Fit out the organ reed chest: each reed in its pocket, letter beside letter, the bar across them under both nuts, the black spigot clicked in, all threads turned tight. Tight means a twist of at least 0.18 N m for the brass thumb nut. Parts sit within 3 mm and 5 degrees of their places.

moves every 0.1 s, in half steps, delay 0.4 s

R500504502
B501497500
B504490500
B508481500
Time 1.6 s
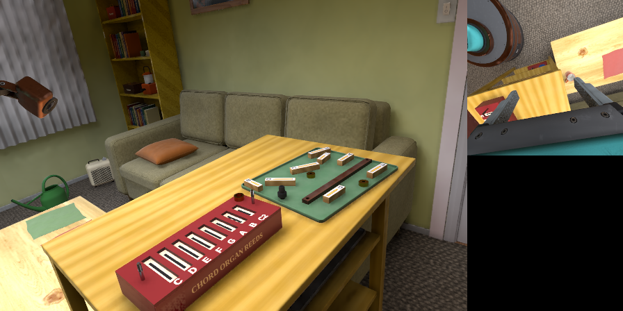C521 R365551397500600500433500574110

B511471500
B514462500
B517454500
B520447500
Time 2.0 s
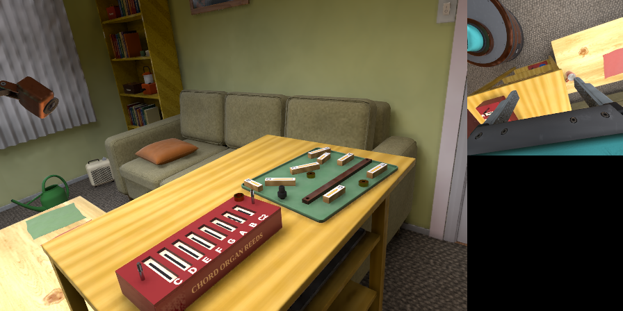C521 R369551395500600500433500574110

B524441501
B525438501
B525436500
B524435499
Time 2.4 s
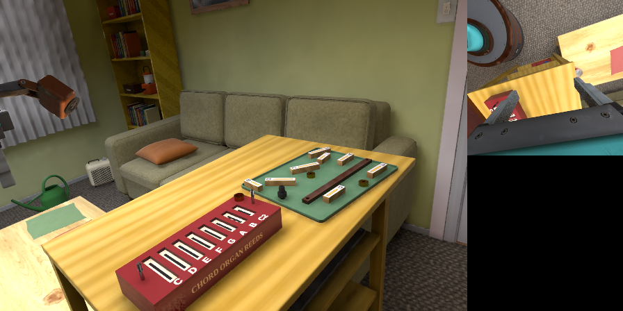C521 R387552387500600500433500574110

B524436500
B524438500
B523442500
B520447500
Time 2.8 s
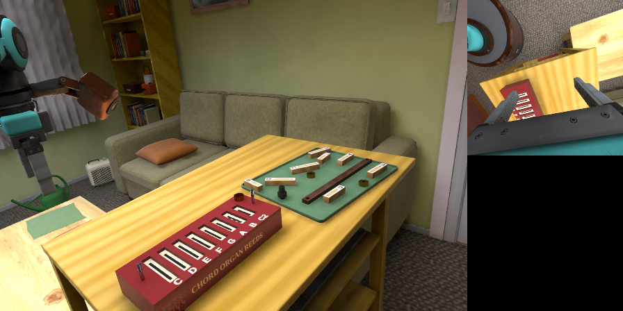C521 R413552374500600500433500574110

R498500498 B517454500
B515462500
B512470500
B508479500
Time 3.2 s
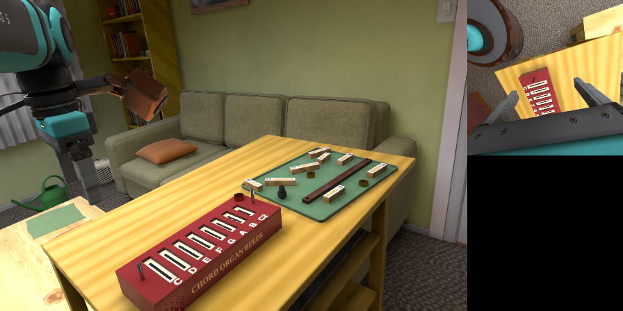C521 R436552362500600500433500574110

B504489500
B503497500
B507499501
B515498503
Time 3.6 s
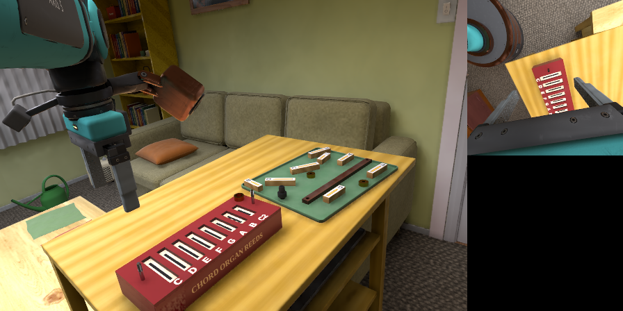C521 R449552355500600500433500574110

B524495504
B531493505
B538492506
B544491508
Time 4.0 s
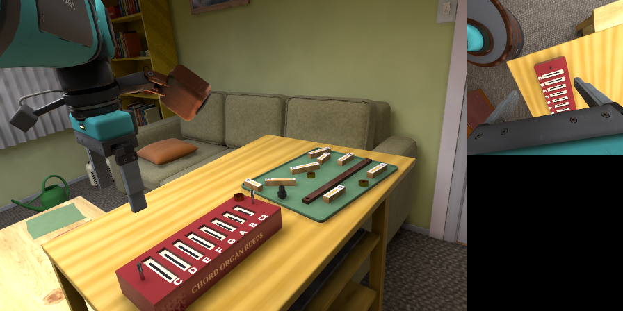C521 R451552356500600500432500574110

B551490509
B556488510
B561487510
B564487511
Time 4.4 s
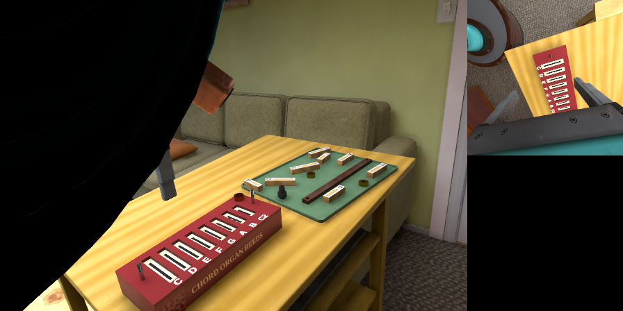C521 R463552364500600500431500572110

B567487511
B570486512
B572485512
B573485512
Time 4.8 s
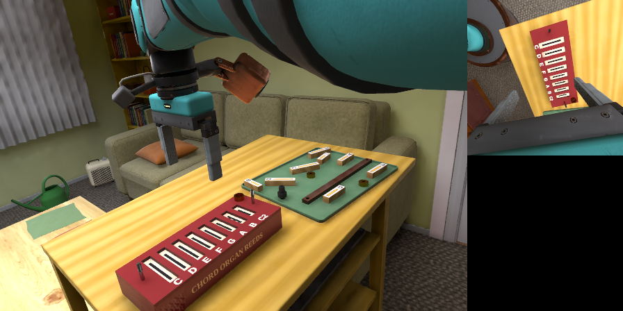C521 R480552377500600500429500570110

B571485512
B570486512
B568486512
B565487511
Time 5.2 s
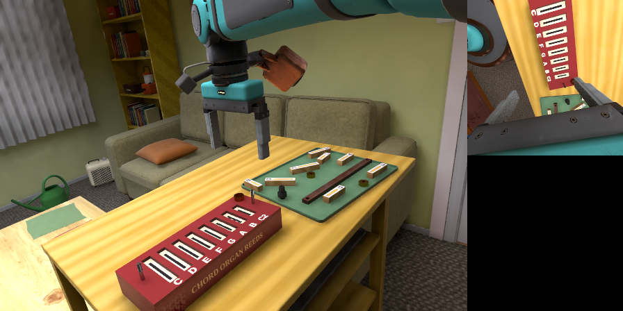C521 R498552391500600500427500568110

B562487510
B557488510
B552489509
B546491508
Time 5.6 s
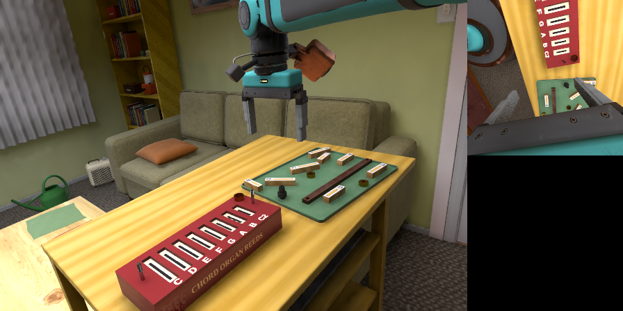C521 R519552409500600500424500565110

B540492507
B532493506
B525494504
B518496503
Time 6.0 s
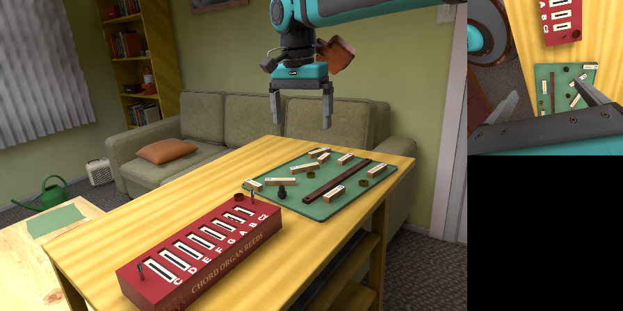C521 R534552422500600500422500563110

B510498502
hold
hold
hold
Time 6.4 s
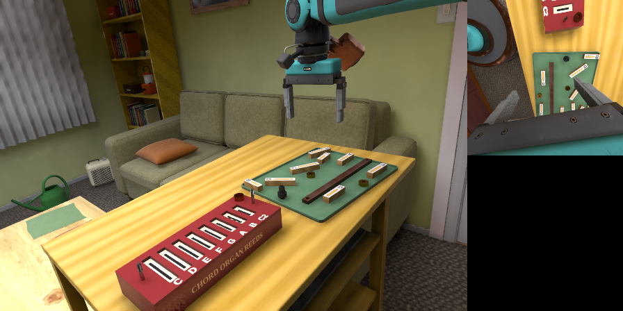C521 R541552428500600500422500562110

hold
R496510504500502500460
R491520513500506500460
R482538528500520500460
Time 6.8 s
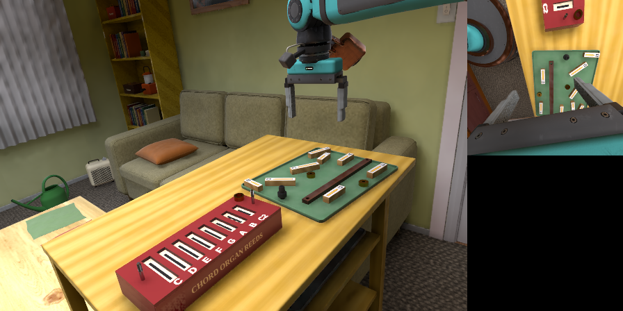C521 R541552428500600500421500562110

R474554543500536500460
R465572555500554500465
R460584564500566500500
R458592570500574500500
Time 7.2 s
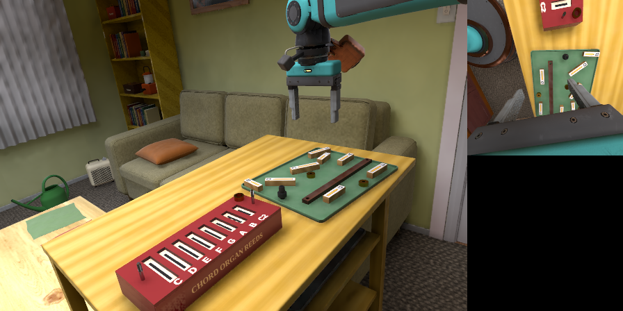C521 R540554431500600500424500565068

R456594572502576500500
R456592572502576500500
R458590568502574500500
R464584562500568500500
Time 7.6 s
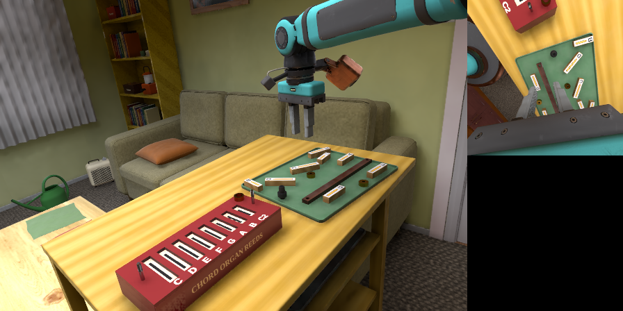C521 R533568442500600500453500588033

R469576553500560500500
R474566541500546502500
R480556528500534502500
R488542517
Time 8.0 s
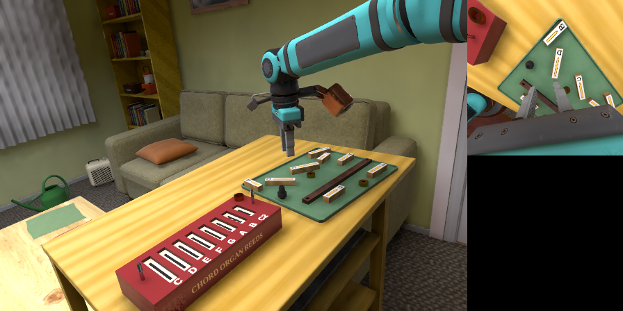C521 R526583453500600500492500600033

R495530509500508500500
R498516502
hold
R500502496502500500500
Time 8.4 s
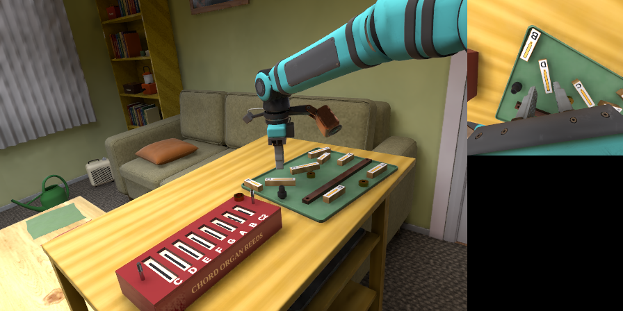C521 R522595461500600500521500598033

hold
hold
R500508498
R500518496
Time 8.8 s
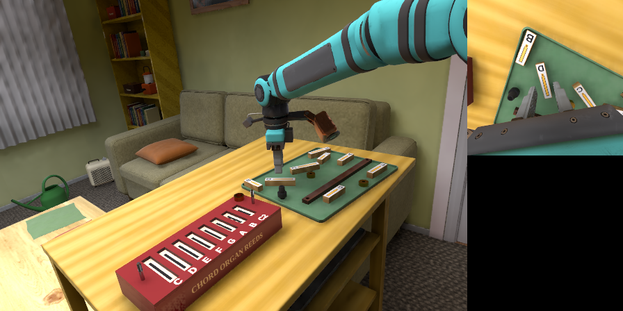C521 R521597462500600500522500598033

R500530496
R499536494
R500536496
R502532496
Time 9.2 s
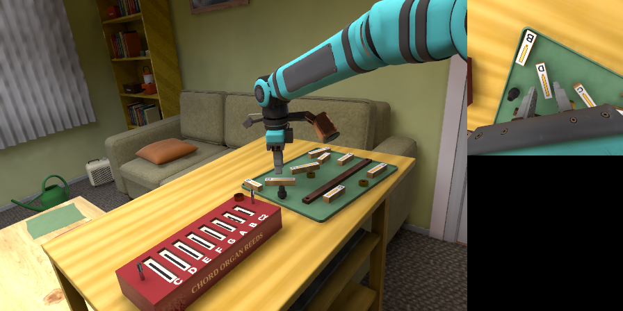C521 R521598462500600500522500598033

R502522498
R502514498
hold
hold
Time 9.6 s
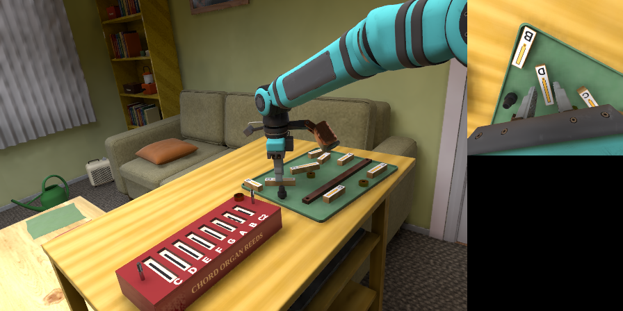C521 R521605461500600500522500598033

hold
hold
hold
R500500496
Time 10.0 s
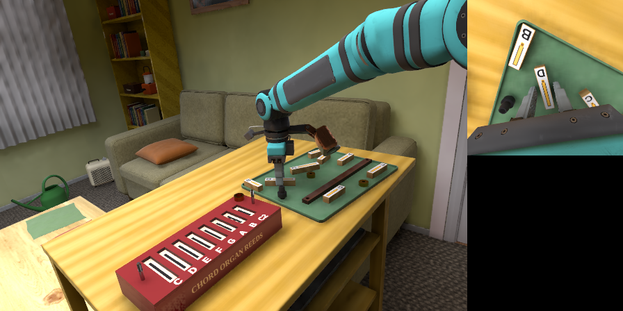C521 R521606461500600500522500598033

hold
hold
hold
R500500496500500500477
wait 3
R500498498
R500488498
R500472496
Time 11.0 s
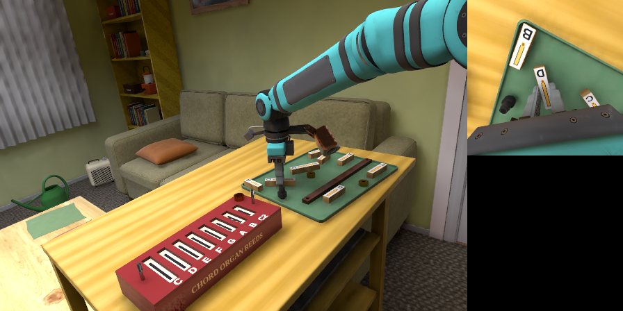C521 R521606461500600500522500598018

R488448481500490500500
R474432462500478500500
R458432438500456500500
R448442420500436500500
R441454409500424500500
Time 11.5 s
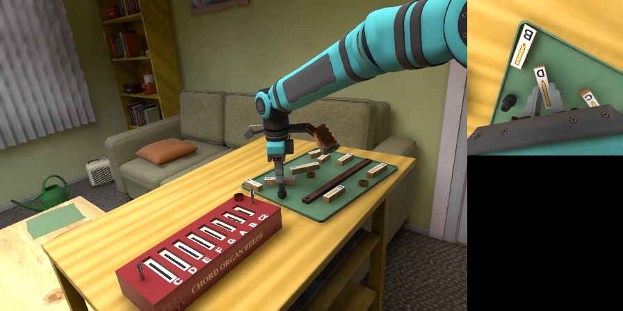C521 R521605461500600500522500598018

R439460407500420500500
R439464407500420500500
R439466407500418500500
R437466407500420502500
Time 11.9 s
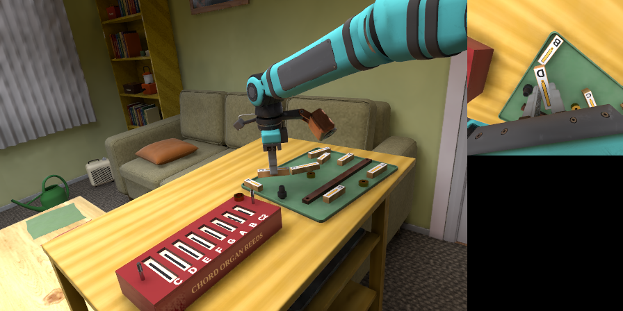C521 R514592450500600500493500600018

R437466407498420502500
R439464407498420502500
R439466407500420500500
R439464407500420500500
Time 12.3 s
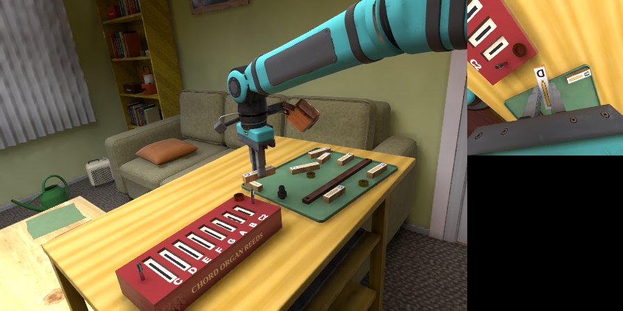C521 R504586436501600500451500587018

R437464407500420500500
R437466407498420502500
R437466407498420502500
R439466407500420502500
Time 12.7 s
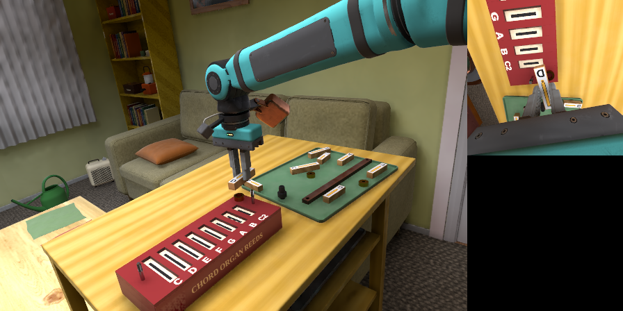C521 R493580420500600500415500553018

R439466407500420500500
R439466407500420500500
R439466409498420500500
R442470413498426502500
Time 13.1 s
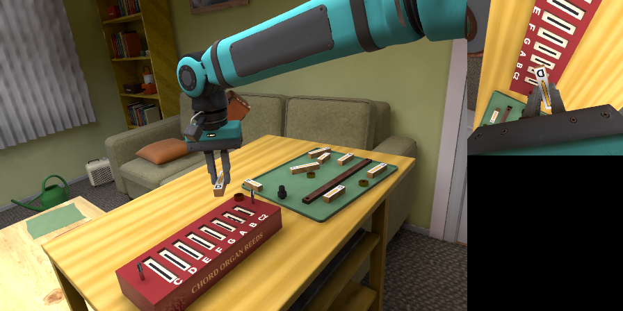C521 R481573401500600500400500500018

R446478419498436502500
R453490428498452502500
R460500437500468500500
R472512456500484500500
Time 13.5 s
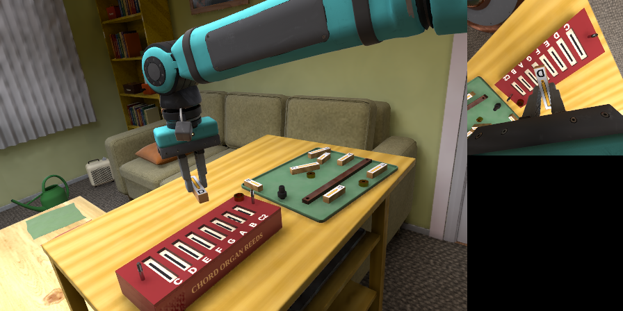C521 R471568387501600501410501457018

R484518475
hold
hold
hold
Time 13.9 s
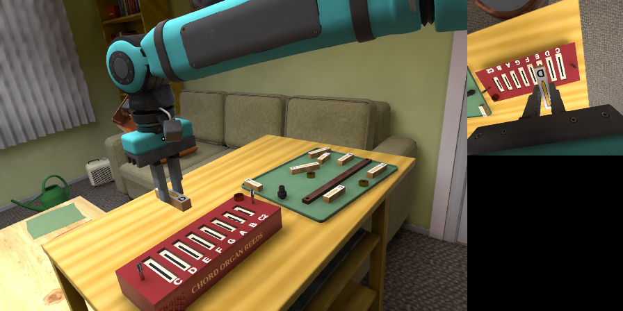C521 R462565373500600500430500429018

hold
hold
hold
hold
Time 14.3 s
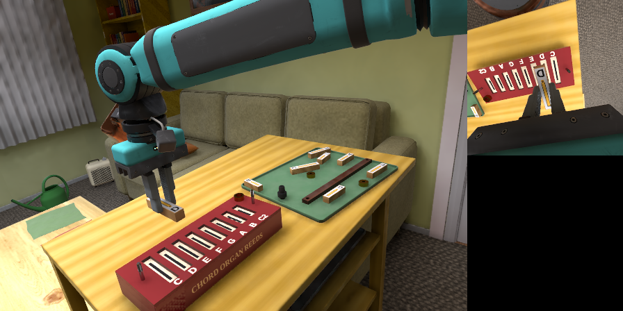C521 R460567371500600500431500428018

R502502498500498500500
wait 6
R500512500
R498524500
R498536500
R498542500
R498544500
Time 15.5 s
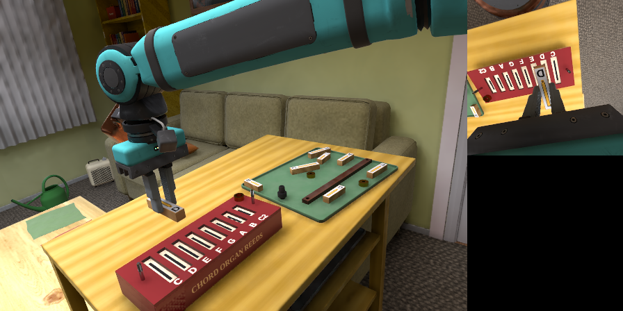C521 R461567371500600500431500427018

R498546500
R498546500
R498546500
R498544500
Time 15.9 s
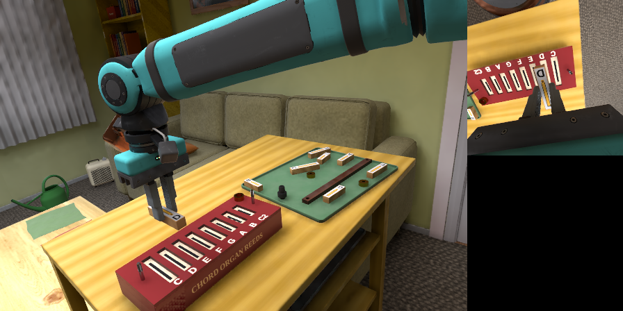C521 R460572372500600500431500427018

R498546500
R498546500
R498544500
R498538498
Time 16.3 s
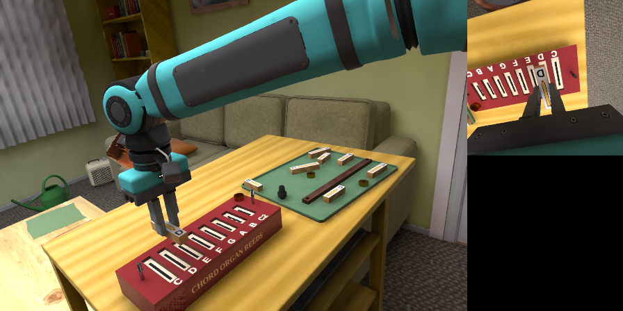C521 R459581372500600500431500427018

R500534498
R500526498
R500522498
R500516498
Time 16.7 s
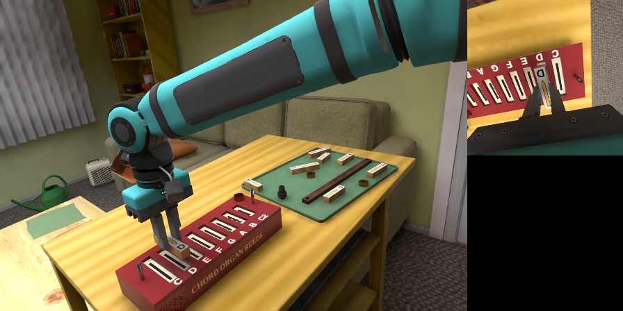C521 R459589372500600500431500427018

R502512498
hold
hold
hold
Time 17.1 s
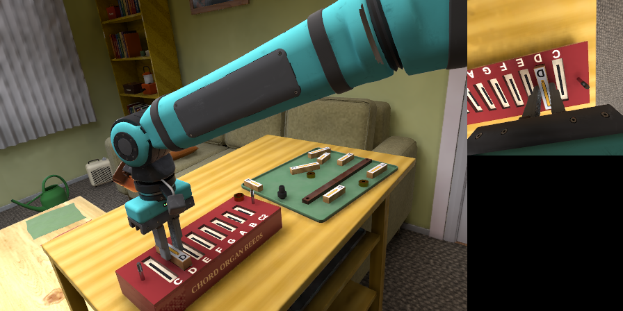C521 R459594372500600500431500427018

R500502500500500500510
R500502500500500500506
hold
hold
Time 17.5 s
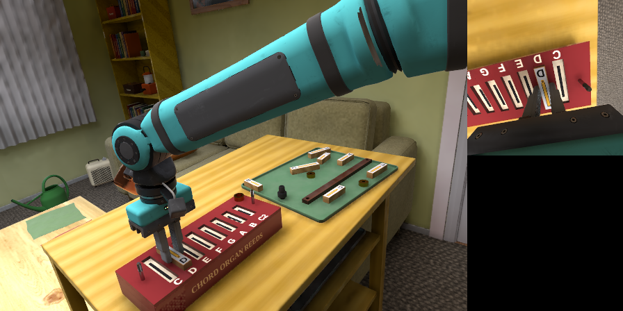C521 R459595372500600500431500427018

R502494498
R502482498
R504458504
R513434513500496500500
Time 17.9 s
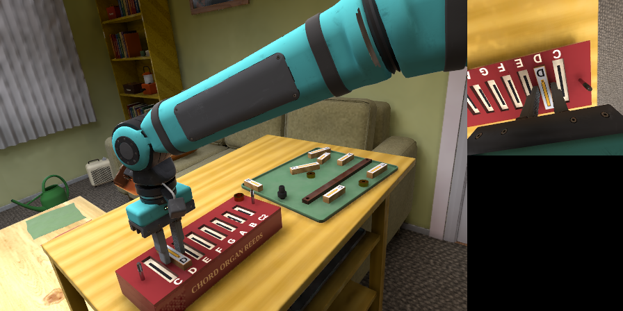C521 R459595372500600500431500427024

R532424537500490500500
R557434569500482500500
R575460597500474500500
R587486614500470500500
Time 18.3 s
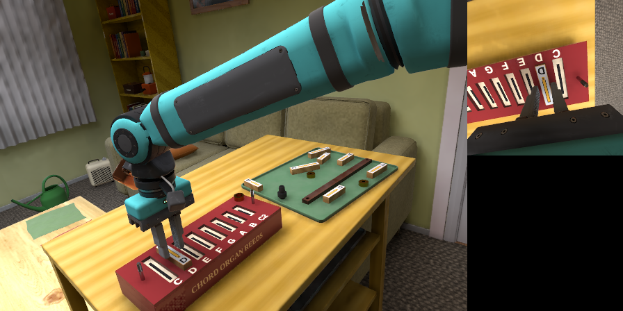C521 R459590373500600500431500427024

R591502618500468500500
R593510618502468500500
R595510618502468500500
R595510618502468500500
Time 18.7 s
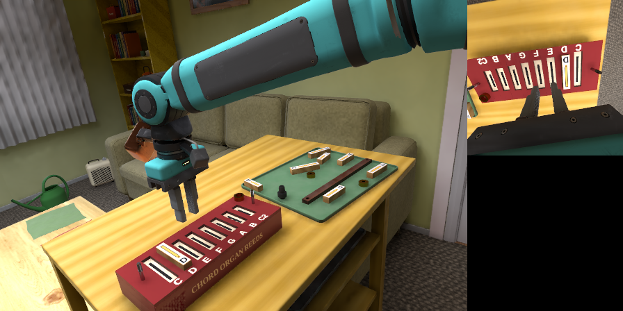C521 R469580386500600500440499420024

R593510620502468500500
R591510620502468498500
R591512618502468498500
R593512618502468498500
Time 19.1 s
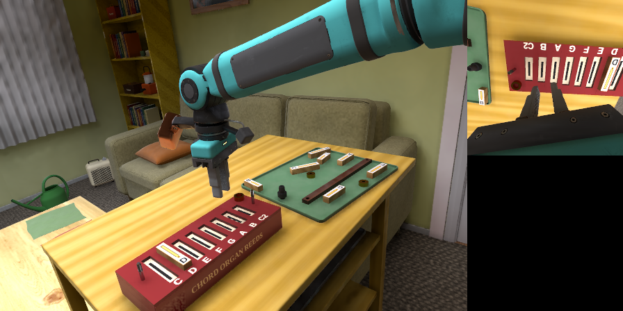C521 R487581410499600499460499408024

R593510618502468500500
R593510618502468500500
R591512618502468500500
R591510618502468498500
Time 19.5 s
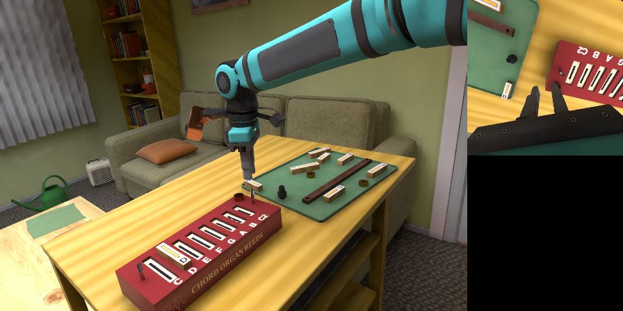C521 R503583431500600499479499402024

R591512618502468498500
R591514618500468498500
R584526609500472500500
R573542592500476500500
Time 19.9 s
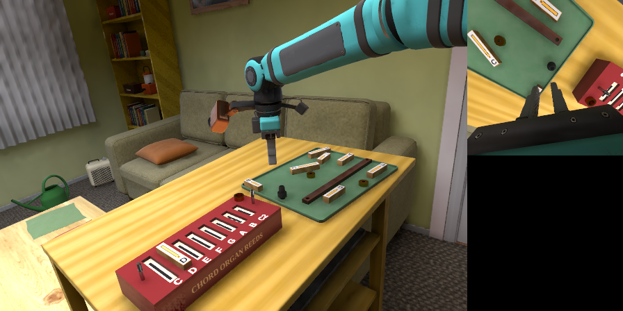C521 R520584453499600500498500400024

R554556567502482500500
R534560543502488498500
R518556522502492498500
R507542509
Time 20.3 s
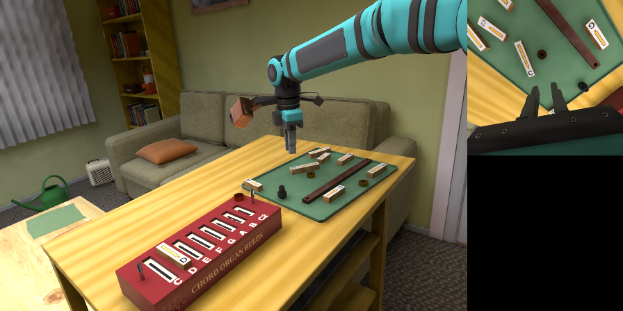C521 R533587471499600499515499401024

R502526502
hold
hold
hold
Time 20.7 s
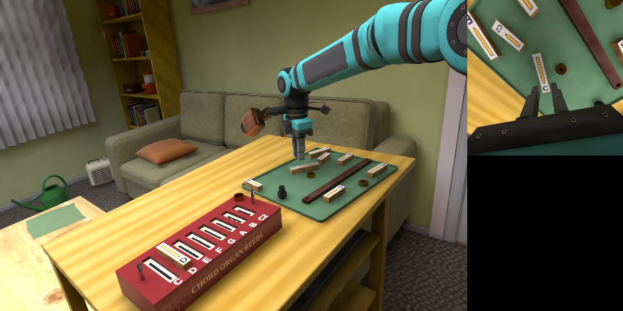C521 R539598479500600500523500403024

hold
hold
R500500496
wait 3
R500510498500500500509
R500520498
R500530498
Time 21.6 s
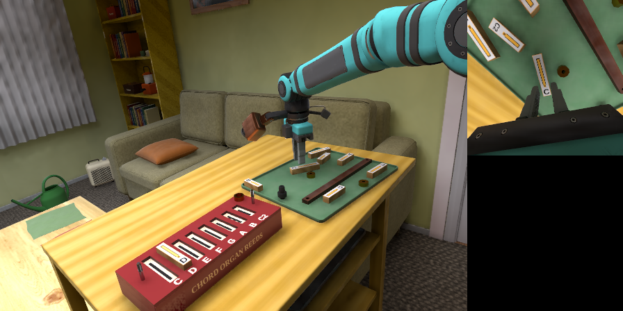C521 R539600479500600500523500403024

R500532498
R502526498
R500518498
hold
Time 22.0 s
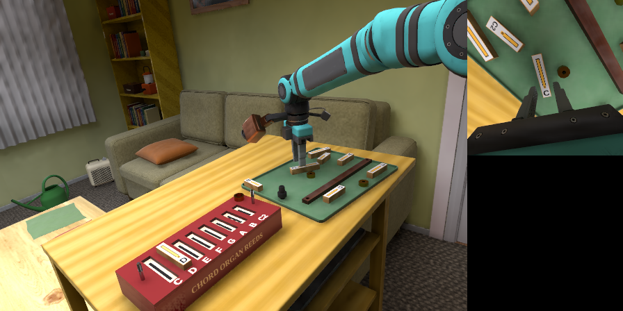C521 R539602479500600500523500403033

hold
hold
R502500496500500500478
hold
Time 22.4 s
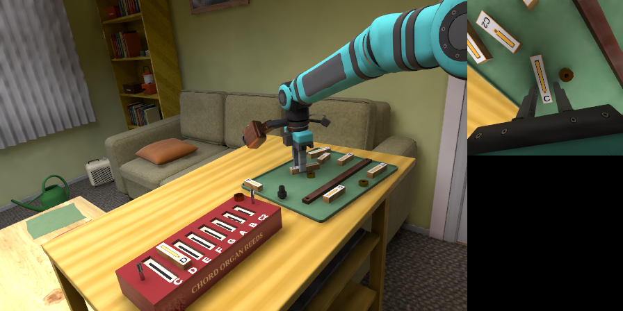C521 R539606479500600500523500403033

hold
hold
R500498498
R500486498
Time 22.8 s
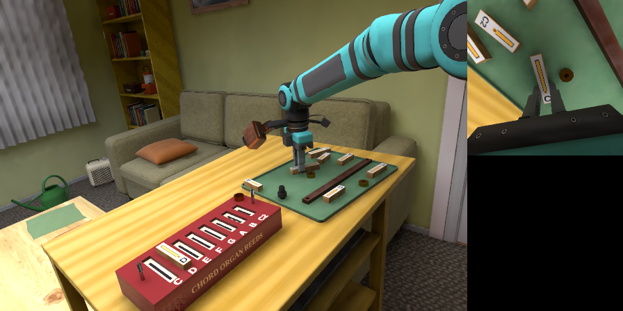C521 R539606479500600500523500403018

R500470498
R497440492502496502500
R490416483502490502500
R470402457500474500500
R449408428500458500500
R429430402500444500500
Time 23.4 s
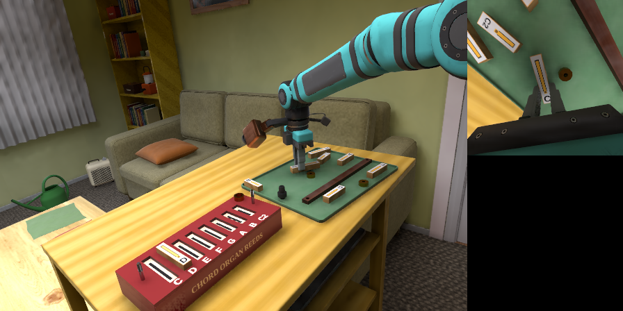C521 R539603479500600500523500403018

R419456387500438500500
R415476379500436500500
R412484376498436500500
R412486374498436500500
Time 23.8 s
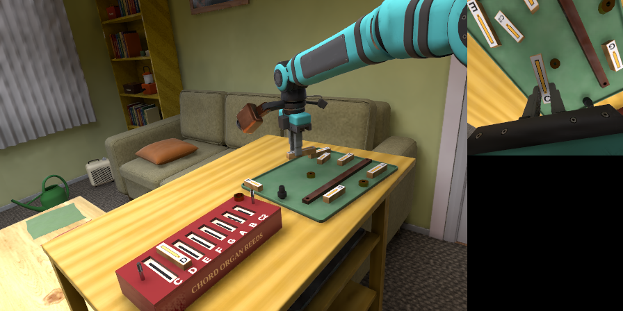C521 R533587471500600500540500408018

R410488374498436500500
R410488374498436500500
R410488374498436500500
R410488374498436500500
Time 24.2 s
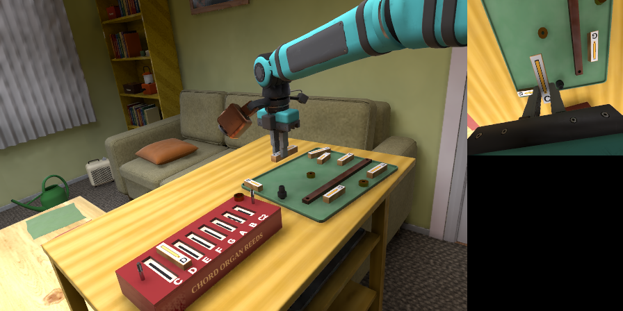C521 R518582450500600501572500431018

R412488374500436500500
R412488374500436500500
R410488374498436502500
R410488374498436500500
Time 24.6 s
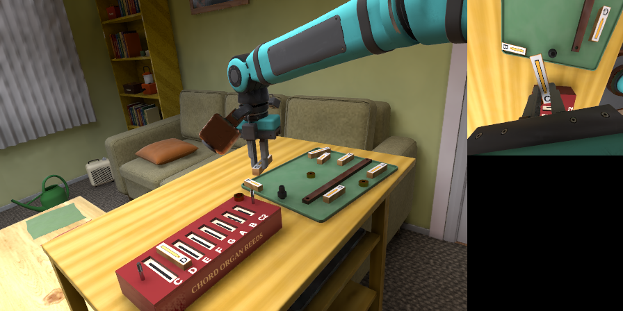C521 R504580430500600500591500459018

R410490376498434500500
R410488374498434500500
R410490374498436500500
R410494374498436500500
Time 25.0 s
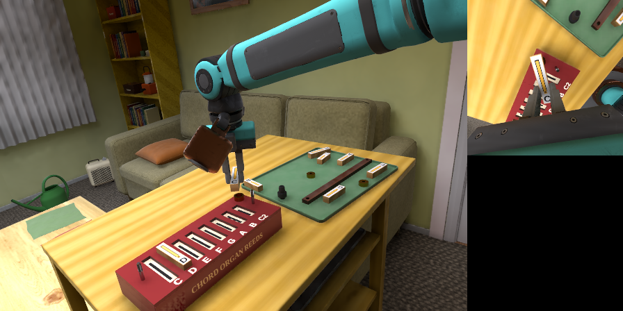C521 R489577408500600501600500498018

R412502378500438500500
R424524393500444502500
R438548413498454502500
R458564442498470500500
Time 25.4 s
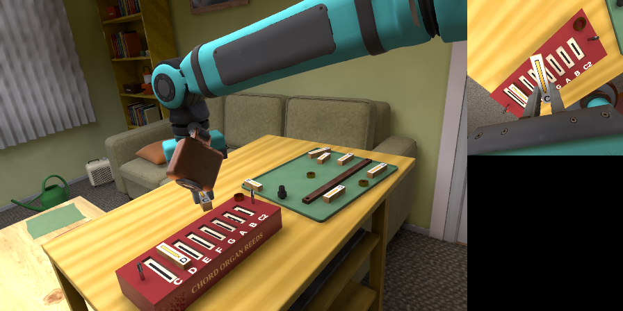C521 R471575384500600500591499542018

R475568466498482500500
R488554483
R497536492
R500520498
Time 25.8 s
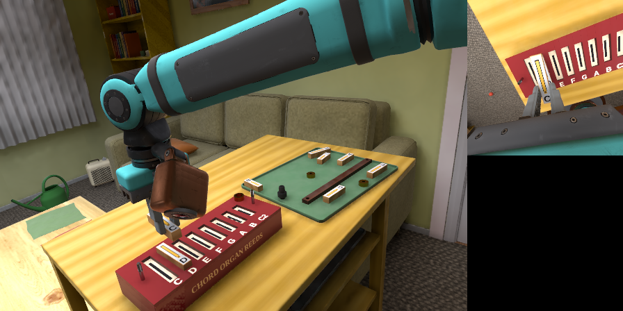C521 R458579366500600501573500569018

hold
hold
hold
hold
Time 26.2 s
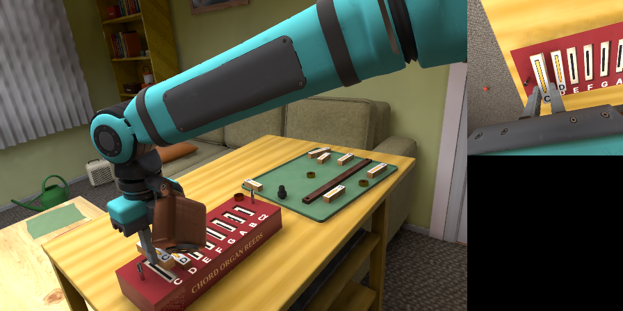C521 R456588363500600500569500572018

hold
hold
R502502500
hold
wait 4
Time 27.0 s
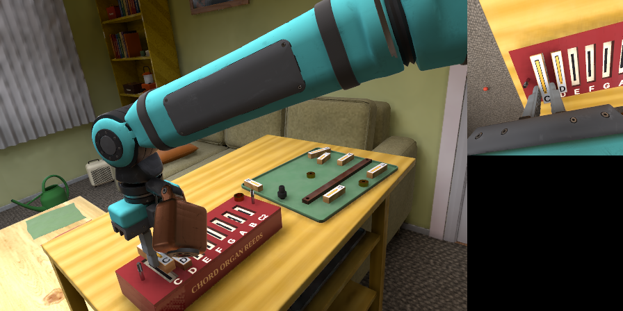C521 R456589363500600500569500572018

hold
R502508498
R502516498
R502522498
R502524498
R502522498
R502518498
R502512498
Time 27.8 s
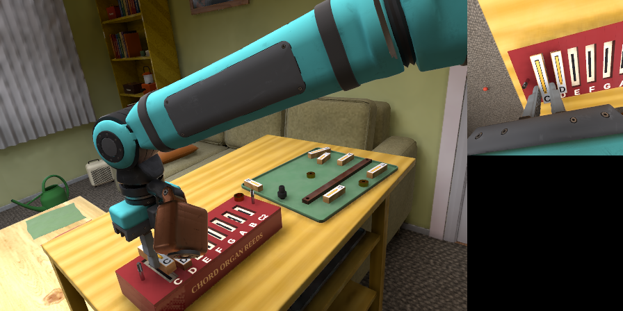C521 R456590363500600500569500572018

R502508498
hold
hold
R500502500500500500510
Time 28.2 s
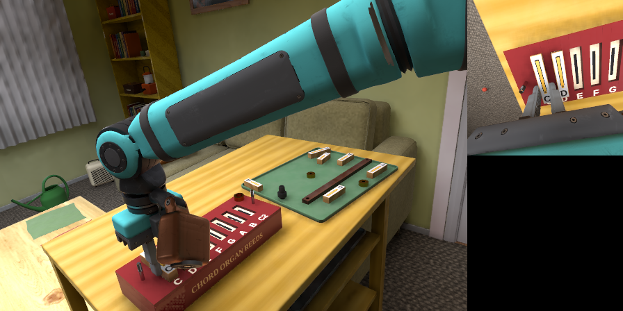C521 R456594363500600500569500572018

R500502500500500500506
hold
hold
R502498498
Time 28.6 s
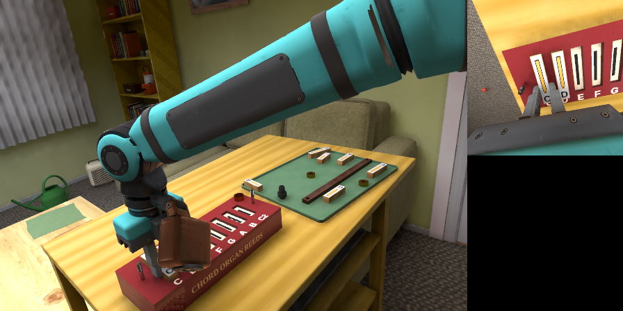C521 R456595363500600500569500572018

R502486498
R504470500
R511442509500504500500
R522422526500508500500
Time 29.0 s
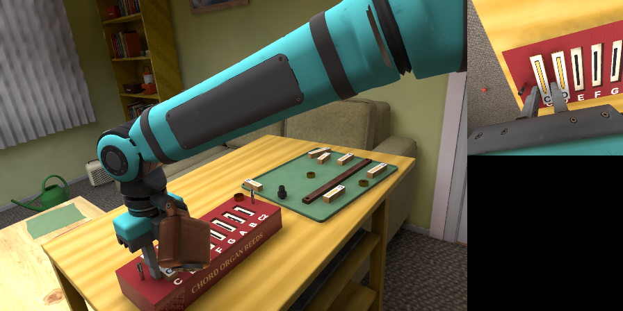C521 R456595363500600500569500572024

R548426560500520500500
R571448592500532500500
R589476614500544500500
R594496622502548500500
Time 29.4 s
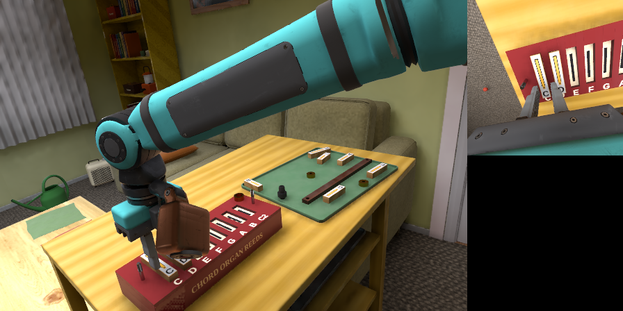C521 R458586365500600500570500571024

R596508624502550498500
R596512624502550498500
R596512624502550500500
R598512624502550500500
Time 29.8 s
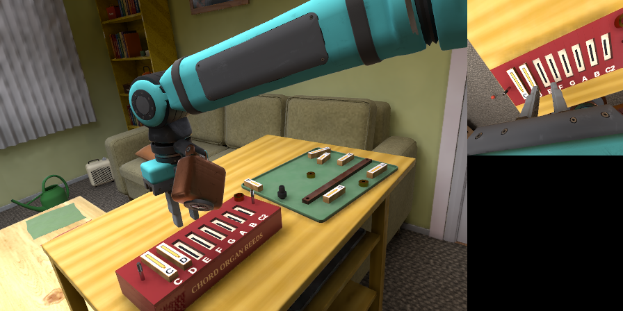C521 R469579380499600499583501556024

R598512624502550500500
R596512624502550498500
R596514626502550498500
R596512626502550498500
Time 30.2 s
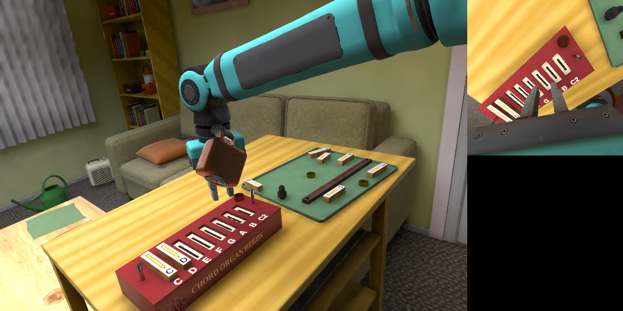C521 R488581405499600500597501525024

R596512626502552500500
R596512624502552500500
R596512624502550500500
R596512624502550498500
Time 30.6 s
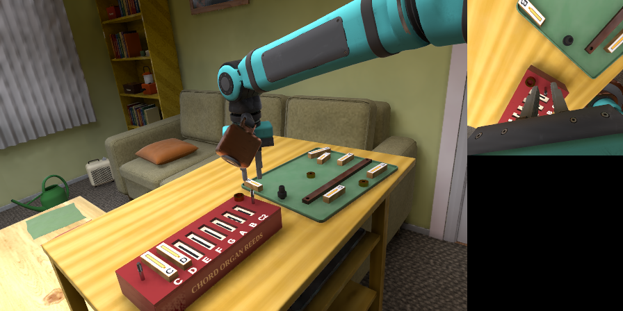C521 R505583428500600500600500495024

R596512624502550498500
R594512624502550498500
R594512626502550500500
R596512626502550500500
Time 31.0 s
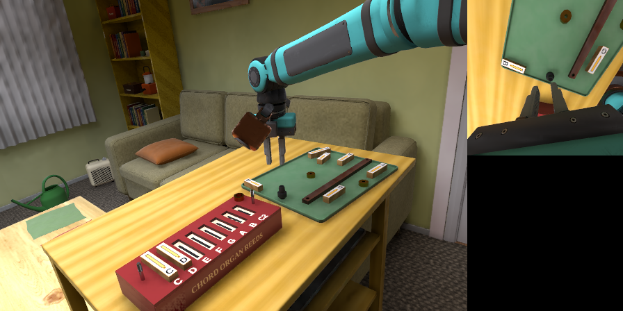C521 R520584447499600500595500468024

R596512626502550500500
R596512624502550500500
R594512624502550498500
R594514622502548498500
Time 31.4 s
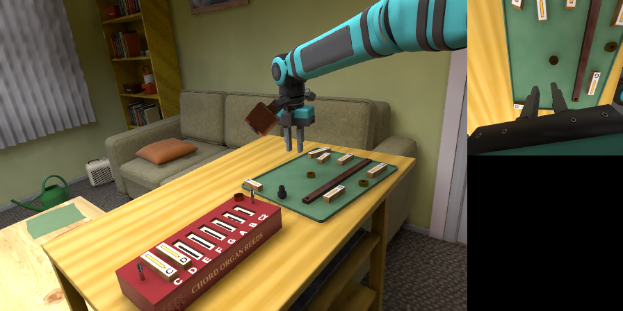C521 R538586472499600500578500437024

R587522612502542498500
R575534597502534500500
R555546571502522500500
R537552549502512500500
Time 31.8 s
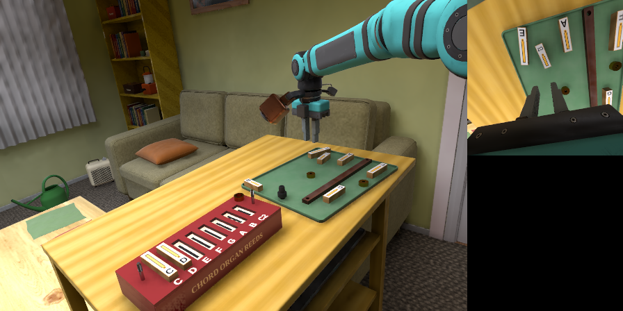C521 R553588492500600500558500419024

R518546524
R509534509
R502520502
R500510498500500500500
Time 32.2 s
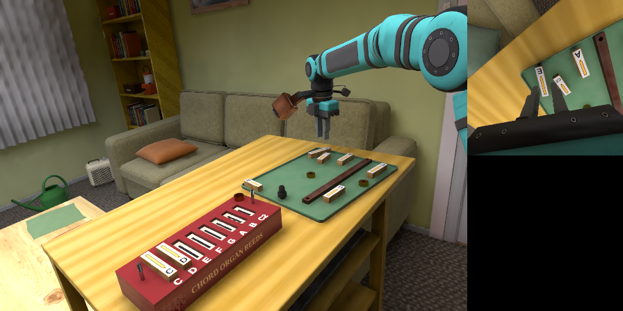C521 R566594509500600500542500409024

R500502498
hold
hold
hold
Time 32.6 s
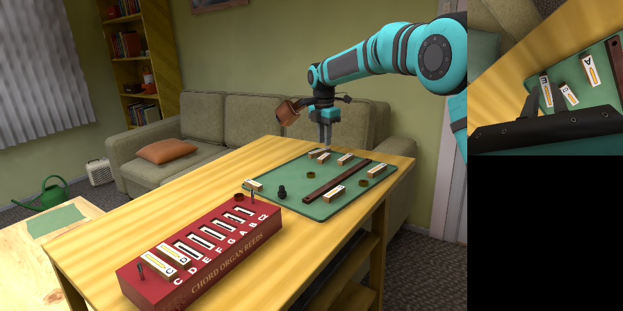C521 R567600511500600500541500409024

hold
hold
R500498496
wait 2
R500500498
hold
R500502498500500500509
R500510498
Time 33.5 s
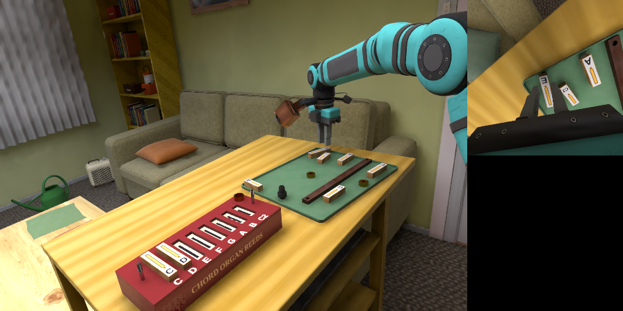C521 R567600511500600500541500409024

R500520498
R500530498
R500530498
R500524498
R500518498
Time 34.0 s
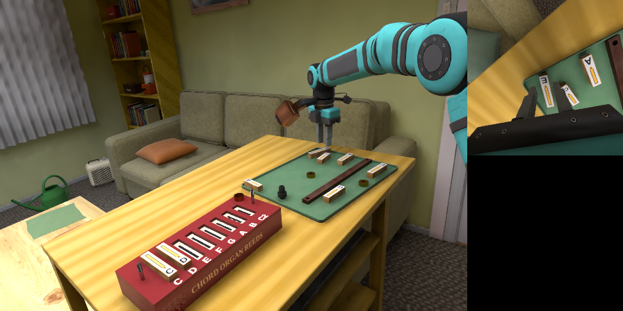C521 R567601511500600500541500409033

hold
hold
hold
hold
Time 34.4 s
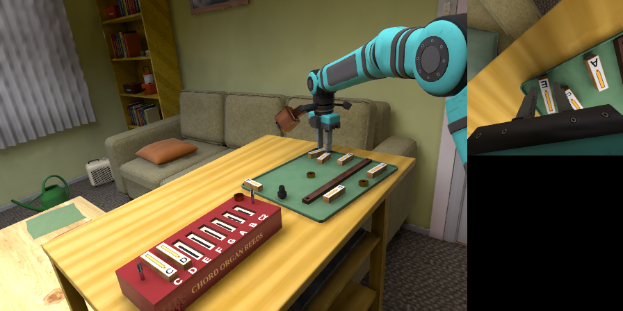C521 R567605511500600500541500409033

R502500498500500500478
hold
hold
hold
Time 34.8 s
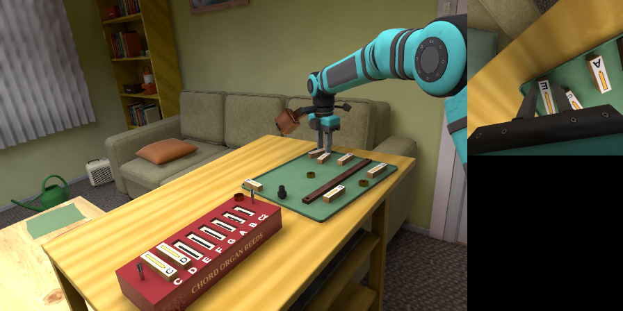C521 R567607511500600500541500409033

R500492496
R500478496
R495456488502502500500
R484430475500504500500
R463422447500510500500
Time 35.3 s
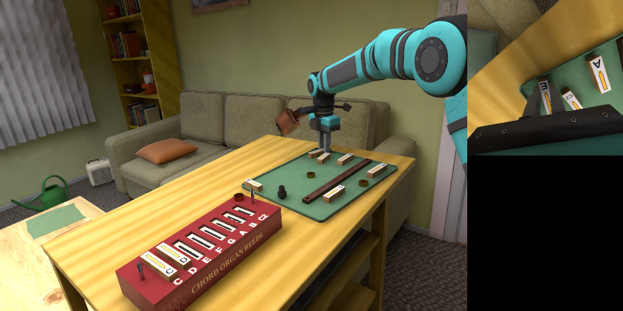C521 R567606511500600500541500409018

R440432417500516500500
R421450389500524500500
R412468376500528500500
R408478372500532500500
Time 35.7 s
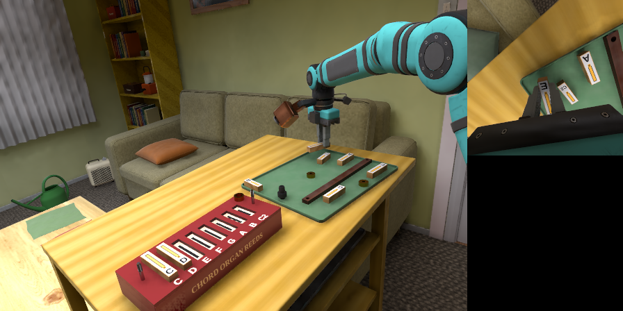C521 R564596507500600500538500408018

R408482372500532502500
R408482372500532502500
R410482372500532502500
R410482372498532500500
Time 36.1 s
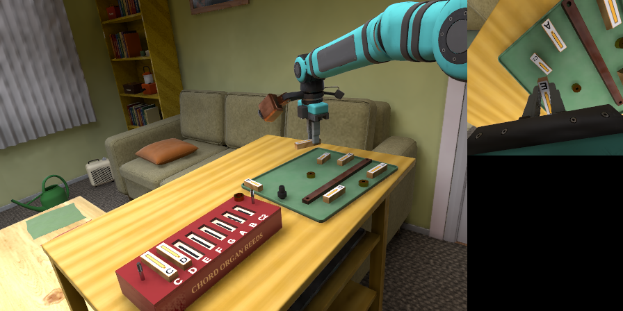C521 R552590490500600500525500403018

R408482372498532500500
R408482372498532502500
R408482372500532502500
R410482372500532502500
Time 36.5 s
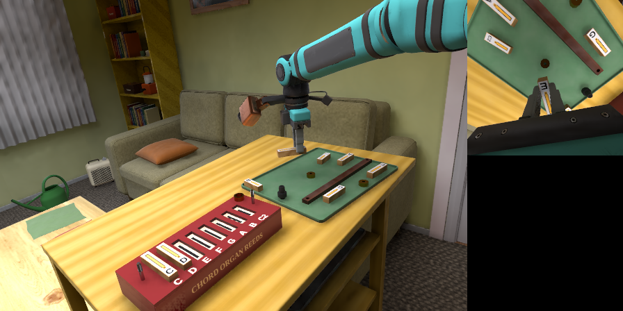C521 R536586467500600501505501400018

R408482372500532500500
R408482372500532500500
R408484372500532502500
R408482370498532502500
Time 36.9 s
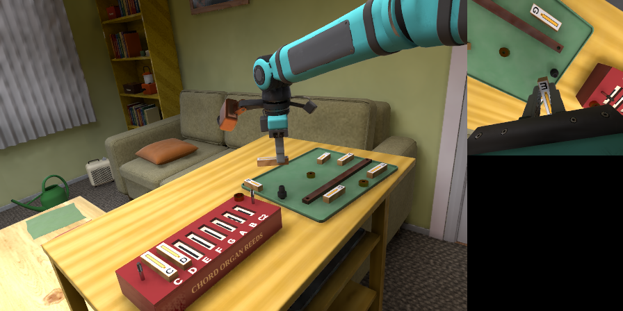C521 R519583445500600500485500401018

R408482370498532502500
R408482372498532500500
R408482372500530500500
R408484372500530502500
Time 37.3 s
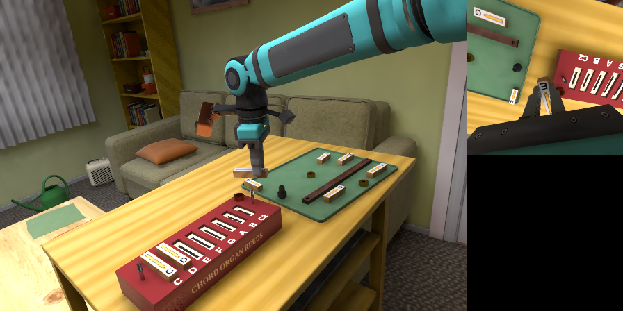C521 R501580420500600501463501407018

R408486372500532502500
R413504380498530502500
R424526395498526500500
R440550419498518500500
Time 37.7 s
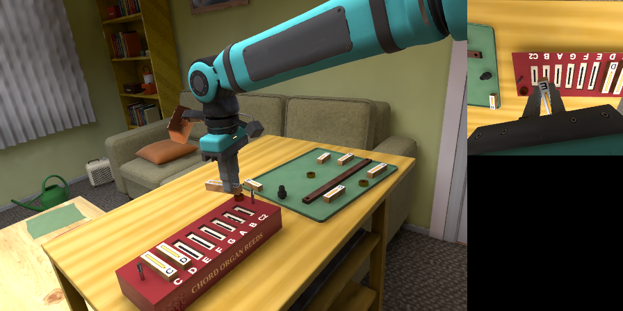C521 R487577400501600500448501414018

R461564447
R479560472500506502500
R493548489
R499528494
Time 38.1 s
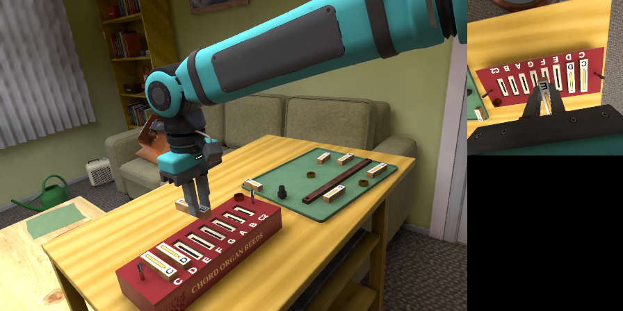C521 R471579378500600500433501426018

R502514498500500500500
hold
hold
hold
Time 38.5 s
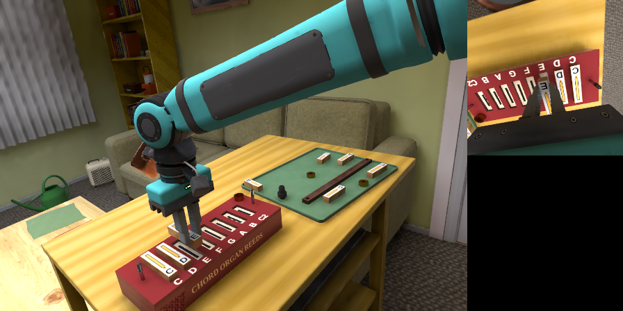C521 R469588375500600500431500428018

hold
hold
R500502498
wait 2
R502508500
R502516500
R502524500
R500524498
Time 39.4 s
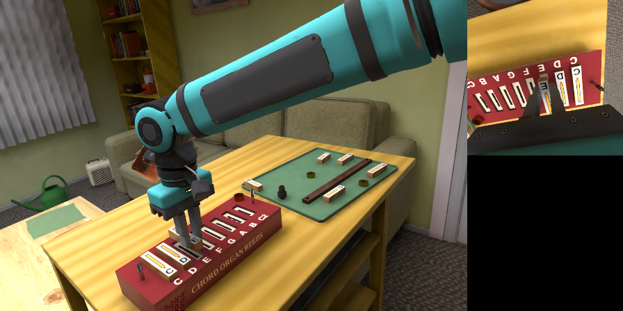C521 R469589375500600500431500428018

R500520498
R500518498
R500514498
hold
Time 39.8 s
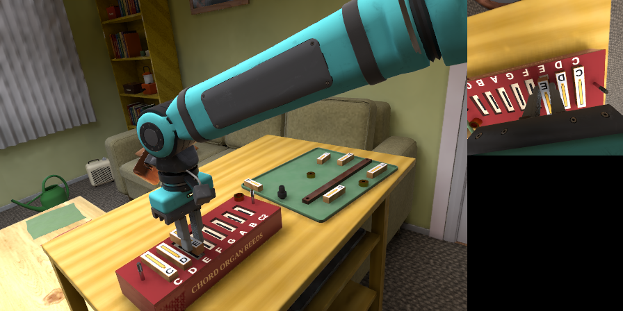C521 R469592375500600500431500428018

R502504498
hold
hold
R502504498500500500510
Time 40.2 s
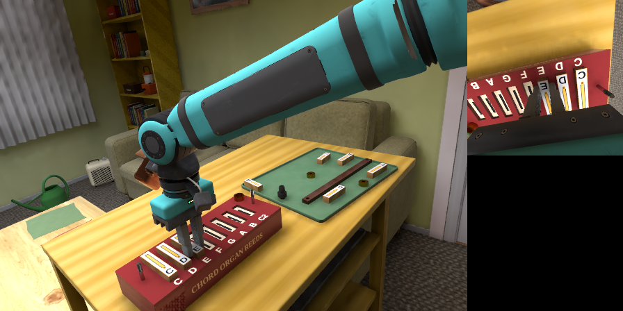C521 R469595375500600500431500428018

R500504498500500500506
hold
R500500498
R502492498
R502478498
R513460507500498500500
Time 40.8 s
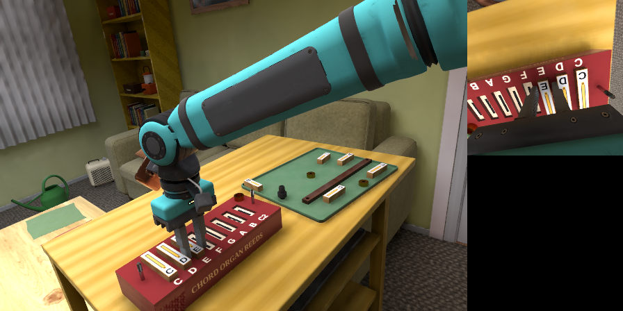C521 R469595375500600500431500428024

R534444521500494500500
R566446544500484500500
R599464567500472500500
R620490581500462500500
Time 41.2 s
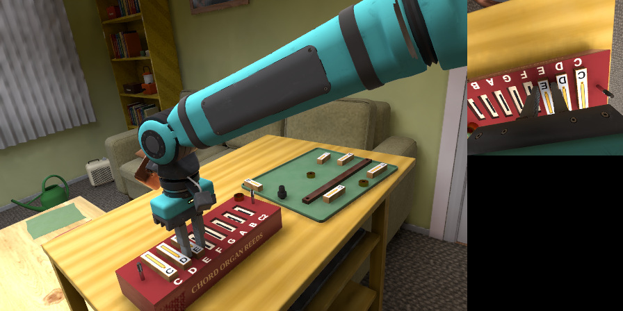C521 R469593375500600500431500428024

R629506588502458500500
R631512588502456500500
R631514588502454498500
R631514588502454498500
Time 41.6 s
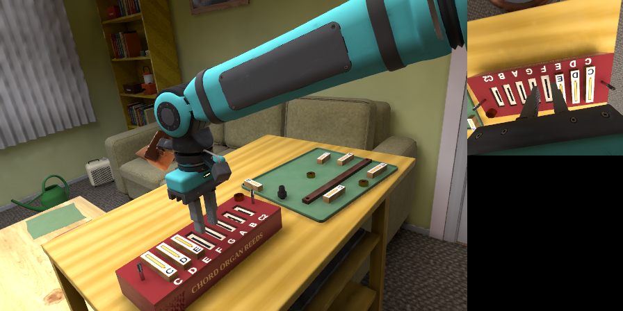C521 R481585383500600500440499420024

R631516590502454498500
R631516590500454500500
R633516588500454500500
R633514588502456498500
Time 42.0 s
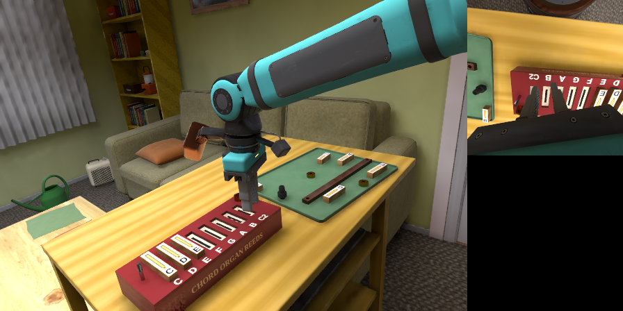C521 R504586400499600500464499407024

R633514590502456498500
R631514590502454498500
R631516590502454498500
R633516590502454498500
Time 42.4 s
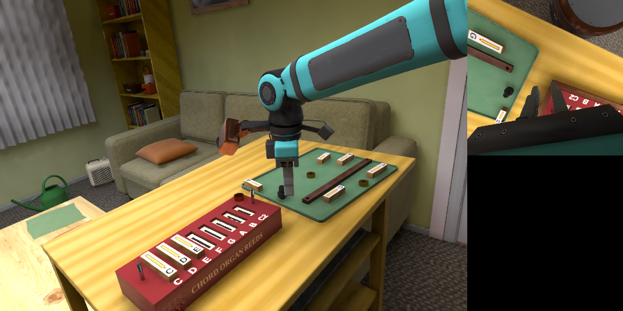C521 R524588414499600499488499401024

R633516590502456498500
R633514590502456498500
R631514590502456498500
R626516585500458498500
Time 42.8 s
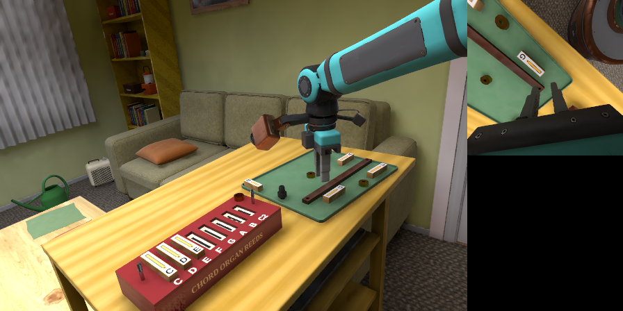C521 R550591432499600500519500402024

R616518580500462498500
R601522569500470498500
R581524555502480498500
R558526539
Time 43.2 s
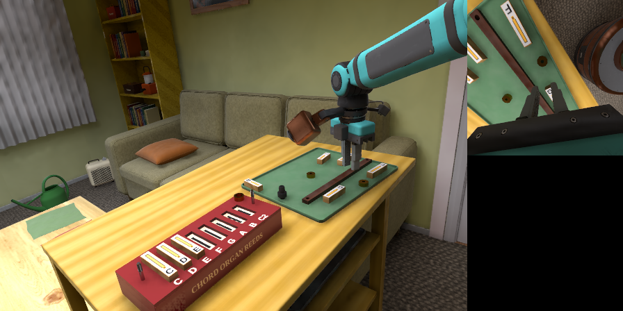C521 R573593448499600500545500411024

R534524523502496498500
R517520510
hold
hold
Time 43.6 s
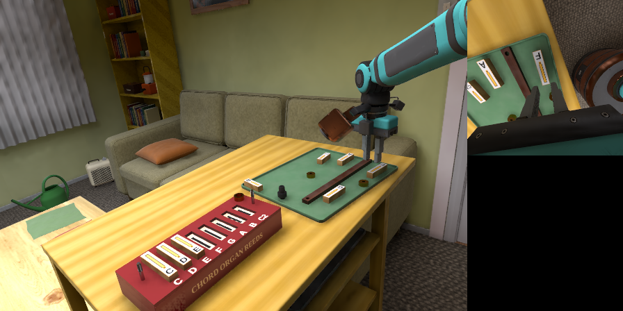C521 R590597460499600500560500420024

hold
R500510498500500500509
R500522498
R500530498
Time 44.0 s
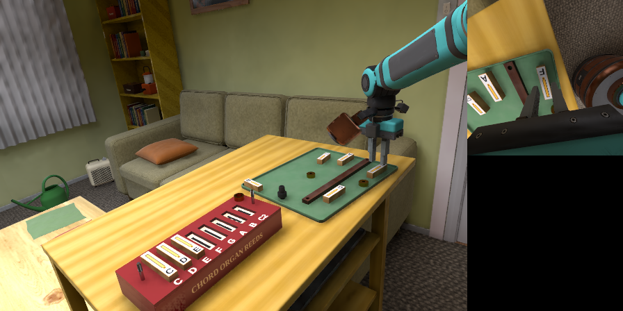C521 R593600462500600500560500420024

R500532498
R500526498
R500520498
hold
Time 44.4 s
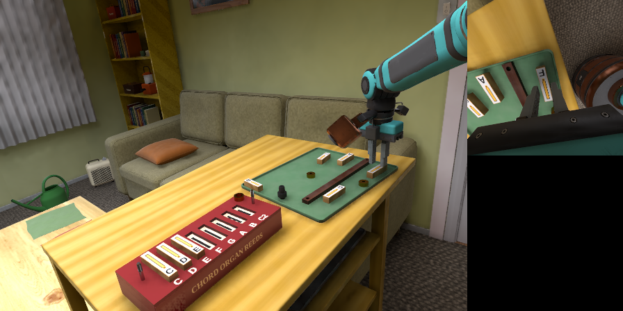C521 R593603462500600500560500420024

hold
hold
hold
hold
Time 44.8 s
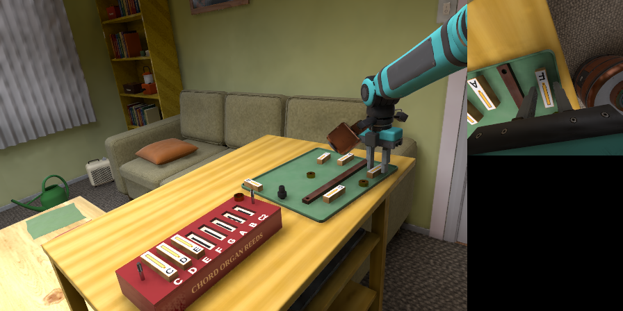C521 R593607463500600500560500420033

R500500498500500500478
hold
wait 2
R500494498
R500482498
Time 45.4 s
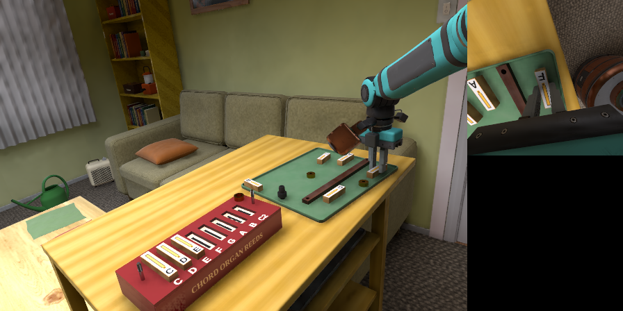C521 R593607463500600500560500420018

R493460493502502500500
R483434486502504500500
R457424468500512500500
R423428449500522500500
R395448431500532500500
R380464423500538502500
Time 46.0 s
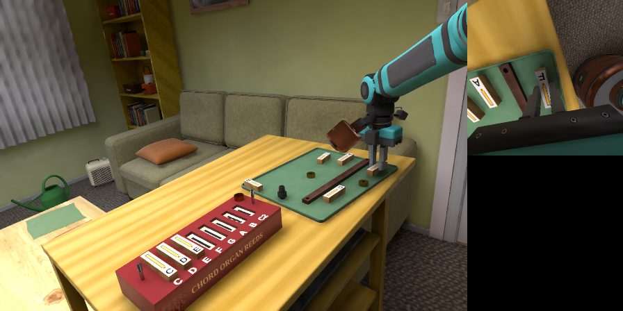C521 R592603462500600500560500420018

R376476419500540502500
R374480419500542502500
R374482417500542502500
R374480417500542502500
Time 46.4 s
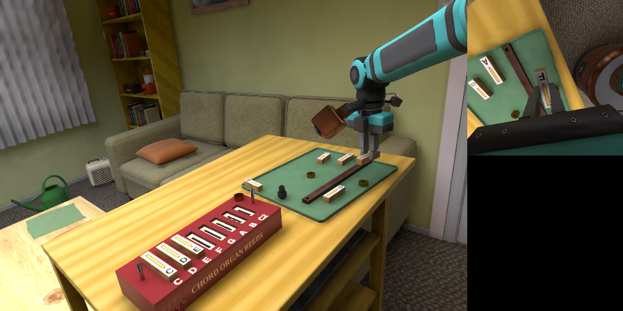C521 R578591453501600500548500412018

R374482417500542502500
R374482417500542502500
R372482417500542502500
R372482417500542502500
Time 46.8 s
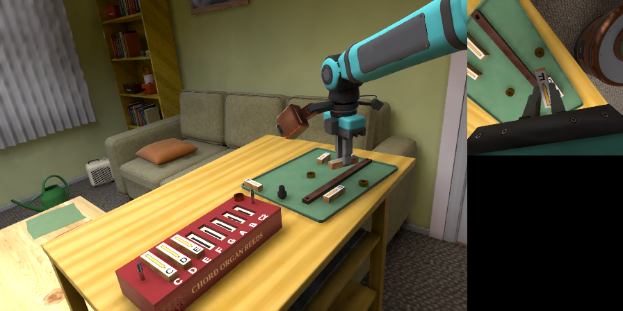C521 R559587441501600500527500404018

R372480417500542502500
R374482417498542502500
R374482417498542502500
R374482417498542502500
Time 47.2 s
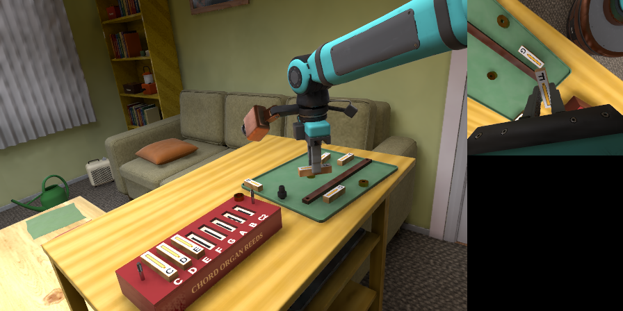C521 R537584427501600500501500400018

R372482417500542502500
R372482417500542502500
R372484417500542502500
R374490417500542500500
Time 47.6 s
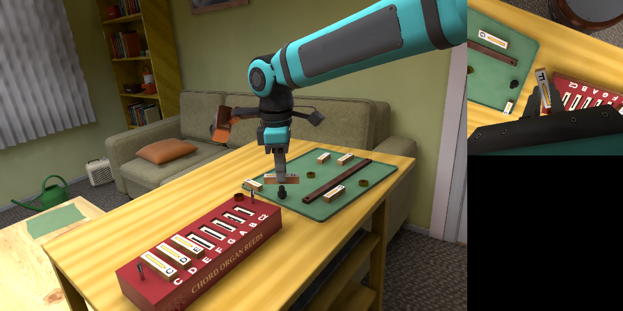C521 R512580411501600500472500404018

R383506425500540500500
R398530435498534500500
R425550453498524502500
R453564470500514502500
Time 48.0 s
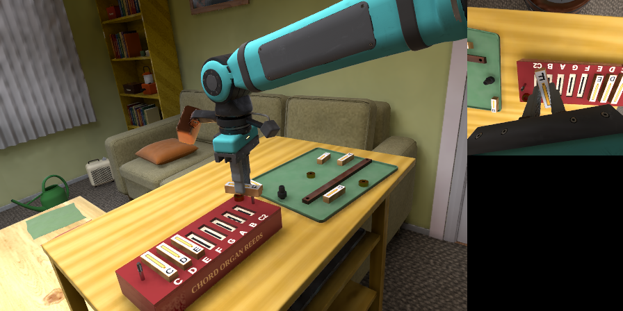C521 R492577398500600500451500413018

R478558482500508502500
R491544491
R498528496
R500514498
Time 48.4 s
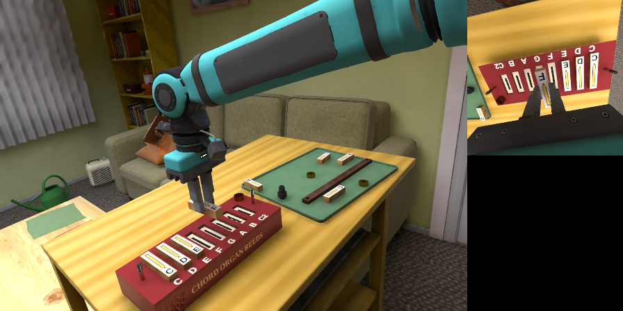C521 R473582386501600500433500426018

hold
hold
R500508498
R500516498
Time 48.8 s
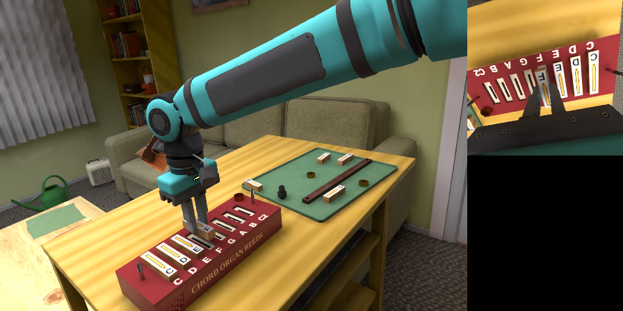C521 R471589384500600500431500427018

R500522498
R500522498
R500520498
R500518498
R500514498
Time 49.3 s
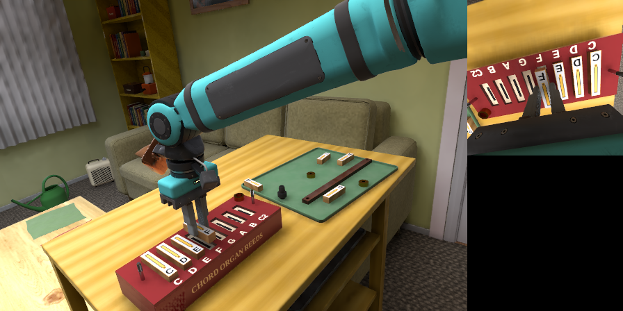C521 R471590384500600500431500427018

hold
R502504498
hold
hold
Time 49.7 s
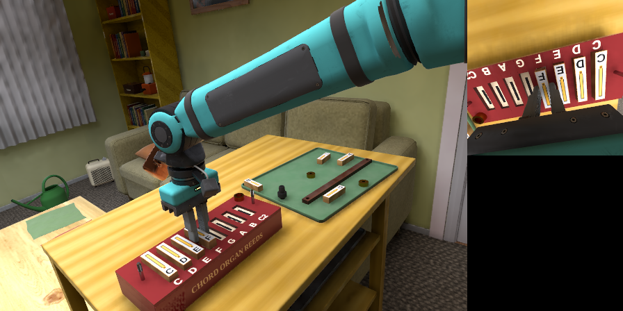C521 R471594384500600500431500427018

R500502498500500500510
R500502498500500500506
R500502498
hold
R502494498
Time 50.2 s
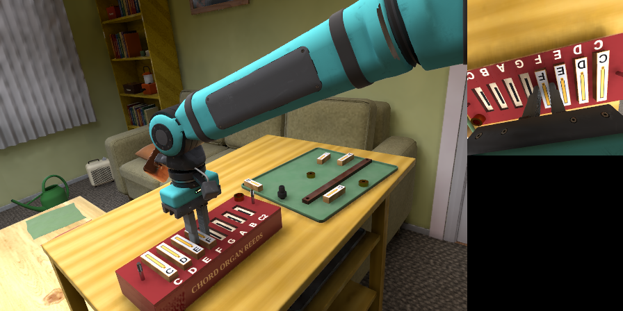C521 R471595384500600500431500427020

R502482498
R508464503500496500500
R523444512500490500500
R553444529500476500500
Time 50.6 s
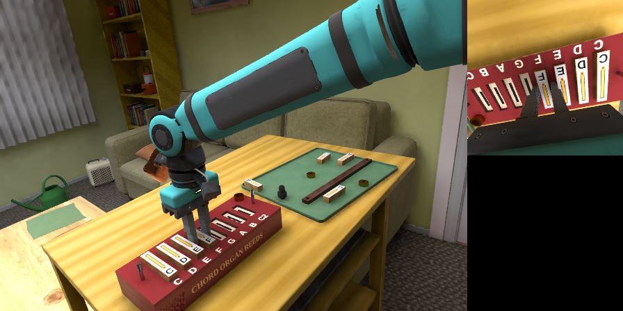C521 R471595384500600500431500427024

R587460548502458500500
R612486564502444500500
R623506573500438500500
R625518575500436500500
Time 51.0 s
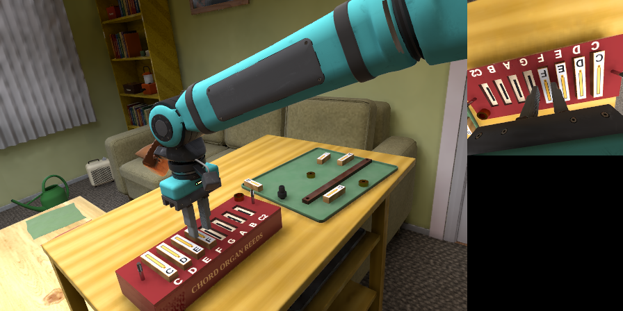C521 R472590385500600500433500426024

R625522575500434500500
R625522573502434498500
R625520573502434498500
R625520573502434498500
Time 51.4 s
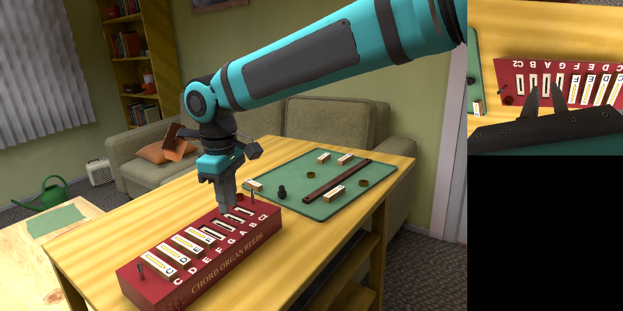C521 R492585397500600500462500407024

R625520575500434500500
R625520573500434500500
R625522573502436498500
R617522568502440498500
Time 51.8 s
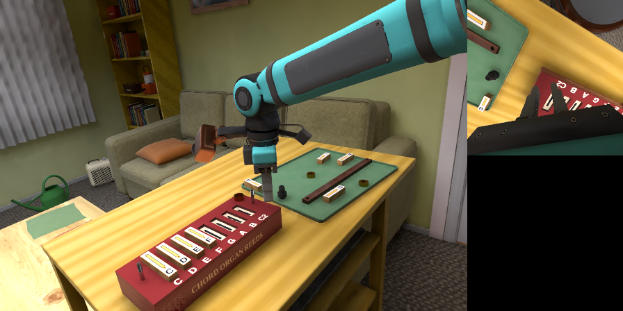C521 R514589411500600500502500400024

R606524562502446498500
R587526552500456498500
R570528542502470498500
R549528528502484498500
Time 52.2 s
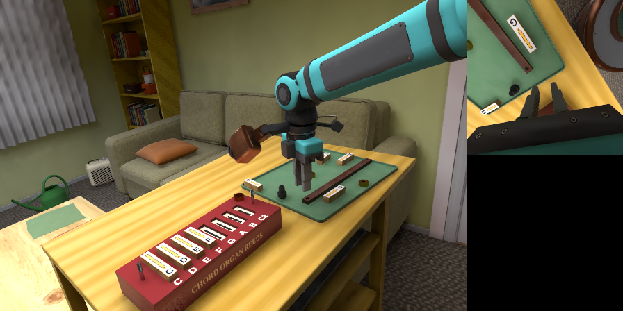C521 R536592424499600500541500409024

R528526516
R513518505500498498500
R504510500
hold
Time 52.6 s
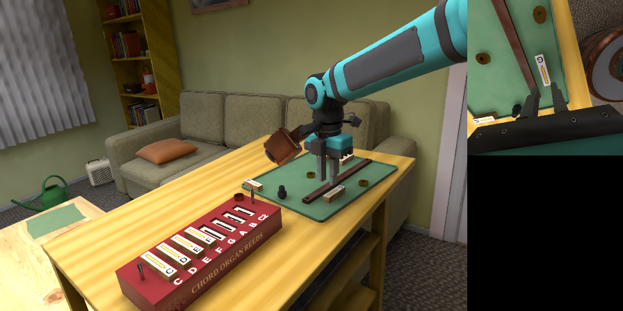C521 R550596433499600500562500421024

hold
hold
R500512498500500500505
R500522498
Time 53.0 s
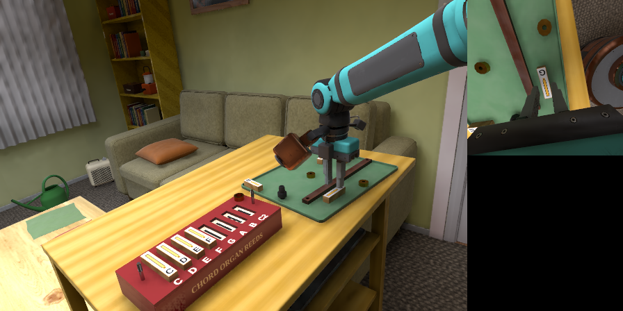C521 R554600435500600500564500423024

R500530498
R500530498
R500526498
R500518498
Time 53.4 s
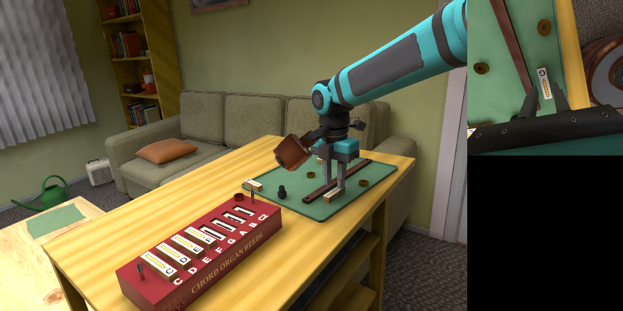C521 R554601435500600500564499423029

R500510498
hold
hold
hold
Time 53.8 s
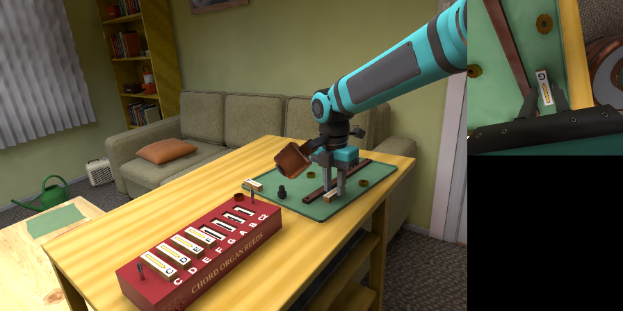C521 R554606435500600500564499423029

R500500498502500500482
hold
hold
hold
R500494498
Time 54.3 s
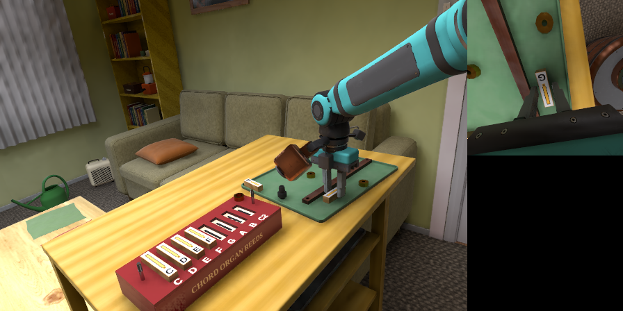C521 R554607435500600500564500423029

R500482498
R496458496500504502500
R489430491500510502500
R468412479500524500500
R436408460500540500500
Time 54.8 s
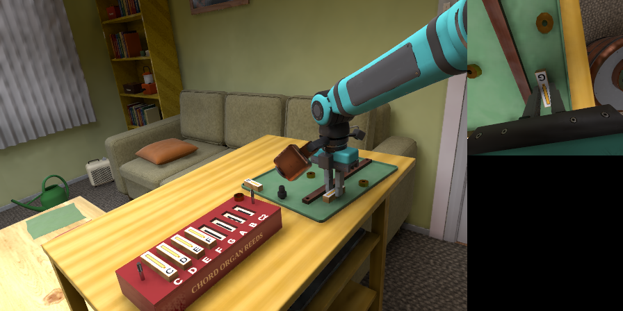C521 R553605435500600500564500423018

R406422442500556500500
R385444430500562500500
R375460427500564500500
R370470424500564502500
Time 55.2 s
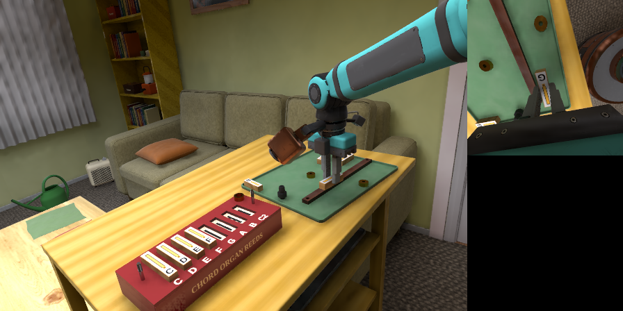C521 R548592432500600500554500416018

R370474424500566502500
R370476422500566502500
R368476422500566502500
R368476422500564502500
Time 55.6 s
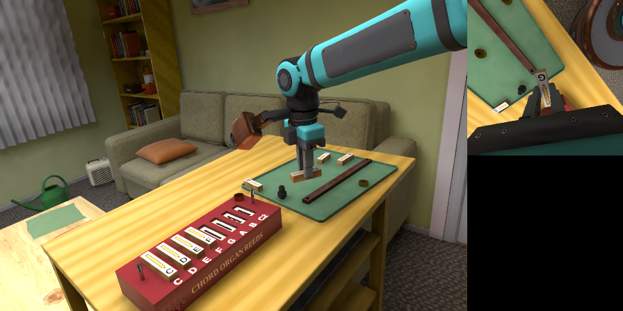C521 R530584422501600500522500403018

R368476422500564502500
R370482424500564502500
R379500429500562502500
R396530439500556502500
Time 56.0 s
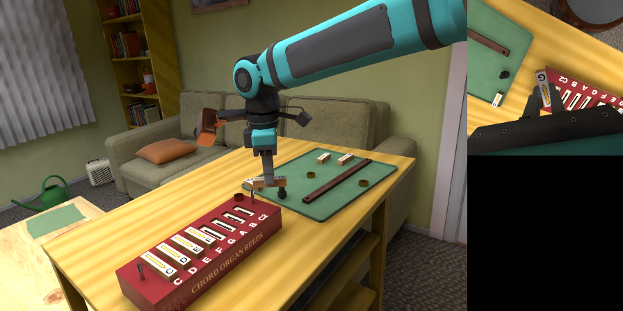C521 R504578407501600500477501403018

R423552453500544502500
R453566470498530502500
R476558484498518502500
R491544493
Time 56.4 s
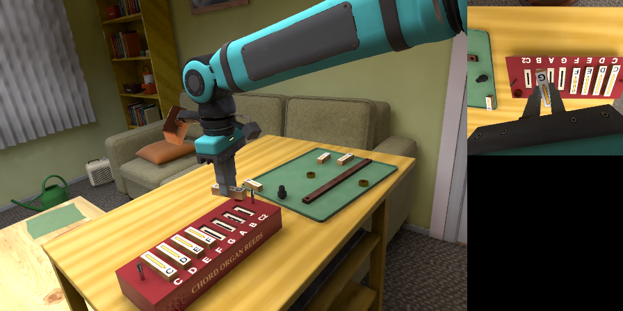C521 R483577394500600501443501418018

R498528496
R500514498
hold
R500502498
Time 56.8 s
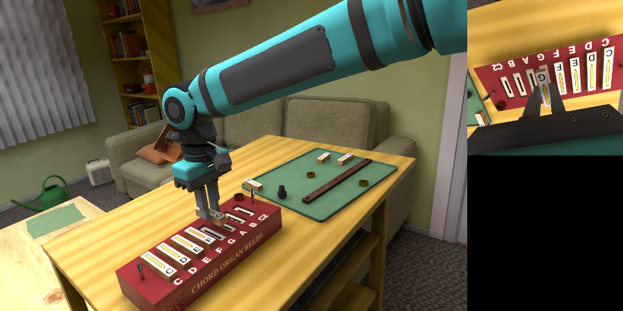C521 R477587391500600500432500427018

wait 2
R500508498
R500516498
R500522498
R500524498
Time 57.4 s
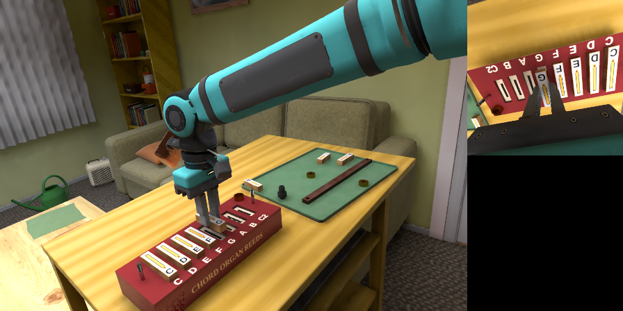C521 R476589391499600500431499427018

R502520498
R502516498
R500512498
R500508498
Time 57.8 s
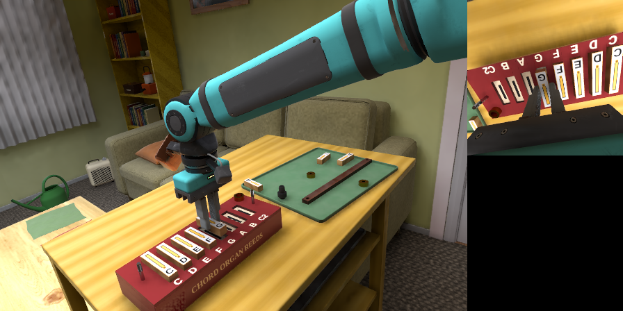C521 R476592391499600500431499427018

hold
hold
R500502498502500500510
R500502498502500500506
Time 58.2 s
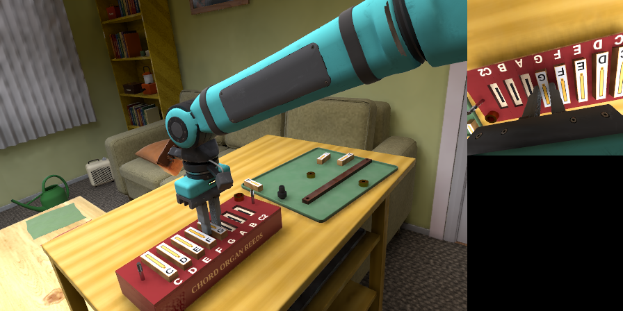C521 R476595391499600500431499427018

hold
R500502498500500500500
hold
hold
R502494498
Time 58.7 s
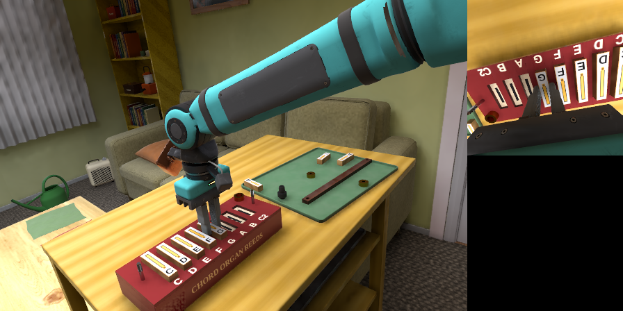C521 R476595391500600500431500427018

R502480498
R506458503500498500500
R517432512500494500500
R541426534500484500500
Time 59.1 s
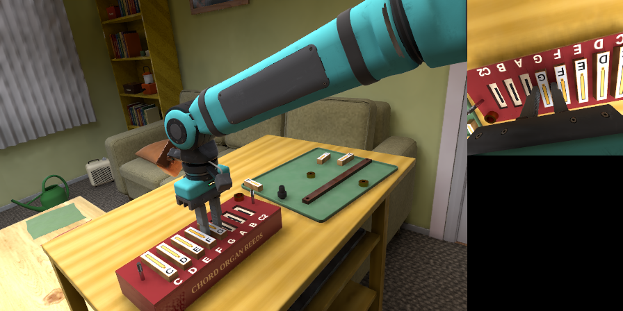C521 R476595391500600500431500427024

R570440564500472500500
R595470590500462500500
R608494600500456500500
R612508604502452500500
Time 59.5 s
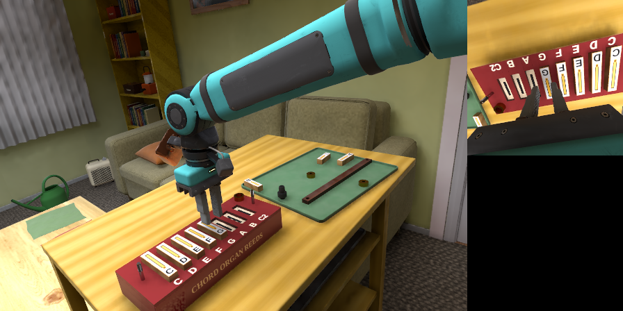C521 R478586392500600500433500426024

R614514604502452500500
R614516604502452500500
R614516604502452498500
R612516604502452498500
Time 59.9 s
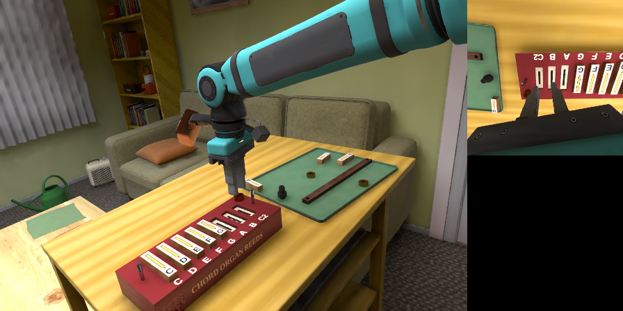C521 R494581408499600499452499412024

R612516604502452498500
R612516606500452498500
R612516606500452498500
R614516606502454500500
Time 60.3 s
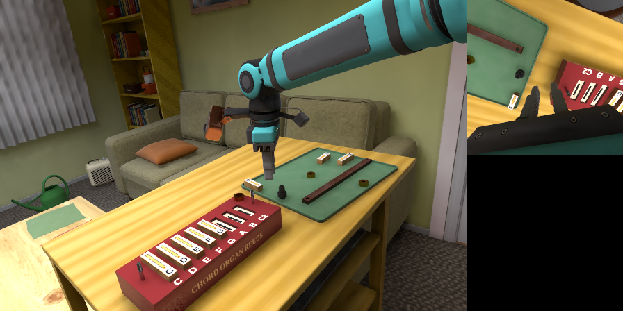C521 R516584429499600500484500401024

R612516604502454500500
R614514604502452500500
R612516604502452498500
R612516606502452498500
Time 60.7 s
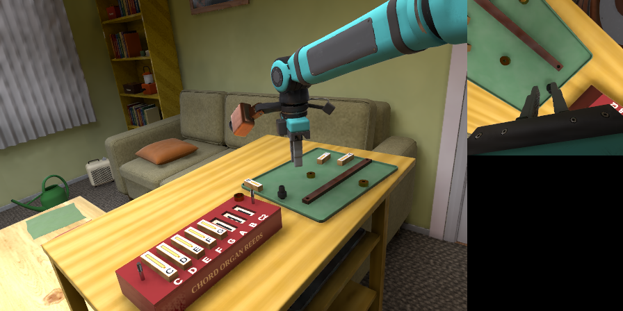C521 R534586446500600499509499400024

R612518604502454498500
R606520599500456498500
R597526589500462498500
R579534575500470498500
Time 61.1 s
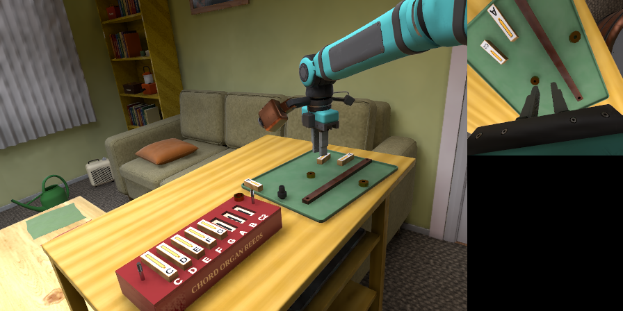C521 R554588465499600500538500407024

R559542555502482498500
R537542535502490498500
R520534516
R509524505
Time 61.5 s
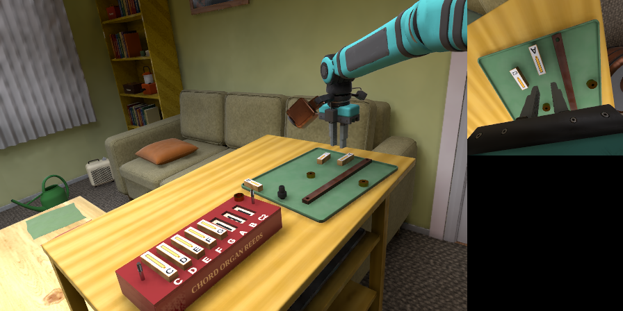C521 R573593484499600499562500422024

hold
hold
hold
R500510498500500500509
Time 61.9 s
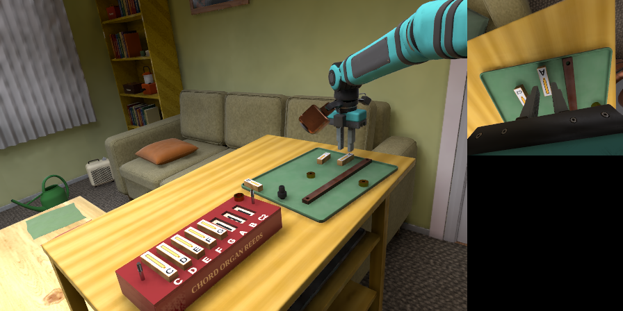C521 R578599489500600500566500425024

R498522498
R498530498
R500532498
R500524498
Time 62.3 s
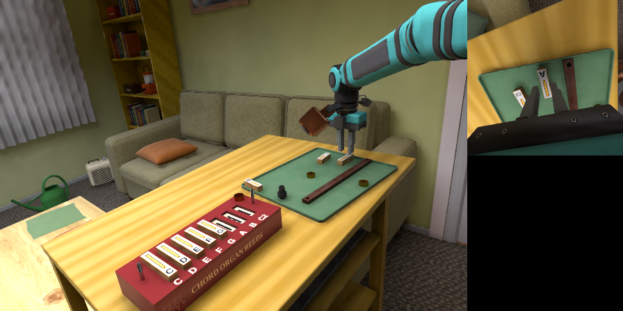C521 R579600489500600500565500424032

R500518498
hold
hold
hold
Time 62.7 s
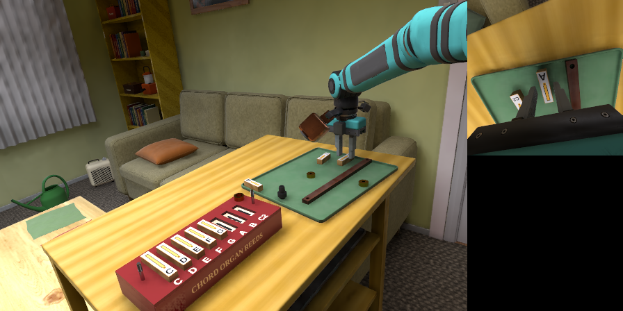C521 R578606489500600500565500424033

hold
hold
R502500498500500500478
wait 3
R500494498
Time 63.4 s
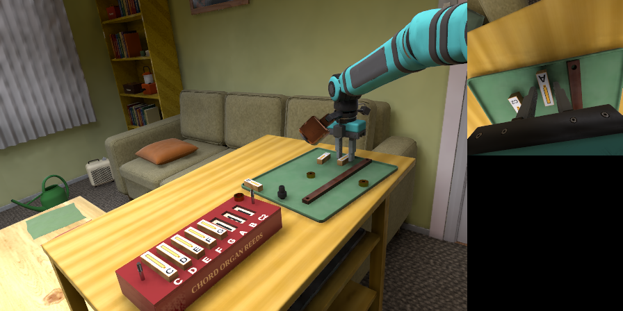C521 R578607489500600500565500424033

R500482498
R493462491500502502500
R480440478502504502500
R456434454502514500500
R427440428500526500500
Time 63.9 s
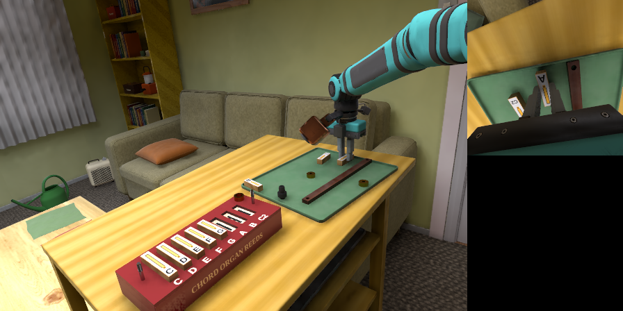C521 R578606489500600500565500424018

R407456410500538500500
R396468401500544500500
R394476395500548500500
R394478395500548502500
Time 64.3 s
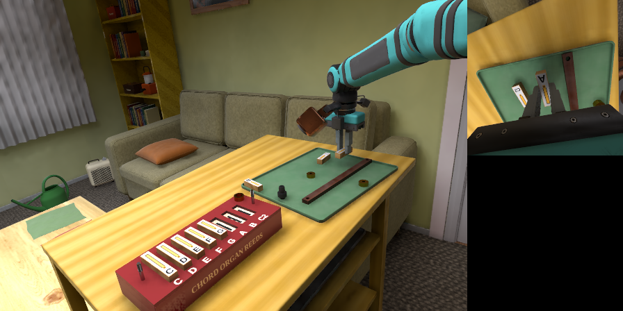C521 R574596484500600500562500421018

R394478395500548502500
R394478395500548502500
R392478396498548502500
R392478398498548502500
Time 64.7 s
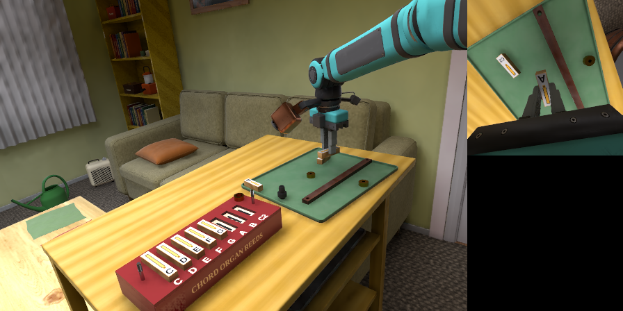C521 R555591467501600500538500407018

R394478397500548502500
R394478395500548502500
R394478395500548502500
R392480396500548502500
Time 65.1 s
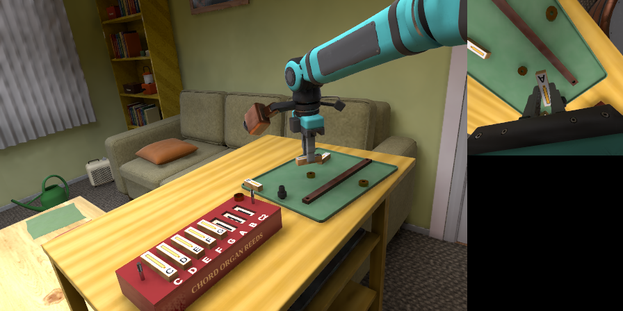C521 R537587449500600500509500400018

R392480396500548500500
R392478396498548500500
R394480397498548502500
R394482397500546502500
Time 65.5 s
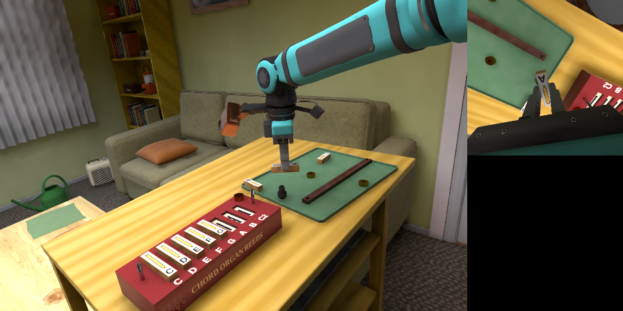C521 R518583431500600501479501402018

R401496403500544502500
R412516414500538502500
R434538436498528502500
R456552458498518500500
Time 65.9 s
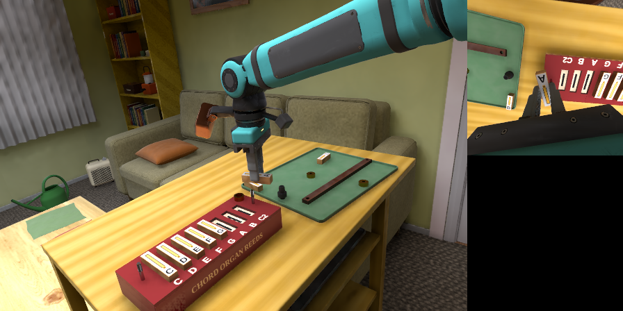C521 R499579413500600500451500413018

R476552476500510500500
R489542487
R497526494
R500512498
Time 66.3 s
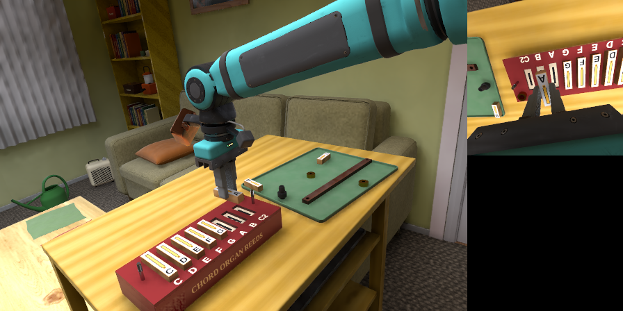C521 R484582399500600500434500425018

hold
hold
hold
R502508498
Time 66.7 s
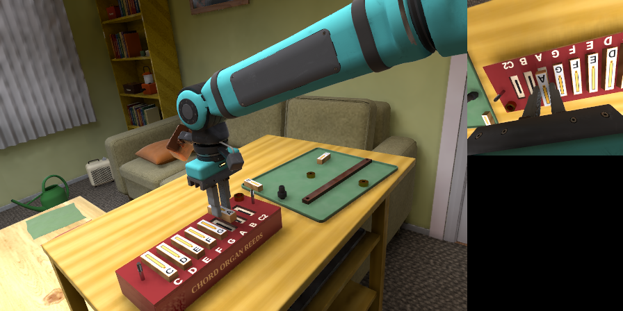C521 R482589397500600500431500427018

R502516498
R500524498
R500524498
R500522498
R500516498
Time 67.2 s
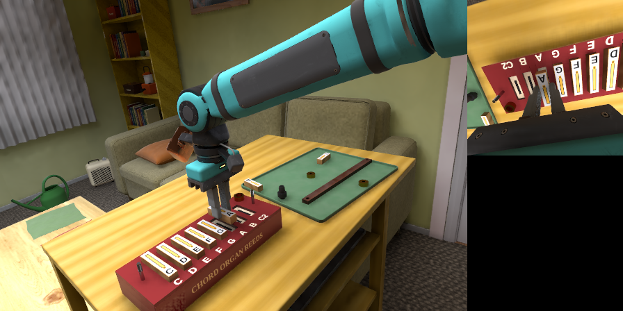C521 R482590397500600500431500427018

R500512498
hold
R502504498
hold
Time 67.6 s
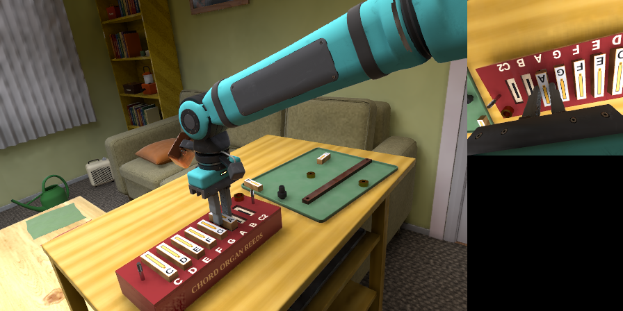C521 R482593397500600500431500427018

hold
R502502498500500500510
R502502498500500500506
hold
hold
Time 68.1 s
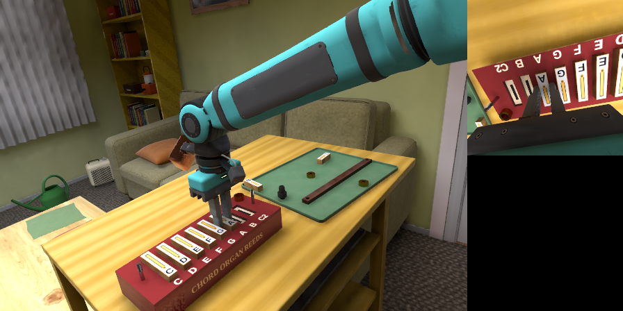C521 R482595397500600500431500427018

R500494496
R500482496
R503466506500510500500
R506456522500526500500
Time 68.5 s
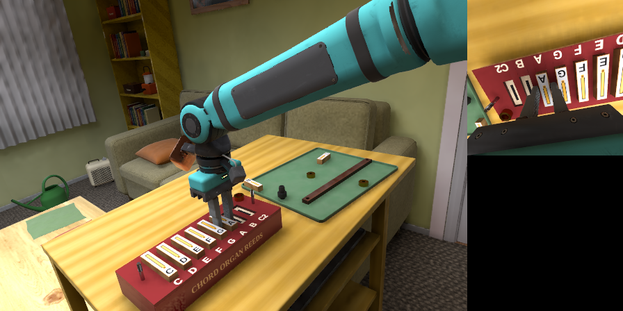C521 R482595397500600500431500427024

R511460537500546500500
R514474547500564500500
R517486551500574500500
R517496553500578500500
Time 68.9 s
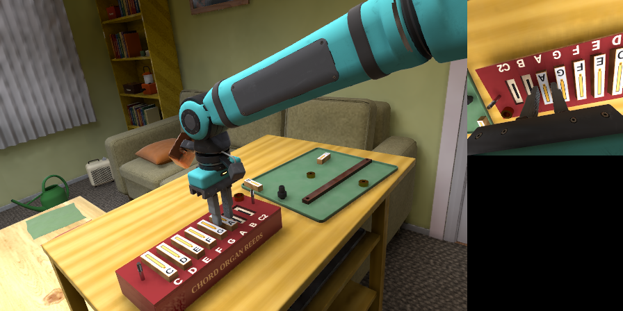C521 R482592397500600500430500428024

R517500553502580500500
R517504553502580498500
R517506553502580498500
R517508553500580500500
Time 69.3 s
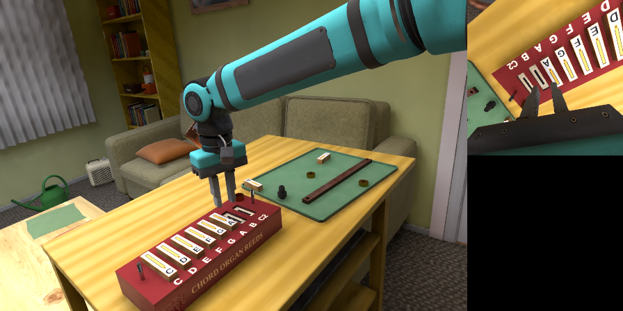C521 R485586405500600499410499456024

R517506553500580500500
R517508553500580500500
R517508553500580498500
R517508553502580500500
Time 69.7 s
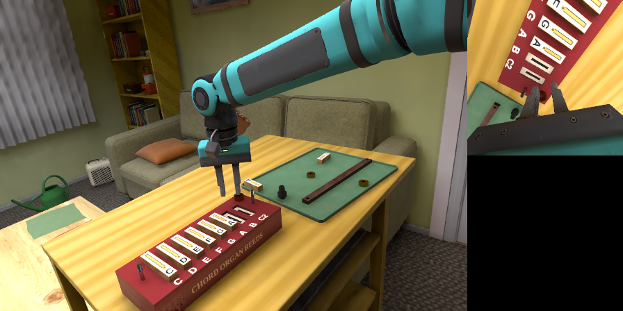C521 R488587416500600500401500511024

R517506553502580500500
R517508553500580500500
R517508553500580498500
R517506553500580500500
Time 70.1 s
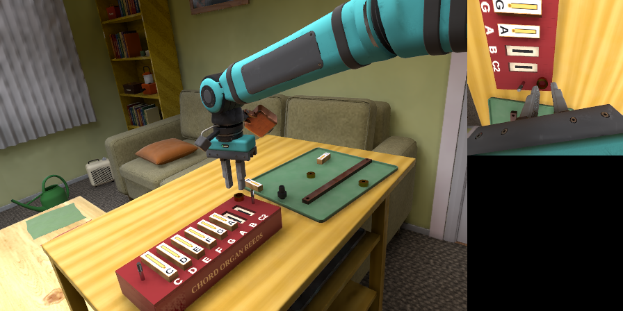C521 R491588426500600500418500557024

R517506551500580500500
R517508553500580500500
R517508553500580500500
R517510553500580500500
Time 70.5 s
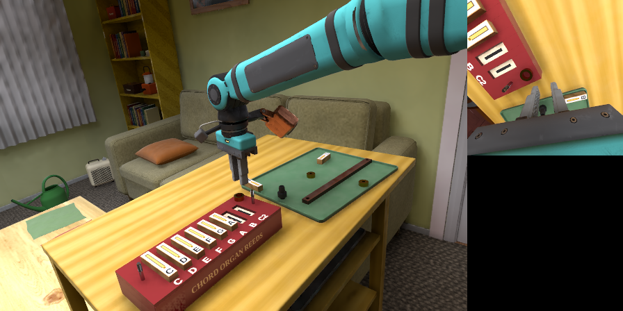C521 R494589436500600500455500589024

R517512553500580500500
R515512551500580500500
R514516547500576500500
R514518543500570500500
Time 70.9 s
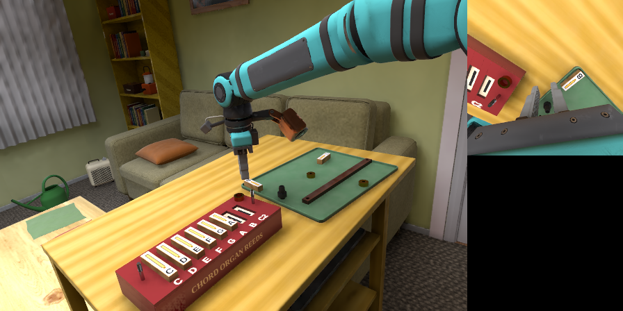C521 R497591445500600500504500600024

R511522537500558500500
R511528531500548500500
R508532523500534500500
R505528514500520500500
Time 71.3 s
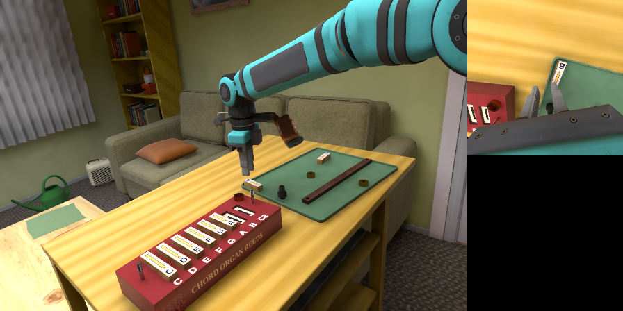C521 R499593455500600500550500587024

R502520504
R502512500
hold
hold
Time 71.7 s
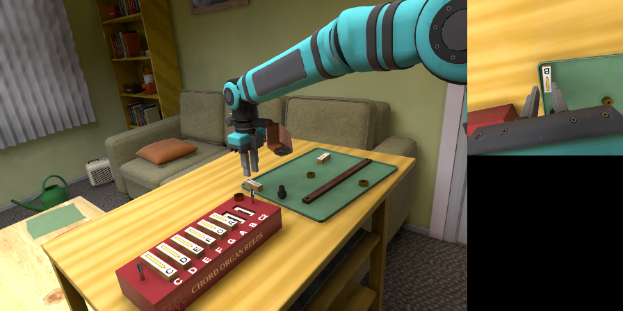C521 R501598460500600500572500569024

hold
R500510498502500500509
R500520498
R500530496
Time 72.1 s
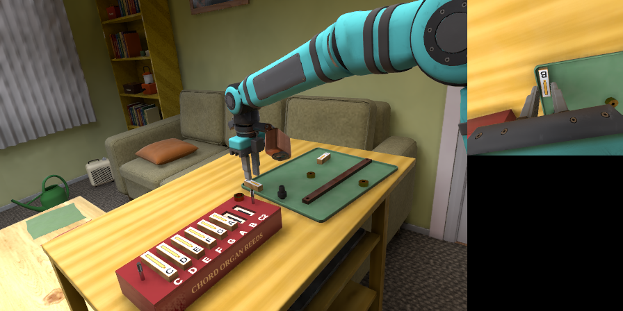C521 R501600461500600500573501568024

R500532496
R500526498
R500518498
hold
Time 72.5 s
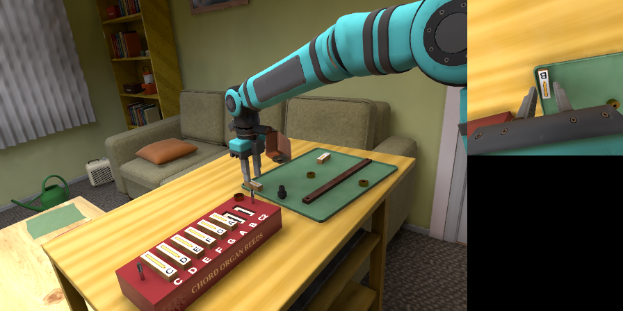C521 R501603461500600500573500568033

hold
hold
hold
R500500498
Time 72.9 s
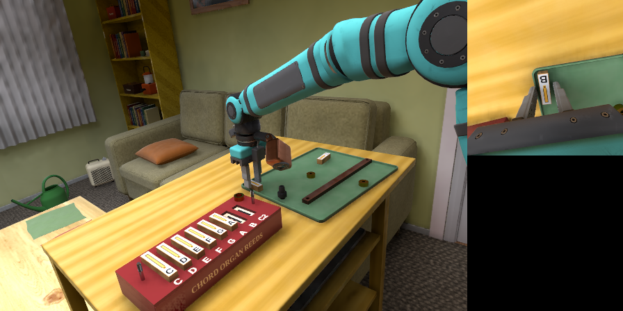C521 R501606461500600500573500568033

R500500498500500500478
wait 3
R500494498
R500480498
R499462492500492500500
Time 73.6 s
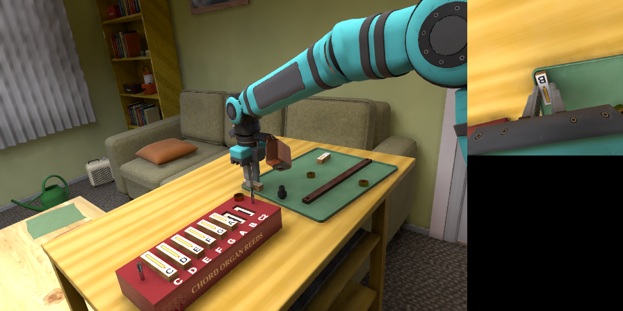C521 R501606461500600500573500568018

R498446480500476500500
R493444469500456500500
R490452459500438500500
R490462455500426500500
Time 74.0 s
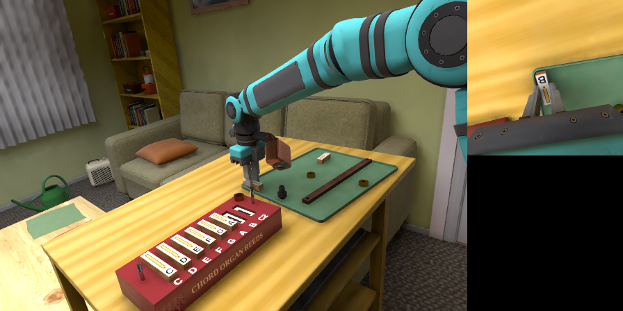C521 R501605461500600500573500568018

R489470451500422500500
R489476449500420500500
R489478447500420500500
R489482447502420500500
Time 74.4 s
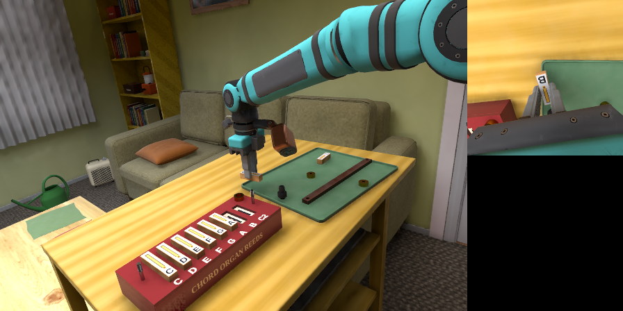C521 R500596457500600500556500583018

R489482447502420500500
R487482445502420500500
R489484445500420500500
R489484445500420500500
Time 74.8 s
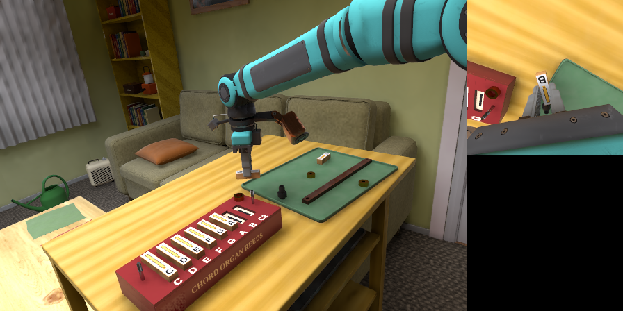C521 R498591448500600500510500599018

R489482445500420500500
R487482445500420500500
R489484447500420500500
R489484445500420500500
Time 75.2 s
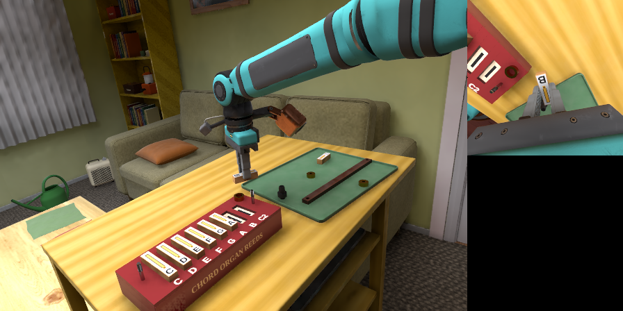C521 R496588438500600500456500590018

R489484445500420500500
R489482445500420500500
R487482445500420502500
R487486447500420502500
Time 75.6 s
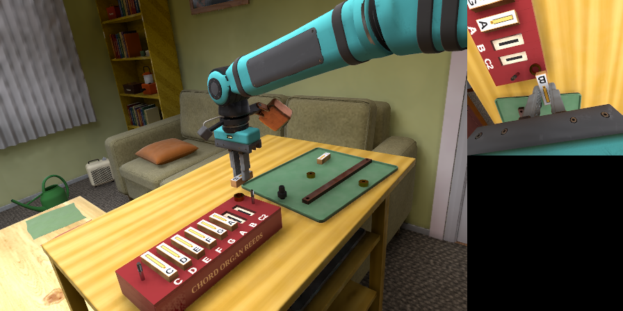C521 R494585428500600500418500557018

R487488445500420502500
R489492445500420500500
R489500445500420500500
R489508447500424500500
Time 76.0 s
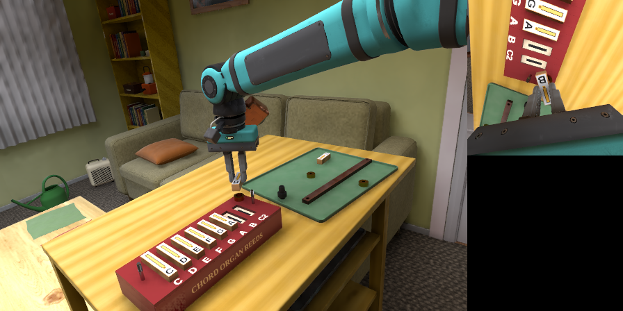C521 R492582420500600500402500517018

R490516453500430500500
R493524463500442500500
R493534472500452500500
R496536482500466502500
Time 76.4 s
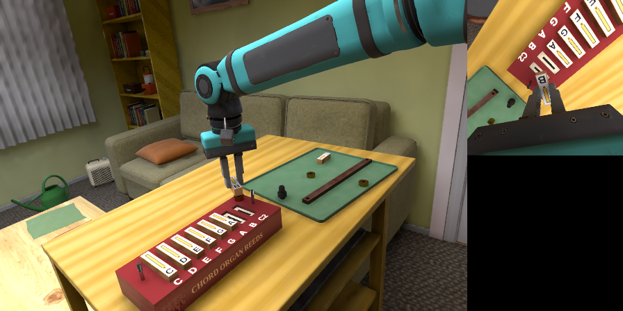C521 R489581410500600500407500462018

R499534490500480502500
R499524494
R500512496500498500500
hold
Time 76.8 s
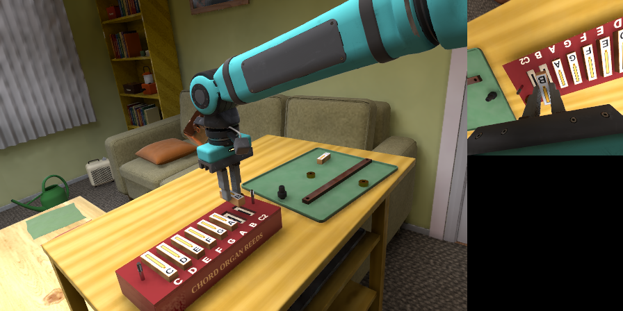C521 R488584404500600500424500434018

R500500498500498500500
R502500498
hold
hold
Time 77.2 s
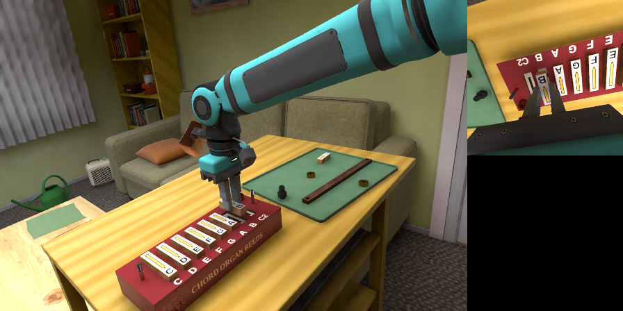C521 R488589403500600500431500428018

R500508498
R500516498
R500522498
R500524496
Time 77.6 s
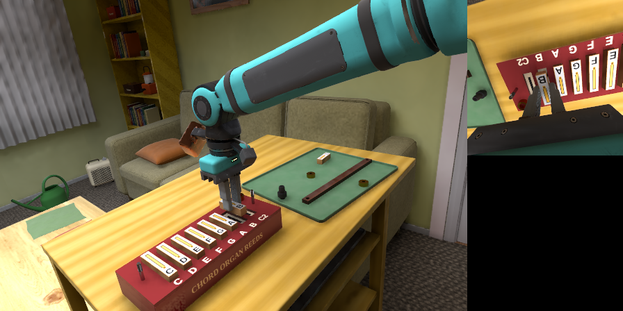C521 R488589403500600500431500427018

R500520496
R500518498
R500512498
R500508498
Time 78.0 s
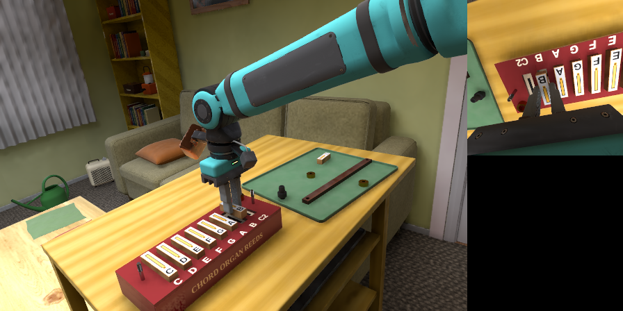C521 R488592403500600500431500427018

hold
hold
R500502498500500500510
R500502498500500500506
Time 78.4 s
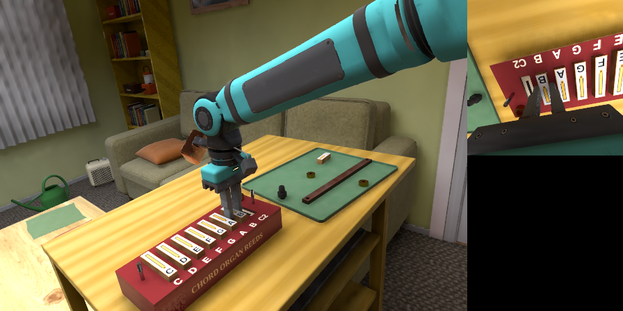C521 R488594403500600500431500427018

hold
hold
R502494498
R502480498
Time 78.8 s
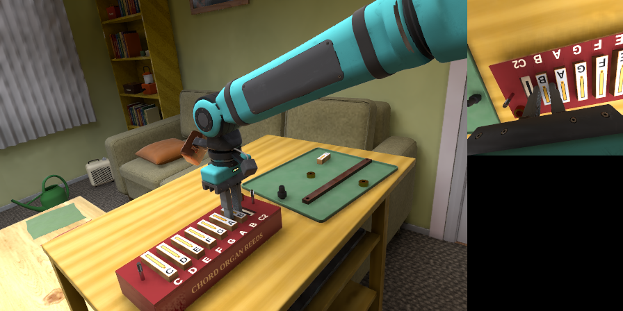C521 R488595403500600500431500427026

R507456505500496500500
R516430517500490500500
R538426545500476500500
R565446576500460500500
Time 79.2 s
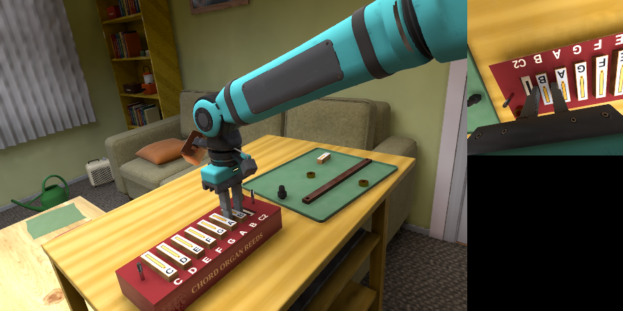C521 R488594403500600500431500427024

R586476605500446500500
R597500618502440500500
R599514619502438500500
R601520619502438498500
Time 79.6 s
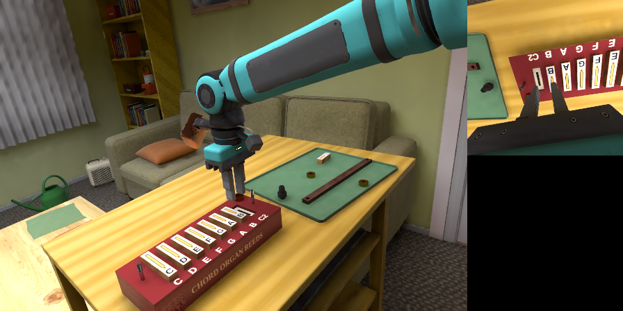C521 R492583408500600500438500421024

R599522619502436498500
R600522621502436498500
R599522619500438500500
R601520619500438500500
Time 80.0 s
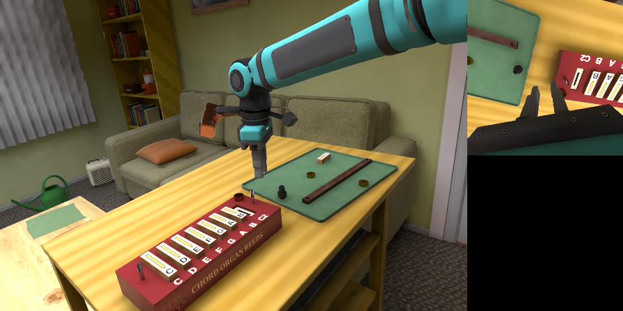C521 R511583431499600500475500403024

R601522619500438500500
R600522621502438498500
R599522619502438498500
R599520619502438498500
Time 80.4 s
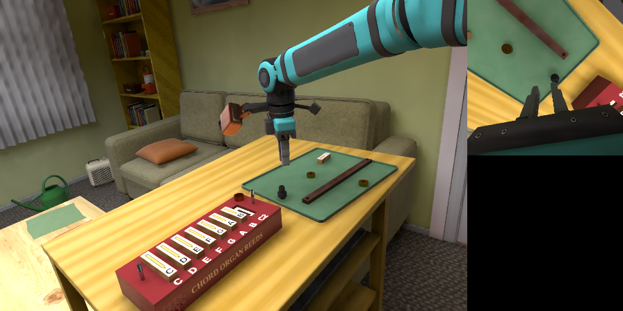C521 R526586450499600500509500400024

R595522614502440500500
R588524604502446500500
R572530588502456498500
R559534569502470498500
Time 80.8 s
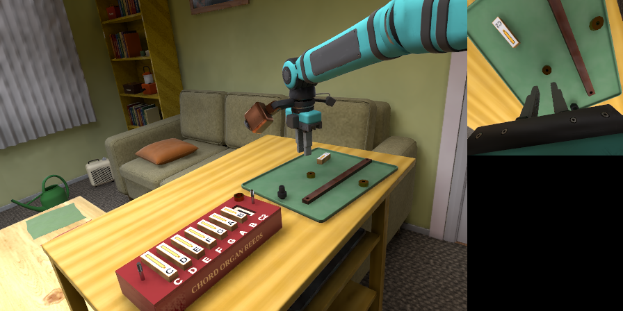C521 R544590472499600500546500411024

R538536547500484498500
R522532524
R509522509
R502512500502500500500
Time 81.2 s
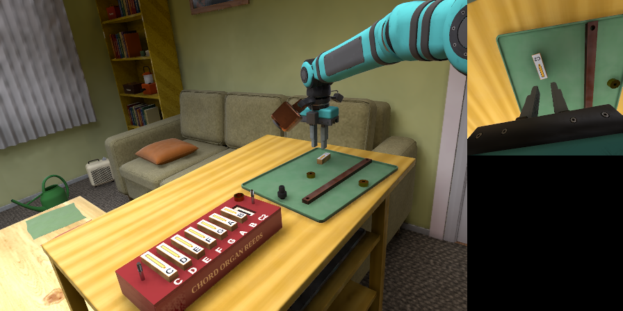C521 R559594491499600500571500430024

R500504498
hold
hold
hold
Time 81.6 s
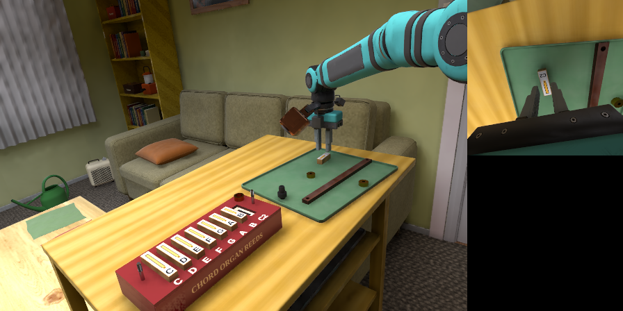C521 R562600496500600500575500433024

R500510498500500500509
R500520498
R500530498
R500532498
R502524498
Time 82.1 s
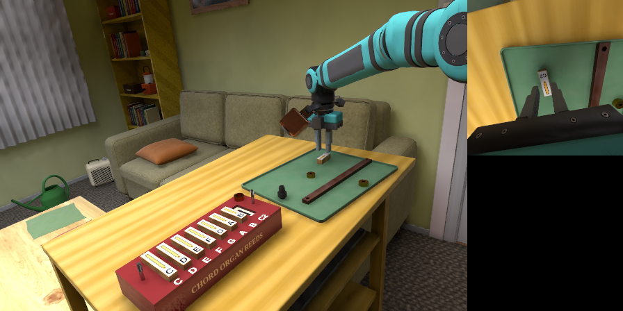C521 R562600496500600500575500433026

R502516498
hold
R500504498
hold
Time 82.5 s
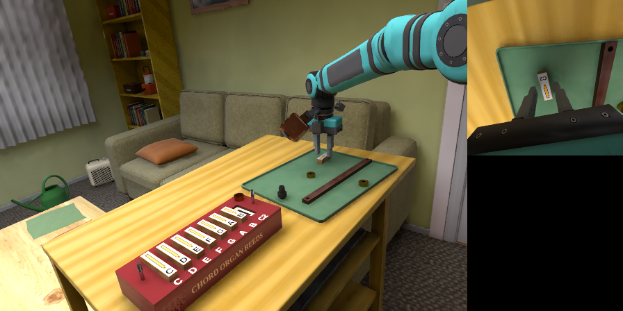C521 R562605496500600500575500433033

hold
hold
hold
hold
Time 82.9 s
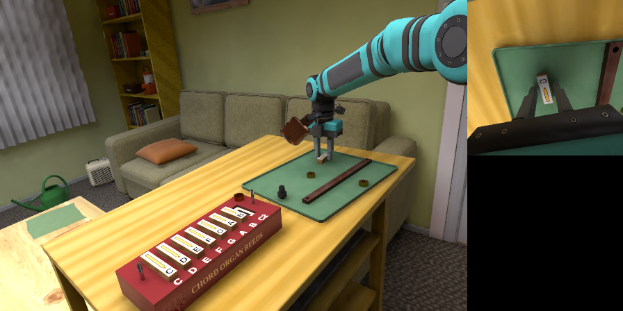C521 R562606496500600500575500433033

R500500496500500500478
hold
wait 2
R500492498
R500480498
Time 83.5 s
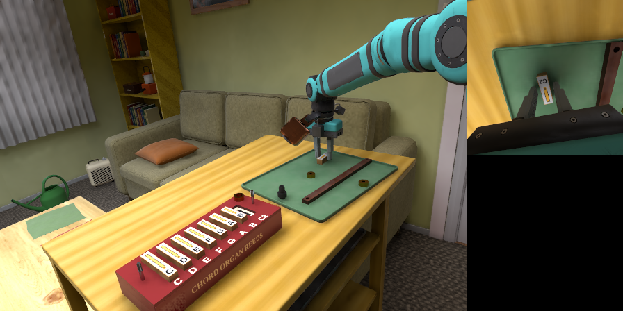C521 R562607496500600500575500433018

R493462489500504500500
R479446470500508500500
R456440442502522500500
R434446414500538500500
R416456393500552500500
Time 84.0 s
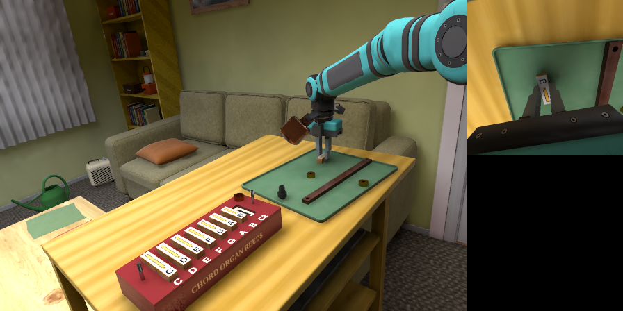C521 R562605496500600500575500433018

R409466384500560500500
R407470382500562502500
R409472382500564502500
R409472382500564502500
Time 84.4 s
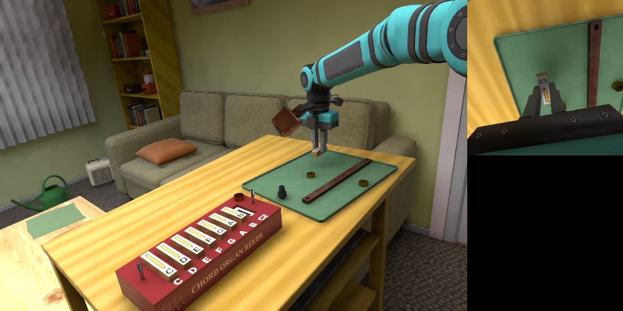C521 R554595485500600500563500422018

R407472382500564502500
R407472380500564502500
R407472380500564502500
R409472380498564500500
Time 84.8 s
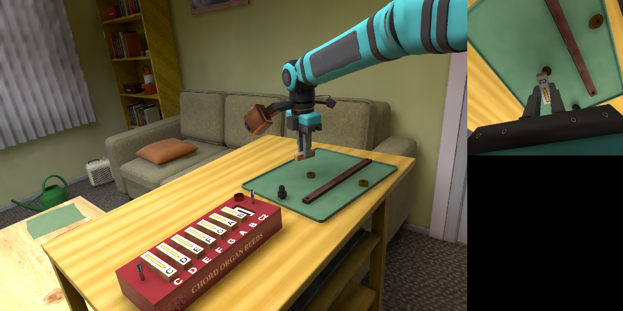C521 R538589464500600500529500404018

R409472382498562500500
R409474382498562500500
R407474382500562502500
R413488388500560502500
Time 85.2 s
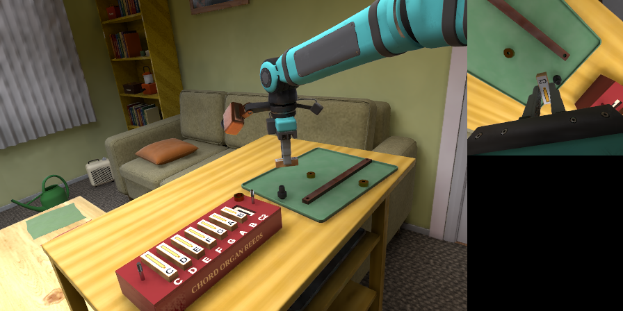C521 R523585446500600501494501400018

R422504399500554502500
R438528421500542500500
R457546446500528500500
R475550468500516500500
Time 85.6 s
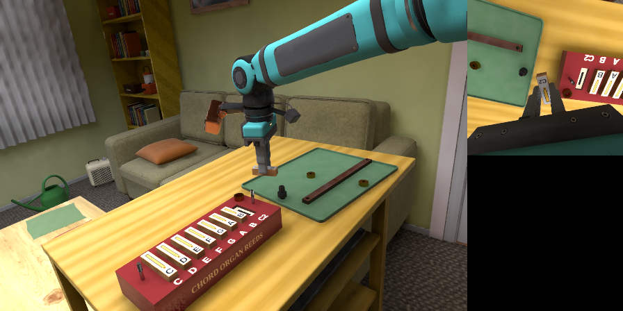C521 R507580425501600500457500410018

R491540485
R497526492
hold
hold
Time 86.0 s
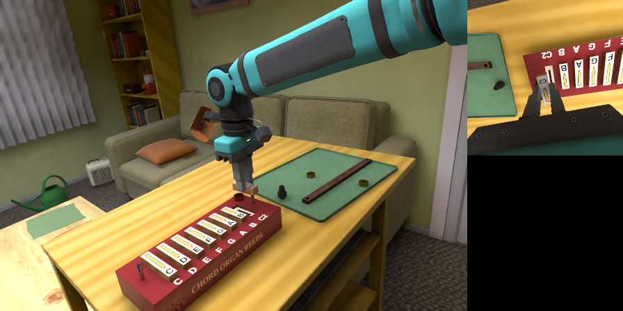C521 R495585410501600500433501426018

R500502498
hold
hold
R500508498
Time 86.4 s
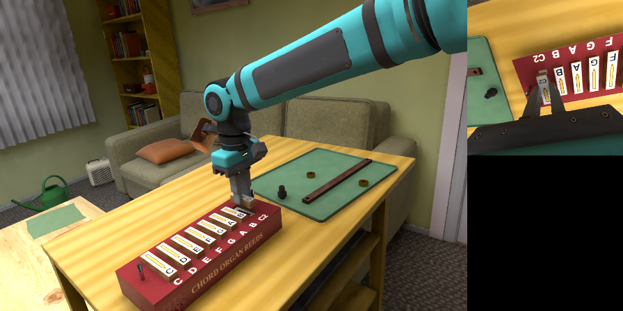C521 R494589409500600500431500427018

R500516498
R500522498
R500522498
R500520498
R500516498
R500512498
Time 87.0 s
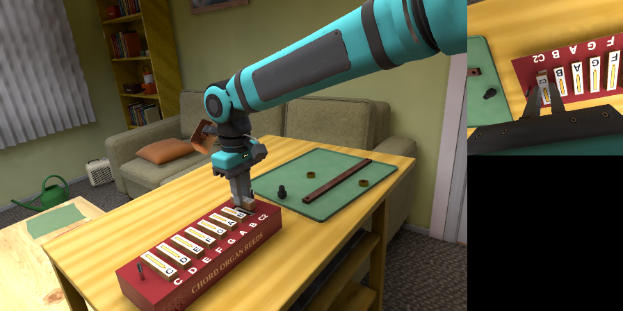C521 R494591409500600500431500427018

R500508498
hold
hold
R502502498500500500510
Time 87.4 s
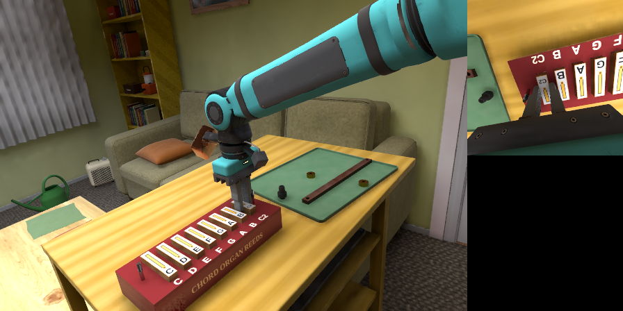C521 R494594409500600500431500427018

R502502498500500500506
hold
hold
R500498498
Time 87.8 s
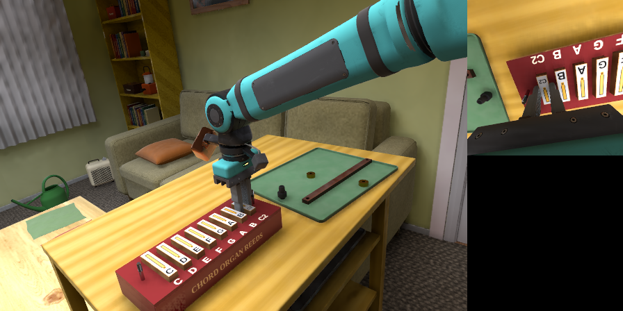C521 R494595409500600500432500427019

R500488498
R500474498
R504448500500492500500
R513424505500480500500
R540412520500460500500
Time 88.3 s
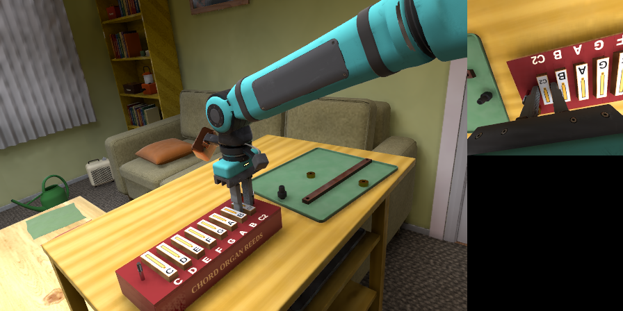C521 R494595409500600500431500427024

R570416538500442500500
R599446553500430500500
R616476564500426500500
R623502569500424500500
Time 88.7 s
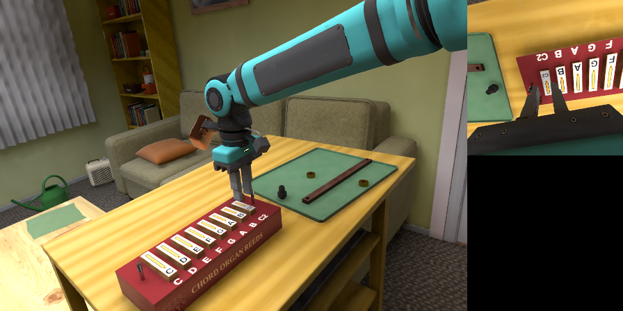C521 R495585410500600500437500422024

R625512571500424500500
R625514569500424500500
R627516569502424498500
R627516569502424498500
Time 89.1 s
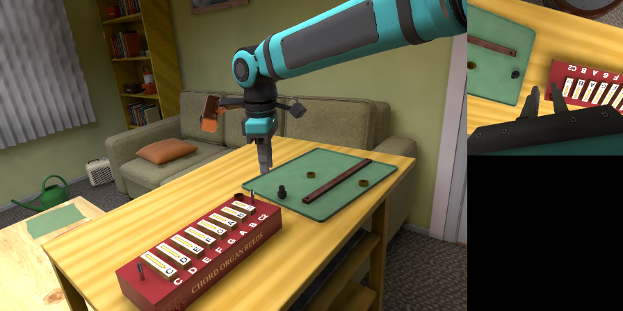C521 R515576421500600500480500402024

R623518567502426498500
R612520562500434498500
R597522553500442498500
R578526543500458498500
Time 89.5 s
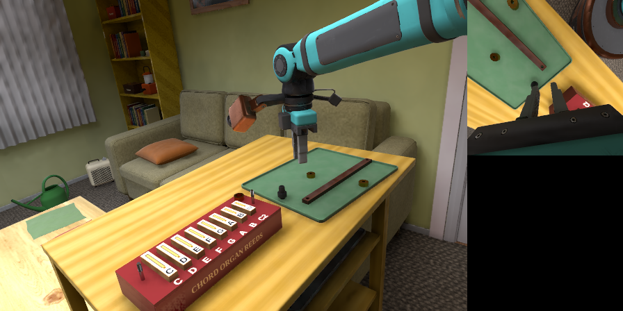C521 R534578433499600500521500402024

R559528533502472498500
R536526519502486498500
R519522508
R506514501500498500500
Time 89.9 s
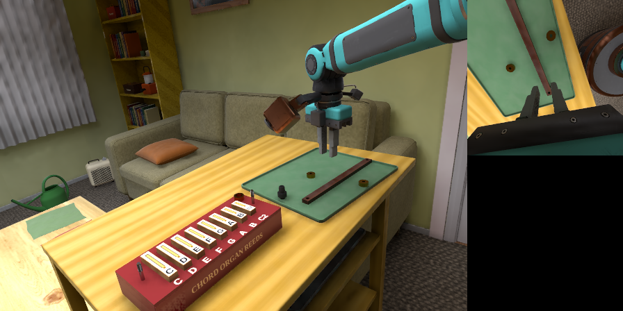C521 R555582445499600500560500420024

hold
hold
hold
hold
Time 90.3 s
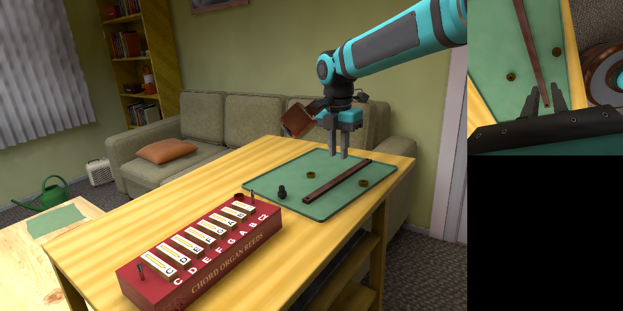C521 R560586447500600500565500424024

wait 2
R502510504500500500513
R507520511
R512538525
R515550535
R518560541
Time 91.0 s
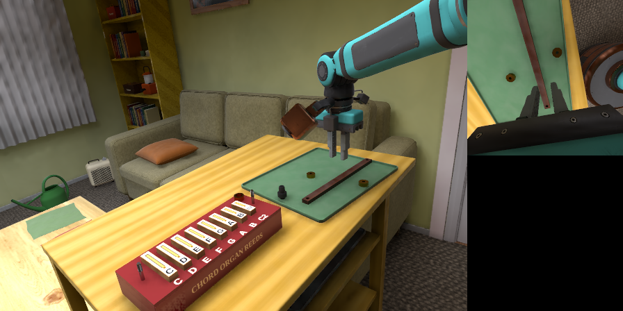C521 R560586448500600500565500424036

R518562539
R515558529
R510554517
R505546506
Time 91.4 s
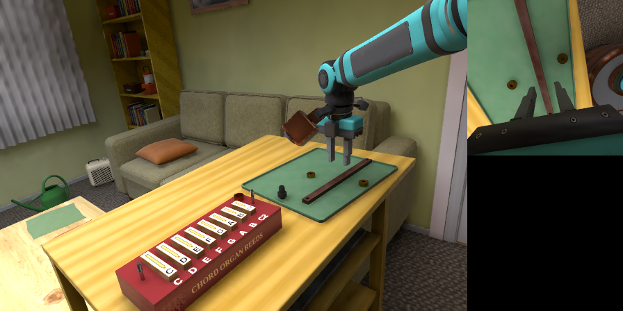C521 R562594454500600500565500424037

R502538500
R500528498
R500518498
hold
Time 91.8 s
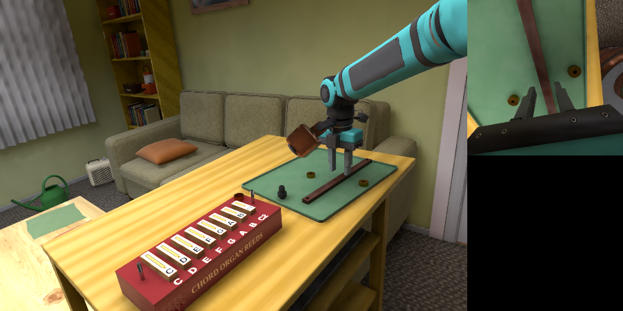C521 R564604458500600500565500424037

hold
hold
R500502498500500500474
hold
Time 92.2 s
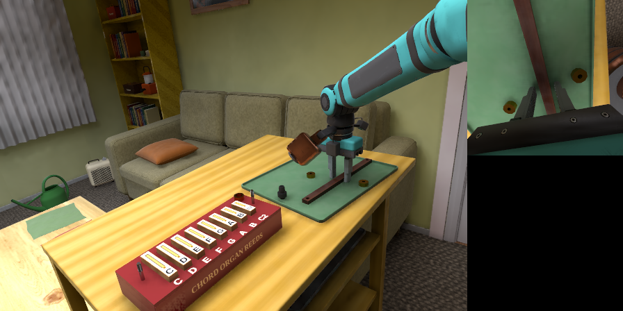C521 R564608458500600500565500424037

hold
hold
R502498498
R502486498
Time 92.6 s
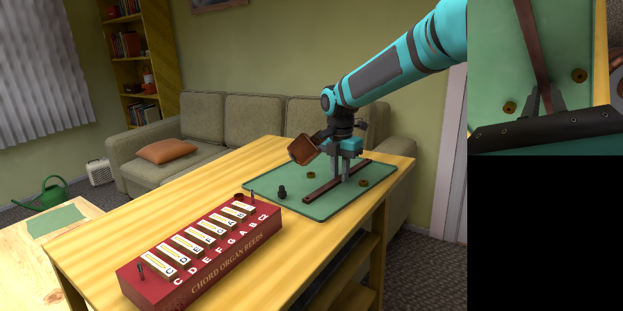C521 R564608458500600500565500424020

R500468498
R491438491
R478416480
R446416455502498500500
R413428432
R387450412500496500500
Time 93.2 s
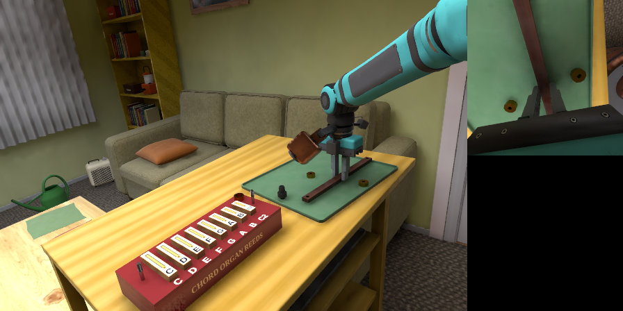C521 R564605458500600500565500424019

R379464405500496500500
R377474403
R377476403500496502500
R376476401498494502500
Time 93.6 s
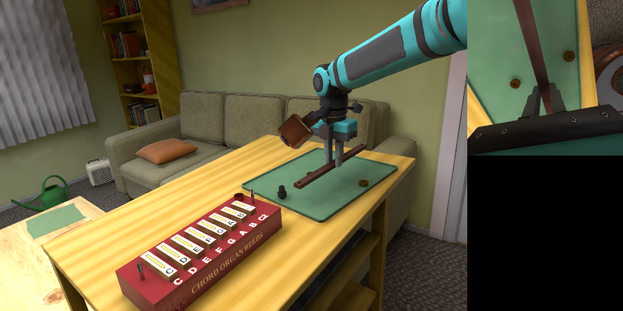C521 R554591450500600501566500425019

R376476401498494502500
R374476401498494502500
R375476403
R374476401500496502500
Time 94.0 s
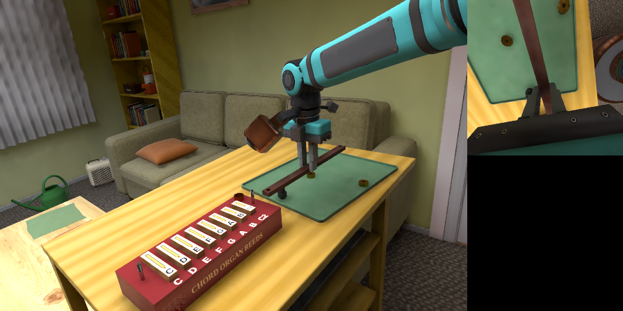C521 R532586433501600501567500426019

R374476401500496500500
R374476401498494500500
R377478405
R385486410498496502500
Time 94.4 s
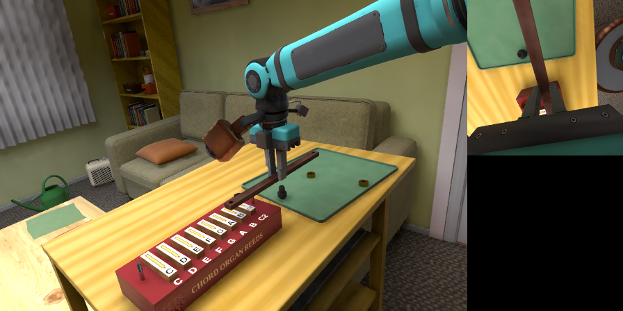C521 R510581416500600501570500428019

R396498417500496502500
R418518435
R439536453
R465540473
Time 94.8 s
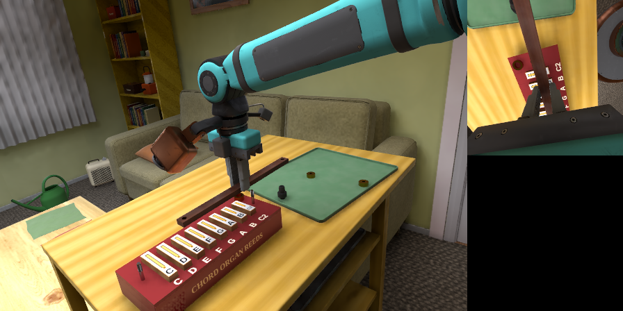C521 R491577401501600500571499430019

R485534485
hold
hold
hold
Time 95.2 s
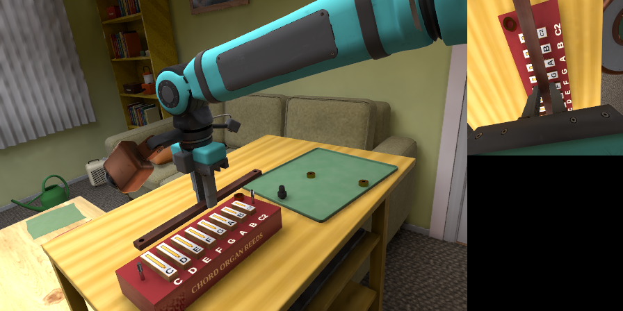C521 R475579389501600501573500431019

R500502498
hold
hold
hold
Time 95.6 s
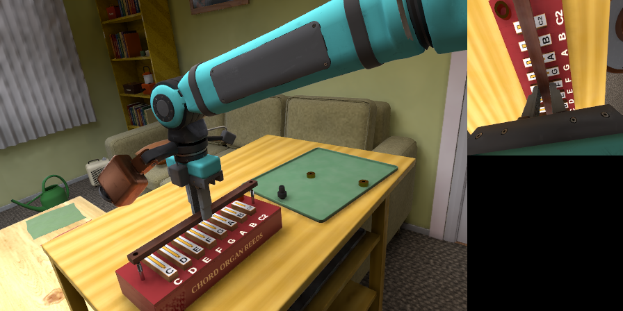C521 R473583387500600500573500431019

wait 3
R502502498
R502508498
R502512498
R500514498
R500514498
R500516498
R502516498
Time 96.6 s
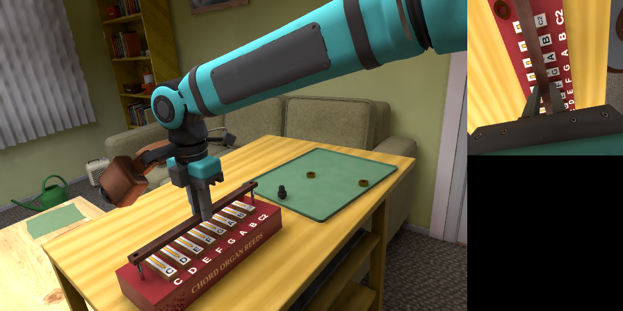C521 R473584387500600500573500431019

R502516498
R502514498
R500514498
R500514498
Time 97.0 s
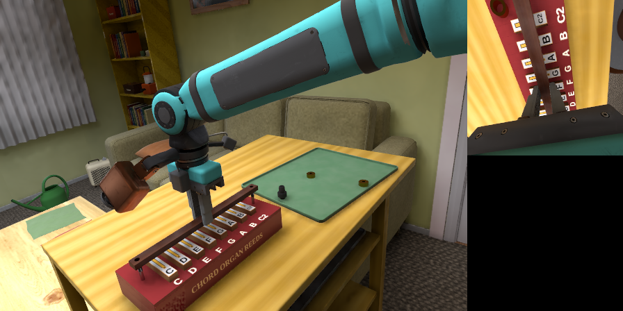C521 R473587387500600500573500431019

R500514498
R500514498
R500512498
hold
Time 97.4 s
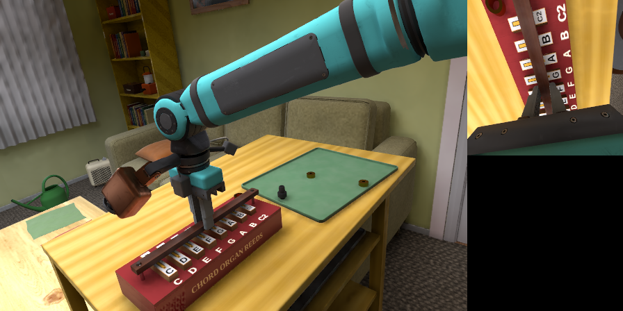C521 R473590387500600500573500431019

R502504498
hold
hold
hold
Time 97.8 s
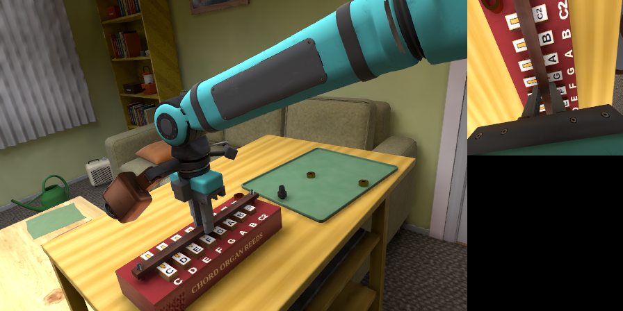C521 R473591387500600500573500431019

R500502498500500500517
hold
hold
hold
R502498498
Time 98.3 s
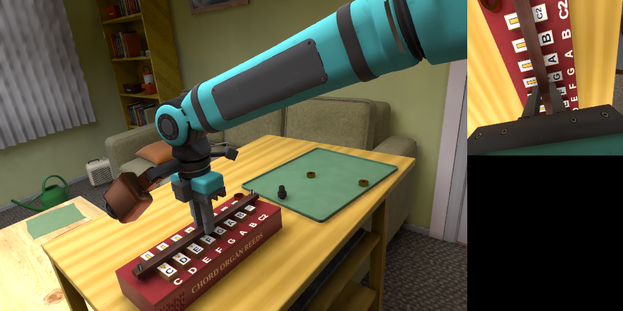C521 R473592387500600500572500431019

R502486498
R504470500
R511446511500496500500
R527432528500494500500
R554442559500486500500
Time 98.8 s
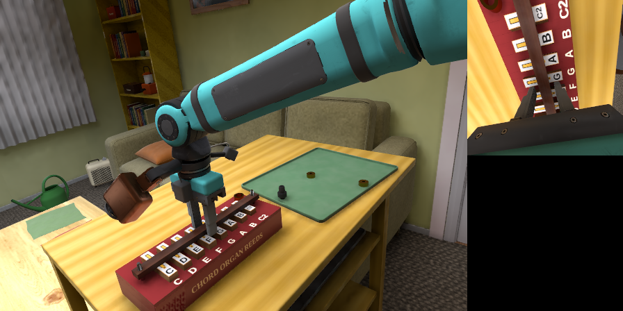C521 R473592387500600500572500431036

R578466585500482500500
R594494604502478500500
R601512609502476500500
R602520609502476498500
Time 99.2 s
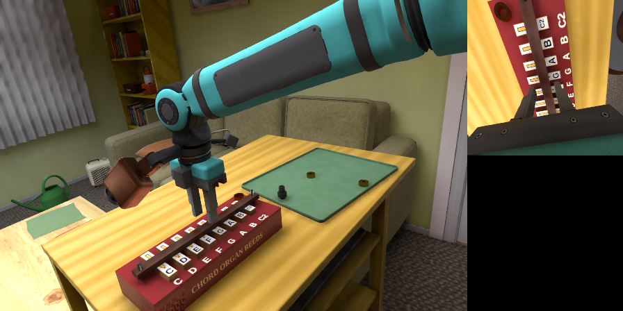C521 R476582390500600500574500433036

R601522609502476498500
R601522609502476498500
R601524609502476500500
R601524609500476498500
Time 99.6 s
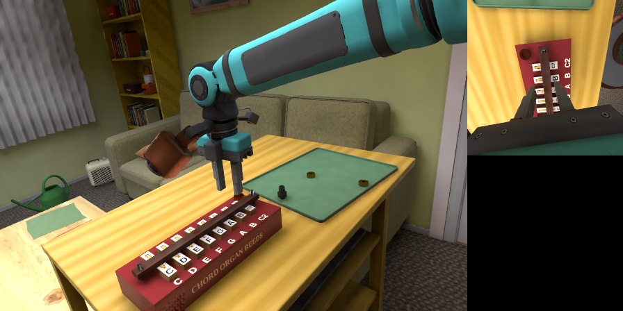C521 R492580409499600500583501444036

R601524609500476498500
R601522611502476498500
R601522611502476500500
R601522609502476500500
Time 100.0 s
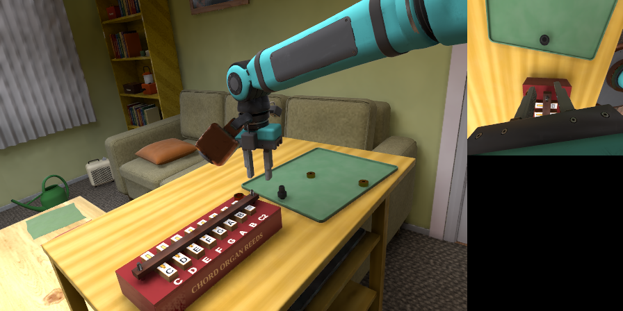C521 R510584429499600500590501457036

R596528606502478498500
R587534596502480498500
R574542582502482498500
R556548559502488498500
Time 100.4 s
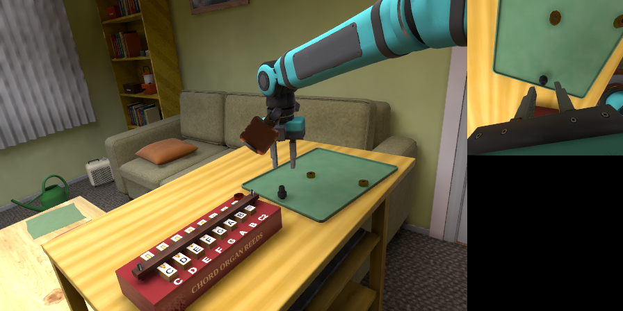C521 R525587446499600499595501469036

R538550539502492498500
R520542518
R509530507
R502516500
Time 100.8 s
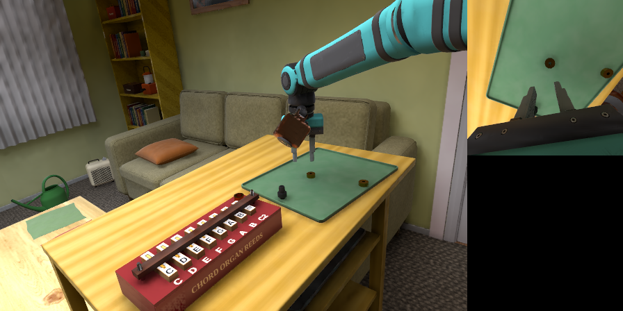C521 R542594465499600499599501483036

hold
R500502498
hold
hold
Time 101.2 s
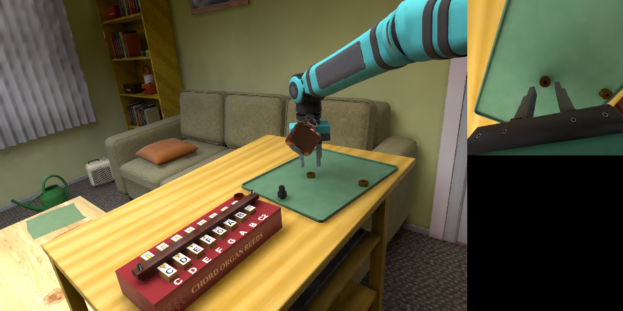C521 R546600469500600500599500485036

R500510498500500500503
R500522498
R500532498
R500534498
R500528498
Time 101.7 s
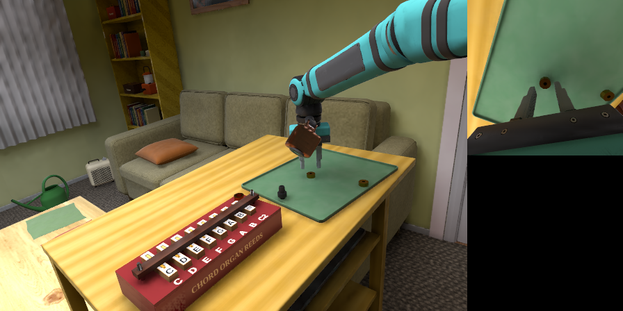C521 R546601469500600500599500485038

R502520498
hold
hold
hold
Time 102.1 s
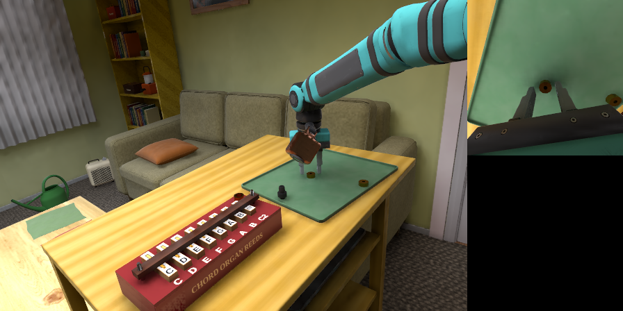C521 R546606469500600500599500485039

R500500498500500500479
hold
hold
hold
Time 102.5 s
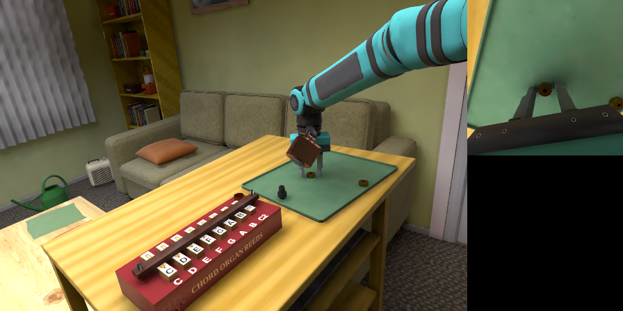C521 R546608469500600500599500485039

R500498498
R500488496500500500490
R497474494
R486454479500496500500
R468442461500490500500
R444442435502480500500
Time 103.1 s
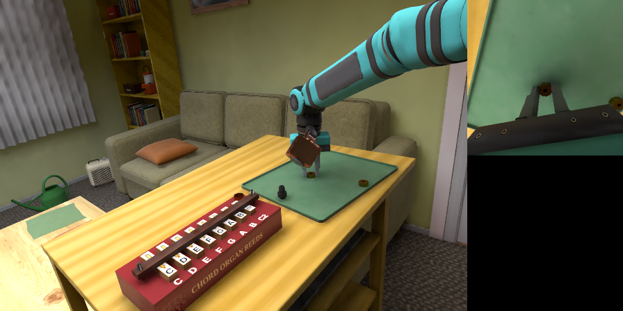C521 R546608469500600500599500485025

R426446412500472500500
R414454397500466500500
R410456392500464502500
R407458390500462502500
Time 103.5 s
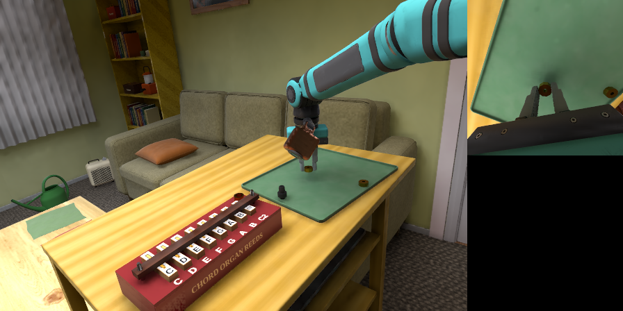C521 R541599464500600500600500491025

R407458390498462502500
R410460392498462500500
R412462394498464500500
R419466401500466500500
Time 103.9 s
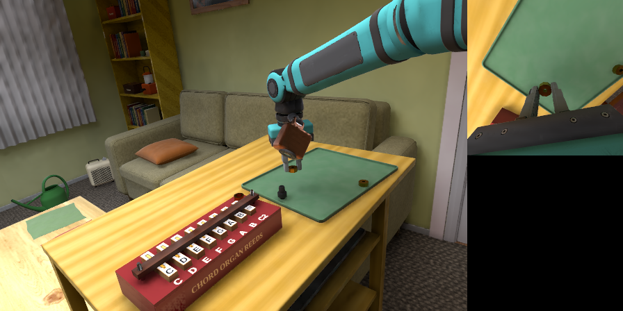C521 R527592448500600501600500509025

R426474412500470500500
R439486427498478500500
R450498442498486502500
R468508461498492502500
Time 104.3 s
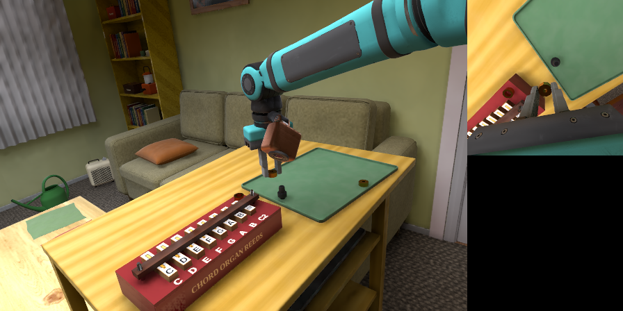C521 R510584427500600501594499534025

R482512478
R493510489
hold
hold
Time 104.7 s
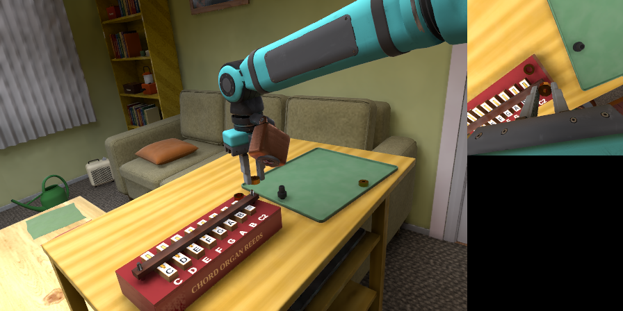C521 R500582416500600500590500544025

hold
hold
hold
hold
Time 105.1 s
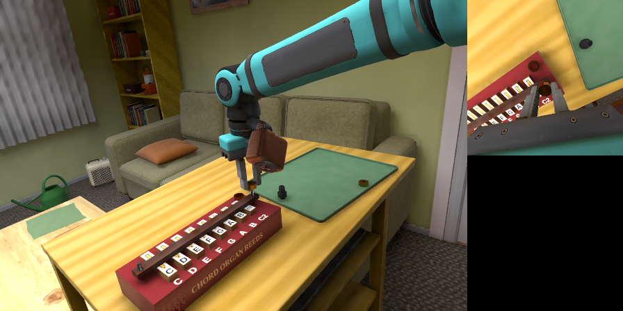C521 R500584415500600500590500544025

R500506498
R500512498
R500516498
R502518498
R502516498
R500514498
R500508498
R500506498
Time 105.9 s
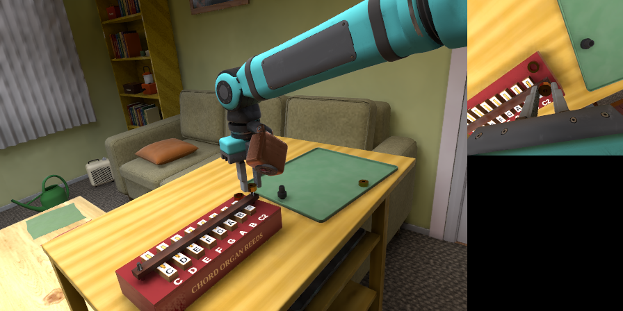C521 R500586415500600500590500544025

hold
hold
R500502498500544500500
R500502498500590500500
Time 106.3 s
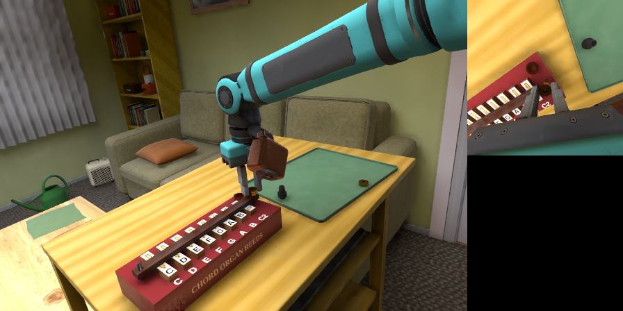C521 R500588415500600500590500544025

R500502498500622500500
R500502498500628500500
R500502498500630500500
R500502498500630500500
R500502498500630500500
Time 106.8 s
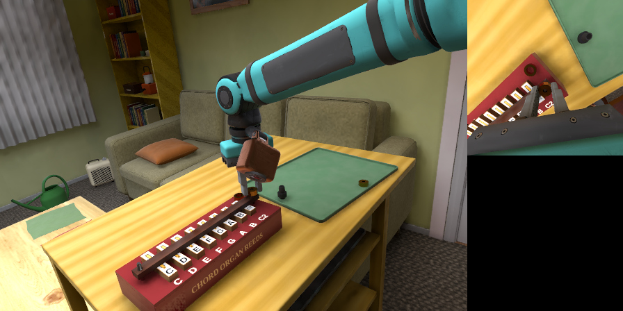C521 R500588415500600500599500513025

R500502498500630500500
R500502498500630500500
R500502498500630500500
R500502498500630500500
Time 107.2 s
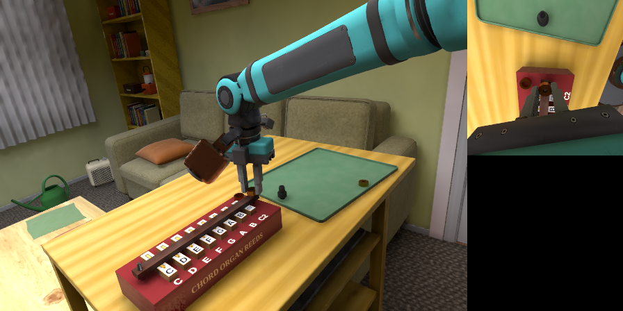C521 R500588415500600500578500438025

R500502498500630500500
R500502498500630500500
R500502498500630500500
R500502498500630500500
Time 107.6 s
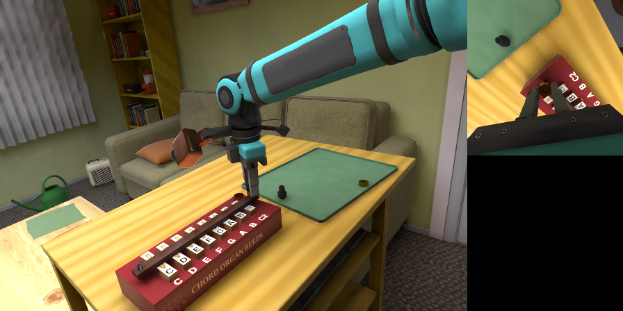C521 R500588415500600500510500400025

R500502498500630500500
R500502498500630500500
R500502498500630500500
R500502498500630500500
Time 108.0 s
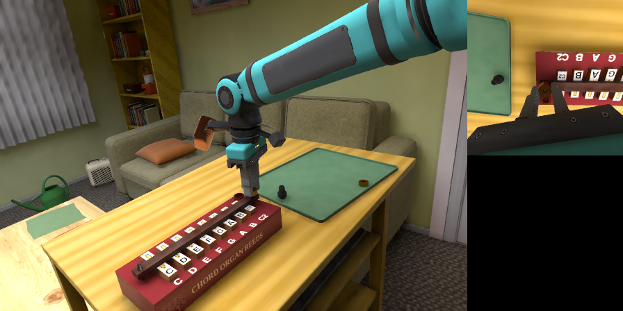C521 R500588415500600500435500424025

R500502498500630500500
R500502498500630500500
R500502498500630500500
R500502498500630500500
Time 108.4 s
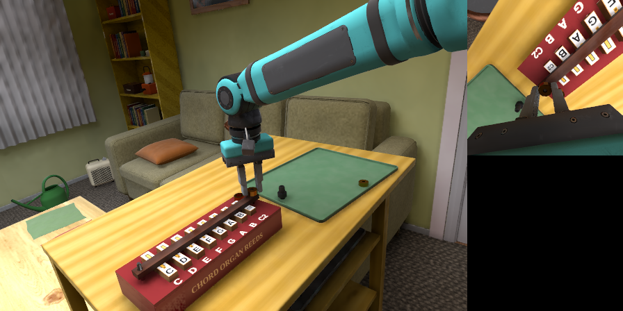C521 R500588415500600500400500494025

R500502498500630500500
R500502498500630500500
R500502498500630500500
R500502498500632500500
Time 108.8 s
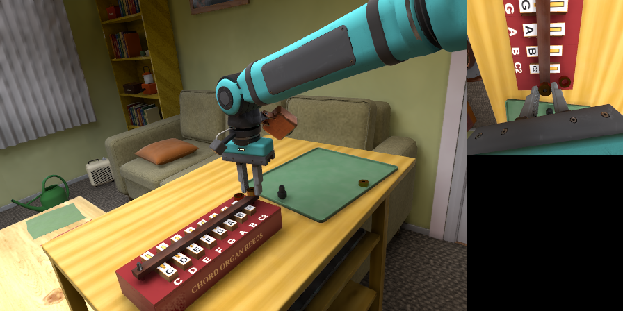C521 R500588415500600500427500568025

R500502498500632500500
R500502498500610500500
R500502498500568500500
hold
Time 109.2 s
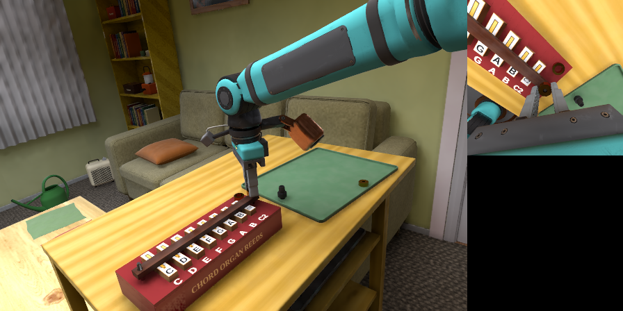C521 R500588415500600500488500599025

hold
hold
hold
R500502498500454500510
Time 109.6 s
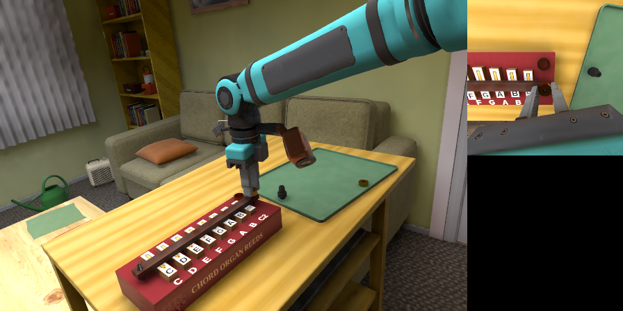C521 R500588415500600500553500585025

R500502498500410500509
R500502498500378500500
R502500496502372500500
R502500496502370500500
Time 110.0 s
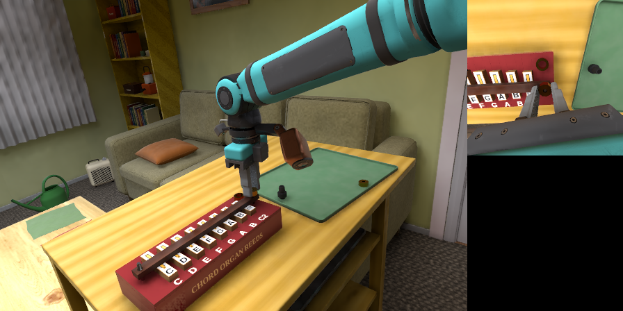C521 R500588415500600500555500583026

R502500496502370500500
R500500498500370500500
R500500498500370500500
R500500498500370500500
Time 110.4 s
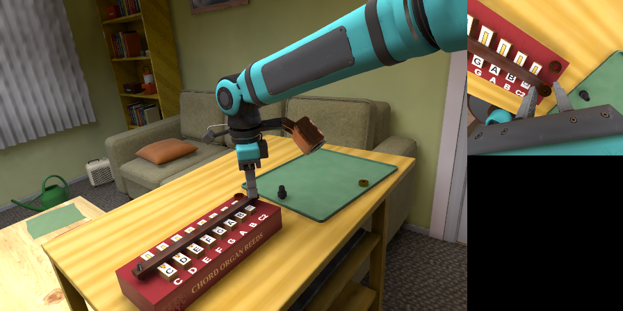C521 R500588415500600500487500599034

R500500498502370500500
R500500498502370502500
R502500498500370502500
R502500498500370500500
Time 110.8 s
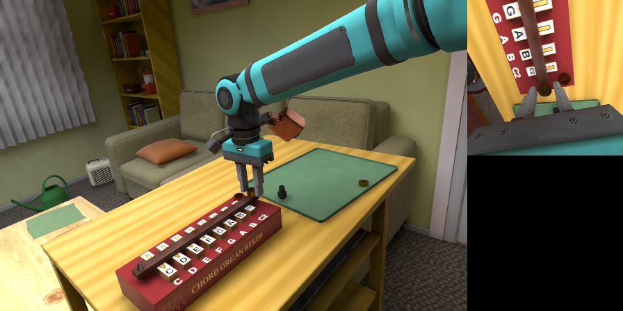C521 R500588415500600500414501550034

R500500498500370500500
R500500496500370500500
R500500496500370502500
R502500498500370502500
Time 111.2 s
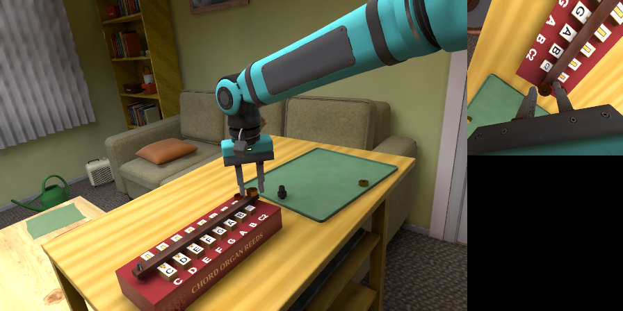C521 R500588415500600500404500473034

R502500498500370502500
R500500498500370500500
R500502498500370500500
R500502498500370500500
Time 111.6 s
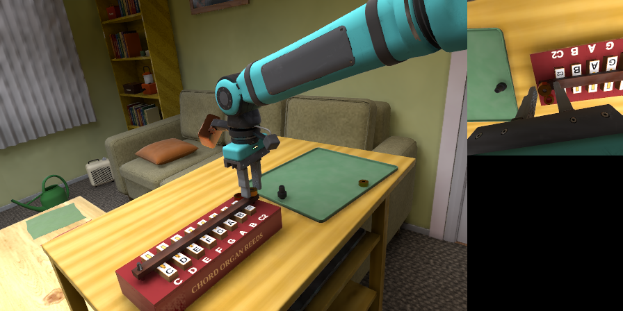C521 R499588415500600500445500417034

R500500498500370500500
R500500498500370500500
R500500498500370500500
R502500498500370498500
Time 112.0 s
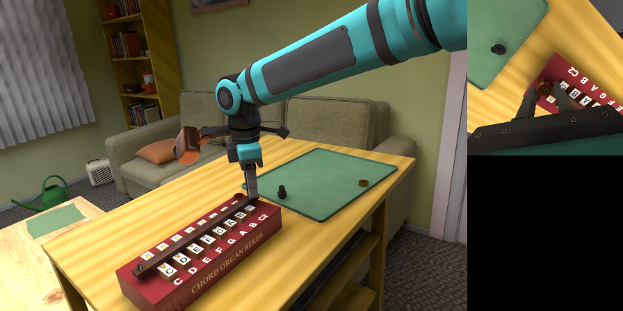C521 R500588415500600500531500405034

R502500498500370498500
R500500498500372498500
R500500498498402500500
R500500498500446500500
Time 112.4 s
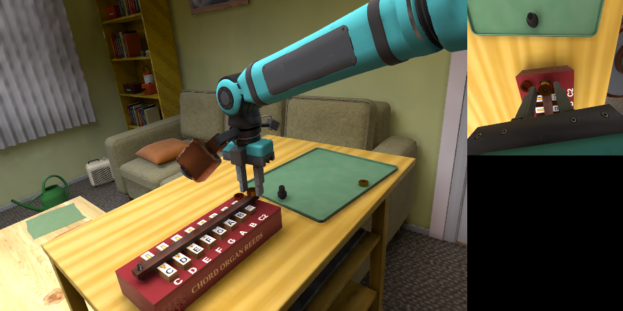C521 R500588415500600501590501457034

hold
hold
hold
R500502498500544500486
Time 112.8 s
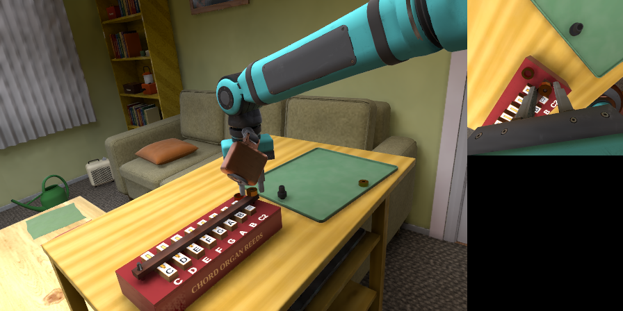C521 R500588415500600500599500516034

R500502496500590500500
R500502496500622500500
R500502496500630500500
R500502496500630500492
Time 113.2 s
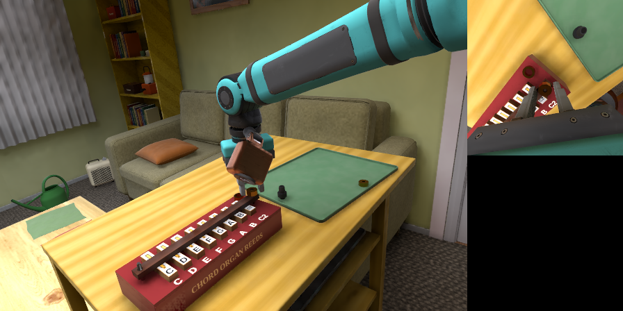C521 R500588415500600500599500514026

R500502498500630500500
R500502498500630500500
R500502498500630502500
R500502498500630502500
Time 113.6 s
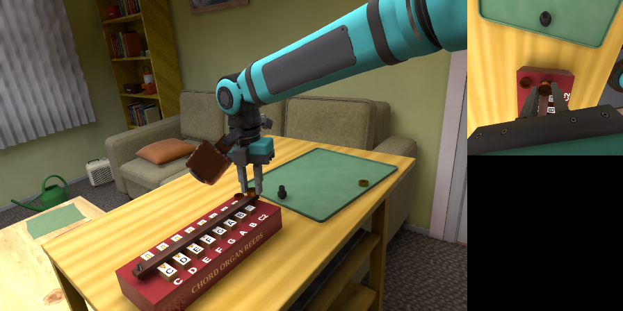C521 R500588415500600500581500441025

R500502498500630502500
R500502498500630502500
R500502498500630502500
R500502498500630502500
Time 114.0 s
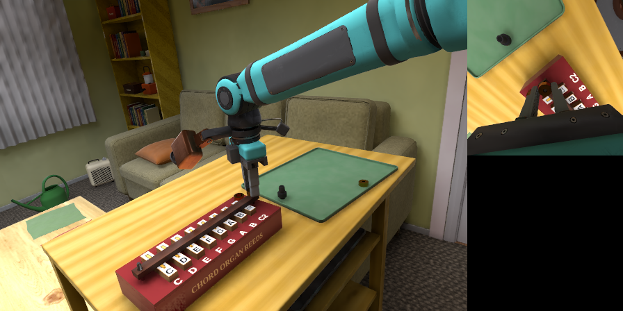C521 R500588415500600500523500403025

R500502498500630500500
R500502498500630500500
R500502498500630500500
R500502498502630500500
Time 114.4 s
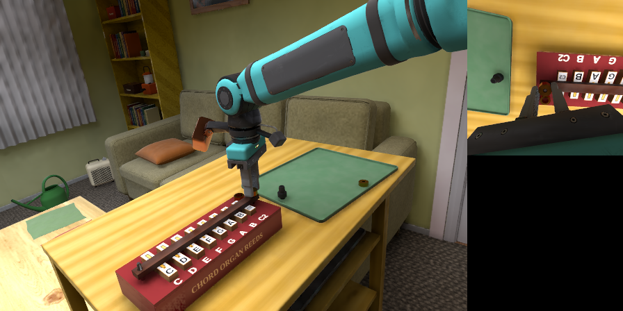C521 R500588415500600500438500422025

R500502498502630500500
R500502498502630500500
R500502498500630500500
R500502498500630500500
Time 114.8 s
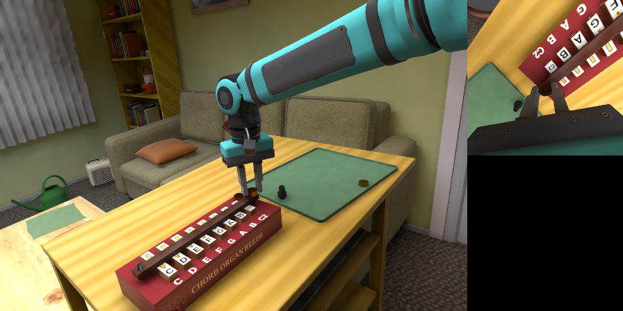C521 R500588415500600500400500491025

R500502498502630500500
R500502498502630500500
R500502498500630500500
R500502498500630500500
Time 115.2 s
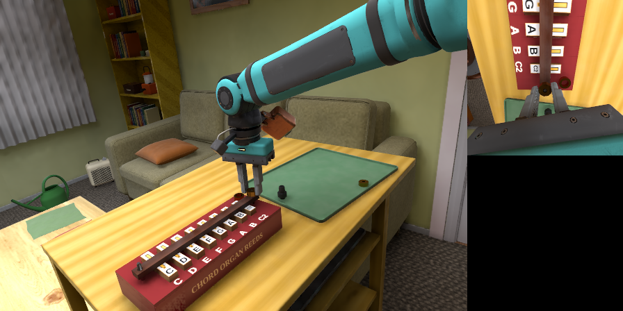C521 R500588415500600500424500565025

R500502498500630500500
R500502498500630500500
R500502498500598500500
R500502498500554500500
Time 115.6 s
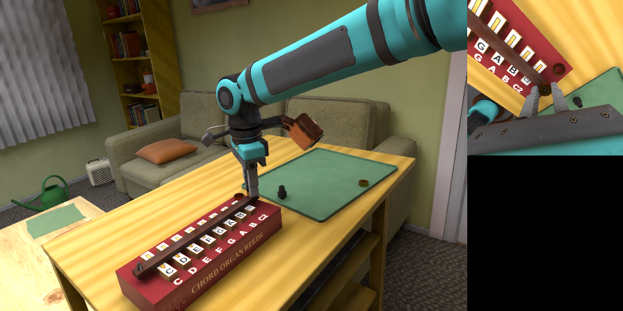C521 R500588415500600500485500599025

hold
R500502498500504500500
hold
hold
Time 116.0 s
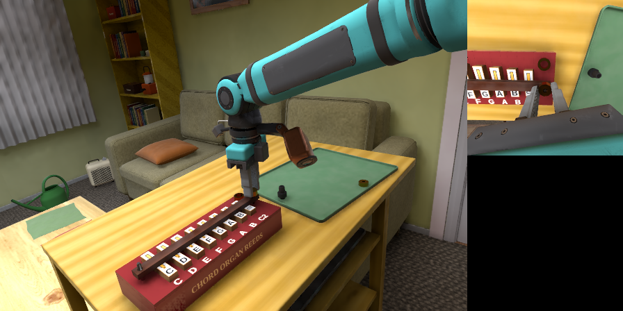C521 R500588415500600500552500585025

R500502498500456500510
R500502498500410500508
R500502498500378500500
R502500496502370500500
R502500496502370500500
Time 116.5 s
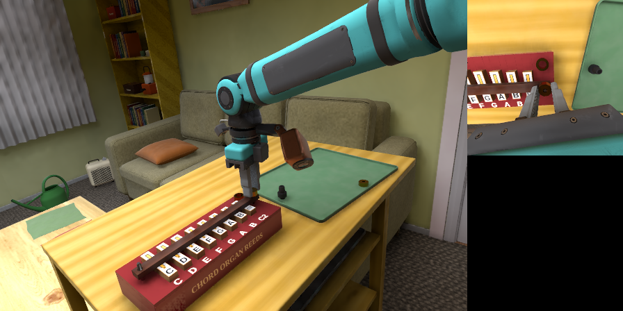C521 R500588415500600500555500584025

R502500496502370500500
R500500498502370500500
R500500498502370500500
R500500498502370500500
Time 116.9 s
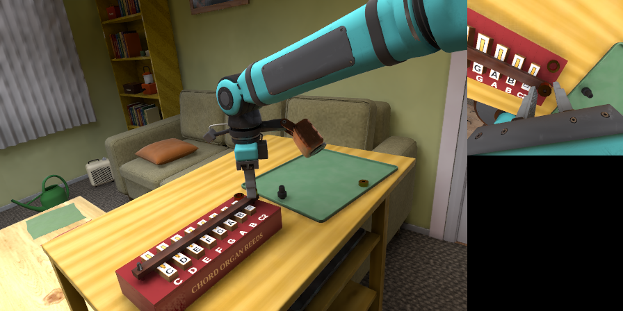C521 R500588415500600499497501600033

R500500498500370500500
R500500498500370500500
R500500498500370500500
R502500496502370502500
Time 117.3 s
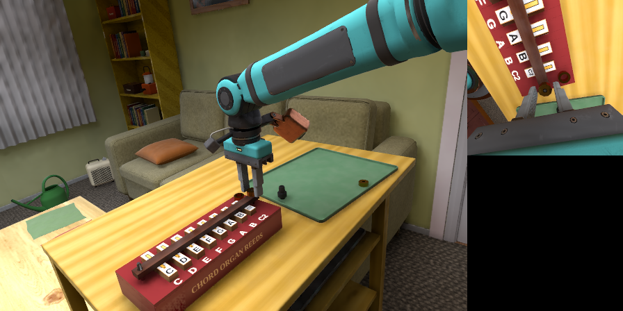C521 R500588415500600500419500559033

R502502496500370502500
R502502498500370502500
R500502498500370500500
R500500498500370500500
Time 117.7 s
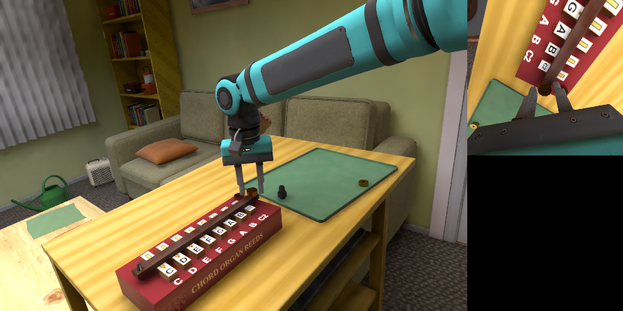C521 R499588415500600500402500482033

R500500498500370500500
R500500498500370500500
R500500498500370500500
R502500498500370500500
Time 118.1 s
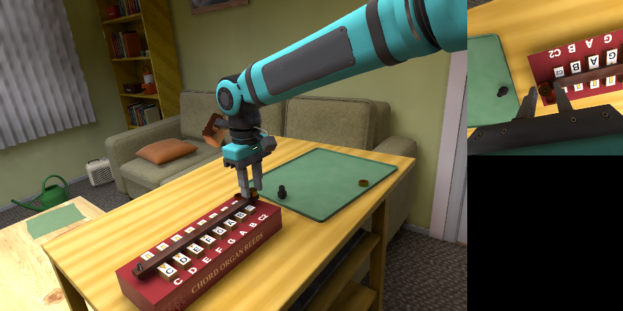C521 R500588415500600500445500417033

R502500498500370500500
R502500498498370500500
R500502498498370500500
R500502498498370500500
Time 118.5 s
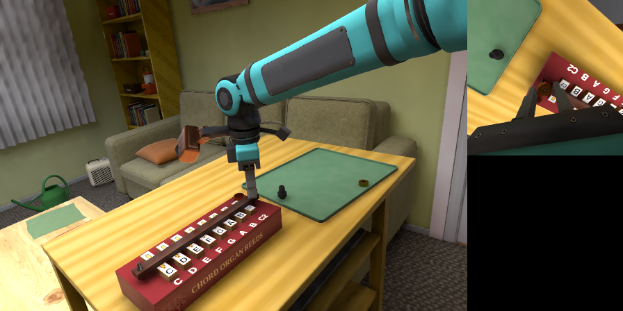C521 R499588415500600500522500402033

R500502498500370500500
R500500498500372500500
R500500498500402500500
R500500498500446498500
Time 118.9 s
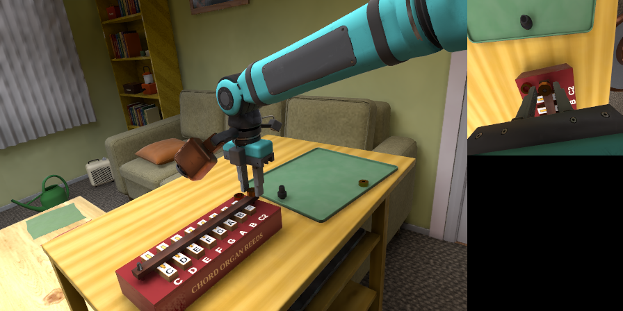C521 R500588415500600500580500440033

hold
hold
hold
R500500496500546500487
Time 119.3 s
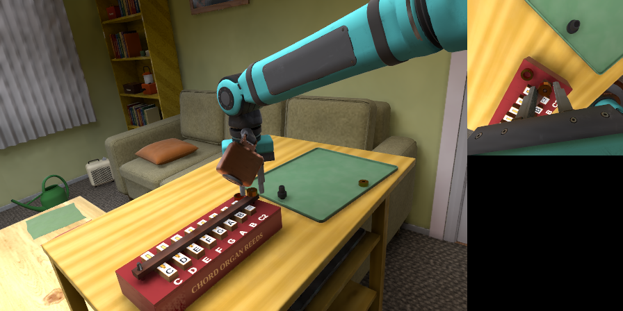C521 R500588415499600500599501516033

R500500496500590500500
R500500496500622500500
R500500498500628502500
R500500498500630500492
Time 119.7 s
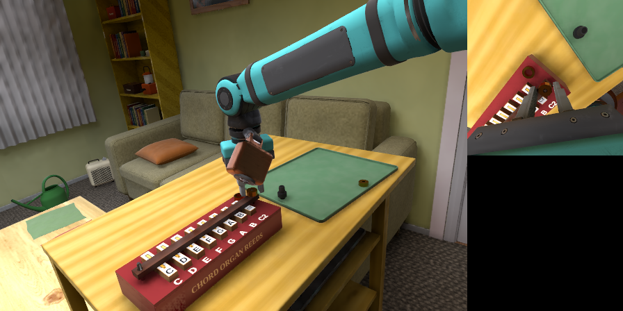C521 R500588415500600500598500518031

R500500498500630500500
R500500498502630500500
R500500498502630500500
R500500498502632500500
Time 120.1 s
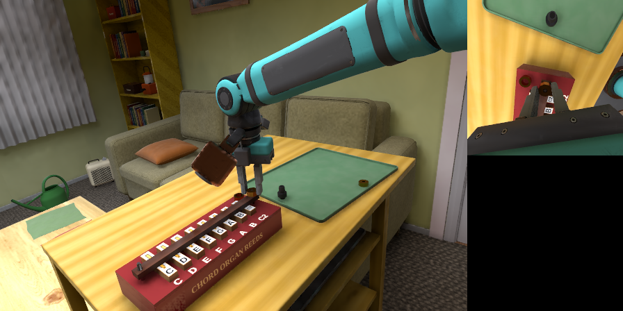C521 R500588415500600500586500449025

R500502498502632500500
R500502498502630500500
R500502498502630500500
R500502498500630500500
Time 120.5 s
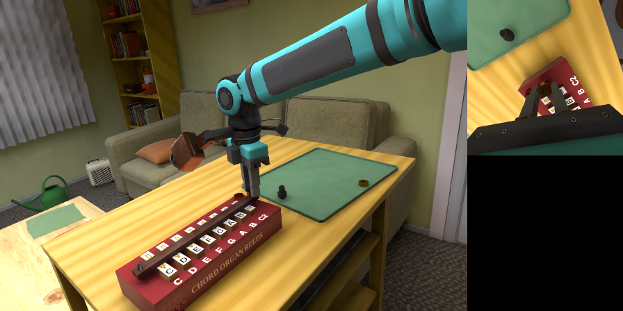C521 R500588415500600500533500406025

R500502498500630500500
R500502498500630500500
R500502498500630500500
R500502498500630500500
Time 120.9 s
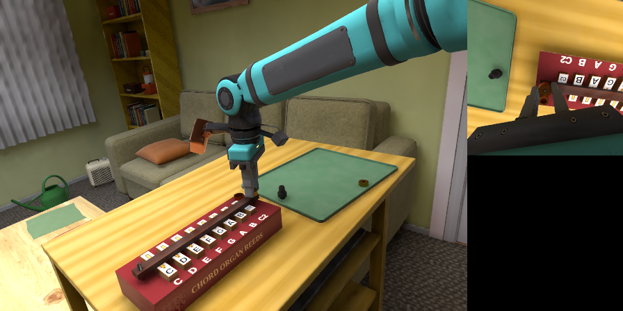C521 R500588415500600500446500416025

R500502498500630500500
R500502498500630500500
R500502498500630500500
R500502498500630500500
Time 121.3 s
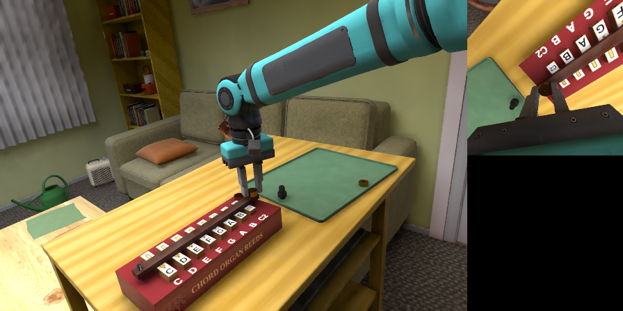C521 R500588415500600500402500481025

R500502498500630500500
R500502498500630500500
R500502498500630500500
R500502498500630500500
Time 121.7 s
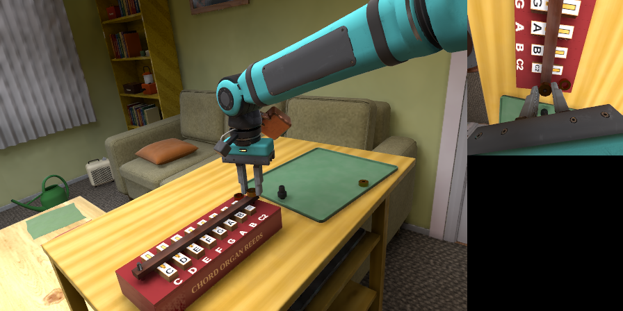C521 R500589415500600500418500558025

R500502498500630500500
R500502498500628500500
R500502498500598500500
R500502498500554500500
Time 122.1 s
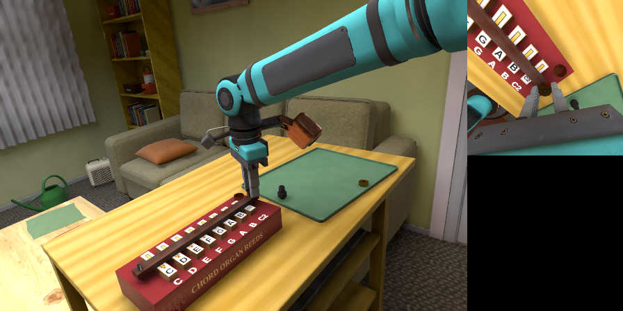C521 R500589415500600500485500599025

hold
R500502498500504500500
hold
hold
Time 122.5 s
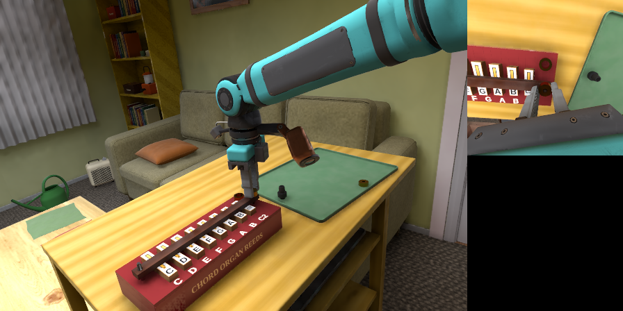C521 R500589415500600500549500587025

R500502498500456500510
R500502498500410500508
R500500498500378500500
R502500496500370500500
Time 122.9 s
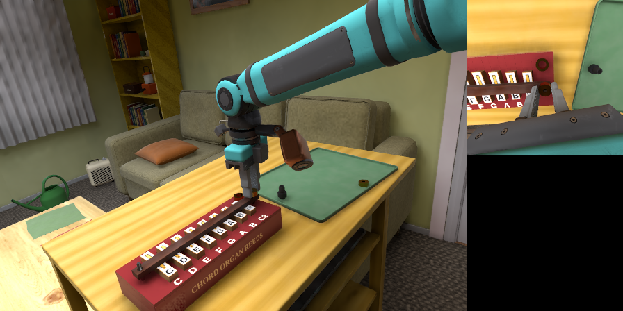C521 R500589415500600500556500583025

R502500496500370500500
R502500496500370500500
R500500498502370500500
R500500498502370500500
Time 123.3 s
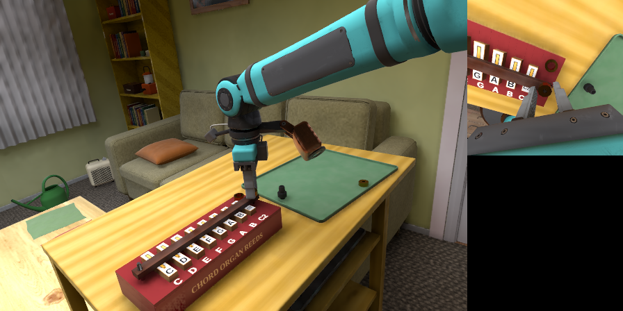C521 R500589415500600500497500600033

R500500498502370500500
R500500498500370500500
R500500498500370500500
R500500498500370502500
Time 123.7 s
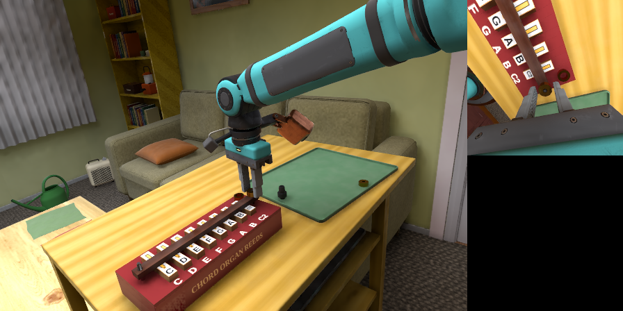C521 R500589415500600500426500567033

R502500496500370502500
R502500496500370502500
R502502498500370500500
R500502498500370500500
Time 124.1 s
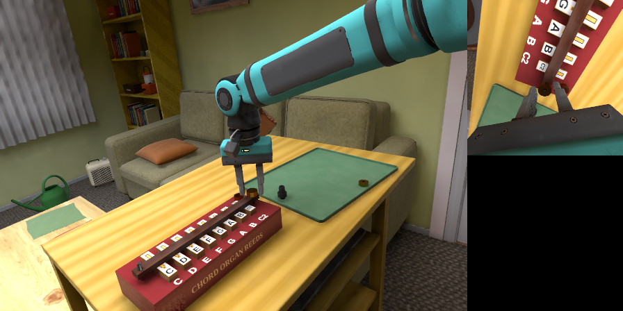C521 R499589415500600500400500493033

R500502498500370500500
R500500498500370502500
R502500498500370502500
R502500498500370502500
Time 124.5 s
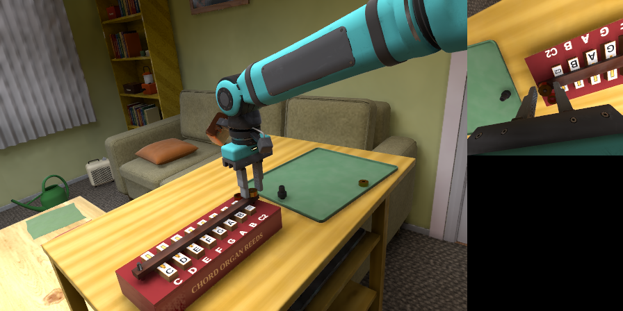C521 R500589415501600500436500423033

R500500498500370500500
R500500498500370500500
R500500498500370500500
R500502498500370500500
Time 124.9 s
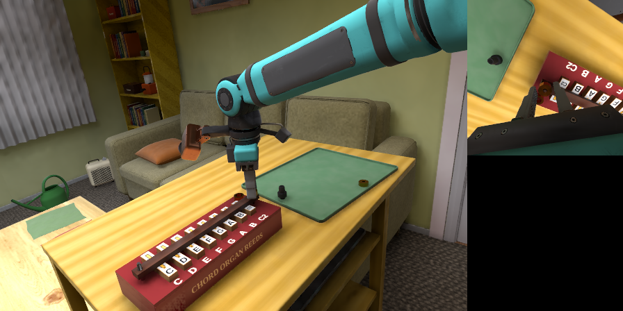C521 R500589415500600500501500400033

R500502498500370498500
R500502498500370498500
R500500498500372498500
R500500498500402500500
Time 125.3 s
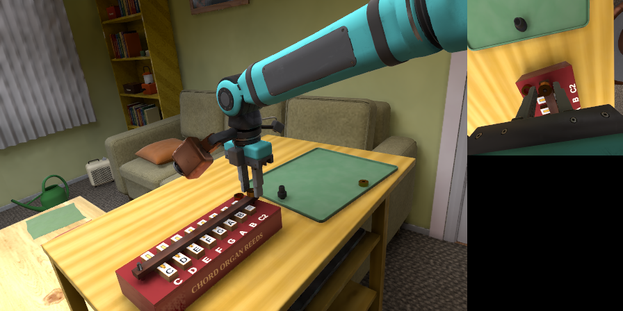C521 R500589415499600501580501440033

R500500496500446500500
hold
hold
hold
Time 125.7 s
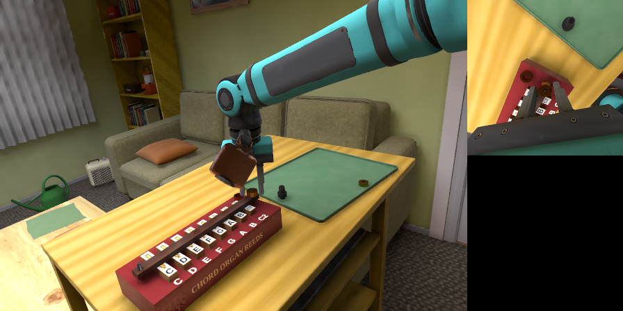C521 R500589415500600500599500511033

R502500498500546500487
R502500498500590500500
R500500498500622500500
R500500498500628500500
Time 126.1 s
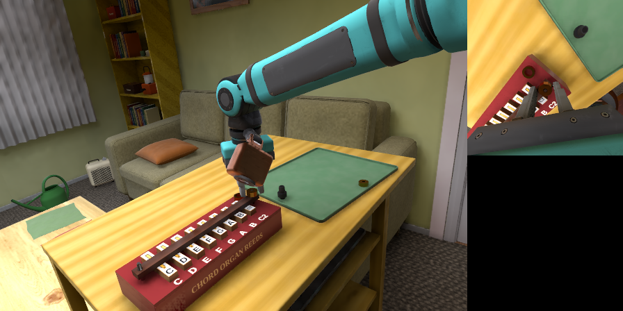C521 R499589415500600500598500519033

R500500498500630500500
R502500498500630500492
R502500498500630500500
R502500498500630500500
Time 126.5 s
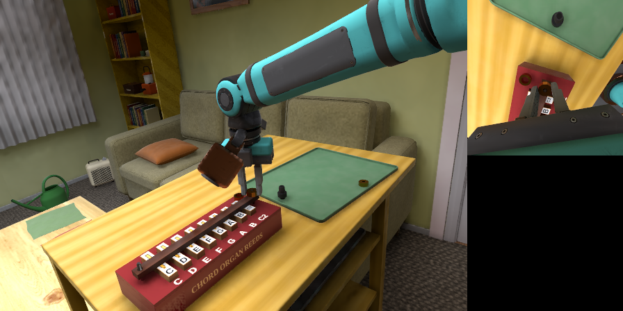C521 R500589415500600500591500458025

R502500498500630500500
R502500498500630500500
R502500498500630500500
R502500498500630500500
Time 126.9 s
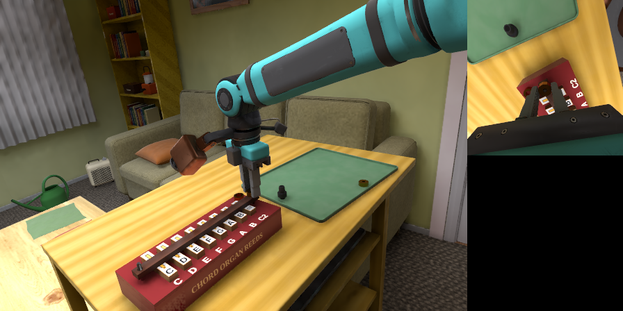C521 R499589415500600500533500406025

R502500496500630500500
R502500496500630500500
R502500496500630500500
R502500496500630500500
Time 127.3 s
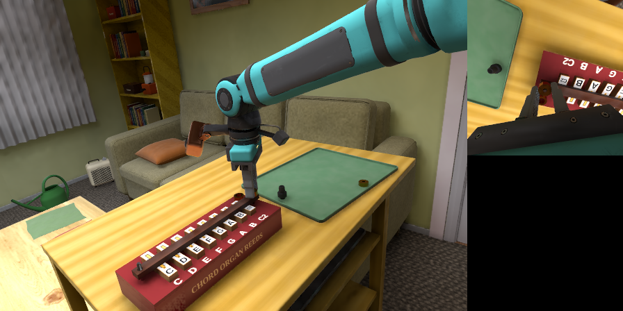C521 R499589415500600500455500411025

R502500496500630500500
R502502496500630500500
R500502496500630500500
R500502496500630500500
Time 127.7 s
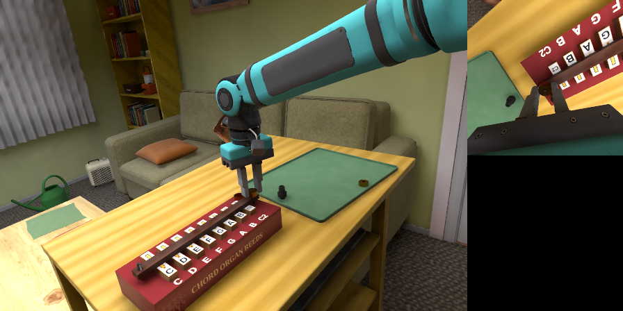C521 R500589415500600500408500462025

R500502496500630500500
R500502496500630500500
R500502496500630500500
R500502496500630500500
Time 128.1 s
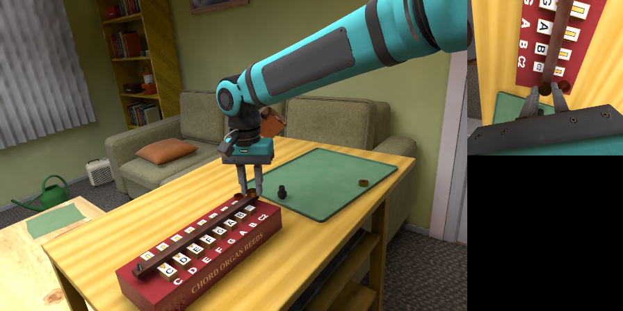C521 R500589415500600500408500540025

R500502496500630500500
R500502496500630500500
R500502498500628500500
R500502498500598500500
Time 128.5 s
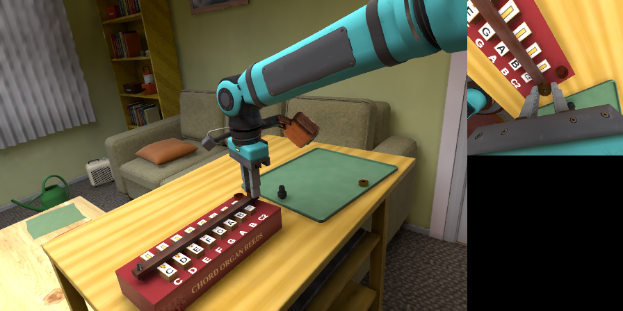C521 R500589415500600500475500597025

R500502498500556500500
hold
hold
hold
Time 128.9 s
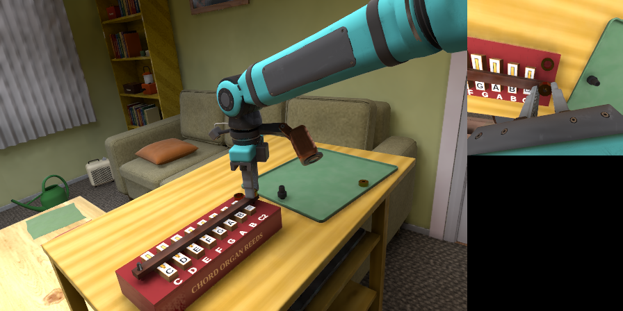C521 R500589415500600500543500590025

R500500498500500500513
hold
hold
hold
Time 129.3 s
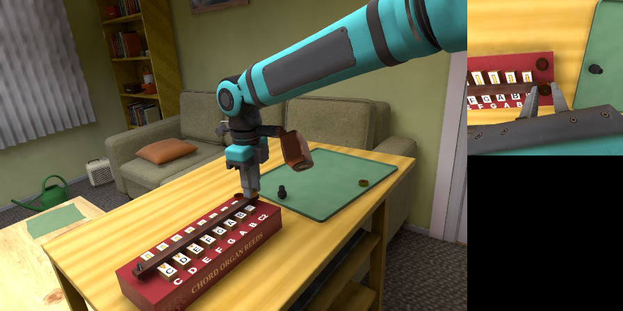C521 R500589415500600500556500583025

hold
R500492496
R500480498500498500500
R518468504500486500500
R543462514500470500500
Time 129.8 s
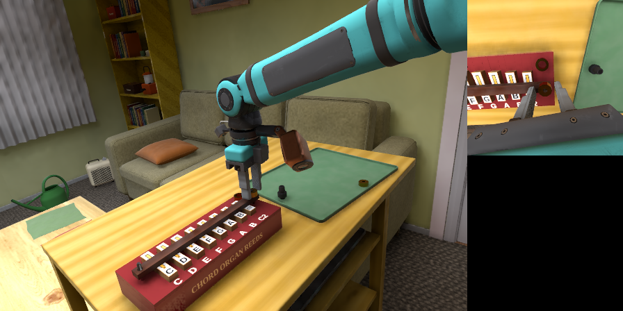C521 R500589415500600500556500583038

R566472524502444500500
R579490529502422500500
R583506532502406500500
R585516532500400498500
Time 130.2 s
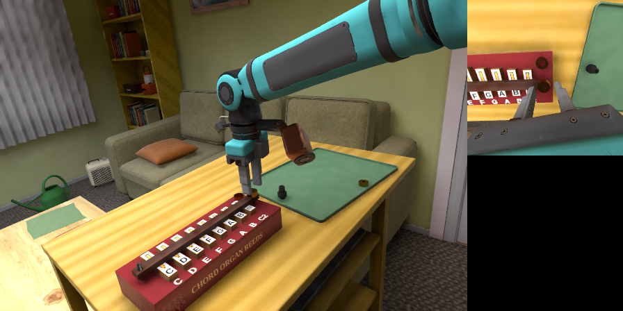C521 R501585416500600500552500585038

R587518532502398498500
R587520532502398498500
R587518532502398500500
R586518534502400500500
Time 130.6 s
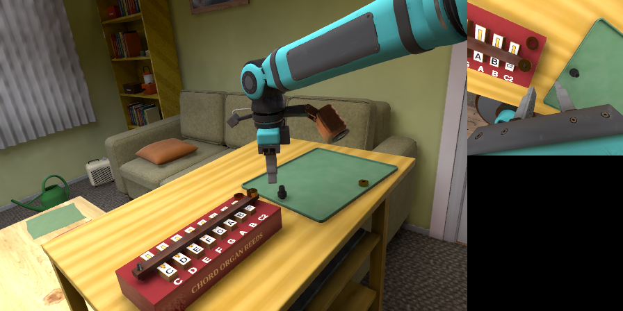C521 R517584422499600500499500600038

R585520532502400500500
R587520532502400498500
R587520532502398498500
R588518534502398500500
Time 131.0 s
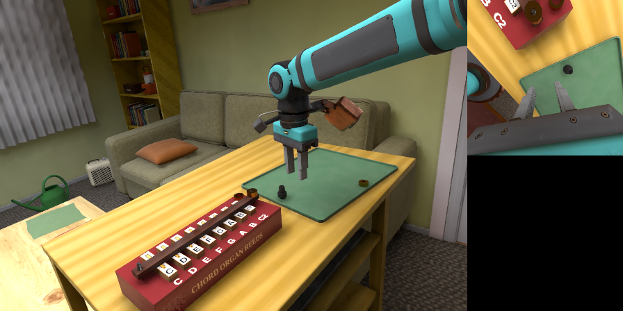C521 R532587429499600500441500580038

R585518532502398500500
R585518532502400500500
R585520532502400500500
R585520532500400500500
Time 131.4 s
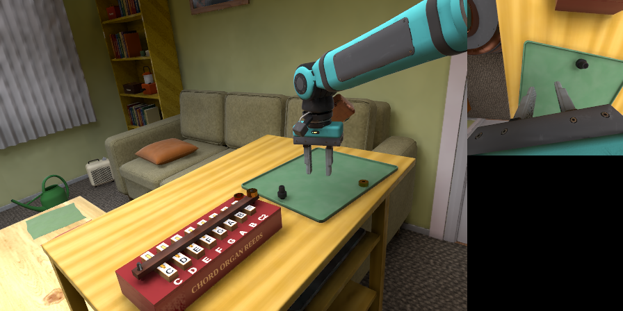C521 R547590435500600500405500530038

R579522529500406500500
R573522525502414500500
R562526522502430500500
R556528521502446500500
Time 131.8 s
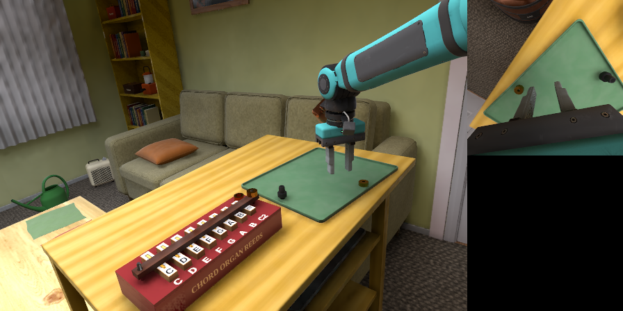C521 R560593440500600500403499477038

R542528516500466498500
R527524510
R512516501
hold
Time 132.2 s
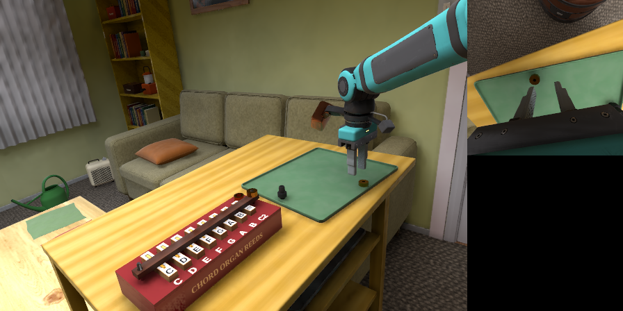C521 R574598446499600500429500430038

hold
R500502498
hold
hold
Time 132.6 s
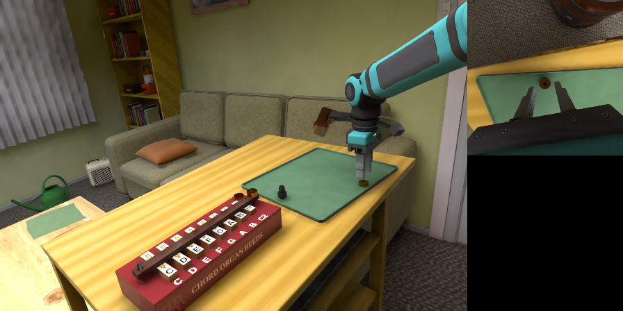C521 R577601447500600500434500425038

R500506498500504500500
R500516498500512500500
R500528500500516500500
R500534500502516500500
R500530498
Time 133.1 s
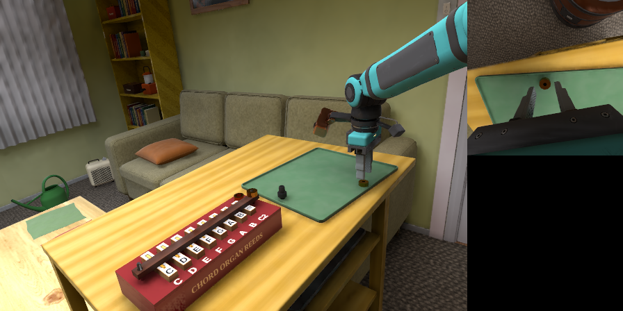C521 R577601447500600500434500425038

R500522498
R500512498500502502500
hold
hold
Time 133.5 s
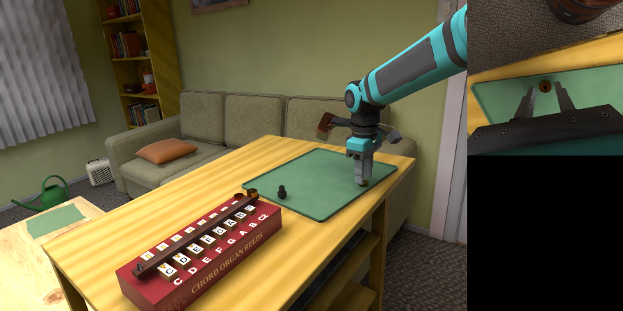C521 R577607448500600500427500431038

hold
hold
R502502498500500500480
hold
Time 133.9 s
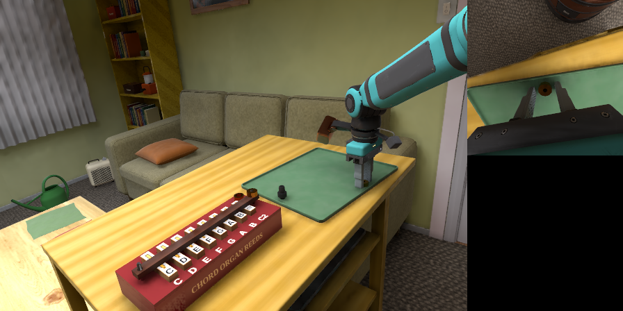C521 R577608448499600500427500432038

hold
hold
R500500498
R500492498500500500490
R500478496
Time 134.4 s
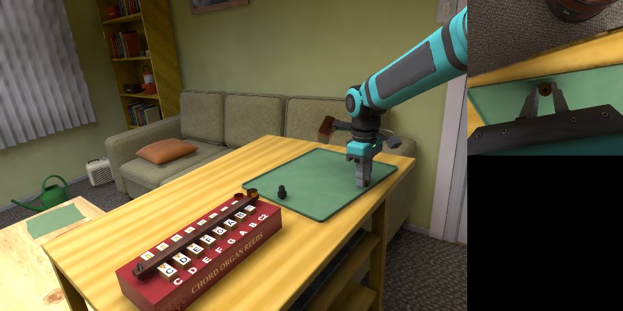C521 R577608448499600500427500432025

R485462487502494500500
R463448473502488500500
R429448452500466500500
R401456433500442500500
R384468420500420500500
R378476415500408500500
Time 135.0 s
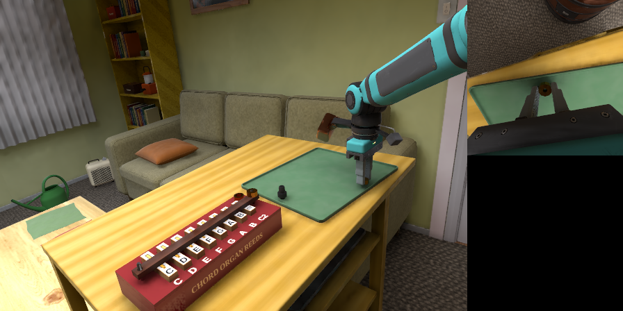C521 R577605447499600500427500432025

R375480413498402500500
R373482413498400502500
R373482413498400502500
R373480413498400502500
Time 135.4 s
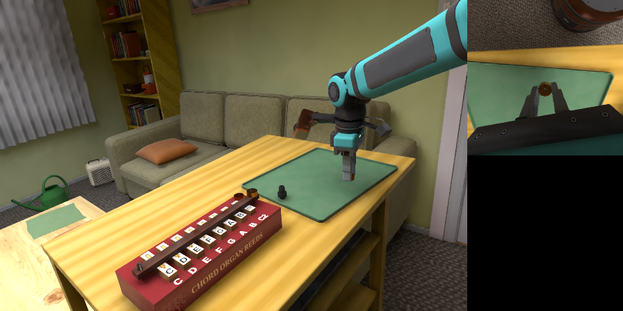C521 R562597437500600501451501413025

R373480413498400500500
R373480413498400500500
R373482413498400502500
R373482413498398502500
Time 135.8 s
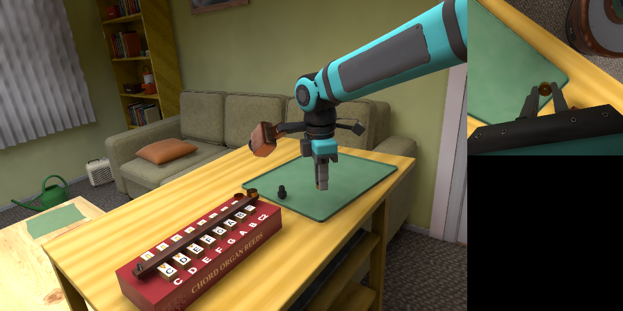C521 R537593420501600501517501401025

R373482413498398502500
R373480413498400500500
R373480413498400500500
R373482413498400500500
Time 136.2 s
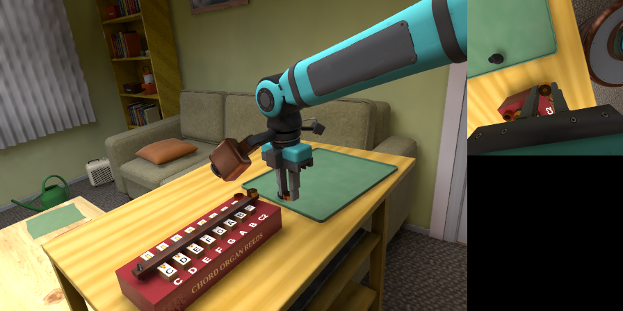C521 R515589405500600501571500429025

R371482413498400500500
R371482413500400500500
R371482413500400500500
R374482415498400500500
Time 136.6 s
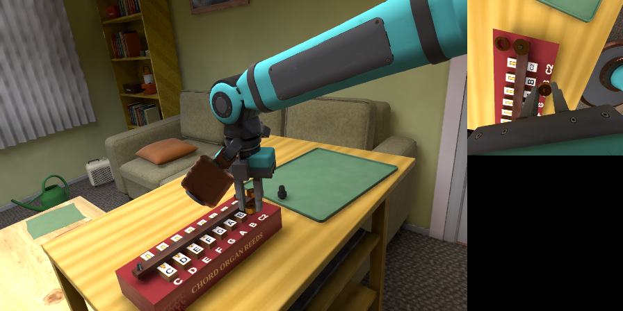C521 R495586392500600501597500476025

R382486419498410500500
R393492426498424502500
R412502438500446502500
R429510450500466502500
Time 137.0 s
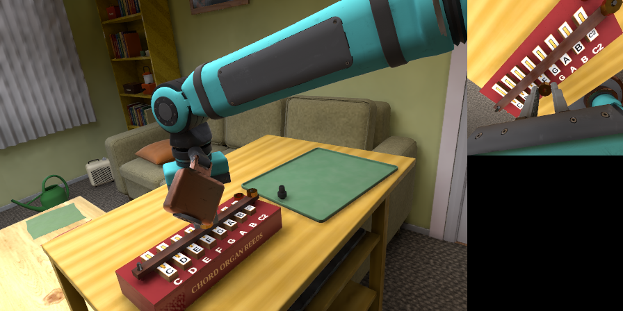C521 R470582375501600501590499544025

R453518466500484500500
R474520480
R491518493
R498510498
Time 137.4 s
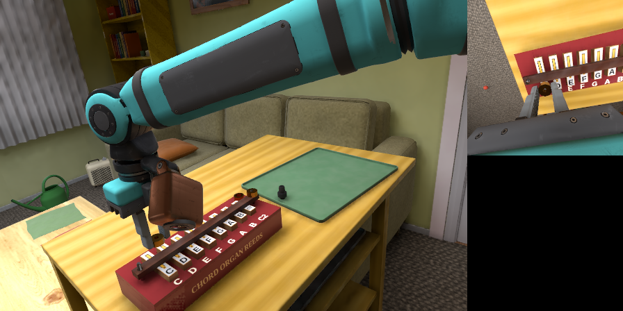C521 R452581363500600500563500578025

hold
hold
hold
hold
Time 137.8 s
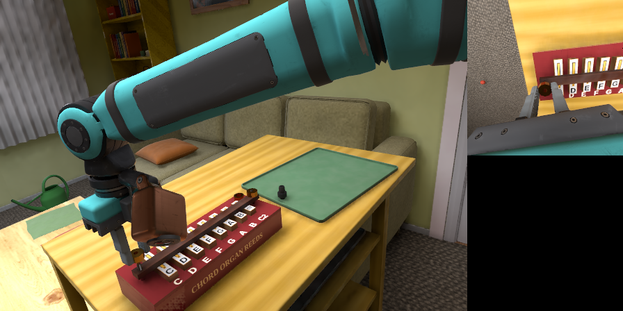C521 R447584360500600500559500580025

hold
R502506498
R502512496
R502516496
R502516498
R502514500
R502512500
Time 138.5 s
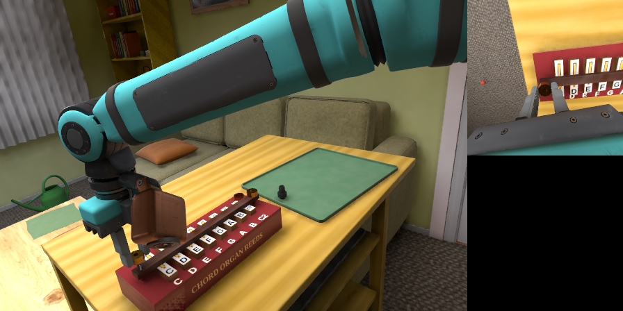C521 R447584360500600500560500580025

R502510498
hold
hold
R500504498500544502500
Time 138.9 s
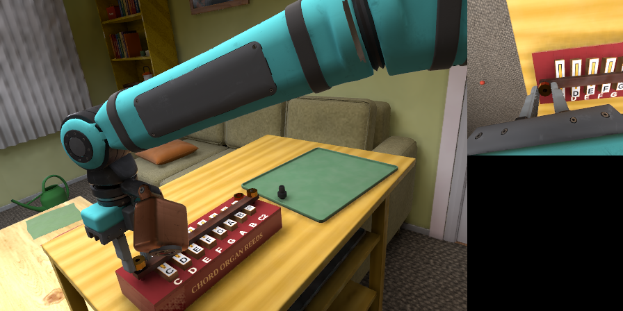C521 R447587360500600500560500580025

R500504498500588502500
R500504498500620502500
R500504498500628502500
R500504498500630502500
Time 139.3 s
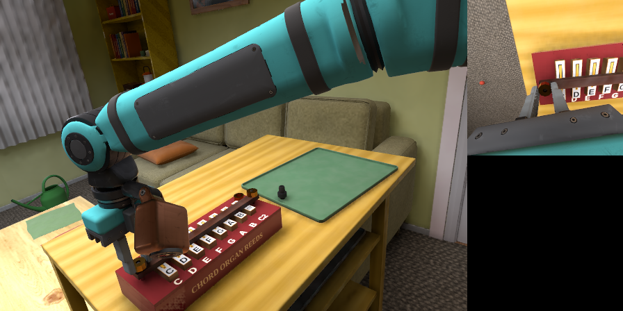C521 R447588360500600500560500580025

R500504498500632502500
R500504498500632502500
R500504500500632502500
R500504500500630502500
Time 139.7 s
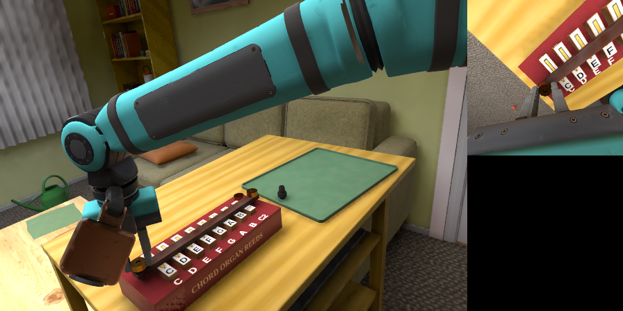C521 R447588360500600500599500512025

R500504500502630500500
R500504500502632500500
R500504500502632500500
R500504500502632500500
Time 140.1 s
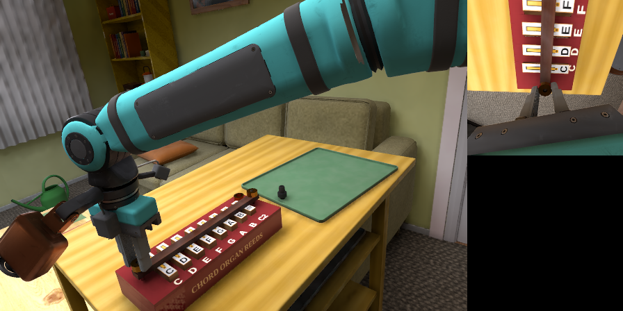C521 R447588360500600500577500437025

R500504500502630500500
R500504500502630500500
R500504500502632500500
R500504500502632500500
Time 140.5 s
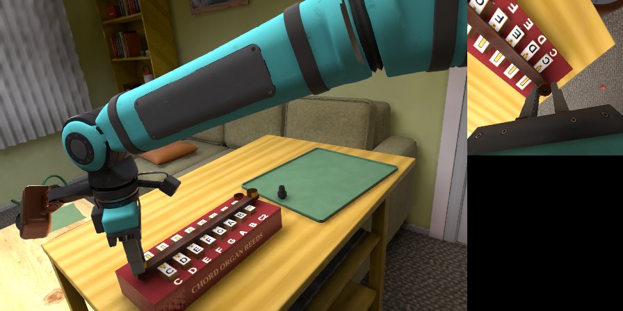C521 R447588360500600500518500402025

R500504500502632500500
R500504500500630500500
R502504500500630500500
R502504500500630500500
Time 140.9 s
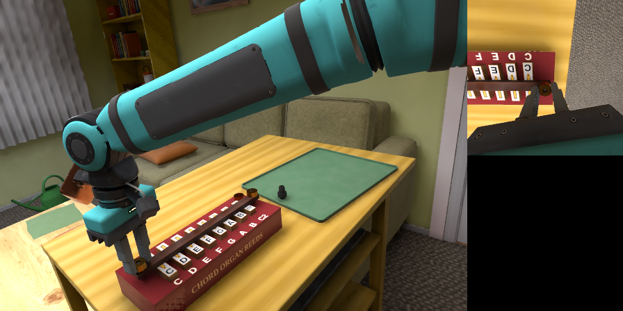C521 R447588360500600500441500419025

R502504500500632500500
R502504500500632500500
R502504500500632500500
R502504498500632500500
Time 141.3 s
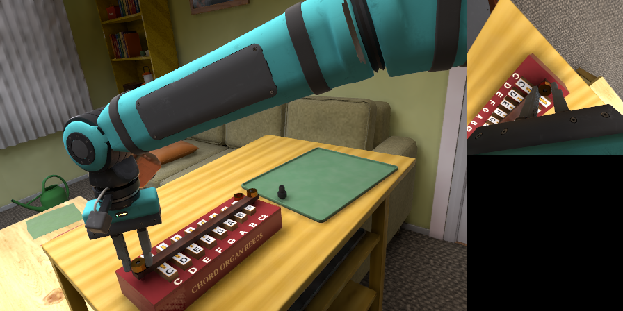C521 R447588360499600500400499495025

R502504498500630500500
R502504498500630500500
R502504498500630500500
R502504498500612500500
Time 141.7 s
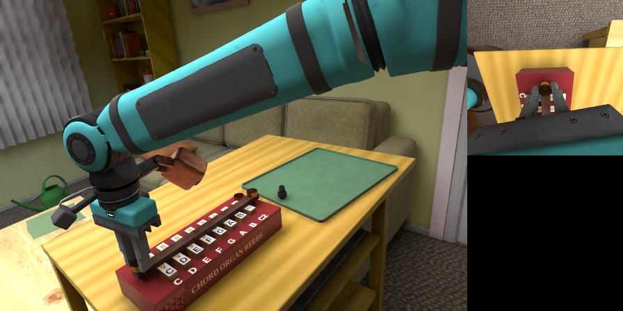C521 R447588360499600500421499562025

R502504498500570500500
hold
hold
hold
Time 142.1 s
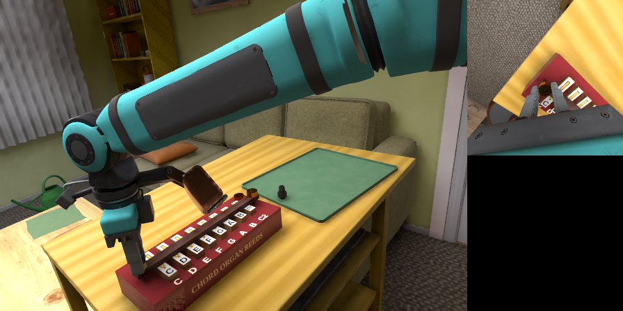C521 R447588360500600501489499599025

hold
R502500498
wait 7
R502502498500456500510
R502504498500410500508
R500504500500378500500
R500502500500372500500
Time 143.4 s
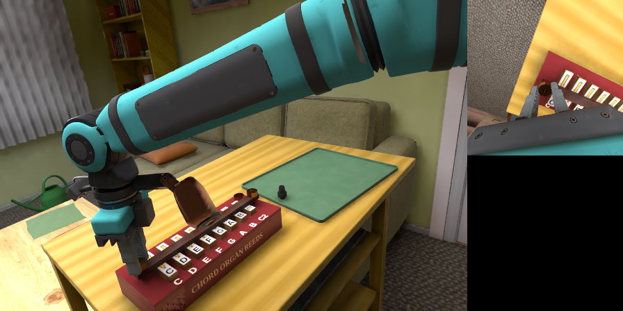C521 R447588360500600500510500600025

R500502500500370500500
R502500498500370500500
R502500498502370500500
R502500498502370500500
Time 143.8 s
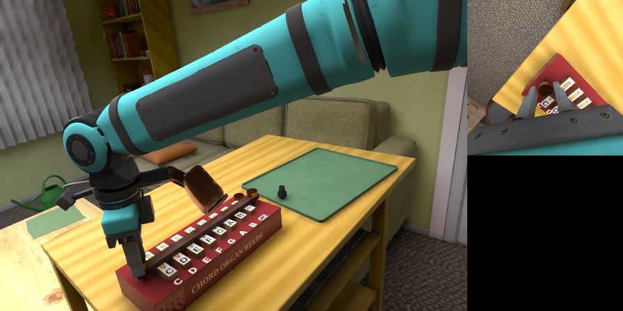C521 R447588360500600500459500591033

R502500498502370500500
R502500500500370500500
R500500500500370502500
R500500500500370502500
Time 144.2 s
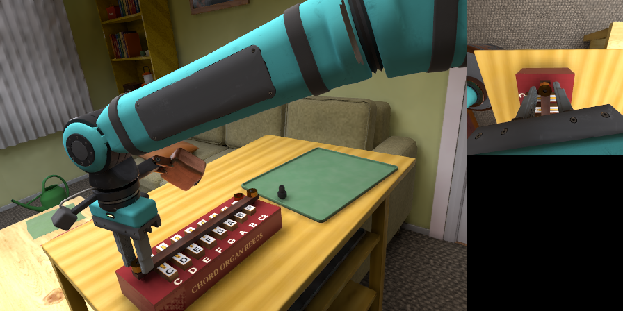C521 R447588360500600500406500533033

R502502498500370502500
R502502498500370500500
R502502498500370500500
R502500500500370500500
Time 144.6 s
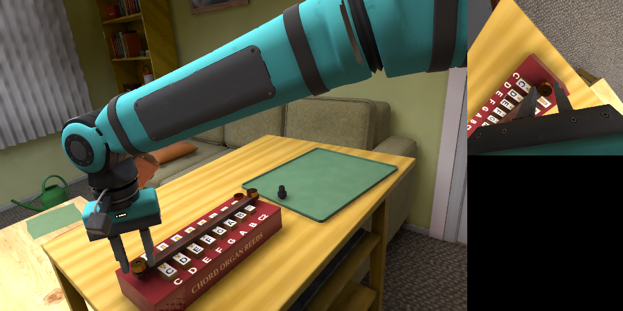C521 R447588360501600500407501464033

R502500500500370500500
R502500500500370500500
R500500498498370500500
R500500498498370500500
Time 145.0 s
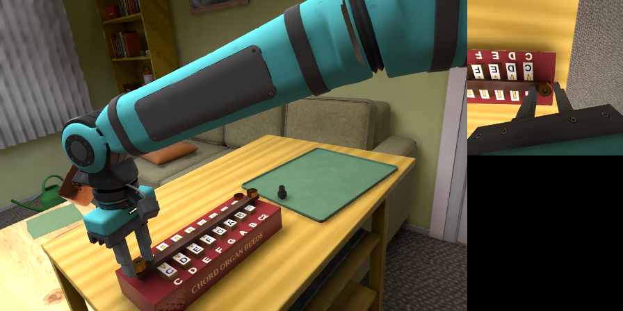C521 R447588360500600500471500404033

R500500498498370500500
R502502500500370500500
R502500500500370500500
R502500500500370500500
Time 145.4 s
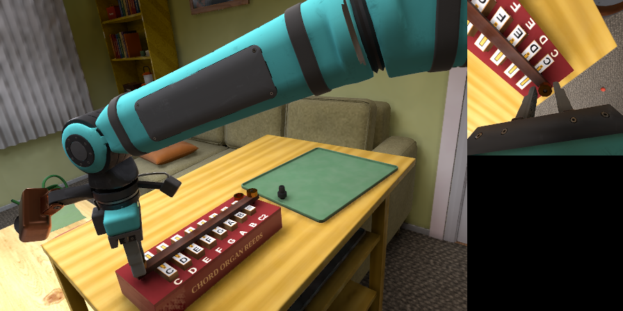C521 R447588360500600501540501408033

R502500498500370498500
R502502498500370498500
R500502498500372498500
R500502500500402500500
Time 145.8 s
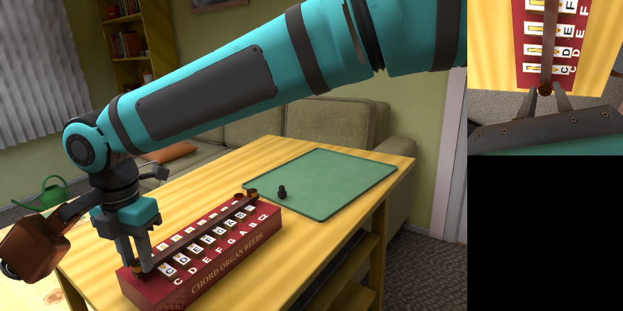C521 R447588360500600500597501475033

R500500500500446500500
hold
R502500498
hold
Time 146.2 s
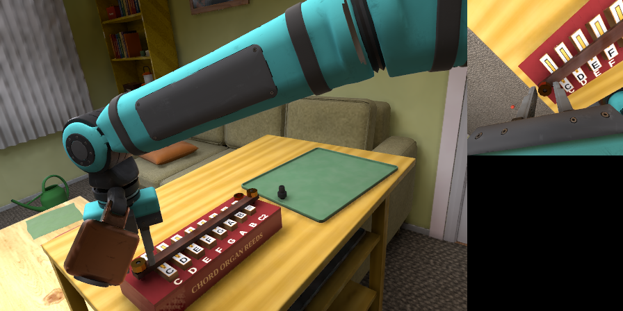C521 R447588360500600500586500551033

R502502498500502500487
R502502498500532500500
R502502498500576500500
R502502500500612500500
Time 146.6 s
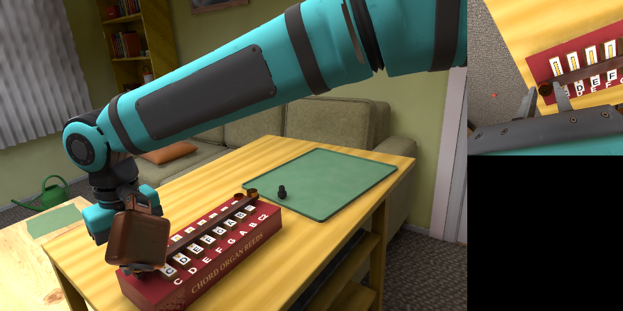C521 R447588360500600500577500563033

R502502500500626500500
R502502500500630500492
R502502498500630500500
R502502498500630500500
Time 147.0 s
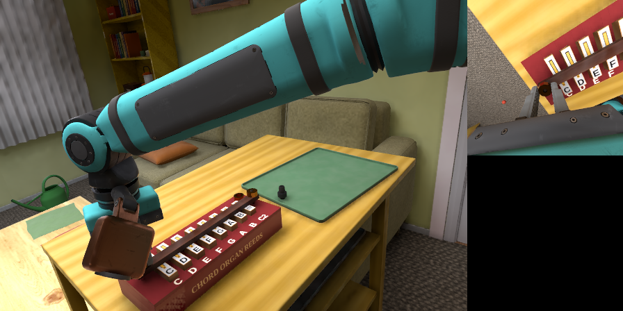C521 R447588360500600500592500540025

R502502498500630500500
R502502498500630500500
R502502500500630500500
R502502500500630500500
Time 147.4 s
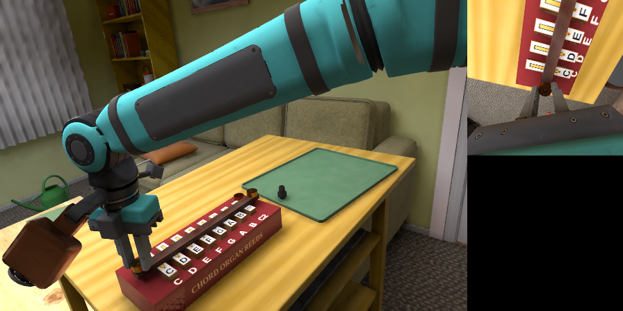C521 R447588360500600500593500463025

R502502500500632500500
R502502498500632500500
R502502498500630500500
R502502498500630500500
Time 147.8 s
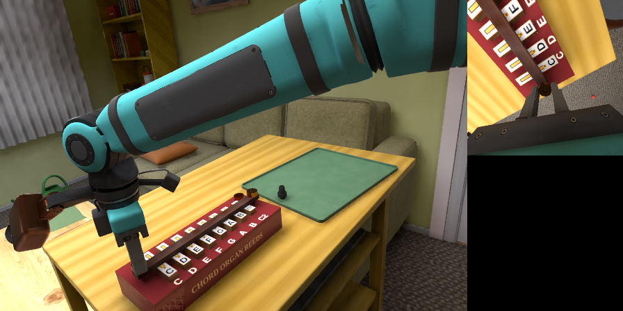C521 R447588360500600500528500404025

R502502498500630500500
R502502498500630500500
R502502498500630500500
R502502498500630500500
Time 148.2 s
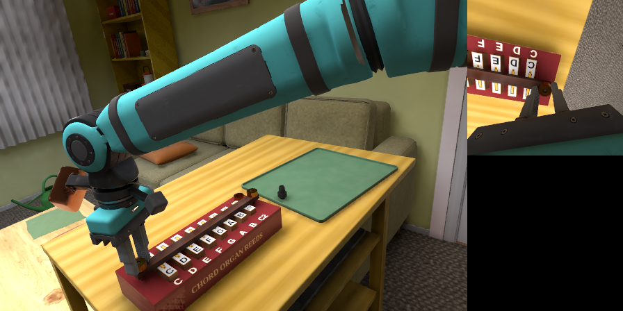C521 R447588360500600500458500409025

R502502498500630500500
R502502498500630500500
R502502498500630500500
R502502498500630500500
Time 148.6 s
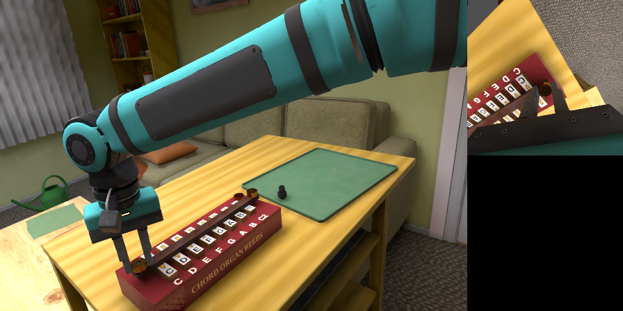C521 R447588360500600500403500477025

R502502498500630500500
R502502498500632500500
R502502498500632500500
R502502498500630500500
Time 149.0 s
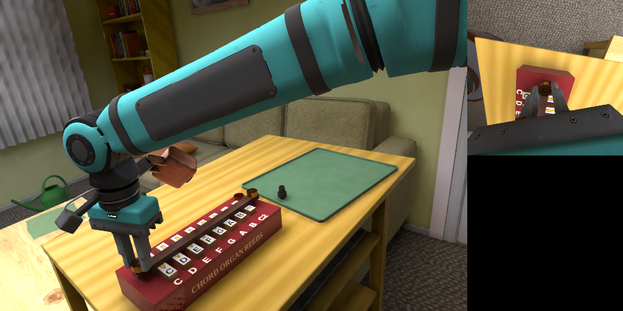C521 R447588360500600500416500554025

R502502498500610500500
R502502498500568500500
hold
hold
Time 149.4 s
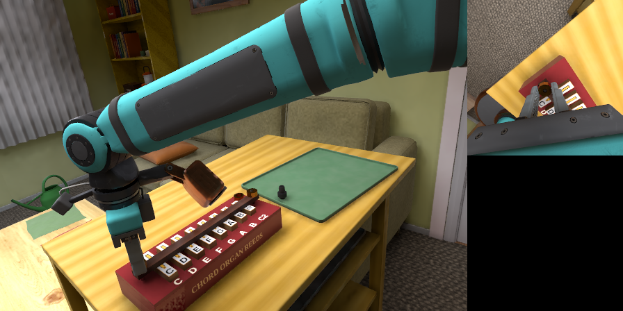C521 R447588360500600500481500598025

hold
R502502498500454500510
R502502498500410500508
R500500500500376500500
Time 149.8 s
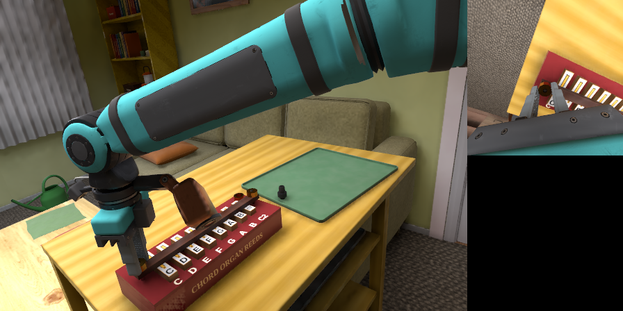C521 R447588360500600500511500599025

R500500500500370500500
R500500500502370500500
R502500498502370500500
R502500498502370500500
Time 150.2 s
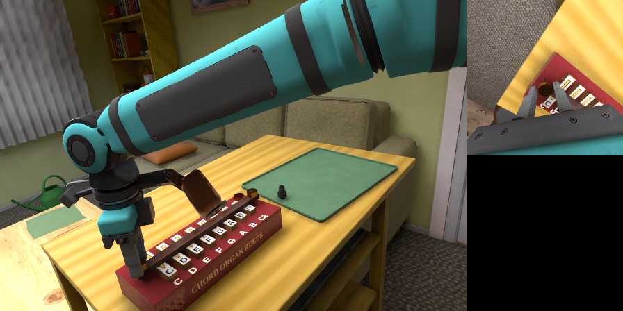C521 R447588360500600500469500595033

R502500498500370500500
R502500500500370500500
R502500500500370502500
R502500500500370502500
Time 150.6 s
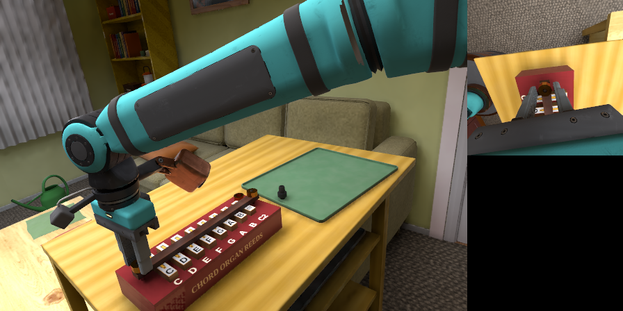C521 R447588360500600500410500543033

R500500498500370502500
R500502498500370500500
R500502498500370500500
R502502498500370500500
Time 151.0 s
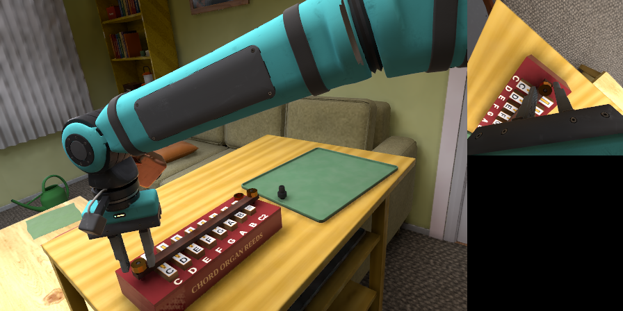C521 R447588360500600500406500465033

R502500500500370502500
R502500500500370502500
R502500500500370500500
R502500498500370500500
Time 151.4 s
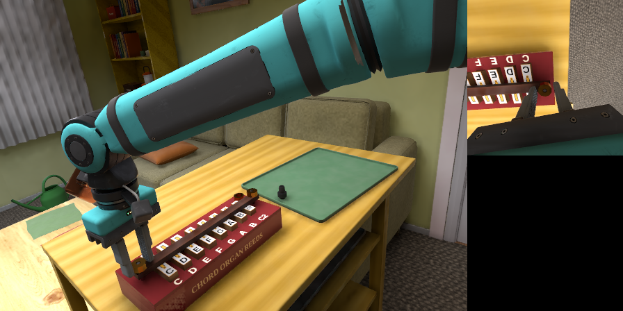C521 R447588360501600500460500408033

R502500498498370500500
R502500498498370500500
R502502500500370498500
R500502500500370498500
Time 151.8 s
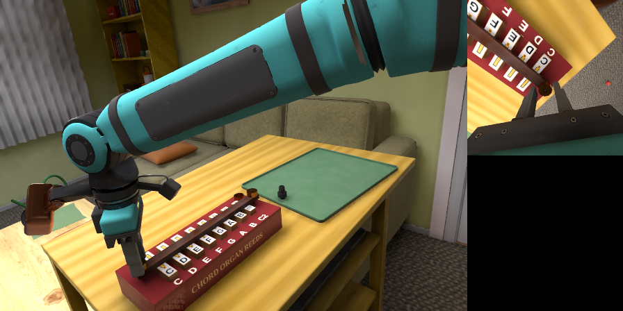C521 R447588360500600501539501408033

R500502500500370500500
R500500498500370500500
R502500498500370500500
R502500498500372498500
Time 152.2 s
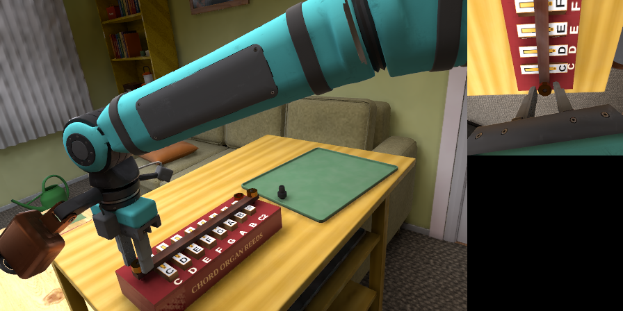C521 R447588360500600500593500464033

R502502500500402498500
R500502500500446498500
hold
R502500498
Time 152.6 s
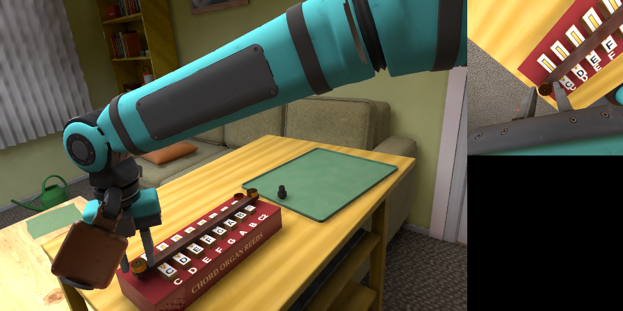C521 R447588360499600500591500542033

R502500498
hold
hold
R500500498500544502487
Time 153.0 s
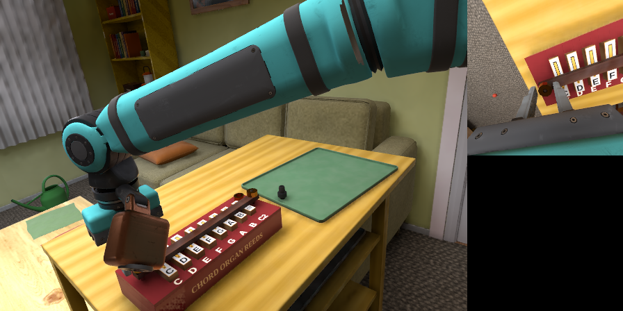C521 R447588360500600500578500563033

R502500498500590502500
R502500498500622500500
R502500498500630500500
R502500498500630500492
R502500498500630502500
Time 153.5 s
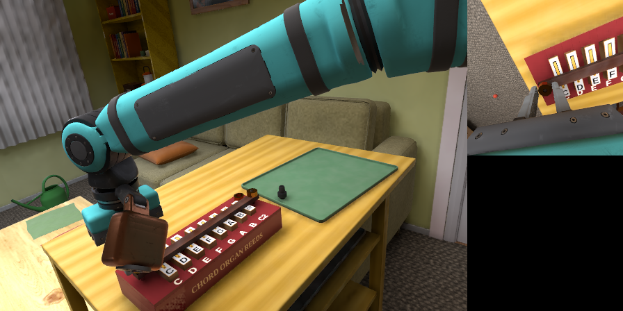C521 R447588360500600500586500551025

R502500498500630502500
R502500498500630500500
R502500498500630500500
R502500498500630500500
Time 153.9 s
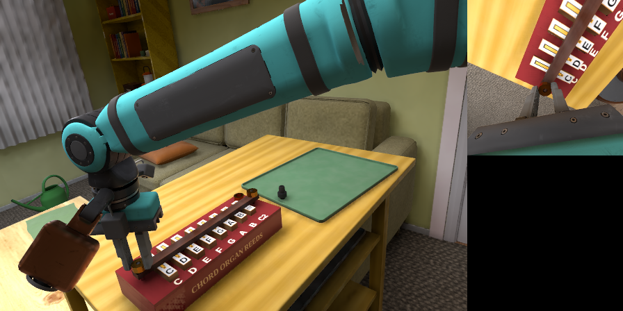C521 R447588360500600500597500475025

R502500498500630500500
R502500498502630500500
R502500498502630500500
R502500498500630500500
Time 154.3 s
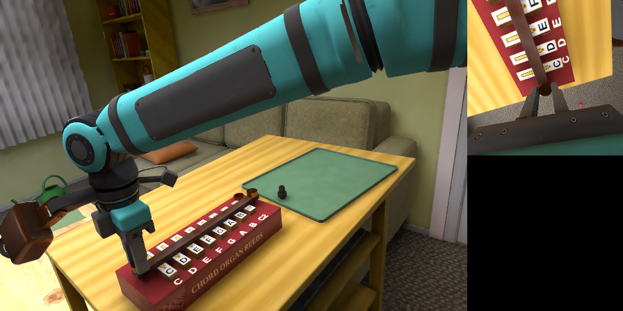C521 R447588360500600500549500413025

R502500500500630500500
R502500500500630500500
R502500500500630500500
R502500498500630500500
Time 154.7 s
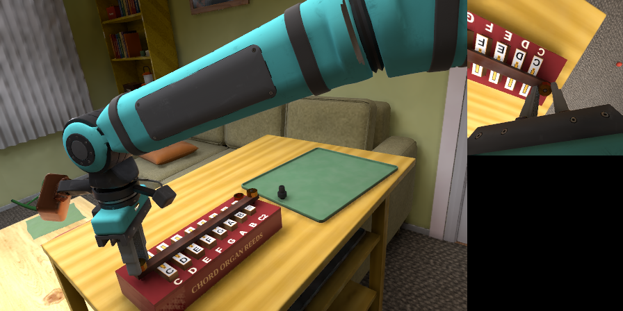C521 R447588360500600500471500404025

R502500498500630500500
R502500498500630500500
R502502498500630500500
R502502498500630500500
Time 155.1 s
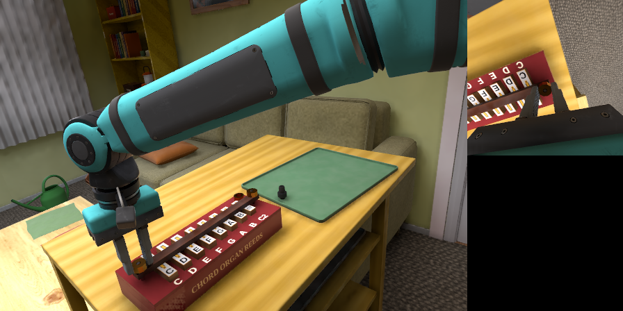C521 R447588360500600500411500455025

R502502500500630500500
R502502500500630500500
R502502500500630500500
R502502498500630500500
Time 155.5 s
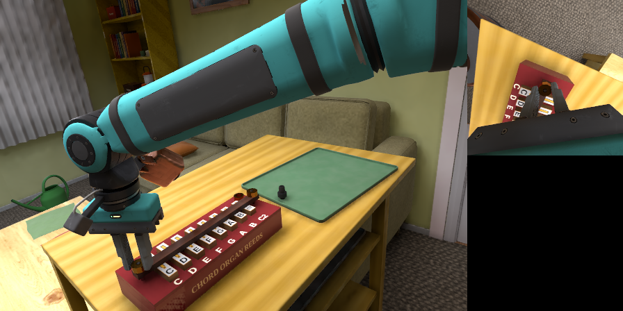C521 R447588360500600500403500523025

R502502498500628500500
R502502498500598500500
R502502498500554500500
hold
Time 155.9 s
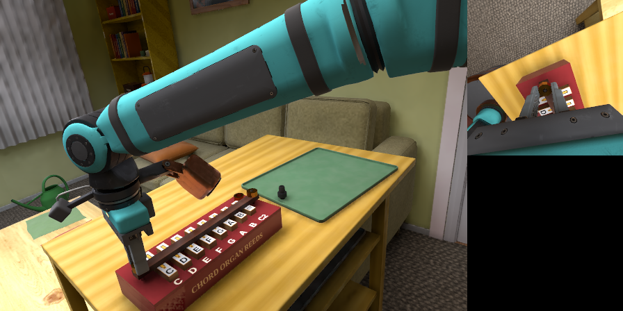C521 R447588360500600500449500586025

hold
R502500500500500500500
R502500500500498500510
R502500500500468500508
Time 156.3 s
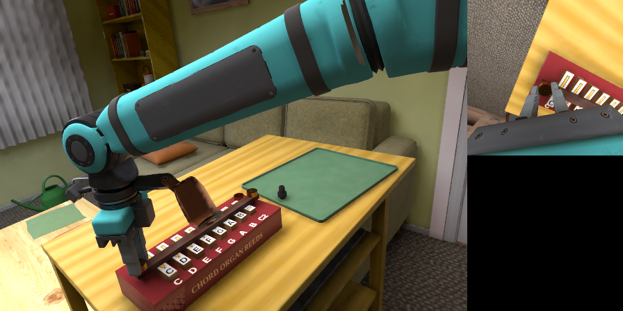C521 R447588360500600500509500600025

R502502498500424500500
R500502498500388500500
R500502498500374500500
R500500498500370500500
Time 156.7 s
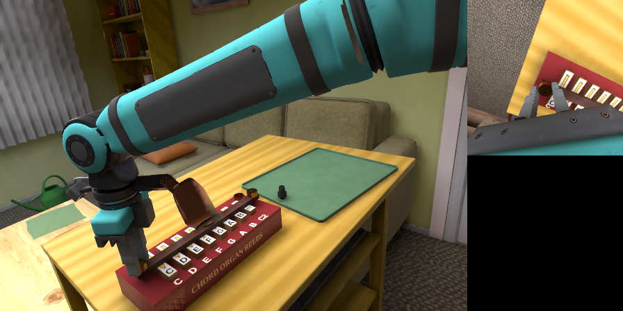C521 R447588360500600500510500600035

R502500498500370500500
R502500500500370500500
R502500500502370502500
R502500500502370502500
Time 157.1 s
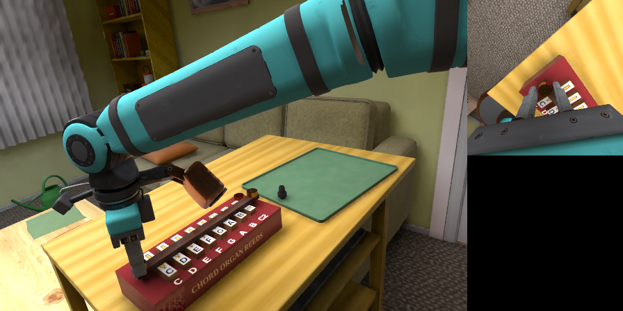C521 R447589360500600500447500585033

R502500498500370502500
R502502498500370500500
R500502498500370500500
R500502498500370500500
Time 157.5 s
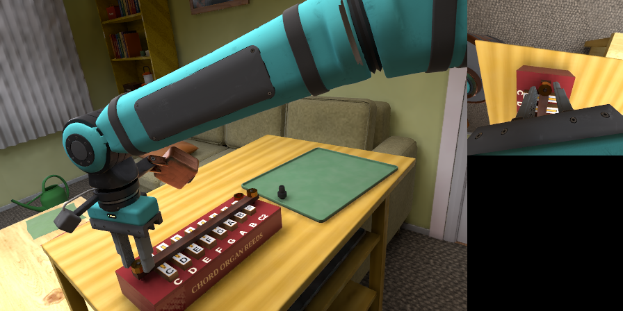C521 R447588360500600500405501530033

R502500498500370502500
R502500500500370502500
R502500500500370502500
R502502500500370500500
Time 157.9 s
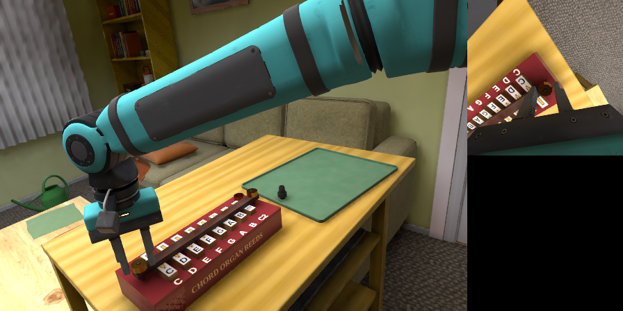C521 R447588360500600500412500452033

R502502498500370500500
R502500498500370500500
R500500498500370500500
R500500500500370500500
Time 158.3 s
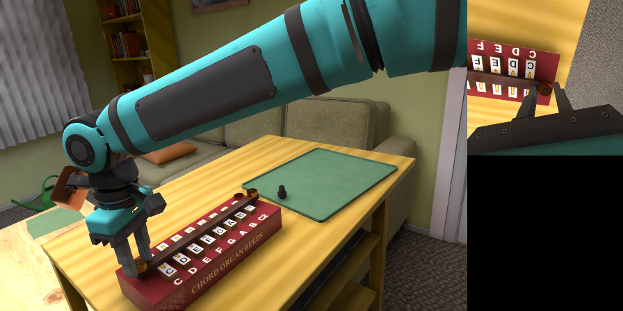C521 R447588360500600500484500401033

R500502500498370500500
R502502500498370498500
R502502498500370498500
R502500498500370500500
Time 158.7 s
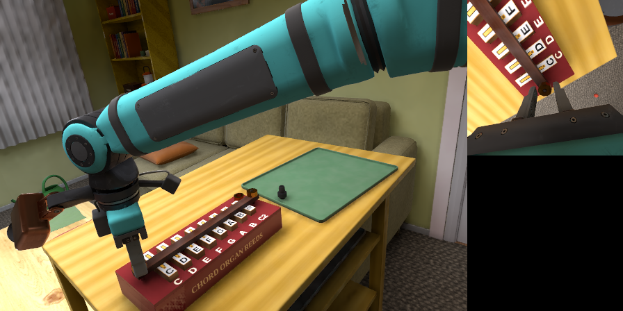C521 R447588360500600501560501420033

R502500498500370500500
R502500500500370500500
R500502500500392498500
R500502500500434498500
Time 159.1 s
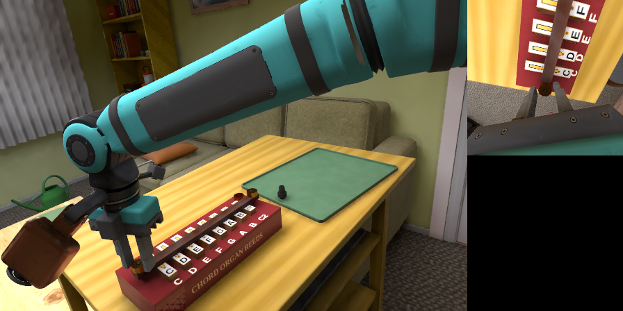C521 R447589360500600500598500478033

R500502498500472498500
R502500498
hold
hold
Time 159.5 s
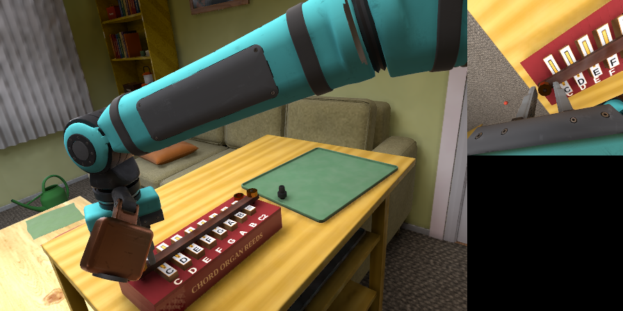C521 R447588360500600500582500558033

hold
R500502500500546500487
R502502500500590502500
R502502498500622502500
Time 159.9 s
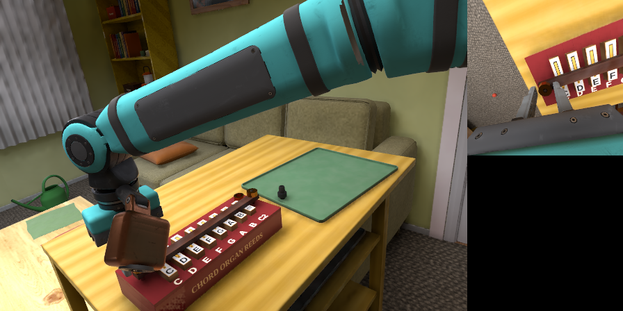C521 R447588360500600500578500563033

R502502498500630500500
R502502498500632500500
R502502498500630500493
R502502498500630500504
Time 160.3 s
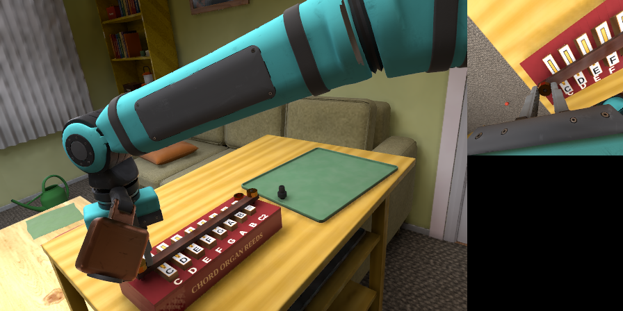C521 R447588360500600500594500535025

R502502498500630500500
R502502498500630500500
R502502500500630500500
R502502500502630500500
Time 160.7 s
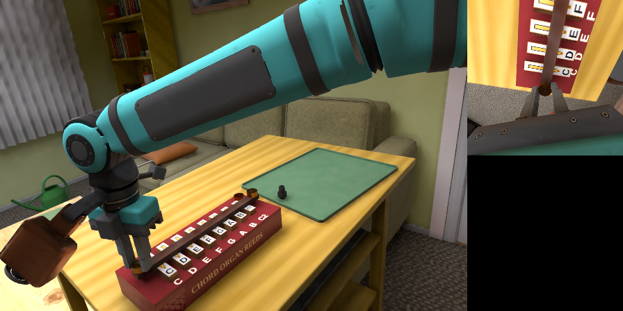C521 R447588360500600500590500456024

R502502498502630500500
R502502498500630500500
R502502498500630500500
R502502498500630500500
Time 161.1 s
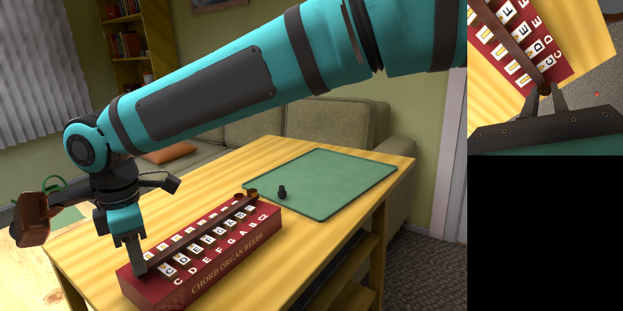C521 R447588360500600500531500405024

R502502500500630500500
R502502500500630500500
R502502500500630500500
R502502498500630500500
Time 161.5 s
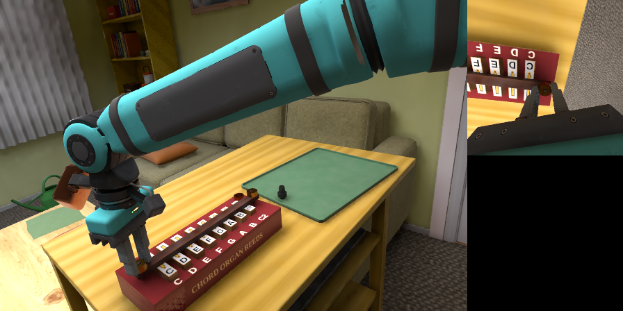C521 R447589360500600500444500417024

R502502498500630500500
R502502498500630500500
R502502498500630500500
R502502500500630500500
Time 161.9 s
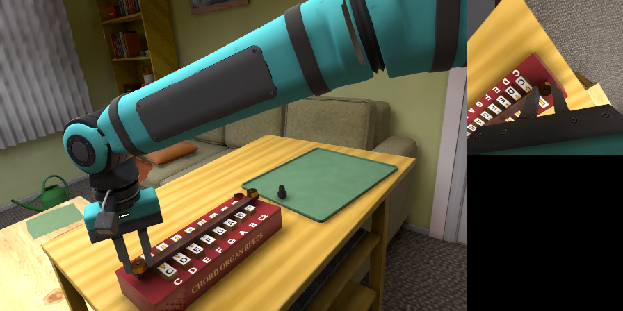C521 R447589360500600500401500483024

R502502500500630500500
R502502500500630500500
R502502500500630500500
R502502498500630500500
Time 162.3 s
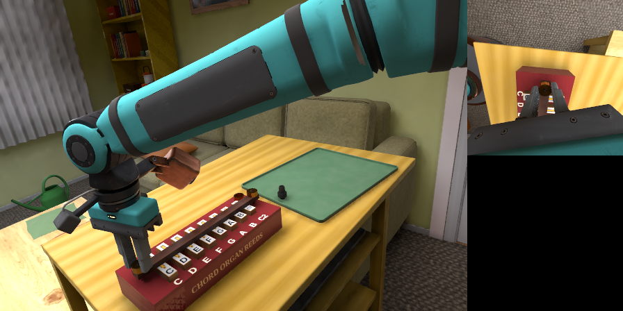C521 R447589360500600500419500559024

R502502498500600500500
R502502498500556500500
hold
hold
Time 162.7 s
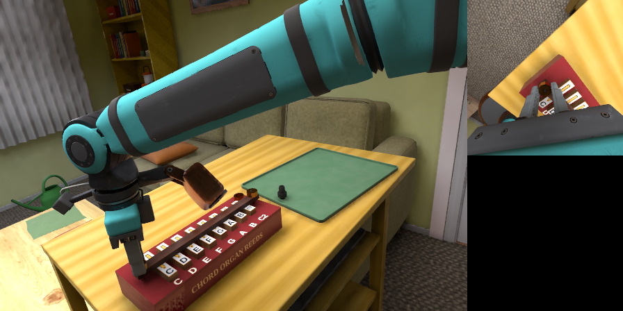C521 R447589360500600500487500599024

hold
R502502500500454500510
R502502500500408500509
R500500500500376500500
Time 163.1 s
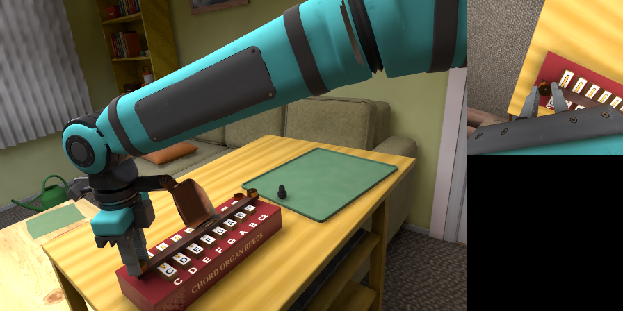C521 R447589360500600500512500599024

R500500498500370500500
R500500498500370500500
R502502498500370500500
R502502498500370502500
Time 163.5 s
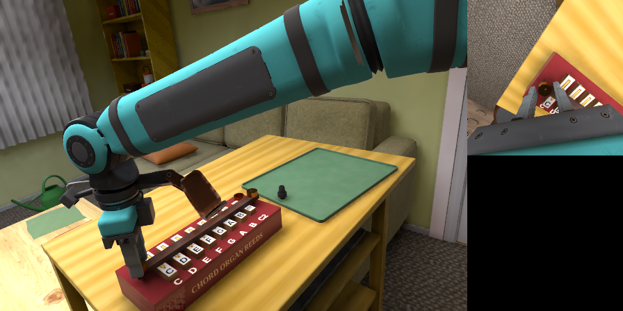C521 R447589360500600500479500598033

R502500498500370502500
R502500500502370502500
R502500500502370500500
R502502498502370500500
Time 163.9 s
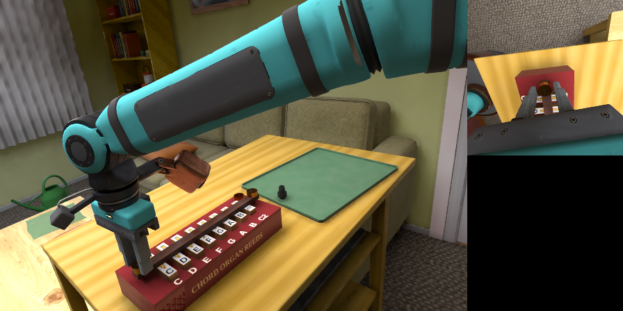C521 R447589360500600499410501543033

R502500498500370500500
R502500498500370502500
R500500500500370502500
R500502500500370500500
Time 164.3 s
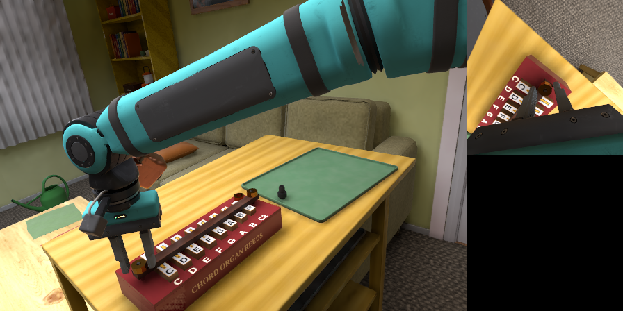C521 R447589360501600500406501465033

R500502500500370500500
R502502498498370500500
R502500498498370500500
R502500498500370500500
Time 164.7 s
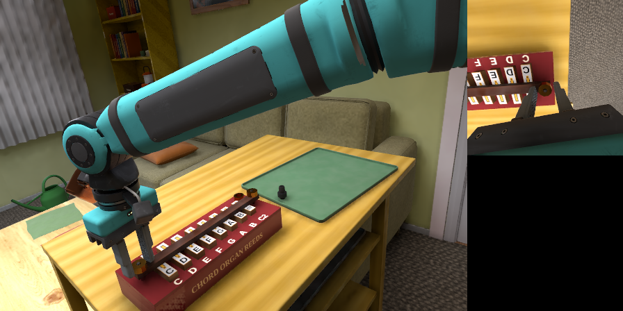C521 R447589360500600501460501408033

R502500500500370500500
R502500500500370500500
R502502500498370500500
R500502498500370500500
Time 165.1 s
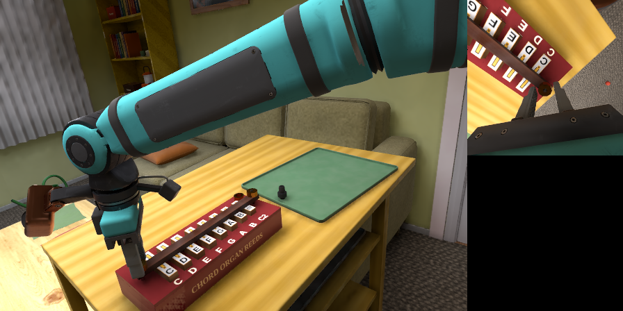C521 R447589360500600500529500404033

R500502498500370500500
R502500498500370498500
R502500500500372498500
R502500500500372498500
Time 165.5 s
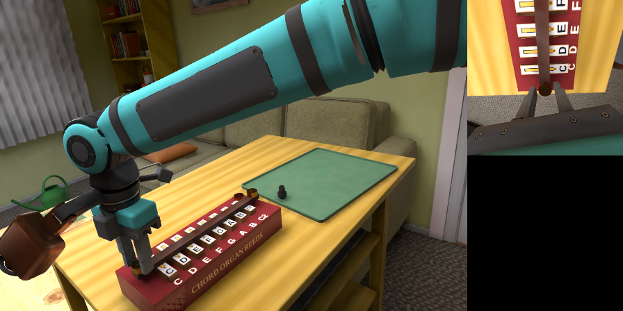C521 R447589360499600500593501464033

R500502498500402500500
R502502498500446500500
R502502498500482500500
hold
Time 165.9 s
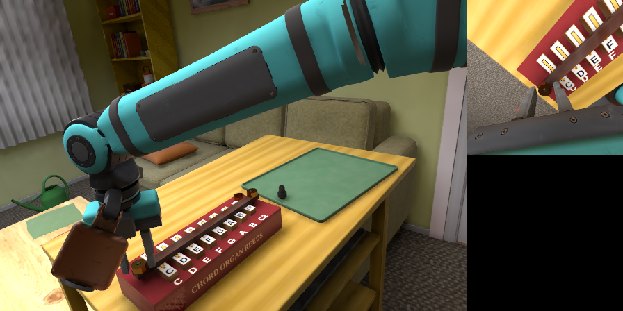C521 R447589360500600500591500542033

hold
R500500500500542500479
R500500500500582500500
R500500500500610500500
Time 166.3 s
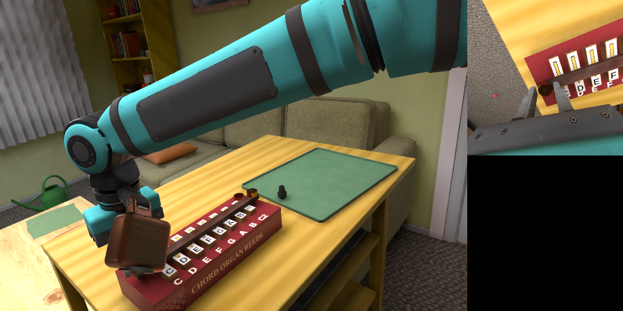C521 R447589360500600500578500563033

R502500500500616500500
R502502500500616500500
R502502500500618500500
R502502500500618500500
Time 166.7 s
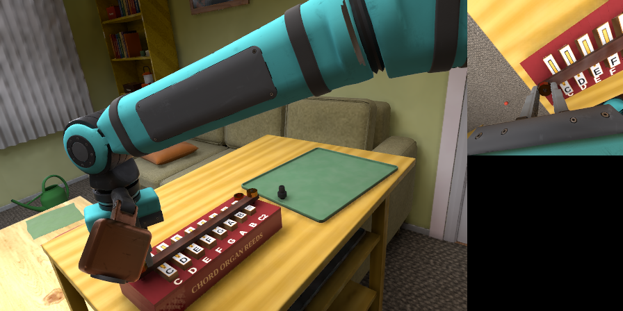C521 R447589360500600500596500529024

R502502500500618500500
R502502500500616500500
R502502498500616500500
R502502498500616500500
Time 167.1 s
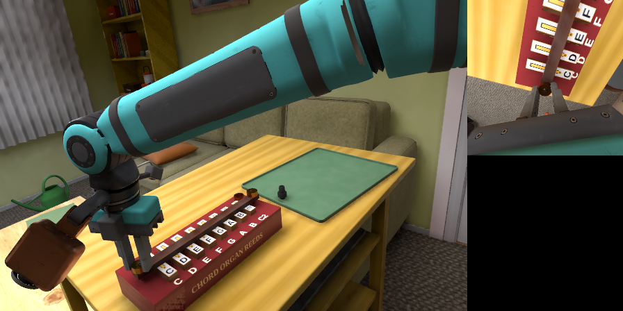C521 R447589360500600500594500466024

R502502498500616500500
R502502500500616500500
R502502500500616500500
R502502500500618500500
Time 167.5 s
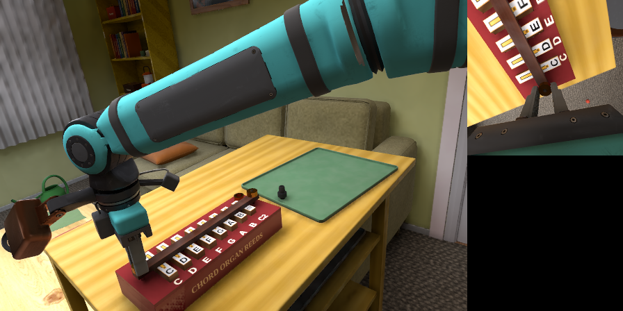C521 R447589360500600500548500412024

R502502498500618500500
R502502498500618500500
R502500498500484500500
hold
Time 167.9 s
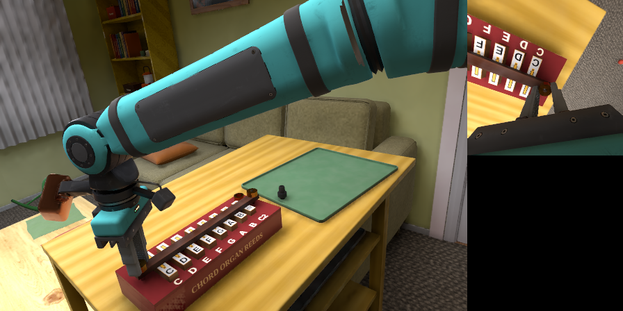C521 R447589360500600500470500405024

hold
hold
hold
R500500500500510500500
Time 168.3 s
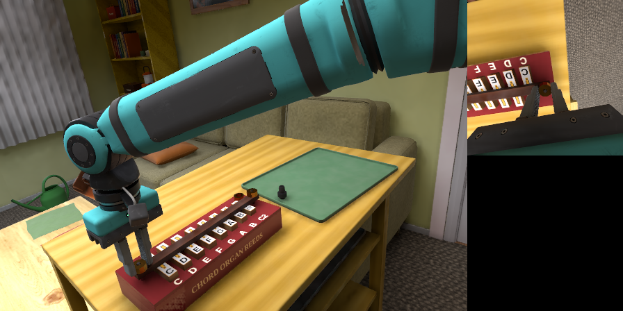C521 R447589360500600500440500420023

R500500500500522500500
R500500500500524500500
hold
hold
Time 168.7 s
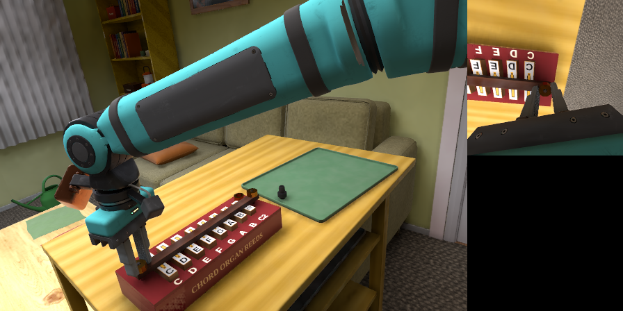C521 R447589360500600500459500409023

hold
R500500500500506500515
hold
hold
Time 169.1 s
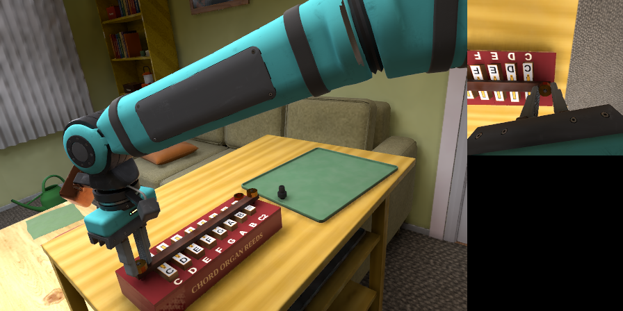C521 R447589360500600500451500413023

R502502498
hold
hold
hold
R502486500502500502500
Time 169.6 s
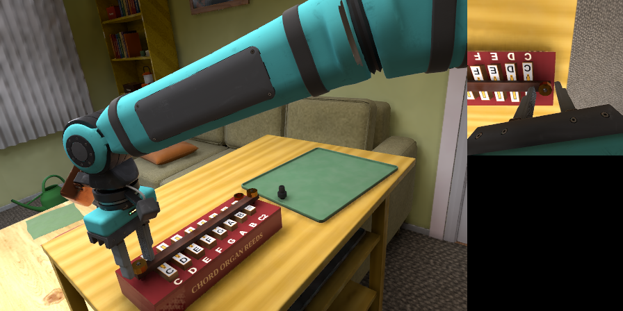C521 R447589360500600500450500414038

R504472504
R524458524502496502500
R549458550500490500500
R576468581500482500500
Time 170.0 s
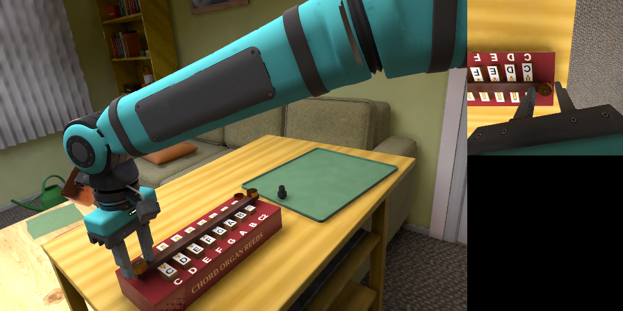C521 R447589360500600500449500414038

R594484602500474500500
R605496615500468500500
R607504617500466500500
R609506616502466498500
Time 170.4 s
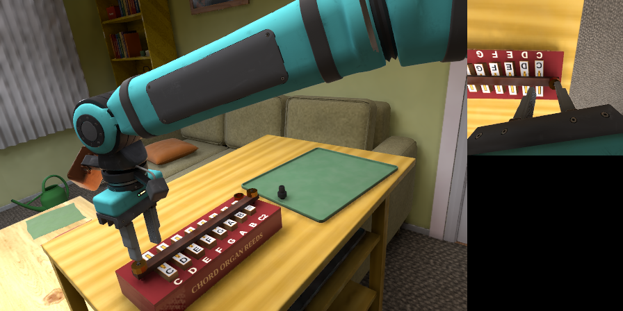C521 R452582365499600500452500412038

R607506617502468498500
R609506616502468498500
R607506619502468500500
R609506616502466500500
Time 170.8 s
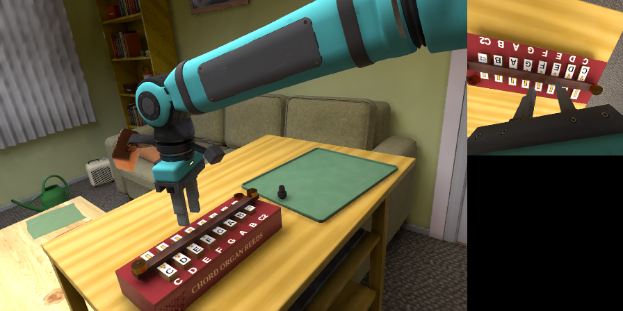C521 R470581385499600500470499405038

R607506617502466500500
R607506617502466498500
R605508615502468498500
R598516607502470498500
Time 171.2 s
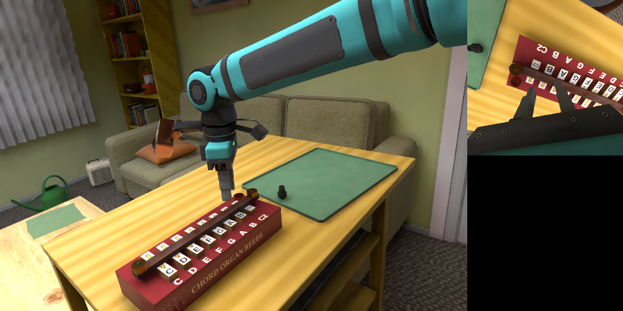C521 R489582407499600500489500401038

R587524594502474498500
R567538572502480498500
R547546552502486498500
R527544528
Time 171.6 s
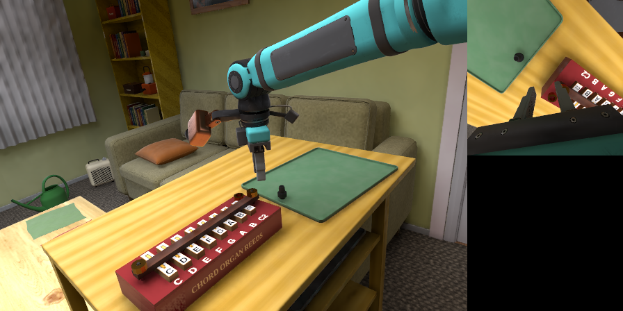C521 R510583430499600500512500401038

R513534511
R504520502500500500500
hold
hold
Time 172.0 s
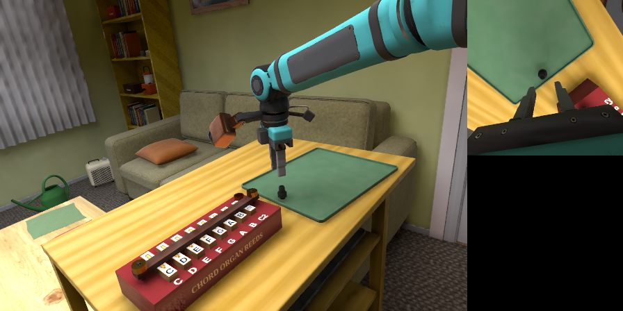C521 R519589440499600500522500402038

hold
hold
hold
R500510496500500500495
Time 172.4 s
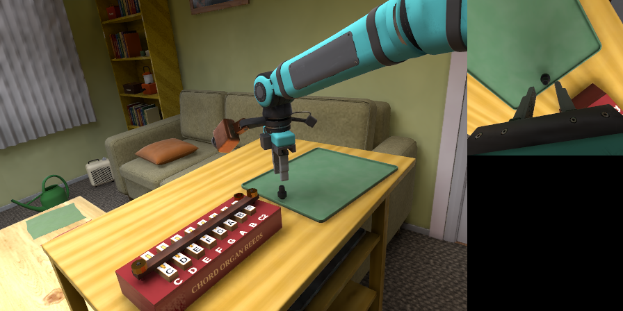C521 R520592441500600500522500402038

R500522496
R498538496
R498544498
R498544498
R500536498
R500526498
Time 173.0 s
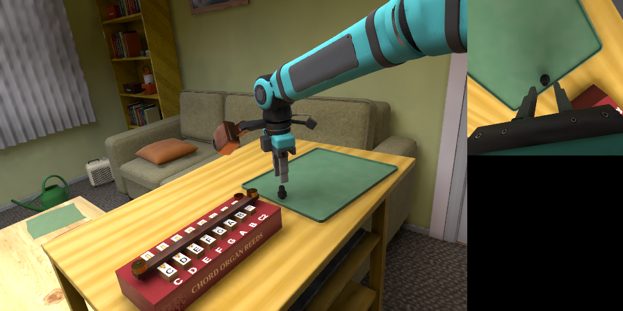C521 R520596441500600500522500402033

R500516498
hold
R500504498
hold
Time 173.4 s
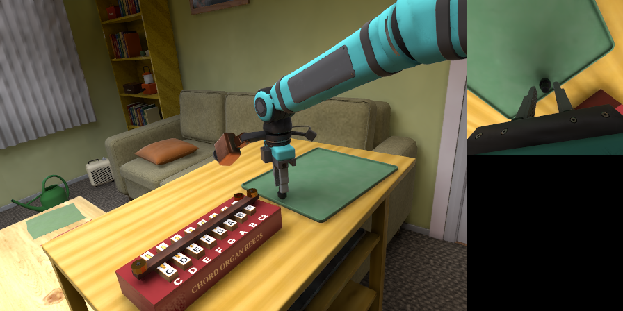C521 R520602441500600500522500402033

hold
R502500498500500500474
hold
hold
hold
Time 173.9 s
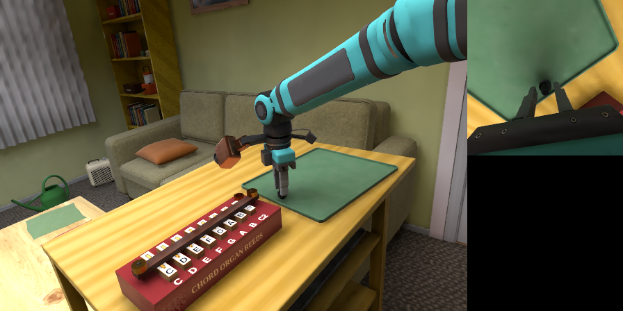C521 R520604441500600500522500402033

R500494496
R500482496
R493462495500494500500
R485438487500484500500
R466418475500468500500
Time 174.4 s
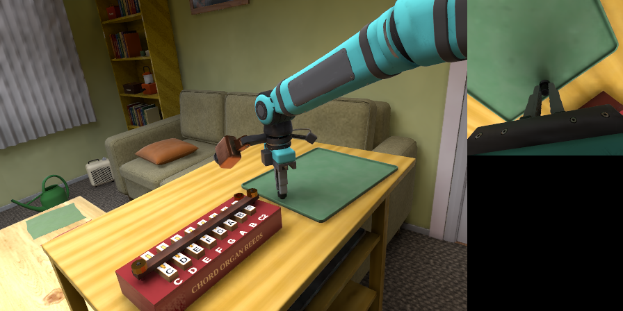C521 R520604441500600500522500402015

R440408455500452500500
R418410443500440500500
R404418435500434500500
R403438433500434500500
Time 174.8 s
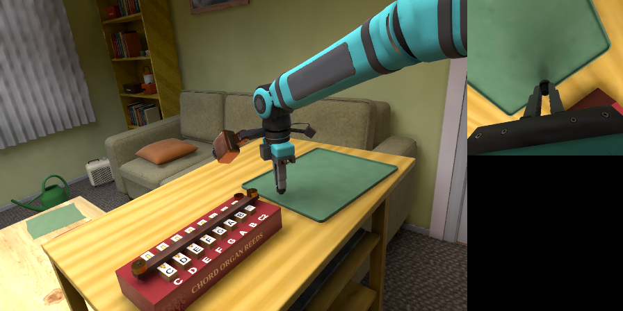C521 R519598441500600500526500403015

R408464436500440500500
R427500447498450500500
R451530464498462500500
R474544480498474500500
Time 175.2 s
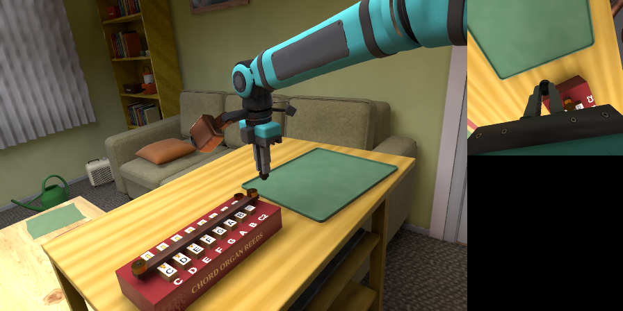C521 R506582432500600500556500417015

R489540491
R498526496
hold
hold
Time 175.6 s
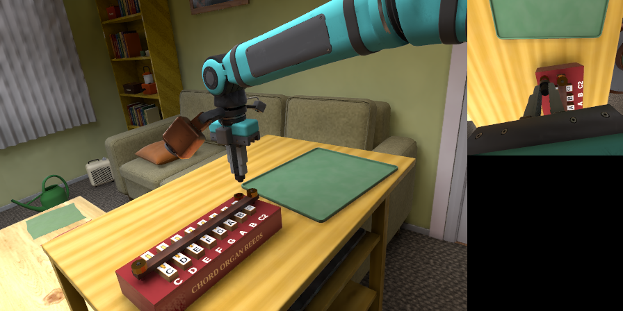C521 R492579423500600500580500440015

hold
hold
hold
hold
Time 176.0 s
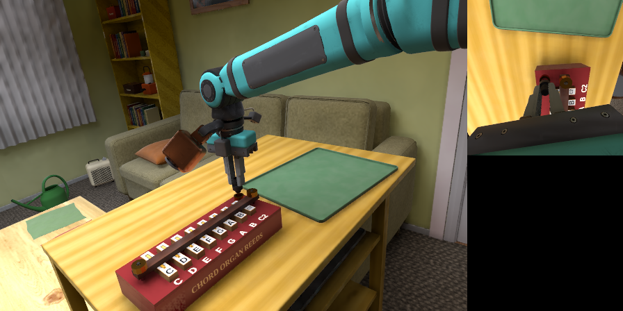C521 R491585422500600500583500444015

R500506498
R500512498502500502500
R500518498
R502518498
R502516498
R500514498
hold
R500506498
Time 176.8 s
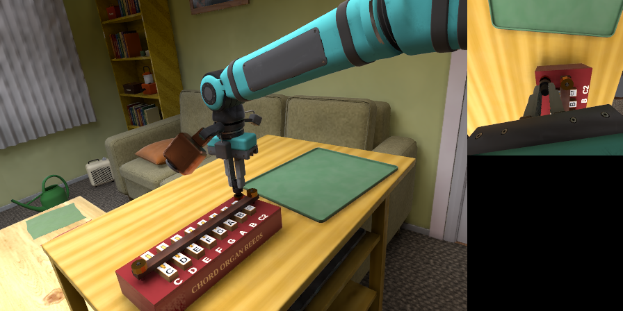C521 R491586422500600500583500444015

hold
hold
R500506496
R500512496
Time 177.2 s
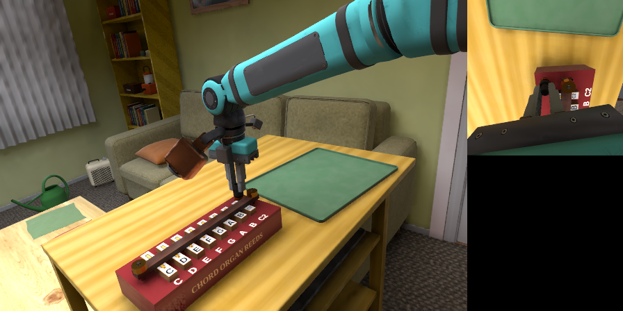C521 R491589422500600500583501444015

R500516496
R500522498
R500526498
R500532498
R500536498
R500542498
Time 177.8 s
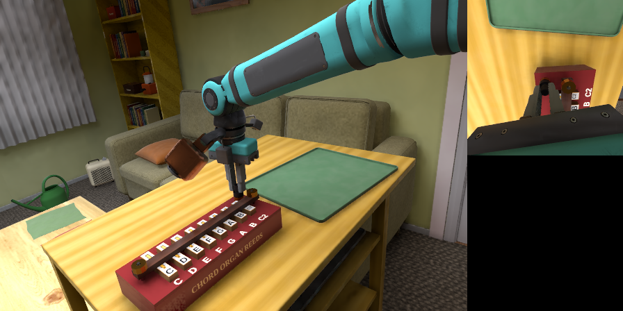C521 R491589422499600501583501444015

R500542498
R500544498
R500546498
hold
hold
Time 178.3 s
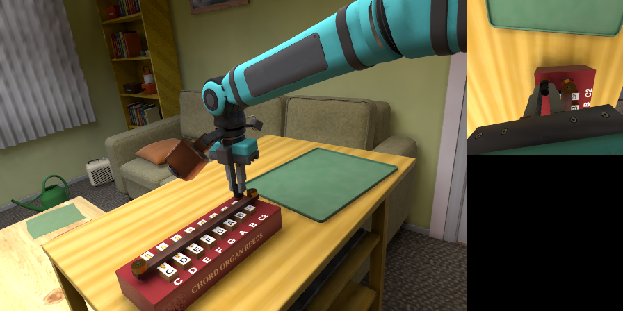C521 R491589422499600501583501444015

R500536498
R500524496
R500514496
R500504496
R500498496
R500494496
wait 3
R502500496
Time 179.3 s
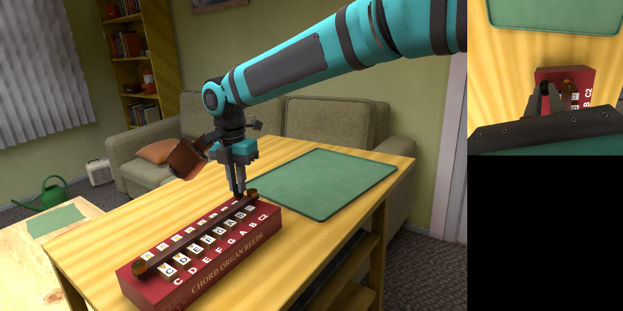C521 R491589422499600500583501444015

hold
hold
hold
R500500498500500500500
hold
hold
hold
R500500498500500500519
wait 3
R502498496
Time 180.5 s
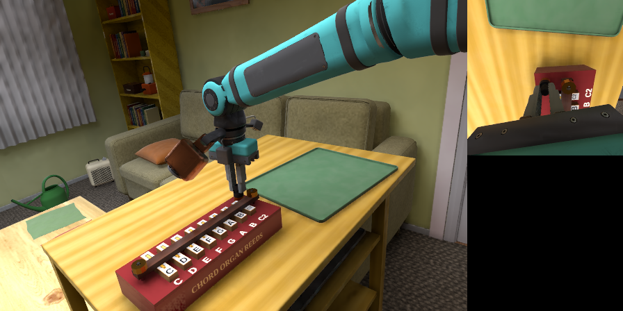C521 R491589422499600500583501444015

R502486496
R503472494
R515464485
R528468475
R537482466
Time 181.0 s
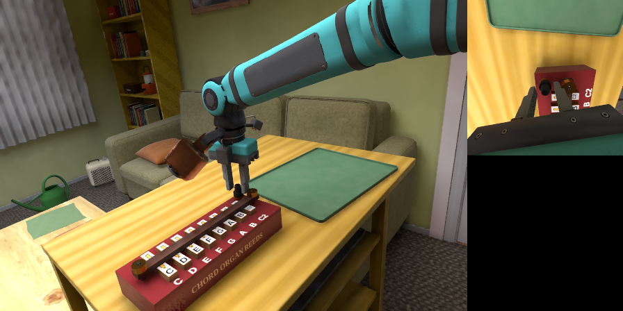C521 R491589422499600500583501444034

R539498466
R532508473
R520510482
R509506489
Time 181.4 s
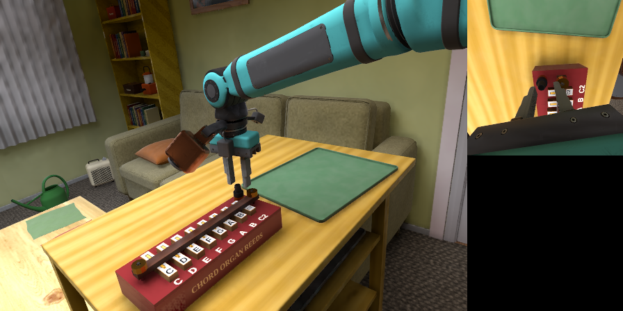C521 R493584420499600500583501444034

hold
R502500496
hold
hold
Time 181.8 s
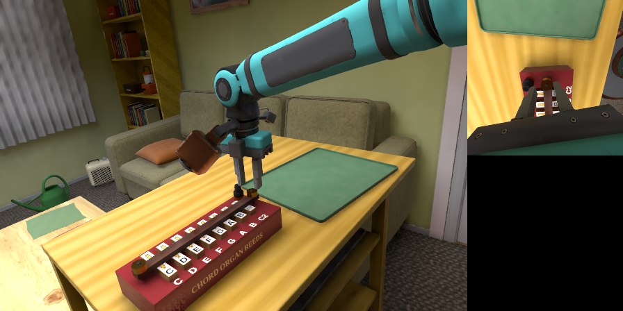C521 R499584416499600500583501444034

R500508498
R500514498500498498500
R500522498
R500522498
R502518498
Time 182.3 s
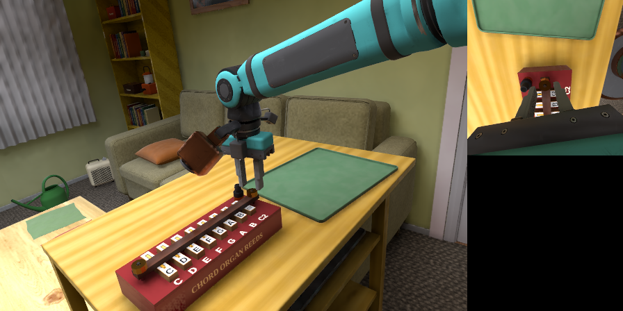C521 R500584415499600500583501444034

R502512498
hold
hold
hold
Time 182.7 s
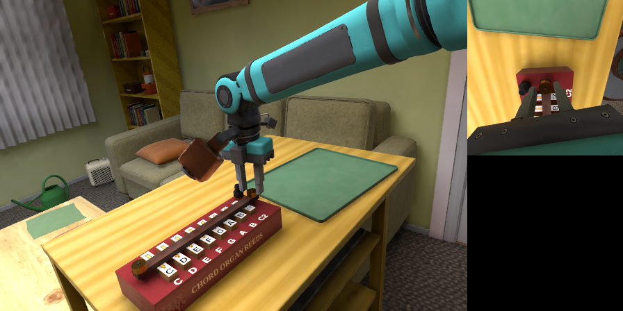C521 R499588415500600500584500445034

R500500498500540500478
R500500498500580500500
R500502498500610502500
R500502498500616502500
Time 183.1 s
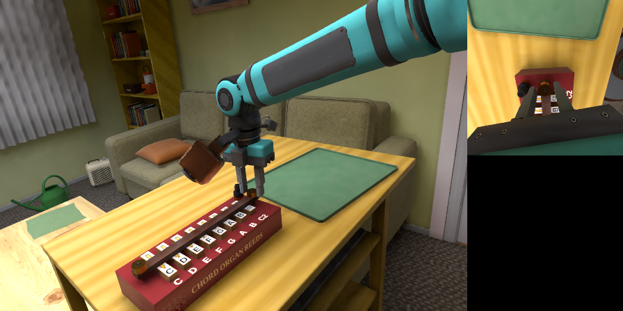C521 R500589415500600500584500445034

R500502498500616500500
R500502498500616500500
R500502496500616500500
R500502496500616500500
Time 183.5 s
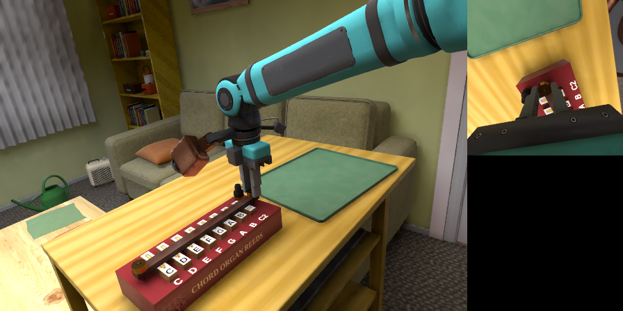C521 R500589415500600500550500413025

R500502496500616500500
R500502498500612500500
R500502498502590500500
R500502498502564500500
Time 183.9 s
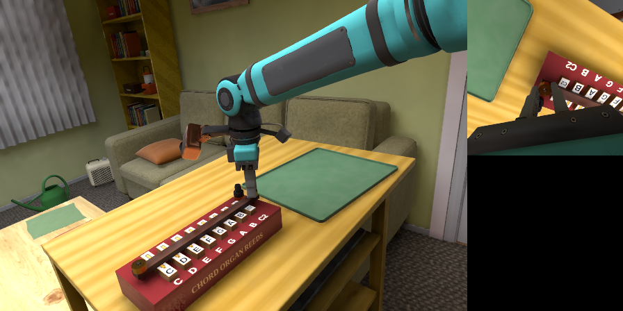C521 R500589415500600500472500404025

R500502496502546500500
R500502496502540500500
R500502496500540498500
R500502496500540498500
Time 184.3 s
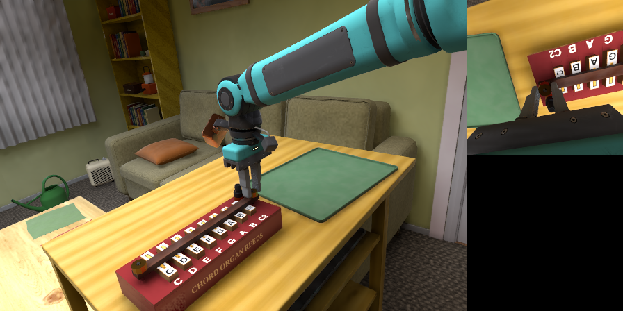C521 R500589415500600500427499432024

R500502496500540498500
R500502496500540500500
R500502496500540500500
R500502496500540500500
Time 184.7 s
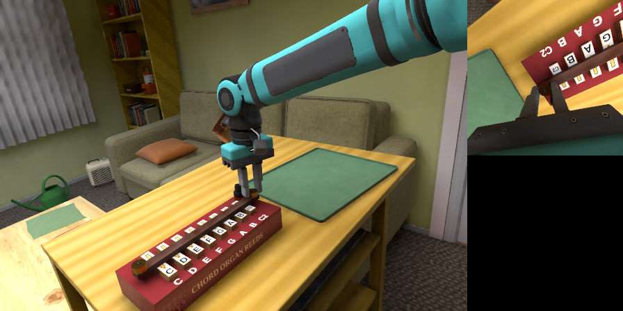C521 R500589415500600500411500455024

R500502496500540500500
R500502496500540500500
R500502496500540500500
R500502496500540500500
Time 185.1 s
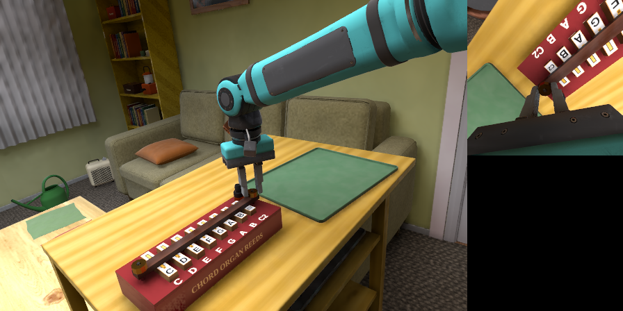C521 R500589415500600500403500477024

R500502496500540500500
R500500498500494500500
hold
hold
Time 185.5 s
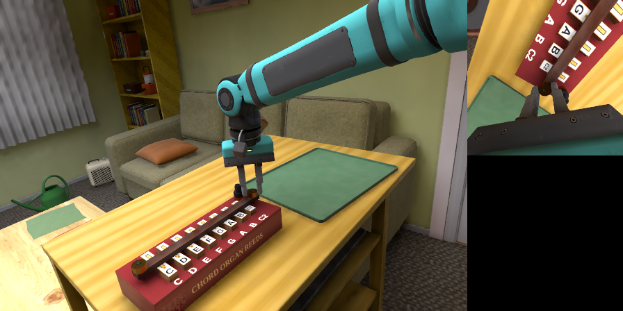C521 R500589415500600500400500501024

hold
hold
R500500498500512500500
R500500498500522500500
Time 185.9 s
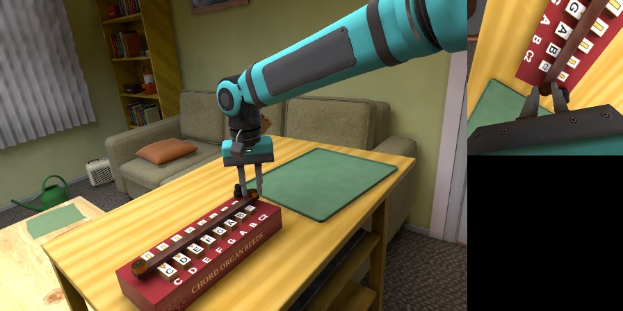C521 R500589415500600500400500500024

R500500498500524500500
hold
hold
hold
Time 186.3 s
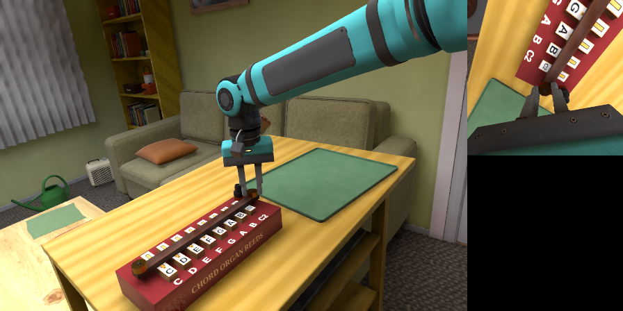C521 R500589415500600500400500504024

hold
hold
R500500496
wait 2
R500500496500538500500
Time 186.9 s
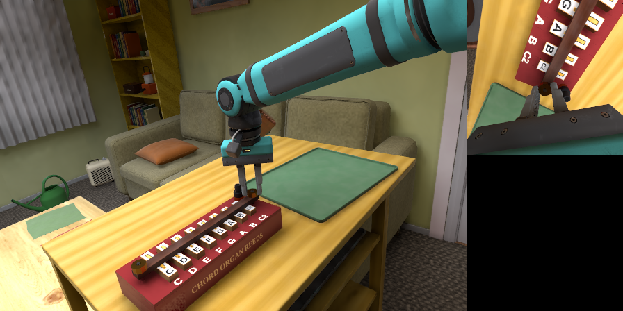C521 R500589415500600500401500510023

R500500496500574500500
R500500496500602500500
R500500496500604500500
R500500498500486500500
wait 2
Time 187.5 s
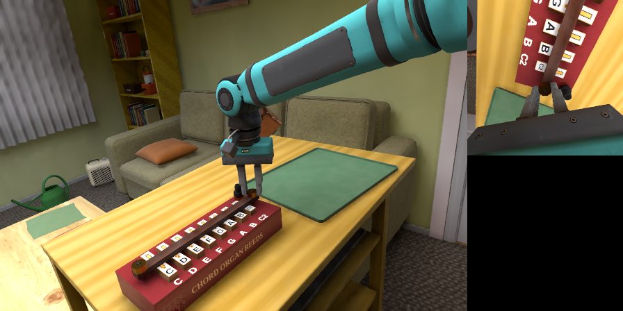C521 R500589415500600500406500535023

hold
hold
R500500498500510500500
R500500498500522500500
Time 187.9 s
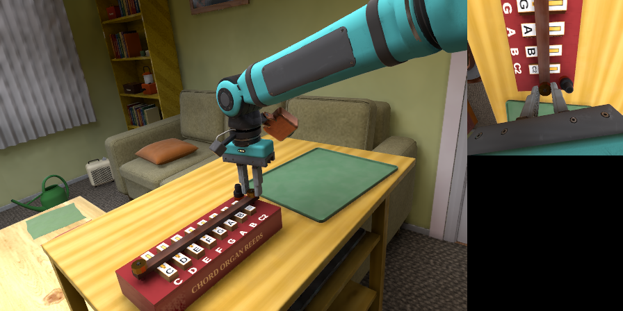C521 R500589415500600500409500542023

R500500498500524500500
hold
hold
hold
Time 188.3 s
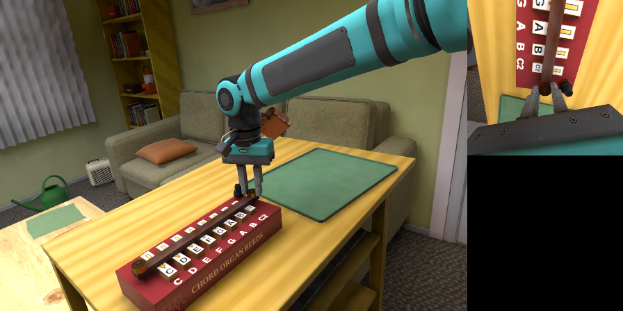C521 R500589415500600500408500538023

R500500498500504500517
hold
hold
hold
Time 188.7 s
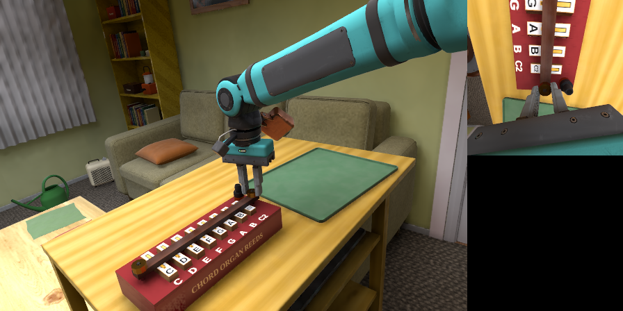C521 R500589415500600500411500546023

hold
R502488496
R502472496
R502444496
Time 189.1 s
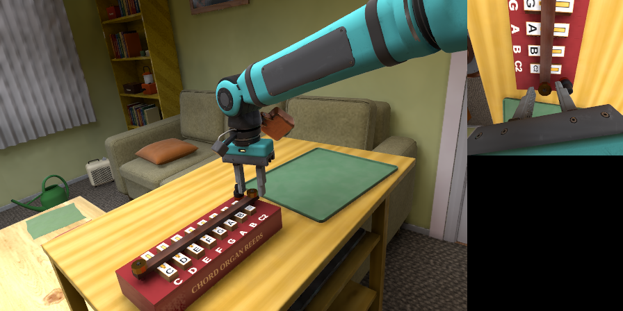C521 R500589415500600500412500547040

R503420494
R509400487
R518390476
R527392467
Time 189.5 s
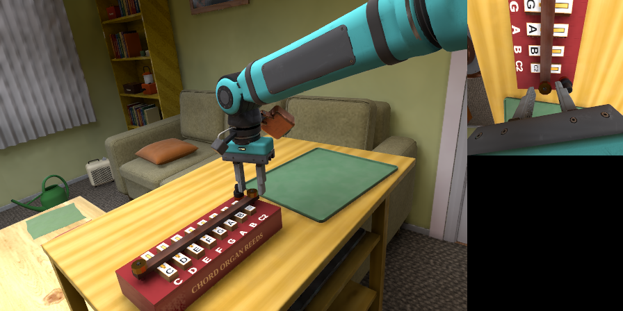C521 R500586415500600500412500547040

R531402461
R531418463
R525436468
R518456476
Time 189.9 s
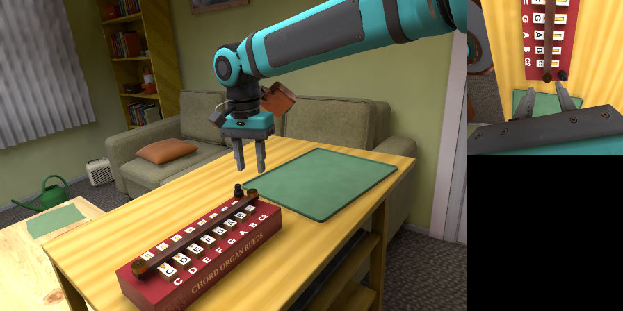C521 R501571414500600500412500548040

R512472483
hold
hold
hold
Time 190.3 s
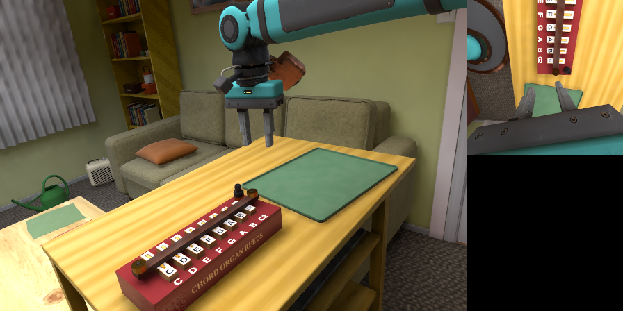C521 R506555408500600500412500548040

hold
hold
hold
hold
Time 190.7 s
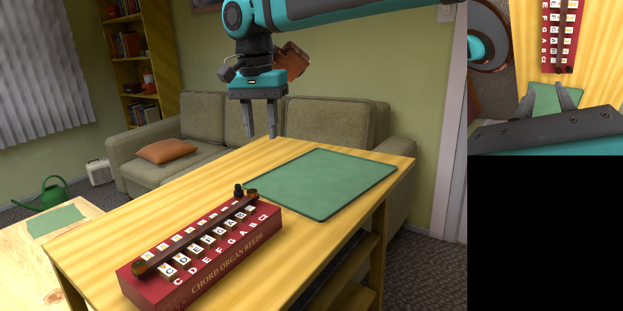C521 R508551406500600500412500547040

hold
hold
hold
hold
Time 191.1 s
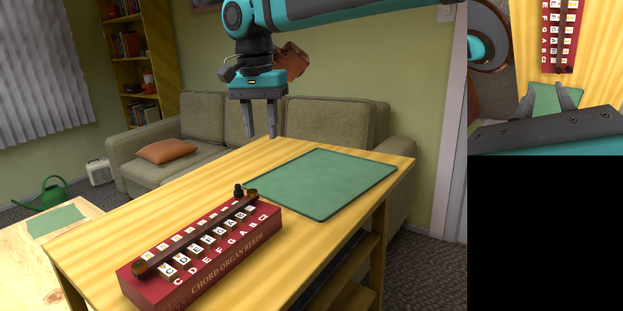C521 R508551406500600500412500547040

hold
hold
hold
hold
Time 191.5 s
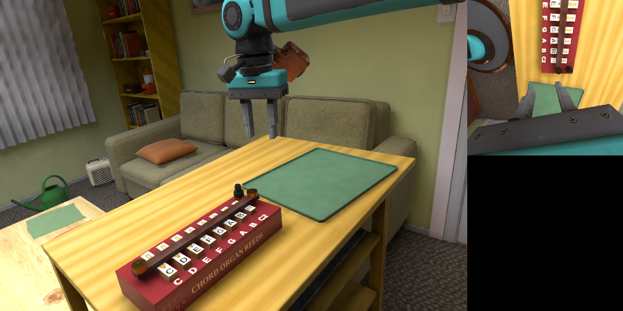C521 R508551406500600500412500547040

done
